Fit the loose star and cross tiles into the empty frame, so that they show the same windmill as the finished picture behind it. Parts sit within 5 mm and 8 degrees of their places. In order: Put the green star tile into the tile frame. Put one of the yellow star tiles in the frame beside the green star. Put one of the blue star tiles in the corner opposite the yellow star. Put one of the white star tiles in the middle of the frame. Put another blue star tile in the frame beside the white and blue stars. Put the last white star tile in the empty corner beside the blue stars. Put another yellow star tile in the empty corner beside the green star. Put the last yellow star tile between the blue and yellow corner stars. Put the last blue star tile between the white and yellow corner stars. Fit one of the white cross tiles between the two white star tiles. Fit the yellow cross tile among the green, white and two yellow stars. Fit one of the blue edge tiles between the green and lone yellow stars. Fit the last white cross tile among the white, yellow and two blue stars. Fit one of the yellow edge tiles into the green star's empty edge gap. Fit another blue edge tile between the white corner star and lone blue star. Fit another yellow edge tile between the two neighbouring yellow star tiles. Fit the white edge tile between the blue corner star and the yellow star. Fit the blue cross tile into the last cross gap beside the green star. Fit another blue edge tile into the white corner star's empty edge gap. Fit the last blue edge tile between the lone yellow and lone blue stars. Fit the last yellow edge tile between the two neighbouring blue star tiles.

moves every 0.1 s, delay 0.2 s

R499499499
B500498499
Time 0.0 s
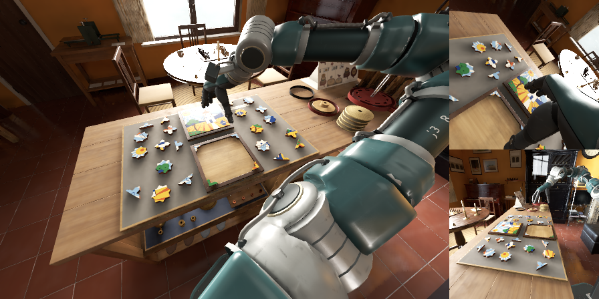C549 R492567352499600500428499569096t515488623i521606624m504606625r487607622l472604602e588514306 E454549

R500500498 B501491497
B502482493
B504473490
B505466487
B505461486
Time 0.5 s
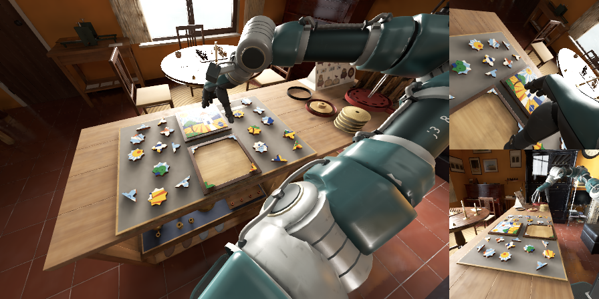C549 R493567352499600500428499569096t515488623i521606624m504606625r487607622l472604602e589515307 E454549

B505457484
B505456484
R499499498 B505456483
B505458484
B504461485
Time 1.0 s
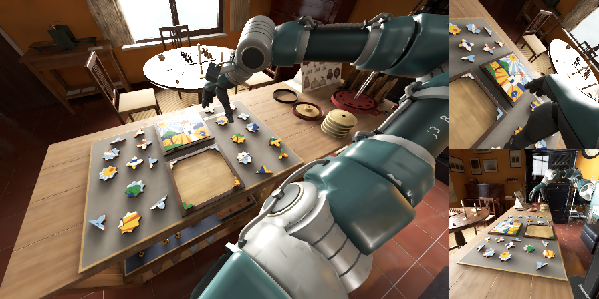C549 R492567352499600500428499569096t515488623i521606624m504606625r487607622l472604602e588514306 E454549

B504467488
B503474490
B502482493
B501491497
hold
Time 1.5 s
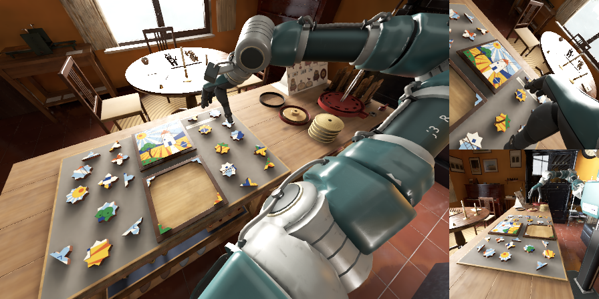C549 R492567351499600500428499569096t515488623i521606624m504606625r487607622l472604602e588514306 E454549

hold
hold
hold
hold
hold
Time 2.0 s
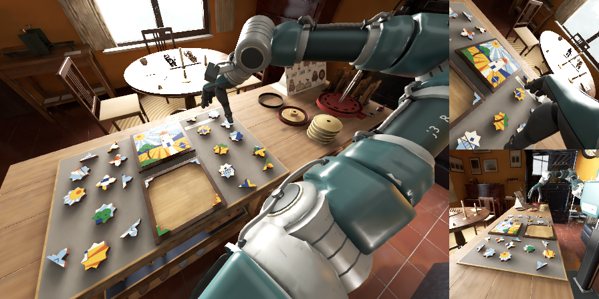C549 R492567352499600500428499569096t515488623i521606624m504606625r487607622l472604602e589514307 E454549

hold
hold
E508500
E532501
E564502
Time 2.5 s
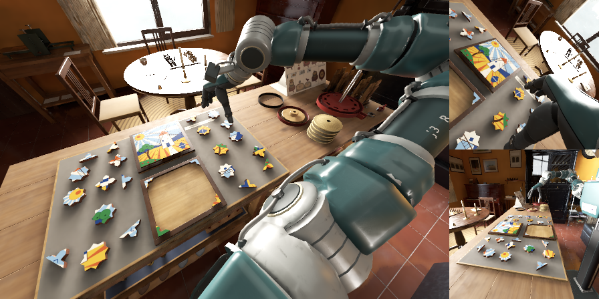C549 R493567352499600500428499570096t515488623i521606624m504606625r487607622l472604602e589514306 E454549

E590503
E600503
E588502
E559501
hold
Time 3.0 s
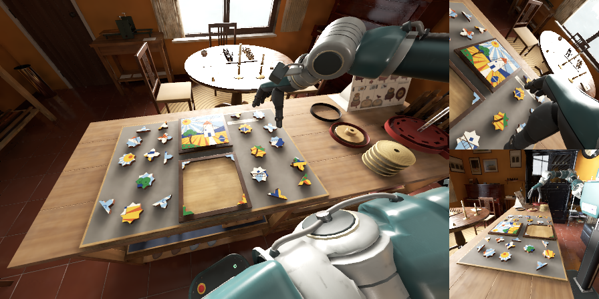C550 R543567344499600501463499593096t515488623i521606624m504606625r487607622l472604602e612514263 E479550

hold
hold
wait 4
Ri499500500m500495500r500499500
Ri497500500m500471496r500482501l500495503
Ri495500500m501447477r501452490l503467506
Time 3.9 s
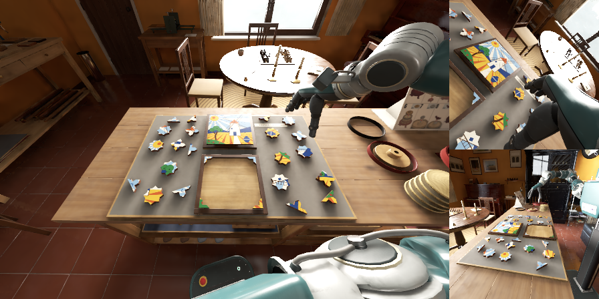C550 R555566339499600501473499596096t515488623i521606624m504606625r487607622l472604602e614514251 E485550

Rm502448460r502438461l507440489
Ri497500500m502470456r502457450l507444460
Rm501490472r501484462l502472455
Rm500499489r501498481
Rm500499497l500502491
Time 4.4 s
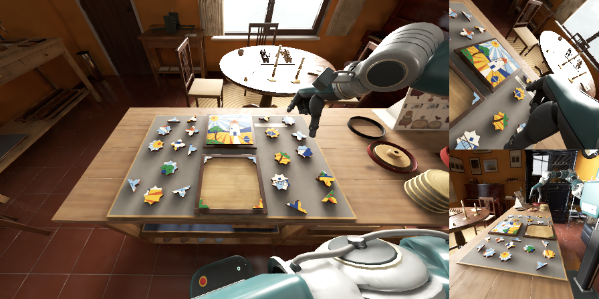C550 R555566339499600501473499596072t515488623i516605624m506545581r489540579l478538579e614514251 E485550

Rr500500495l501500496
hold
R500500499500501501500
R501502499499502502500e504508499
R501503499499503504500e505513500
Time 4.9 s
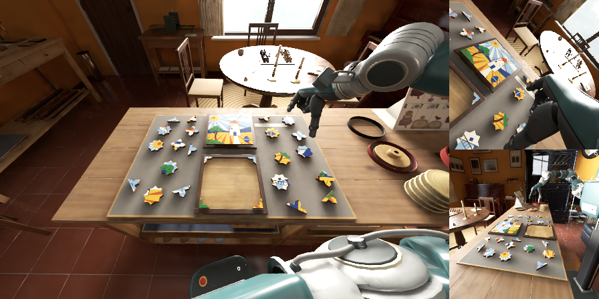C550 R555567339499600501473499596071t515488623i515605624m506543575r490540566l479539560e614514251 E485550

R501505500499505505500e507516500
R501506500498505506500e507518500
R500508500497505507500e507521502
R498509500497506508500e508524502
R495510501496507508500e507525507
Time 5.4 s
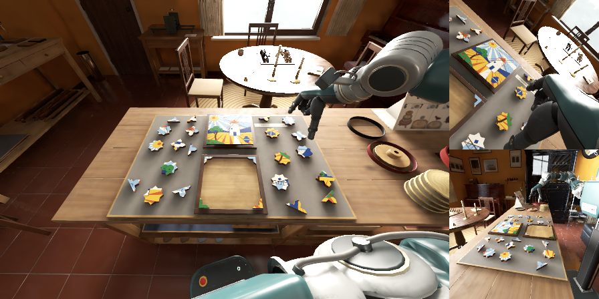C550 R556570339489599497482501598071t515488623i515605624m506543575r490540566l479539560e618523252 E485550

R492511501495506508500e507528509
R489512502495505509500e505529511
R485512503495505509500e503527514
R481512504494505508500e501526519
R477511504494504507500e498525524
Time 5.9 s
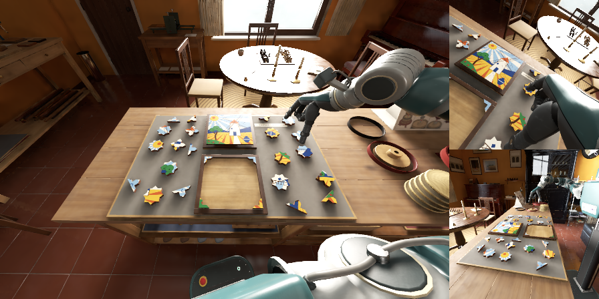C550 R552575340473596492491506599071t515488623i515605624m506543575r490540566l479539560e621538258 E485550

R473509504494503506500e497522526
R470507504494502504500
R468506504495501502500
R468504503495500501500
R468501502496500499500
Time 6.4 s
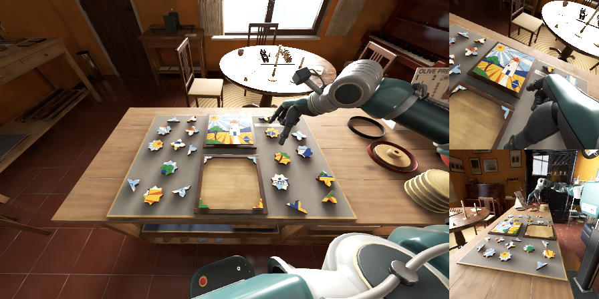C550 R537580342462591482496517598071t515488623i515605624m506543575r490540566l479539560e617550274 E485550

R469499502497501497500
R471497501498501495500
R474495501500501493500e482489530
R478494501501502492500
R482492502502503491500
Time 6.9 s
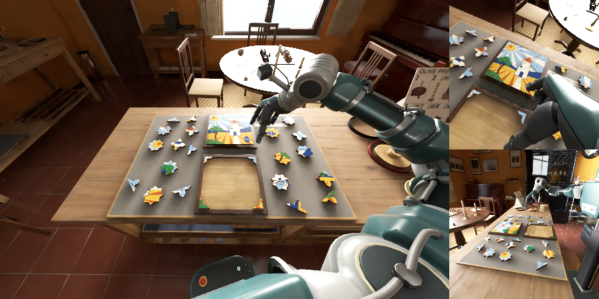C550 R521581343466591477497524597071t515488623i515605624m506543575r490540566l479539560e607555293 E485550

R485493503503504490500
R489491504504504490500
R492490503505505491500
R496489503505505491500
R498489504505505491500
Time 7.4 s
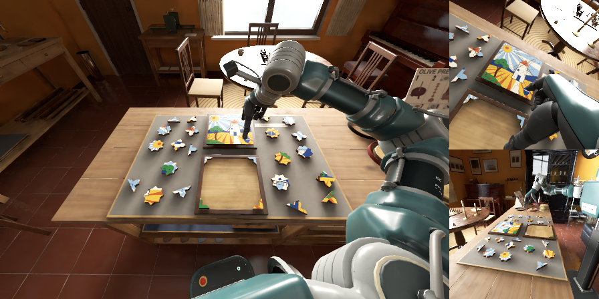C550 R514577346481597484508518598071t515488623i515605624m506543575r490540566l479539560e596551306 E485550

R500489504506505492500
R501489504506505493500e498460498
R502490503505505494500e504405477
R504489502505505495500e501399469
R507490502504505495500e497427475
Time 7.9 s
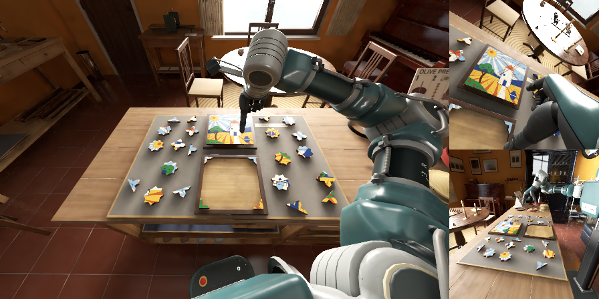C550 R514572349494600494518507598071t515488623i515605624m506543575r490540566l479539560e592536308 E485550

R509491503504505496500e497456482
hold
hold
hold
hold
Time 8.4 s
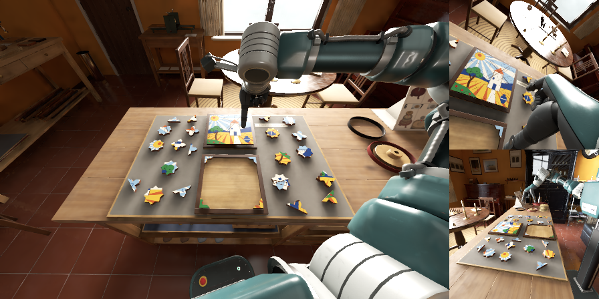C550 R516569350500600500523500597071t515488623i515605624m506543575r490540566l479539560e590516302 E485550

R499499498
hold
hold
R499499498
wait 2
R489506496500501499500t500501500i500495501
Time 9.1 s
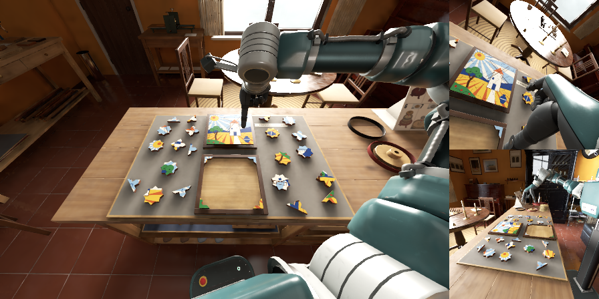C550 R516569350500600500523500597071t515488623i515605624m506543575r490540566l479539560e590516302 E485550

R477514495500502499500t500506501i500489501
R464523494500502500500t500511501i500485501
R456528492500503500500t500515501i500488500
R452531491501503500500t500512500i500494500e450497527
R452531491501503500500t500508501i500492501m500500499l500500499e447500525
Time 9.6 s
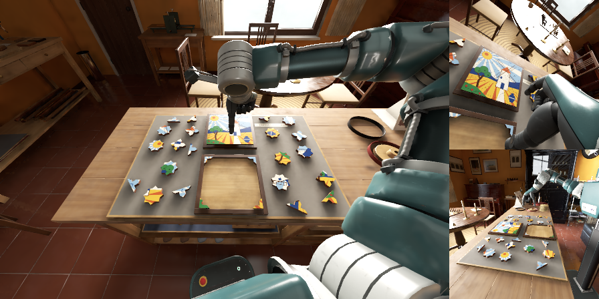C550 R500579347501600500527500596049t515501624i515588625m506543575r490540566l479539560e576515311 E485550

R453531491500503500500t500502500i500499500e446507523
R453531492500503500500t500501500i500501500e445512520
R452531492500503500500e445515516
R452531491500503501500m500500501e445518512
R452532491500503501500e446521509
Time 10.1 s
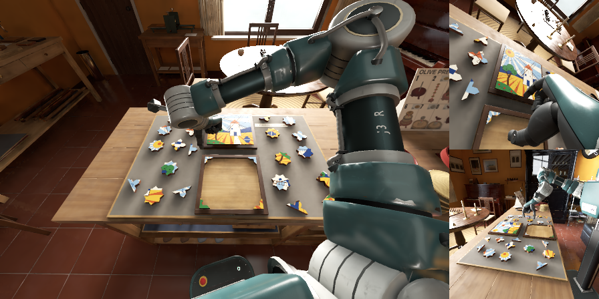C550 R477595344501600500532500595044t515506625i515587625m506543574r490540566l478539559e546518322 E485550

R453532491501503500500e446523505
R453532492501503500500e447526501
R453530492500503501500e450527497
R459524492500502501500
R467518493501502500500e468525495
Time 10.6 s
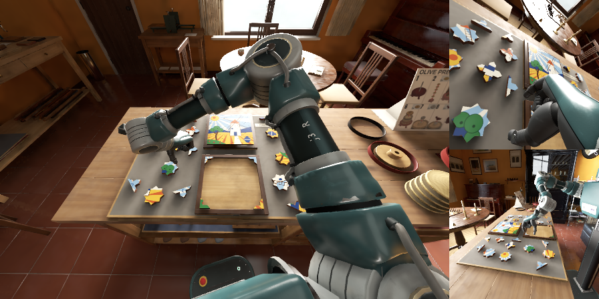C550 R451613340501600500538500593044t515506624i515587625m506543575r490540566l478539559e517531324 E485550

R477514495e481527498
R486512497e491525500
R494507499500500501500e498516501
hold
R500499499
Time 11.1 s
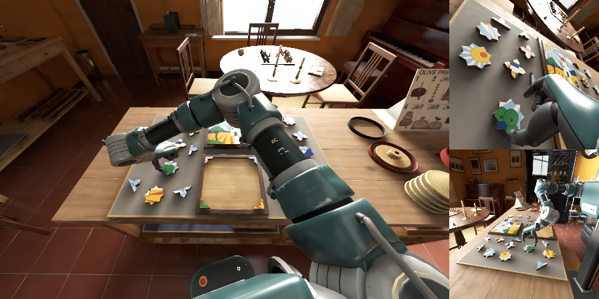C550 R440620338501600500540500592044t515506624i515587625m506543575r490540566l478539559e507543322 E485550

hold
R499501499
R498508498e498512500
R497516497e499525501
R498519497
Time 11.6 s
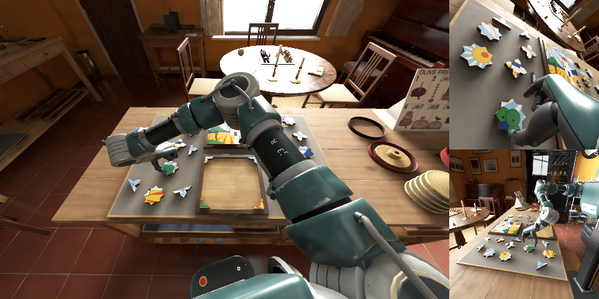C550 R440621338500600500540500592044t515506624i515587625m506543575r490540566l478539559e507544323 E485550

R499517499e501526500
R499514498e503525500
R500510499e503517500
Re502508500
R500501499
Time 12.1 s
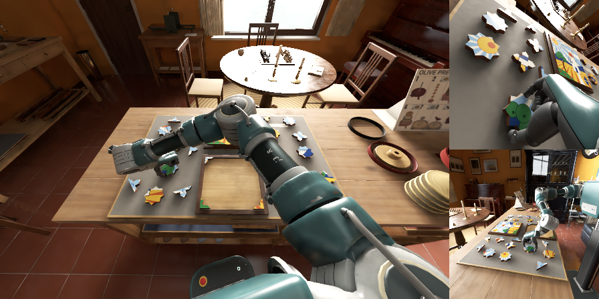C550 R439630337500600500540500592044t515506624i515587625m506543575r490540566l478539559e508557323 E485550

hold
hold
R500501499
R500502499e502508500
R500502499
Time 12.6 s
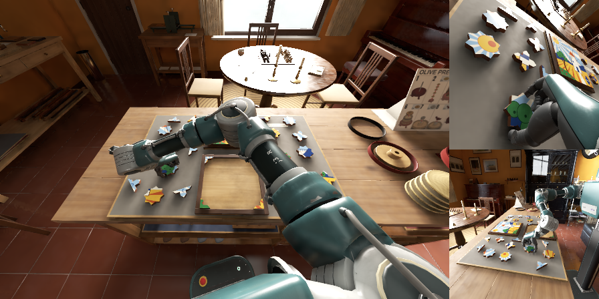C550 R439631337500600500540500592044t515506624i515587625m506543575r490540566l478539559e508558323 E485550

hold
hold
R500502499
R500503499e501509499
hold
hold
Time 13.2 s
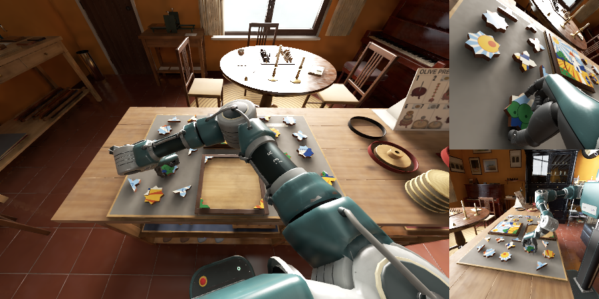C550 R439631337500600501540499592044t515506624i515587625m506543575r490540566l478539559e509561323 E485550

hold
R500501499i500501500
R500499499
hold
hold
R500499498
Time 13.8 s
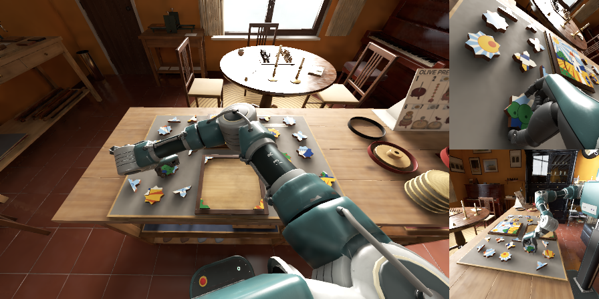C550 R439631337500600500540500592044t515506624i515588625m506543575r490540566l478539559e509561323 E485550

hold
R500499499
R501499499
R502498499
hold
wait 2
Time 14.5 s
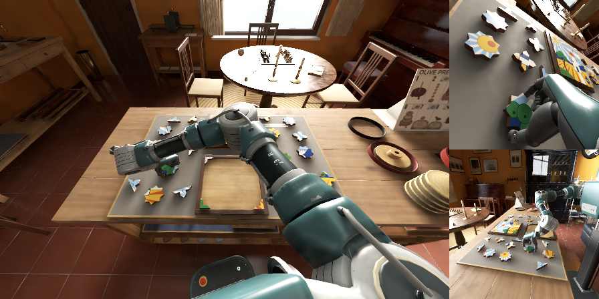C550 R440630337500600500540500592044t515506624i515588625m506543575r490540566l478539559e509561323 E485550

Rt500504500i500495500
hold
Rt500504500i500495500
Rt500504500i500495500
Rt500504500i500495500
Rt500499500i500499500
Rt500506500i501494500m500500499
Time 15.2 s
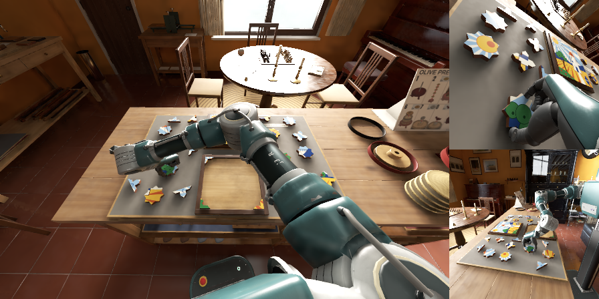C550 R440630337500600500540500592036t515511624i515581625m506543575r490540566l478539559e509561323 E485550

Rt500513499i501487499m500500497r500500497l501500497
Rt501518498i502483498
Rm500500497r500500497
Rt501519497i501482497m500500497r500500497l501501498
Rm500500497l501501498
R500498499t501518498m500500497r500500497l500500498
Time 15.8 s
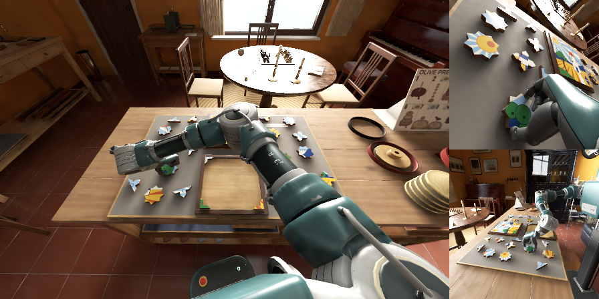C550 R440630337500600500540500592034t515512624i516580626m506543571r490540562l479539557e509561323 E485550

R500495499m500500497r500501497l500500498
R500490499
R500485499m500500497r500501498l500501498
R505480497500497500500
R515478494500492500500m500500497r500501498l500501498
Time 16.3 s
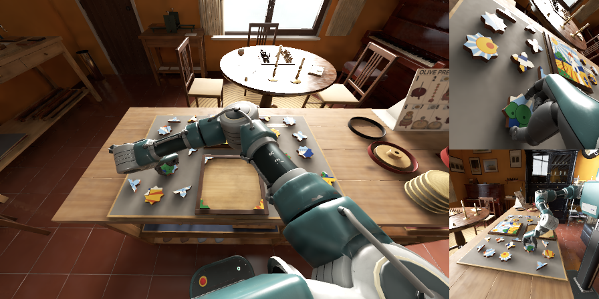C550 R440628337500600500540500592034t515512624i514580625m506543567r490541558l479540553e510559323 E485550

R529480490500487500500
R541485487500481500500m500501498r500501499l500501499e551481512
R547492485500477500500
R548497485500476500500r500502499
R548499484499476500500
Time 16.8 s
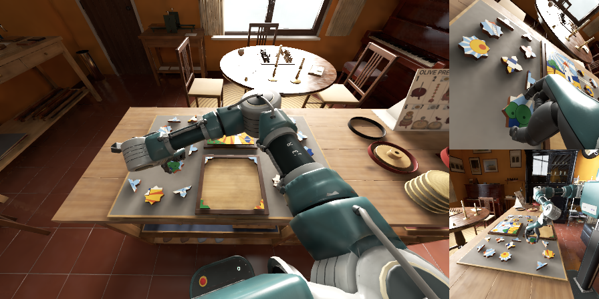C550 R456618332500600501513499599034t515512624i514580625m506544563r490542556l478542551e531550328 E485550

R548500483499476500500e566490493
R543500484500479500500e561491489
R536502486500482500500e553495486
R527505490499486500500
R518509493499490499500
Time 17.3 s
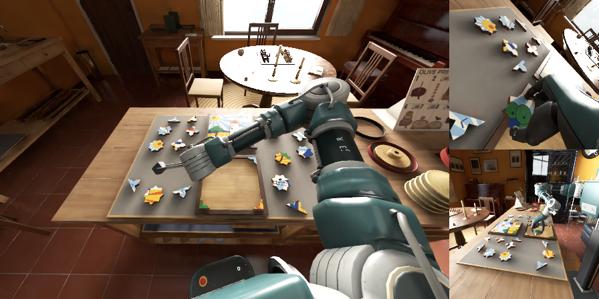C550 R478618326499600501475499597034t515512624i514580625m506544562r490543556l478542551e564547325 E485550

R509509496500495499500
R503504497
hold
R499499499500500500500
hold
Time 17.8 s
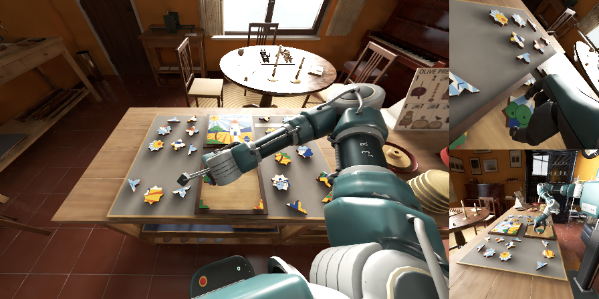C550 R486622323500600500463500593034t515512624i514580625m506544562r490543556l478542551e571548322 E485550

hold
R500504498500499500500
R500508497500498500500
R500510498
R500509499
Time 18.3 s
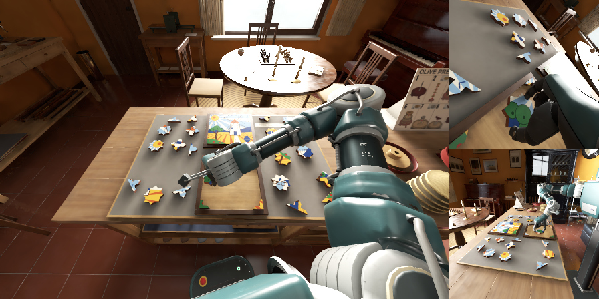C550 R486623323500600500461500592034t515512624i514580625m506544562r490543556l478542551e572549322 E485550

R500510498t500518497i503482497m500501500
R499509498
R499506499
hold
hold
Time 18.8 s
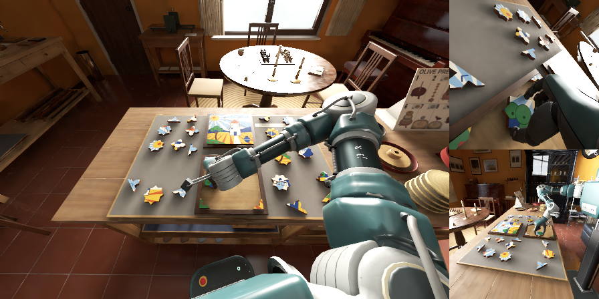C550 R486628323500600500461500592035t515512624i516579625m506545562r490543556l478542551e571553322 E485550

hold
Rt500509499i500491499
Rt501500500i500499500
Rt500499500i500501500
Rt500499500i500502500
Rt500499500
Rt500498500i501502500
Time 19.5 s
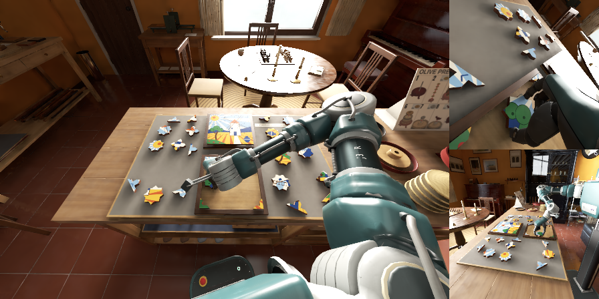C550 R486628323500600500461500592038t515510624i515581625m506545562r490543556l478542551e571553322 E485550

Rt500497500i500504500m500499504r500498504l501498502
Rt500498500m500498507l500499502
Rm500498507r500498507l501498506
Rm500499507r500500504l500500504
R500496499m500500505r500500504l500499502
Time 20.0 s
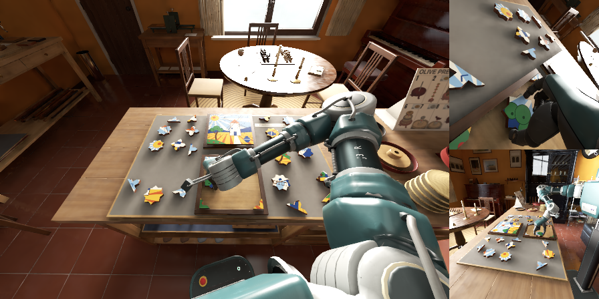C550 R486628323500600500461500592042t515507624i515586625m506543569r490541560l478540554e571553322 E485550

R500489499l500500502e502491499
R494482503r500500502
R484478509500499500500
R470479518r500499501l500500502
R458483526500498500500r500499501e467486511
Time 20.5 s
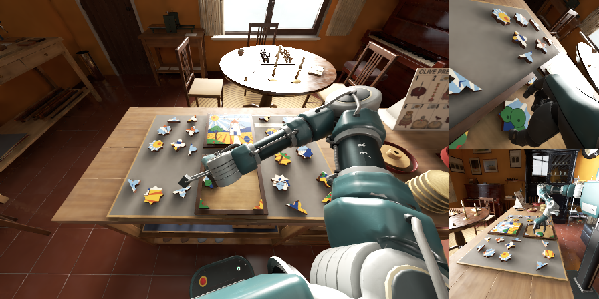C550 R483622325500600500461500592042t515507624i515586625m506543574r490541565l478540558e570548323 E485550

R451489531e458490511
R449494533501498500500l501499500e459495510
R450498532
R450499532501499500500
R449501532500498500500
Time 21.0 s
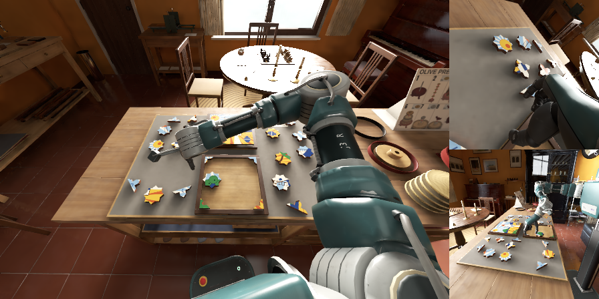C550 R458617342500600500458500591042t515507624i515586625m506543574r490540566l479539559e549545328 E485550

R449500532e455505500
R450501532501498501500e454506497
R450501532e452511495
R454504530501499501500e453514492
R461509525501499500500
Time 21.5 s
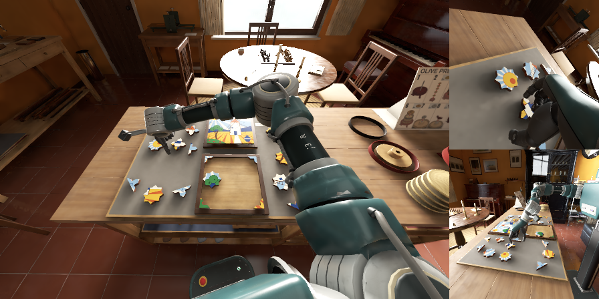C550 R431616359500600499455501589042t515507624i515586625m506543574r490540566l479539559e523547327 E485550

R471513518501499500500
R480512512501499501500e477523491
R490511507e487521494
Re495511497
R500501500
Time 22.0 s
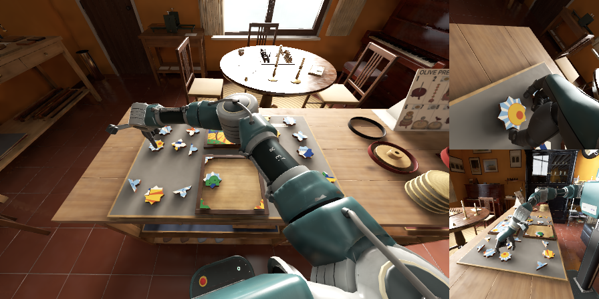C550 R417622368500600499453501588042t515507624i515586625m506543574r490540566l479539559e507557322 E485550

hold
hold
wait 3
R501500499
hold
hold
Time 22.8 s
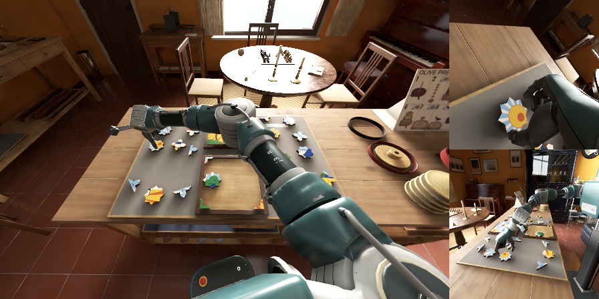C550 R417623369500600500453500588042t515507624i515586625m506543574r490540566l479539559e507558322 E485550

hold
R495501497t501503500i500497500
R491504495t501507500i500493500m500500498r500500498l500501498e490510495
R491508494t500501500i500499500m500500501r500500501l500500501e489514495
R493511495i500502500m500500501l500500501e492516494
R497514498501501500500e494518494
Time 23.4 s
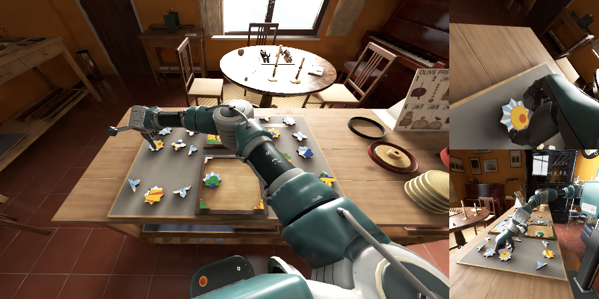C550 R414624368500600500453500588036t515511624i515581625m506543573r491540565l479539558e505560321 E485550

R499517498e496520494
R500511499500500500500
hold
hold
hold
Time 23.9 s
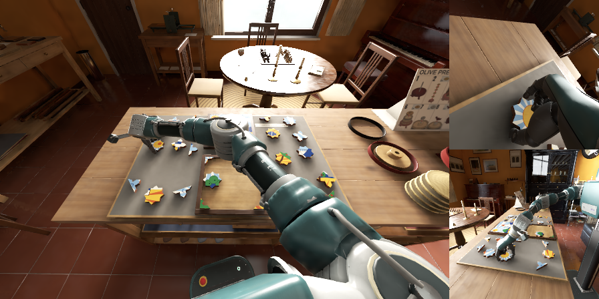C550 R413631367500600500454500589040t515509624i515584625m506543574r490540566l479539560e503567319 E485550

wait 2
Rt500506500i500495500
hold
Ri500495500
Rt500504500i499495500
Ri500495500
Ri500497500r500500499
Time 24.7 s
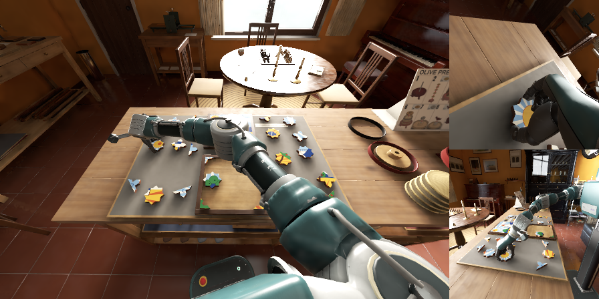C550 R413630367500600500454500589032t515514624i515579625m506543574r490540566l479539560e503567319 E485550

Rt501509499i501491499m500500498r500500497l500500498
Rt502516498i502485498m500500497l501500497
Rt502517497i502484497m500500497r500500497
Rt501519497i502482497m500500497r500500497l501501497
R500498498m500500497
R500495498m500500497r499500497l500500498
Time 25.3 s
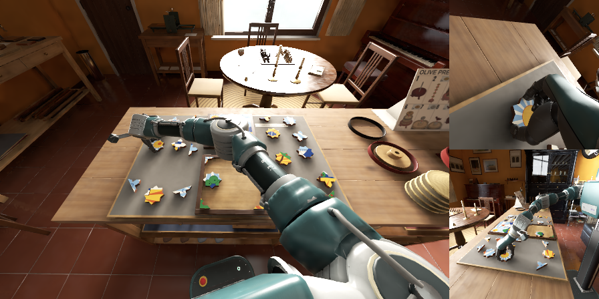C550 R413630367500600500454500589030t515516624i516577625m506543571r491540562l479539556e503567319 E485550

R500490499m500500497r499500497l500500498
R500485499
R505480497500497500500m500500497r500501497l500501498
R512478494500492500500
R522480491500485500500m500500497l500501498
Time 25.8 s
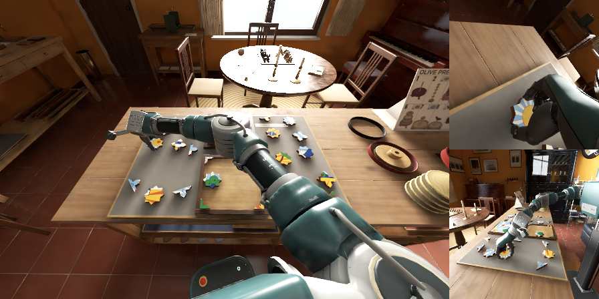C550 R415623367500600500451500587030t515516624i516577625m506544566r490540558l479540553e506564321 E485550

R531485487500478500500
R537492485500474500500m500501498r500501499l500501499e553495513
R538496484500473500500
R538499484499473500500
R537500483499473500500m500501500r500502499
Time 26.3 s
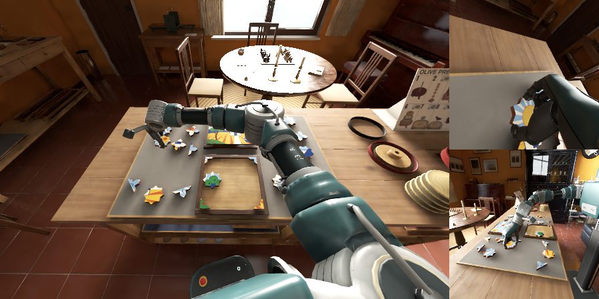C550 R430618361500600501422499563030t515516624i516577625m506544563r490541556l478542551e530561327 E485550

R536500484500473500500
R536500484500473500500
R537500484499473500500
R537500484499473500500
R536500484499473500500e528504493
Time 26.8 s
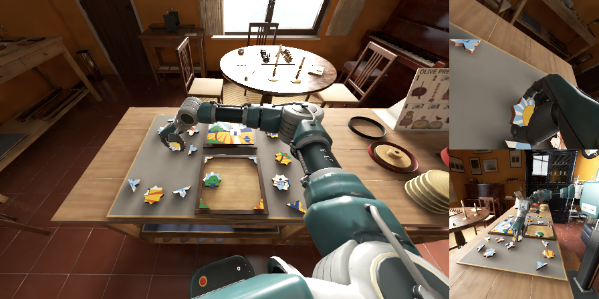C550 R450618353500600501402500518030t515516624i516577625m506545563r490543556l478542551e552563326 E485550

R536501484499473499500
R536500484500473499500
R536500484500473500500
R537500484499473500500
R537500484499473500500
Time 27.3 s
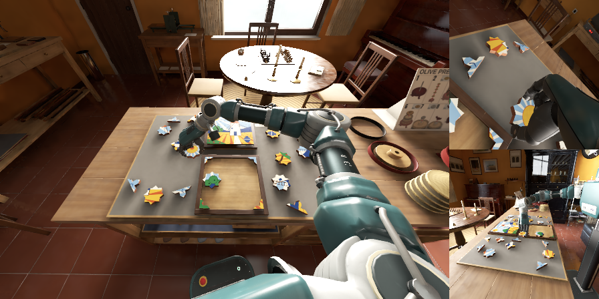C550 R470618345500600501405500469030t515516624i516577625m506545563r490543556l478542551e566566322 E485550

R534501486499475500500
R528502488499479499500e509500496
R521505490500484499500e505499498
R514509493500489499500e505502497
R508509495500494500500e501503499
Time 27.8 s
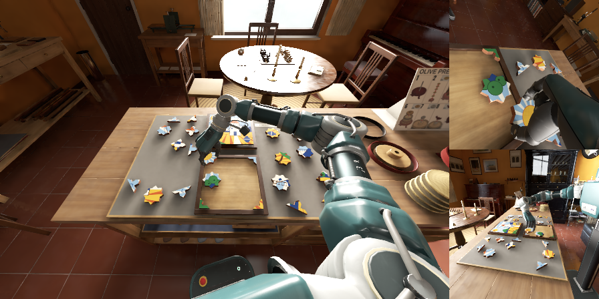C550 R486619339500600500425500433030t515516624i516577625m506545563r490543556l478542551e573566319 E485550

R503505498
R500501499500499499500
hold
R499499499500500500500
R500502499
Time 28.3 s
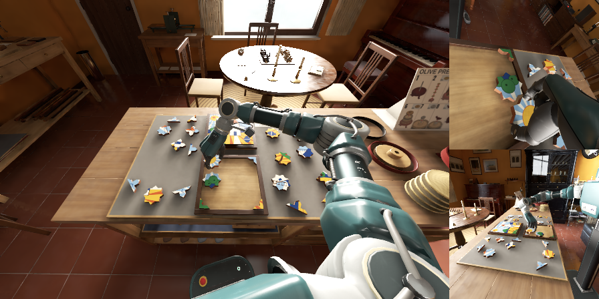C550 R489622338500600500430500429030t515516624i516577625m506545563r490543556l478542551e574567319 E485550

R500507499
R500510499500501500500
R500510499
R500509499
R499510499
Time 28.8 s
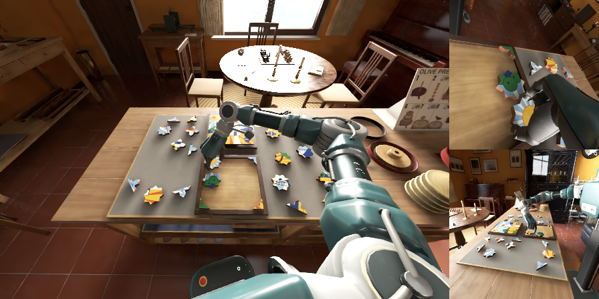C550 R489625338500600500429500430030t515516624i516577625m506545563r490543556l478542551e574569318 E485550

R499508499
hold
hold
Rt502514498i501486498
Rt500505500i500495500
Rt500499500i500501500
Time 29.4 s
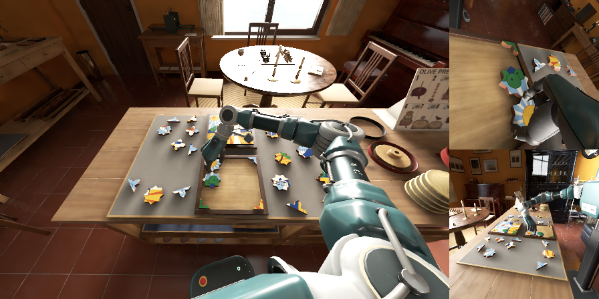C550 R489629339500600500429500430030t515516624i516577625m506545563r490543556l478542551e573571318 E485550

Rt500499500i500501500
Rt500498500i500502500
Rt500498500i500502500
Rt500496500i500504500
Rt500497500i500503500m500499502r500499502l500499501
Rm500499506r500498504l501498503
Rm500498507r500497505l501498505
R499499498m500499507r500499506l500500504
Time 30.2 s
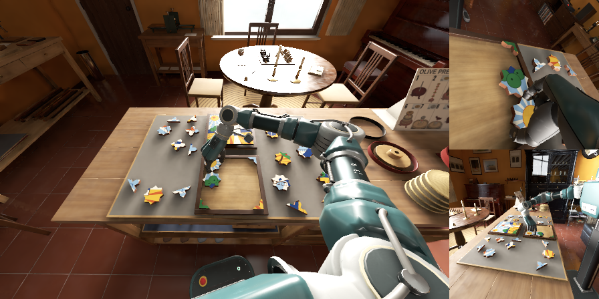C550 R489629339500600500429500430038t515510624i515583626m506544565r490542558l478541552e573570318 E485550

R499492498m500500505r500499504l500500502
R501484500500501500500m500500504r500500504l500500502
R508479506500506500500
R517478512500512500500m500500501l500500502
R529480520500519500500r500500501
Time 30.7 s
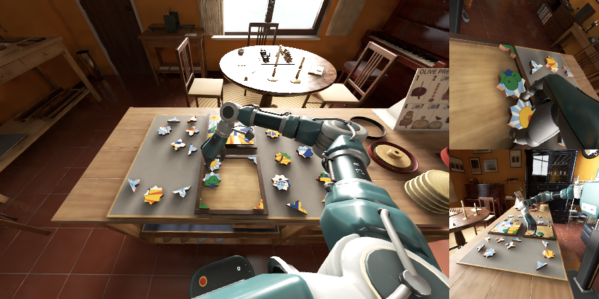C550 R490623340500600500426500432038t515510624i515583626m506543574r490540565l478540557e576568318 E485550

R537485526500524500500l500500501e531486484
R539491529500526500500
R539497529500527499500l501499501
R539500529500527499500
R539499529500527500500
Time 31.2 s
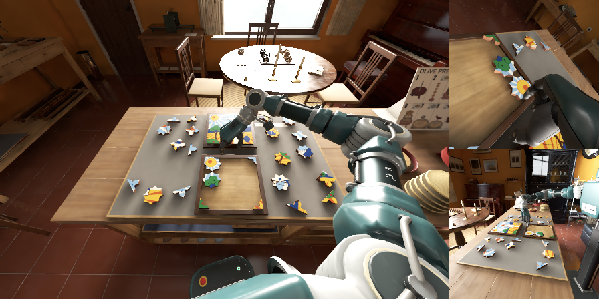C550 R509616354500600500405500470038t515510624i515583626m506543574r490540566l478539559e590563309 E485550

R540499529501527500500
R540500529501527499500
R539500530500527499500e512494488
R539499530500527500500e510493490
R539499529501527500500
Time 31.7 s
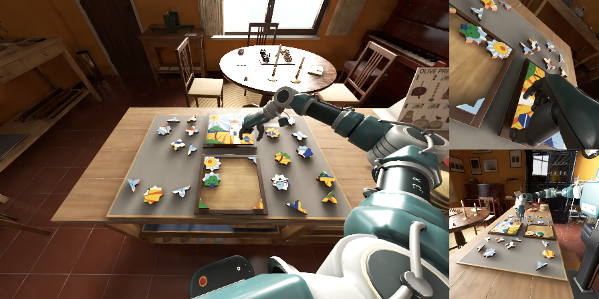C550 R531617371500600499402500520038t515510624i515583626m506543574r491540566l479539559e600560301 E485550

R539500528501527499500
R539500529501527499500
R538502529500526500500
R533506525500523500500
R527510520501519499500
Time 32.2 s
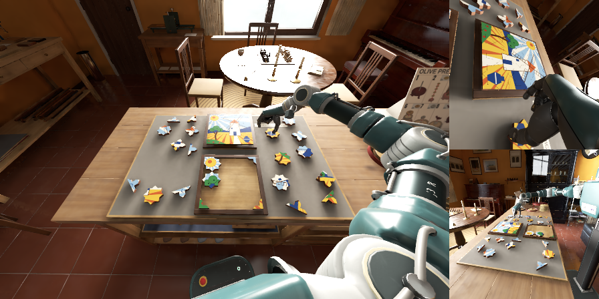C550 R553617387499600499424500565038t515510624i515583626m506543574r491540566l479539559e603559298 E485550

R518512513501513499500
R511511507501508499500
R505506503
R501501500500501500500
hold
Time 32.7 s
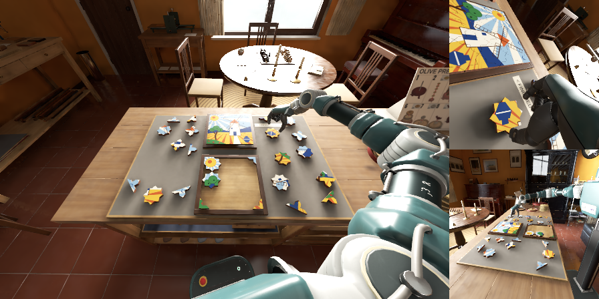C550 R562623395500600500441500581038t515510624i515583626m506543574r491540566l479539559e602560299 E485550

hold
hold
hold
R498499498
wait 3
R502506496500506500500t500499500i500502500
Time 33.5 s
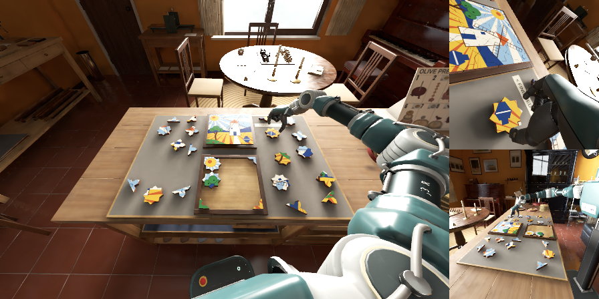C550 R562623395500600500441500581038t515510624i515583626m506543574r491540566l479539559e602561299 E485550

R505513494500512500500e504498496
R504518495500509500500
R501516498
R499511498
hold
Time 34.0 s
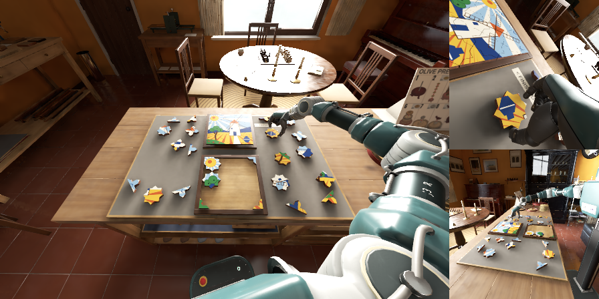C550 R564630393500600500450500587040t515509624i515585626m506543574r491540566l479539559e602561298 E485550

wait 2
R499499499
Rt500503500i500498500
Rt500505500i500496500
hold
Rt500504500i500496500
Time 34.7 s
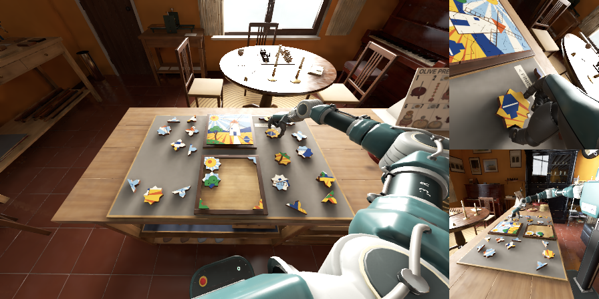C550 R564631393500600500450500587037t515511624i515583626m506543574r491540566l479539559e602561298 E485550

Rt500503500i500495500
Rt500503500i500495500
Rt500501500i500497500
Rt501508499i501492499m500500498r500500499l500501499
Rt501515498i501486498m500500497r500500497l500500497
Rt501517497i501483497m500500497
Rt501519497i501482497m500500497r500500497l501500497
Rm500500497r500500497
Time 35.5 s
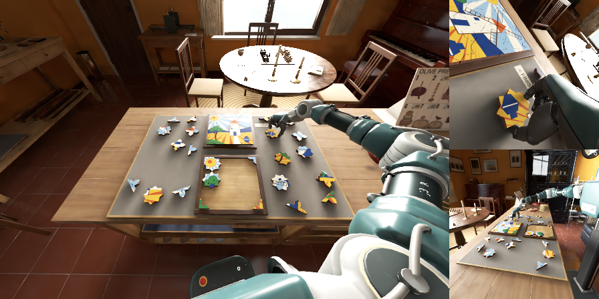C550 R564631393500600500450500587030t515516624i515578626m506543571r491540563l479539557e602561298 E485550

R499498499i502482497m500500497l501501498
R499495498m500500497r499500497l500500498
R499492498
R499487498m500500497r500501497l500500498
R498482497501499499500
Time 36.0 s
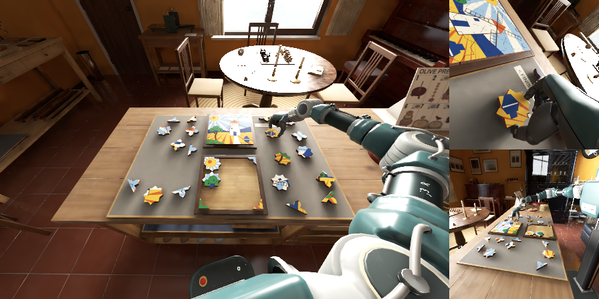C550 R564629393500600500450500587029t515516624i515578625m506543567r490540559l479539554e603561297 E485550

R495478490501495499500
R490477480500489500500m500501498r499501499l500501499
R484481468500482501500
R480488460500477500500
R478495457499474500500m500501499r500501499l500501499
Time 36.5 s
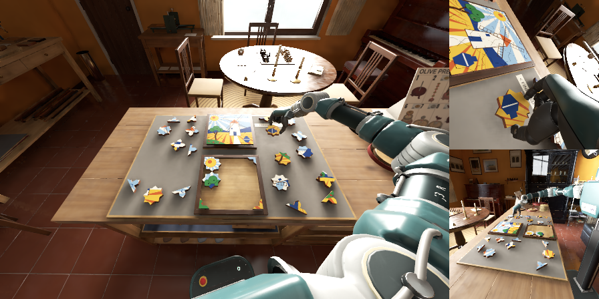C550 R560619385500600501437500578030t515516624i515578625m506544563r490541557l479541552e607558292 E485550

R477498456499474500500
R477500456499474500500
R477499456500474501500
R478500456499473501500
R478500455499473500500
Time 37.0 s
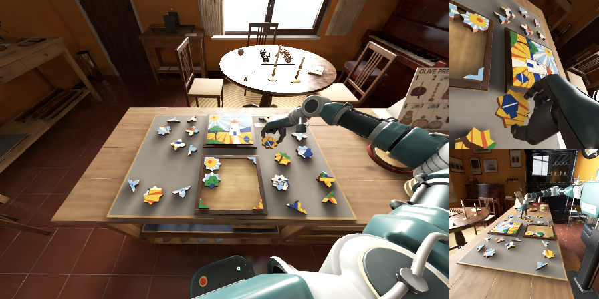C550 R548618363500600501408500540030t515516624i515578625m506545562r490542556l478541551e612556285 E485550

R477500456499474500500
R477500456499474500500
R478499456499474500500
R478499456500474500500e499497503
R478500456500474501500e498498504
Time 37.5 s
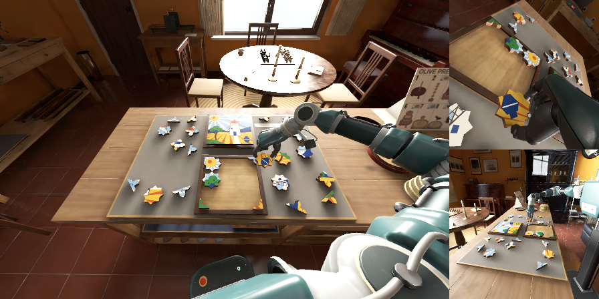C550 R537618340501600500400501492030t515516624i515578625m506545562r490542556l478541551e612557284 E485550

R478499457499474501500
R478500457499474500500
R478500458500475500500
R481501463499478500500t500518497i503481497r500501499
R485502469499483500500
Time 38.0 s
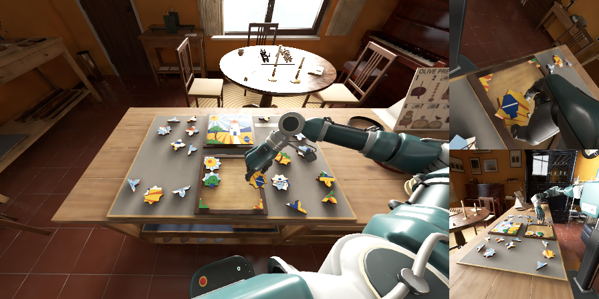C550 R524618315500600501418500443030t515516624i515578625m506545562r490542556l478541551e610557288 E485550

R489506478500488500500
R493510486500492500500
R496507493499496500500
hold
hold
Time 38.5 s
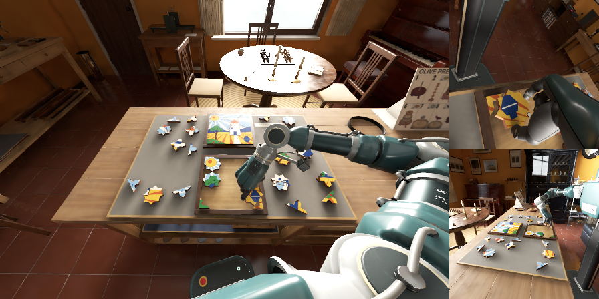C550 R520622307500600500429500429030t513516624i516578626m506545562r490543556l478542551e607560292 E485550

R500504499500503500500
R500508499500505500500
R501510499501504500500t503518497i501482496
R500510500
R499510499
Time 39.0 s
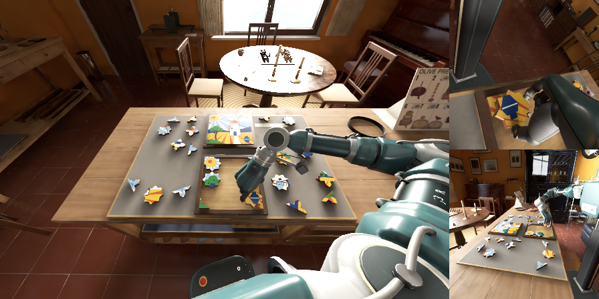C550 R521625307500600500426500433030t513516624i516578626m506545562r490543556l478542551e608561291 E485550

R498509499
R499505499
hold
hold
R500500498t502514498i501487498
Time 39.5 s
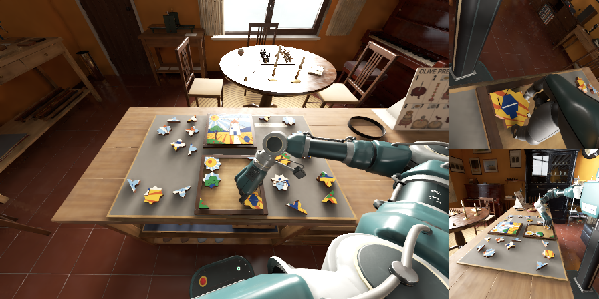C550 R520629307500600500426500433030t514516624i516577625m506545562r490543556l478542551e607562292 E485550

Rt500505500i500495500
Rt500499500i500501500
R499499499t500499500i500501500
Rt500498500i500502500
Ri500502500
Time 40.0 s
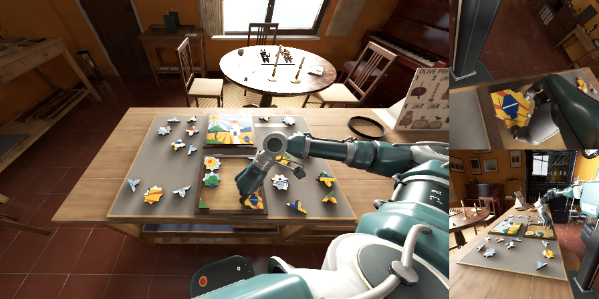C550 R521629307500600500426500433033t514514624i516579626m506545562r490543556l478542551e607562292 E485550

Rt500496500i500504500
Rt501497500i500503500m500499502r500499502l500499501
Rm500498507r500498504l500499504
Rm500498507r500498507l500499503
R499499499m500499507l501499505
R499492499m500500505
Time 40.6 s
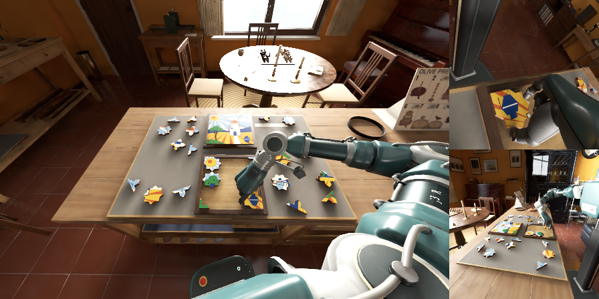C550 R521629307500600500426500433038t515510624i516583626m506543568r490541560l478540554e607562292 E485550

R500484499500499499500m500501504r500500502l500500503
R506479502500495499500r500500502l500500502
R514478506500490500500r500500502l500500502
R524481510500483500500r500500502
R531485513500478500500
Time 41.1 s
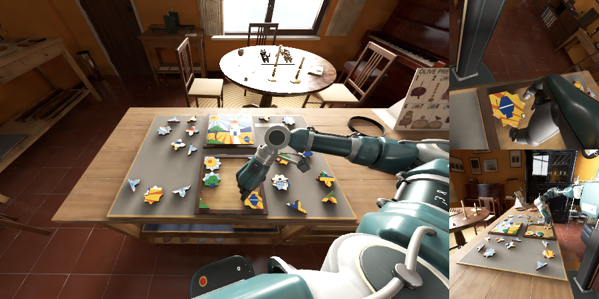C550 R524620308500600500431500428038t515510624i516583626m506544574r490541565l478540558e608560291 E485550

R533492514499476500500l501499501
R534497514499476500500e499497502
R534500514500476499500e498497503
R533503514501477499500e499498502
R529507512500479499500
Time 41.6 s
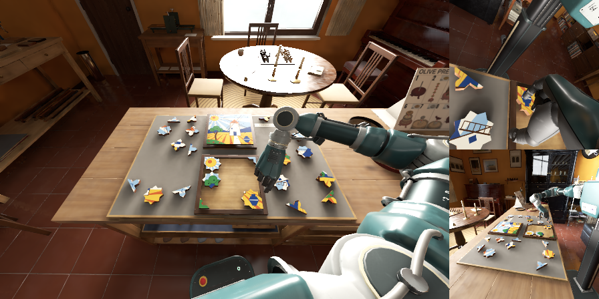C550 R541617316499600500467500406038t515510624i516583626m506544574r490541566l479539560e608558291 E485550

R524511509500483499500
R516513506500488499500
R510512504500492499500
R505507501
hold
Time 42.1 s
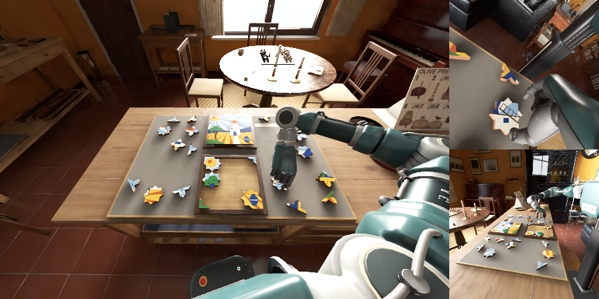C550 R553622321500600500495500400038t515510624i516583626m506544574r490541566l479539560e607559292 E485550

hold
hold
R500507500501499500500t500497500i499503500
R501515500t500496500i499504500
R501519499
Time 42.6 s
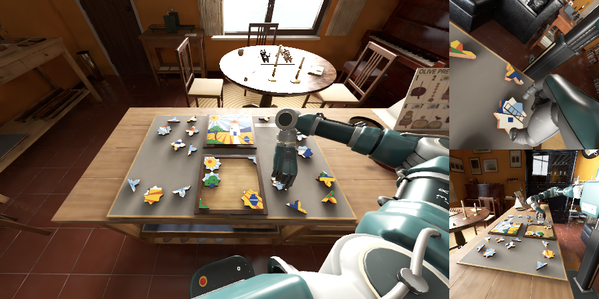C550 R554624322500600500496500400039t515510624i515584626m506544574r490541566l479539560e607559292 E485550

R500517499500500500500i500502500
R500510499
hold
hold
hold
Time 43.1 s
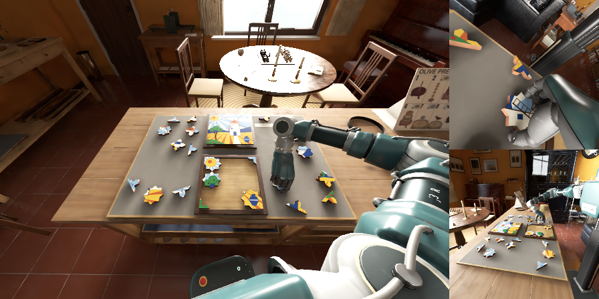C550 R554631322500600500496500400044t515506624i515587626m506544574r490541566l479539560e606561293 E485550

Rt500504500i500496500
hold
Rt500504500i500496500
Rt500504500i500496500
Ri500496500
R499500499t500504500i500496500
Rt500503500
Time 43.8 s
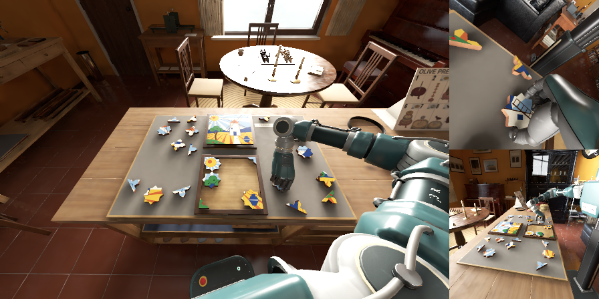C550 R554631322500600500496500400037t515511624i515582626m506544574r490541566l479539560e606561293 E485550

Rt501509499i501490499m500500498r500500498l500501498
Rt501516498i502484498m500500497r500500497l500500497
Rt501517498i502483498m500500497l501500497
Rt501519497i502481497m500500497r500500497l501500497
Rm500500497r500500497
R499498499m500500497l500500498
R499495499t501518498m500500497r500500497l500500498
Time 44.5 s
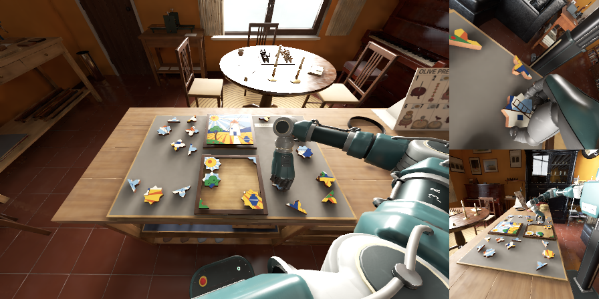C550 R554631322500600500496500400034t515513624i516580625m506544569r490540561l479539555e606561293 E485550

R499490499
R500484499m500500497r500501497l500501498
R497480499500503500500
R492478499500509500500m500500497l500501498
R485480499500516500500m500501498r499501499
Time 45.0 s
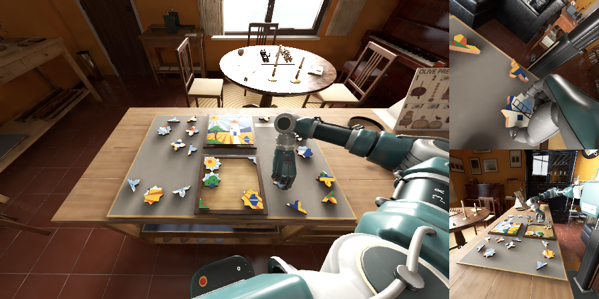C550 R554625322500600500495500400034t515513624i516580625m506544565r490541558l479540553e607560292 E485550

R479485500500522500500
R476492500500526500500
R475497499500527500500t502519497r500501499l500501499
R475499499500527500500e503497496
R475499499500527500500e504495495
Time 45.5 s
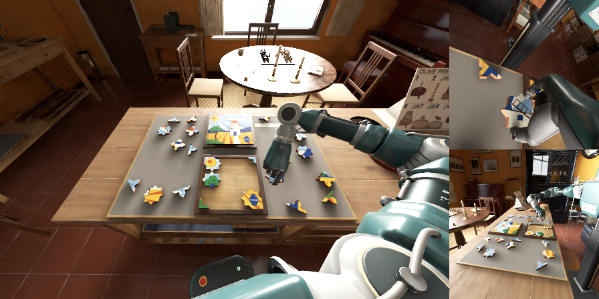C550 R542618322500600500451500413034t515513624i516580625m506545563r490542556l478541551e608559291 E485550

R475499500501527500500
R475500500501527500500
R475500500500528501500
R475499499500528501500
R476499499501527500500
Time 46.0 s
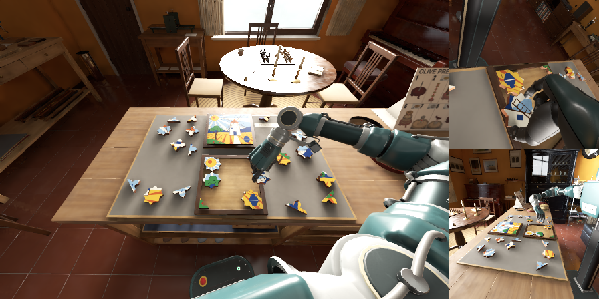C550 R530619323500600500417500444034t515513624i516580625m506545563r490542556l478542550e609558289 E485550

R475499499501527500500
R475500500500527500500
R475500500500527500500
R475500500501528500500
R475499499501528500500
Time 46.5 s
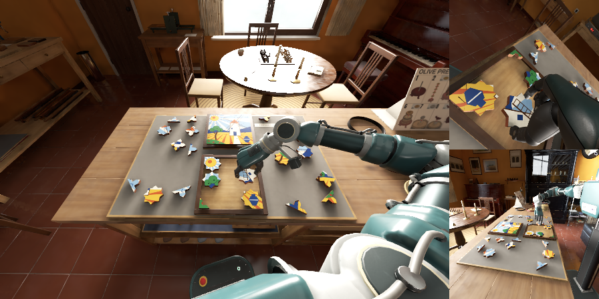C550 R516619323501600500400501497034t515513624i516580625m506545563r490542556l478542550e610558288 E485550

R477500499500525500500
R480502499500521500500e492502511
R485505499500517500500
R490507500500512500500
R494508499500507500500
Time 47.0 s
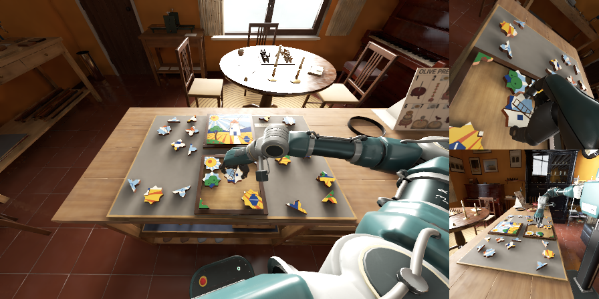C550 R506620324500600500406500533034t515513624i516580625m506545563r490542556l478542550e607559293 E485550

hold
hold
hold
R500503498
R500507497
R500510497
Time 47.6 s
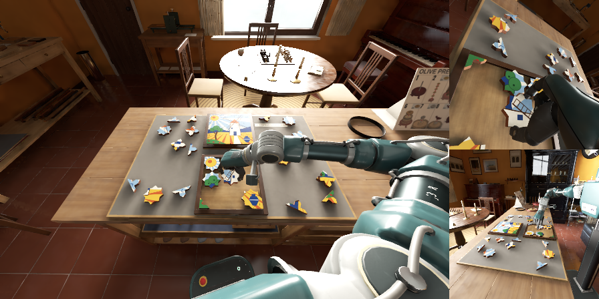C550 R505622324500600500408500539034t515513624i516580625m506545563r490542556l478542550e606561294 E485550

R499510498
R499510499
R499509499
hold
R499501498
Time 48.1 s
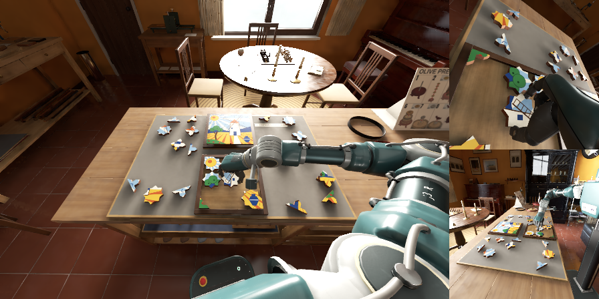C550 R505627323500600500408500539034t515513624i516580625m506545563r490542556l478542550e605563294 E485550

hold
hold
R499500499t501514498i500486498
Rt500505500i500495500
Rt500499500i500501500
Rt500499500i501501500
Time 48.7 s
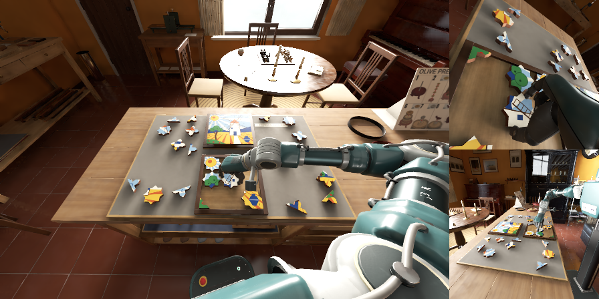C550 R505629323500600500408500539035t515513624i515580625m506545563r490542556l478542550e605563294 E485550

Rt500499500i500502500
Rt500498500i500502500
Rt500494500i500506500m500500502r500499501l500499501
Rt500495500i500505500m500499505r500497503l501497503
Rt500497500i500503500m500498507r500498506l500499504
Rm500499507l500499503
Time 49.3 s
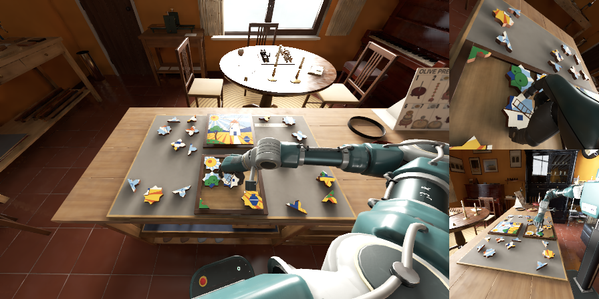C550 R505628323500600500408500539044t515506624i515587625m506545565r490541557l478540552e605563294 E485550

R500498499m500500506r500500503l500500505
R499492499r500500502
R501484499r500500502l501500504
R511479503501504500500m500500501r500500502
R523478508500509500500r500500502
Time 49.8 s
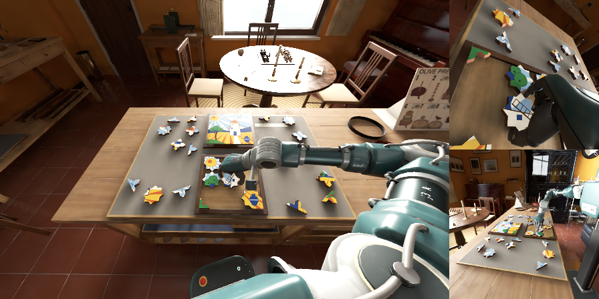C550 R505626323500600500408500539045t515506624i515588625m506544573r490540563l478539558e606562294 E485550

R538481515500515500500r500500502
R549485520500518500500
R554491522500520500500
R553497522500521500500
R553500522500521500500
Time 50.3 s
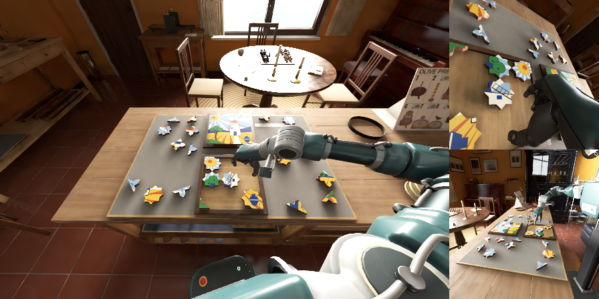C550 R523616331500600500420500560045t515506624i515588625m506544574r490540566l479539559e616553277 E485550

R554500522500520500500
R554500522500520499500
R554500522500520499500
R554500522501521499500
R554499522501521499500e503498488
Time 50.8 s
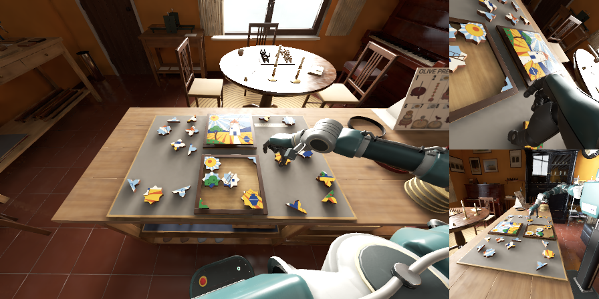C550 R553616344500600500448500586045t515506624i515588625m506544574r490540566l479539559e620547263 E485550

R553500522500520500500
R552502522500520500500
R546507519500518499500
R536510515501514499500
R525512510501510499500
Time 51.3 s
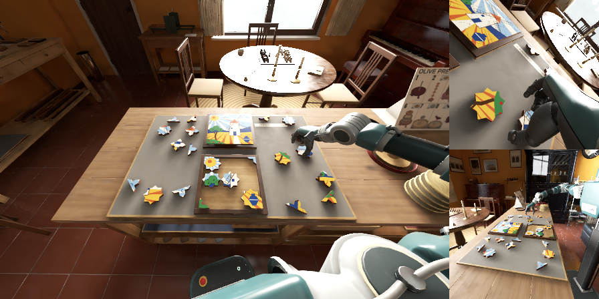C550 R582617356499600500484500599045t515506624i515588625m506544574r490540566l479539559e621547260 E485550

R516511506500506499500
R507506502500503500500
hold
hold
hold
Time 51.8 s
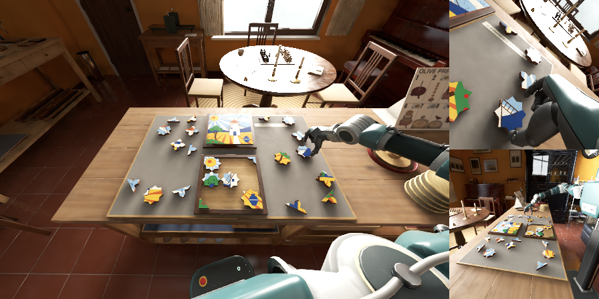C550 R593622361499600500497500600045t515506624i515588625m506544574r490540566l479539559e620547262 E485550

R496507499
R494514499
R495518499
R498517498
R499511498
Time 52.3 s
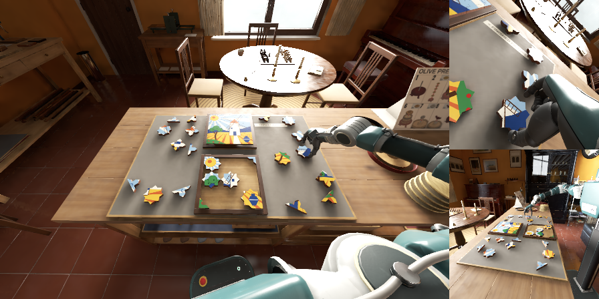C550 R591626361499600500497500600045t515506624i515588625m506544574r490540566l479539559e620548264 E485550

hold
hold
hold
Rt500505500i500495500
hold
Ri500495500
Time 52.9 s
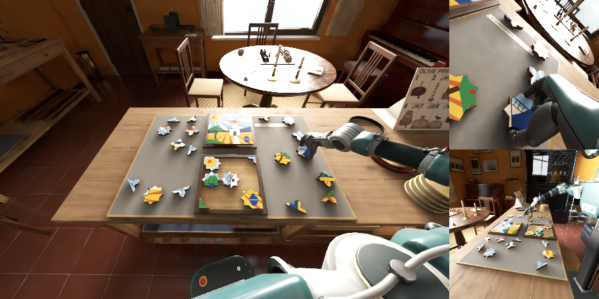C550 R591630361500600500497500600043t515507624i515586625m506544574r490540566l479539559e620549265 E485550

Rt500504500i500495500
Rt500504500i500495500
Rt500499500i500499500
Rt500506500i500494500m500500499r500500499l500500499
Rt501513499i501487499m500500497r500500497l500500497
Rt501518498i501483498
Rm500500497r500500497
Rt501519497i502482497m500500497r500500497l501501498
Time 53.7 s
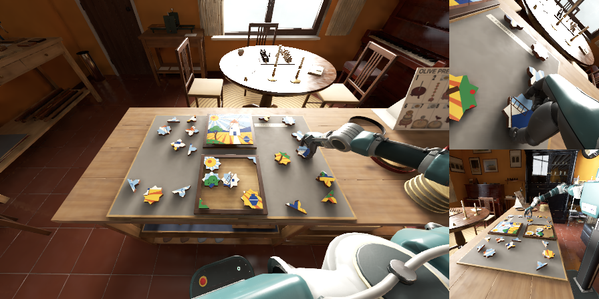C550 R591630361500600500497500600035t515512624i515580626m506544572r490540564l479539558e620549265 E485550

Rm500500497l501501498
R499498499m500500497r500500497l501501498
R499495499m500500497l500500498
R499490499m500500497r500501497l500500498
R499485499
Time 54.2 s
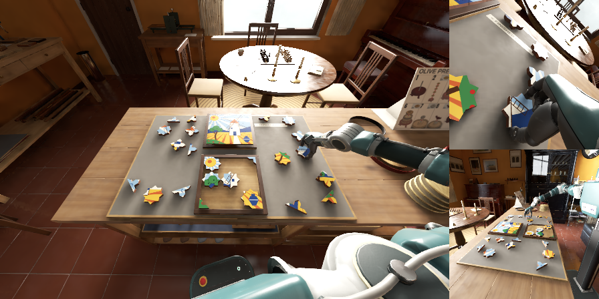C550 R591630361500600500497500600034t515512624i515580626m506544567r490540559l479540554e620549265 E485550

R494480496500501499500m500500497l500501498
R484477490500503499500
R471479483500505500500m500501498r499501499
R459485476500507500500
R453492473500508500500
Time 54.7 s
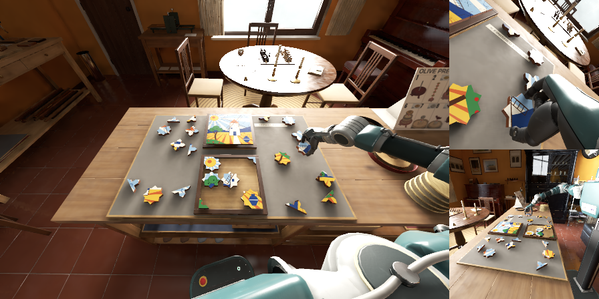C550 R585620357500600500501500600034t515512624i515580626m506544563r490541557l478541552e621547261 E485550

R451497472500509500500r500501499l500501499
R451499472500509500500
R450500472500509500500
R451500472499509500500
R451500472499509500500
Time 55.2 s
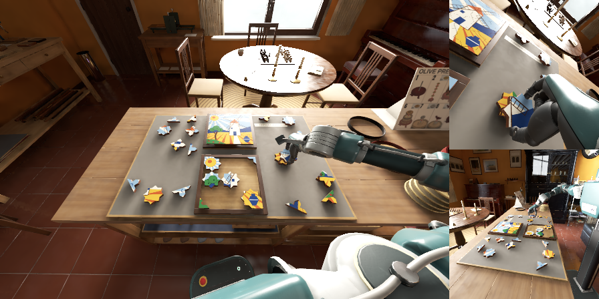C550 R559618343500600501518499598034t515512624i515580626m506545563r490542556l478542551e619550268 E485550

R451499472500509500500e481517544
R451499472500509500500e473518550
R456500475500508500500e469519548
R462503478499507500500e467520542
R471505484499505499500e470517533
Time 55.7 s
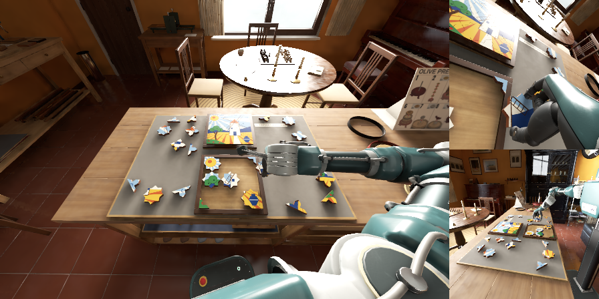C550 R534618328500600501534499594034t515512624i515580626m506545563r490542556l478542551e607560292 E485550

R480508488499504500500
R489509492500502500500
hold
hold
hold
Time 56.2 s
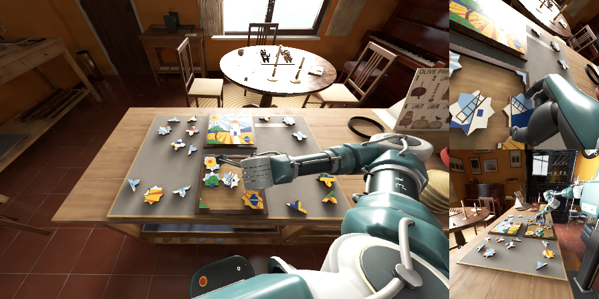C550 R524622322500600500539500592034t515512624i515580626m506545563r490542556l478542551e597567303 E485550

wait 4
R499500499
hold
hold
hold
R498502499
R496504500
R496505500
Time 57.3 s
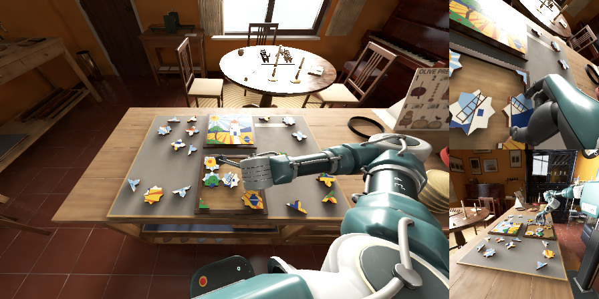C550 R524623323500600500539500592034t515512624i515580626m506545563r490542556l478542551e596567303 E485550

R498505499
R499506498
R500508499
R499509499
R499509499
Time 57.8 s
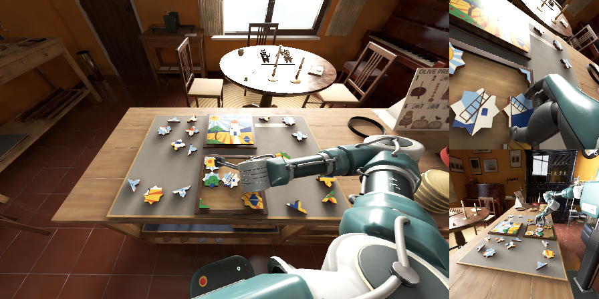C550 R524626323500600500539500592034t515512624i515580626m506545563r490542556l478542551e596569303 E485550

R499505499
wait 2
Rt501509499i501491499
Rt500499500i500499500
Ri500501500
Rt500499500i500502500
Rt500499500i500502500
Rt500498500i500502500
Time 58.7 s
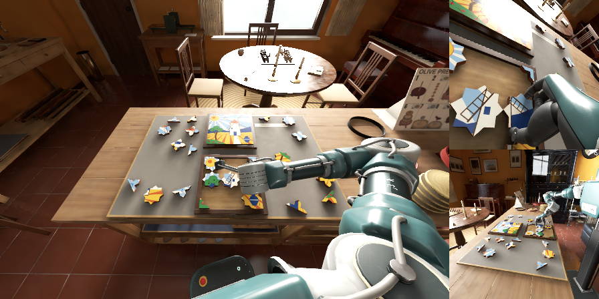C550 R523629323500600500539500592039t515510624i515582626m506545563r490542556l478542551e595570303 E485550

Rt500496500i500504500m500499504r500500503l500498503
Rt500498500m500498507r500499504l500499503
Rm500498507r500498507l501498506
Rm500500506l501500504
R499496499m500501505r500500504l500500503
R499489499r500500502l500500502
R503482505500499500500r500500502
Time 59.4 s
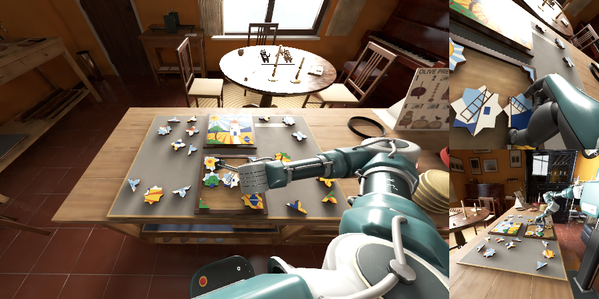C550 R523629323500600500539500592042t515507624i515586626m506543571r490540563l479540557e595570303 E485550

R510478515500498500500r500500502
R520479527500496500500l500499501
R529482540500494500500
R534487547500493500500
R535493549500492500500l501500501
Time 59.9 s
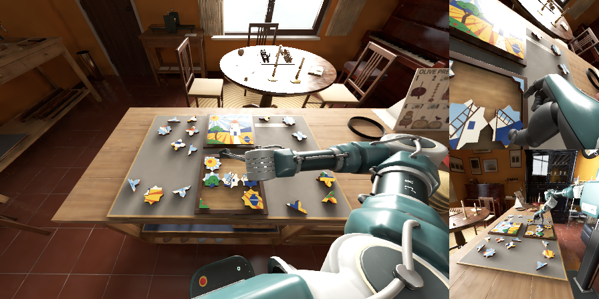C550 R530619332500600500535500594042t515507624i515586626m506544574r490540566l478539559e605561296 E485550

R534498550500492500500
R535499551501492500500
R535500550501493500500
R535500550501493500500e502495498
R535499550501492500500e498496504
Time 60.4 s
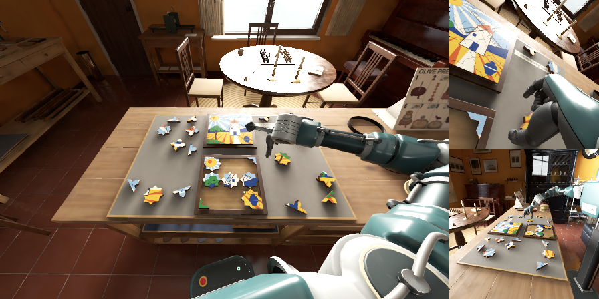C550 R549617360500600499521501598042t515507624i515586626m506544574r490540566l479539560e611557287 E485550

R535500550501492500500
R535501550501493500500
R535500550501493500500
R535500550501492500500
R534501550501492500500
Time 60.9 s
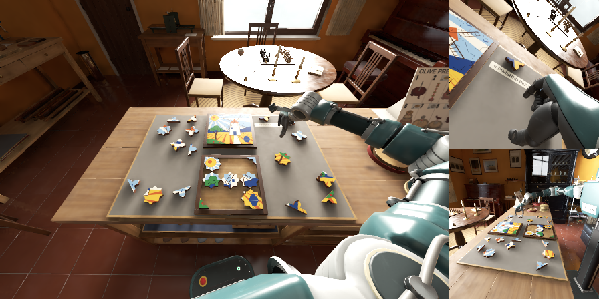C550 R569616387500600499508501600042t515507624i515586626m506544574r490541566l479539560e607556292 E485550

R531505546501493500500
R526509539500494499500
R519513528500496499500
R511514518501497500500
R505511510
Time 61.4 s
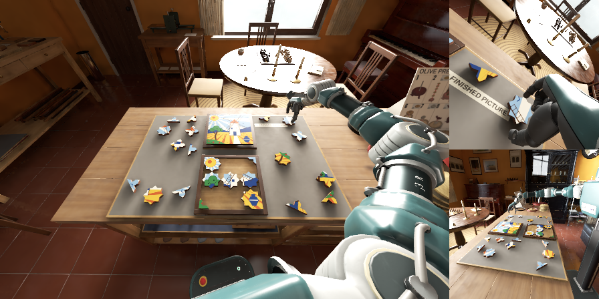C550 R586619412500600499495501600042t515507624i515586626m506544574r490541566l479539560e594561306 E485550

hold
R499501499500500499500
R499499497
hold
hold
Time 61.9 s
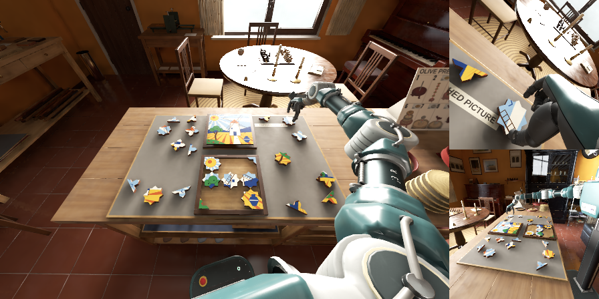C550 R589623416500600500493500600042t515507624i515586626m506544574r490541566l479539560e589563310 E485550

R500490498500505500500t500503500i500498500
R501482497500511500500t500508500i500493500m500500498r500500498l500500498e504488499
R502483495500517500500t500503500i500498500m500500501r500499500l500500499
R501489495500521500500t500498500i500501500m500500501l500500501
R501495495500523500500r500500501l500500501
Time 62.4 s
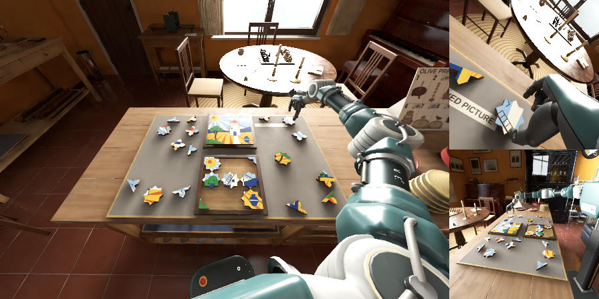C550 R589618415500600500508500600035t515512624i515582626m506544573r490540565l479539559e592559308 E485550

R501499495500524499500
R502500495500524499500
R501501495500523500500
R501505495500520500500
R501510496500516500500
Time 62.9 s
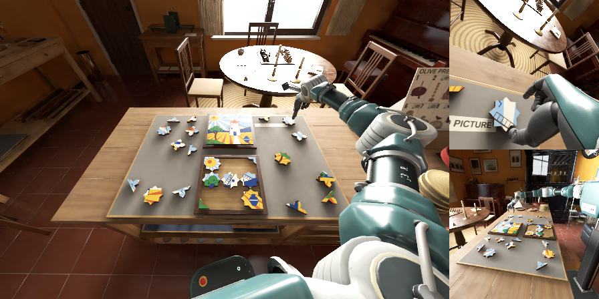C550 R591617414500600500545500589040t515508624i515584626m506544574r490540566l479539560e591557309 E485550

R501512496500511500500
R500511497500507500500
R500506497500504500500
R499502498
hold
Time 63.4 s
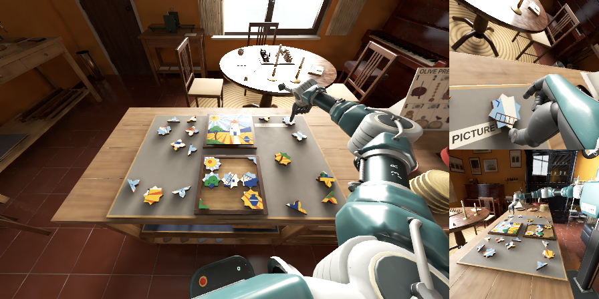C550 R591622413500600500565500576040t515508624i515584626m506544574r490540566l479539560e588560311 E485550

hold
hold
hold
R499498498
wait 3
R499506499
R499514499
R498518499
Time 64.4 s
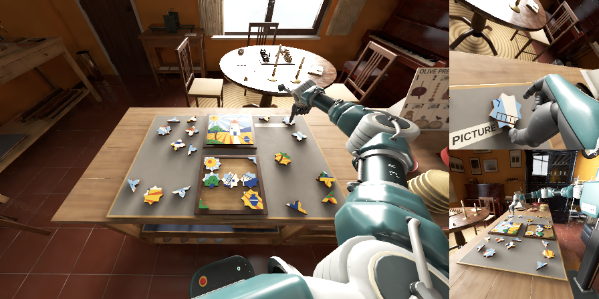C550 R591623413500600500565500576040t515508624i515584626m506544574r490540566l479539560e588560311 E485550

R499516499e493505504
R499510498
hold
R499499498
hold
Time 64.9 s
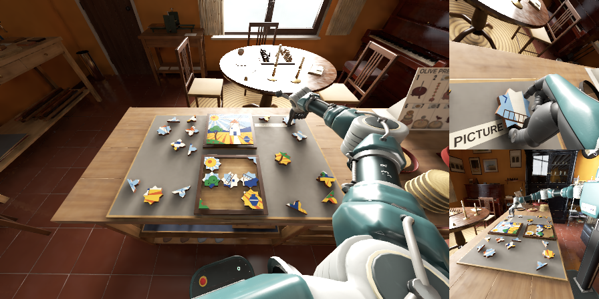C550 R591630413500600500565500576040t515508624i515584626m506544574r490540566l479539560e586562312 E485550

Rt500504500i500498500
Rt500506500i500496500
Ri500496500
Rt500504500i500495500
Rt500503500i500495500
Rt500503500i500499500
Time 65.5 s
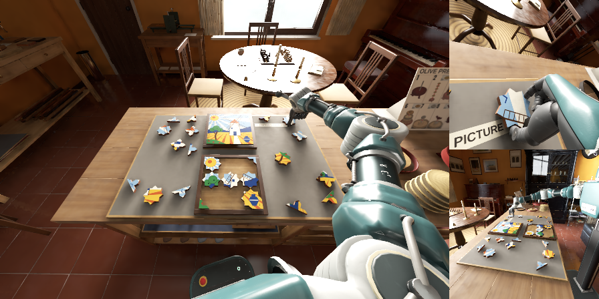C550 R591630413500600500565500576032t515514624i515579626m506544574r490540566l479539560e586562312 E485550

Ri500496500
Rt501510499i501490499m500500497r500500497l500500498
Rt501516498i501483497l501500497
Rt501517498i501483497m500500497r500500497
Rt501519497i502482497m500500497r500500497l501501497
Rm500500497r500500497
Rm500500497r500500497l500500498
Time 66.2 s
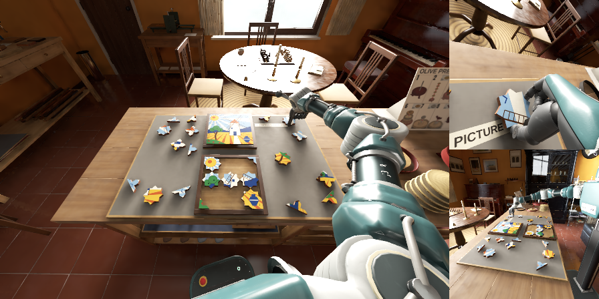C550 R591630413500600500565500576030t515515624i515577625m506544571r490540563l479539557e586562312 E485550

R499496498m500500497r500500497l500500498
R499492498
R499486498m500500497r500501497l500501498
R499481498500499500500
R496477495500494500500m500500497l500501498
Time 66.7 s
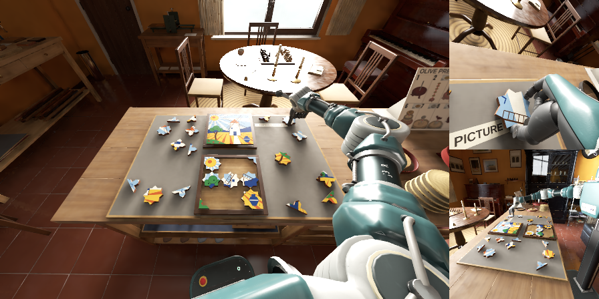C550 R591628413500600500565500576030t515516624i516577626m506544567r490540559l479540553e587561312 E485550

R493477491500488500500
R489482486500480500500m500501498r499501499l500501499
R485488483500474500500
R484494482501471500500
R483497483500471501500r500502499
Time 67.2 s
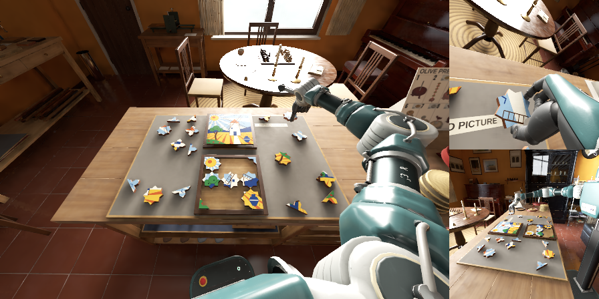C550 R588619409500600500546500589030t515516624i516577626m506544563r490541556l478542551e597557304 E485550

R484499483500471501500
R483499483500471501500e511498486
R484499482500472500500e509498488
R484499482500472500500e506499493
R484499482500471500500
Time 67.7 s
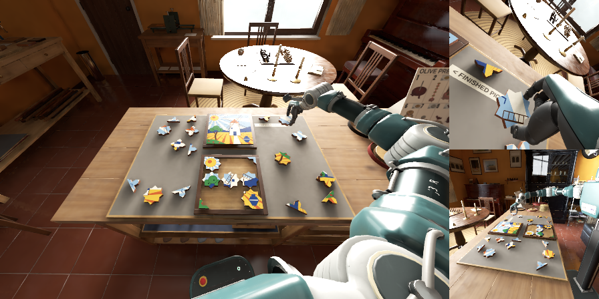C550 R579618400500600500494500600030t515516624i516577626m506545563r490543556l478542551e604556296 E485550

R484499482500471500500
R484499482500471501500
R484499483500471501500
R484499483500471500500
R484499482500471500500
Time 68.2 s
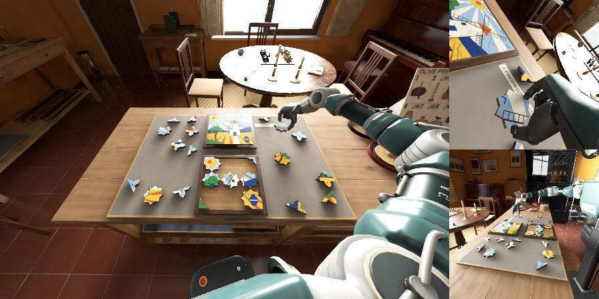C550 R571618392500600500444500583030t515516624i516577626m506545563r490543556l478542551e606558294 E485550

R484499482500471500500
R484499483500471500500
R484498483500471500500
R484498483500471500500t503518497i501482497
R484499482499471500500e489501513
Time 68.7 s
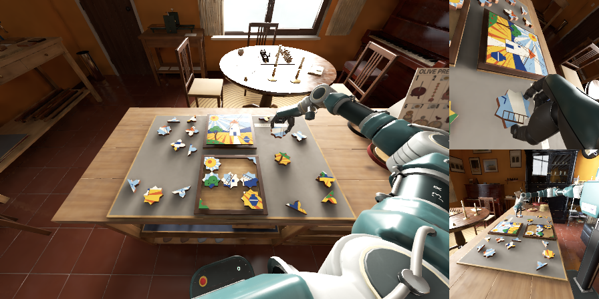C550 R562618382500600501407500537030t515516624i516577626m506545563r490543556l478542551e603560297 E485550

R484499482499471500500
R484498483500472500500
R485499483500472500500
R485500482500471500500
R484499483500471500500t500518497
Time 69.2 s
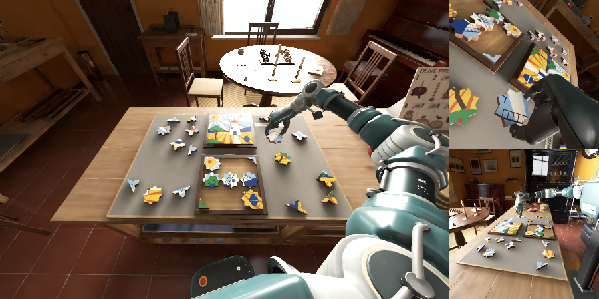C550 R554618374500600500401500489030t517516624i515577625m506545563r490543556l478542551e598561302 E485550

R484499483500472500500
R484499483500472500500e486499513
R484499482499471499500
R484499482499472499500
R484499483500472500500
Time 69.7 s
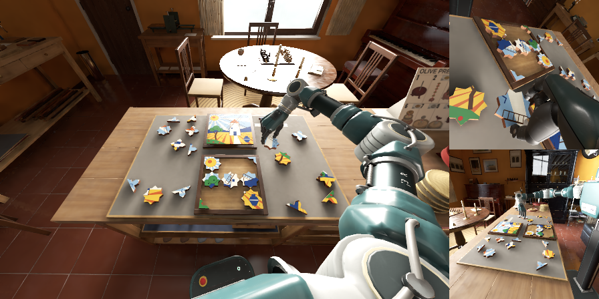C550 R546618365500600501421500439030t516516624i515577625m506545563r490543556l478542551e591562308 E485550

R485499483500472500500
R485499483500472500500
R484499482500471500500e487499510
R483499482500471500500e487497510
R484499483499472499500e487495509
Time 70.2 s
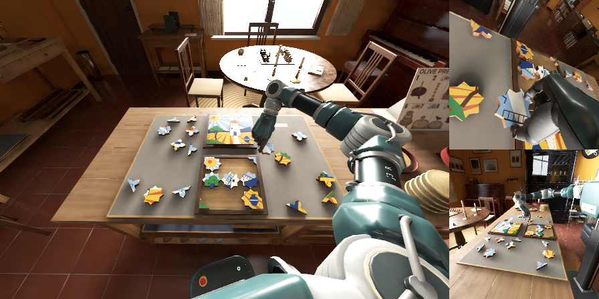C550 R538618356500600501463500407030t516516624i515577625m506545563r490543556l478542551e585562313 E485550

R484499483499472499500e486489510
R484499483500472500500e488484509
R484499482500472500500e486482510
R486499483500474500500e488484508
R491499489500484500500e492491505
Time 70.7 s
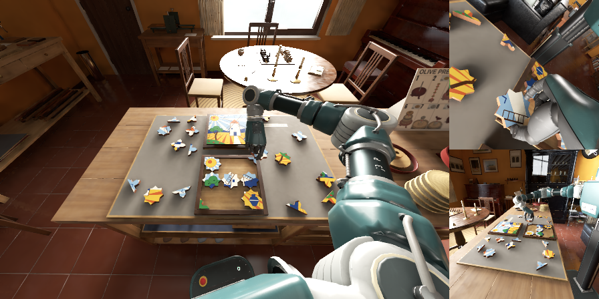C550 R530618347500600500516500401030t516516624i515577625m506545563r490543556l478542551e579556318 E485550

R497500496499494500500e495497503
hold
Rt500518497
hold
R499499498
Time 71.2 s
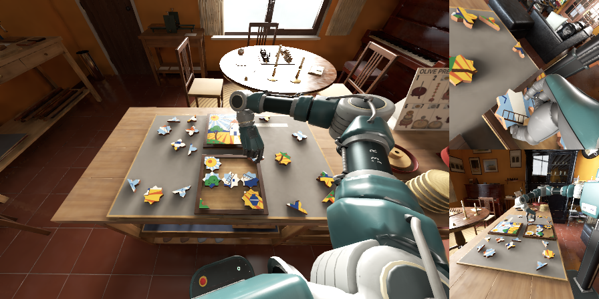C550 R527618344500600500536500407030t516516624i515577625m506545563r490543556l478542551e577553319 E485550

R496499495501494500500
R490499488501482500500e491491505
R486500485500476500500e487488507
R486501486500478500500
R491504489500483500500
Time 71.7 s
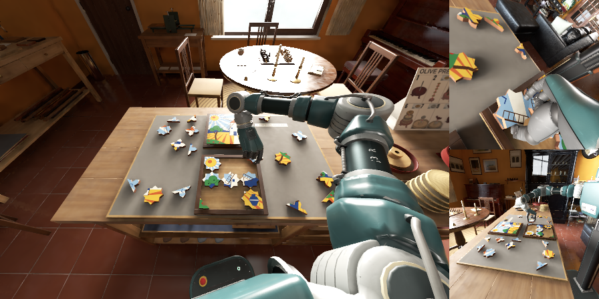C550 R524618341500600500555500417030t515516624i515577626m506545563r490543556l478542551e573550321 E485550

R494508492500489500500
R497508495500494500500
R498504498
hold
hold
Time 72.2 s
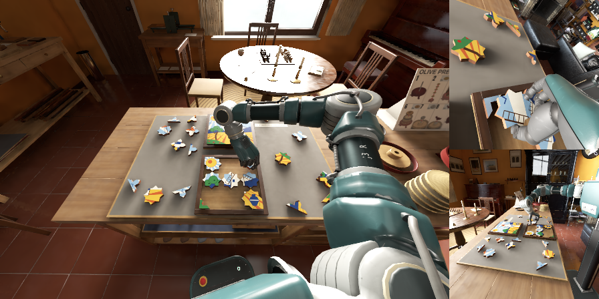C550 R521622337500600500570500429030t515516624i515577626m506545563r490543556l478542551e571551322 E485550

hold
R499502500
R499505501
R499505501
R500504500
R500506499e495491503
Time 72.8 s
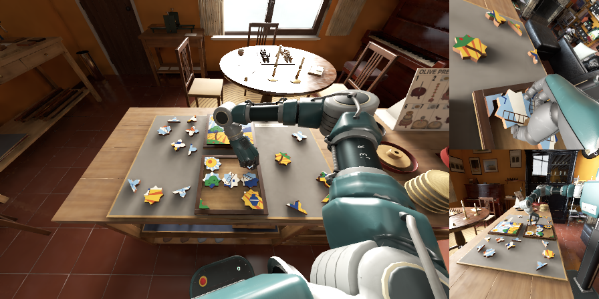C550 R521623338500600500570500428030t515516624i515577626m506545563r490543556l478542551e570552322 E485550

R500508499e494491503
R499509499
R499509499
R500505499
hold
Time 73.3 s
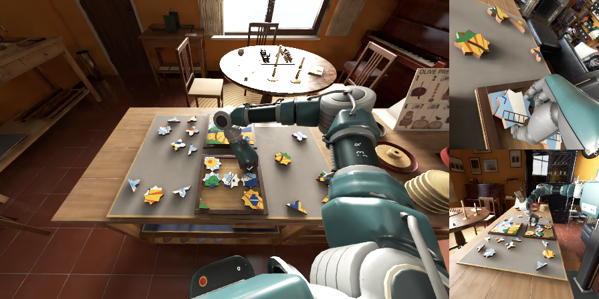C550 R521628338500600500570500428030t515516624i515577626m506545563r490543556l478542551e568551323 E485550

hold
hold
R499500499t501514498i502486498
Rt500505500i500495500
Rt500499500i500501500
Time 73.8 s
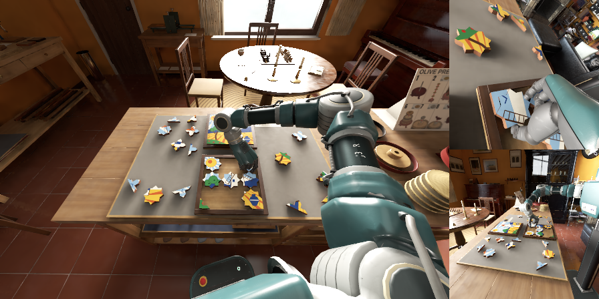C550 R521629338500600500570500428030t515516624i515578626m506545563r490543556l478542551e568551323 E485550

Rt500499500i500501500
Rt500498500i500501500
Rt500498500i500502500
Rt500495500i500504500m500500502r500499501l500499501
Rt500497500m500499506r500499502l500500503
Rm500498507r500498506l500499504
Rm500499507r500499504l501497504
R499498498m500500506r500497504l501498505
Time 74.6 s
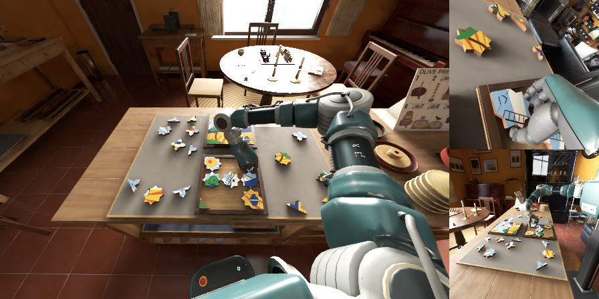C550 R521629338500600500570500428038t514510624i515583626m506544567r490542557l478542553e568551323 E485550

R499491498r500498503
R500484499500501500500r500499503
R503479500500506500500l500500502
R505478501500512500500r500500502
R508481501500520499500r500501502
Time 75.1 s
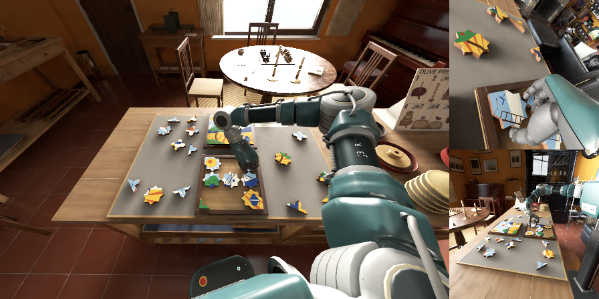C550 R521624338500600500569500427038t515510624i515584626m506543574r490539564l478539558e570549322 E485550

R509485502500526499500e515496493
R510491502500528500500e516497492
R511497502500529500500e519501490
R511499502500529500500e518503490
R511499503500529500500
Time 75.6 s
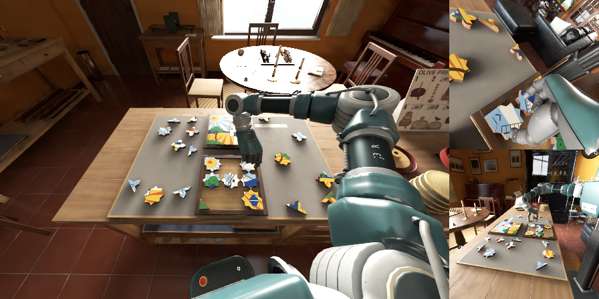C550 R526617340500600500532500405038t515510624i515584626m506543574r490540566l478539560e579547318 E485550

R510500502500528500500
R510500502500528500500
R510499502501528500500
R511499502501528500500e521499483
R511499502500528500500e520498483
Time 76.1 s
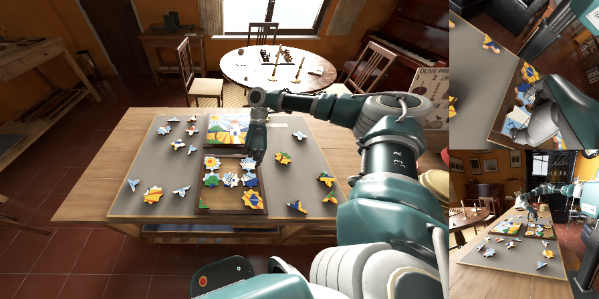C550 R532616342500600500479500402038t515510624i515584626m506543574r490540566l478539560e590549311 E485550

R510499502500529500500
R510500502500529500500
R510500502500528500500
R510499502501528500500
R511499502501528500500
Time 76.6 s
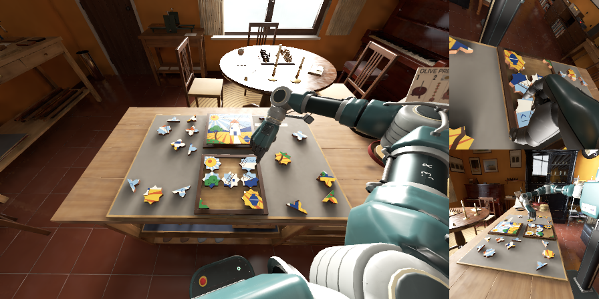C550 R539616344500600500428500431038t515510624i515584626m506543574r490540566l478539560e600549301 E485550

R511500502500528500500e517500477
R510500502500528500500e515499477
R510499502500529500500e516500476
R510499502500529500500
R511499502501528500500
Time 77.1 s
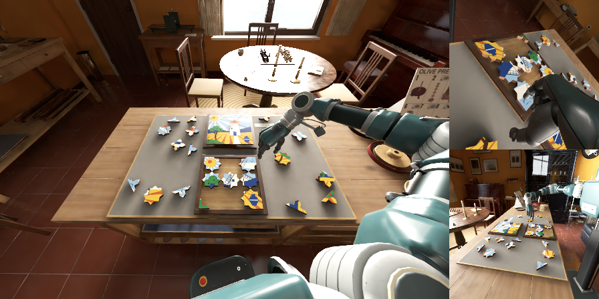C550 R544617346500600500404500473038t515510624i515584626m506543574r490540566l478539560e610550288 E485550

R510499502501528500500
R510499502500529499500
R510500503500529499500
R510500503500528500500
R510499502500528500500
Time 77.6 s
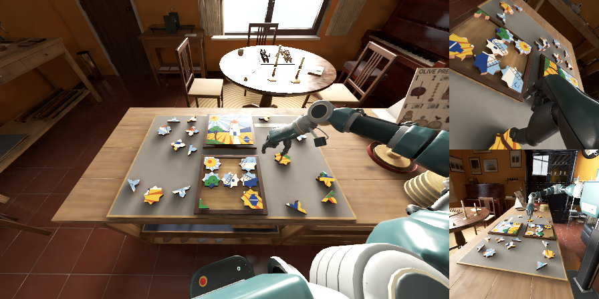C550 R550617348500600500404501526038t515510624i515584626m506543574r490540566l478539560e616551276 E485550

R511499502500529500500
R511499502501529500500
R510499502501529500500
R510500502500529500500
R510501502500529500500
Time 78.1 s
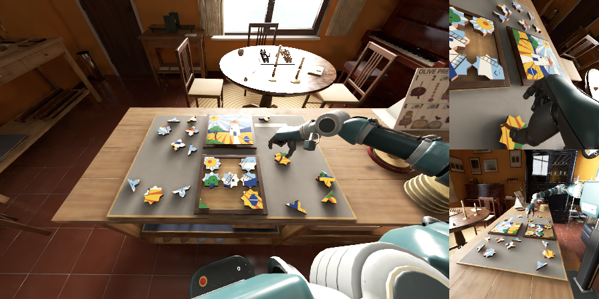C550 R557617350500600500430500572038t515510624i515584626m506543574r490540566l478539560e620551267 E485550

R510502503500528499500
R509505502500525499500
R507510502500520500500
R504512501500514500500
R502511500500509500500
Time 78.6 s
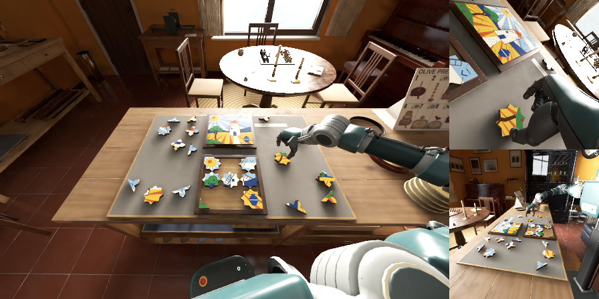C550 R562619352500600500476500597038t515510624i515584626m506543574r490540566l478539560e620551266 E485550

R501507499500505500500
hold
hold
hold
R495501497t501499500i500501500
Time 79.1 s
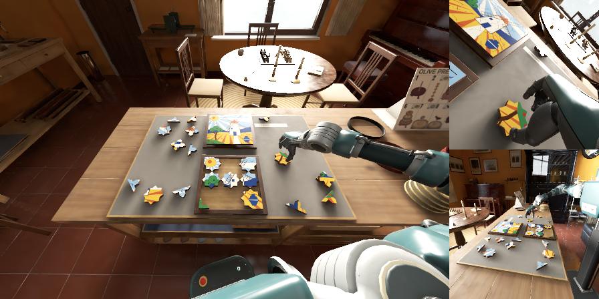C550 R563623352500600500485500599038t515510624i515584626m506543574r490540566l478539560e619551267 E485550

R491504495
R491508495t500499500
R494511496t500499500
R496515497
R498516498
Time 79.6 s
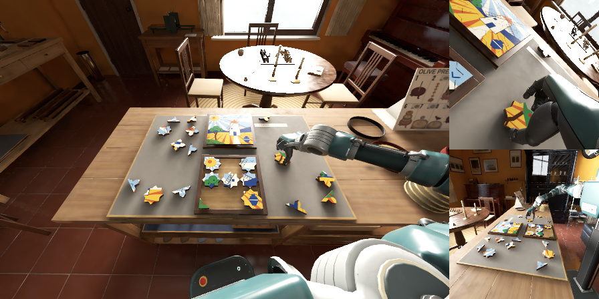C550 R560626351500600500485500599040t515509624i515584626m506543574r490540566l478539560e619552269 E485550

R499510499
hold
hold
hold
Rt500504500i500496500
hold
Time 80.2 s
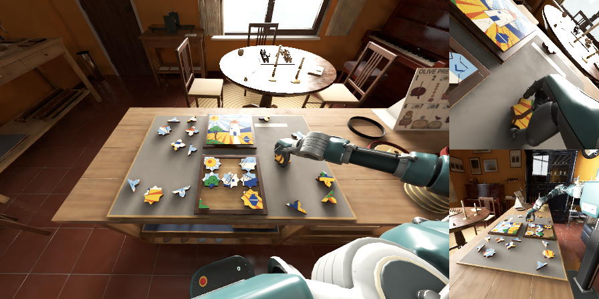C550 R560631351500600500484500599040t515509624i515584626m506543574r490540566l478539560e618552271 E485550

Rt500504500
Rt500504500i500495500
hold
Rt500504500i500495500
Ri500496499
Rt501510499i501490498m500500498r500500498l501500498
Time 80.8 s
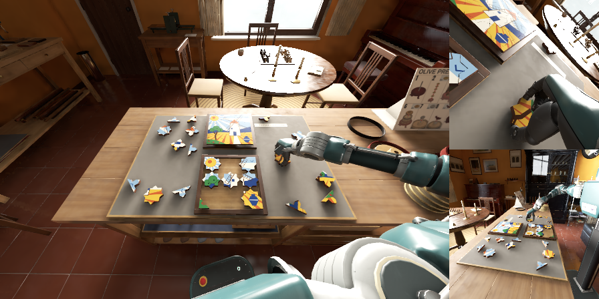C550 R560631351500600500484500599032t515514625i515578626m506543574r490540566l478539560e618552271 E485550

Rt501516497i502484497m500500497r500500497
Rt501517497i502484497m500500497r500500497l501501497
Rt501519497i502482497m500500497r500500497
Rt501518497m500500497r500500497l501500498
R499498499m500500497r500500497l500500498
R499495499m500500497r500500497l500500498
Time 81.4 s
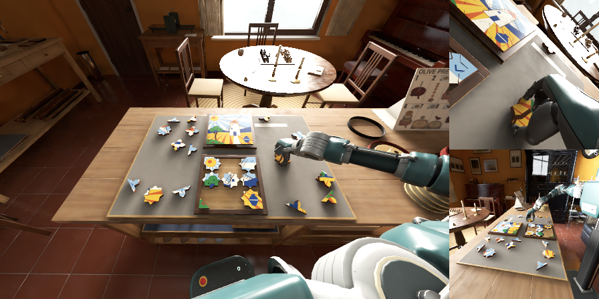C550 R560631351500600500484500599030t515515624i516577625m506544569r490540562l479540556e618552271 E485550

R499490499
R499485498m500500497r500501497l500501498
R497481497500497499500
R493478495500491500500
R488479493500484500500m500501498r499501499l500501498
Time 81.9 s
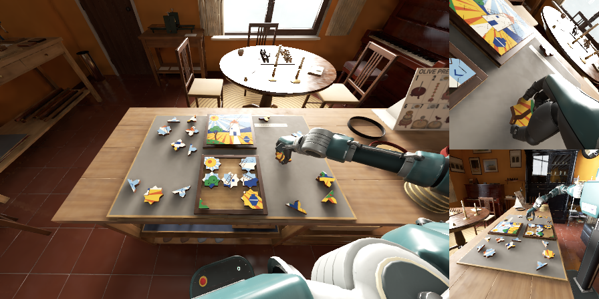C550 R560625350500600500483500599030t515515624i516577625m506544565r490541558l478541553e619552269 E485550

R484485490500477500500
R481492488500472500500
R480497487500471500500r500502499
R480499487500471500500
R480499488500471500500
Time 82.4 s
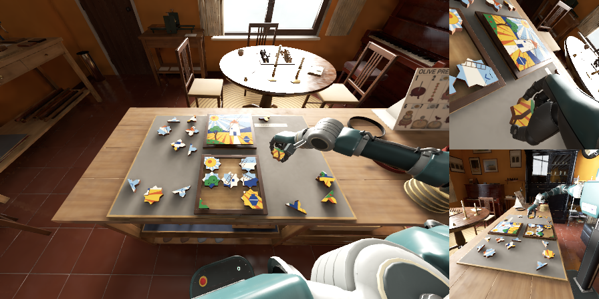C550 R552619346500600500444500583030t515515624i516577625m506545563r490542556l478542551e620551267 E485550

R480499488500471500500
R480499487500471500500
R480500487500471501500
R481500487500471501500
R480499487500471500500
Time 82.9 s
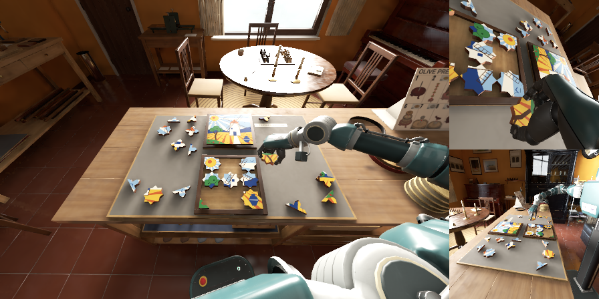C550 R540619339500600500407500537030t515515624i516577625m506545563r490543556l478542551e618551273 E485550

R480498487500471500500
R480499487500471500500e490499524
R481500488500471500500e489499524
R481499488501471500500e486499526
R481499487500471500500
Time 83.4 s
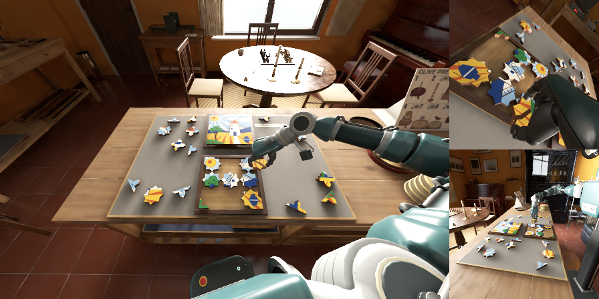C550 R531619333500600500401500489030t515515624i516577625m506545563r490543556l478542551e612552285 E485550

R480499487500471500500
R480500488500472500500
R481499488500472500500
R481499487500472500500
R481499487500471500500t502518497i501482497e476499526
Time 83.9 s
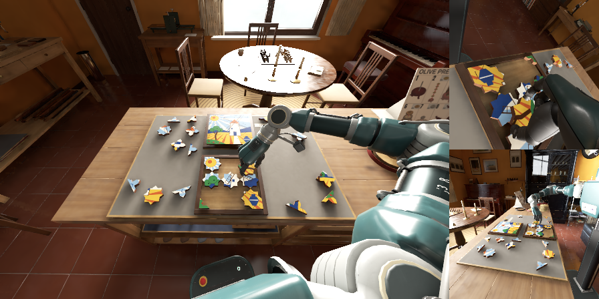C550 R521619327500600500421500439030t515515624i516577625m506545563r490543556l478542551e602553299 E485550

R480500488500471500500
R480499488500472500500
R481499488499472500500
R481499487499472500500
R481500487500472500500e467500521
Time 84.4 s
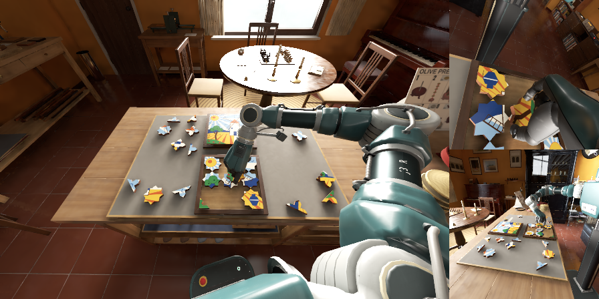C550 R510618320500600500463500407030t516515624i515577625m506545563r490543556l478542551e588553313 E485550

R481500488501472500500e465497520
R480499488500471500500
R481499488500471500500
R481499488500472500500
R481500487500472500500
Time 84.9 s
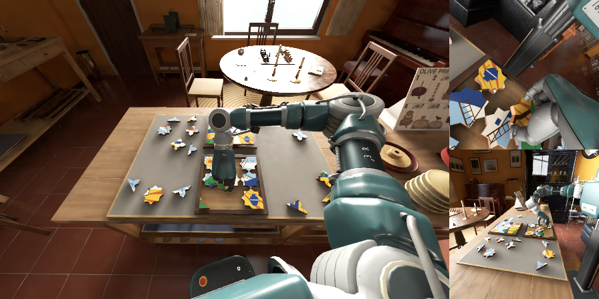C550 R500618314500600500517500401030t516515624i515577625m506545563r490543556l478542551e569553323 E485550

R480500487500472500500e462499510
R482500488500474500500e464497509
R485502490500478500500
R489505493500483500500
R492507495500489500500
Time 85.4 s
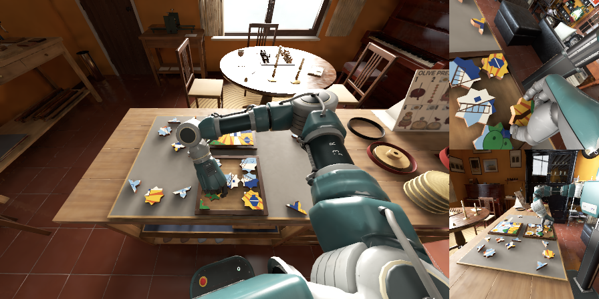C550 R491619308500600500562500421030t516515624i515577625m506545563r490543556l478542551e550553328 E485550

R495509496500494500500
Rt500518497
hold
hold
hold
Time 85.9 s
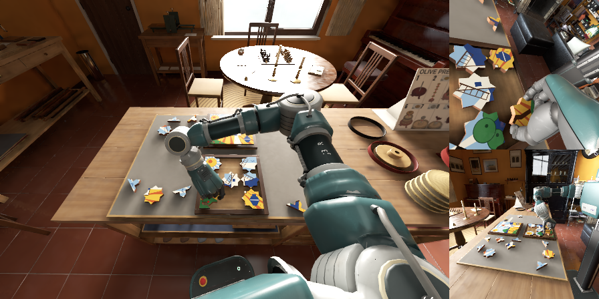C550 R489622307500600500570500429030t516515624i515577625m506545563r490543556l478542551e546555328 E485550

hold
R500500499
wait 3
R499504498500499500500
R499509497
R499511497500499500500
R500510498
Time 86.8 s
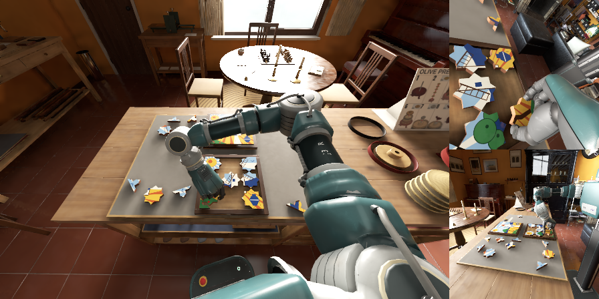C550 R489623307500600500571500429030t515515624i515577625m506545563r490543556l478542551e545556328 E485550

R499510498
R499509499
R499505499
hold
hold
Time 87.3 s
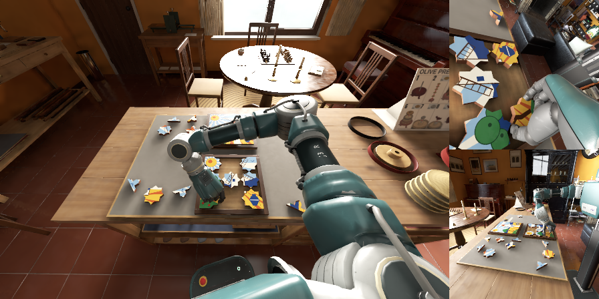C550 R489629307500600500571500430030t515515624i515577625m506545563r490543556l478542551e545559328 E485550

Rt500509499i501491499
Rt500501500i500499500
Rt500499500i500501500
Rt500498500i500501500
Rt500498500i500502500
Rt500498500i500502500
Rt500497500i500505500m500499504r500498504l500499503
Rt500498500i500503500m500498507r500499503
Rm500499508r500498507l501498506
Rm500500506r500500504l500499503
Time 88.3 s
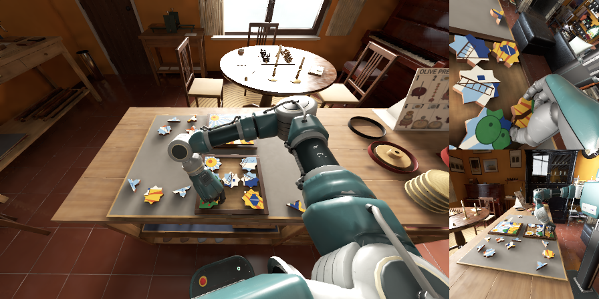C550 R489629306500600500571500430037t515511624i514583626m506543567r490542559l478541553e545559328 E485550

R500496499m500501504r500500504l500500503
R500489499r500500502l500500502e501490501
R499472499m500500502r500500502
R499451499m500500501e504471501
R499452499r500499501l501500501
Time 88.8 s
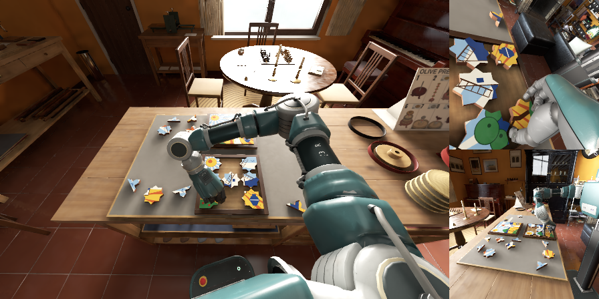C550 R489620306500600500571500430038t515510624i514583625m506543574r490541564l478540558e545555328 E485550

R500475499r500499501e501481500
hold
R499501499r500500501l500499501
hold
hold
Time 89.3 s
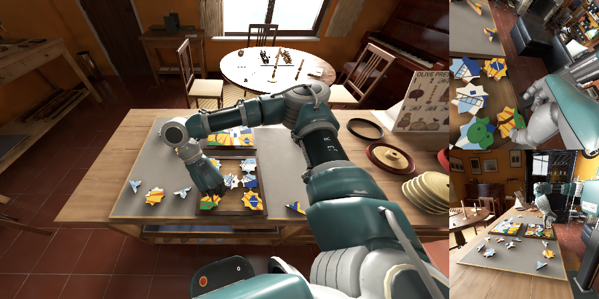C550 R489613306500600500571500430038t515510624i514583625m506543574r490540566l479539559e546549328 E485550

B500501499
B500506495
B500514487
B501525478
B502536469
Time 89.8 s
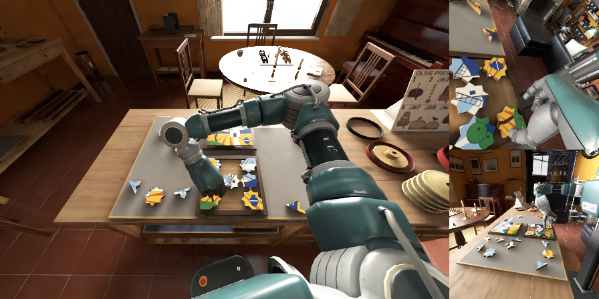C550 R488613306500600500571500430038t515510624i514583625m506543574r490540566l478539560e545549329 E485550

B502545461
B502551454
B503557449
B504561445
B505564443
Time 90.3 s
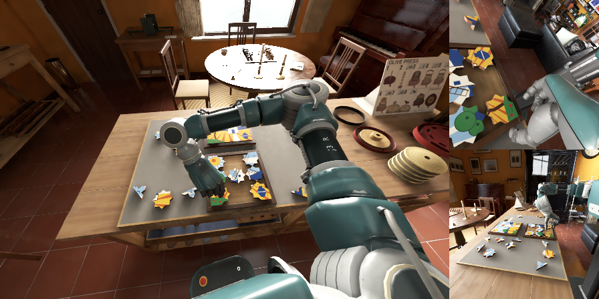C550 R488613306500600500571500430038t515510624i514583625m506543574r490540566l478539560e546549331 E485550

B505565442
B505565442
B504563444
B504559447
B503553452
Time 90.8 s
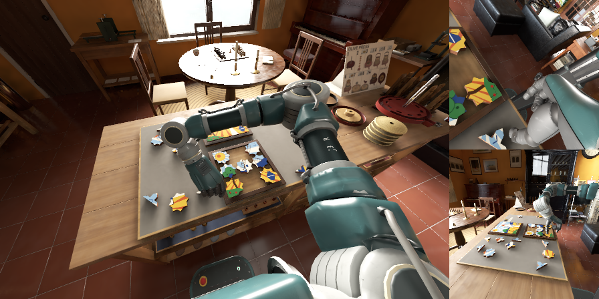C550 R489613307500600500571500430038t515510624i514583625m506543574r490540566l478539560e546549329 E485550

B503546458
B502539465
B501530473
B500519482
B500509492
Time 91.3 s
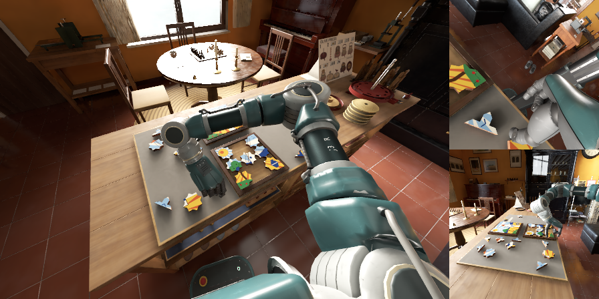C550 R489613307500600500571500430038t515510624i514583625m506543574r490540566l478539560e548549329 E485550

hold
hold
hold
hold
hold
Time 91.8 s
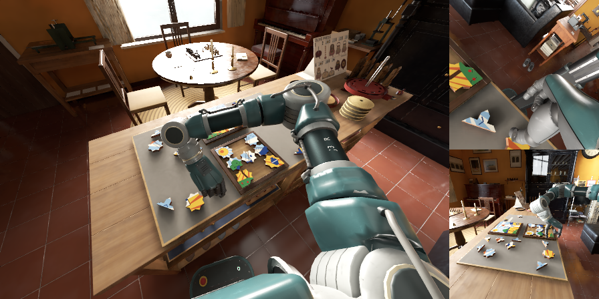C550 R489613306500600500571500430038t515510624i514583625m506543574r490540566l478539560e546549328 E485550

R493503497500505500500t500496500i501504500
R487507496501510500500
R480511495501515500500
R475513494500520500500
R473511493500522500500
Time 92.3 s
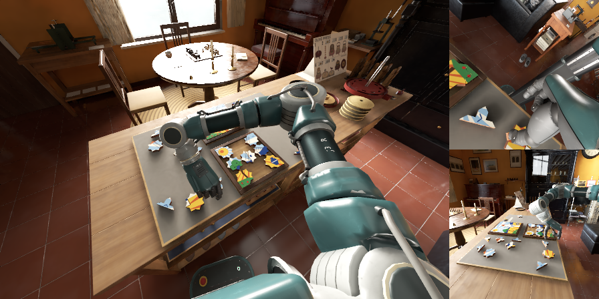C550 R484616305500600501561500421043t515507624i515587626m506543574r490540566l478539560e543552329 E485550

R474508493500521500500e491507500
R477508494500519500500e493504500
R481511495500516500500
R487513496500511501500
R492512497500506501500
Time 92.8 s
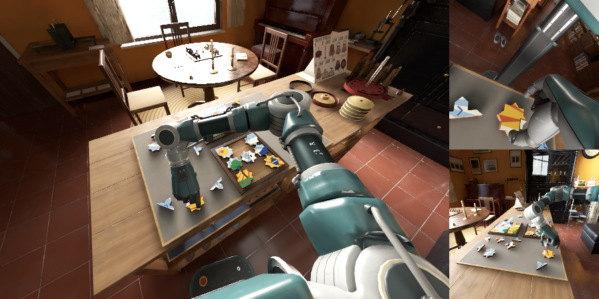C550 R471622303501600500528500404044t515506624i515587625m506543574r490540566l478539560e539556329 E485550

R496506498500503500500
R498502498
hold
hold
hold
hold
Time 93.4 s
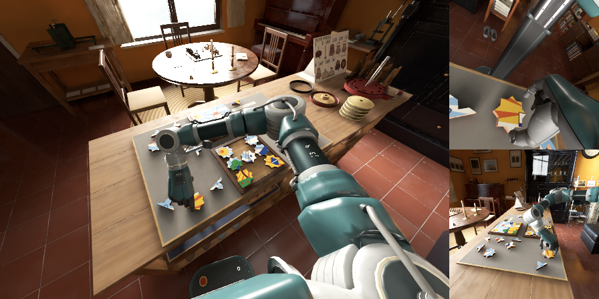C550 R469625302500600500522500402044t515506624i515587625m506543574r490540566l478539560e538559328 E485550

hold
R500499499
hold
R500500499
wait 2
R501507499501501500500
R503515498501502500500
R503519498
R501518499
R499511499
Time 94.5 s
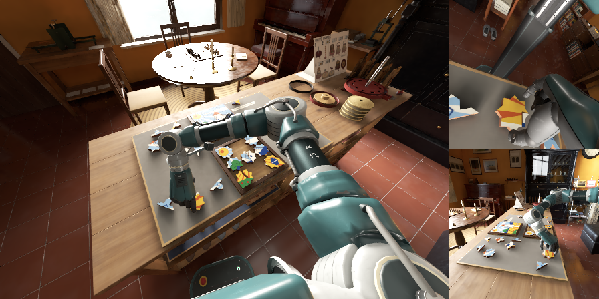C550 R471630302500600500520500402044t515506624i515587625m506543574r490540566l478539560e539562328 E485550

hold
hold
hold
Rt500506500i500495500
hold
Ri500495500
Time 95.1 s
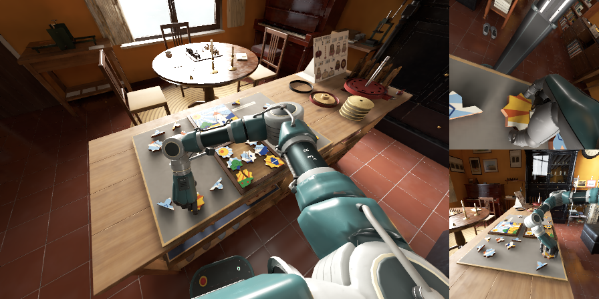C550 R471633302500600500520500402043t515507624i515587626m506543574r490540566l478539560e539563328 E485550

Rt500504500i499495500
Rt500503500i500496500
Rt501509499i501490499m500500498r500500498l501501498
Rt501516498i502484498m500500497r500500497
Rt501517498i501484498m500500497r500500497l501500497
Rt501519498i501482498m500500497r500500497l501500497
Rm500500497r500500497
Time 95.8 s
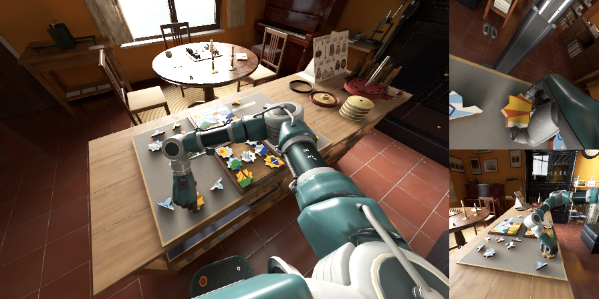C550 R471633302500600500520500402034t515513624i516581625m506544572r490540564l479540558e539563328 E485550

R499498499m500500497r500500497l500500498
R499496499i502481497m500500497r500500497l500500498
R499491499
R500485499m500500497r500501497l500501498
R504481501500503500500
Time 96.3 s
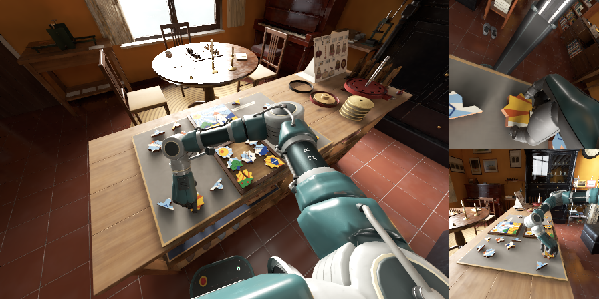C550 R471632302500600500520500402034t515513624i515580626m506544567r490540560l479540554e539562328 E485550

R510478505500508500500m500500497l500501498
R519480509500515500500m500501498r499501498
R528486514500521500500e546488495
R533492517500524500500
R534497518500525500500i501482497r500502499l500501499
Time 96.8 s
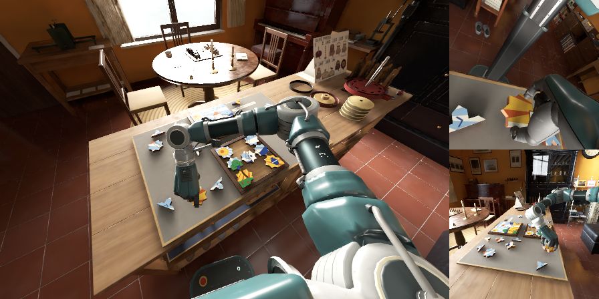C550 R477622306500600500504500400034t515513624i516580625m506544563r490541557l478541552e554557327 E485550

R534499518500526500500
R534500517500526500500
R533499517500525500500e545497477
R533500517500525499500e543493475
R533500518500525499500
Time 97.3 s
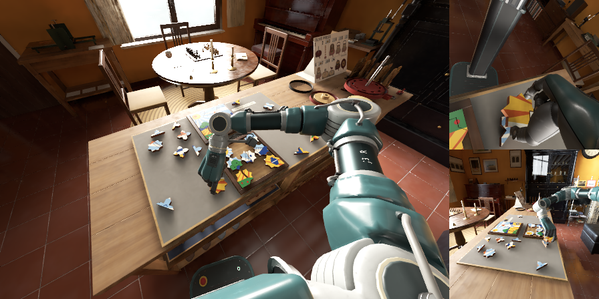C550 R495621316500600500458500409034t515513624i515580625m506545563r490543555l478542551e581555317 E485550

R534499518500525500500
R534499518500526500500
R534499518501526500500
R533499518501525500500
R533500517500525500500
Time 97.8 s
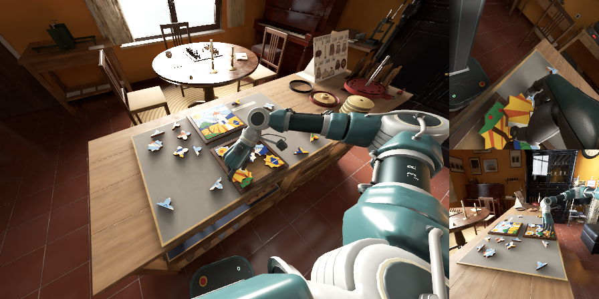C550 R514621327500600500420500440034t515513624i515580625m506545563r490543555l478542551e600554301 E485550

R531501516500523499500
R526502514500520499500
R519504510500515500500
R513508507501510500500
R507508503501506499500e502498497
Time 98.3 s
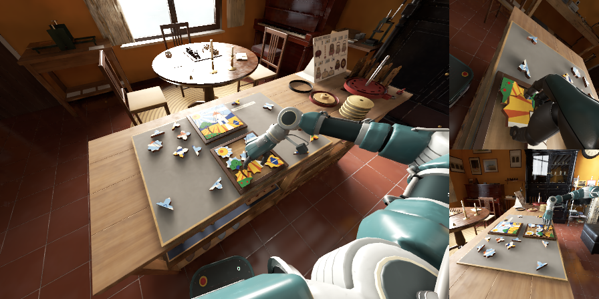C550 R531622336500600500402500478034t515513624i515580625m506545563r490543555l478542551e610553289 E485550

R502504500
hold
hold
hold
hold
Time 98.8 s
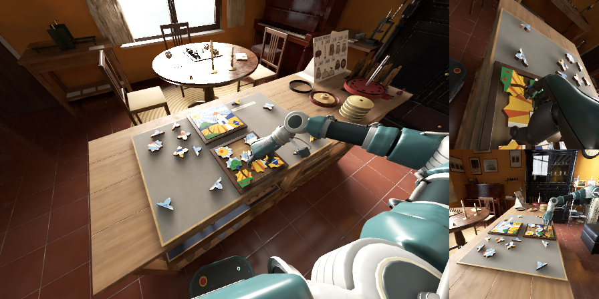C550 R534624338500600500401500485034t515513624i515580625m506545563r490543555l478542551e610553288 E485550

R501501499e501507498
R503504499500500501500
R503504499
R501503499500500500500
R500506499
R499509499
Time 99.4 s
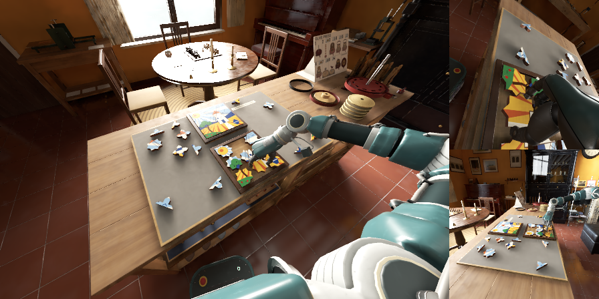C550 R535625338500600500401500485034t515513624i515580625m506545563r490543555l478542551e611553287 E485550

R499510499
R499509498
R499505498
R499501499
hold
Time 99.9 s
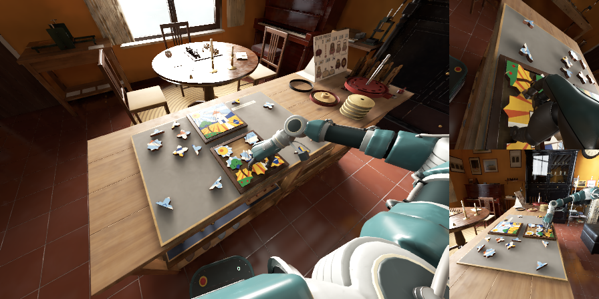C550 R535629338500600500401500485034t515513624i515580625m506545563r490543555l478542551e610554288 E485550

hold
Rt500509499i501491499
Rt499500500i500500501
Rt500499500i500501500
Rt500498500i500501500
Rt500498500i500501500
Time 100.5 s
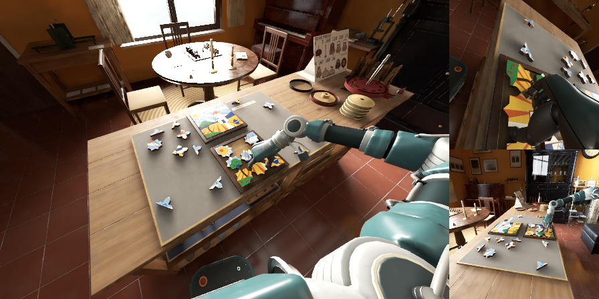C550 R535629338500600500401500485037t515511624i515582626m506545563r490543555l478542551e610554288 E485550

Rt500498500i500502500
Rt500495500i500505500m500499504r500498504l500499503
Rt500496500m500500506
Rm500500506r500498507l501498506
Rm500500506r500500504l501499503
R500496499m500499505r500500504
R500488499l500500502
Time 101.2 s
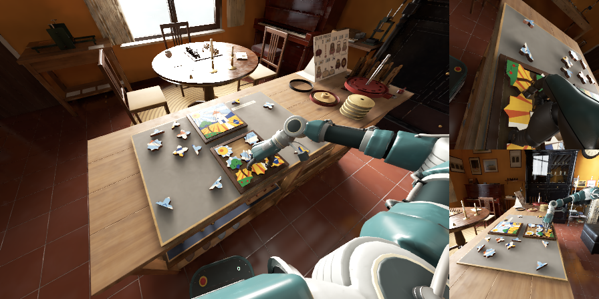C550 R535629338500600500401500485045t515506624i515588626m506544570r490541562l478540556e610554288 E485550

R492481500500501500500m500500502r500500502
R480478504500503500500r500500502
R466479509500505500500l500500502
R451482513500507500500r500499501e480495530
R443488515500508500500r500499501
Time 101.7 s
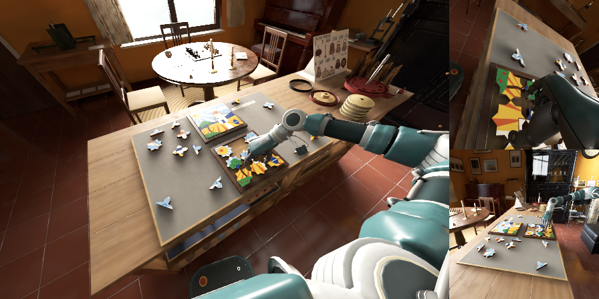C550 R527620340500600500401500489045t515506624i515588626m506544574r490541565l478540558e608553292 E485550

R441494516500508499500l501499501
R441498516500509500500
R441499516501509500500
R441500516501509500500e458496532
R441500516501509500500e454494530
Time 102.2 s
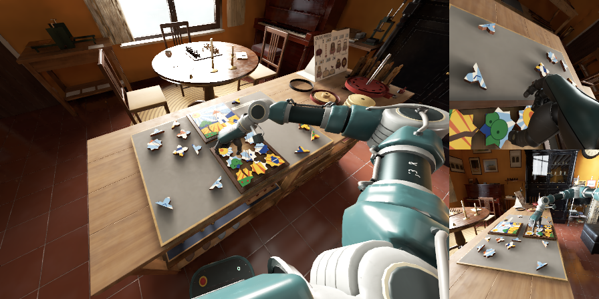C550 R496617349500600499400500505045t515506624i515588626m506544574r490540566l479539560e589551311 E485550

R441500516501509500500e451496527
R441500516501509500500e450499523
R441500516501509501500e448498519
R441500516501509501500e444498516
R441500517501509500500e441499512
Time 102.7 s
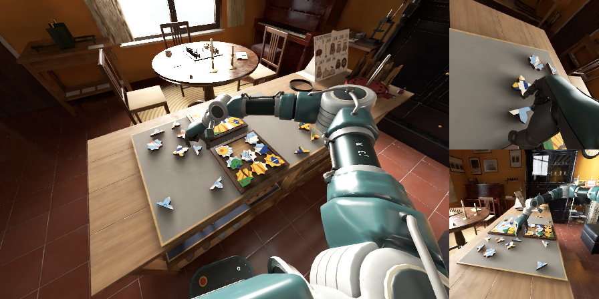C550 R464617358500600499402500521045t515506624i515588626m506544574r490540566l479539560e562549325 E485550

R441500517500509500500
R441501517501509500500
R442502517501509500500
R446504515501508500500
R454509512501507500500e443513489
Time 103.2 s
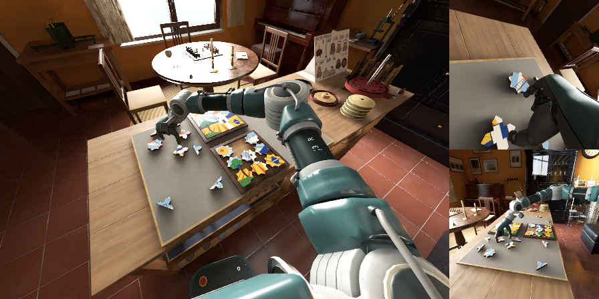C550 R432617367500600499407500537045t515506624i515588626m506544574r490540566l479539560e529551328 E485550

R466512510501505500500e454513487
R478512507501504501500e467518490
R488511503
R496506501
hold
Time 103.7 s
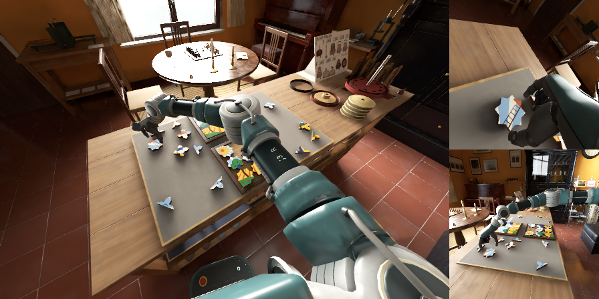C550 R415622372500600499410500544045t515506624i515588626m506544574r490540566l479539560e509558323 E485550

hold
hold
hold
R498507496
R495514494500501499500e493517494
R496518495e493522493
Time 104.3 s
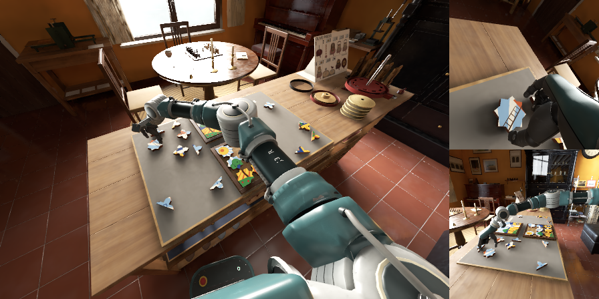C550 R415623372499600500410499545045t515506624i515588626m506544574r490540566l479539560e508559322 E485550

R499517498e494520494
R500511499
hold
hold
hold
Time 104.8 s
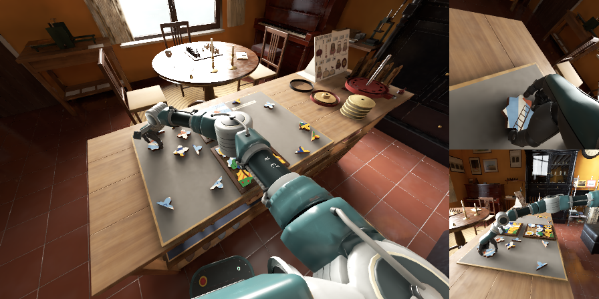C550 R414631371500600500411500545045t515506624i515588626m506544574r490540566l479539560e506566320 E485550

hold
hold
R501499498
hold
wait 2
Rt500504500i500496500
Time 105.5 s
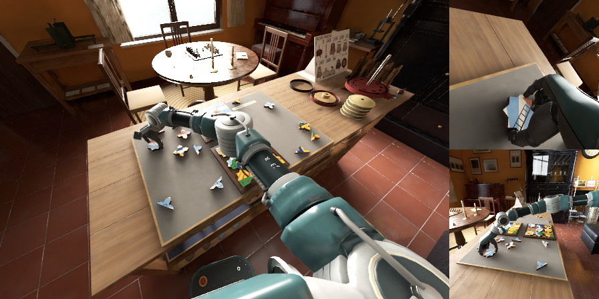C550 R414631371500600500411500545045t515506624i515588626m506544574r490540566l479539560e506566320 E485550

hold
Rt500504500
Rt500504500i499496500
Rt500504500
Rt500504500i500496500
Rt501502500i501498500
Rt501508499i501491499m500500498r500500498l500501498
Rt501515498i502485498m500500497r500500497l501500497
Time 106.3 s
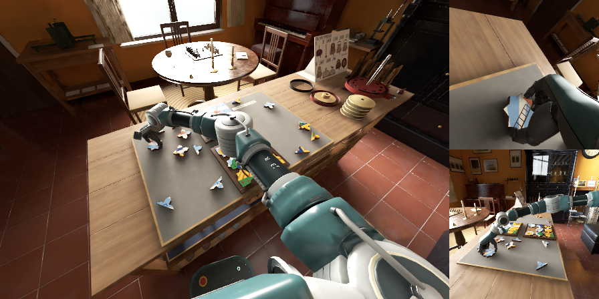C550 R414631371500600500411500545036t515511624i515582626m506544574r490540566l479539560e506566320 E485550

Rt500517498i501483498m500500497r500500497l501500497
Rt500519498i501481497m500500497r500500497l501500497
Rm500500497r500500497
R500497498m500500497r500500497l500500498
R500494498m500500497r500500497l500500498
R501490499
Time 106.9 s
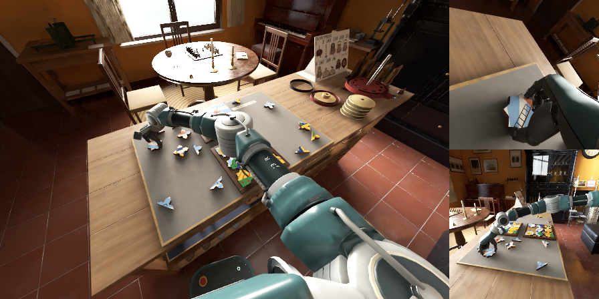C550 R414631371500600500411500545034t515513624i515580625m506544569r490540561l479539555e506566320 E485550

R501485499m500500497r500501497l500501498
R505480499500503500500
R512477498500508500500m500500497l500501498
R523480498500515500500
R532485497500522500500m500501498r499501499l500501499
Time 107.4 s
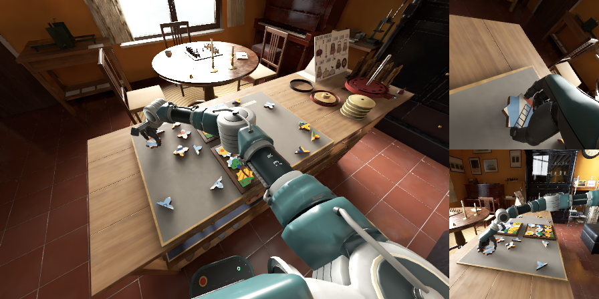C550 R416624371500600500412500548034t515513624i514580625m506544565r490540558l479540552e511560323 E485550

R538492497500526500500e533478509
R538497498500528500500e526482506
R538499498500528500500r500502499e523488504
R537499498500527500500e521493503
R537499498499527500500
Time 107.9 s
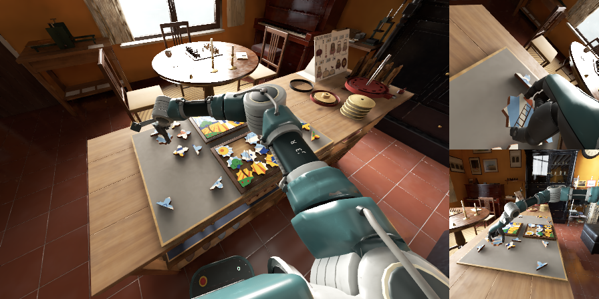C550 R433618371500600501441499581034t515513624i514580625m506545563r490541557l478541551e528550328 E485550

R537500497499528499500
R537501497499528499500e514495500
R537500498500527499500e513496500
R538499498500527499500e512498500
R537499498499527499500e511499500
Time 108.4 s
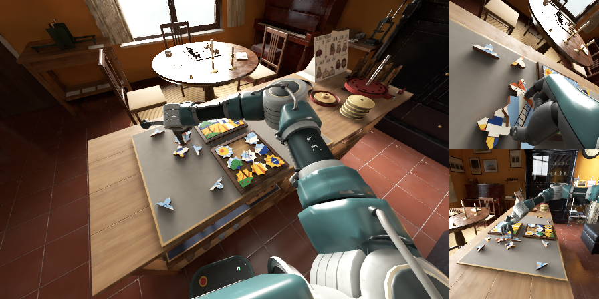C550 R454619370499600500488500599034t515513624i514580625m506545563r490543556l478541551e538547329 E485550

R537499498499527499500e510501500
R537500497500527500500e511501499
R538500497500528500500e512500499
R538499498499528499500
R537498498499527499500
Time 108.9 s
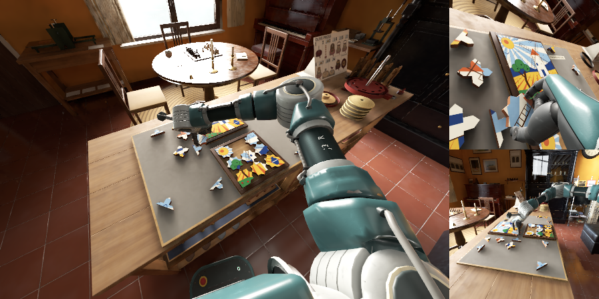C550 R475618370499600501537500593034t515513624i514580625m506545563r490543556l478541551e545546328 E485550

R537501497499527499500
R537500498500527499500
R537499498500527500500e513502498
R537499498500527500500
R537499498500527499500
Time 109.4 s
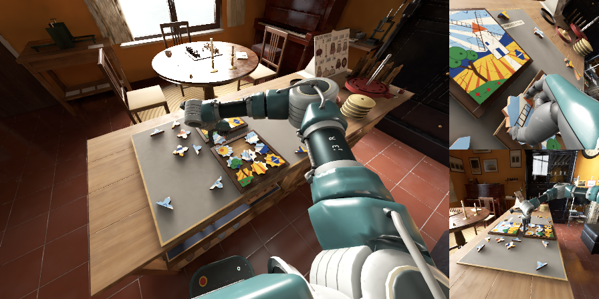C550 R495618369500600500578500562034t515513624i514580625m506545563r490543556l478541551e553548327 E485550

R534500498499524499500
R529501498500520500500
R521504498500516500500
R514508498500511499500
R507508499500506499500
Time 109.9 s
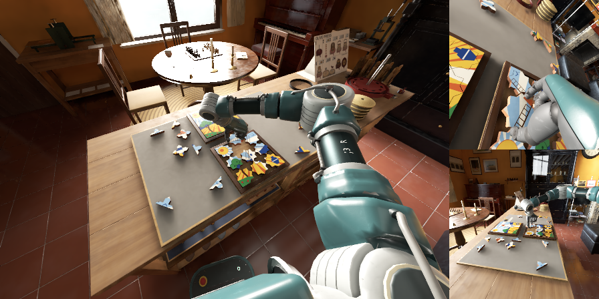C550 R514619369499600500597500523034t515513624i514580625m506545563r490543556l478541551e560551326 E485550

R502504499
R500500499
hold
hold
hold
hold
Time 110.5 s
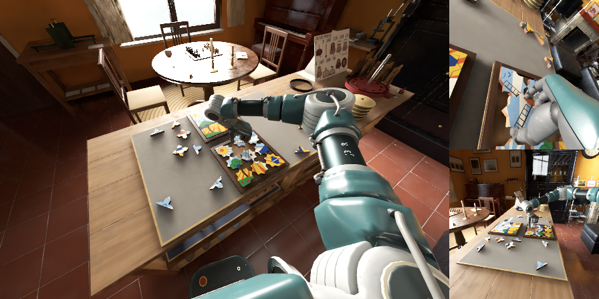C550 R517622369500600500599500515034t515513624i514580625m506545563r490543556l478541551e561552326 E485550

R498499499
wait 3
R498503499
R496508500
R497510499e495503501
R499510499e496502501
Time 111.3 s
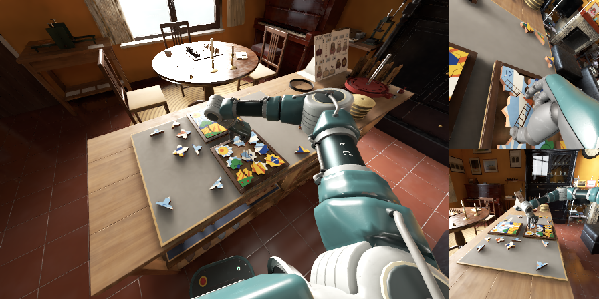C550 R516624369500600500599500515034t515513624i514580625m506545563r490543556l478541551e559553326 E485550

R500509499
R499508498
R499505499
hold
hold
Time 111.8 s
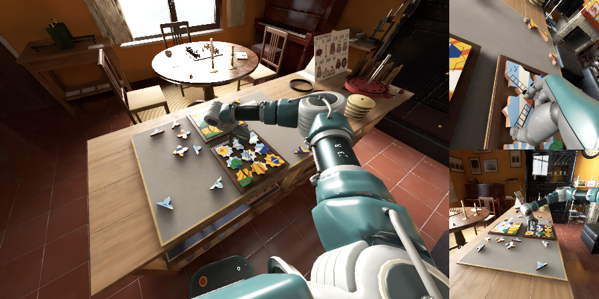C550 R516629369500600500599500515034t515513624i514580625m506545563r490543556l478541551e558555326 E485550

hold
Rt500509499i501491499
Rt499500500i500499500
Rt500499500i500501500
Rt500499500i500501500
Rt500498500i500502500
Rt500497500i500502500
Rt500496500i500504500m500499504r500499504l500499502
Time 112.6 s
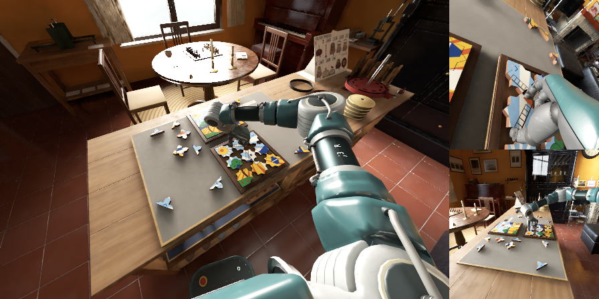C550 R516629369500600500599500515039t514510624i514583625m506545563r490543556l478541551e558555326 E485550

Rt501498500m500499506l501498505
Rm500500506r500498507
Ri501500500m500500506l500499502
R499495499m500500506r500499504l500500502
R499488499
R499477499r500500502
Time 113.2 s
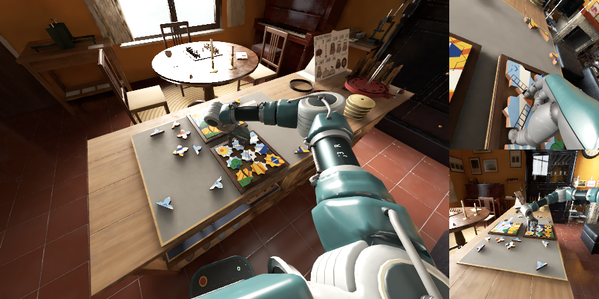C550 R516629369500600500599500515042t515507624i515586625m506544571r490541563l478539556e558555326 E485550

R500467499l500500502e504483500
R500471499e502481499
R500485499e500489500
R499496499l501500501
hold
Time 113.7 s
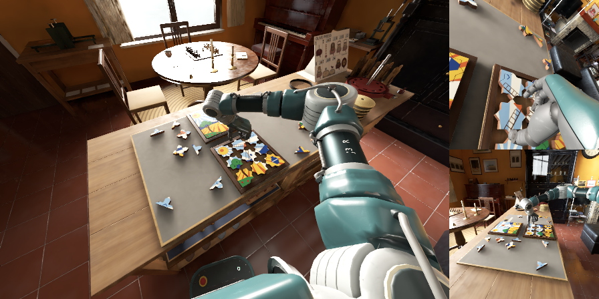C550 R516616370500600500599500515042t515507624i515586625m506544574r490540566l478539559e560547326 E485550

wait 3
Rt500498500i500503500
Rt500492501i500510501
Rt500485500i500512500
Rt500484499i500515498
Rt500489498
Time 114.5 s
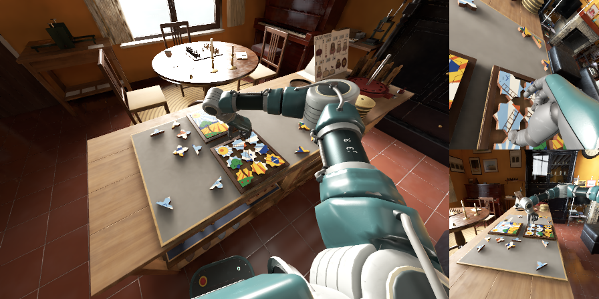C550 R516616369500600500599500515052t515502625i515593626m506544574r490540566l479539559e560548326 E485550

hold
hold
hold
R487501502500494500500t500503501i500498501
R472504506500488501500t500508501i500492501
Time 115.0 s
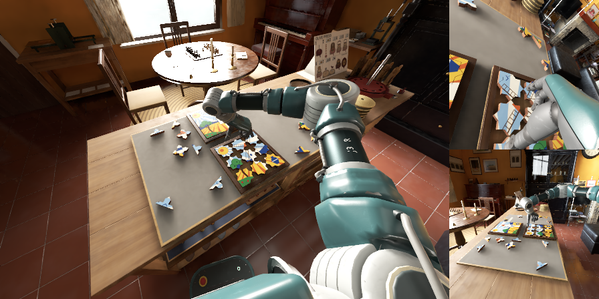C550 R516616370500600500599500515071t515488623i515605624m506544574r490540566l479539559e560548326 E485550

R456507511500482500500t500514501i500489501
R446508515500476500500t500513499i500488500e460501506
R440509516500473500500t500510494i500487491
R440508515501473501500t500510489i500486485
R440506515501474501500t501511484i501489484
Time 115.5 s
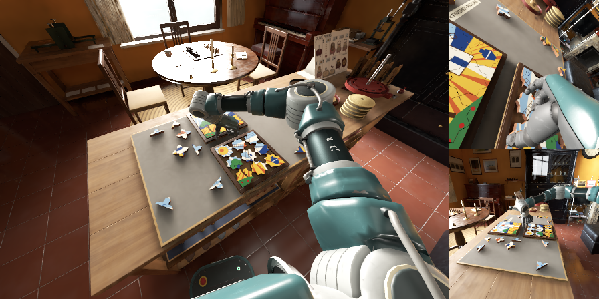C550 R496620375500600499590500545049t515503624i515591625m506544574r490540566l479539559e542549328 E485550

R440501516501474501500t500505491i500497493e458504497
R440500516501473501500t500505493i500498497e458503495
R441501516501473500500t499502499i500499500e458507492
R449506513501477500500t500501498i500499498e460511491
R458510510501481501500t500501500i500499500
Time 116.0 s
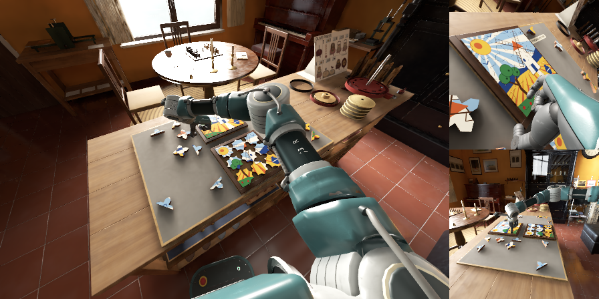C550 R464622384500600499558501582030t516515608i516578609m506544574r490540566l479539559e519552326 E485550

R471512508501487501500t501506498i501495498m500500498r500500498l500500498
R481511505501492501500t500501499i500500499m500500501r500500501l500500501
R491506502501496501500i500501500m500500501r500500501l500500501
R497502499
hold
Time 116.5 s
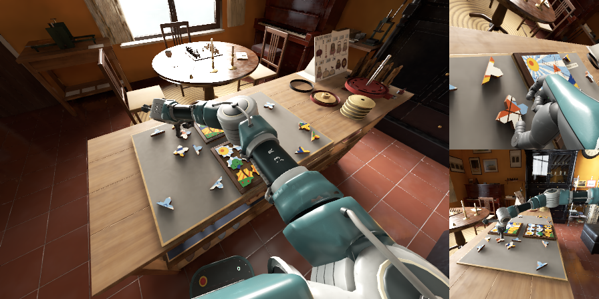C550 R447627389500600500534500594025t516519607i516575607m506544574r490540566l479539559e508558322 E485550

hold
hold
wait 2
R501500498
hold
hold
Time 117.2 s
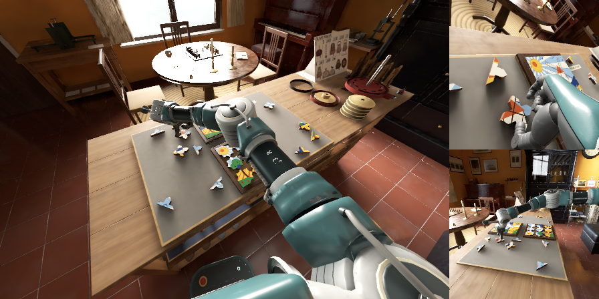C550 R446628389499600500534500594028t516517607i516576608m506544574r490540566l479539560e508558322 E485550

R500499499
hold
R500503498e498508499
R500510497e498516498
R500515497e496519497
R500515497e495516497
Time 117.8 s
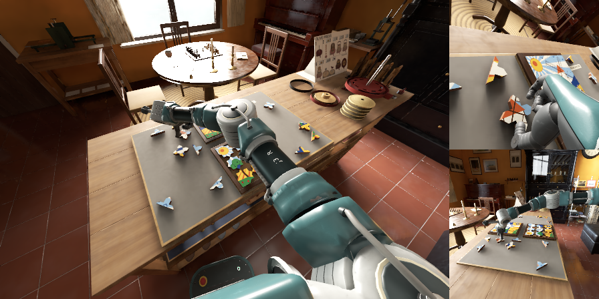C550 R447630389500600500534500594028t516517607i516576608m506544574r490540566l479539560e508561322 E485550

R499511497500499500500e496512497
hold
R500501499500500500500
hold
hold
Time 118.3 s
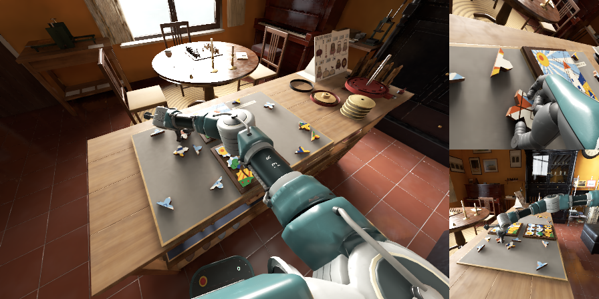C550 R447634388500600500533500594028t516517607i516576608m506544574r490540566l479539560e508565321 E485550

Rt501505500i501495500
hold
Ri501495500
Rt500502500i500495500
Rt500499500i499500500
Rt500500499i500498499m500500499r500500499l500500499
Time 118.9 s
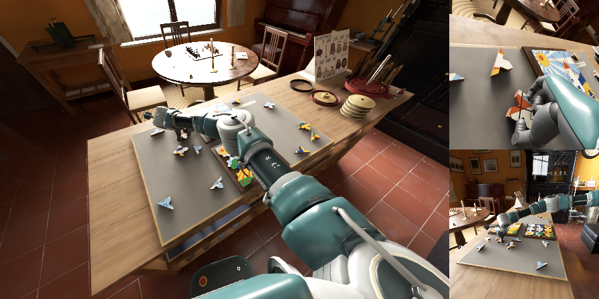C550 R447635389500600500533500594021t517522607i517571608m506544574r490540566l479539560e508565321 E485550

Rt500503499i501496498m500500497r500500497l501500497
Rt500502499i501496499
Rt500504499i500495499m500500497r500500497l501500497
Ri500495499m500500497r500500497l500500497
R500497498m500500497r500500497
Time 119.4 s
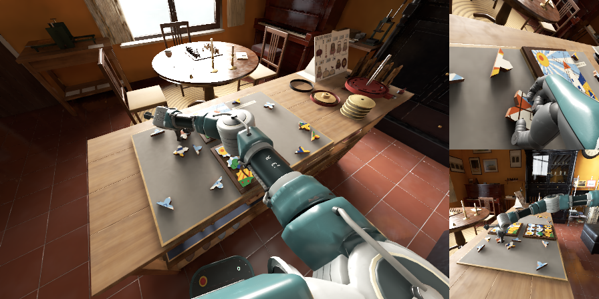C550 R447635389500600500533500594020t517522606i517570607m506544572r490540564l479539557e508565321 E485550

R500494498m500500497r500500497l500500498
R500490499m500500497r500500497l500501498e501501500
R500485499e502500501
R506481496m500500497r500501498
R518477493500499500500t500504499i501494498m500500497l500501499
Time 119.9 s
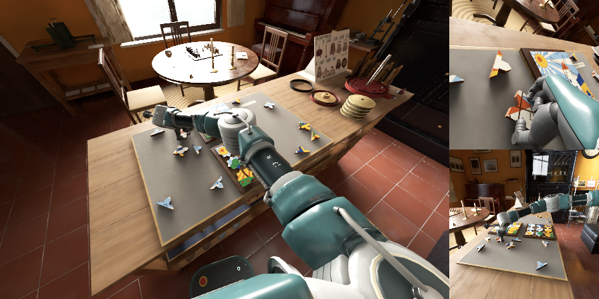C550 R447631388500600500534500594020t517522607i517570608m506544567r490540559l479540553e509565322 E485550

R535480489500498500500t500505498i501493497
R550485486500498500500t500507498i501492497m500501498r499501499l500501499
R558492483500498500500i502491496l500501499
R560497482500498500500t501509497i502490496r500501499e567494501
R559499481499498500500r500501499e563493496
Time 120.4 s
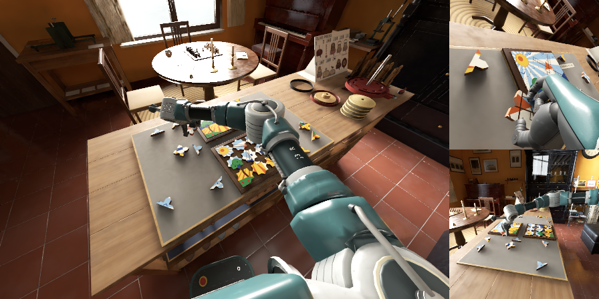C550 R463622384500600500531500595020t517522607i517570608m506545563r490542557l478541552e536559328 E485550

R558500481499498500500e561494491
R559501481499498499500r500501499e560495486
R559500482499498499500
R559499482499498500500
R558500482499497500500
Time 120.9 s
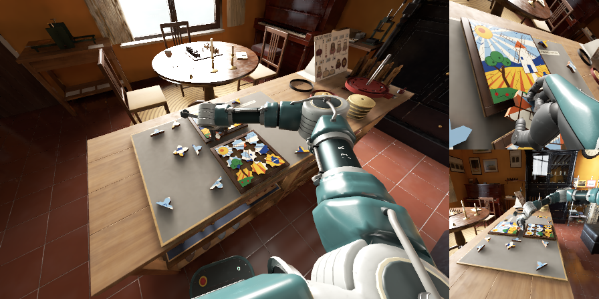C550 R495622375500600500527500596020t517522607i517570608m506545563r490543556l478542551e569556322 E485550

R553500483
R544502486500498500500e540495472
R533505489
R522508493
R512509496
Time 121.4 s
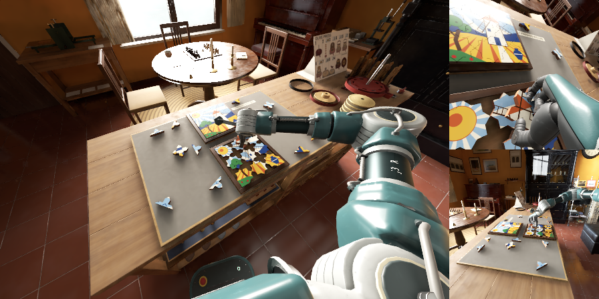C550 R523623367499600500523500597020t517522607i517570608m506545563r490543556l478542551e593555308 E485550

Rt500506498i501492498
R500500498500500499500t500503498i501495498
hold
hold
Ri500495498m500500501
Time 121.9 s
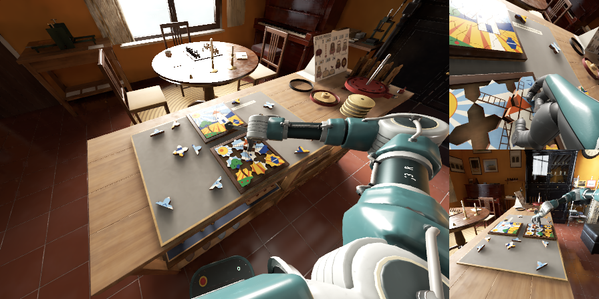C550 R528626366500600500523500597020t517522607i517570608m506545563r490543556l478542551e595556306 E485550

hold
R499499500
hold
hold
hold
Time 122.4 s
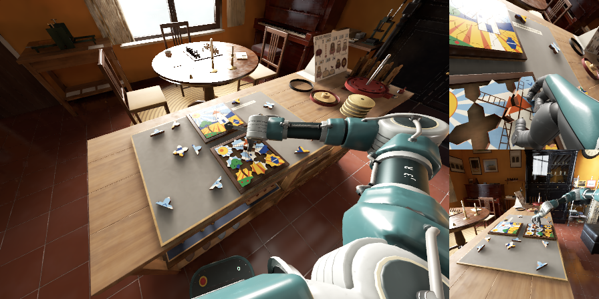C550 R528626366500600500523500597020t517522607i517570608m506545564r490543556l478542551e595556306 E485550

R500503499500498500500
R501507499500497500500
R501508499500498500500
R500506499
R499505499
R499504498
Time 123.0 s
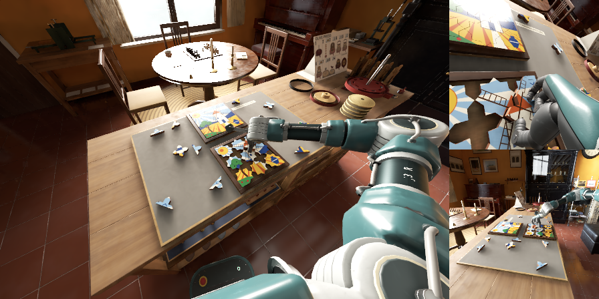C550 R528628366500600500520500598020t517522607i517570608m506545564r490543556l478542551e595557306 E485550

R499502498
hold
hold
Rt500502499i501497499
Rt500499500i500499500
Ri500501500
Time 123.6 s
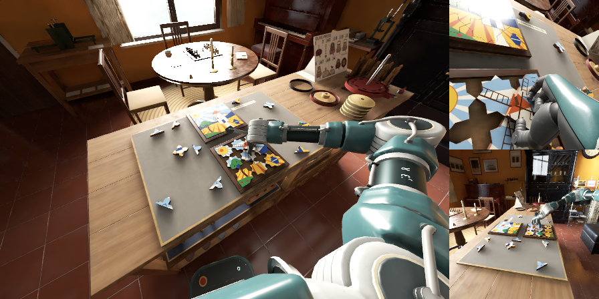C550 R528630366500600500520500598020t517522607i517570608m506545564r490543556l478542551e595557306 E485550

Rt500498500i500502500
Rt500497500i500503500
Rt500497500i500503500
Rt499497500i499505500m500499504r500499502l500500502
R500500499m500500506r500498506l501498505
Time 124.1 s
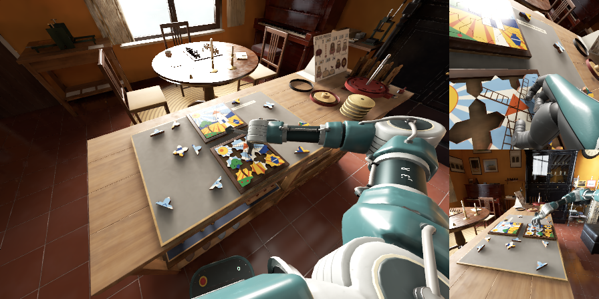C550 R528630366500600500520500598025t517519607i517574608m506545564r490543556l478542551e595557306 E485550

Rm500500506r500499504l500499503
Rm500500506l501498505
R499495499m500499505r500498504
R499488499
R506481502l500500502
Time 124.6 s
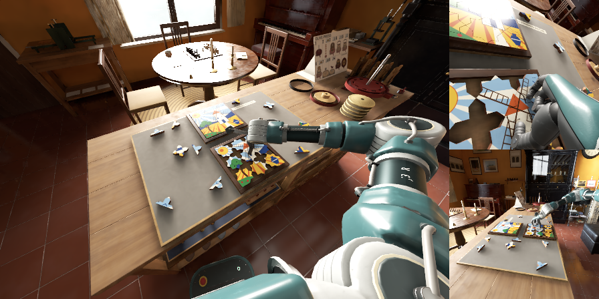C550 R528630366500600500520500598028t516517607i516577608m506544573r490541562l479539557e595557306 E485550

R517479507r500500502
R531483515501501500500
R545492522500502500500r500501501e517493482
R553498526500503500500e516494482
R555499528e513498484
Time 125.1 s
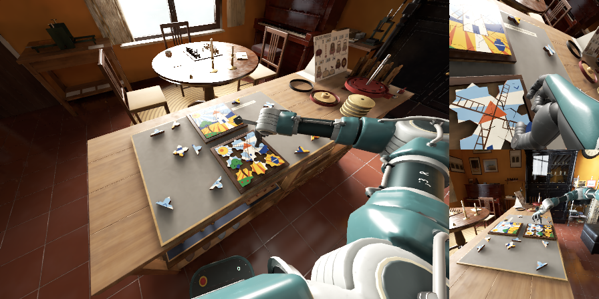C550 R541622373500600500522500598028t516517607i516577608m506544574r490540565l478539559e602554300 E485550

R555499527500502500500e511499486
R555499527500502500500e507499491
R554499527501503500500e503500496
R554499527
R555499527501502500500
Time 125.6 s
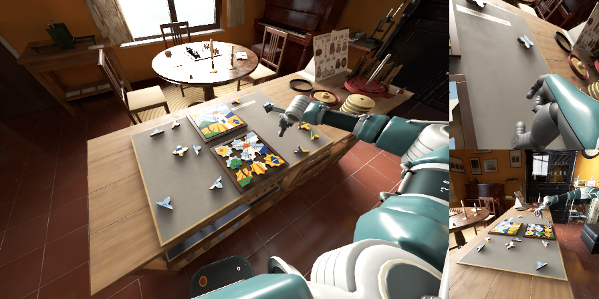C550 R571622389500600499526501597028t516517607i516577608m506544574r490540566l479539559e606552294 E485550

R555501526501502500500
R550504524501502499500
R542508521500502499500e486503516
R531511515e486506515
R520510510501501499500e488507514
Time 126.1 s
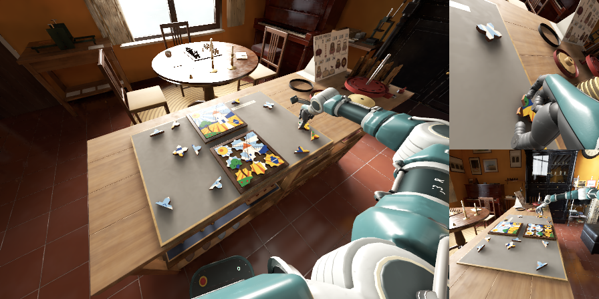C550 R599624403499600499529501596028t516517607i516577608m506544574r490540566l479539559e602554299 E485550

R511509504e492509507
Re495504506
hold
hold
R499499498
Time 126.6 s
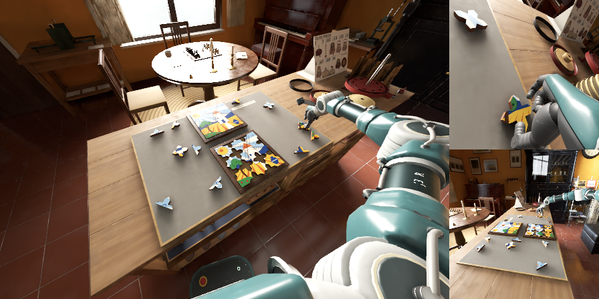C550 R606628406500600500530500595028t516517607i516577608m506544574r490540566l479539559e599556302 E485550

R500503498
R501511498
R501515498500499500500
R500515498
R499510498
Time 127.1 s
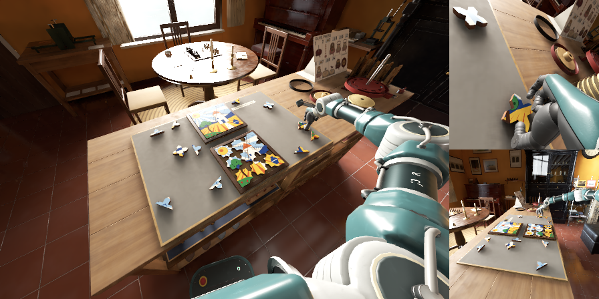C550 R606632406500600500530500596028t516517607i516577608m506544574r490540566l479539559e598558302 E485550

hold
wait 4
R498498498
hold
hold
hold
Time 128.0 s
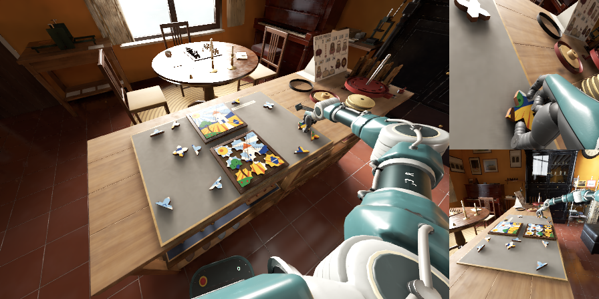C550 R606635406500600500529500596028t516517607i516577608m506544574r490540566l479539559e598559303 E485550

Rt501505500i501495500
hold
Ri501495500
Rt500502500i500495500
Ri500495500
Rt499498499i500499499
Rt500502499i501497498m500500499r500500499l500500499
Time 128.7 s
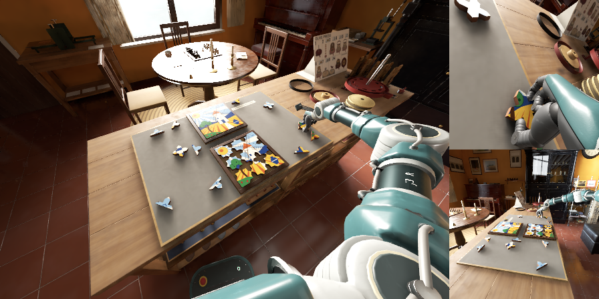C550 R606635406500600500529500596020t517522607i517571608m506544574r490540566l479539559e598559303 E485550

Rt500506498i501494497m500500497r500500497l501500497
Rt501508498i501493497
Ri501491497m500500497r500500497l501501497
Rt501509497m500500497r500500497
Ri502490497m500500497l500500498
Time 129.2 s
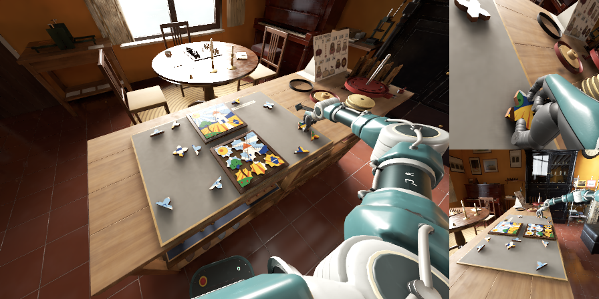C550 R606635406500600500529500596020t517522606i517570607m506544571r490540563l479539557e598559303 E485550

R498497498m500500497r500500497l500500498
R498494498t500509497m500500497l500500498
R499489499m500500497r500501497l500501498
R499484499m500500497l500501498
R493480494
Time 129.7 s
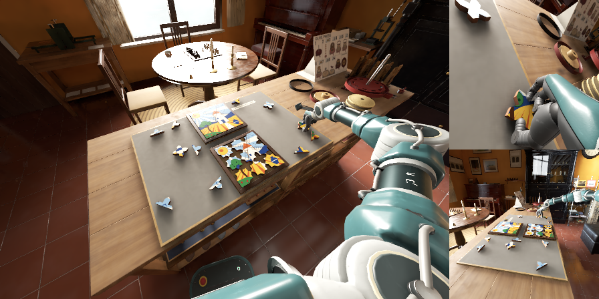C550 R606633406500600500529500596020t517522607i517570608m506544566r491540559l479540553e598559302 E485550

R484477486m500501498r499501499l500501499
R473479477500499500500
R461485468
R454491464r500501499l500500499
R452496463500499501500
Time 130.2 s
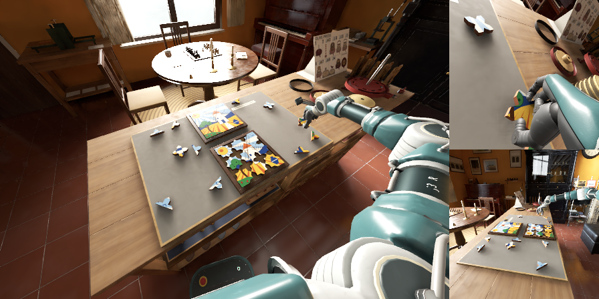C550 R598624399500600500529500596020t517522607i517570608m506545563r490542557l478542551e606554294 E485550

R452499463
R453501462499499500500
R453500462499499500500
R452500463e501498499
R453500463499499500500e498498504
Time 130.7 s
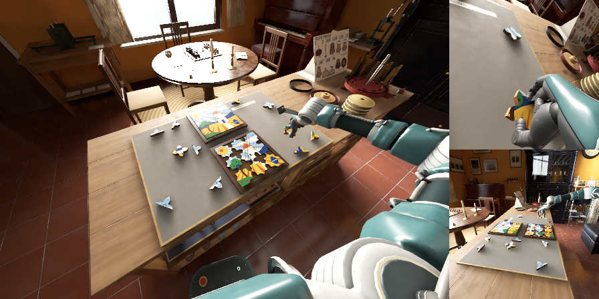C550 R573622380500600501527499596020t517522607i517570608m506545563r490542556l478542551e611553287 E485550

R453500463e497499506
R453500463499499500500
R453499463
R453499463500499500500
R453499464500498500500
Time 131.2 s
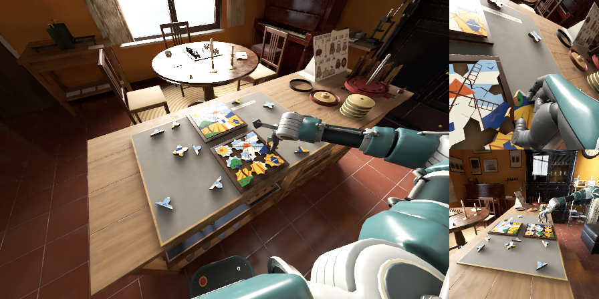C550 R545622358500600500526500597020t517522607i517570608m506545563r490542556l478542551e608553291 E485550

R457500466
R463502471e482504522
R472505478e483503519
R481509485e488505513
R490509491499499500500e494504506
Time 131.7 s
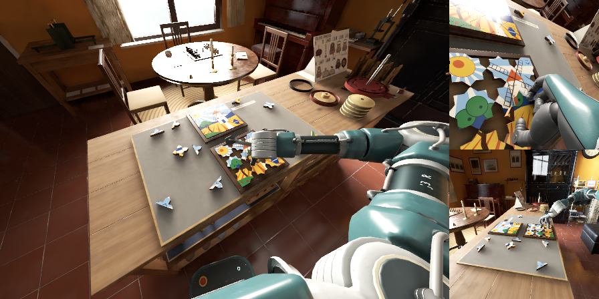C550 R526623343500600501524499597020t517522607i517570608m506545563r490542556l478542551e598556303 E485550

R496504496
hold
hold
hold
hold
R500500500
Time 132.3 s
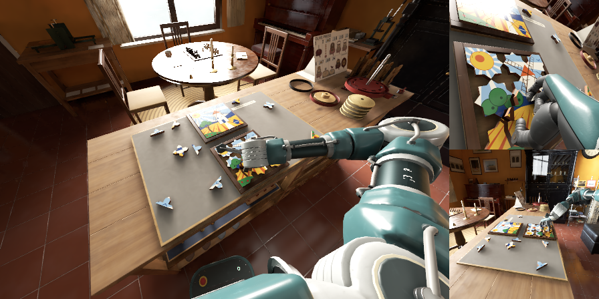C550 R522625340500600500524500597020t517522607i517570608m506545563r490542556l478542551e596557305 E485550

hold
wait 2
R500504499501499500500
R500508499501498500500
R500508499500498500500
R499506499
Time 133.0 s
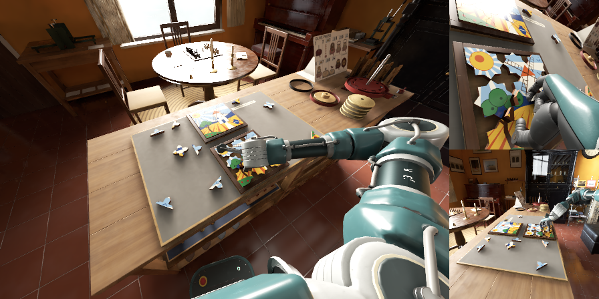C550 R522627341500600500523500597020t517522607i517570608m506545563r490542556l478542551e597558305 E485550

R499505499
R499504499
hold
hold
hold
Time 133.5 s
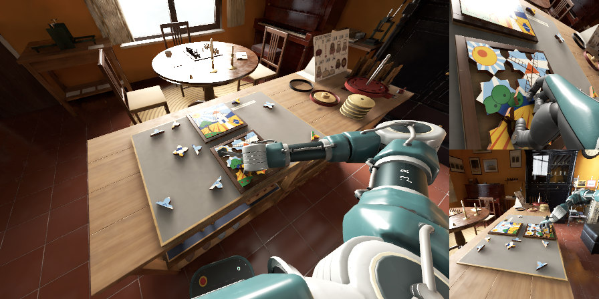C550 R522630341500600500521500598020t517522607i517570608m506545563r490542556l478542551e597559305 E485550

Rt500505499i500494498
Rt501500500i500499500
Rt500499500i500501500
Rt500498500i500502500
Rt499497500i500503500
Rt499497500i500503500
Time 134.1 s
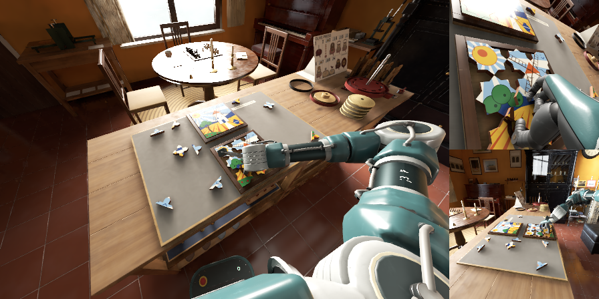C550 R522630341500600500521500598022t517521607i517571608m506545563r490542556l478542551e597559305 E485550

Ri500504500m500499504r500500503l500499503
Ri499502499m500499507r500499504
R499496499m500499507r500497504l501498506
R499488499m500500506r500499505l500500503
R496482495500502500500m500500504r500500504l500500503
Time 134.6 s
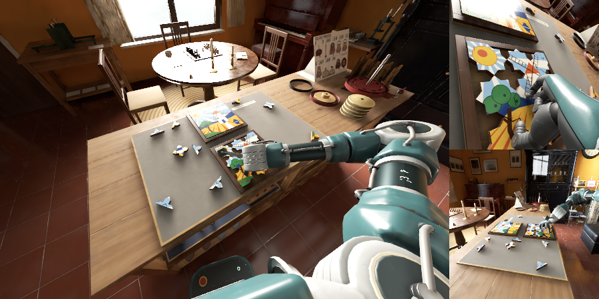C550 R522630341500600500521500598026t516518607i516575608m506543569r490541560l478540554e597559305 E485550

R488479488500505500500m500500503r500501503l500500502
R478483480500510499500r500500502
R469491473500514499500r500500502e460506531
R463499468500517500500l501500501e447510535
R462502465500518500500e438506534
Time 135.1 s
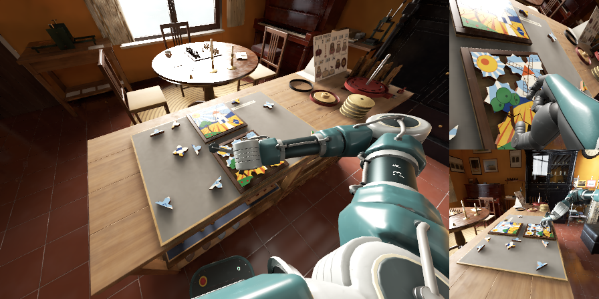C550 R514622333500600500534500594026t516518607i516575607m506543574r490541565l478540558e586559313 E485550

R465505468500516499500r500500501e438497530
R471508473500513499500l500499501e443494521
R479511479499510500500e458493513
R485512486499507500500e471494508
R492510492500504500500e481495504
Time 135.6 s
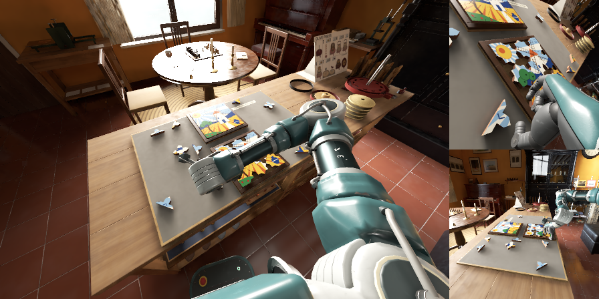C550 R498625318500600500558500581026t516518607i516575607m506543574r490541566l479539559e557559327 E485550

R496504496500502500500e494498502
hold
hold
R500500499
R497504500t501505499i501495500
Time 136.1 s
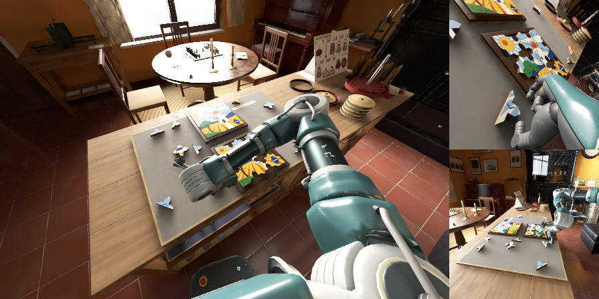C550 R495627316500600500561500579026t516518607i516575607m506543574r490541566l478539559e551557328 E485550

R493512503500499500500
R492516503i501495500
R496516501t500502500i500497500
R499511499
Rt500502500
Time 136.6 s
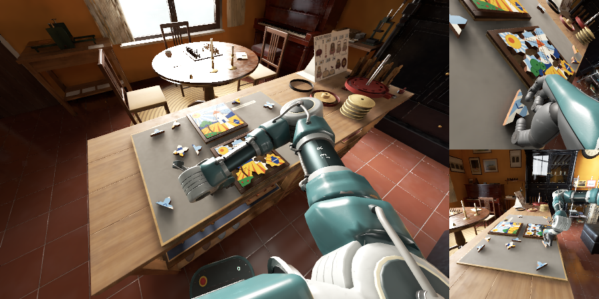C550 R493633317500600500561500579018t517523606i517569607m506543574r490541566l478539559e549561327 E485550

Rt500500499i500498500
Rt500502499i500496499m500500498r500500498l500500498
Rt500499500i500499500m500500501r500499500l501500500
Rt501504501i501496501m500500501
Ri501496501r500500501l500500501
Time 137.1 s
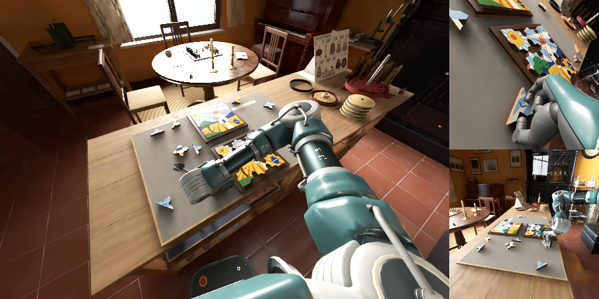C550 R493635317500600500561500579015t517525605i517566607m506543573r490540565l479539558e549562327 E485550

Ri501495500
Rt500503500i500495500
R499500499t500503500i499500500
Rt500502499i500497499m500500499r500500499
Rt500505497i501494496m500500497r500500497l501501498
Rt501507496i502490495
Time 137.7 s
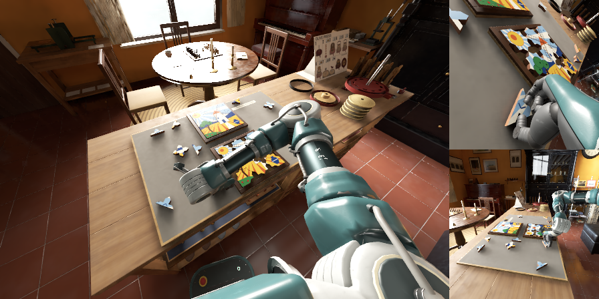C550 R493635317500600500561500579008t517529606i518562608m506543574r490540566l478539559e549562327 E485550

Rm500500497r500500497l501500497
Rt501509496i502489495m500500497r500500497l500500498
R499498499m500500497r500500497l500500498
R500495499m500500497r500500497l500500498
R500491499
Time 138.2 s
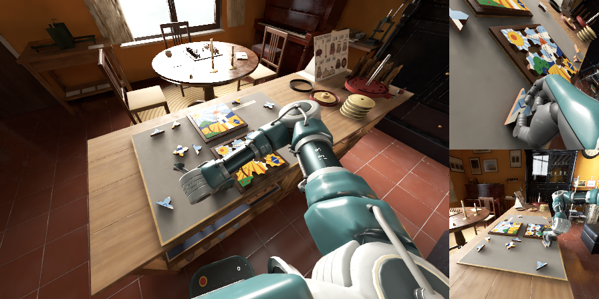C550 R493634317500600500561500579007t518530606i518562608m506543569r490540561l479540556e549562327 E485550

R500486498t500508496m500500497r500501497l500501498e500484502
R500481501500497499500e500472503
R500478506500492499500m500500497l500501498e506470501
R502480512500486500500r499501498l500501498
R504486518500480500500
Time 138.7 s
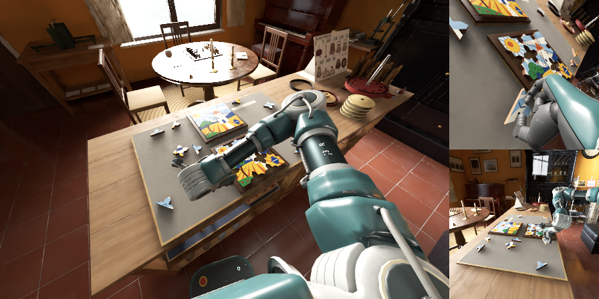C550 R494627319500600500556500583007t518530607i518562608m506543565r490541558l478541553e550553328 E485550

R505492521500476500500m500501499r500501499
R505497522500475500500
R504499522500475500500t499508496m500501499r500502499
R504499522500475501500
R504499521500475501500
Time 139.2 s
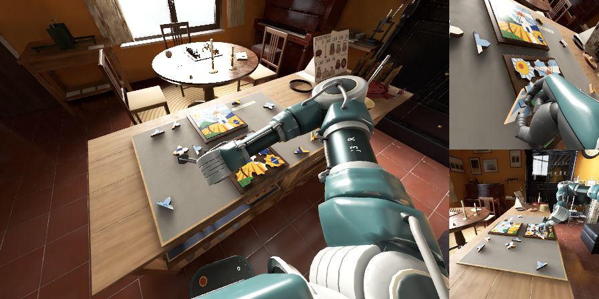C550 R496623330500600500517500599008t518530607i518562608m506544563r490542556l478541551e567545324 E485550

R505499521501476500500
R505500522501476500500
R504500522500475501500
R504500520500477501500e520493486
R503501517500481500500e514497490
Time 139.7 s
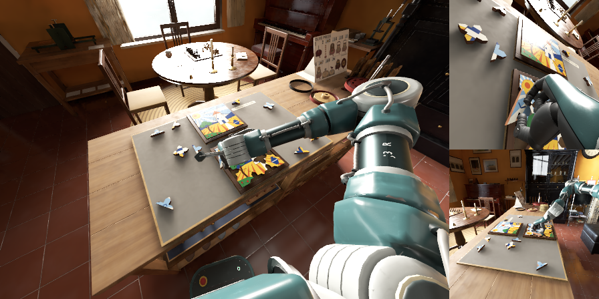C550 R499623343500600500471500596008t517530607i518562608m506545563r490543556l478542551e583542316 E485550

R502504512500485500500e510504493
R502509508500490501500
R501509504501494501500
R500504500501498500500
hold
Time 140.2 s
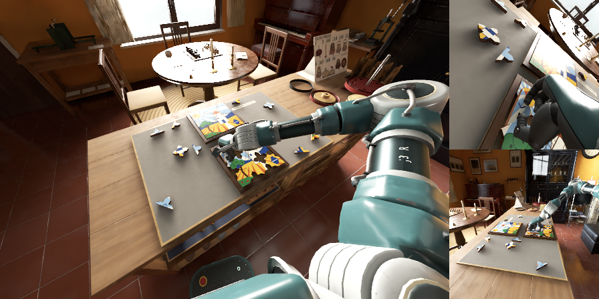C550 R500626350500600500448500585008t517530607i518562608m506545563r490543556l478542551e587542313 E485550

hold
R499500499
R499502500500499500500
R500505500500498500500
R501507500500498500500
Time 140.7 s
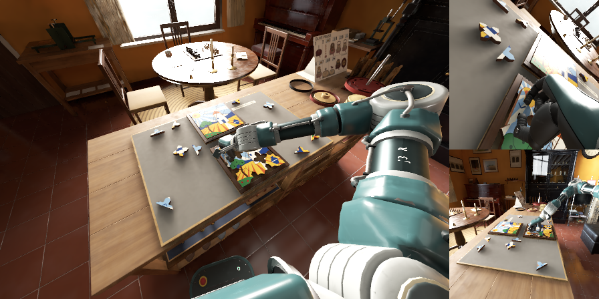C550 R500626350500600500447500585008t517530607i518562608m506545563r490543556l478542551e587543313 E485550

R500507500
R499505499
R499504499
R500503499
hold
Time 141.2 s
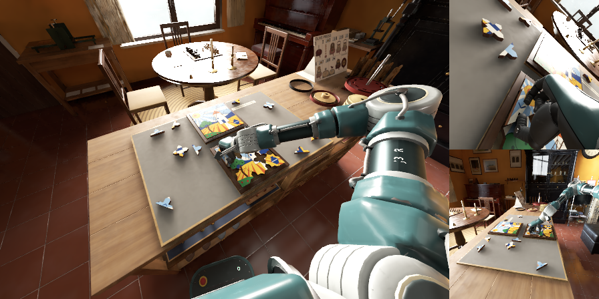C550 R501630350500600500446500584008t517530607i518562608m506545563r490543556l478542551e587545313 E485550

hold
Rt500506498i502491496
R499499499t500502499i501497499
Rt500499500i500501500
R499498499t500498500
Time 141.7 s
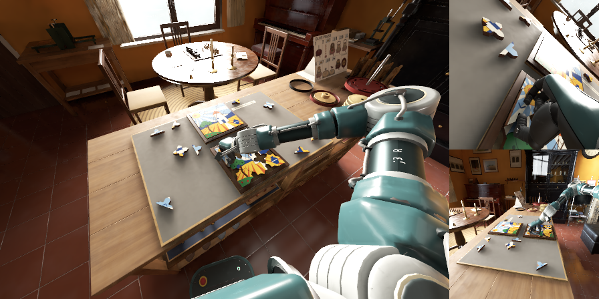C550 R501630350500600500446500584008t517530607i518562609m506545563r490543556l478542551e587545313 E485550

R499492499t500497501i499502500
R497485499500499500500t500497501i500502500
R488480501500496500500t499495499i499507499m500500502r500499501l500499501
R475480504500491500500t499491500i499511499m500499506r500499502l500499504e484483509
R460488508500486499500t499491501i499511499r500498506l500499503e468484518
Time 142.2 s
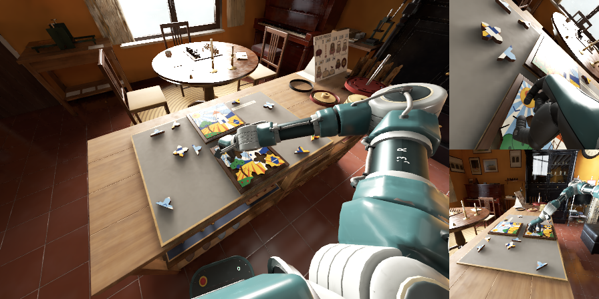C550 R499625351500600500444500583014t517526607i518566609m506545563r490543556l478541551e586542313 E485550

R449496511500482499500t498494500m500500506r500499504l501499506e458487522
R444499511500481500500t499498499m500500506r500499507l501499504e450491522
R444499511500481501500t500499499r500499505l501499504e452500519
R444500511500480501500r500499503e455509516
R446502510500480501500r500500502
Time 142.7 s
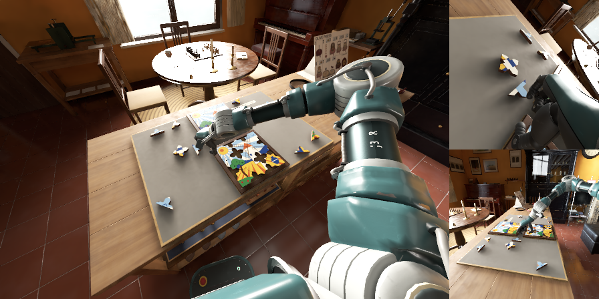C550 R473622356501600500421501561028t516517607i516577608m506544573r490541564l479539558e564536323 E485550

R452506509500483501500
R461510507501487501500
R473513504501490500500
R484512502500494500500
R492507500500497500500
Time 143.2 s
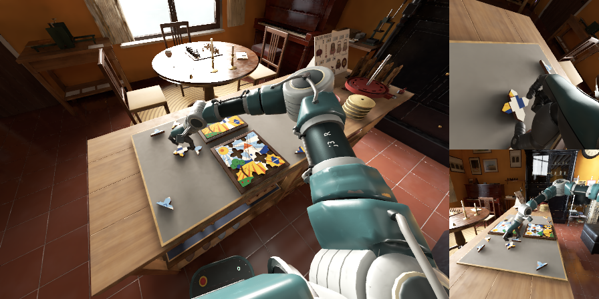C550 R450626361500600500407500536029t516516607i516577608m506544574r490540566l479539559e544545328 E485550

hold
hold
hold
R499507501501501500500
R498515502
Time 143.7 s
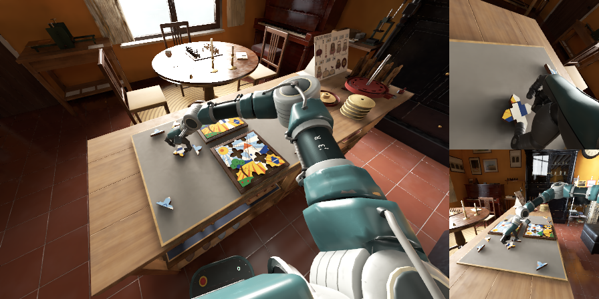C550 R448628361500600500406500533029t516516607i516577608m506544574r490540566l479539559e542547329 E485550

R498517501500501500500e495511500
R499513499e496508500
R500507498e498505500
Re499502500
hold
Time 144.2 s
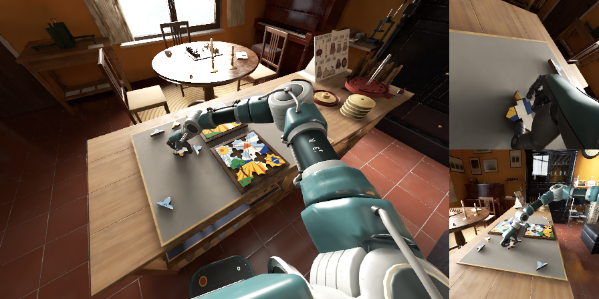C550 R447634362500600500406500535029t516516607i516577608m506544574r490540566l479539559e540551329 E485550

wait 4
R499500498
hold
hold
hold
Rt500505499i500495500
hold
Rt500505500i500495500
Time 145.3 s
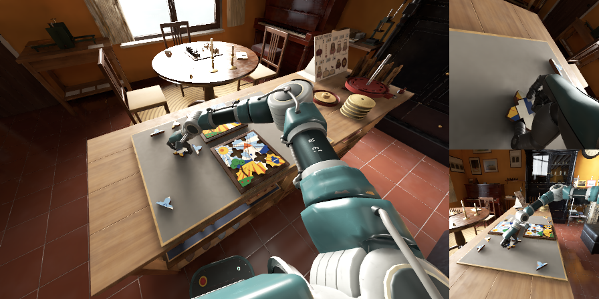C550 R447634362500600500406500535027t516517607i516576608m506544574r490540566l479539559e540551329 E485550

Rt501503500i501495500
Ri501495500
Rt500498500i500499500
Rt499502499i500497498m500500499r500500498l500500499
Rt500506498i501494497m500500497r500500497l500500497
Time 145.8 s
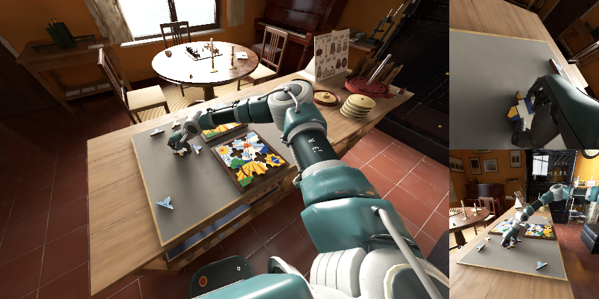C550 R447634362500600500406500535021t517521607i517570608m506544574r490540566l479539559e540551329 E485550

Rt500508498i501493497l501500497
Ri502491497m500500497r500500497
Rt501509498m500500497r500500497l501501498
Ri502490497m500500497l500500498
R499498498t501509497m500500497r500500497l500500498
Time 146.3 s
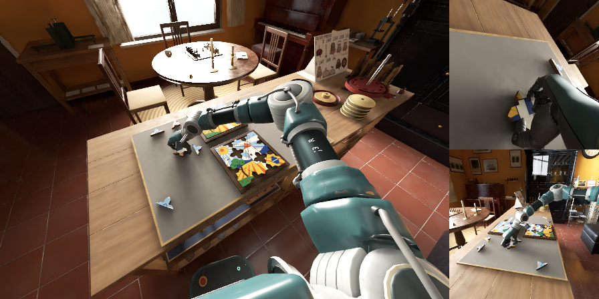C550 R447634362500600500406500535020t516522607i517570608m506544570r490540562l479539556e540551329 E485550

R499495498t501508497i501491497m500500497l500500498
R499490499t500505498i500494498m500500497r500500497l500501498
R500485499t500504498i500495498m500500497l500501498
R505481497500497500500m500501498r499501498
R515478496500492500500t500505498i501494498m500501498l500501499
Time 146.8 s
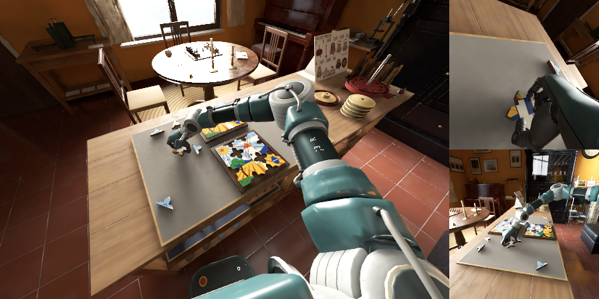C550 R447631362500600500406500535020t517522607i517570608m506544565r491540558l479540553e541549329 E485550

R528479495500485501500i501493497
R540485493500478501500t500506498i501492497r500501499l500501499e542511494
R547492492500474500500t500508497i502491496
R549497491500473500500i502490496r500502499
R549499491499473500500t500509497i502489496
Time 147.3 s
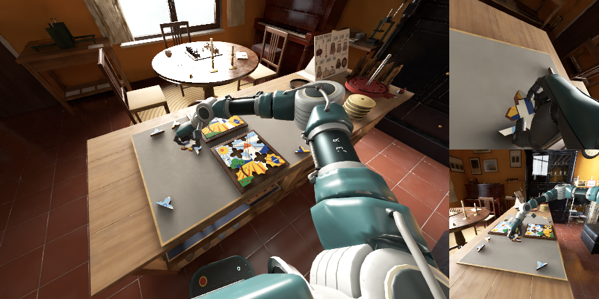C550 R466622360500600501400500499020t517522607i517570608m506545563r490542556l478542551e559551326 E485550

R549500491499473500500e526511490
R548500491500473500500
R549500491500473499500
R550501491499473499500
R549500492499473499500e512501494
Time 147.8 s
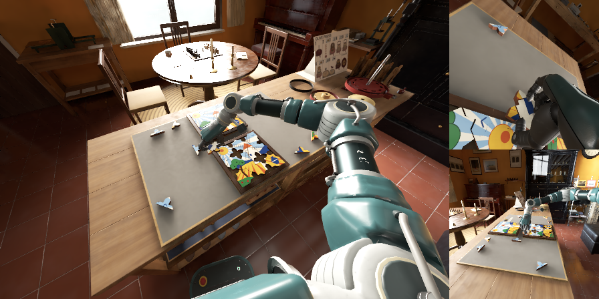C550 R490622356499600501410500456020t517522607i517570608m506545563r490543556l478542551e574557320 E485550

R549500492500473499500e512498494
R549500492500473499500e511499494
R550501491499473499500e511498494
R550500491499473499500
R546501492500475499500
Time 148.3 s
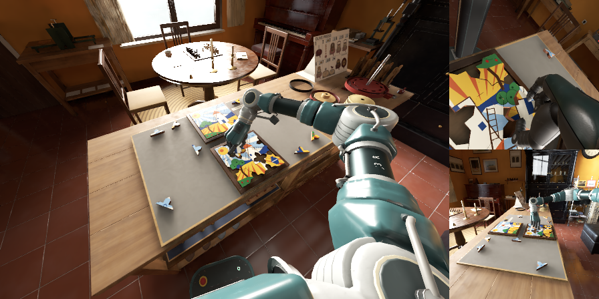C550 R517623352499600501442500418020t517522607i517570608m506545563r490543556l478542551e582557316 E485550

R538502494500479499500
R529506495499484499500
R520509496499489499500
R511509497500493499500
hold
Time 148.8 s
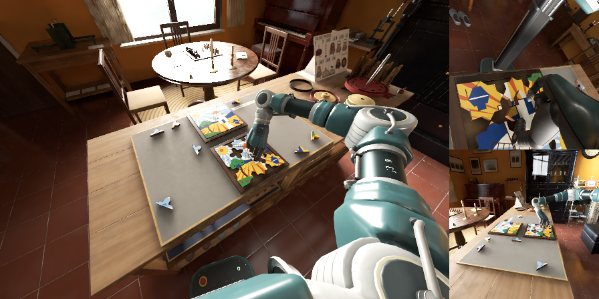C550 R536624350499600500474499403020t517522607i517570608m506545563r490543556l478542551e587557313 E485550

hold
hold
R500504500500499499500
R501509501500498499500
R501509500
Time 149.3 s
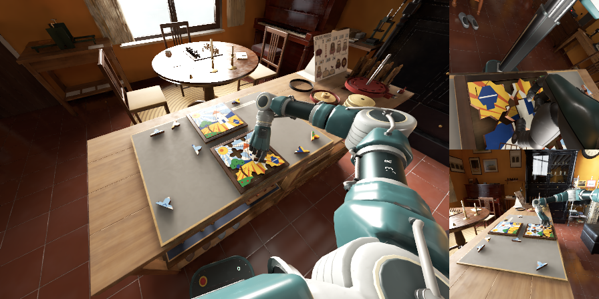C550 R537626350500600500477500403020t517522607i517570608m506545563r490543556l478542551e586557313 E485550

R500506499
R499504499
R499503499
hold
hold
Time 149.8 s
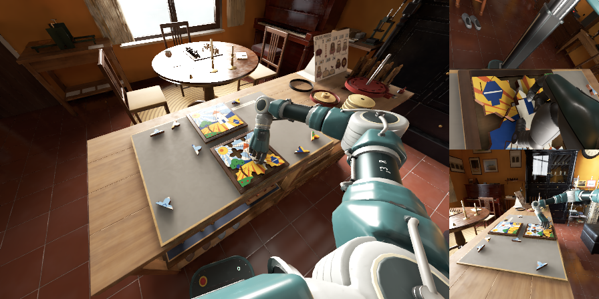C550 R538630350500600500478500402020t517522607i517570608m506545563r490543556l478542551e585559314 E485550

hold
Rt500505498i501494498
Rt501500500i500499500
Rt500499500i500501500
Rt500498500i500502500
Rt499497500i500503500
Rt499497500i500503500
Ri499504500
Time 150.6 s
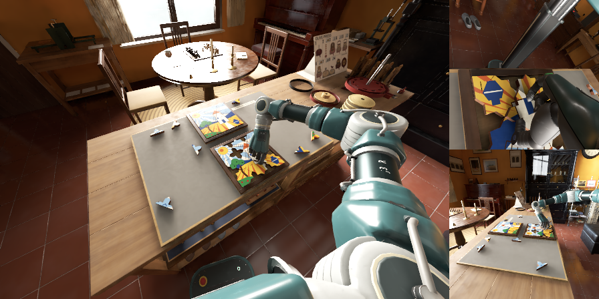C550 R538630350500600500478500402023t517520607i517572608m506545563r490543556l478542551e585559314 E485550

hold
R499496498
R499488498e502493499
R504481500500503500500m500499504r500498503l500499503e505491497
R511478503500508500500m500498507r500497504e510491493
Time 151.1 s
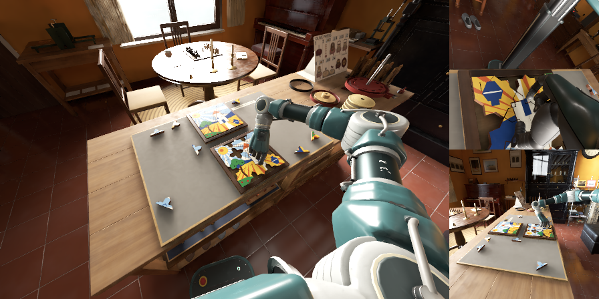C550 R537628350500600500478500402027t516518607i516576608m506545563r490543556l478542551e586558314 E485550

R520484506500515500500m500498507r500498506l501498506e514494490
R529492509500522500500m500500506e518497486
R534497510500526500500m500501504l500500503
R536499511500527500500m500501503r500500502l500500502
R535500511500526500500r500500502
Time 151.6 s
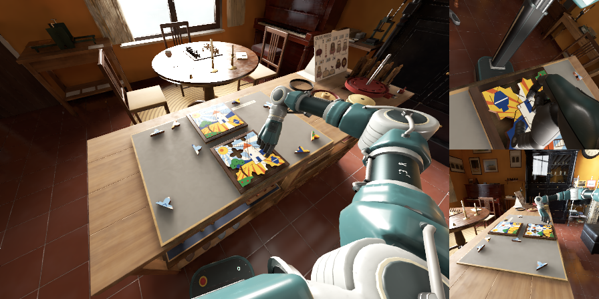C550 R550621354500600500449500414026t516518607i516576608m506543572r490540563l478539557e594555307 E485550

R535500511501526500500m500500501r500500502
R535499511501527499500r500500502l501500501
R535499511500527499500
R534500510500526500500e509498490
R535501511501526500500
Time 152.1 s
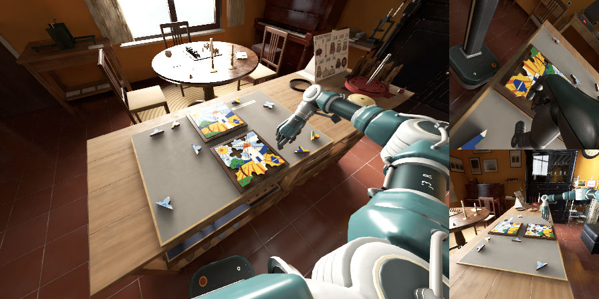C550 R569621361500600500414500450026t516518607i516576608m506544574r490540566l479539559e602555299 E485550

R532503510501524499500
R527508508500521499500
R520511506500516500500
R513512503500510500500
R507509501501506500500
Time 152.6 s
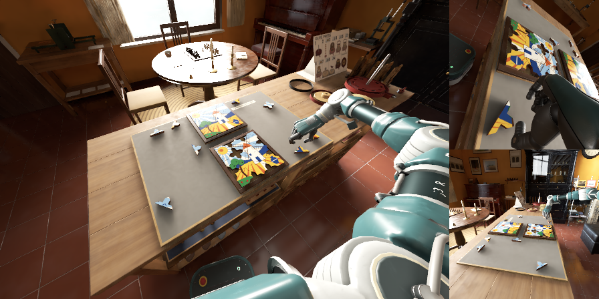C550 R585625367500600499401500489026t516518607i516576608m506544574r490540566l479539559e605556295 E485550

hold
hold
hold
hold
R500507495t500503499i500497499
R501514491t501505499i501495499
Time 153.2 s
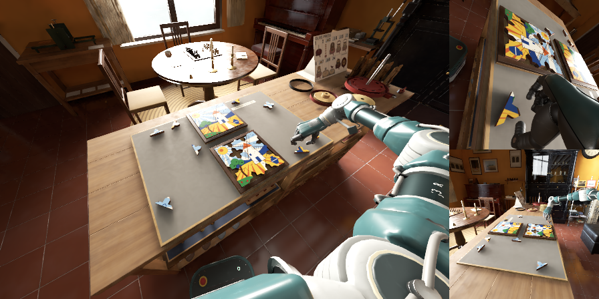C550 R588628367500600500400500494026t516518607i516576608m506544574r490540566l479539559e605557295 E485550

R501516492i501495500
R500513496i501496500
R499507498
R499502499t500501500
R499499499t500498500
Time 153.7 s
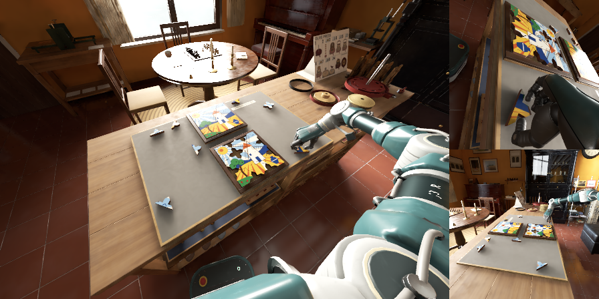C550 R588635365500600500400500494018t517523606i517570608m506544574r490540566l479539559e605559294 E485550

Rt500501500i500497499m500500499r500500499
Ri500499500m500500501r500500501
Ri500499500m499500500r500500501
Rt500501500i500499501m500500501
Rt500504500i500496500
Rt500505500i500495500
Rt501504500i501495500
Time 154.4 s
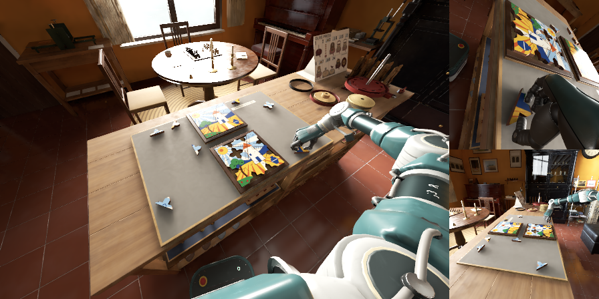C550 R588635365500600500400500494014t517525606i517566608m506543574r490540566l479539559e605559294 E485550

Rt501503500i501495500
Rt500501500i500500501
Rt500501499i500498499m500500499r500500499
Rt500505498i501494497m500500497r500500497l500500498
Rt501507497i502491495
Ri501492496m500500497r500500497l501500497
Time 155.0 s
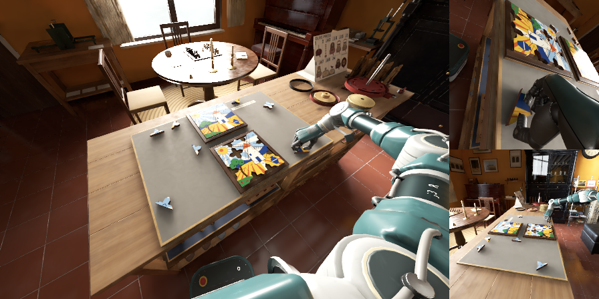C550 R588635365500600500400500494009t517529606i518562608m506543574r490540566l479539559e605559294 E485550

Rt500509496i501490495m500500497r500500497
Rm500500497r500500497l501500498
R499498498m500500497r500500497l500500498
R499495498t500508496i502489495m500500497r500500497l500500498
R499490499
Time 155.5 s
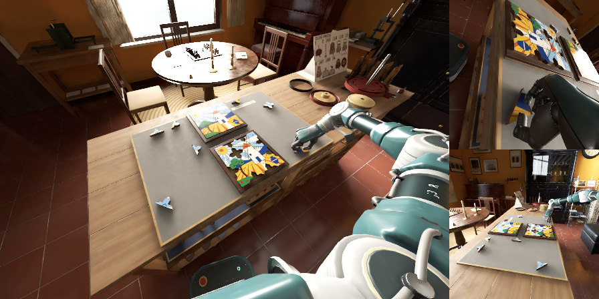C550 R588635365500600500400500494007t518530606i518562608m506544569r490540561l479539555e605559294 E485550

R499485499m500500497r500501497l500501498
R493480496500502500500
R481477491500507500500
R467480485500513499500m500501498r499501499l500501499
R454485480500518500500
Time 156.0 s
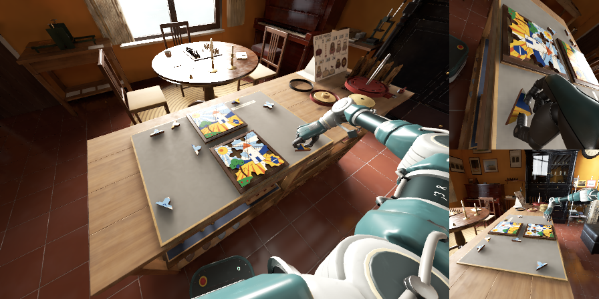C550 R586628364500600500400500496007t518530606i518562608m507544565r490541557l479540552e609556289 E485550

R445491477500522500500
R442497476499523500500r500501499l500501499
R443499476500523501500
R445500477500522500500
R447500477500521500500
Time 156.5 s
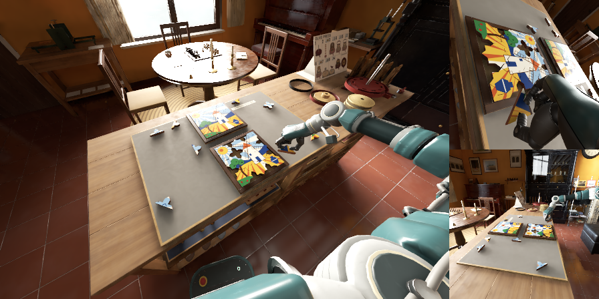C550 R560623354501600500405501532008t518530606i518562608m507545563r490542556l478542551e616553277 E485550

R450499479500520501500
R453499480500519501500e496500512
R454500481500519500500e493500518
R454499482500519500500e488504524
R456500483500518500500e485512527
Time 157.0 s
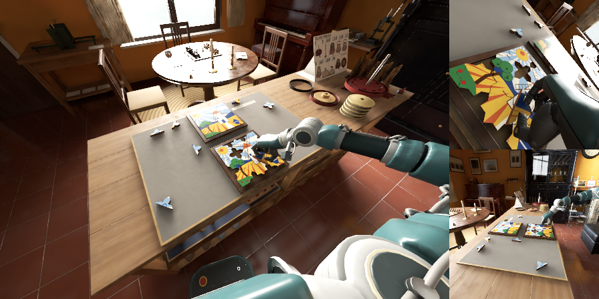C550 R531623342501600500426501567008t518530606i518562608m507545563r490542556l478542551e614553281 E485550

R460501484500517500500e482514529
R467504486500514501500e481511527
R477507490501510501500e484509520
R486508494501506500500e490509512
R494505497
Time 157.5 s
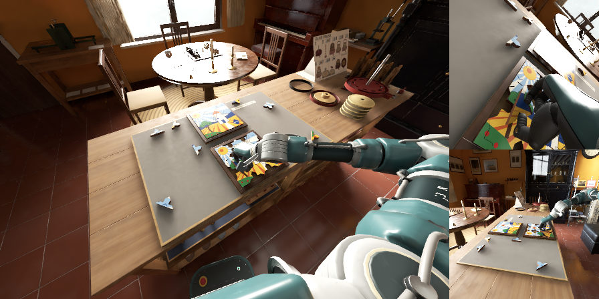C550 R513624335500600500445500584008t518530606i518562608m507545563r490542556l478542551e605559296 E485550

hold
hold
hold
R499503498500499500500
R500507496500498500500
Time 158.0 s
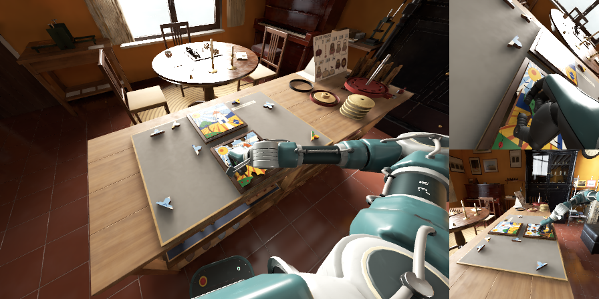C550 R511627334500600500448500586008t518530606i518562608m507545563r490542556l478542551e603561297 E485550

R500507497500498500500
R500506498
R499505499
R499504499
hold
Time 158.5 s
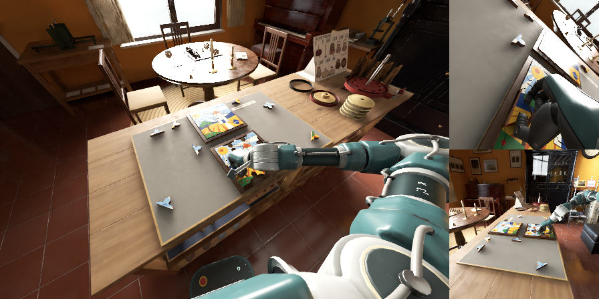C550 R511630334500600500446500584008t518530606i518562608m507545563r490542556l478542551e603562297 E485550

R500500499
hold
hold
Rt500506498i502491496r500501500
Rt500502499i501497499
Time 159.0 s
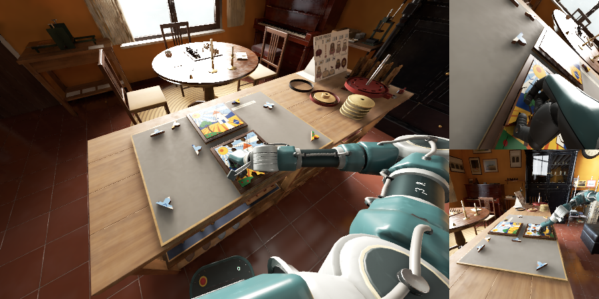C550 R511631334500600500446500584008t518530606i518562608m507545563r490542556l478542551e603562297 E485550

Rt500499500i500501500r500499500
Rt500498500r500499500
Rt500497500i499502500
Rt500497500i500502500
Rt499495500i499506499m500500502r500500501l500499501
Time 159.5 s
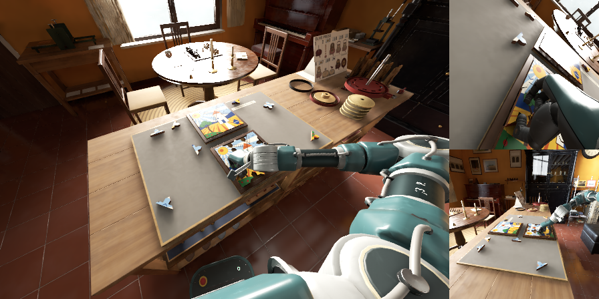C550 R511631334500600500446500584011t518528607i518564609m507545563r490542556l478542551e604562297 E485550

Rt499498500m500499506r500498503
Ri500503500r500499506l500499504
Rm500500506r500499504l501497505
R499498499i500499500m500500506r500500503l501498506
R499492498r500500502
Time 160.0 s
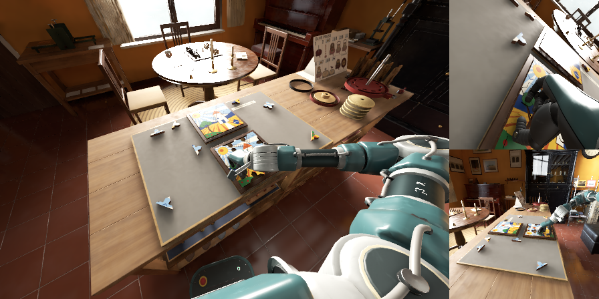C550 R511631334500600500446500584016t517525607i517569608m507544569r490540561l478540555e603562297 E485550

R497485497500499500500r500500502
R488480493500496500500r500500502l500500502
R476480488500493499500r500500502
R460487483500488499500r500500502
R449496478500485500500r500500502e468507532
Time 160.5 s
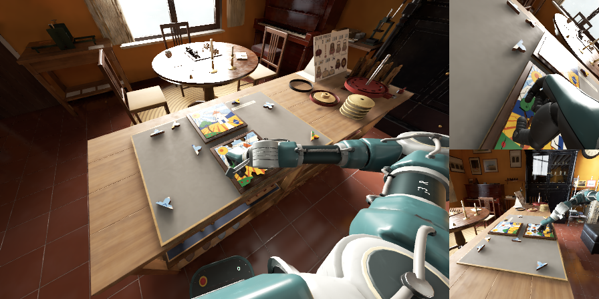C550 R504622330500600500440500580015t517525607i517569608m507544574r490540565l478539560e601561300 E485550

R445499476500483500500e461507534
R445499475500483500500e457508532
R445500475500483500500e454506530
R445500475500483501500
R445501475500483501500
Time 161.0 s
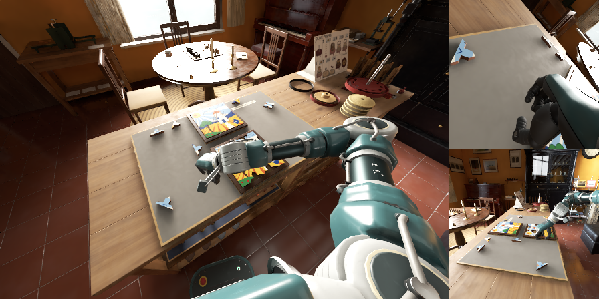C550 R477622319501600500420500560015t517525607i517569608m507544574r490540566l478539560e579564317 E485550

R447502475500483500500
R453506478500485500500e454505513
R462510482500488501500e463506507
R474512488500492501500
R483512492500495500500
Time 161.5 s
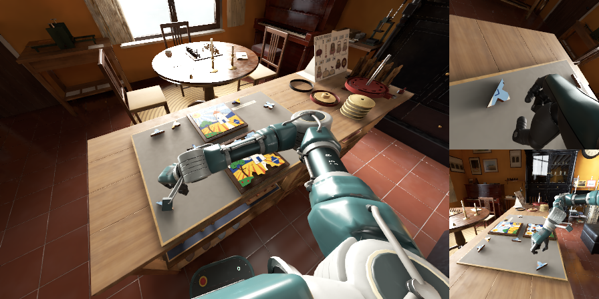C550 R450625306500600500406500533015t517525607i517569608m507544574r490540566l478539560e553568326 E485550

R492507495
hold
R500500499
hold
R499500499
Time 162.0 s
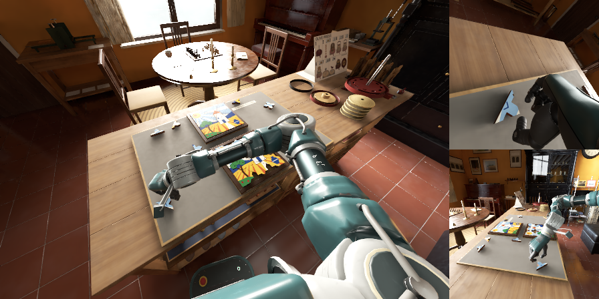C550 R447628305501600500405501530015t517525607i517569608m507544574r490540566l478539560e548570326 E485550

hold
R499501497
R498503493
R497506491
R497510492
R498512495
R499513497
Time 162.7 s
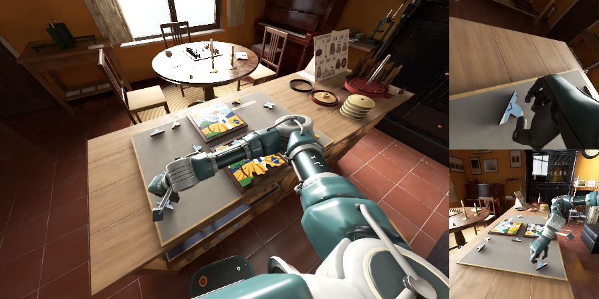C550 R446630303500600500405500530015t517525607i517569608m507544574r490540566l478539560e547573325 E485550

R500510499
R500505499
hold
R499500499
hold
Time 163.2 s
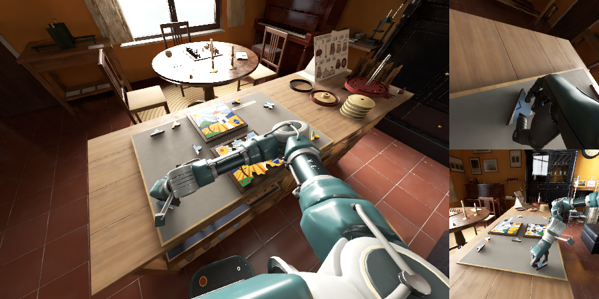C550 R446635302501600500405501530015t517525607i517569608m507544574r490540566l478539560e547576325 E485550

Rt501505500i501495500
hold
Ri501495500
Ri500495500
Rt500498499i500498499
Rt500502498i501496498m500500499r500500498l501500498
Rt500506497i501493496m500500497r500500497
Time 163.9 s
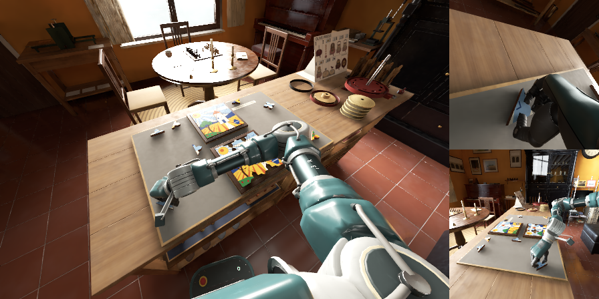C550 R446635302500600500405500530009t518529607i518563608m507544574r490540566l478539560e547576325 E485550

Rt500508496i501493496r500500497l501500497
Rt501509497i502491496m500500497r500500497
Ri502490496m500500497r500500497l501500497
R500499498m500500497r500500497
R500496498m500500497r500500497l500500498
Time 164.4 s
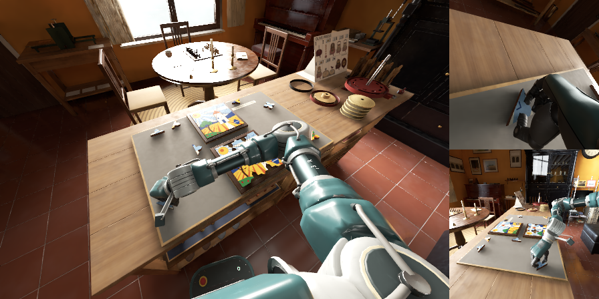C550 R446635302500600500405500530007t518530606i518562608m507544570r490540562l479539557e547576325 E485550

R500491499500500501500t500509496m500500497r500500497l500500498
R499485499
R503481502500503500500m500500497r500501498l500501498e503485504
R509478508500508499500e508485503
R517481516500515499500e516491500
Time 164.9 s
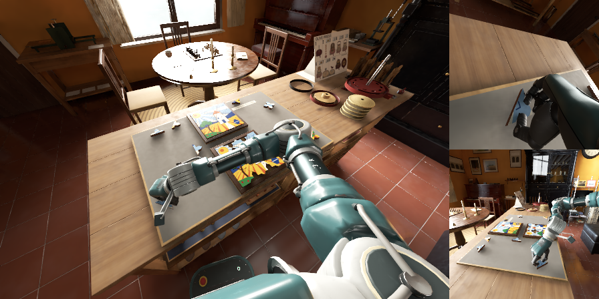C550 R446630302499600500405500531007t518530607i518562608m507544566r491540558l479539553e547572326 E485550

R524486524500522500500m500501499r499501499l500501499e522496497
R529492528500526500500e525497496
R530497529500527500500
R529499529501526499500r500502499l500501499
R529500529501526499500
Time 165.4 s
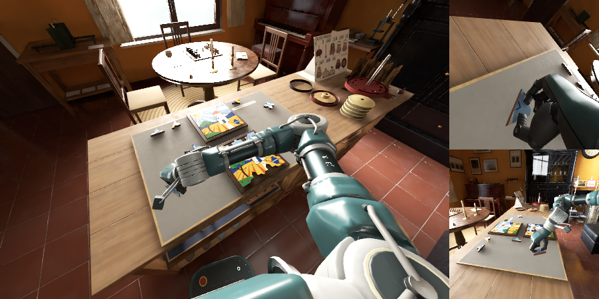C550 R458622314499600499422500563008t518530607i518562608m507545563r490541557l478541551e559570324 E485550

R529500529500527499500
R530501529500527499500
R530500529501526500500e515497495
R530499529501526500500
R530499529500527499500
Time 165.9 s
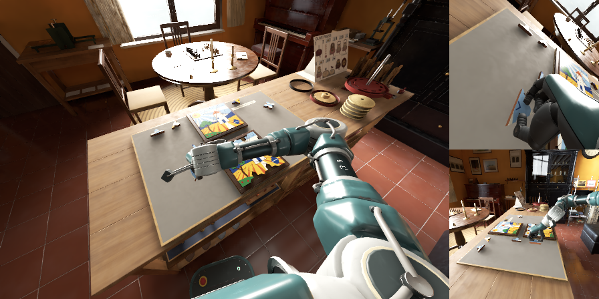C550 R475622331500600499462500592008t518530607i518562608m507545563r490543556l478542551e568570321 E485550

R529500528500527499500
R529500529500526499500
R530500529500526499500
R530499529501527499500e505499498
R530500528501527499500e503498499
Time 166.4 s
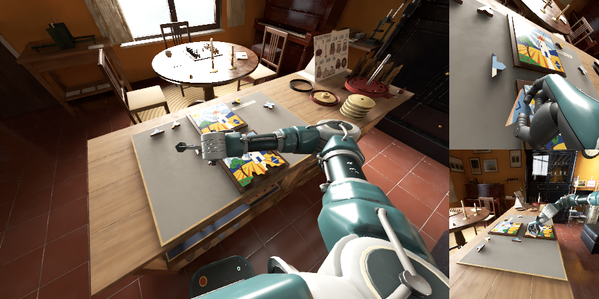C550 R491622347500600499511501599008t518530607i518562608m507545563r490543556l478542551e573571319 E485550

R529499529501526500500e501497500
R529499529500526500500
R530499529500526499500
R529500528500526499500
R527500526501525500500
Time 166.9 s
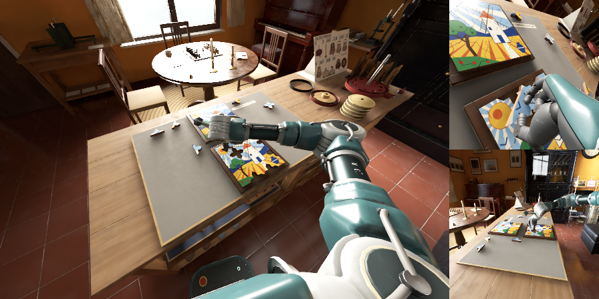C550 R508622363499600500557501582008t518530607i518562608m507545563r490543556l478542551e573570319 E485550

R523501522501521500500
R517504516500515499500
R511508511500510499500
R506508506501506500500
R502504501
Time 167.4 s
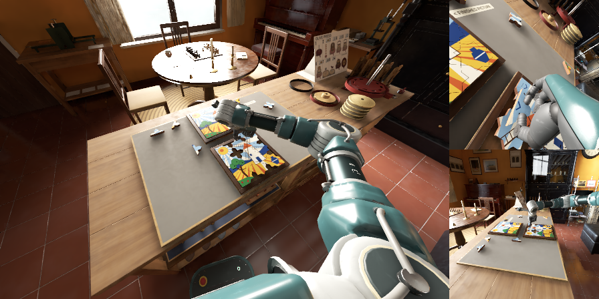C550 R521624376500600499584500555008t518530607i518562608m507545563r490543556l478542551e570571319 E485550

hold
hold
hold
R499504500
R499507501e496500502
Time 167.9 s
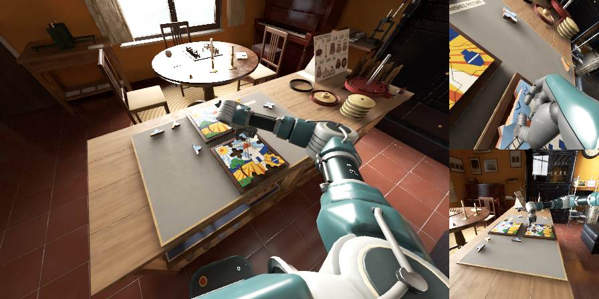C550 R522626377500600500586500552008t518530607i518562608m507545563r490543556l478542551e571572319 E485550

R499508500
R499505500
R499505498
R499504498
hold
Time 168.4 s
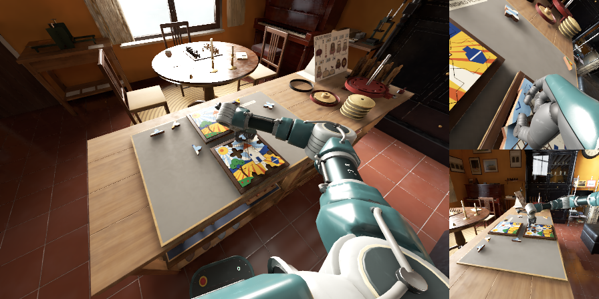C550 R522630377500600500586500552008t518530607i518562608m507545563r490543556l478542551e570573319 E485550

R500500499
hold
hold
Rt500506498i501492496
Rt500502499i500497499
Rt500499500i500501500
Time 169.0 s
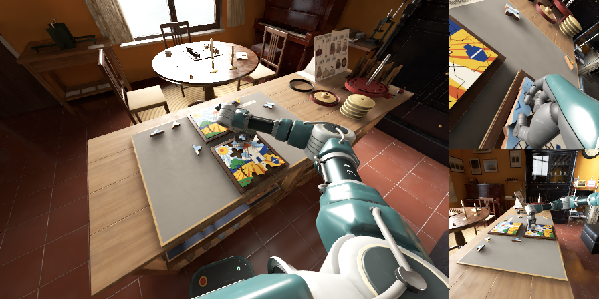C550 R522630377500600500586500552008t518530607i518562608m507545563r490543556l478542551e570573319 E485550

hold
Rt500498500i500502500
Rt500497500i500503500
Rt499494500i499507500m500500502r500499501l500499501
Ri499507500m500499505r500499502
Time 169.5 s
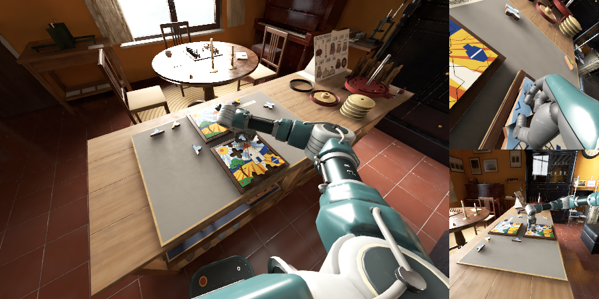C550 R522631377500600500586500552011t518528607i518564608m507545563r490543556l478542551e570573319 E485550

Rt499498500i498506500m500498507r500498506l500499504
Rm500499507r500499504
R499498499m500500505r500497504l501499506
R499492499m500501504r500498503
R501484499t500501499i500499500r500499503l501499504
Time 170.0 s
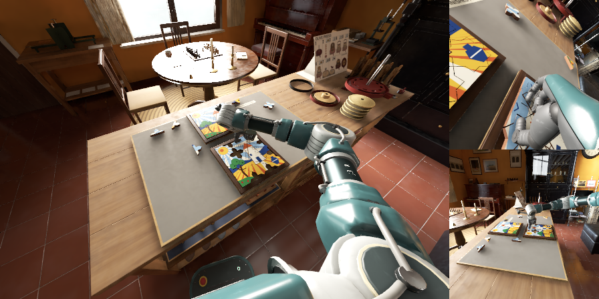C550 R522630377500600500586500552018t517524607i517571608m507543572r490539562l478540557e570573319 E485550

R511479499500498500500i500498500
R525479500499495499500t500501500i500498500r500501501
R541487501500492500500r500501501
R553495502500490500500i500499500r500501501e545486476
R558499502500489500500r500501501
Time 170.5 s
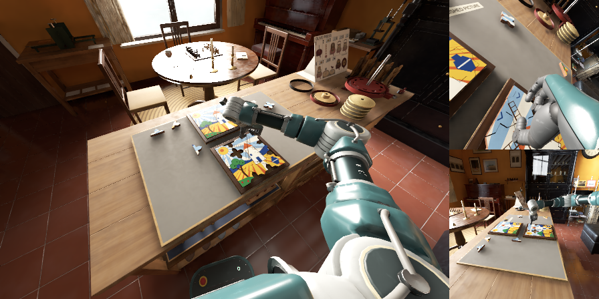C550 R532622378500600500582500557017t517525607i517569608m507544574r490540565l479539559e580569315 E485550

R558499503500489500500r500500501
R558500503500489500500
R558499503500488500500
R558499502500488500500
R558499502501489500500
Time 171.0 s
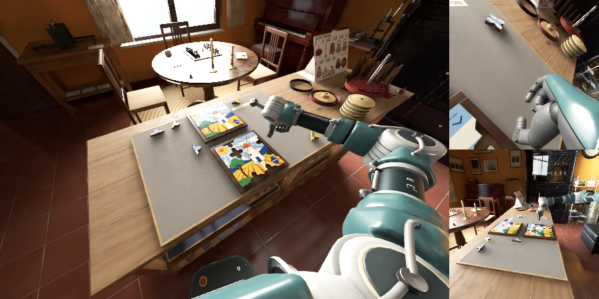C550 R564622380500600499568501574016t517525607i517569608m507544574r490540566l479539559e601562299 E485550

R558499503501489500500
R558499503500489500500
R558500503500489500500
R556501503501489500500
R549505502501491500500
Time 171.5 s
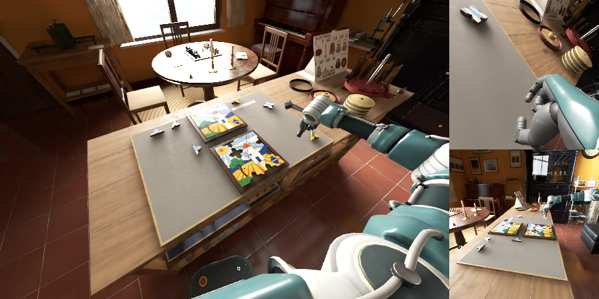C550 R596622383500600499551501586016t517525607i517569608m507544574r490540566l479539559e612557284 E485550

R540509501501493500500
R528511501501494500500
R517511500500496500500
R507507499
hold
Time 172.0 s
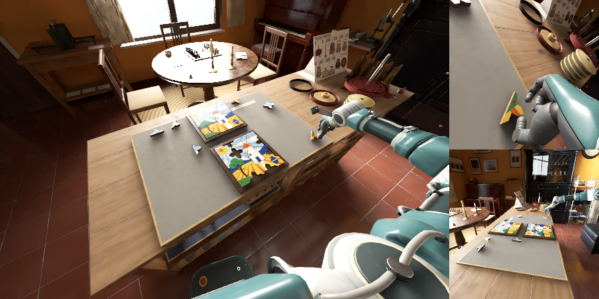C550 R616627384500600500539501592016t517525607i517569608m507544574r490540566l479539559e614557281 E485550

hold
hold
R496507501
R494514503500499499500e495503510
R495516502
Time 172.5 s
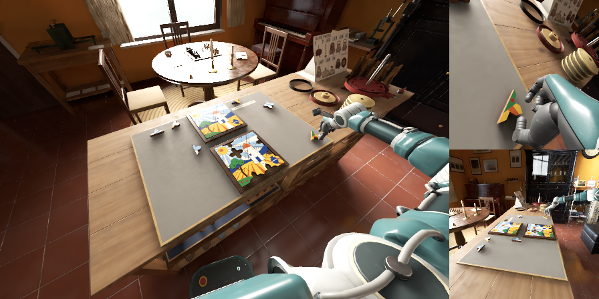C550 R616629385500600500539500592016t517525607i517569608m507544574r490540566l479539559e613557282 E485550

R497512501
R499508498
hold
hold
hold
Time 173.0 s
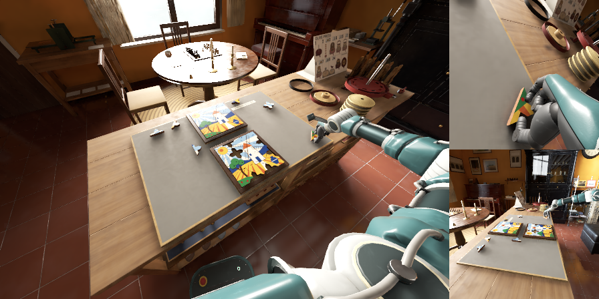C550 R615635386501600500538500593016t517525607i517569608m507544574r490540566l479539559e612558284 E485550

hold
hold
hold
R498498499
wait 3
Rt501505500i501495500
hold
Ri501495500
Ri500495500
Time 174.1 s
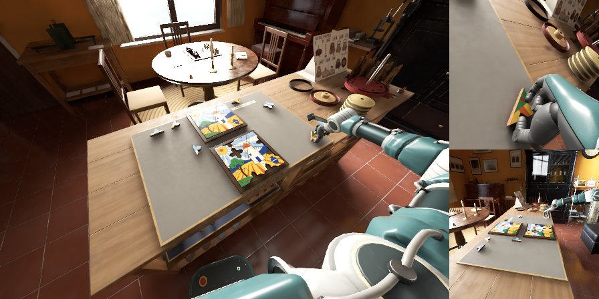C550 R614635386501600500538500593012t517527607i518566608m507544574r490540566l479539559e612558284 E485550

Ri499500500
Rt500500498i500498498m500500499
Rt500504497i501495497m500500497r500500497l500500498
Rt500507496i501491496l501500497
Ri501493497m500500497r500500497
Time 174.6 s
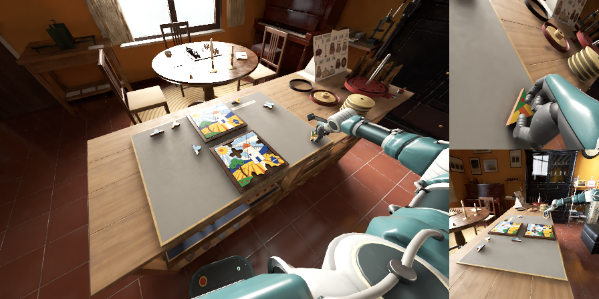C550 R614635386501600500538500593008t518529606i518562607m507544573r490540565l479539559e612558284 E485550

Rt501508497i502491496m500500497r500500497l501501497
R499497499i502490496m500500497r500500497
R499495499m500500497r500500497l500500498
R499490499m500500497r500500497l500500498
R499484498
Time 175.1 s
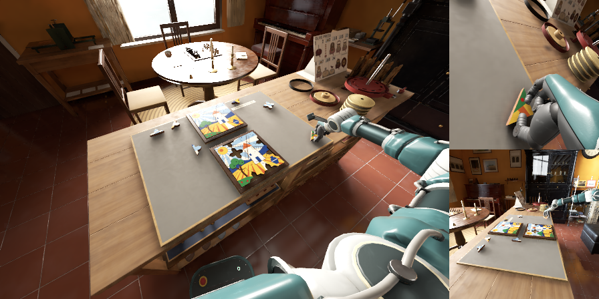C550 R614634386501600500538500593008t518530606i518562608m507544568r491540560l479540555e612558284 E485550

R496480496501497500500t500508496m500500497r500501498l500501498
R489478491500492500500
R480479486500485501500
R472485482500478501500m500501498r499501499l500501499
R468492478500474500500
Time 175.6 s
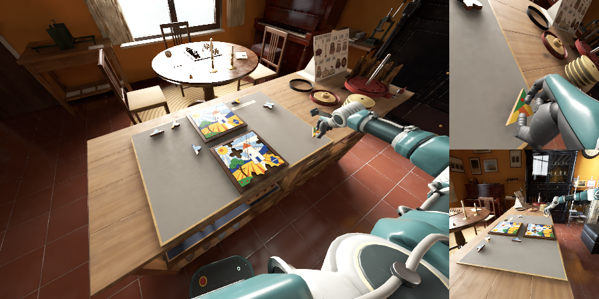C550 R610624383500600500527500596007t518531606i518562608m507544564r491541558l479541552e615555279 E485550

R467496477500473500500
R467498478500473501500r500501499
R466500478500473501500
R466500477500473501500
R466499477500473500500
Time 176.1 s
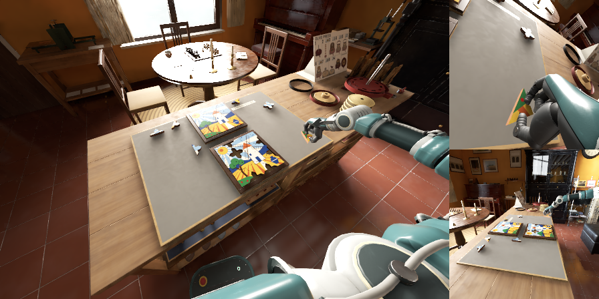C550 R593622372500600500477500597008t518531606i518562608m507545563r490542556l478542551e618551271 E485550

R466499478500474500500
R466500478499473501500
R467500478499473501500
R467499478500473500500
R466499477500473500500
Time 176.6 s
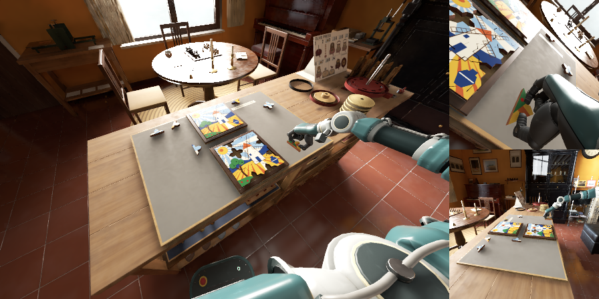C550 R575622360500600500433500575008t518531606i518562608m507545563r490542556l478542551e619550269 E485550

R467499477500473501500
R467499478500473501500
R467499478500473500500
R467499478500474500500
R467499478499474500500
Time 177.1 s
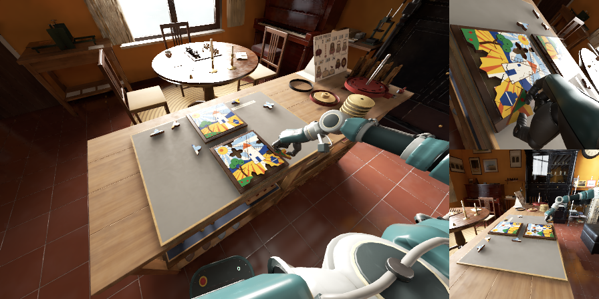C550 R558622349500600500405500533008t518531606i518562608m507545563r490542556l478542551e617552273 E485550

R467500478499473500500
R467499478500473500500
R468499478500474500500e490505521
R468499478500474500500
R470500480500476500500
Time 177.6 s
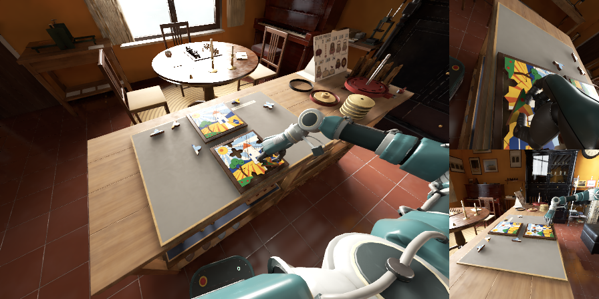C550 R540622337500600500401500483008t518531606i518562608m507545563r490542556l478542551e613556283 E485550

R474502482500479500500
R481504486500484500500
R487508490499490500500
R492509494499494500500
hold
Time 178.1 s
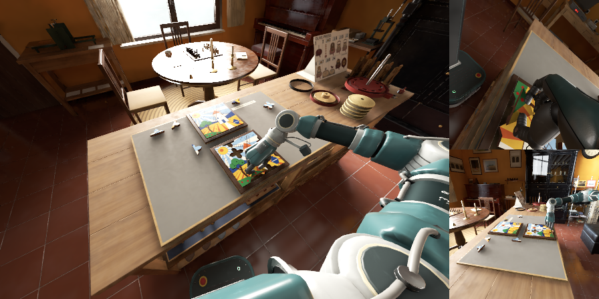C550 R528624329500600500413500451008t518531606i518562608m507545563r490542556l478542551e607560292 E485550

hold
hold
hold
R502502500501499500500
R504505500501497500500
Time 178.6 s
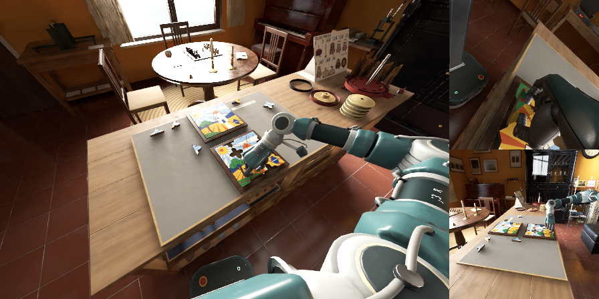C550 R528626328500600500414500448008t518531606i518562608m507545563r490542556l478542551e606561293 E485550

R503505499
R501504499
R500505499
R499506499
R499505499
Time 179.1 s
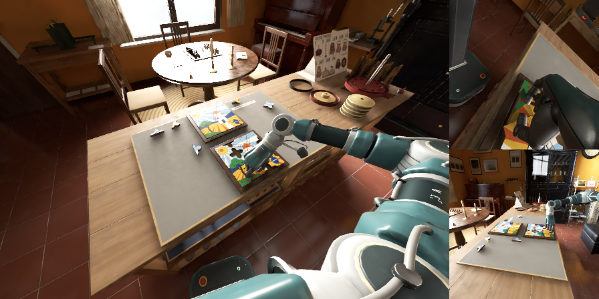C550 R529628329500600500416500446008t518531606i518562608m507545563r490542556l478542551e606562293 E485550

R499503499
R499502499
hold
hold
hold
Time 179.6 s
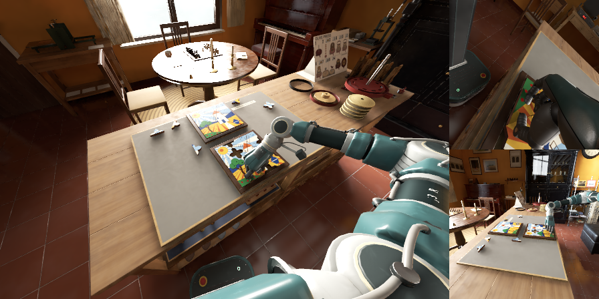C550 R529631329500600500416500446008t518531606i518562608m507545563r490542556l478542551e606562293 E485550

hold
Rt499507497r500501499
hold
hold
R500500499t500504498i501495497
Rt501500500i500499500r500499500
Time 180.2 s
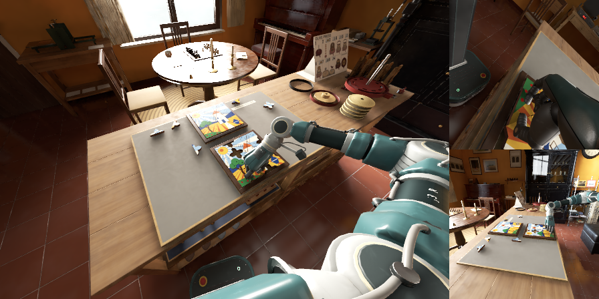C550 R529630329500600500416500446008t518531606i518562608m507545563r490543556l478542551e606562293 E485550

Rt500499500i500501500
Rt500498500i500502500
Rt500497501i500502500
Rt500496501i500503500
Rt499498500i499503500
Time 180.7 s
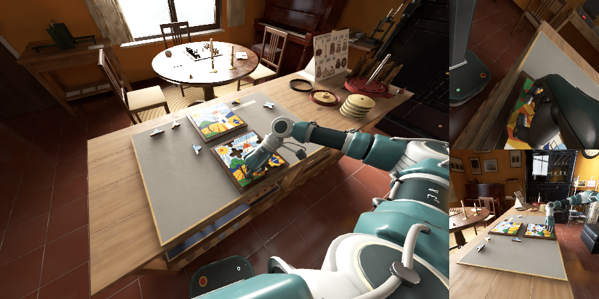C550 R529631329500600500416500446010t518529607i518564608m507545563r490542556l478542551e606562293 E485550

hold
R499495499i500501500
R499488499
R504484499m500499504r500500503l500499502
R513484498m500498507r500499503l501497503
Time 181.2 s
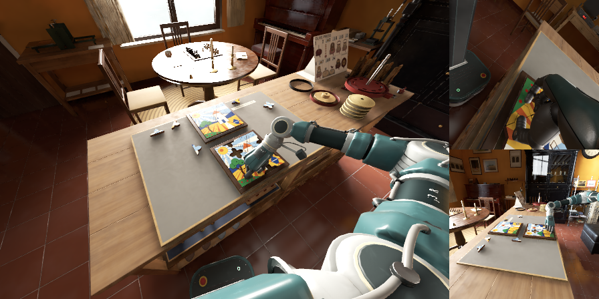C550 R529629329500600500416500446014t517527607i518567608m507545563r490542556l478542551e606562293 E485550

R524482498i499500500m500498507r500499507l500498505
R533478499m500500506
R533478500m500501505r500500503l500500502
R524483499r500500502l501500502
R514490499r500500502
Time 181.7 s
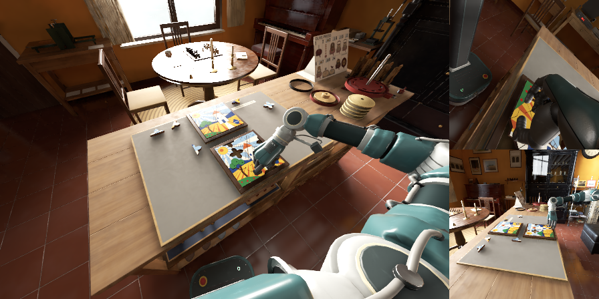C550 R542618329500600501416500446014t517526607i517567608m507543572r490541563l478539556e612556284 E485550

Rl500500502
Rr500500502l500500502
hold
hold
B500502505
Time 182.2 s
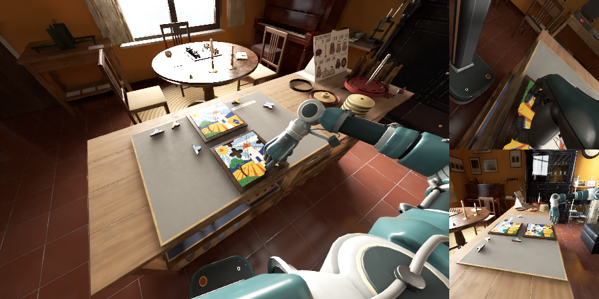C550 R546616329500600500416500446014t517526607i517567608m507544574r490540566l479539559e613555282 E485550

B498511518
B495524536
R496498498500500500500 B493535552
B492540560
B492540560
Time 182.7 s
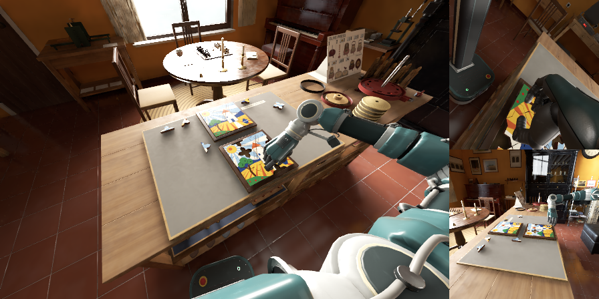C550 R545616329500600500416500446014t517526607i517567608m507544574r490540566l479539560e612555282 E485550

B492535553
B494526540
B497514522
B500506511
R501501500 B501510516
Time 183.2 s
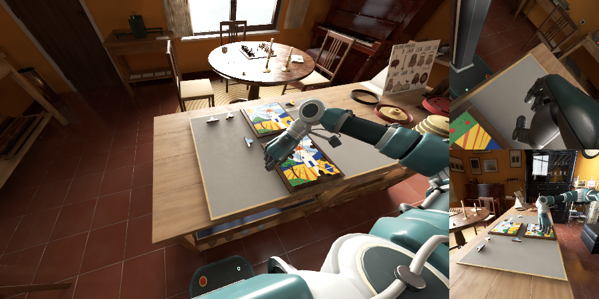C550 R547615329500600500416500446014t517526607i517567608m507544574r490540566l479539560e615555282 E485550

B502523534
B502535552
B503542562
B502542562
B502537554
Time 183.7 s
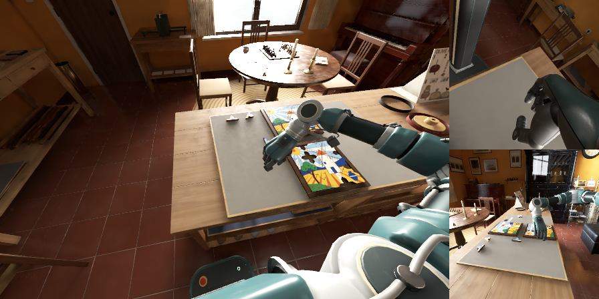C550 R545615329500600500416500446014t517526607i517567608m507544574r490540566l479539560e613555282 E485550

B501527540
B501515521
hold
hold
hold
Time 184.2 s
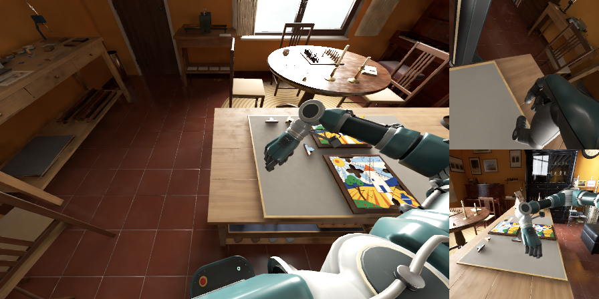C550 R547615329500600500416500446014t517526607i517567608m507544574r490540566l479539560e615555282 E485550

hold
hold
hold
hold
hold
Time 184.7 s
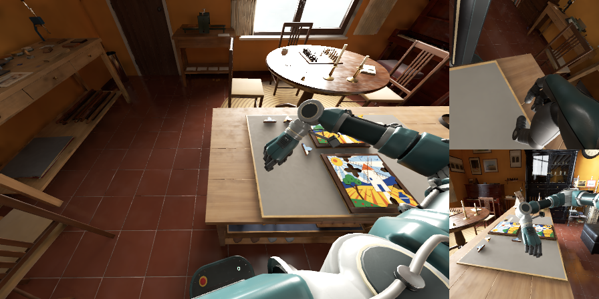C550 R546616329500600500416500446014t517526607i517567608m507544574r490540566l479539560e614555282 E485550

hold
E492499
E468494
E435488
E405482
E388479
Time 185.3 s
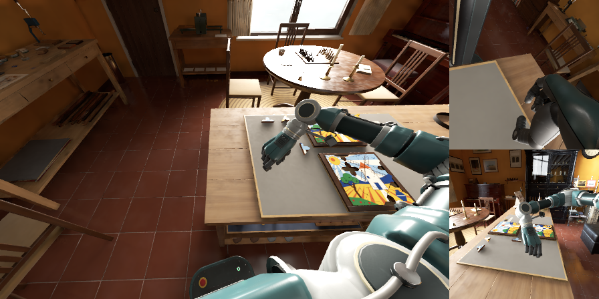C549 R539616332500600500419500441014t517526607i517567608m507544574r490540566l479539560e610555290 E481550

E389479
E409483
E443489
hold
hold
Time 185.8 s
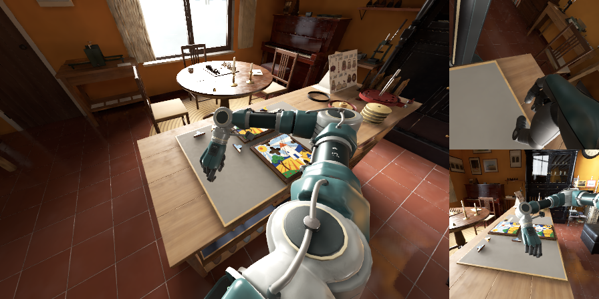C543 R482618336500600500461500408014t517526607i517567608m507544574r490540566l479539560e564557336 E450544

hold
hold
hold
hold
R499500505500506500500t500499500i500502500
R497501514500512500500
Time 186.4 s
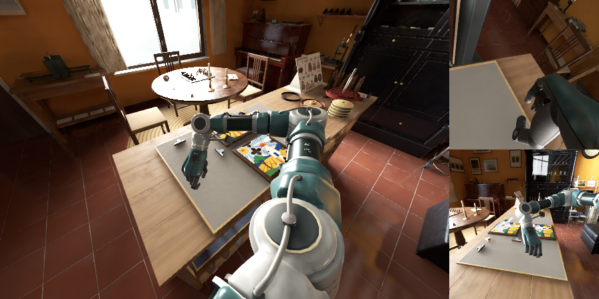C543 R475618335500600500467500406014t517526607i517567608m507544574r490540566l479539560e557558340 E446543

R496502523500519500500i500501500
R495503530501524500500
R495504532501527500500
R495504532500527500500
R495503533500527500500
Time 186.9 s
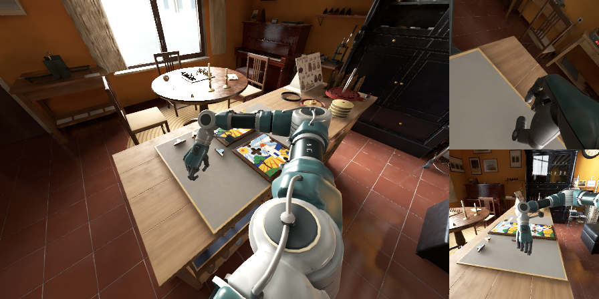C543 R473620348500600500435500424016t517526607i517569608m507544574r490540566l479539560e560557338 E446543

R495503533501527500500
R495503532501527500500
R494503532501527500500
R494503533501527500500
R494503533501527500500
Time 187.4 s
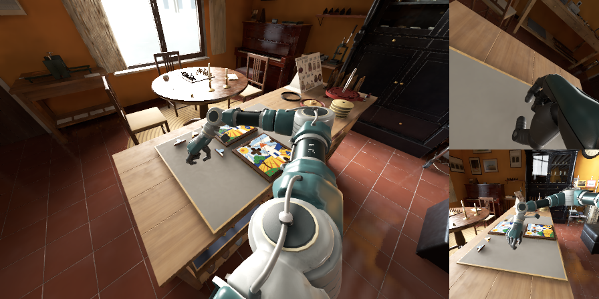C543 R470622367500600500406500465016t517526607i517569608m507544574r490540566l479539560e560557338 E446543

R495503532501527500500
R495503532501526500500
R495503532501526500500
R494501532501527500500
R495500532501527500500
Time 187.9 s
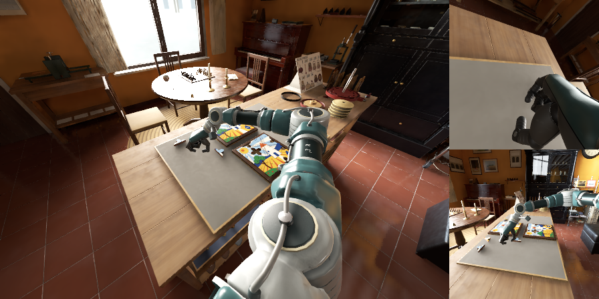C543 R467624385500600500401500515016t517526607i517569608m507544574r490540566l479539560e558559339 E446543

R495499532501527500500e487499506
R494498533501527500500e483500507
R494498533501527500500
R495500532501527500500
R495499532501527500500
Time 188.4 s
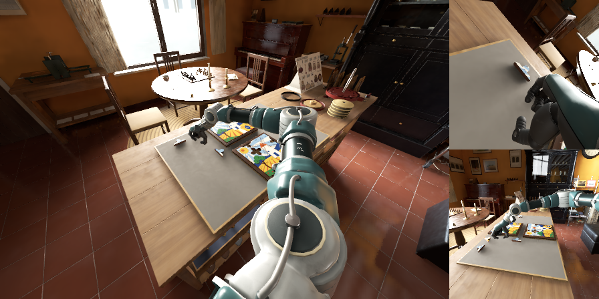C543 R464624404500600500421500561016t517526607i517569608m507544574r490540566l479539560e550559342 E446543

R495499532500528500500
R494499533500528499500
R494500533501527499500
R495502532501526499500
R496506527501523499500
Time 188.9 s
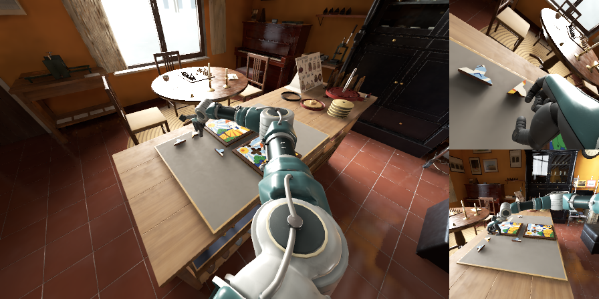C543 R461624423500600500461500592016t517526607i517569608m507544574r490540566l479539560e534562346 E446543

R496510521501519500500
R498512514500514500500
R500511508500509499500
R500506503
R500501499501501500500
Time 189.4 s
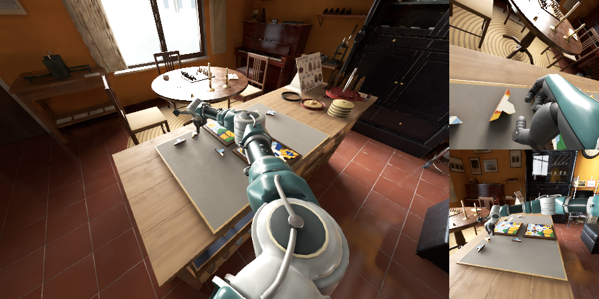C543 R460629434500600500491500600016t517526607i517569608m507544574r490540566l479539560e516566346 E446543

hold
hold
hold
hold
R500499497
hold
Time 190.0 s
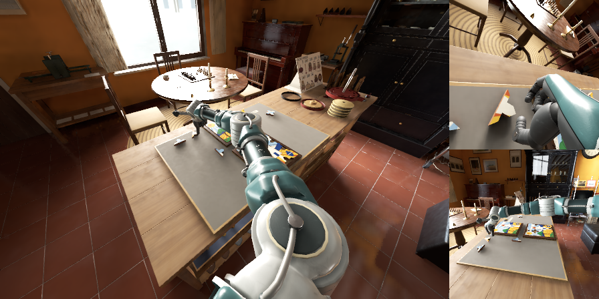C543 R459630434500600500492500600016t517526607i517569608m507544574r490540566l479539560e516566346 E446543

hold
hold
R494500496
R488503494500499500500
R487507493
R492510495500499500500
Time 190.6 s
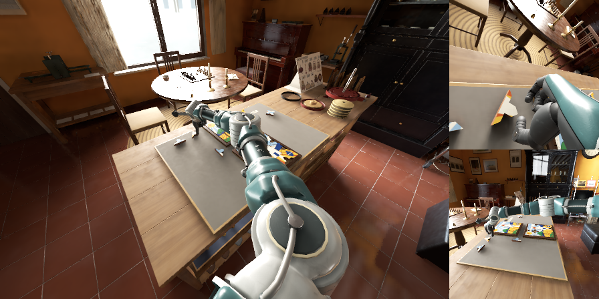C543 R456631433500600500491500600016t517526607i517569608m507544574r490540566l479539560e514567346 E446543

R497512497
R500512498
R501507498
R500501497
hold
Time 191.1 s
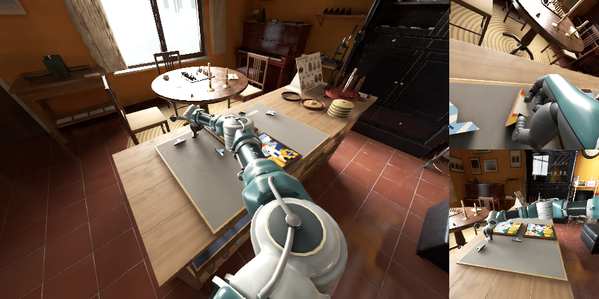C543 R455637432500600500491500600016t517526607i517569608m507544574r490540566l479539560e510570345 E446543

hold
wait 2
Rt500505500i500495500
hold
Ri501495500
Ri501495500
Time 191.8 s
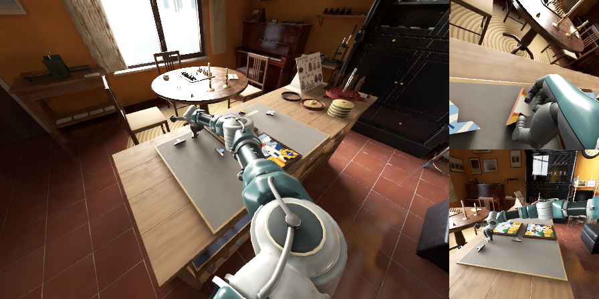C543 R455637432500600500491500600010t517529607i517565608m507544574r490540566l479539560e510570345 E446543

Rt500498499i500498499
Rt500502498i500496498m500500498r500500498l500500499
Rt501506496i501494496m500500497r500500497l501500497
Rt501508496i501493496m500500497
Rt501509497i502491496m500500497r500500497l501501497
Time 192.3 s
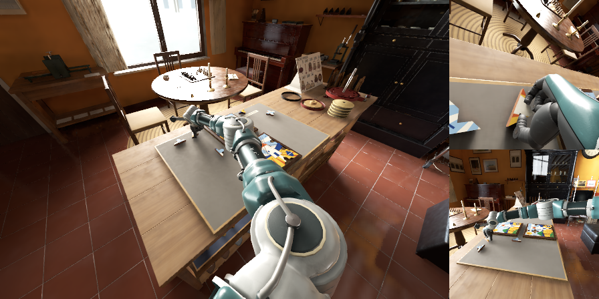C543 R455637432500600500491500600008t518530606i518562607m507544572r491540564l479539558e510570345 E446543

Rm500500497r499500497
R501497498m500500497l500500498
R500494498m500500497r500500497l500500498
R500489497
R500484497m500500497r500501497l500501498e500491502
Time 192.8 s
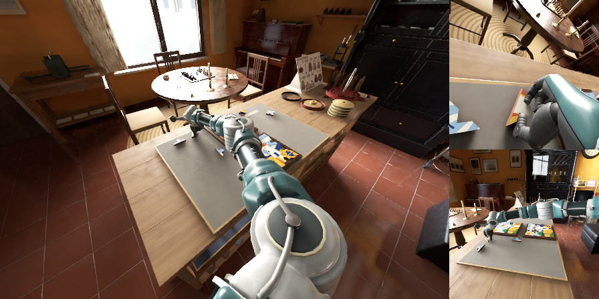C543 R455636432500600500491500600007t518530606i519562608m507544567r490540560l479540555e510569345 E446543

R500479491500497500500
R499477479500492500500i501490495m500500497r500501498l500501498
R499479464500486500500
R498485450500480500500
R497491441500476500500m500501499r499501499l500501499
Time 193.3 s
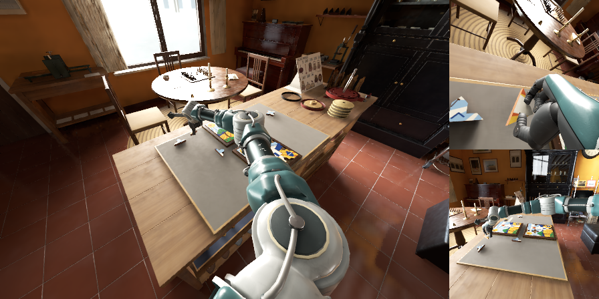C543 R454627424500600500479500598007t518531607i518562608m507544563r490541557l478541552e523564346 E446543

R496497438499474500500
R495499438499474500500
R495500438499474500500
R495500438499474500500
R496500439499474500500e519492495
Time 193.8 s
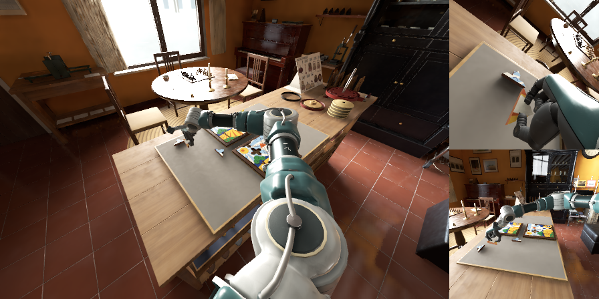C543 R452624393500600501438499578008t518531607i518562608m507545563r490542556l478542551e544561344 E446543

R496500439499474500500e516494495
R495499439499474500500e512497496
R496500443499476500500
R496500452499480500500
R497501463499484500500
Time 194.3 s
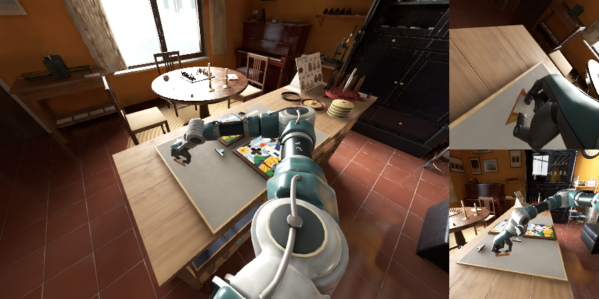C543 R449624359500600501408500538008t518531607i518562608m507545563r490542556l478542551e552558342 E446543

R498504475499489500500
R500505485499494500500
hold
hold
hold
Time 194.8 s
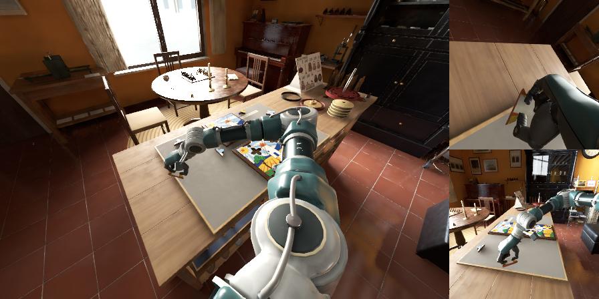C543 R449626350500600500403500525008t518531607i518562608m507545563r490542556l478542551e553559342 E446543

hold
hold
R500500499
hold
hold
R500499499
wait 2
B499496499
B498490498
B497483496
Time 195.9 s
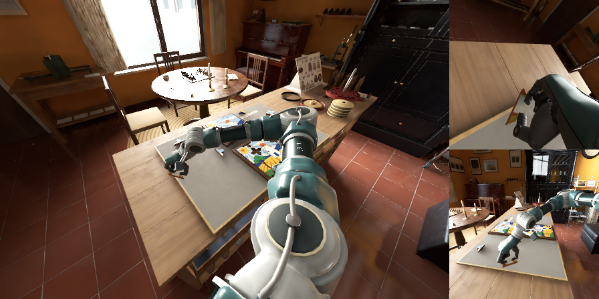C543 R449626351501600500403501525008t518531607i518562608m507545563r490542556l478542551e553559342 E446543

B495477494
B494471492
B493466491
B492462489
B491458488
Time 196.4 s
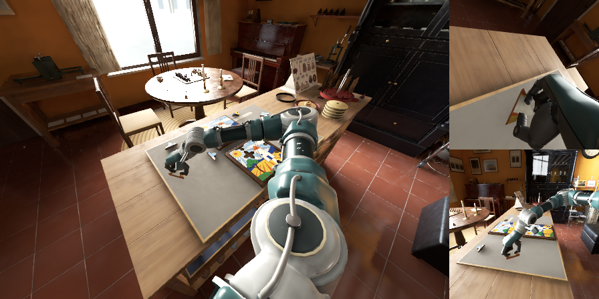C543 R449626351500600500403500525008t518531607i518562608m507545563r490542556l478542551e553559342 E446543

B490455488
B490453488
B490452487
B490452487
B490453487
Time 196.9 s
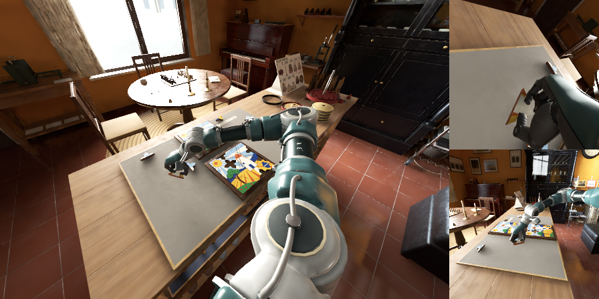C543 R449626351500600500403500525008t518531607i518562608m507545563r490542556l478542551e553559342 E446543

B490454488
B490457488
B491460489
B492464490
B494469492
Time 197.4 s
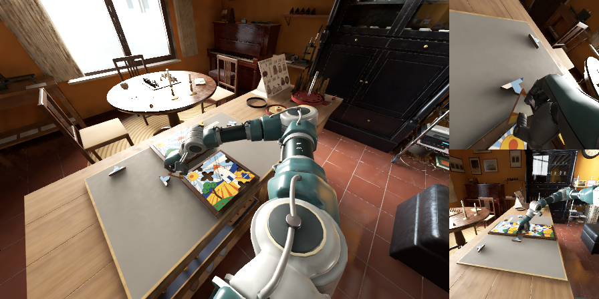C543 R448626350500600500403500525008t518531607i518562608m507545563r490542556l478542551e552559341 E446543

B495475494
B496481495
B497488497
B499494498
B500497499
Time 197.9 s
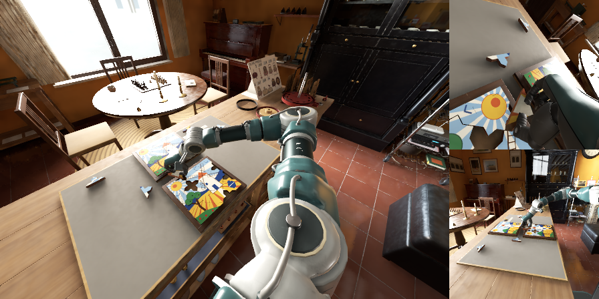C543 R448626350500600500403500525008t518531607i518562608m507545563r490542556l478542551e552559341 E446543

B500493498
B499486496
B499479494
B498473492
B497467491
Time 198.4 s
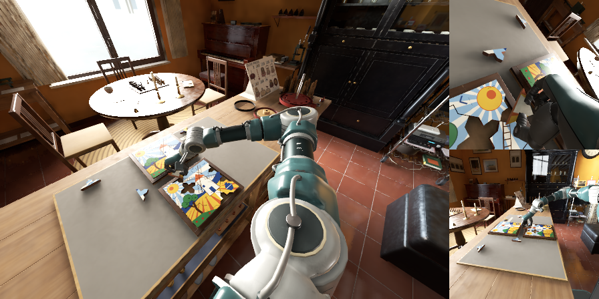C543 R449626351500600500403501525008t518531607i518562608m507545563r490542556l478542551e553559342 E446543

B497462490
B497459489
B497456488
B496454487
B496453486
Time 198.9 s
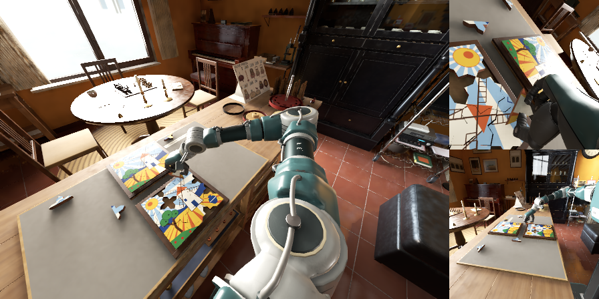C543 R449626351500600500403501525008t518531607i518562608m507545563r490542556l478542551e553559342 E446543

B496452486
B497452487
Rt499508496r500501500 B497454487
B497456488
B497459488
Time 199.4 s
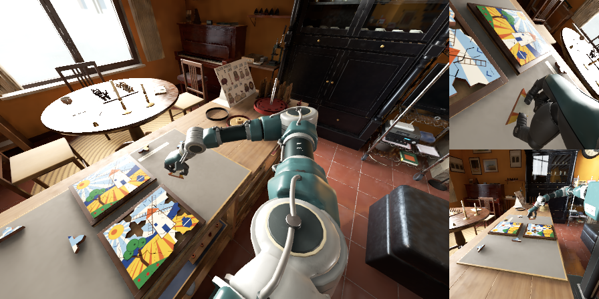C543 R449626350500600500403500525008t518531606i518562608m507545563r490542556l478542551e552559341 E446543

B497463490
B497469491
B498474493
B499479494
B499485496
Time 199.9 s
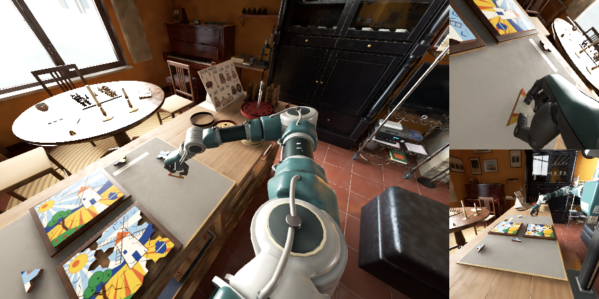C543 R448626350500600500403500525008t517531606i518562608m507545563r490543556l478542551e552559341 E446543

B499492497
hold
hold
hold
hold
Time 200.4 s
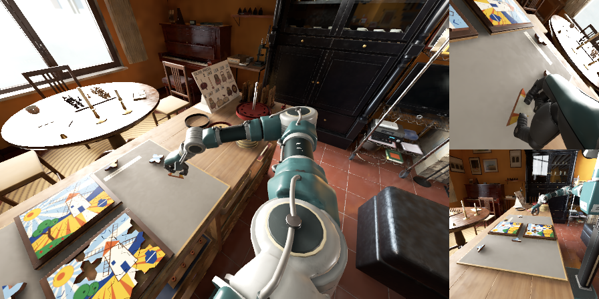C543 R448626350500600500403500525008t517531606i518562608m507545563r490543556l478542551e552559342 E446543

hold
hold
hold
hold
E506501
E526504
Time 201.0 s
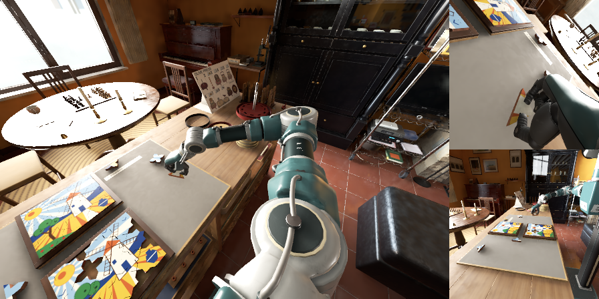C543 R449626351500600500403500525008t517531606i518562608m507545563r490543556l478542551e553559342 E446543

E557508
E591512
E619516
E635518
E638519
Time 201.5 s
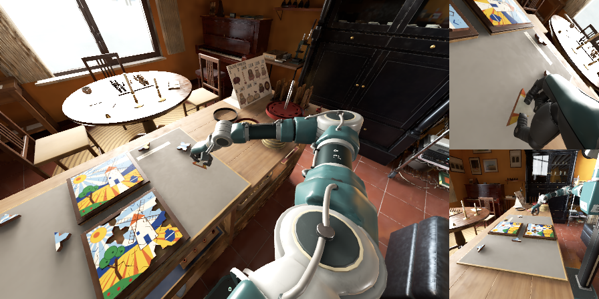C545 R491625361500600500416500555008t517531606i518562608m507545563r490543556l478542551e586558319 E465546

E626517
E601514
E566509
hold
hold
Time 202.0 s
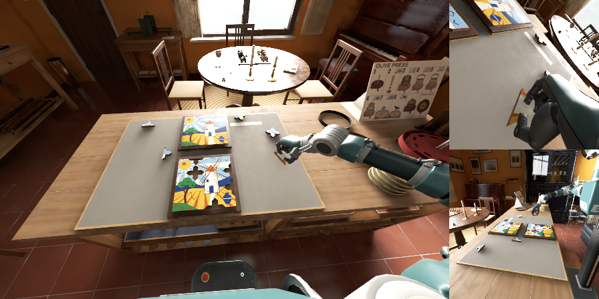C550 R569623343500600499465500593008t517531606i518562608m507545563r490543556l478542551e622556253 E501550

hold
hold
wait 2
R488496493500495500500
R475494486501488500500
R460495479501482500500
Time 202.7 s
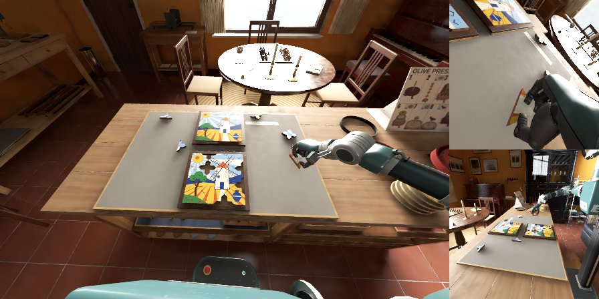C550 R573623339500600499466501594008t517531606i518562608m507545563r490543556l478542551e623556247 E504551

R450498473500477500500
R445499471500475500500
R445500471500474500500
R445500471500474500500
R446499471500474500500e493505524
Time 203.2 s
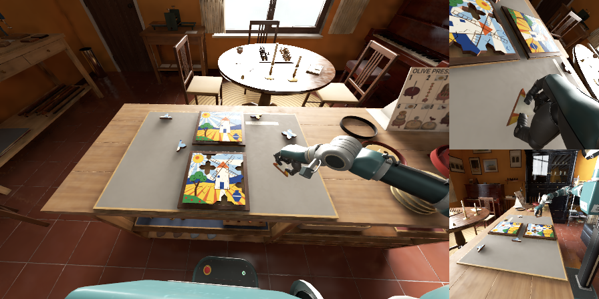C550 R551622327500600500435500576008t517531606i518562608m507545563r490543556l478542551e622558252 E504551

R446499470499475501500e490504529
R446500471499475501500
R445500471500475500500
R447500471500475500500
R454501474500478500500
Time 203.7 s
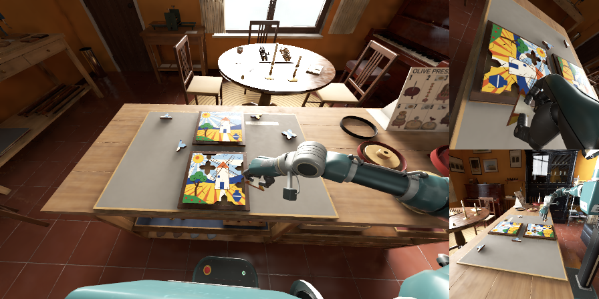C550 R522622312500600500407500537008t517531606i518562608m507545563r490543556l478542551e615562269 E504551

R463503480500482500500
R473506486500488501500
R483509490500493501500t501508497i502489494
R492507494500496500500
hold
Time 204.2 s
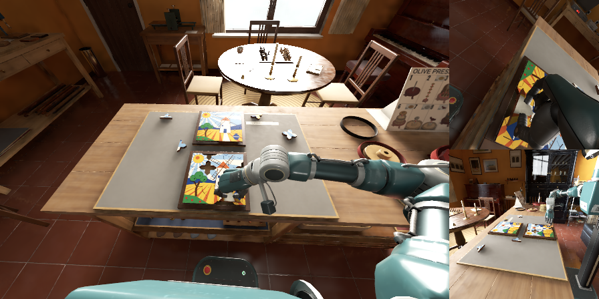C550 R502624301500600500400500505008t517531606i518562608m507545563r490543556l478542551e605568283 E504551

hold
hold
R495502504
R492505507
R493506505
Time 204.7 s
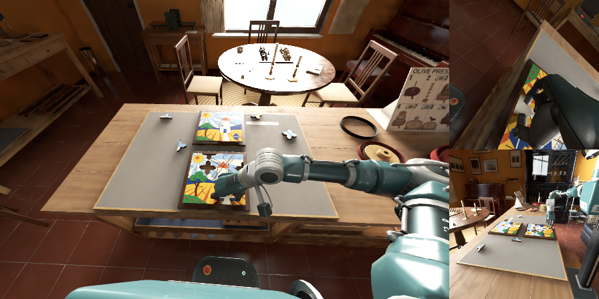C550 R500626301500600500400500502008t518530607i518562608m507545563r490543556l478542551e603569285 E504551

R497505502
R499504500500500501500
R499505499
R499506499500500500500
R499505500
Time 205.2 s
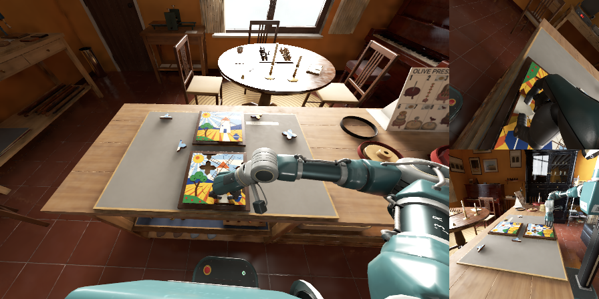C550 R499629302499600500400499502008t518530607i518562608m507545563r490543556l478542551e602571286 E504551

hold
R499501499
hold
hold
hold
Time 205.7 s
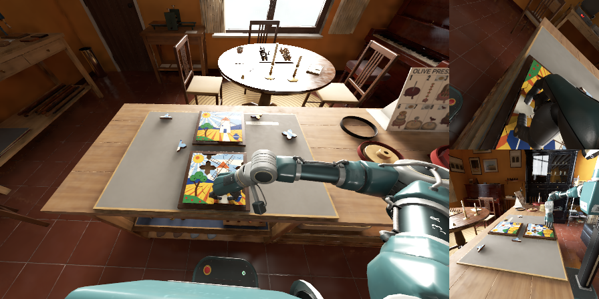C550 R499630302500600500400500502008t518530607i518562608m507545563r490543556l478542551e602571285 E504551

hold
hold
R498500499
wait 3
Rt500504498i501495497
Rt499500500i500499500
R498499499t500499500i500501500
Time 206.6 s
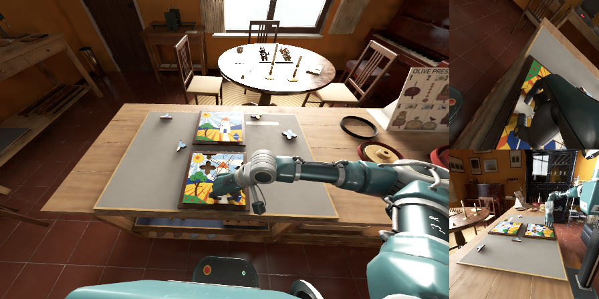C550 R498630302500600500400500502008t518530607i518562608m507545563r490543556l478542551e601572286 E504551

R498498499t500498500i500502500
R499492499t500497501i500502500e500492502
R501485501500501499500t500496501i500503500
R508481508500503499500t499492499i499508499m500499504r500499502l500499503
R516480517500507500500t497490499i498512499m500498507r500498506
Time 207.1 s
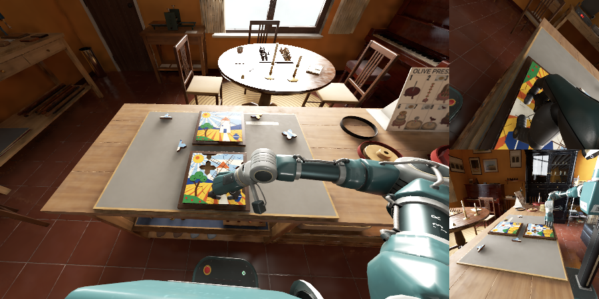C550 R499627303500600500400500503013t517527608i518565608m507545563r490543556l478542551e602569286 E504551

R527487528500511500500t499492500m500499508r500499505l501498506
R536496536500514500500t500496500m499500506r500500502l500499503
R539500540500515500500m499500505r500500502l500500503
R539500541500516500500r500500502l500500502
R539500541500516499500
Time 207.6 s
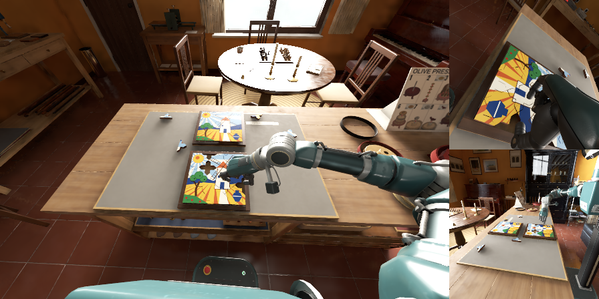C550 R514621319500600500403500523028t516517607i516577607m506543572r490541562l478540556e610564277 E504551

R539500540501516499500r500500502
R539500540501515500500r500500502l501500501e506495491
R540499540500515500500e504493495
R539499541500516499500r500499501
R539500541501516499500r500499501l500499501
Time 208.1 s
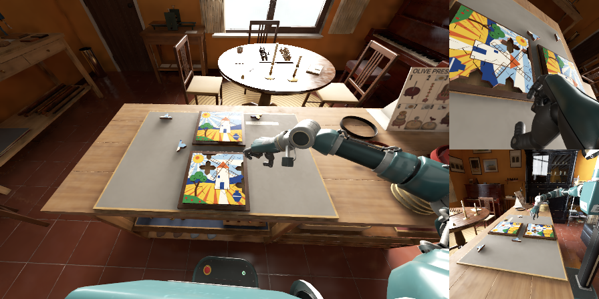C550 R536621341499600499414500550028t516517607i516577607m506543574r490541565l479540559e613561272 E504551

R539500540501516499500
R539500540500516500500
R539499540500515500500
R539500540501515499500
R539500540501516499500e490501516
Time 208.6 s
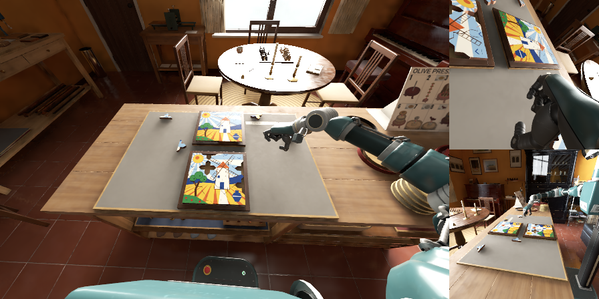C550 R558621364499600499432500574028t516517607i516577607m506543574r490540566l478539560e612562275 E504551

R538502539501516499500e488500518
R533506534501513499500
R527510528501510499500
R518512519500508499500
R511511511500505499500
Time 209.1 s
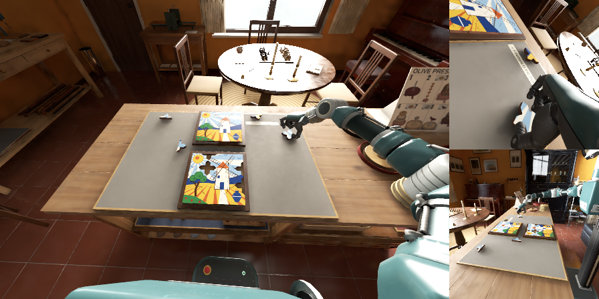C550 R578624383500600500453500588028t516517607i516577607m506543574r490540566l478539560e605563283 E504551

R504506505501502500500
R500501501501501500500
hold
hold
hold
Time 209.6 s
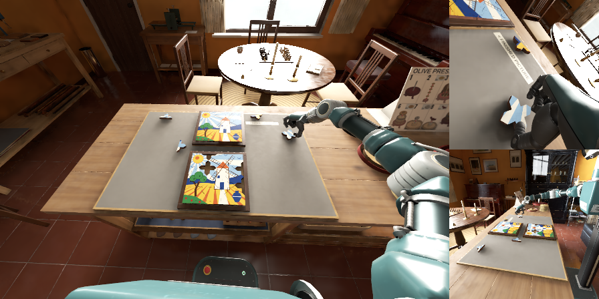C550 R581628387500600500458500591028t516517607i516577607m506543574r490540566l478539560e603565285 E504551

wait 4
R499505498
R500513497
R500516497
R499513498
R499507499
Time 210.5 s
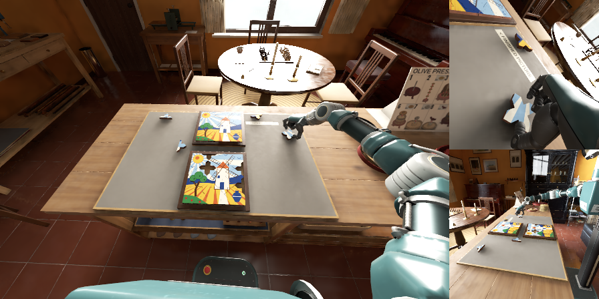C550 R581632386500600500458500591028t516517607i516577607m506543574r490540566l478539560e603567285 E504551

hold
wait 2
Rt500505499i500495500
hold
Rt500505500i500495500
Ri501495500
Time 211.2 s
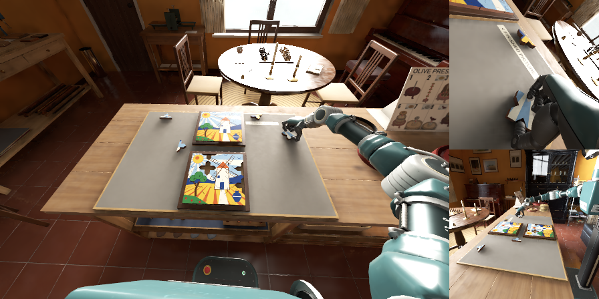C550 R581634386500600500458500591024t516519606i516575607m506543574r490540566l478539560e602568285 E504551

Ri501495500
Rt500498500i500499500
Rt500503499i500496498m500500498r500500498l501500498
Rt501507498i501493497m501500497r500500497
Rt501508498m501500497l501501497
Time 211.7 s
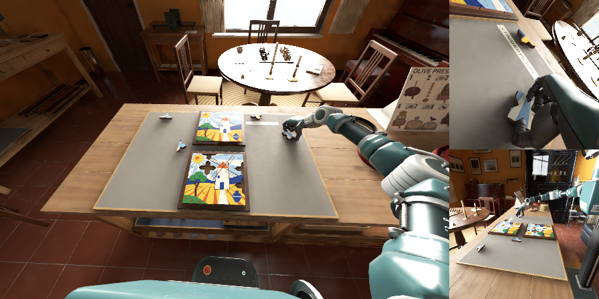C550 R581634386500600500458500591021t516521607i517570608m506543574r490540565l478539559e602568286 E504551

Rt501510497i502490497m500500497r500500497
R499497498m500500497r500500497l501500497
R499495498m500500497l500500498
R499490499t500508498i501491497m500500497r500500497l500500498
R499484499t500505498i500494498m500500497l500500498
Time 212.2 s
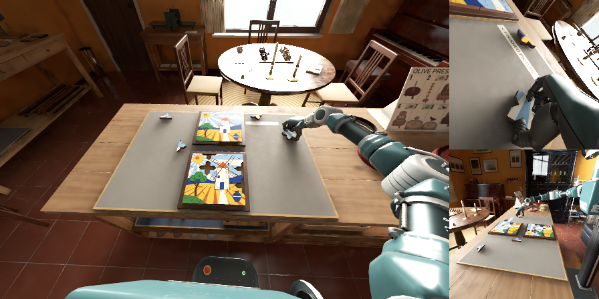C550 R581634386500600500458500591019t517522607i517570608m506543569r490540561l479539555e602568285 E504551

R493480496t500504498i500495498m500500497r500501497l500501498
R481477490500499500500t500505498m500500497l500501498e507486496
R467479483500497500500t500506498i501493498m500501498
R454485476500496499500i501492497r500501499l500501499
R446492471500495500500t501507498i502491497m500501499l500501499
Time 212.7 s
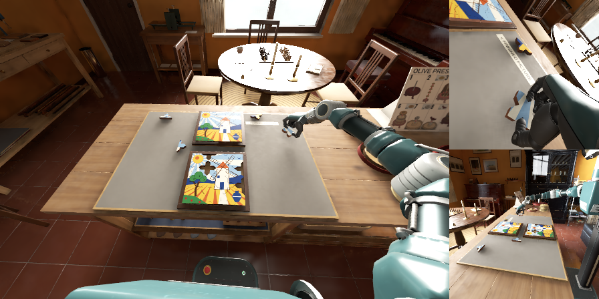C551 R576625384500600500457500590019t517522607i517570608m506543564r490541558l478541552e606562283 E504551

R444496471500495500500t501509497i502490496m500501499r500501499
R444499471499495500500r499501499
R444500471499495500500e495498507
R444500471500495500500r500501499e494498508
R444499472500495500500
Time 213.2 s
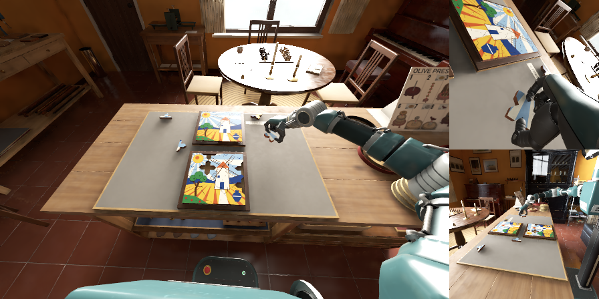C550 R548622369501600500449500586020t517522607i517570608m506545563r490542556l478542551e607560282 E504551

R445499471500495501500
R445500471500495501500
R445500471499495500500
R445499472499495500500e478505521
R444499472500495500500e476503522
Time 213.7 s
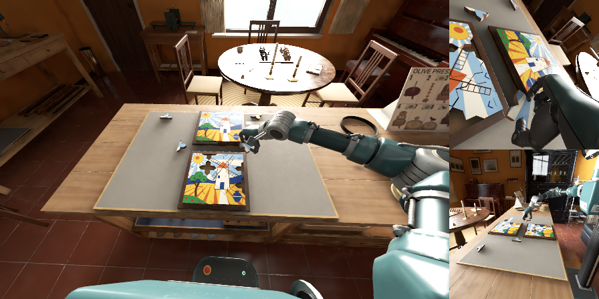C550 R518622354500600500441500581020t517522607i517570608m506545563r490543556l478542551e600563290 E504551

R445499472500495500500
R449500474500495500500
R457502477500496500500
R468505482500497500500
R478509488
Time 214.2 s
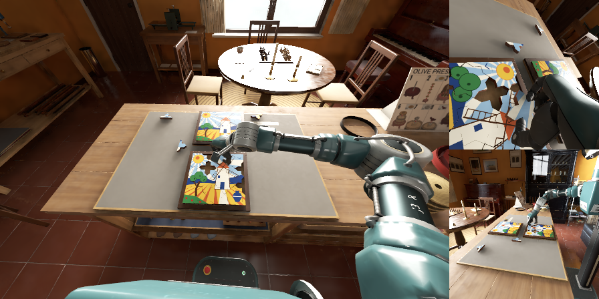C550 R490622340500600500434500575020t517522607i517570608m506545563r490543556l478542551e585567301 E504551

R487509493500499500500
Rt500508497i501491496
Rt500505498i501494498
Rt500504498i501495498
hold
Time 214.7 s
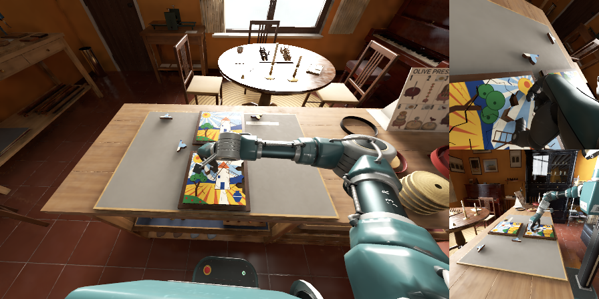C550 R482626335500600499432501573020t517522607i517570608m506545563r490543556l478542551e581570303 E504551

Rm500500501r500500501
hold
R499500500
hold
hold
hold
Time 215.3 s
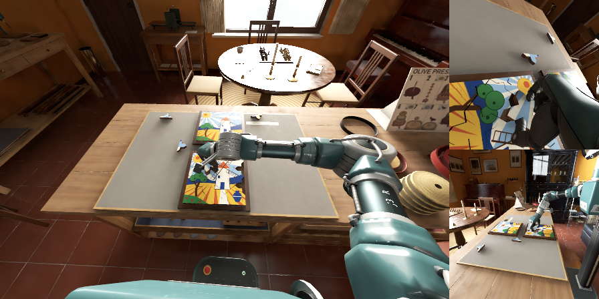C550 R482626335500600499432500573020t517522607i517570608m506545564r490543557l478542551e581570303 E504551

R498504498501498500500
R498508497501497500500
R498508498
R499506499
R499505499
R499504499
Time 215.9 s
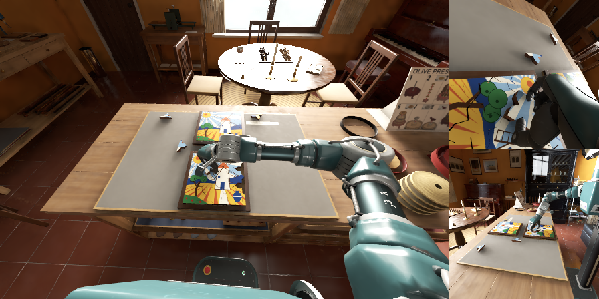C550 R482628335500600500430500572020t517522607i517570608m506545564r490543557l478542551e580572302 E504551

R499502499
R499501499
hold
hold
Rt500503499i500496499
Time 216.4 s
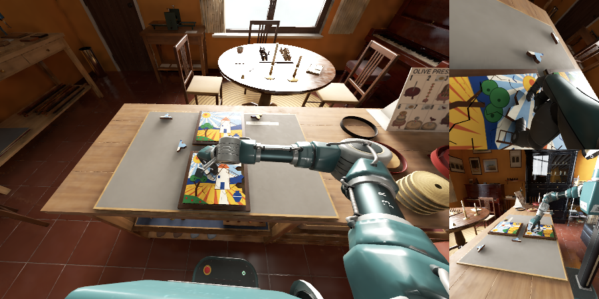C550 R482630335500600500430500572020t517522607i517570608m506545564r490543557l478542551e580573302 E504551

Rt500501500i500498500
Rt500499500i500501500
Rt500498500
Rt500498500i500503500
Rt500497500i500503500
Ri500504500
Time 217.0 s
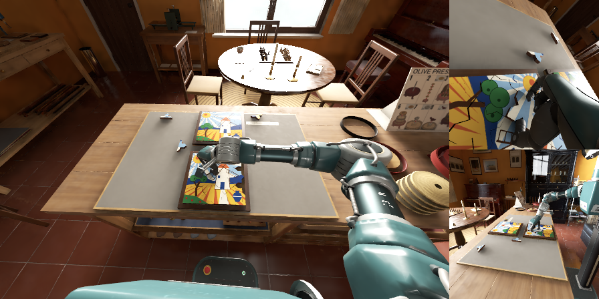C550 R482630335500600500430500572023t517520607i517572608m506545564r490543557l478542551e580573302 E504551

Ri499504500
R499499499
R499493499
R498485500500501500500t499500500i500501500m500500501r500500501l500500501e499488504
R492480507500505500500i500499500m500499505r500500503l500499504
R485479514500510500500i500499500m500498507r500500504l500499503
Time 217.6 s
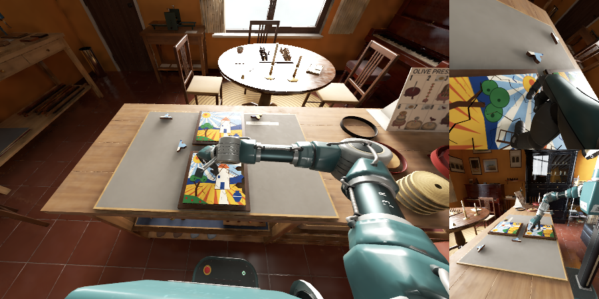C550 R482628335500600500430500572027t517518607i516576608m506545564r490543557l478542551e580570303 E504551

R477487523500517500500m500499507r500498506l501498505
R470495529500522500500m500500505r500498505l500500503
R467500532500524499500m500500503r500499502l500500503
R467500533501525499500m500500502r500500502l500500502
R468501533501525500500e446501510
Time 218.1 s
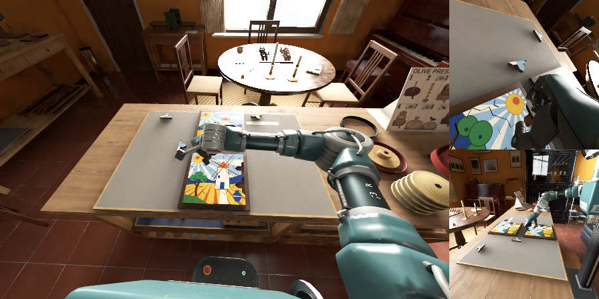C550 R471621346500600500453500588026t516518607i516575608m506544572r490541564l478540557e562570310 E504551

R469502531501524500500e445501506
R473506528501521500500r500499501l501500501e449502502
R477511522501517500500
R485513516501512500500l501499501
R491512509501508500500
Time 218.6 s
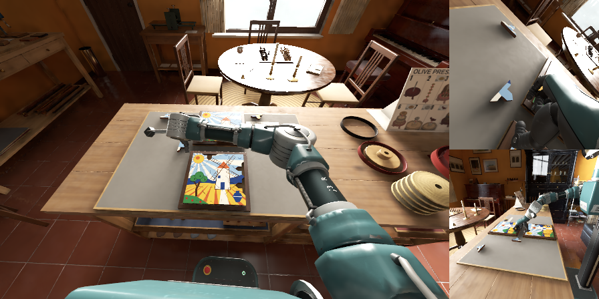C550 R455623363500600499494501600026t516518607i516575608m506544574r490540566l479540559e535571313 E504551

R496506504
hold
R500500499500500500500
hold
hold
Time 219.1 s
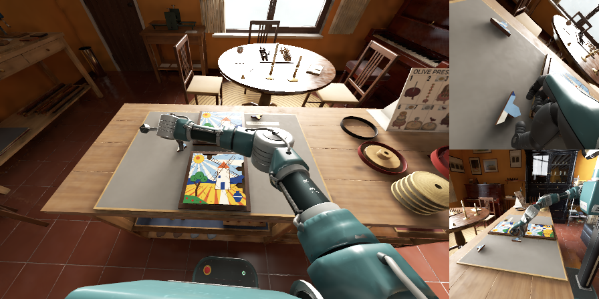C550 R452627367500600500504500600026t516518607i516575608m506544574r490540566l479539560e529573312 E504551

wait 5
R496507498500501500500t501505500i501495500
R492514497500502500500
R493517498i501495500
R497513499i500497500
R500508499
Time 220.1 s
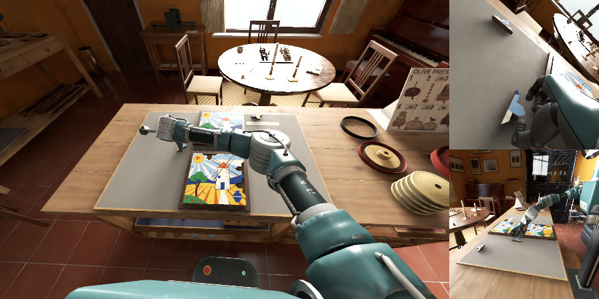C550 R450632366500600500506500600020t517522607i517571608m506544574r490540566l479539560e526575310 E504551

Rt500502500
Rt500500499i500498499
Rt500503498i501496498m500500498r500501498l500500498
Rt500503500i500498500m500500501r499500500l500501500
Rt500504500i500496501m500500501r500500501l500500501
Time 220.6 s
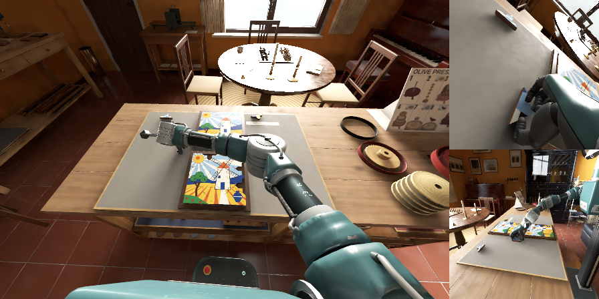C550 R449635366500600500506500600016t517524606i517568607m506544574r490540566l479539560e526576310 E504551

Rl500500501
Rt501503500i501495500
Rt501503500i501495500
Rt500501500i500499500
Rt500502498i500497498m500500499r500500499l500500499
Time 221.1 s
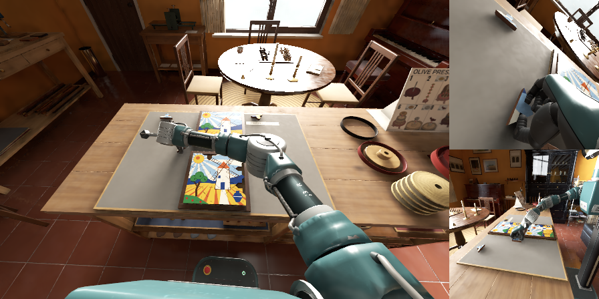C550 R450635366500600500506500600009t517529606i518563608m506543574r490540566l479539560e526576310 E504551

Rt500506497i501494496m500500497r500500497l500500497
Rt501508496i502492495l501500497
Rt501507497m500500497r500500497
R500499499t501509497i502490496m500500497r500500497l501501497
R500497499t500508497m500500497
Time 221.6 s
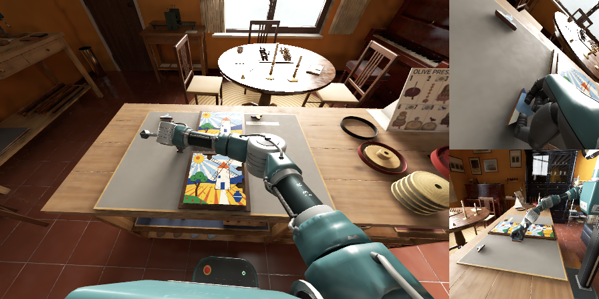C550 R450635366500600500506500600007t518530606i518562608m506543571r491540563l479539557e526576310 E504551

R500494498m500500497r500500497l500500498
R500488498i501490495m500500497r500500497l500500498
R500483498500499500500
R504479497500494500500m500500497r499501498l500501498e512487506
R509478495500488500500
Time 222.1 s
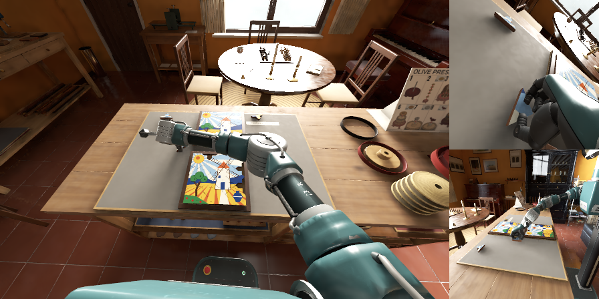C550 R450631366500600500506500600007t518530606i518562608m506544567r491540559l479540553e527574311 E504551

R514482492500481500500
R517489489500476500500m500501498r500501499l500501499
R520495489500473500500
R519498489500472500500
R519500489500473501500r500501499e538495497
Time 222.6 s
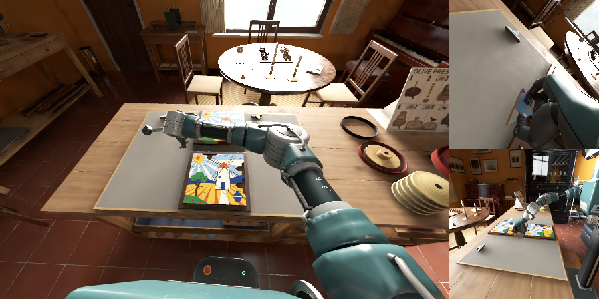C550 R456622363501600500474500597008t518530607i518562608m506544563r490541557l478541552e545570313 E504551

R519500488499473501500e534495496
R519499489499473500500e532496494
R518500489500473500500e527497494
R518500489500473500500
R518500489500472500500
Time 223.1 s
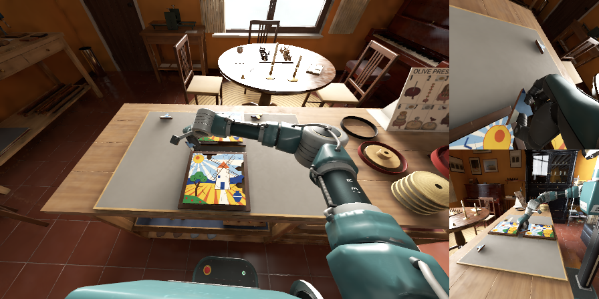C550 R466622357500600500430500571008t518530607i518562608m506545563r490542556l478542551e563568310 E504551

R518499489500472500500
R518500489500472500500
R518500489499472500500
R519500489499473500500
R518499489500473500500
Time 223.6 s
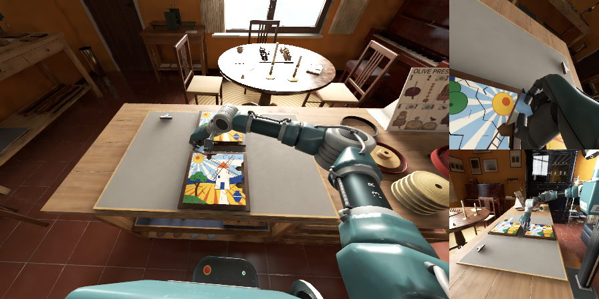C550 R477622352500600500404500527008t518530607i518562608m506545563r490542556l478542551e572569307 E504551

R518500489500472500500
R518500489500472500500
R518500490500472499500e498499501
R518500489500472499500
R518499489500473500500
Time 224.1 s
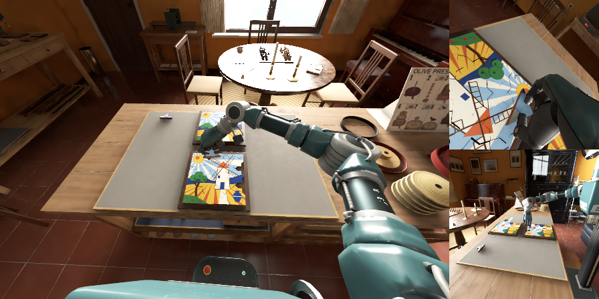C550 R487622346499600500403499477008t518530607i518562608m506545563r490542556l478542551e574571305 E504551

R518499489500473500500
R518499490500472500500
R518500489500472499500
R518500489500473499500e496494503
R518500489500473499500
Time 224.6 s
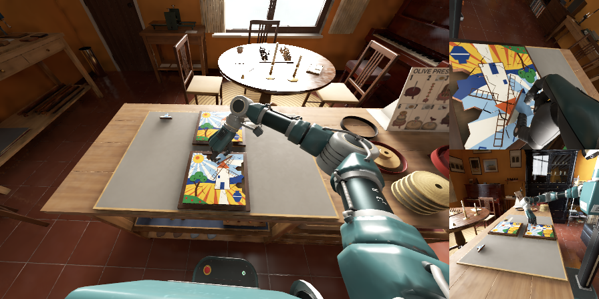C550 R499622340500600500431500428008t518530607i518562608m506545563r490542556l478542551e573571306 E504551

R518499490500473500500
R518500489500473500500
R518500489500473499500
R516501491500477499500e498496502
R512503493500481500500e500491502
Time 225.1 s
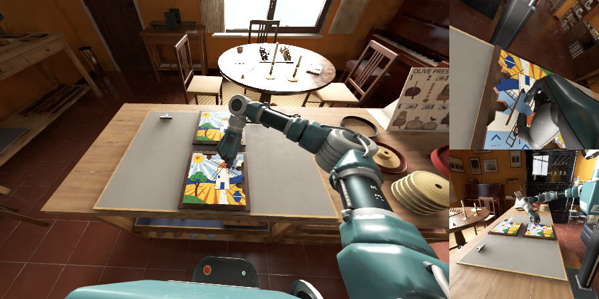C550 R509622335500600500475500403008t518530607i518562608m506545563r490542556l478542551e572569307 E504551

R508507494500487499500e499493502
R505509496500492499500e498495502
R502507497499496500500
hold
hold
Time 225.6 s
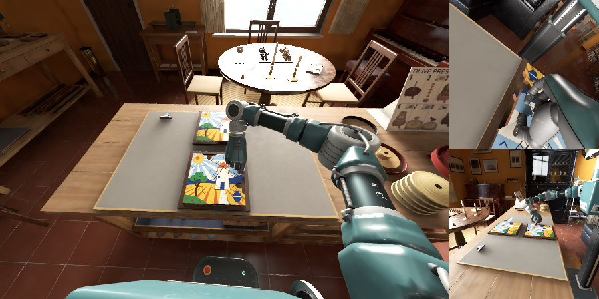C550 R514626333500600500497500400008t518530607i518562608m506545563r490542556l478542551e572566308 E504551

hold
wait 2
R498500499
hold
hold
R499499500
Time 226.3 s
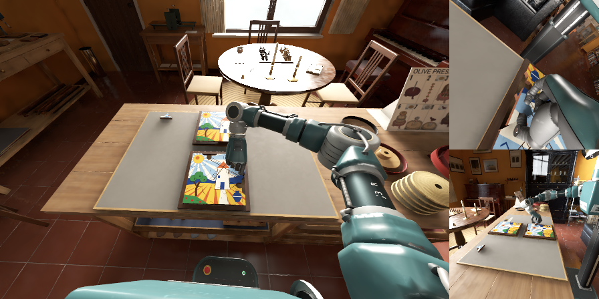C550 R513626333500600500497500400008t518530607i518562608m506545563r490542556l478542551e572566308 E504551

hold
R499500499
R499504500501499499500
R500507501501498499500
R499508501500498500500
R499506499
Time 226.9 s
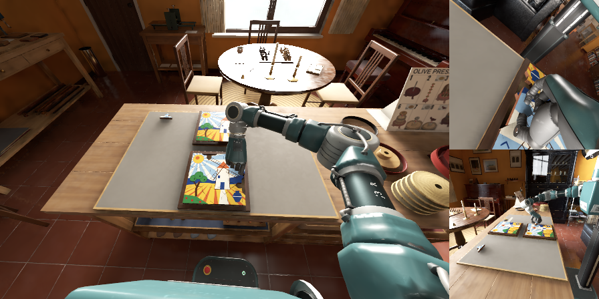C550 R513627333500600500498500400008t518530607i518562608m506545563r490542556l478542551e571567308 E504551

R499504498
R499503499
hold
hold
hold
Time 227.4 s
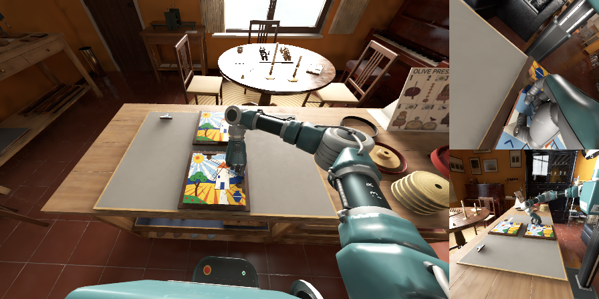C550 R513630333500600500499500400008t518530607i518562608m506545563r490542556l478542551e570568308 E504551

Rt500504498i501495498
Rt499500500i500499500
Rt500499500i500501500
Rt500498500i500502499
Rt500497501i500502500
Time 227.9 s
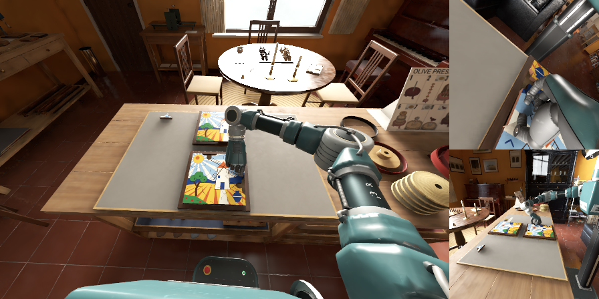C550 R513630333500600500499500400009t517530607i518563609m506545563r490542556l478542551e570568308 E504551

Rt500496501i500503500
Rt500497500i500504500m500500501r500500501l500500501
Rt500499499i499502500m500499505r500500503
Rt500501499m500498507r500499503l500498505
Rm500499507r500498507l500499503
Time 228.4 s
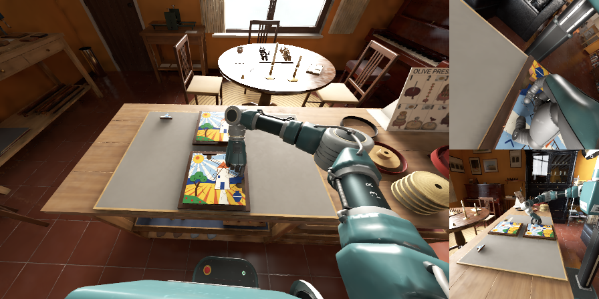C550 R513630333500600500499500400015t518526607i518568608m506544566r490542558l478541552e570568308 E504551

R499496499m500500506l501497504
R499488499i500500499m500501504l501499503
R502486493r500500502l501499504
R507490482m500500501r500500502l500500502
R515494469m500500501e528496488
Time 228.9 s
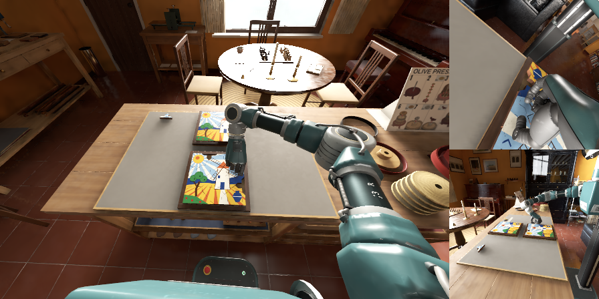C551 R514626332500600500499500400013t518527606i517567608m506544573r490540565l479539558e572567308 E504551

R522494457l500500501e538495481
R525492450e541496476
R525491447e540497473
R525492447e539497470
R526492448e536496468
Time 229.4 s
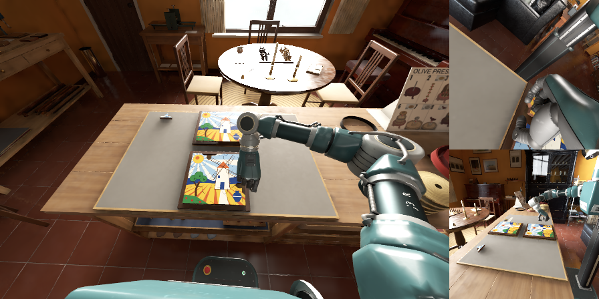C550 R525622310500600501499501400013t518527606i517567607m506544574r490540566l479539560e591564297 E504551

R526492448e535495465
R525492448e533494463
R525492448
R525492448
R523492452
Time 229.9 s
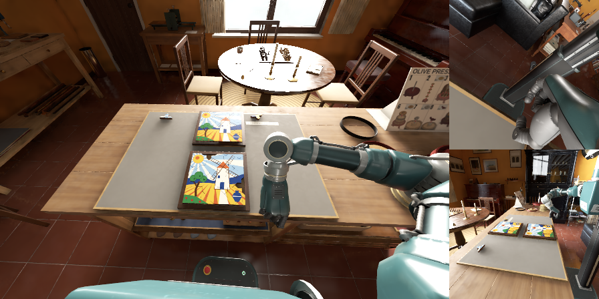C550 R540618283500600501499501400013t518527606i517567607m506544574r490540566l479539560e610562278 E504551

R520493459
R515495469
R509497480
R504499490
hold
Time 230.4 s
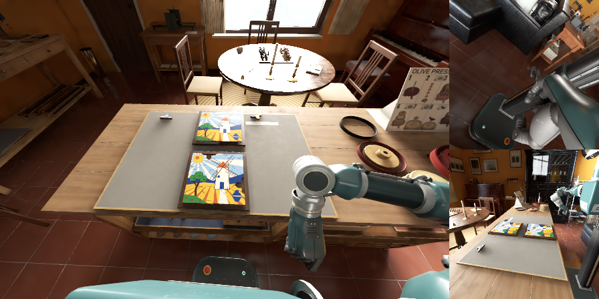C550 R550616264500600500499500400013t518527606i517567607m506544574r490540566l479539560e620559260 E504551

hold
R499499499
hold
B500503504
B502510517
R498500500 B504521534
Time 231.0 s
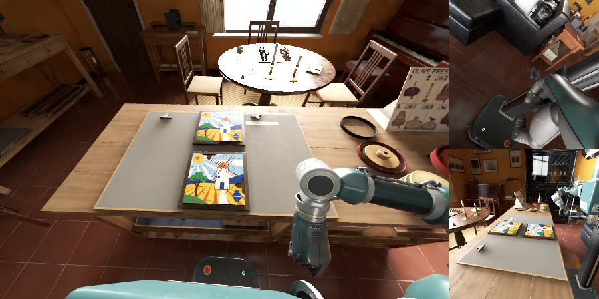C550 R551615263500600500499500400013t518527606i517567607m506544574r490540566l479539560e620558259 E504551

B505531550
B505538561
B505541566
B505541565
B504537559
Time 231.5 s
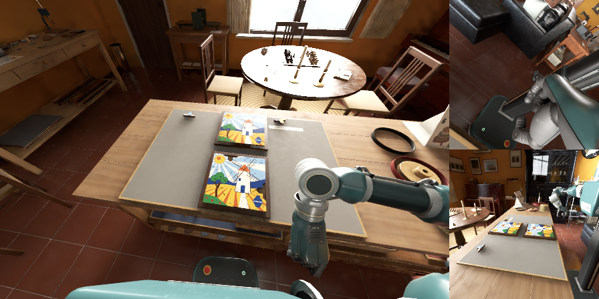C550 R550615263500600500499500400013t518527606i517567607m506544574r490540566l479539560e616559263 E504551

B504529548
B503519533
B501509515
B502505510
B506509519
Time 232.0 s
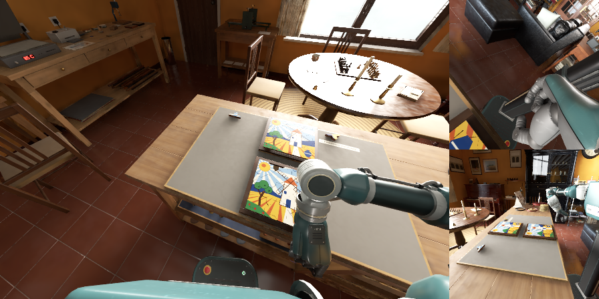C550 R552615263500600500499500400013t518527606i517567607m506544574r490540566l479539560e621558257 E504551

B511518538
B515528554
B518534564
B519536567
B518535566
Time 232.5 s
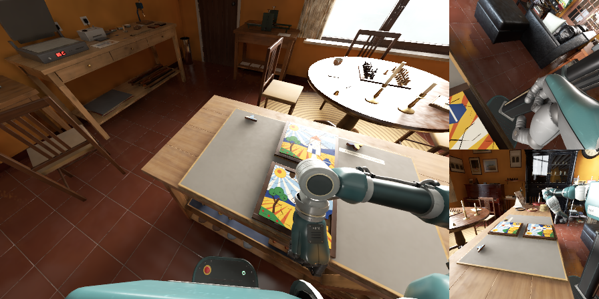C550 R550616264500600500499500400013t518527606i517567607m506544574r490540566l479539560e616559264 E504551

B516531559
B513525548
B509517534
B504508517
B503503509
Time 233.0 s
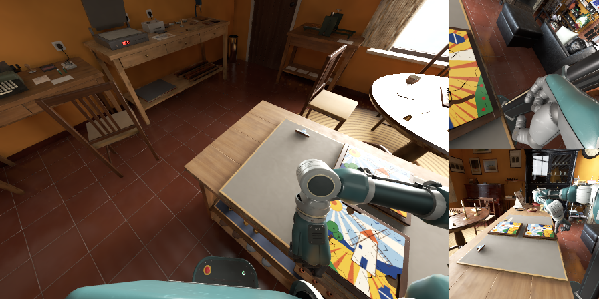C551 R551615263500600500499500400013t518527606i517567607m506544574r490540566l479539560e620558259 E504551

B508506517
B516513536
B523520553
B528525563
B530527567
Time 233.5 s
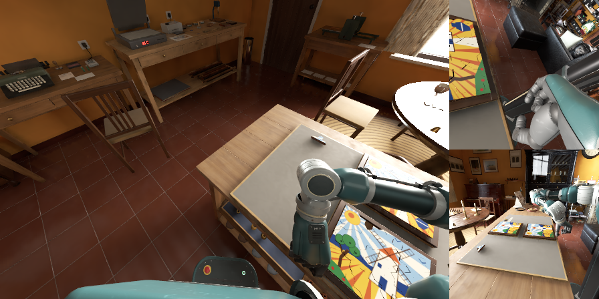C550 R550616264500600500499500400013t518527606i517567607m506544574r490540566l479539560e616559265 E504551

B529526566
B526524561
B521519550
B514513535
B507507518
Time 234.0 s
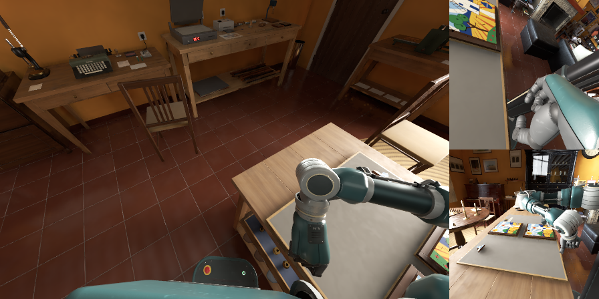C551 R551615263500600500499500400013t518527606i517567607m506544574r490540566l479539560e620558257 E504551

hold
hold
hold
hold
hold
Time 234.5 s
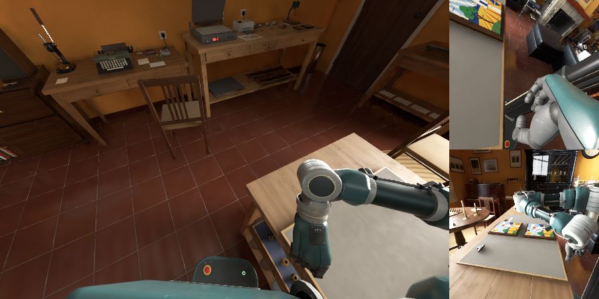C550 R551616263500600500499500400013t518527606i517567607m506544574r490540566l479539560e620558258 E504551

hold
hold
hold
E498500
E484500
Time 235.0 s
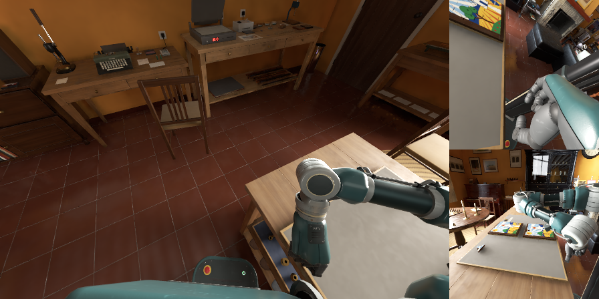C550 R551615263500600500499500400013t518527606i517567607m506544574r490540566l479539560e620558259 E504551

E459499
E427498
E396497
E370496
E352496
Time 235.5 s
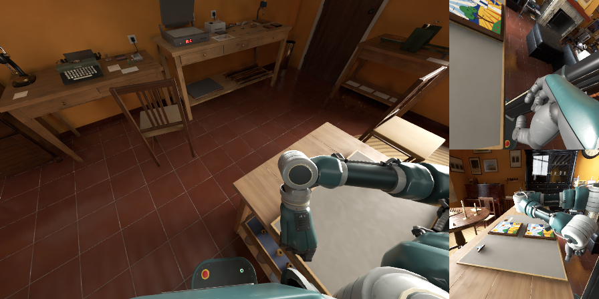C550 R541616275500600500525500403013t518527606i517567607m506544574r490540566l479539560e609559288 E489550

E342496
E342496
E352496
E371496
E398497
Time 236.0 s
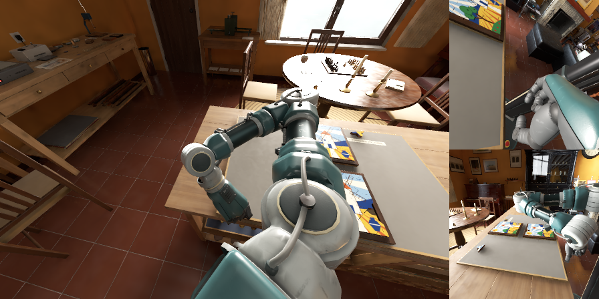C549 R496616291500600500588500452013t518527606i517567607m506544574r490540566l479539560e533559350 E442549

E431498
hold
hold
hold
hold
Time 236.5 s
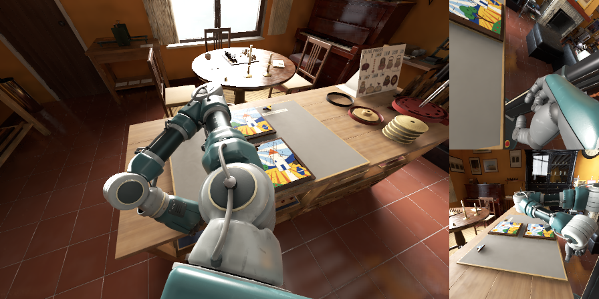C548 R474616285500600500599500487013t518527606i517567607m506544574r490540566l479539560e487559353 E420549

hold
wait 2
R499490499
R499488499
hold
hold
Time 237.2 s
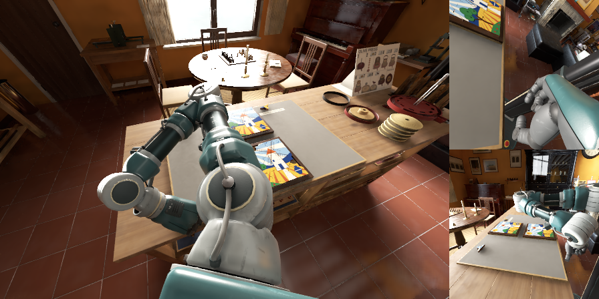C548 R473613285500600500599500488013t518527606i517567607m506544574r490540566l479539560e486558353 E420549

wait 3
R501500499
hold
hold
R494500505500508500500t500498500i500501500
R486500512500516500500
R478500520500525500500i500501500
R473500526500533500500
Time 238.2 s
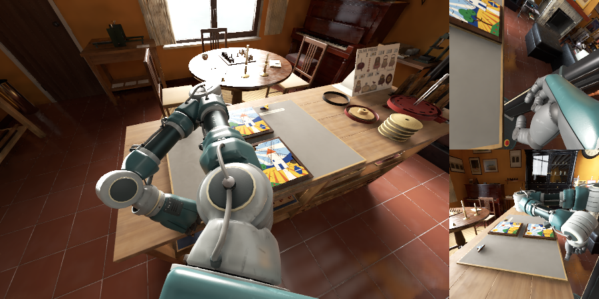C548 R471613287500600500598500480015t518526606i517568607m506544574r490540566l479539560e491557354 E420549

R472500529501536500500
R473500528501536500500
R475500528501536500500
R477500528501536501500
R479499528501536501500
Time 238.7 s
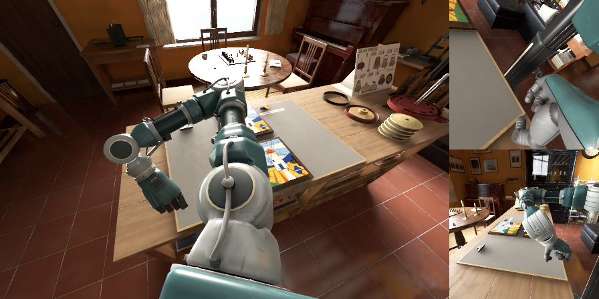C548 R456614301501600500568499427016t518525606i517569607m506544574r490540566l479539560e507553355 E420549

R481499528500536501500
R482500529500536501500
R483500529501535500500
R485500529501535500500
R487499528501536501500
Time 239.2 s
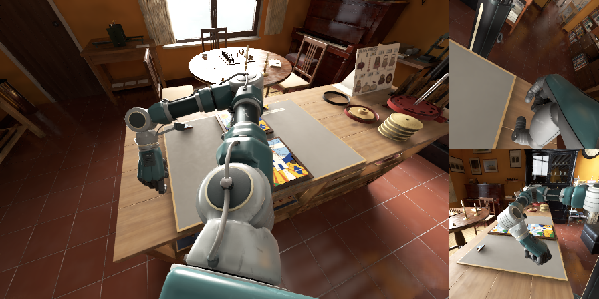C548 R445614318501600500506500400016t518525606i517569607m506544574r490540566l479539560e519550354 E420549

R489499528501536501500e523497495
R490499528501536500500
R490499529500536500500
R492500529501536500500
R494500528501536500500
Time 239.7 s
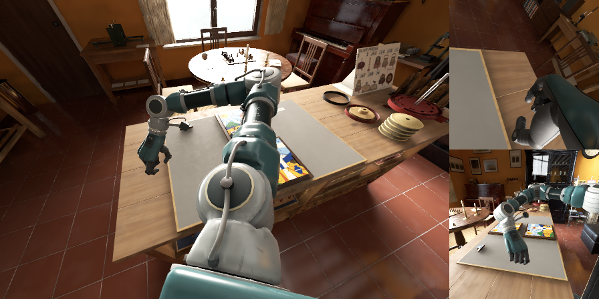C548 R438613334501600500442500418016t518525606i517569607m506544574r490540566l479539560e529547352 E420549

R495499527501536501500
R496500527501536501500e513496495
R497500528501536500500
R498499528501536500500
R500500527501536500500
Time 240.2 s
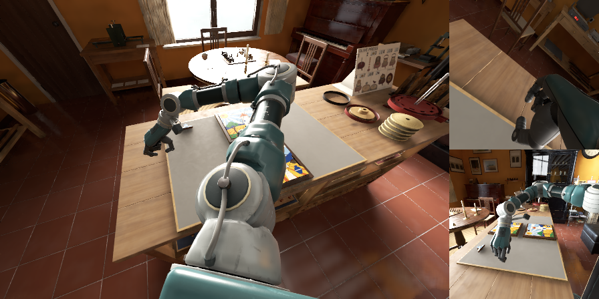C548 R435614352500600500402500479016t518525606i517569607m506544574r490540566l479539560e536544349 E420549

R500499527501536500500
R501499527500536500500
R502500527500537500500e496504502
R503500527501537500500
R504499526501537499500
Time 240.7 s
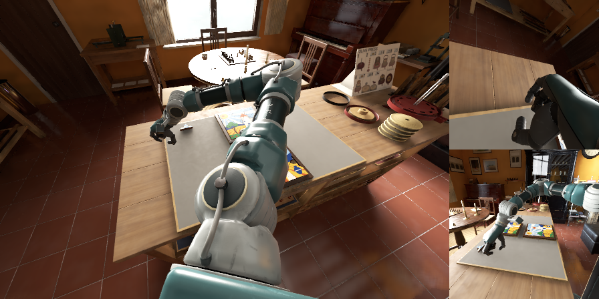C548 R435614366500600499408501539016t518525606i517569607m506544574r490540566l479539560e536542349 E420549

R505499526501537499500
R505500526501537500500
R506500526501537500500
R507500525501536499500
R508500524500536499500
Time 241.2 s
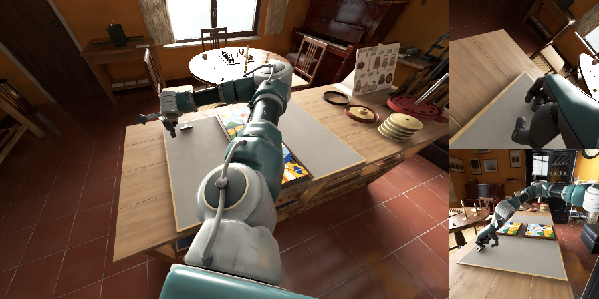C548 R437613381500600500453500588016t518525606i517569607m506544574r490540566l479539560e529545351 E420549

R509502523500537500500
R509505523501537500500
R509508522501536499500
R509511521500536499500
R509512520500536499500
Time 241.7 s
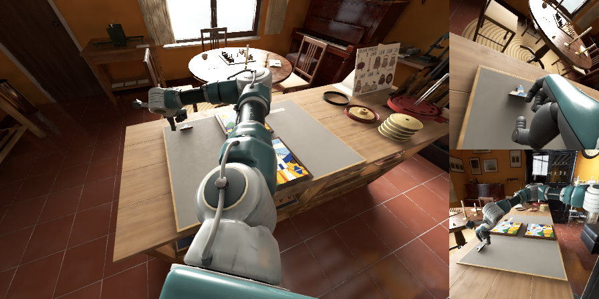C548 R442616396500600500526500596016t518525606i517569607m506544574r490540566l479539560e516551354 E420549

R509512519501536500500
R510511518501536500500
R510511516500535500500e466511499
R507511513500530500500
R505511509501525500500
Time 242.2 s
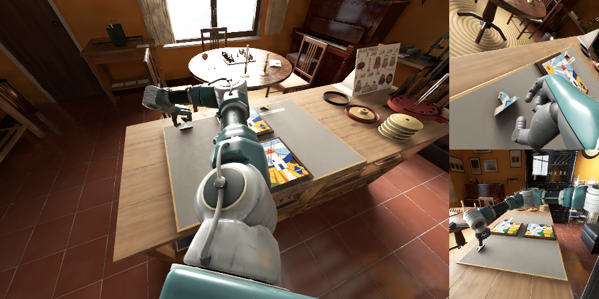C548 R446622406500600500577500564016t518525606i517569607m506544574r490540566l479539560e500557355 E420549

R504512504501518499500
R503510502501511499500
R502506500500505500500
hold
hold
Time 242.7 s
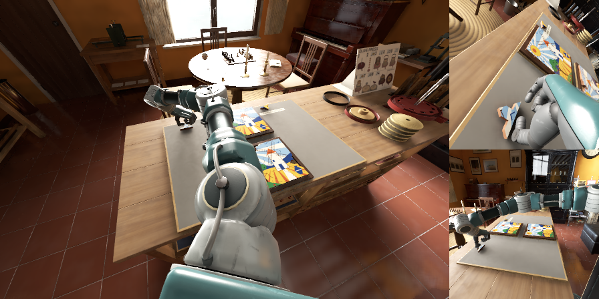C548 R448628410501600500595499532016t518525606i517569607m506544574r490540566l479539560e490561353 E420549

hold
hold
hold
R501498498
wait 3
R495501504
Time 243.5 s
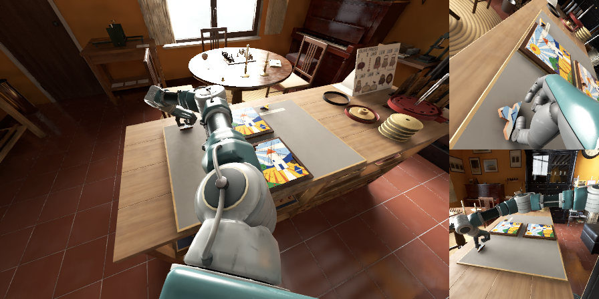C548 R448628410501600500595500532016t518525606i517569607m506544574r490540566l479539560e490561353 E420549

R490504508
R489508507
R493510505
R498512502
R501512499
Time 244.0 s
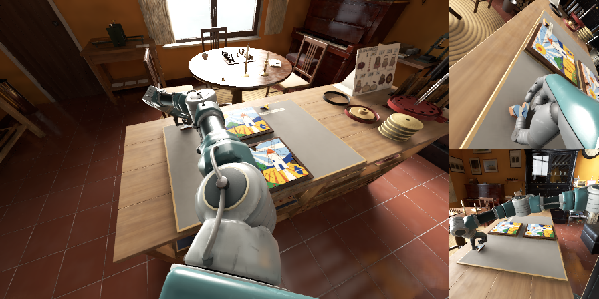C548 R444632413501600500595500532016t518525606i517569607m506544574r490540566l479539560e481564351 E420549

R501507498
hold
hold
hold
Rt500505500i500495500
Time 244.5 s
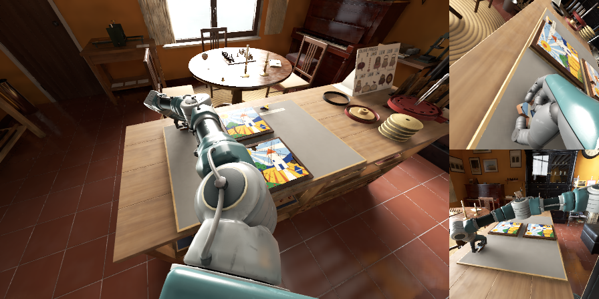C548 R444635414501600500595499532016t518525606i517569607m506544574r490540566l479539560e479566350 E420549

hold
Ri501495500
Rt500502500i501495500
Rt500501500i500499500
Rt500500499i500498499m500500499r500500499l500501499
Rt500504497i501495497m500500497r500500497l501500498
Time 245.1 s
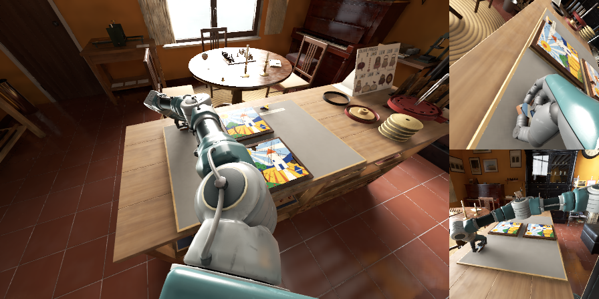C548 R444635414501600500595499532009t517529607i518563608m506544574r490540566l479539560e479566350 E420549

Rt501507496i502492496l501500497
Rm500500497r500500497l501500497
Rt500508497i501490496m500500497r500500497
R502497498m500500497r500500497l500500497
R502495499t500508497m500500497r500500497
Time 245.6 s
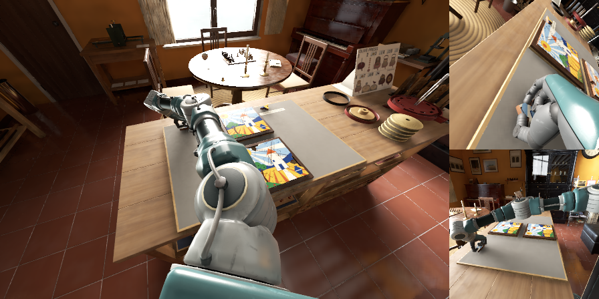C548 R444635414501600500595499532008t518530606i519562607m507544571r490540563l479539556e479566350 E420549

R501490499501500501500m500500497r500500497l500501498
R501484498m500500497r500501497l500501498
R502482498
R501483498m500500497l500501498
R500485498m500501498r499501499
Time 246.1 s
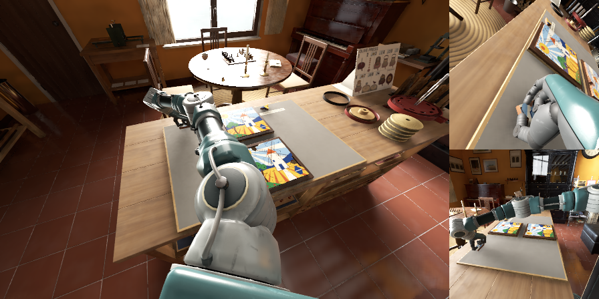C548 R444631414500600501595500532007t518530607i518562608m507544566r491540558l479540553e482564351 E420549

R501487498
R502491498
Rm500501499r500501499l500501499
R501498498
hold
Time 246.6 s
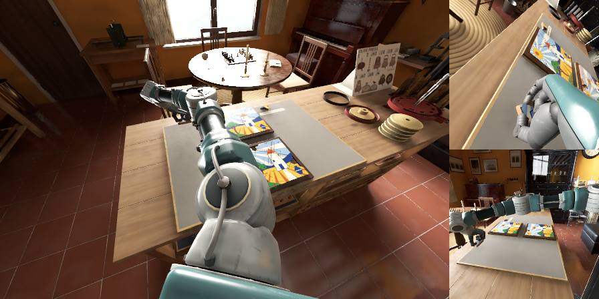C548 R444625414500600501595500532008t518530607i518562608m507545563r490541557l478541551e483562352 E420549

hold
B497498499
B489493496
B478486492
B467479487
B458474483
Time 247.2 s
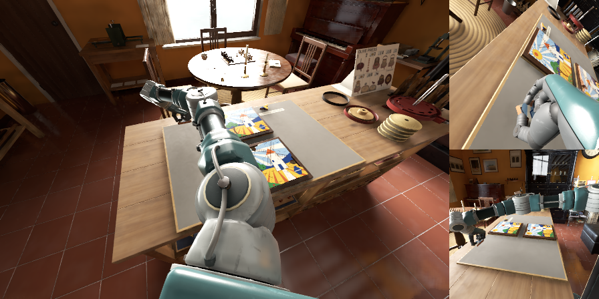C548 R445624414500600501595500532008t518530607i518562608m507545562r490542556l478542551e487562353 E420549

B451470481
B447468480
B447468480
B449469481
B454472482
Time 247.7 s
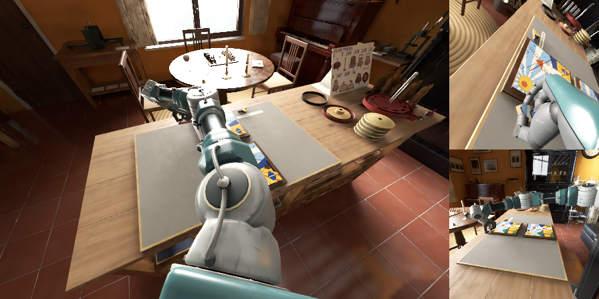C548 R444625414500600500595500532008t518530607i518562608m507545562r490542556l478542551e488562353 E420549

B461476485
B470482488
B481488493
B492494497
B495495498
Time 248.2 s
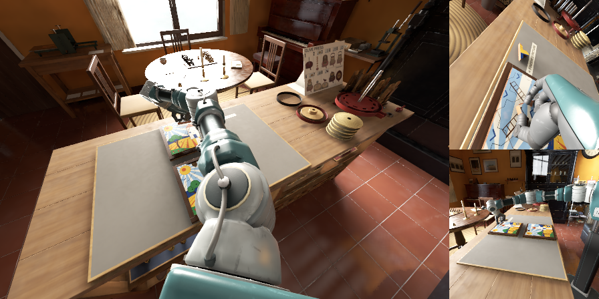C548 R443624413500600500595500532008t518530607i518562608m507545562r490542556l478542551e482562351 E420549

B489490495
B477481489
B467472484
B459465480
B455461479
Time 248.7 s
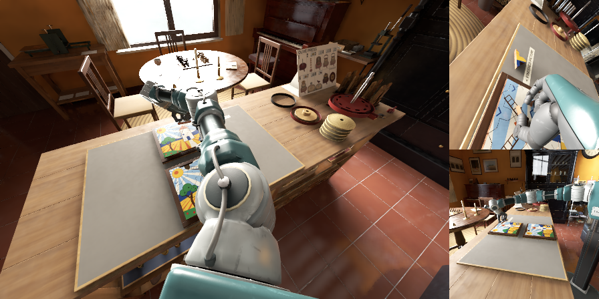C548 R445624414500600501595499532008t518530607i518562608m507545562r490542556l478542551e489562354 E420549

B453460479
B453460479
B455463479
B460466481
B467472484
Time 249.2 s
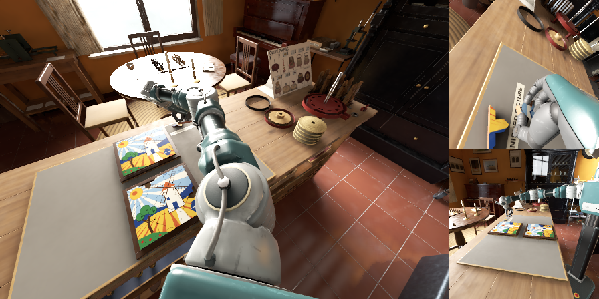C548 R444625414500600500595500532008t518530607i518562608m507545562r490542556l478542551e487562353 E420549

B475478488
B484487493
hold
hold
hold
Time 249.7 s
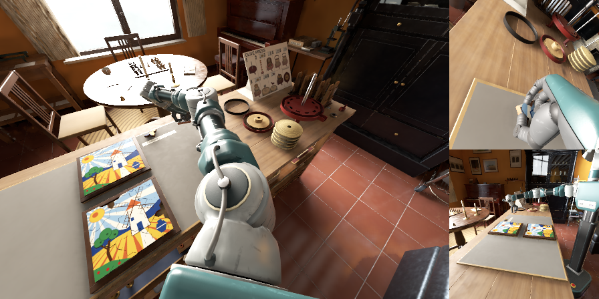C548 R443624413500600500595500532008t518530607i518562608m507545562r490542556l478542551e482562351 E420549

hold
hold
hold
hold
hold
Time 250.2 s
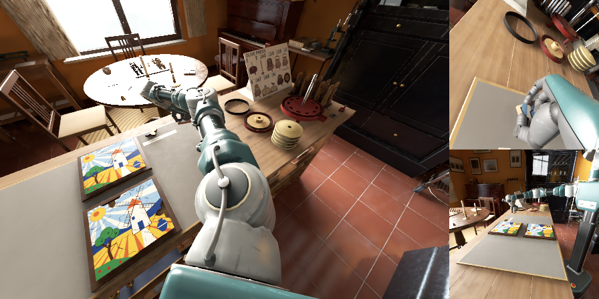C548 R444625414500600501595500532008t518530607i518562608m507545562r490542556l478542551e483562352 E420549

hold
E502500
E517501
E546502
E580504
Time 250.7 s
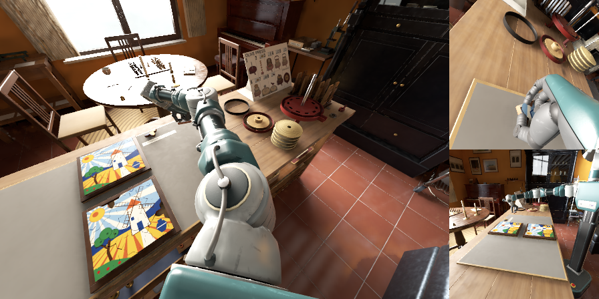C548 R445625414500600501595500532008t518530607i518562608m507545562r490542556l478542551e484562352 E420549

E609505
E624505
R501499498i502490494r500501500 E623505
E604504
E571503
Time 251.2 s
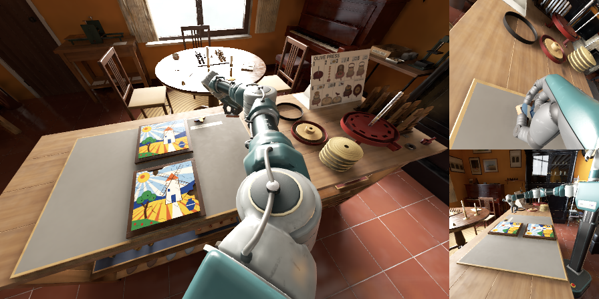C550 R536624419500600501599500484008t518530607i518562608m507545562r490542556l478542551e542561346 E448550

hold
hold
hold
hold
hold
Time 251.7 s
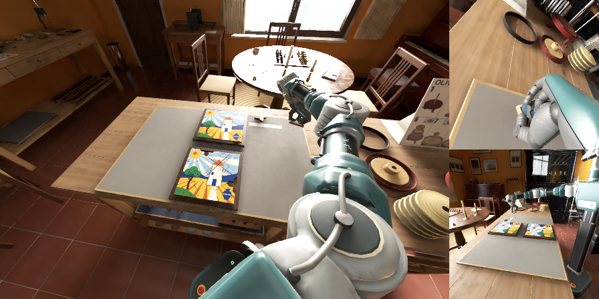C550 R592624399500600500589500455008t518530607i518562608m507545562r490543556l478542551e575561327 E466551

hold
R498498497500499500500
R493496495500494500500
R486494493500488500500
R478495489500481500500
R471497486500475501500
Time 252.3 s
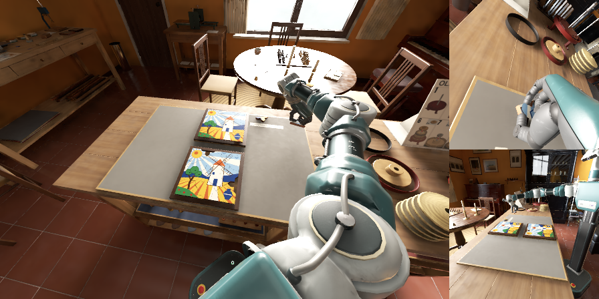C550 R590623397500600500593500463008t518530607i518562608m507545562r490543556l478542551e579560325 E466551

R469498485500473501500
R468499486500473500500
R468500486499472500500
R468499486500472500500
R469499486500473501500
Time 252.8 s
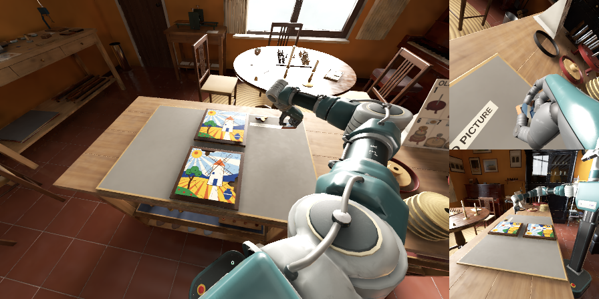C550 R574622391500600500599500511008t518530607i518562608m507545562r490543556l478542551e590557317 E466551

R468499486500473501500
R468499486500473500500
R469499486500472500500
R469500486500472501500
R469499486500473501500
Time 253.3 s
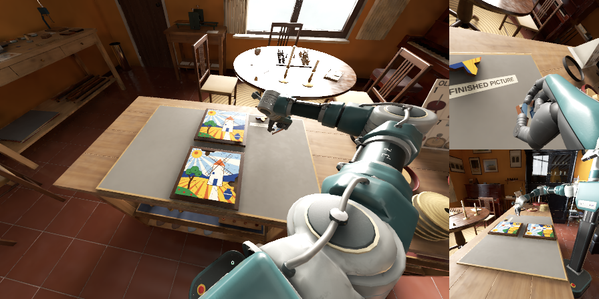C550 R557622384500600500580499559008t518530607i518562608m507545562r490543556l478542551e595554312 E466551

R468499486500473500500
R468499487500473500500
R469499487500472500500
R469499486500472501500
R469499486500473501500
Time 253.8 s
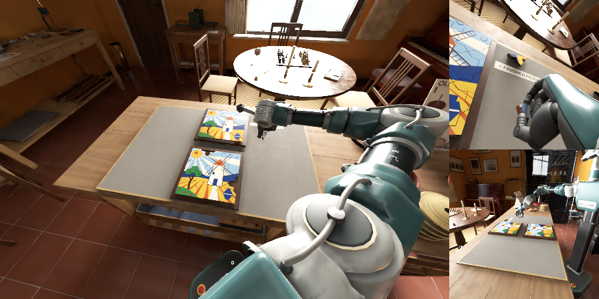C550 R540622377501600500540500592008t518530607i518562608m507545562r490543556l478542551e597553309 E466551

R468499486500473500500
R468499486500472500500
R468500487500472501500
R469500486500473501500
R469499486500473500500
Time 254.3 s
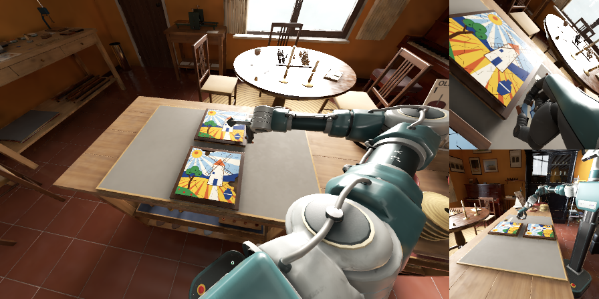C550 R523622371500600500489500599008t518530607i518562608m507545562r490543556l478542551e598553309 E466551

R468499486500472500500
R468499487500472501500
R469499487500473501500
R469499486500473500500e491503511
R469499486500472500500
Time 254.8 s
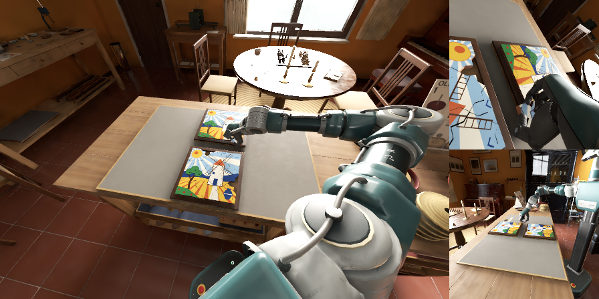C550 R506622364500600500441500581008t518530607i518562608m507545562r490543556l478542551e595555312 E466551

R468499487500472501500
R469500486500472500500
R470499487500473500500
R473500488500477500500
R478502490500481501500
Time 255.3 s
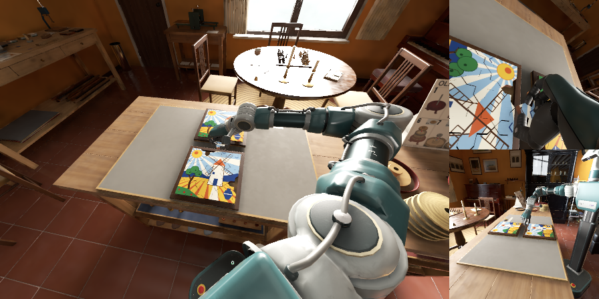C550 R489622357500600500409500541008t518530607i518562608m507545562r490543556l478542551e587558320 E466551

R485507492500486501500
R491510495500491500500
R496507496
hold
hold
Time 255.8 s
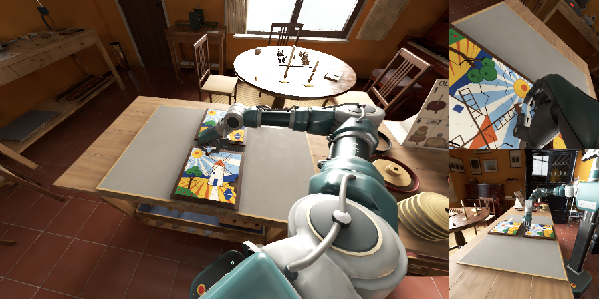C550 R482626354500600500402500520008t518530607i518562608m507545562r490543556l478542551e581561324 E466551

R499499499
R499500499501499500500
R496501501501497500500
R494503503500496500500
R495504503
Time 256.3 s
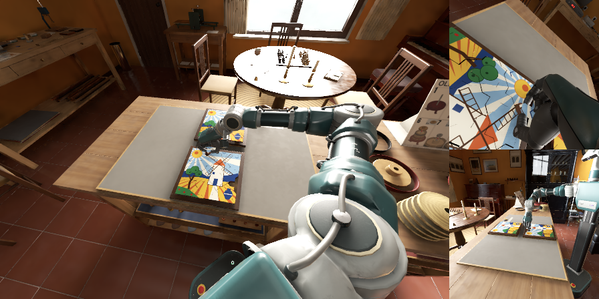C550 R481626354500600501402500518008t518530607i518562608m507545562r490543556l478542551e580562324 E466551

R498504501
R499505498
R500505498
R500505498
R499503498
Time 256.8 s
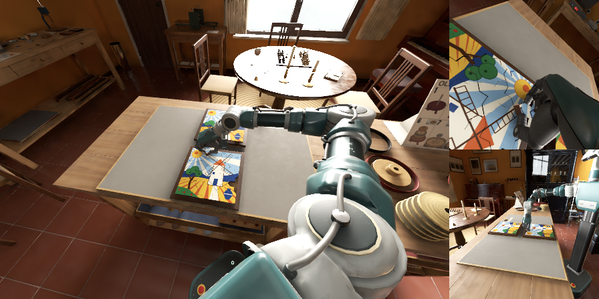C550 R480629355500600500401500516008t518530607i518562608m507545562r490543556l478542551e579563325 E466551

hold
hold
R500502499
hold
hold
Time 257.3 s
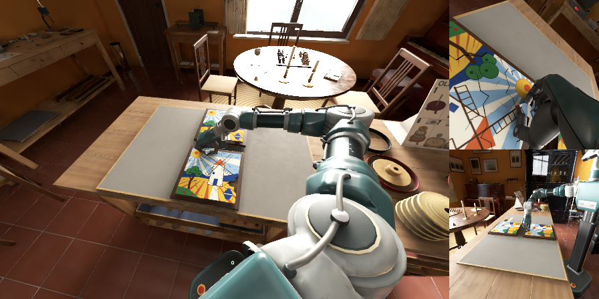C550 R479630355500600500401500516008t518530606i518562607m507545562r490543556l478542551e578563325 E466551

R500498498e499496501
R500495498
R499491498
R499488498
R500490499
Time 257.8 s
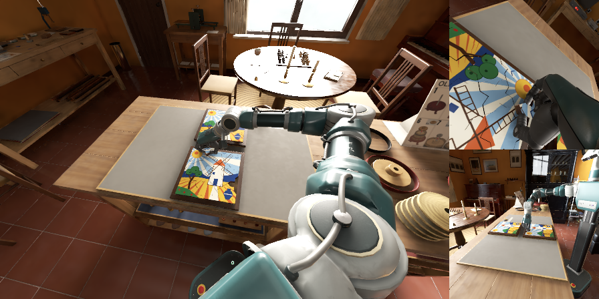C550 R479627355500600500401500516008t518530607i518562607m507545562r490543556l478542551e579562325 E466551

hold
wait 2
R499499498
R499501498
R499505498
R499508498500501500500
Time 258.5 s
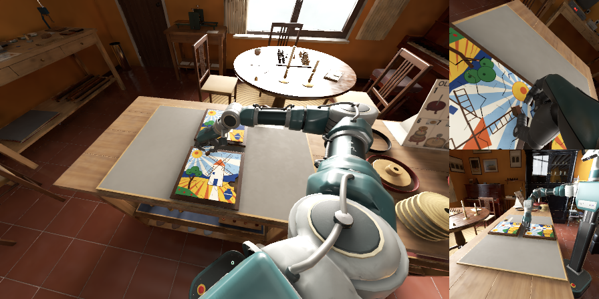C550 R479626355500600500401500516008t518530607i518562607m507545562r490543556l478542551e579561325 E466551

R500508498
R500506499
R499504499
R499502498
R500501498
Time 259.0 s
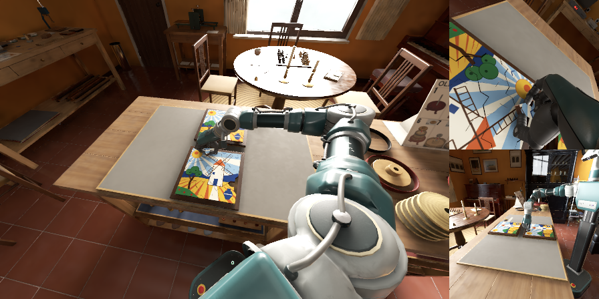C550 R479630355500600500401500516008t518530607i518562607m507545562r490543556l478542551e578563325 E466551

hold
hold
Rt499507497i502491495
Rt500503499i501496498
Rt500499500i499500500
Ri499501500
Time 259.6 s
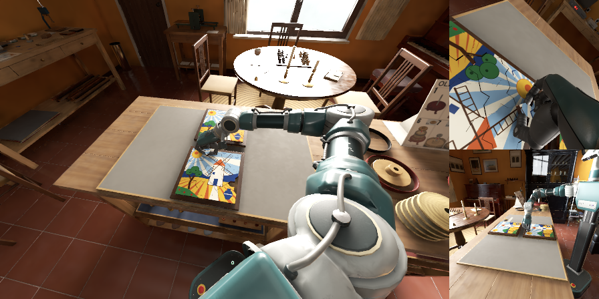C550 R479630355500600500401500517008t518530607i518562608m507545562r490543556l478542551e578563325 E466551

Rt500498500i500502500
Rt500497500i500502500
Rt500496500i500504499
Ri499504500m500499505r500500503l500498504
Rt499498500m500499506r500499504l500499503
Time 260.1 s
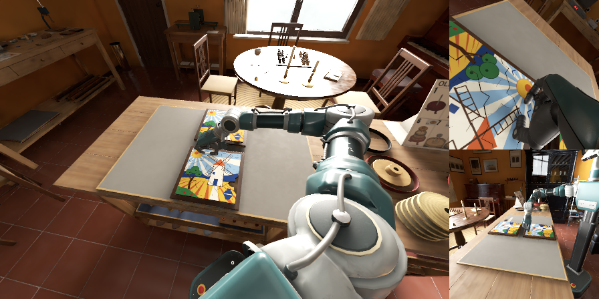C550 R479630355500600500401500517014t518527607i518565608m507545562r490543556l478542551e578563325 E466551

Rm500500506r500498507l501498505
Rm500500506
R499494498m500499505r500501503l500500502
R499486498m500499504r500500502l500500502
R503480502501504500500r500500502
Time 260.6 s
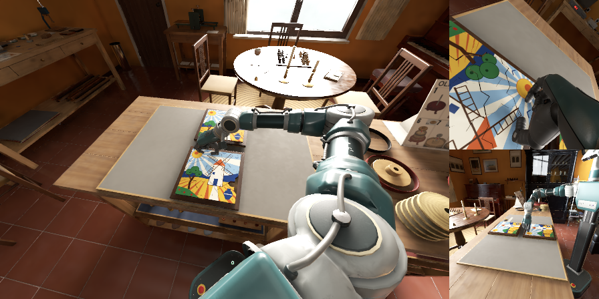C550 R479630355500600500401500516016t517525607i517568608m507544572r490541563l479539556e578563325 E466551

R509479506501510500500r500499502l500500502
R516485511500518500500l500500502
R521493516500524500500
R524498519500527499500
R525499519500528499500
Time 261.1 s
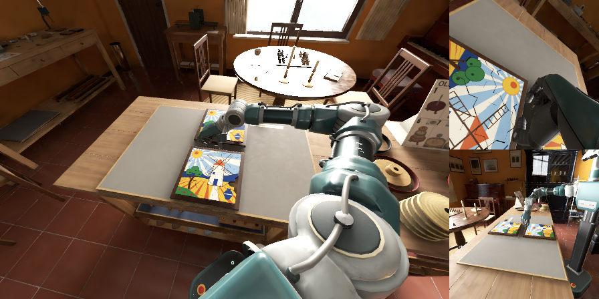C550 R486621360500600500408499540016t517525607i517568608m507544574r490540566l478539559e584559322 E466551

R524500518500529500500
R524500519500529500500
R525499519500529500500
R525499519501529500500
R525499519501528500500
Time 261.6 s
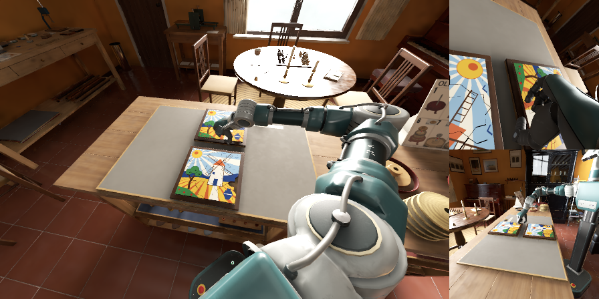C550 R499621371500600500442500581016t517525607i517568608m507544574r490540566l478539559e589558318 E466551

R524499519500528500500
R525500519500528499500
R524500519500528499500
R524499519500529500500e494498506
R525499519501529500500e492499507
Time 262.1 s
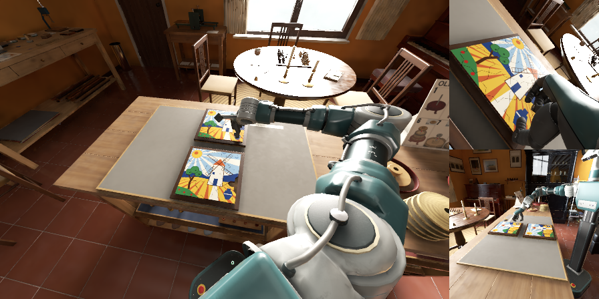C550 R513622382500600500491500600016t517525607i517568608m507544574r490540566l478539559e588558318 E466551

R525498519501528499500
R525499518500528499500
R524499519500528500500
R524499519500528500500
R525499519500528499500
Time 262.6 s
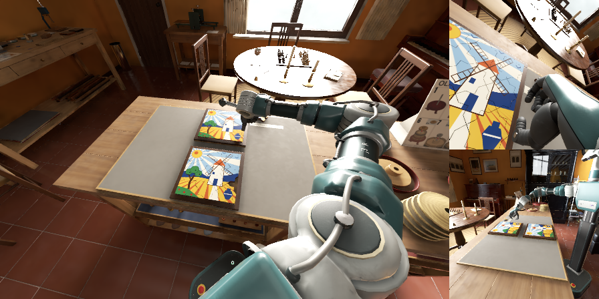C550 R527621393500600500543500590016t517525607i517568608m507544574r490540566l478539559e583559322 E466551

R525499519500528499500
R524499519501528500500
R524499519501528500500
R525499519500528499500
R525500519500528499500
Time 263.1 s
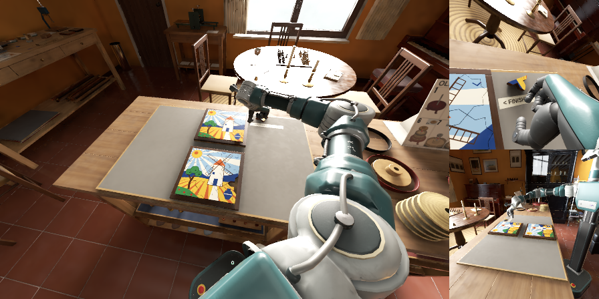C550 R540621405499600500583500556016t517525607i517568608m507544574r490540566l478539559e575562327 E466551

R522504517501525499500e472503514
R519509514501521500500
R514510510501516500500
R509512505500510499500
R504508501500505499500
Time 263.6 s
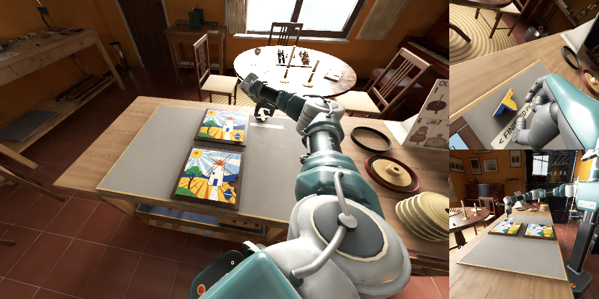C550 R552625414500600500599500514016t517525607i517568608m507544574r490540566l478539559e562564333 E466551

hold
R500499499
hold
hold
R499505501
R498512505
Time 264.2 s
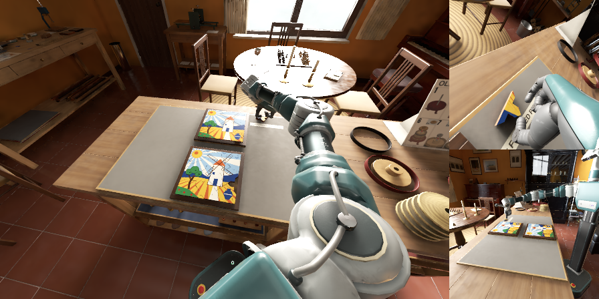C550 R553627414500600500599500511016t517525607i517568608m507544574r490540566l478539559e559565334 E466551

R498516505
R498514502
R500509498
hold
hold
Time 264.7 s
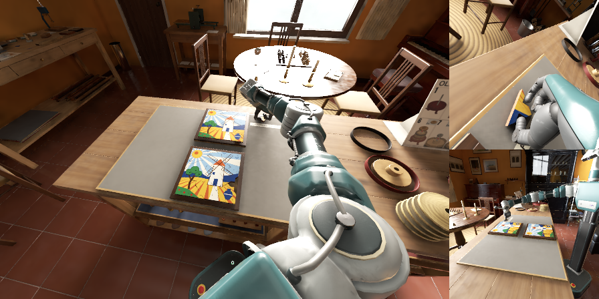C550 R552634417500600500599500511016t517525607i517568608m507544574r490540566l478539559e554569335 E466551

hold
Rt500502500i500499500
Rt501506499i501495500
hold
Ri500495500
Ri500495500
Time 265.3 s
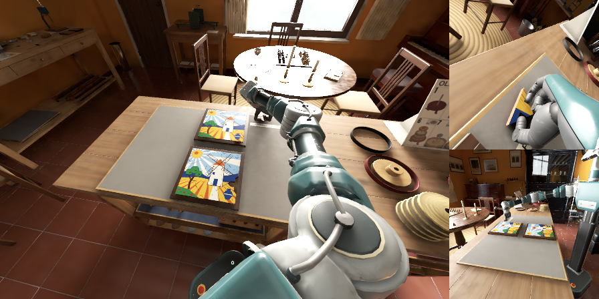C550 R552634417500600500599500511011t517528606i518566608m507544574r490540566l478539559e554569335 E466551

Rt499498500i500498499
Rt500502498i501496497m500500498r500500498l501500498
Rt500507497i501493496m500500497r500500497
Rm500500497l501500497
Rt501509497i502491497m500500497r500500497
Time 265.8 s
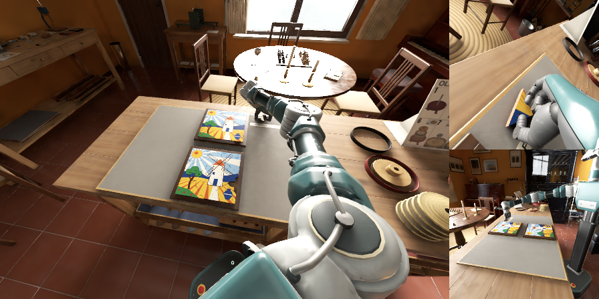C550 R552634417500600500599500511008t518529606i518562607m507544573r490540565l479539558e554569335 E466551

Ri502490496m500500497r500500497l501500498
R499497498m500500497l500500498
R500494499m500500497r500500497l500500498
R500488499
R500483498m500500497r500501497l500501498
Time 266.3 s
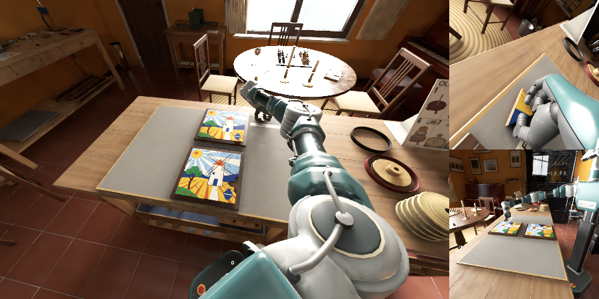C550 R552634417500600500599500511007t518530606i518562608m507544568r490540561l479540555e554568335 E466551

R498479494500495500500
R496477489500489500500
R494480484500482500500m500501498r499501499l500501498
R491487478500476500500
R489494475500472501500e539489482
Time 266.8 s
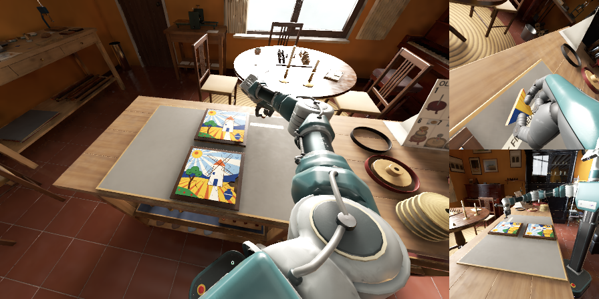C550 R551624414500600500598500522007t518530607i518562608m507544564r491541557l479541552e565564332 E466551

R489497475500471501500r500501499
R489499476500471500500
R489500476499471500500
R489500476499471500500
R489499476500471501500
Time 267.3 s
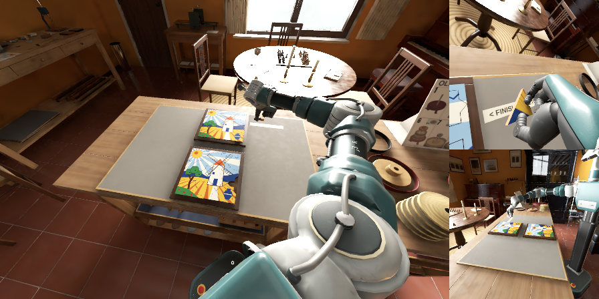C550 R545622402501600501573499568008t518530607i518562608m507545563r490542556l478541551e584559322 E466551

R489499475500471501500
R489499476500472501500
R489499476500472500500
R489499476500471500500
R489500476500471500500
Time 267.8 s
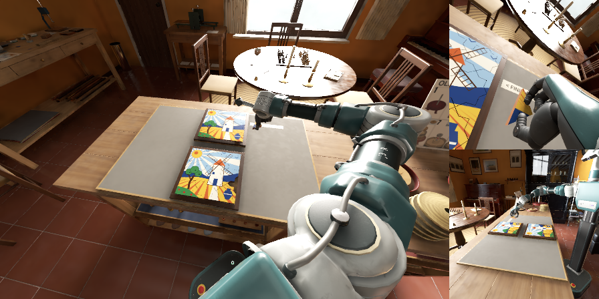C550 R540622390500600501527499596008t518530607i518562608m507545563r490542556l478541551e596554311 E466551

R490499476499472501500
R490499476499471501500
R489499477500471501500
R489499477500471500500
R489499476500471500500
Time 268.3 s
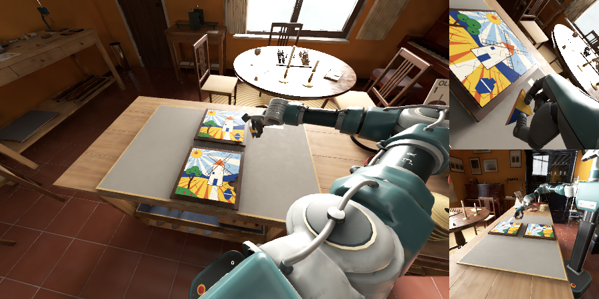C550 R534622378500600500473500596008t518530607i518562608m507545563r490542556l478541551e602548302 E466551

R489499476500471500500
R489499476500471500500
R489500476500471501500
R489500476500471501500
R489499476500471500500
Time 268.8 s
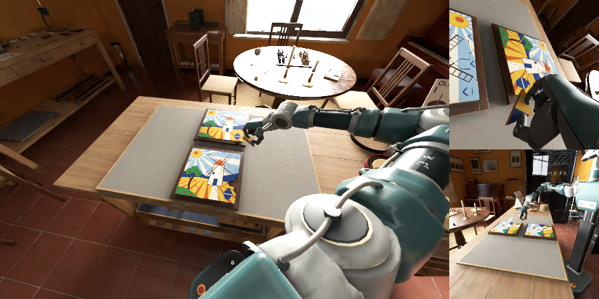C550 R528622366500600500427500569008t518530607i518562608m507545563r490542556l478541551e605545298 E466551

R489499476500471500500
R489499476500470500500
R489499476500470500500
R489499476500471500500
R488500476500471500500
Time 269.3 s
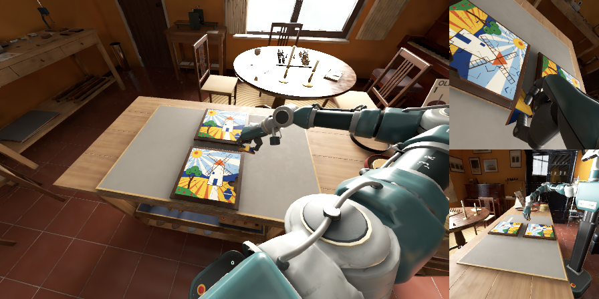C550 R523622353500600501402500521008t518530607i518562608m507545563r490542556l478541551e604546300 E466551

R489500476499471500500
R489499477499471500500
R489499477500471500500
R489500476500471500500
R490500476500471500500
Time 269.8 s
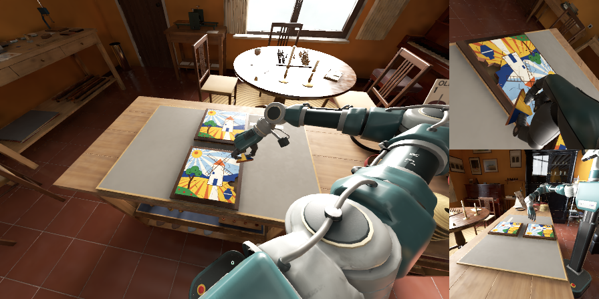C550 R516622340500600500407500463008t518530607i518562608m507545563r490542556l478541551e600550306 E466551

R490499477500471500500
R489499477500471500500e486507518
R489500476500471500500
R489499477500472500500
R490500476500472499500
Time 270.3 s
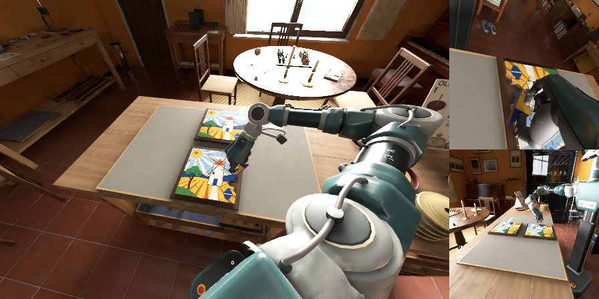C550 R511622329500600501436500423008t518530607i518562608m507545563r490542556l478541551e592555314 E466551

R493499483500480499500
hold
R500499498500499500500
hold
hold
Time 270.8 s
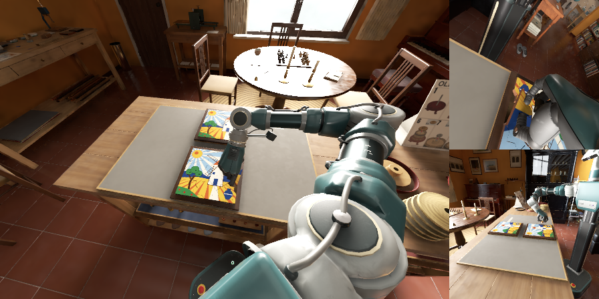C550 R508622321500600501466501406008t518530607i518562608m507545563r490542556l478541551e587558319 E466551

hold
R499500499
R499501499
hold
R499500498
hold
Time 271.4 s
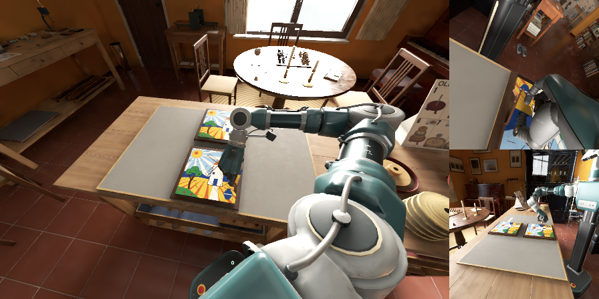C550 R508623321500600501466501406008t518530607i518562608m507545563r490542556l478541551e587558320 E466551

hold
R497501493500492500500
R494503487500485500500
R494506488500486500500
R496509491500491500500
R499507495500495500500
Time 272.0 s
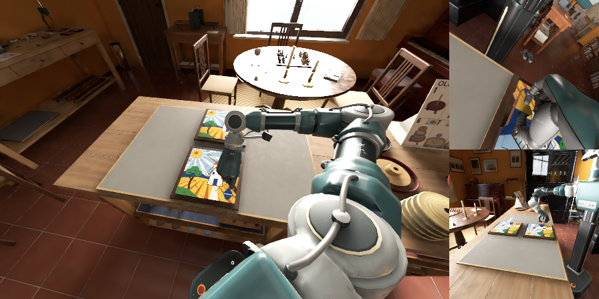C550 R506625317500600500482500402008t518530607i518562608m507545563r490542556l478541551e583561322 E466551

hold
hold
hold
R500503500
R500507501
R500508501
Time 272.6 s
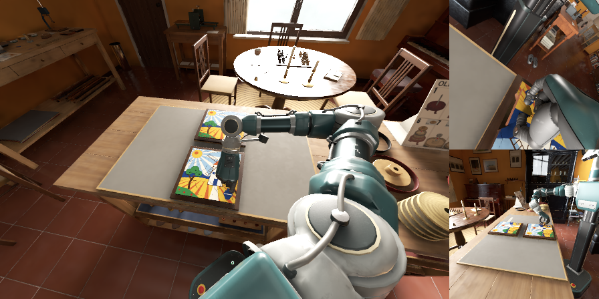C550 R505626317500600500485500401008t518530607i518562608m507545563r490542556l478541551e582562323 E466551

R499506500
R499505499
R499504498
hold
R499501499
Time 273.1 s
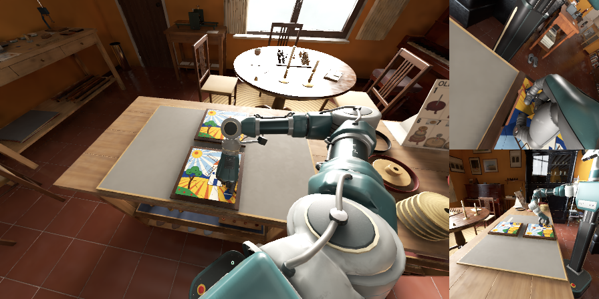C550 R505630317500600500485500401008t518530607i518562608m507545563r490542556l478541551e581563324 E466551

R499500499
hold
Rt500507497i501492496
Rt500502499i500497499
Rt500499500i500501500
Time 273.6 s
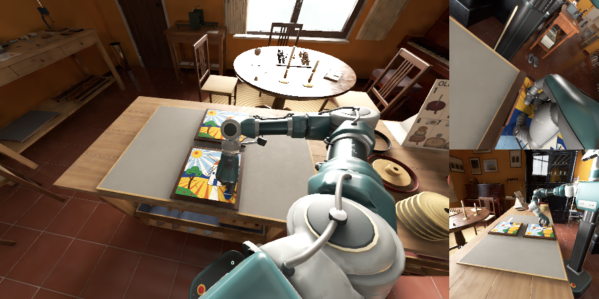C550 R505631317500600500485500401008t518530607i518562608m507545563r490542556l478541551e581563324 E466551

Rt500498500
R500498499t500498500i500502500
R500492499t500497500i500503500
R499484499t499494501i499506500m500500502r500499501l500499501
R499476499t499490501i499511499m500499506r500497503l501498503
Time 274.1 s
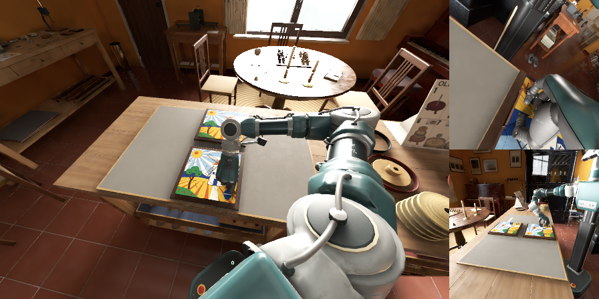C550 R505629317500600500485500401012t518528607i518565608m507545563r490542556l478541551e581563323 E466551

R498470499t498491501i498511499r500498506l500498505
R491475504t498494500m500500506e495493505
R482482511m500500506r500500503l500500502e483497512
R470481520t499499499r500500502l500501503e472501518
R461476526t500499499r500500502e461501522
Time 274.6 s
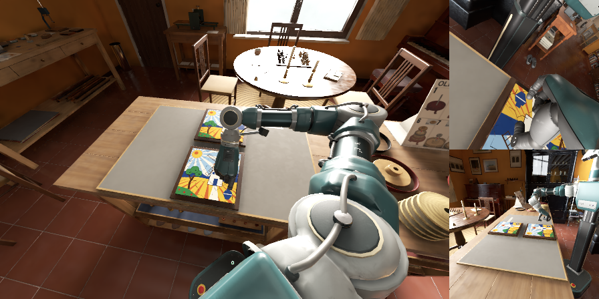C550 R501617320500600500485500401029t516517608i516577607m507544571r490540562l478539556e578560326 E466551

R457474528r500500502l501500502e457499522
R457473528r500500502l501500501e455496520
R457473527r500500502l501500501
R458474526l500500501
R464477523l500499501
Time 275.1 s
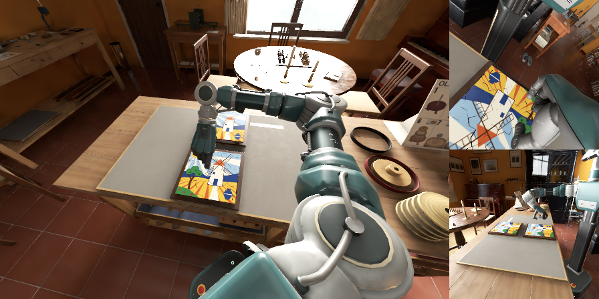C550 R481604334500600500485500401029t516516607i516578607m507544574r490540565l479540558e556558336 E466551

R471481519
R480487512
R487492507
R494495503
R498498500
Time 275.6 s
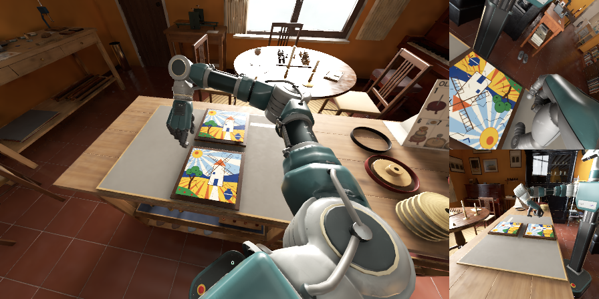C550 R466594344500600500485500401029t516516607i516578607m507544574r490540566l479539560e539556340 E466551

hold
hold
hold
hold
hold
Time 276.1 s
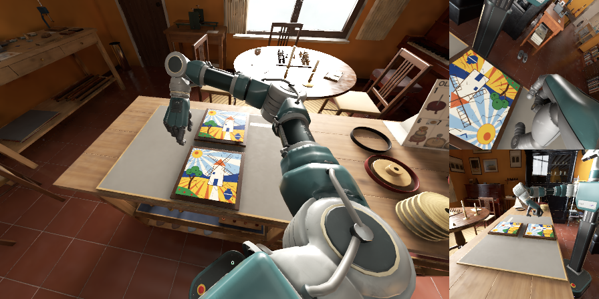C550 R465594345500600500485500401029t516516607i516578607m507544574r490540566l479539560e538556340 E466551

hold
hold
hold
hold
hold
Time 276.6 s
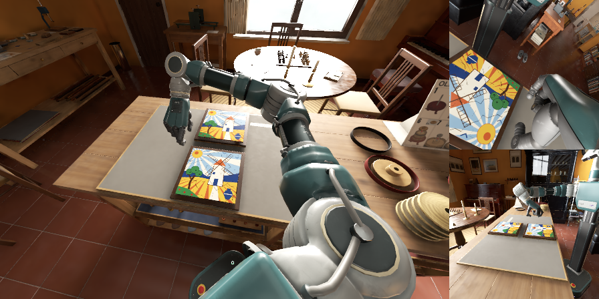C550 R465594345500600500485500401029t516516607i516578607m507544574r490540566l479539560e539556340 E466551

done
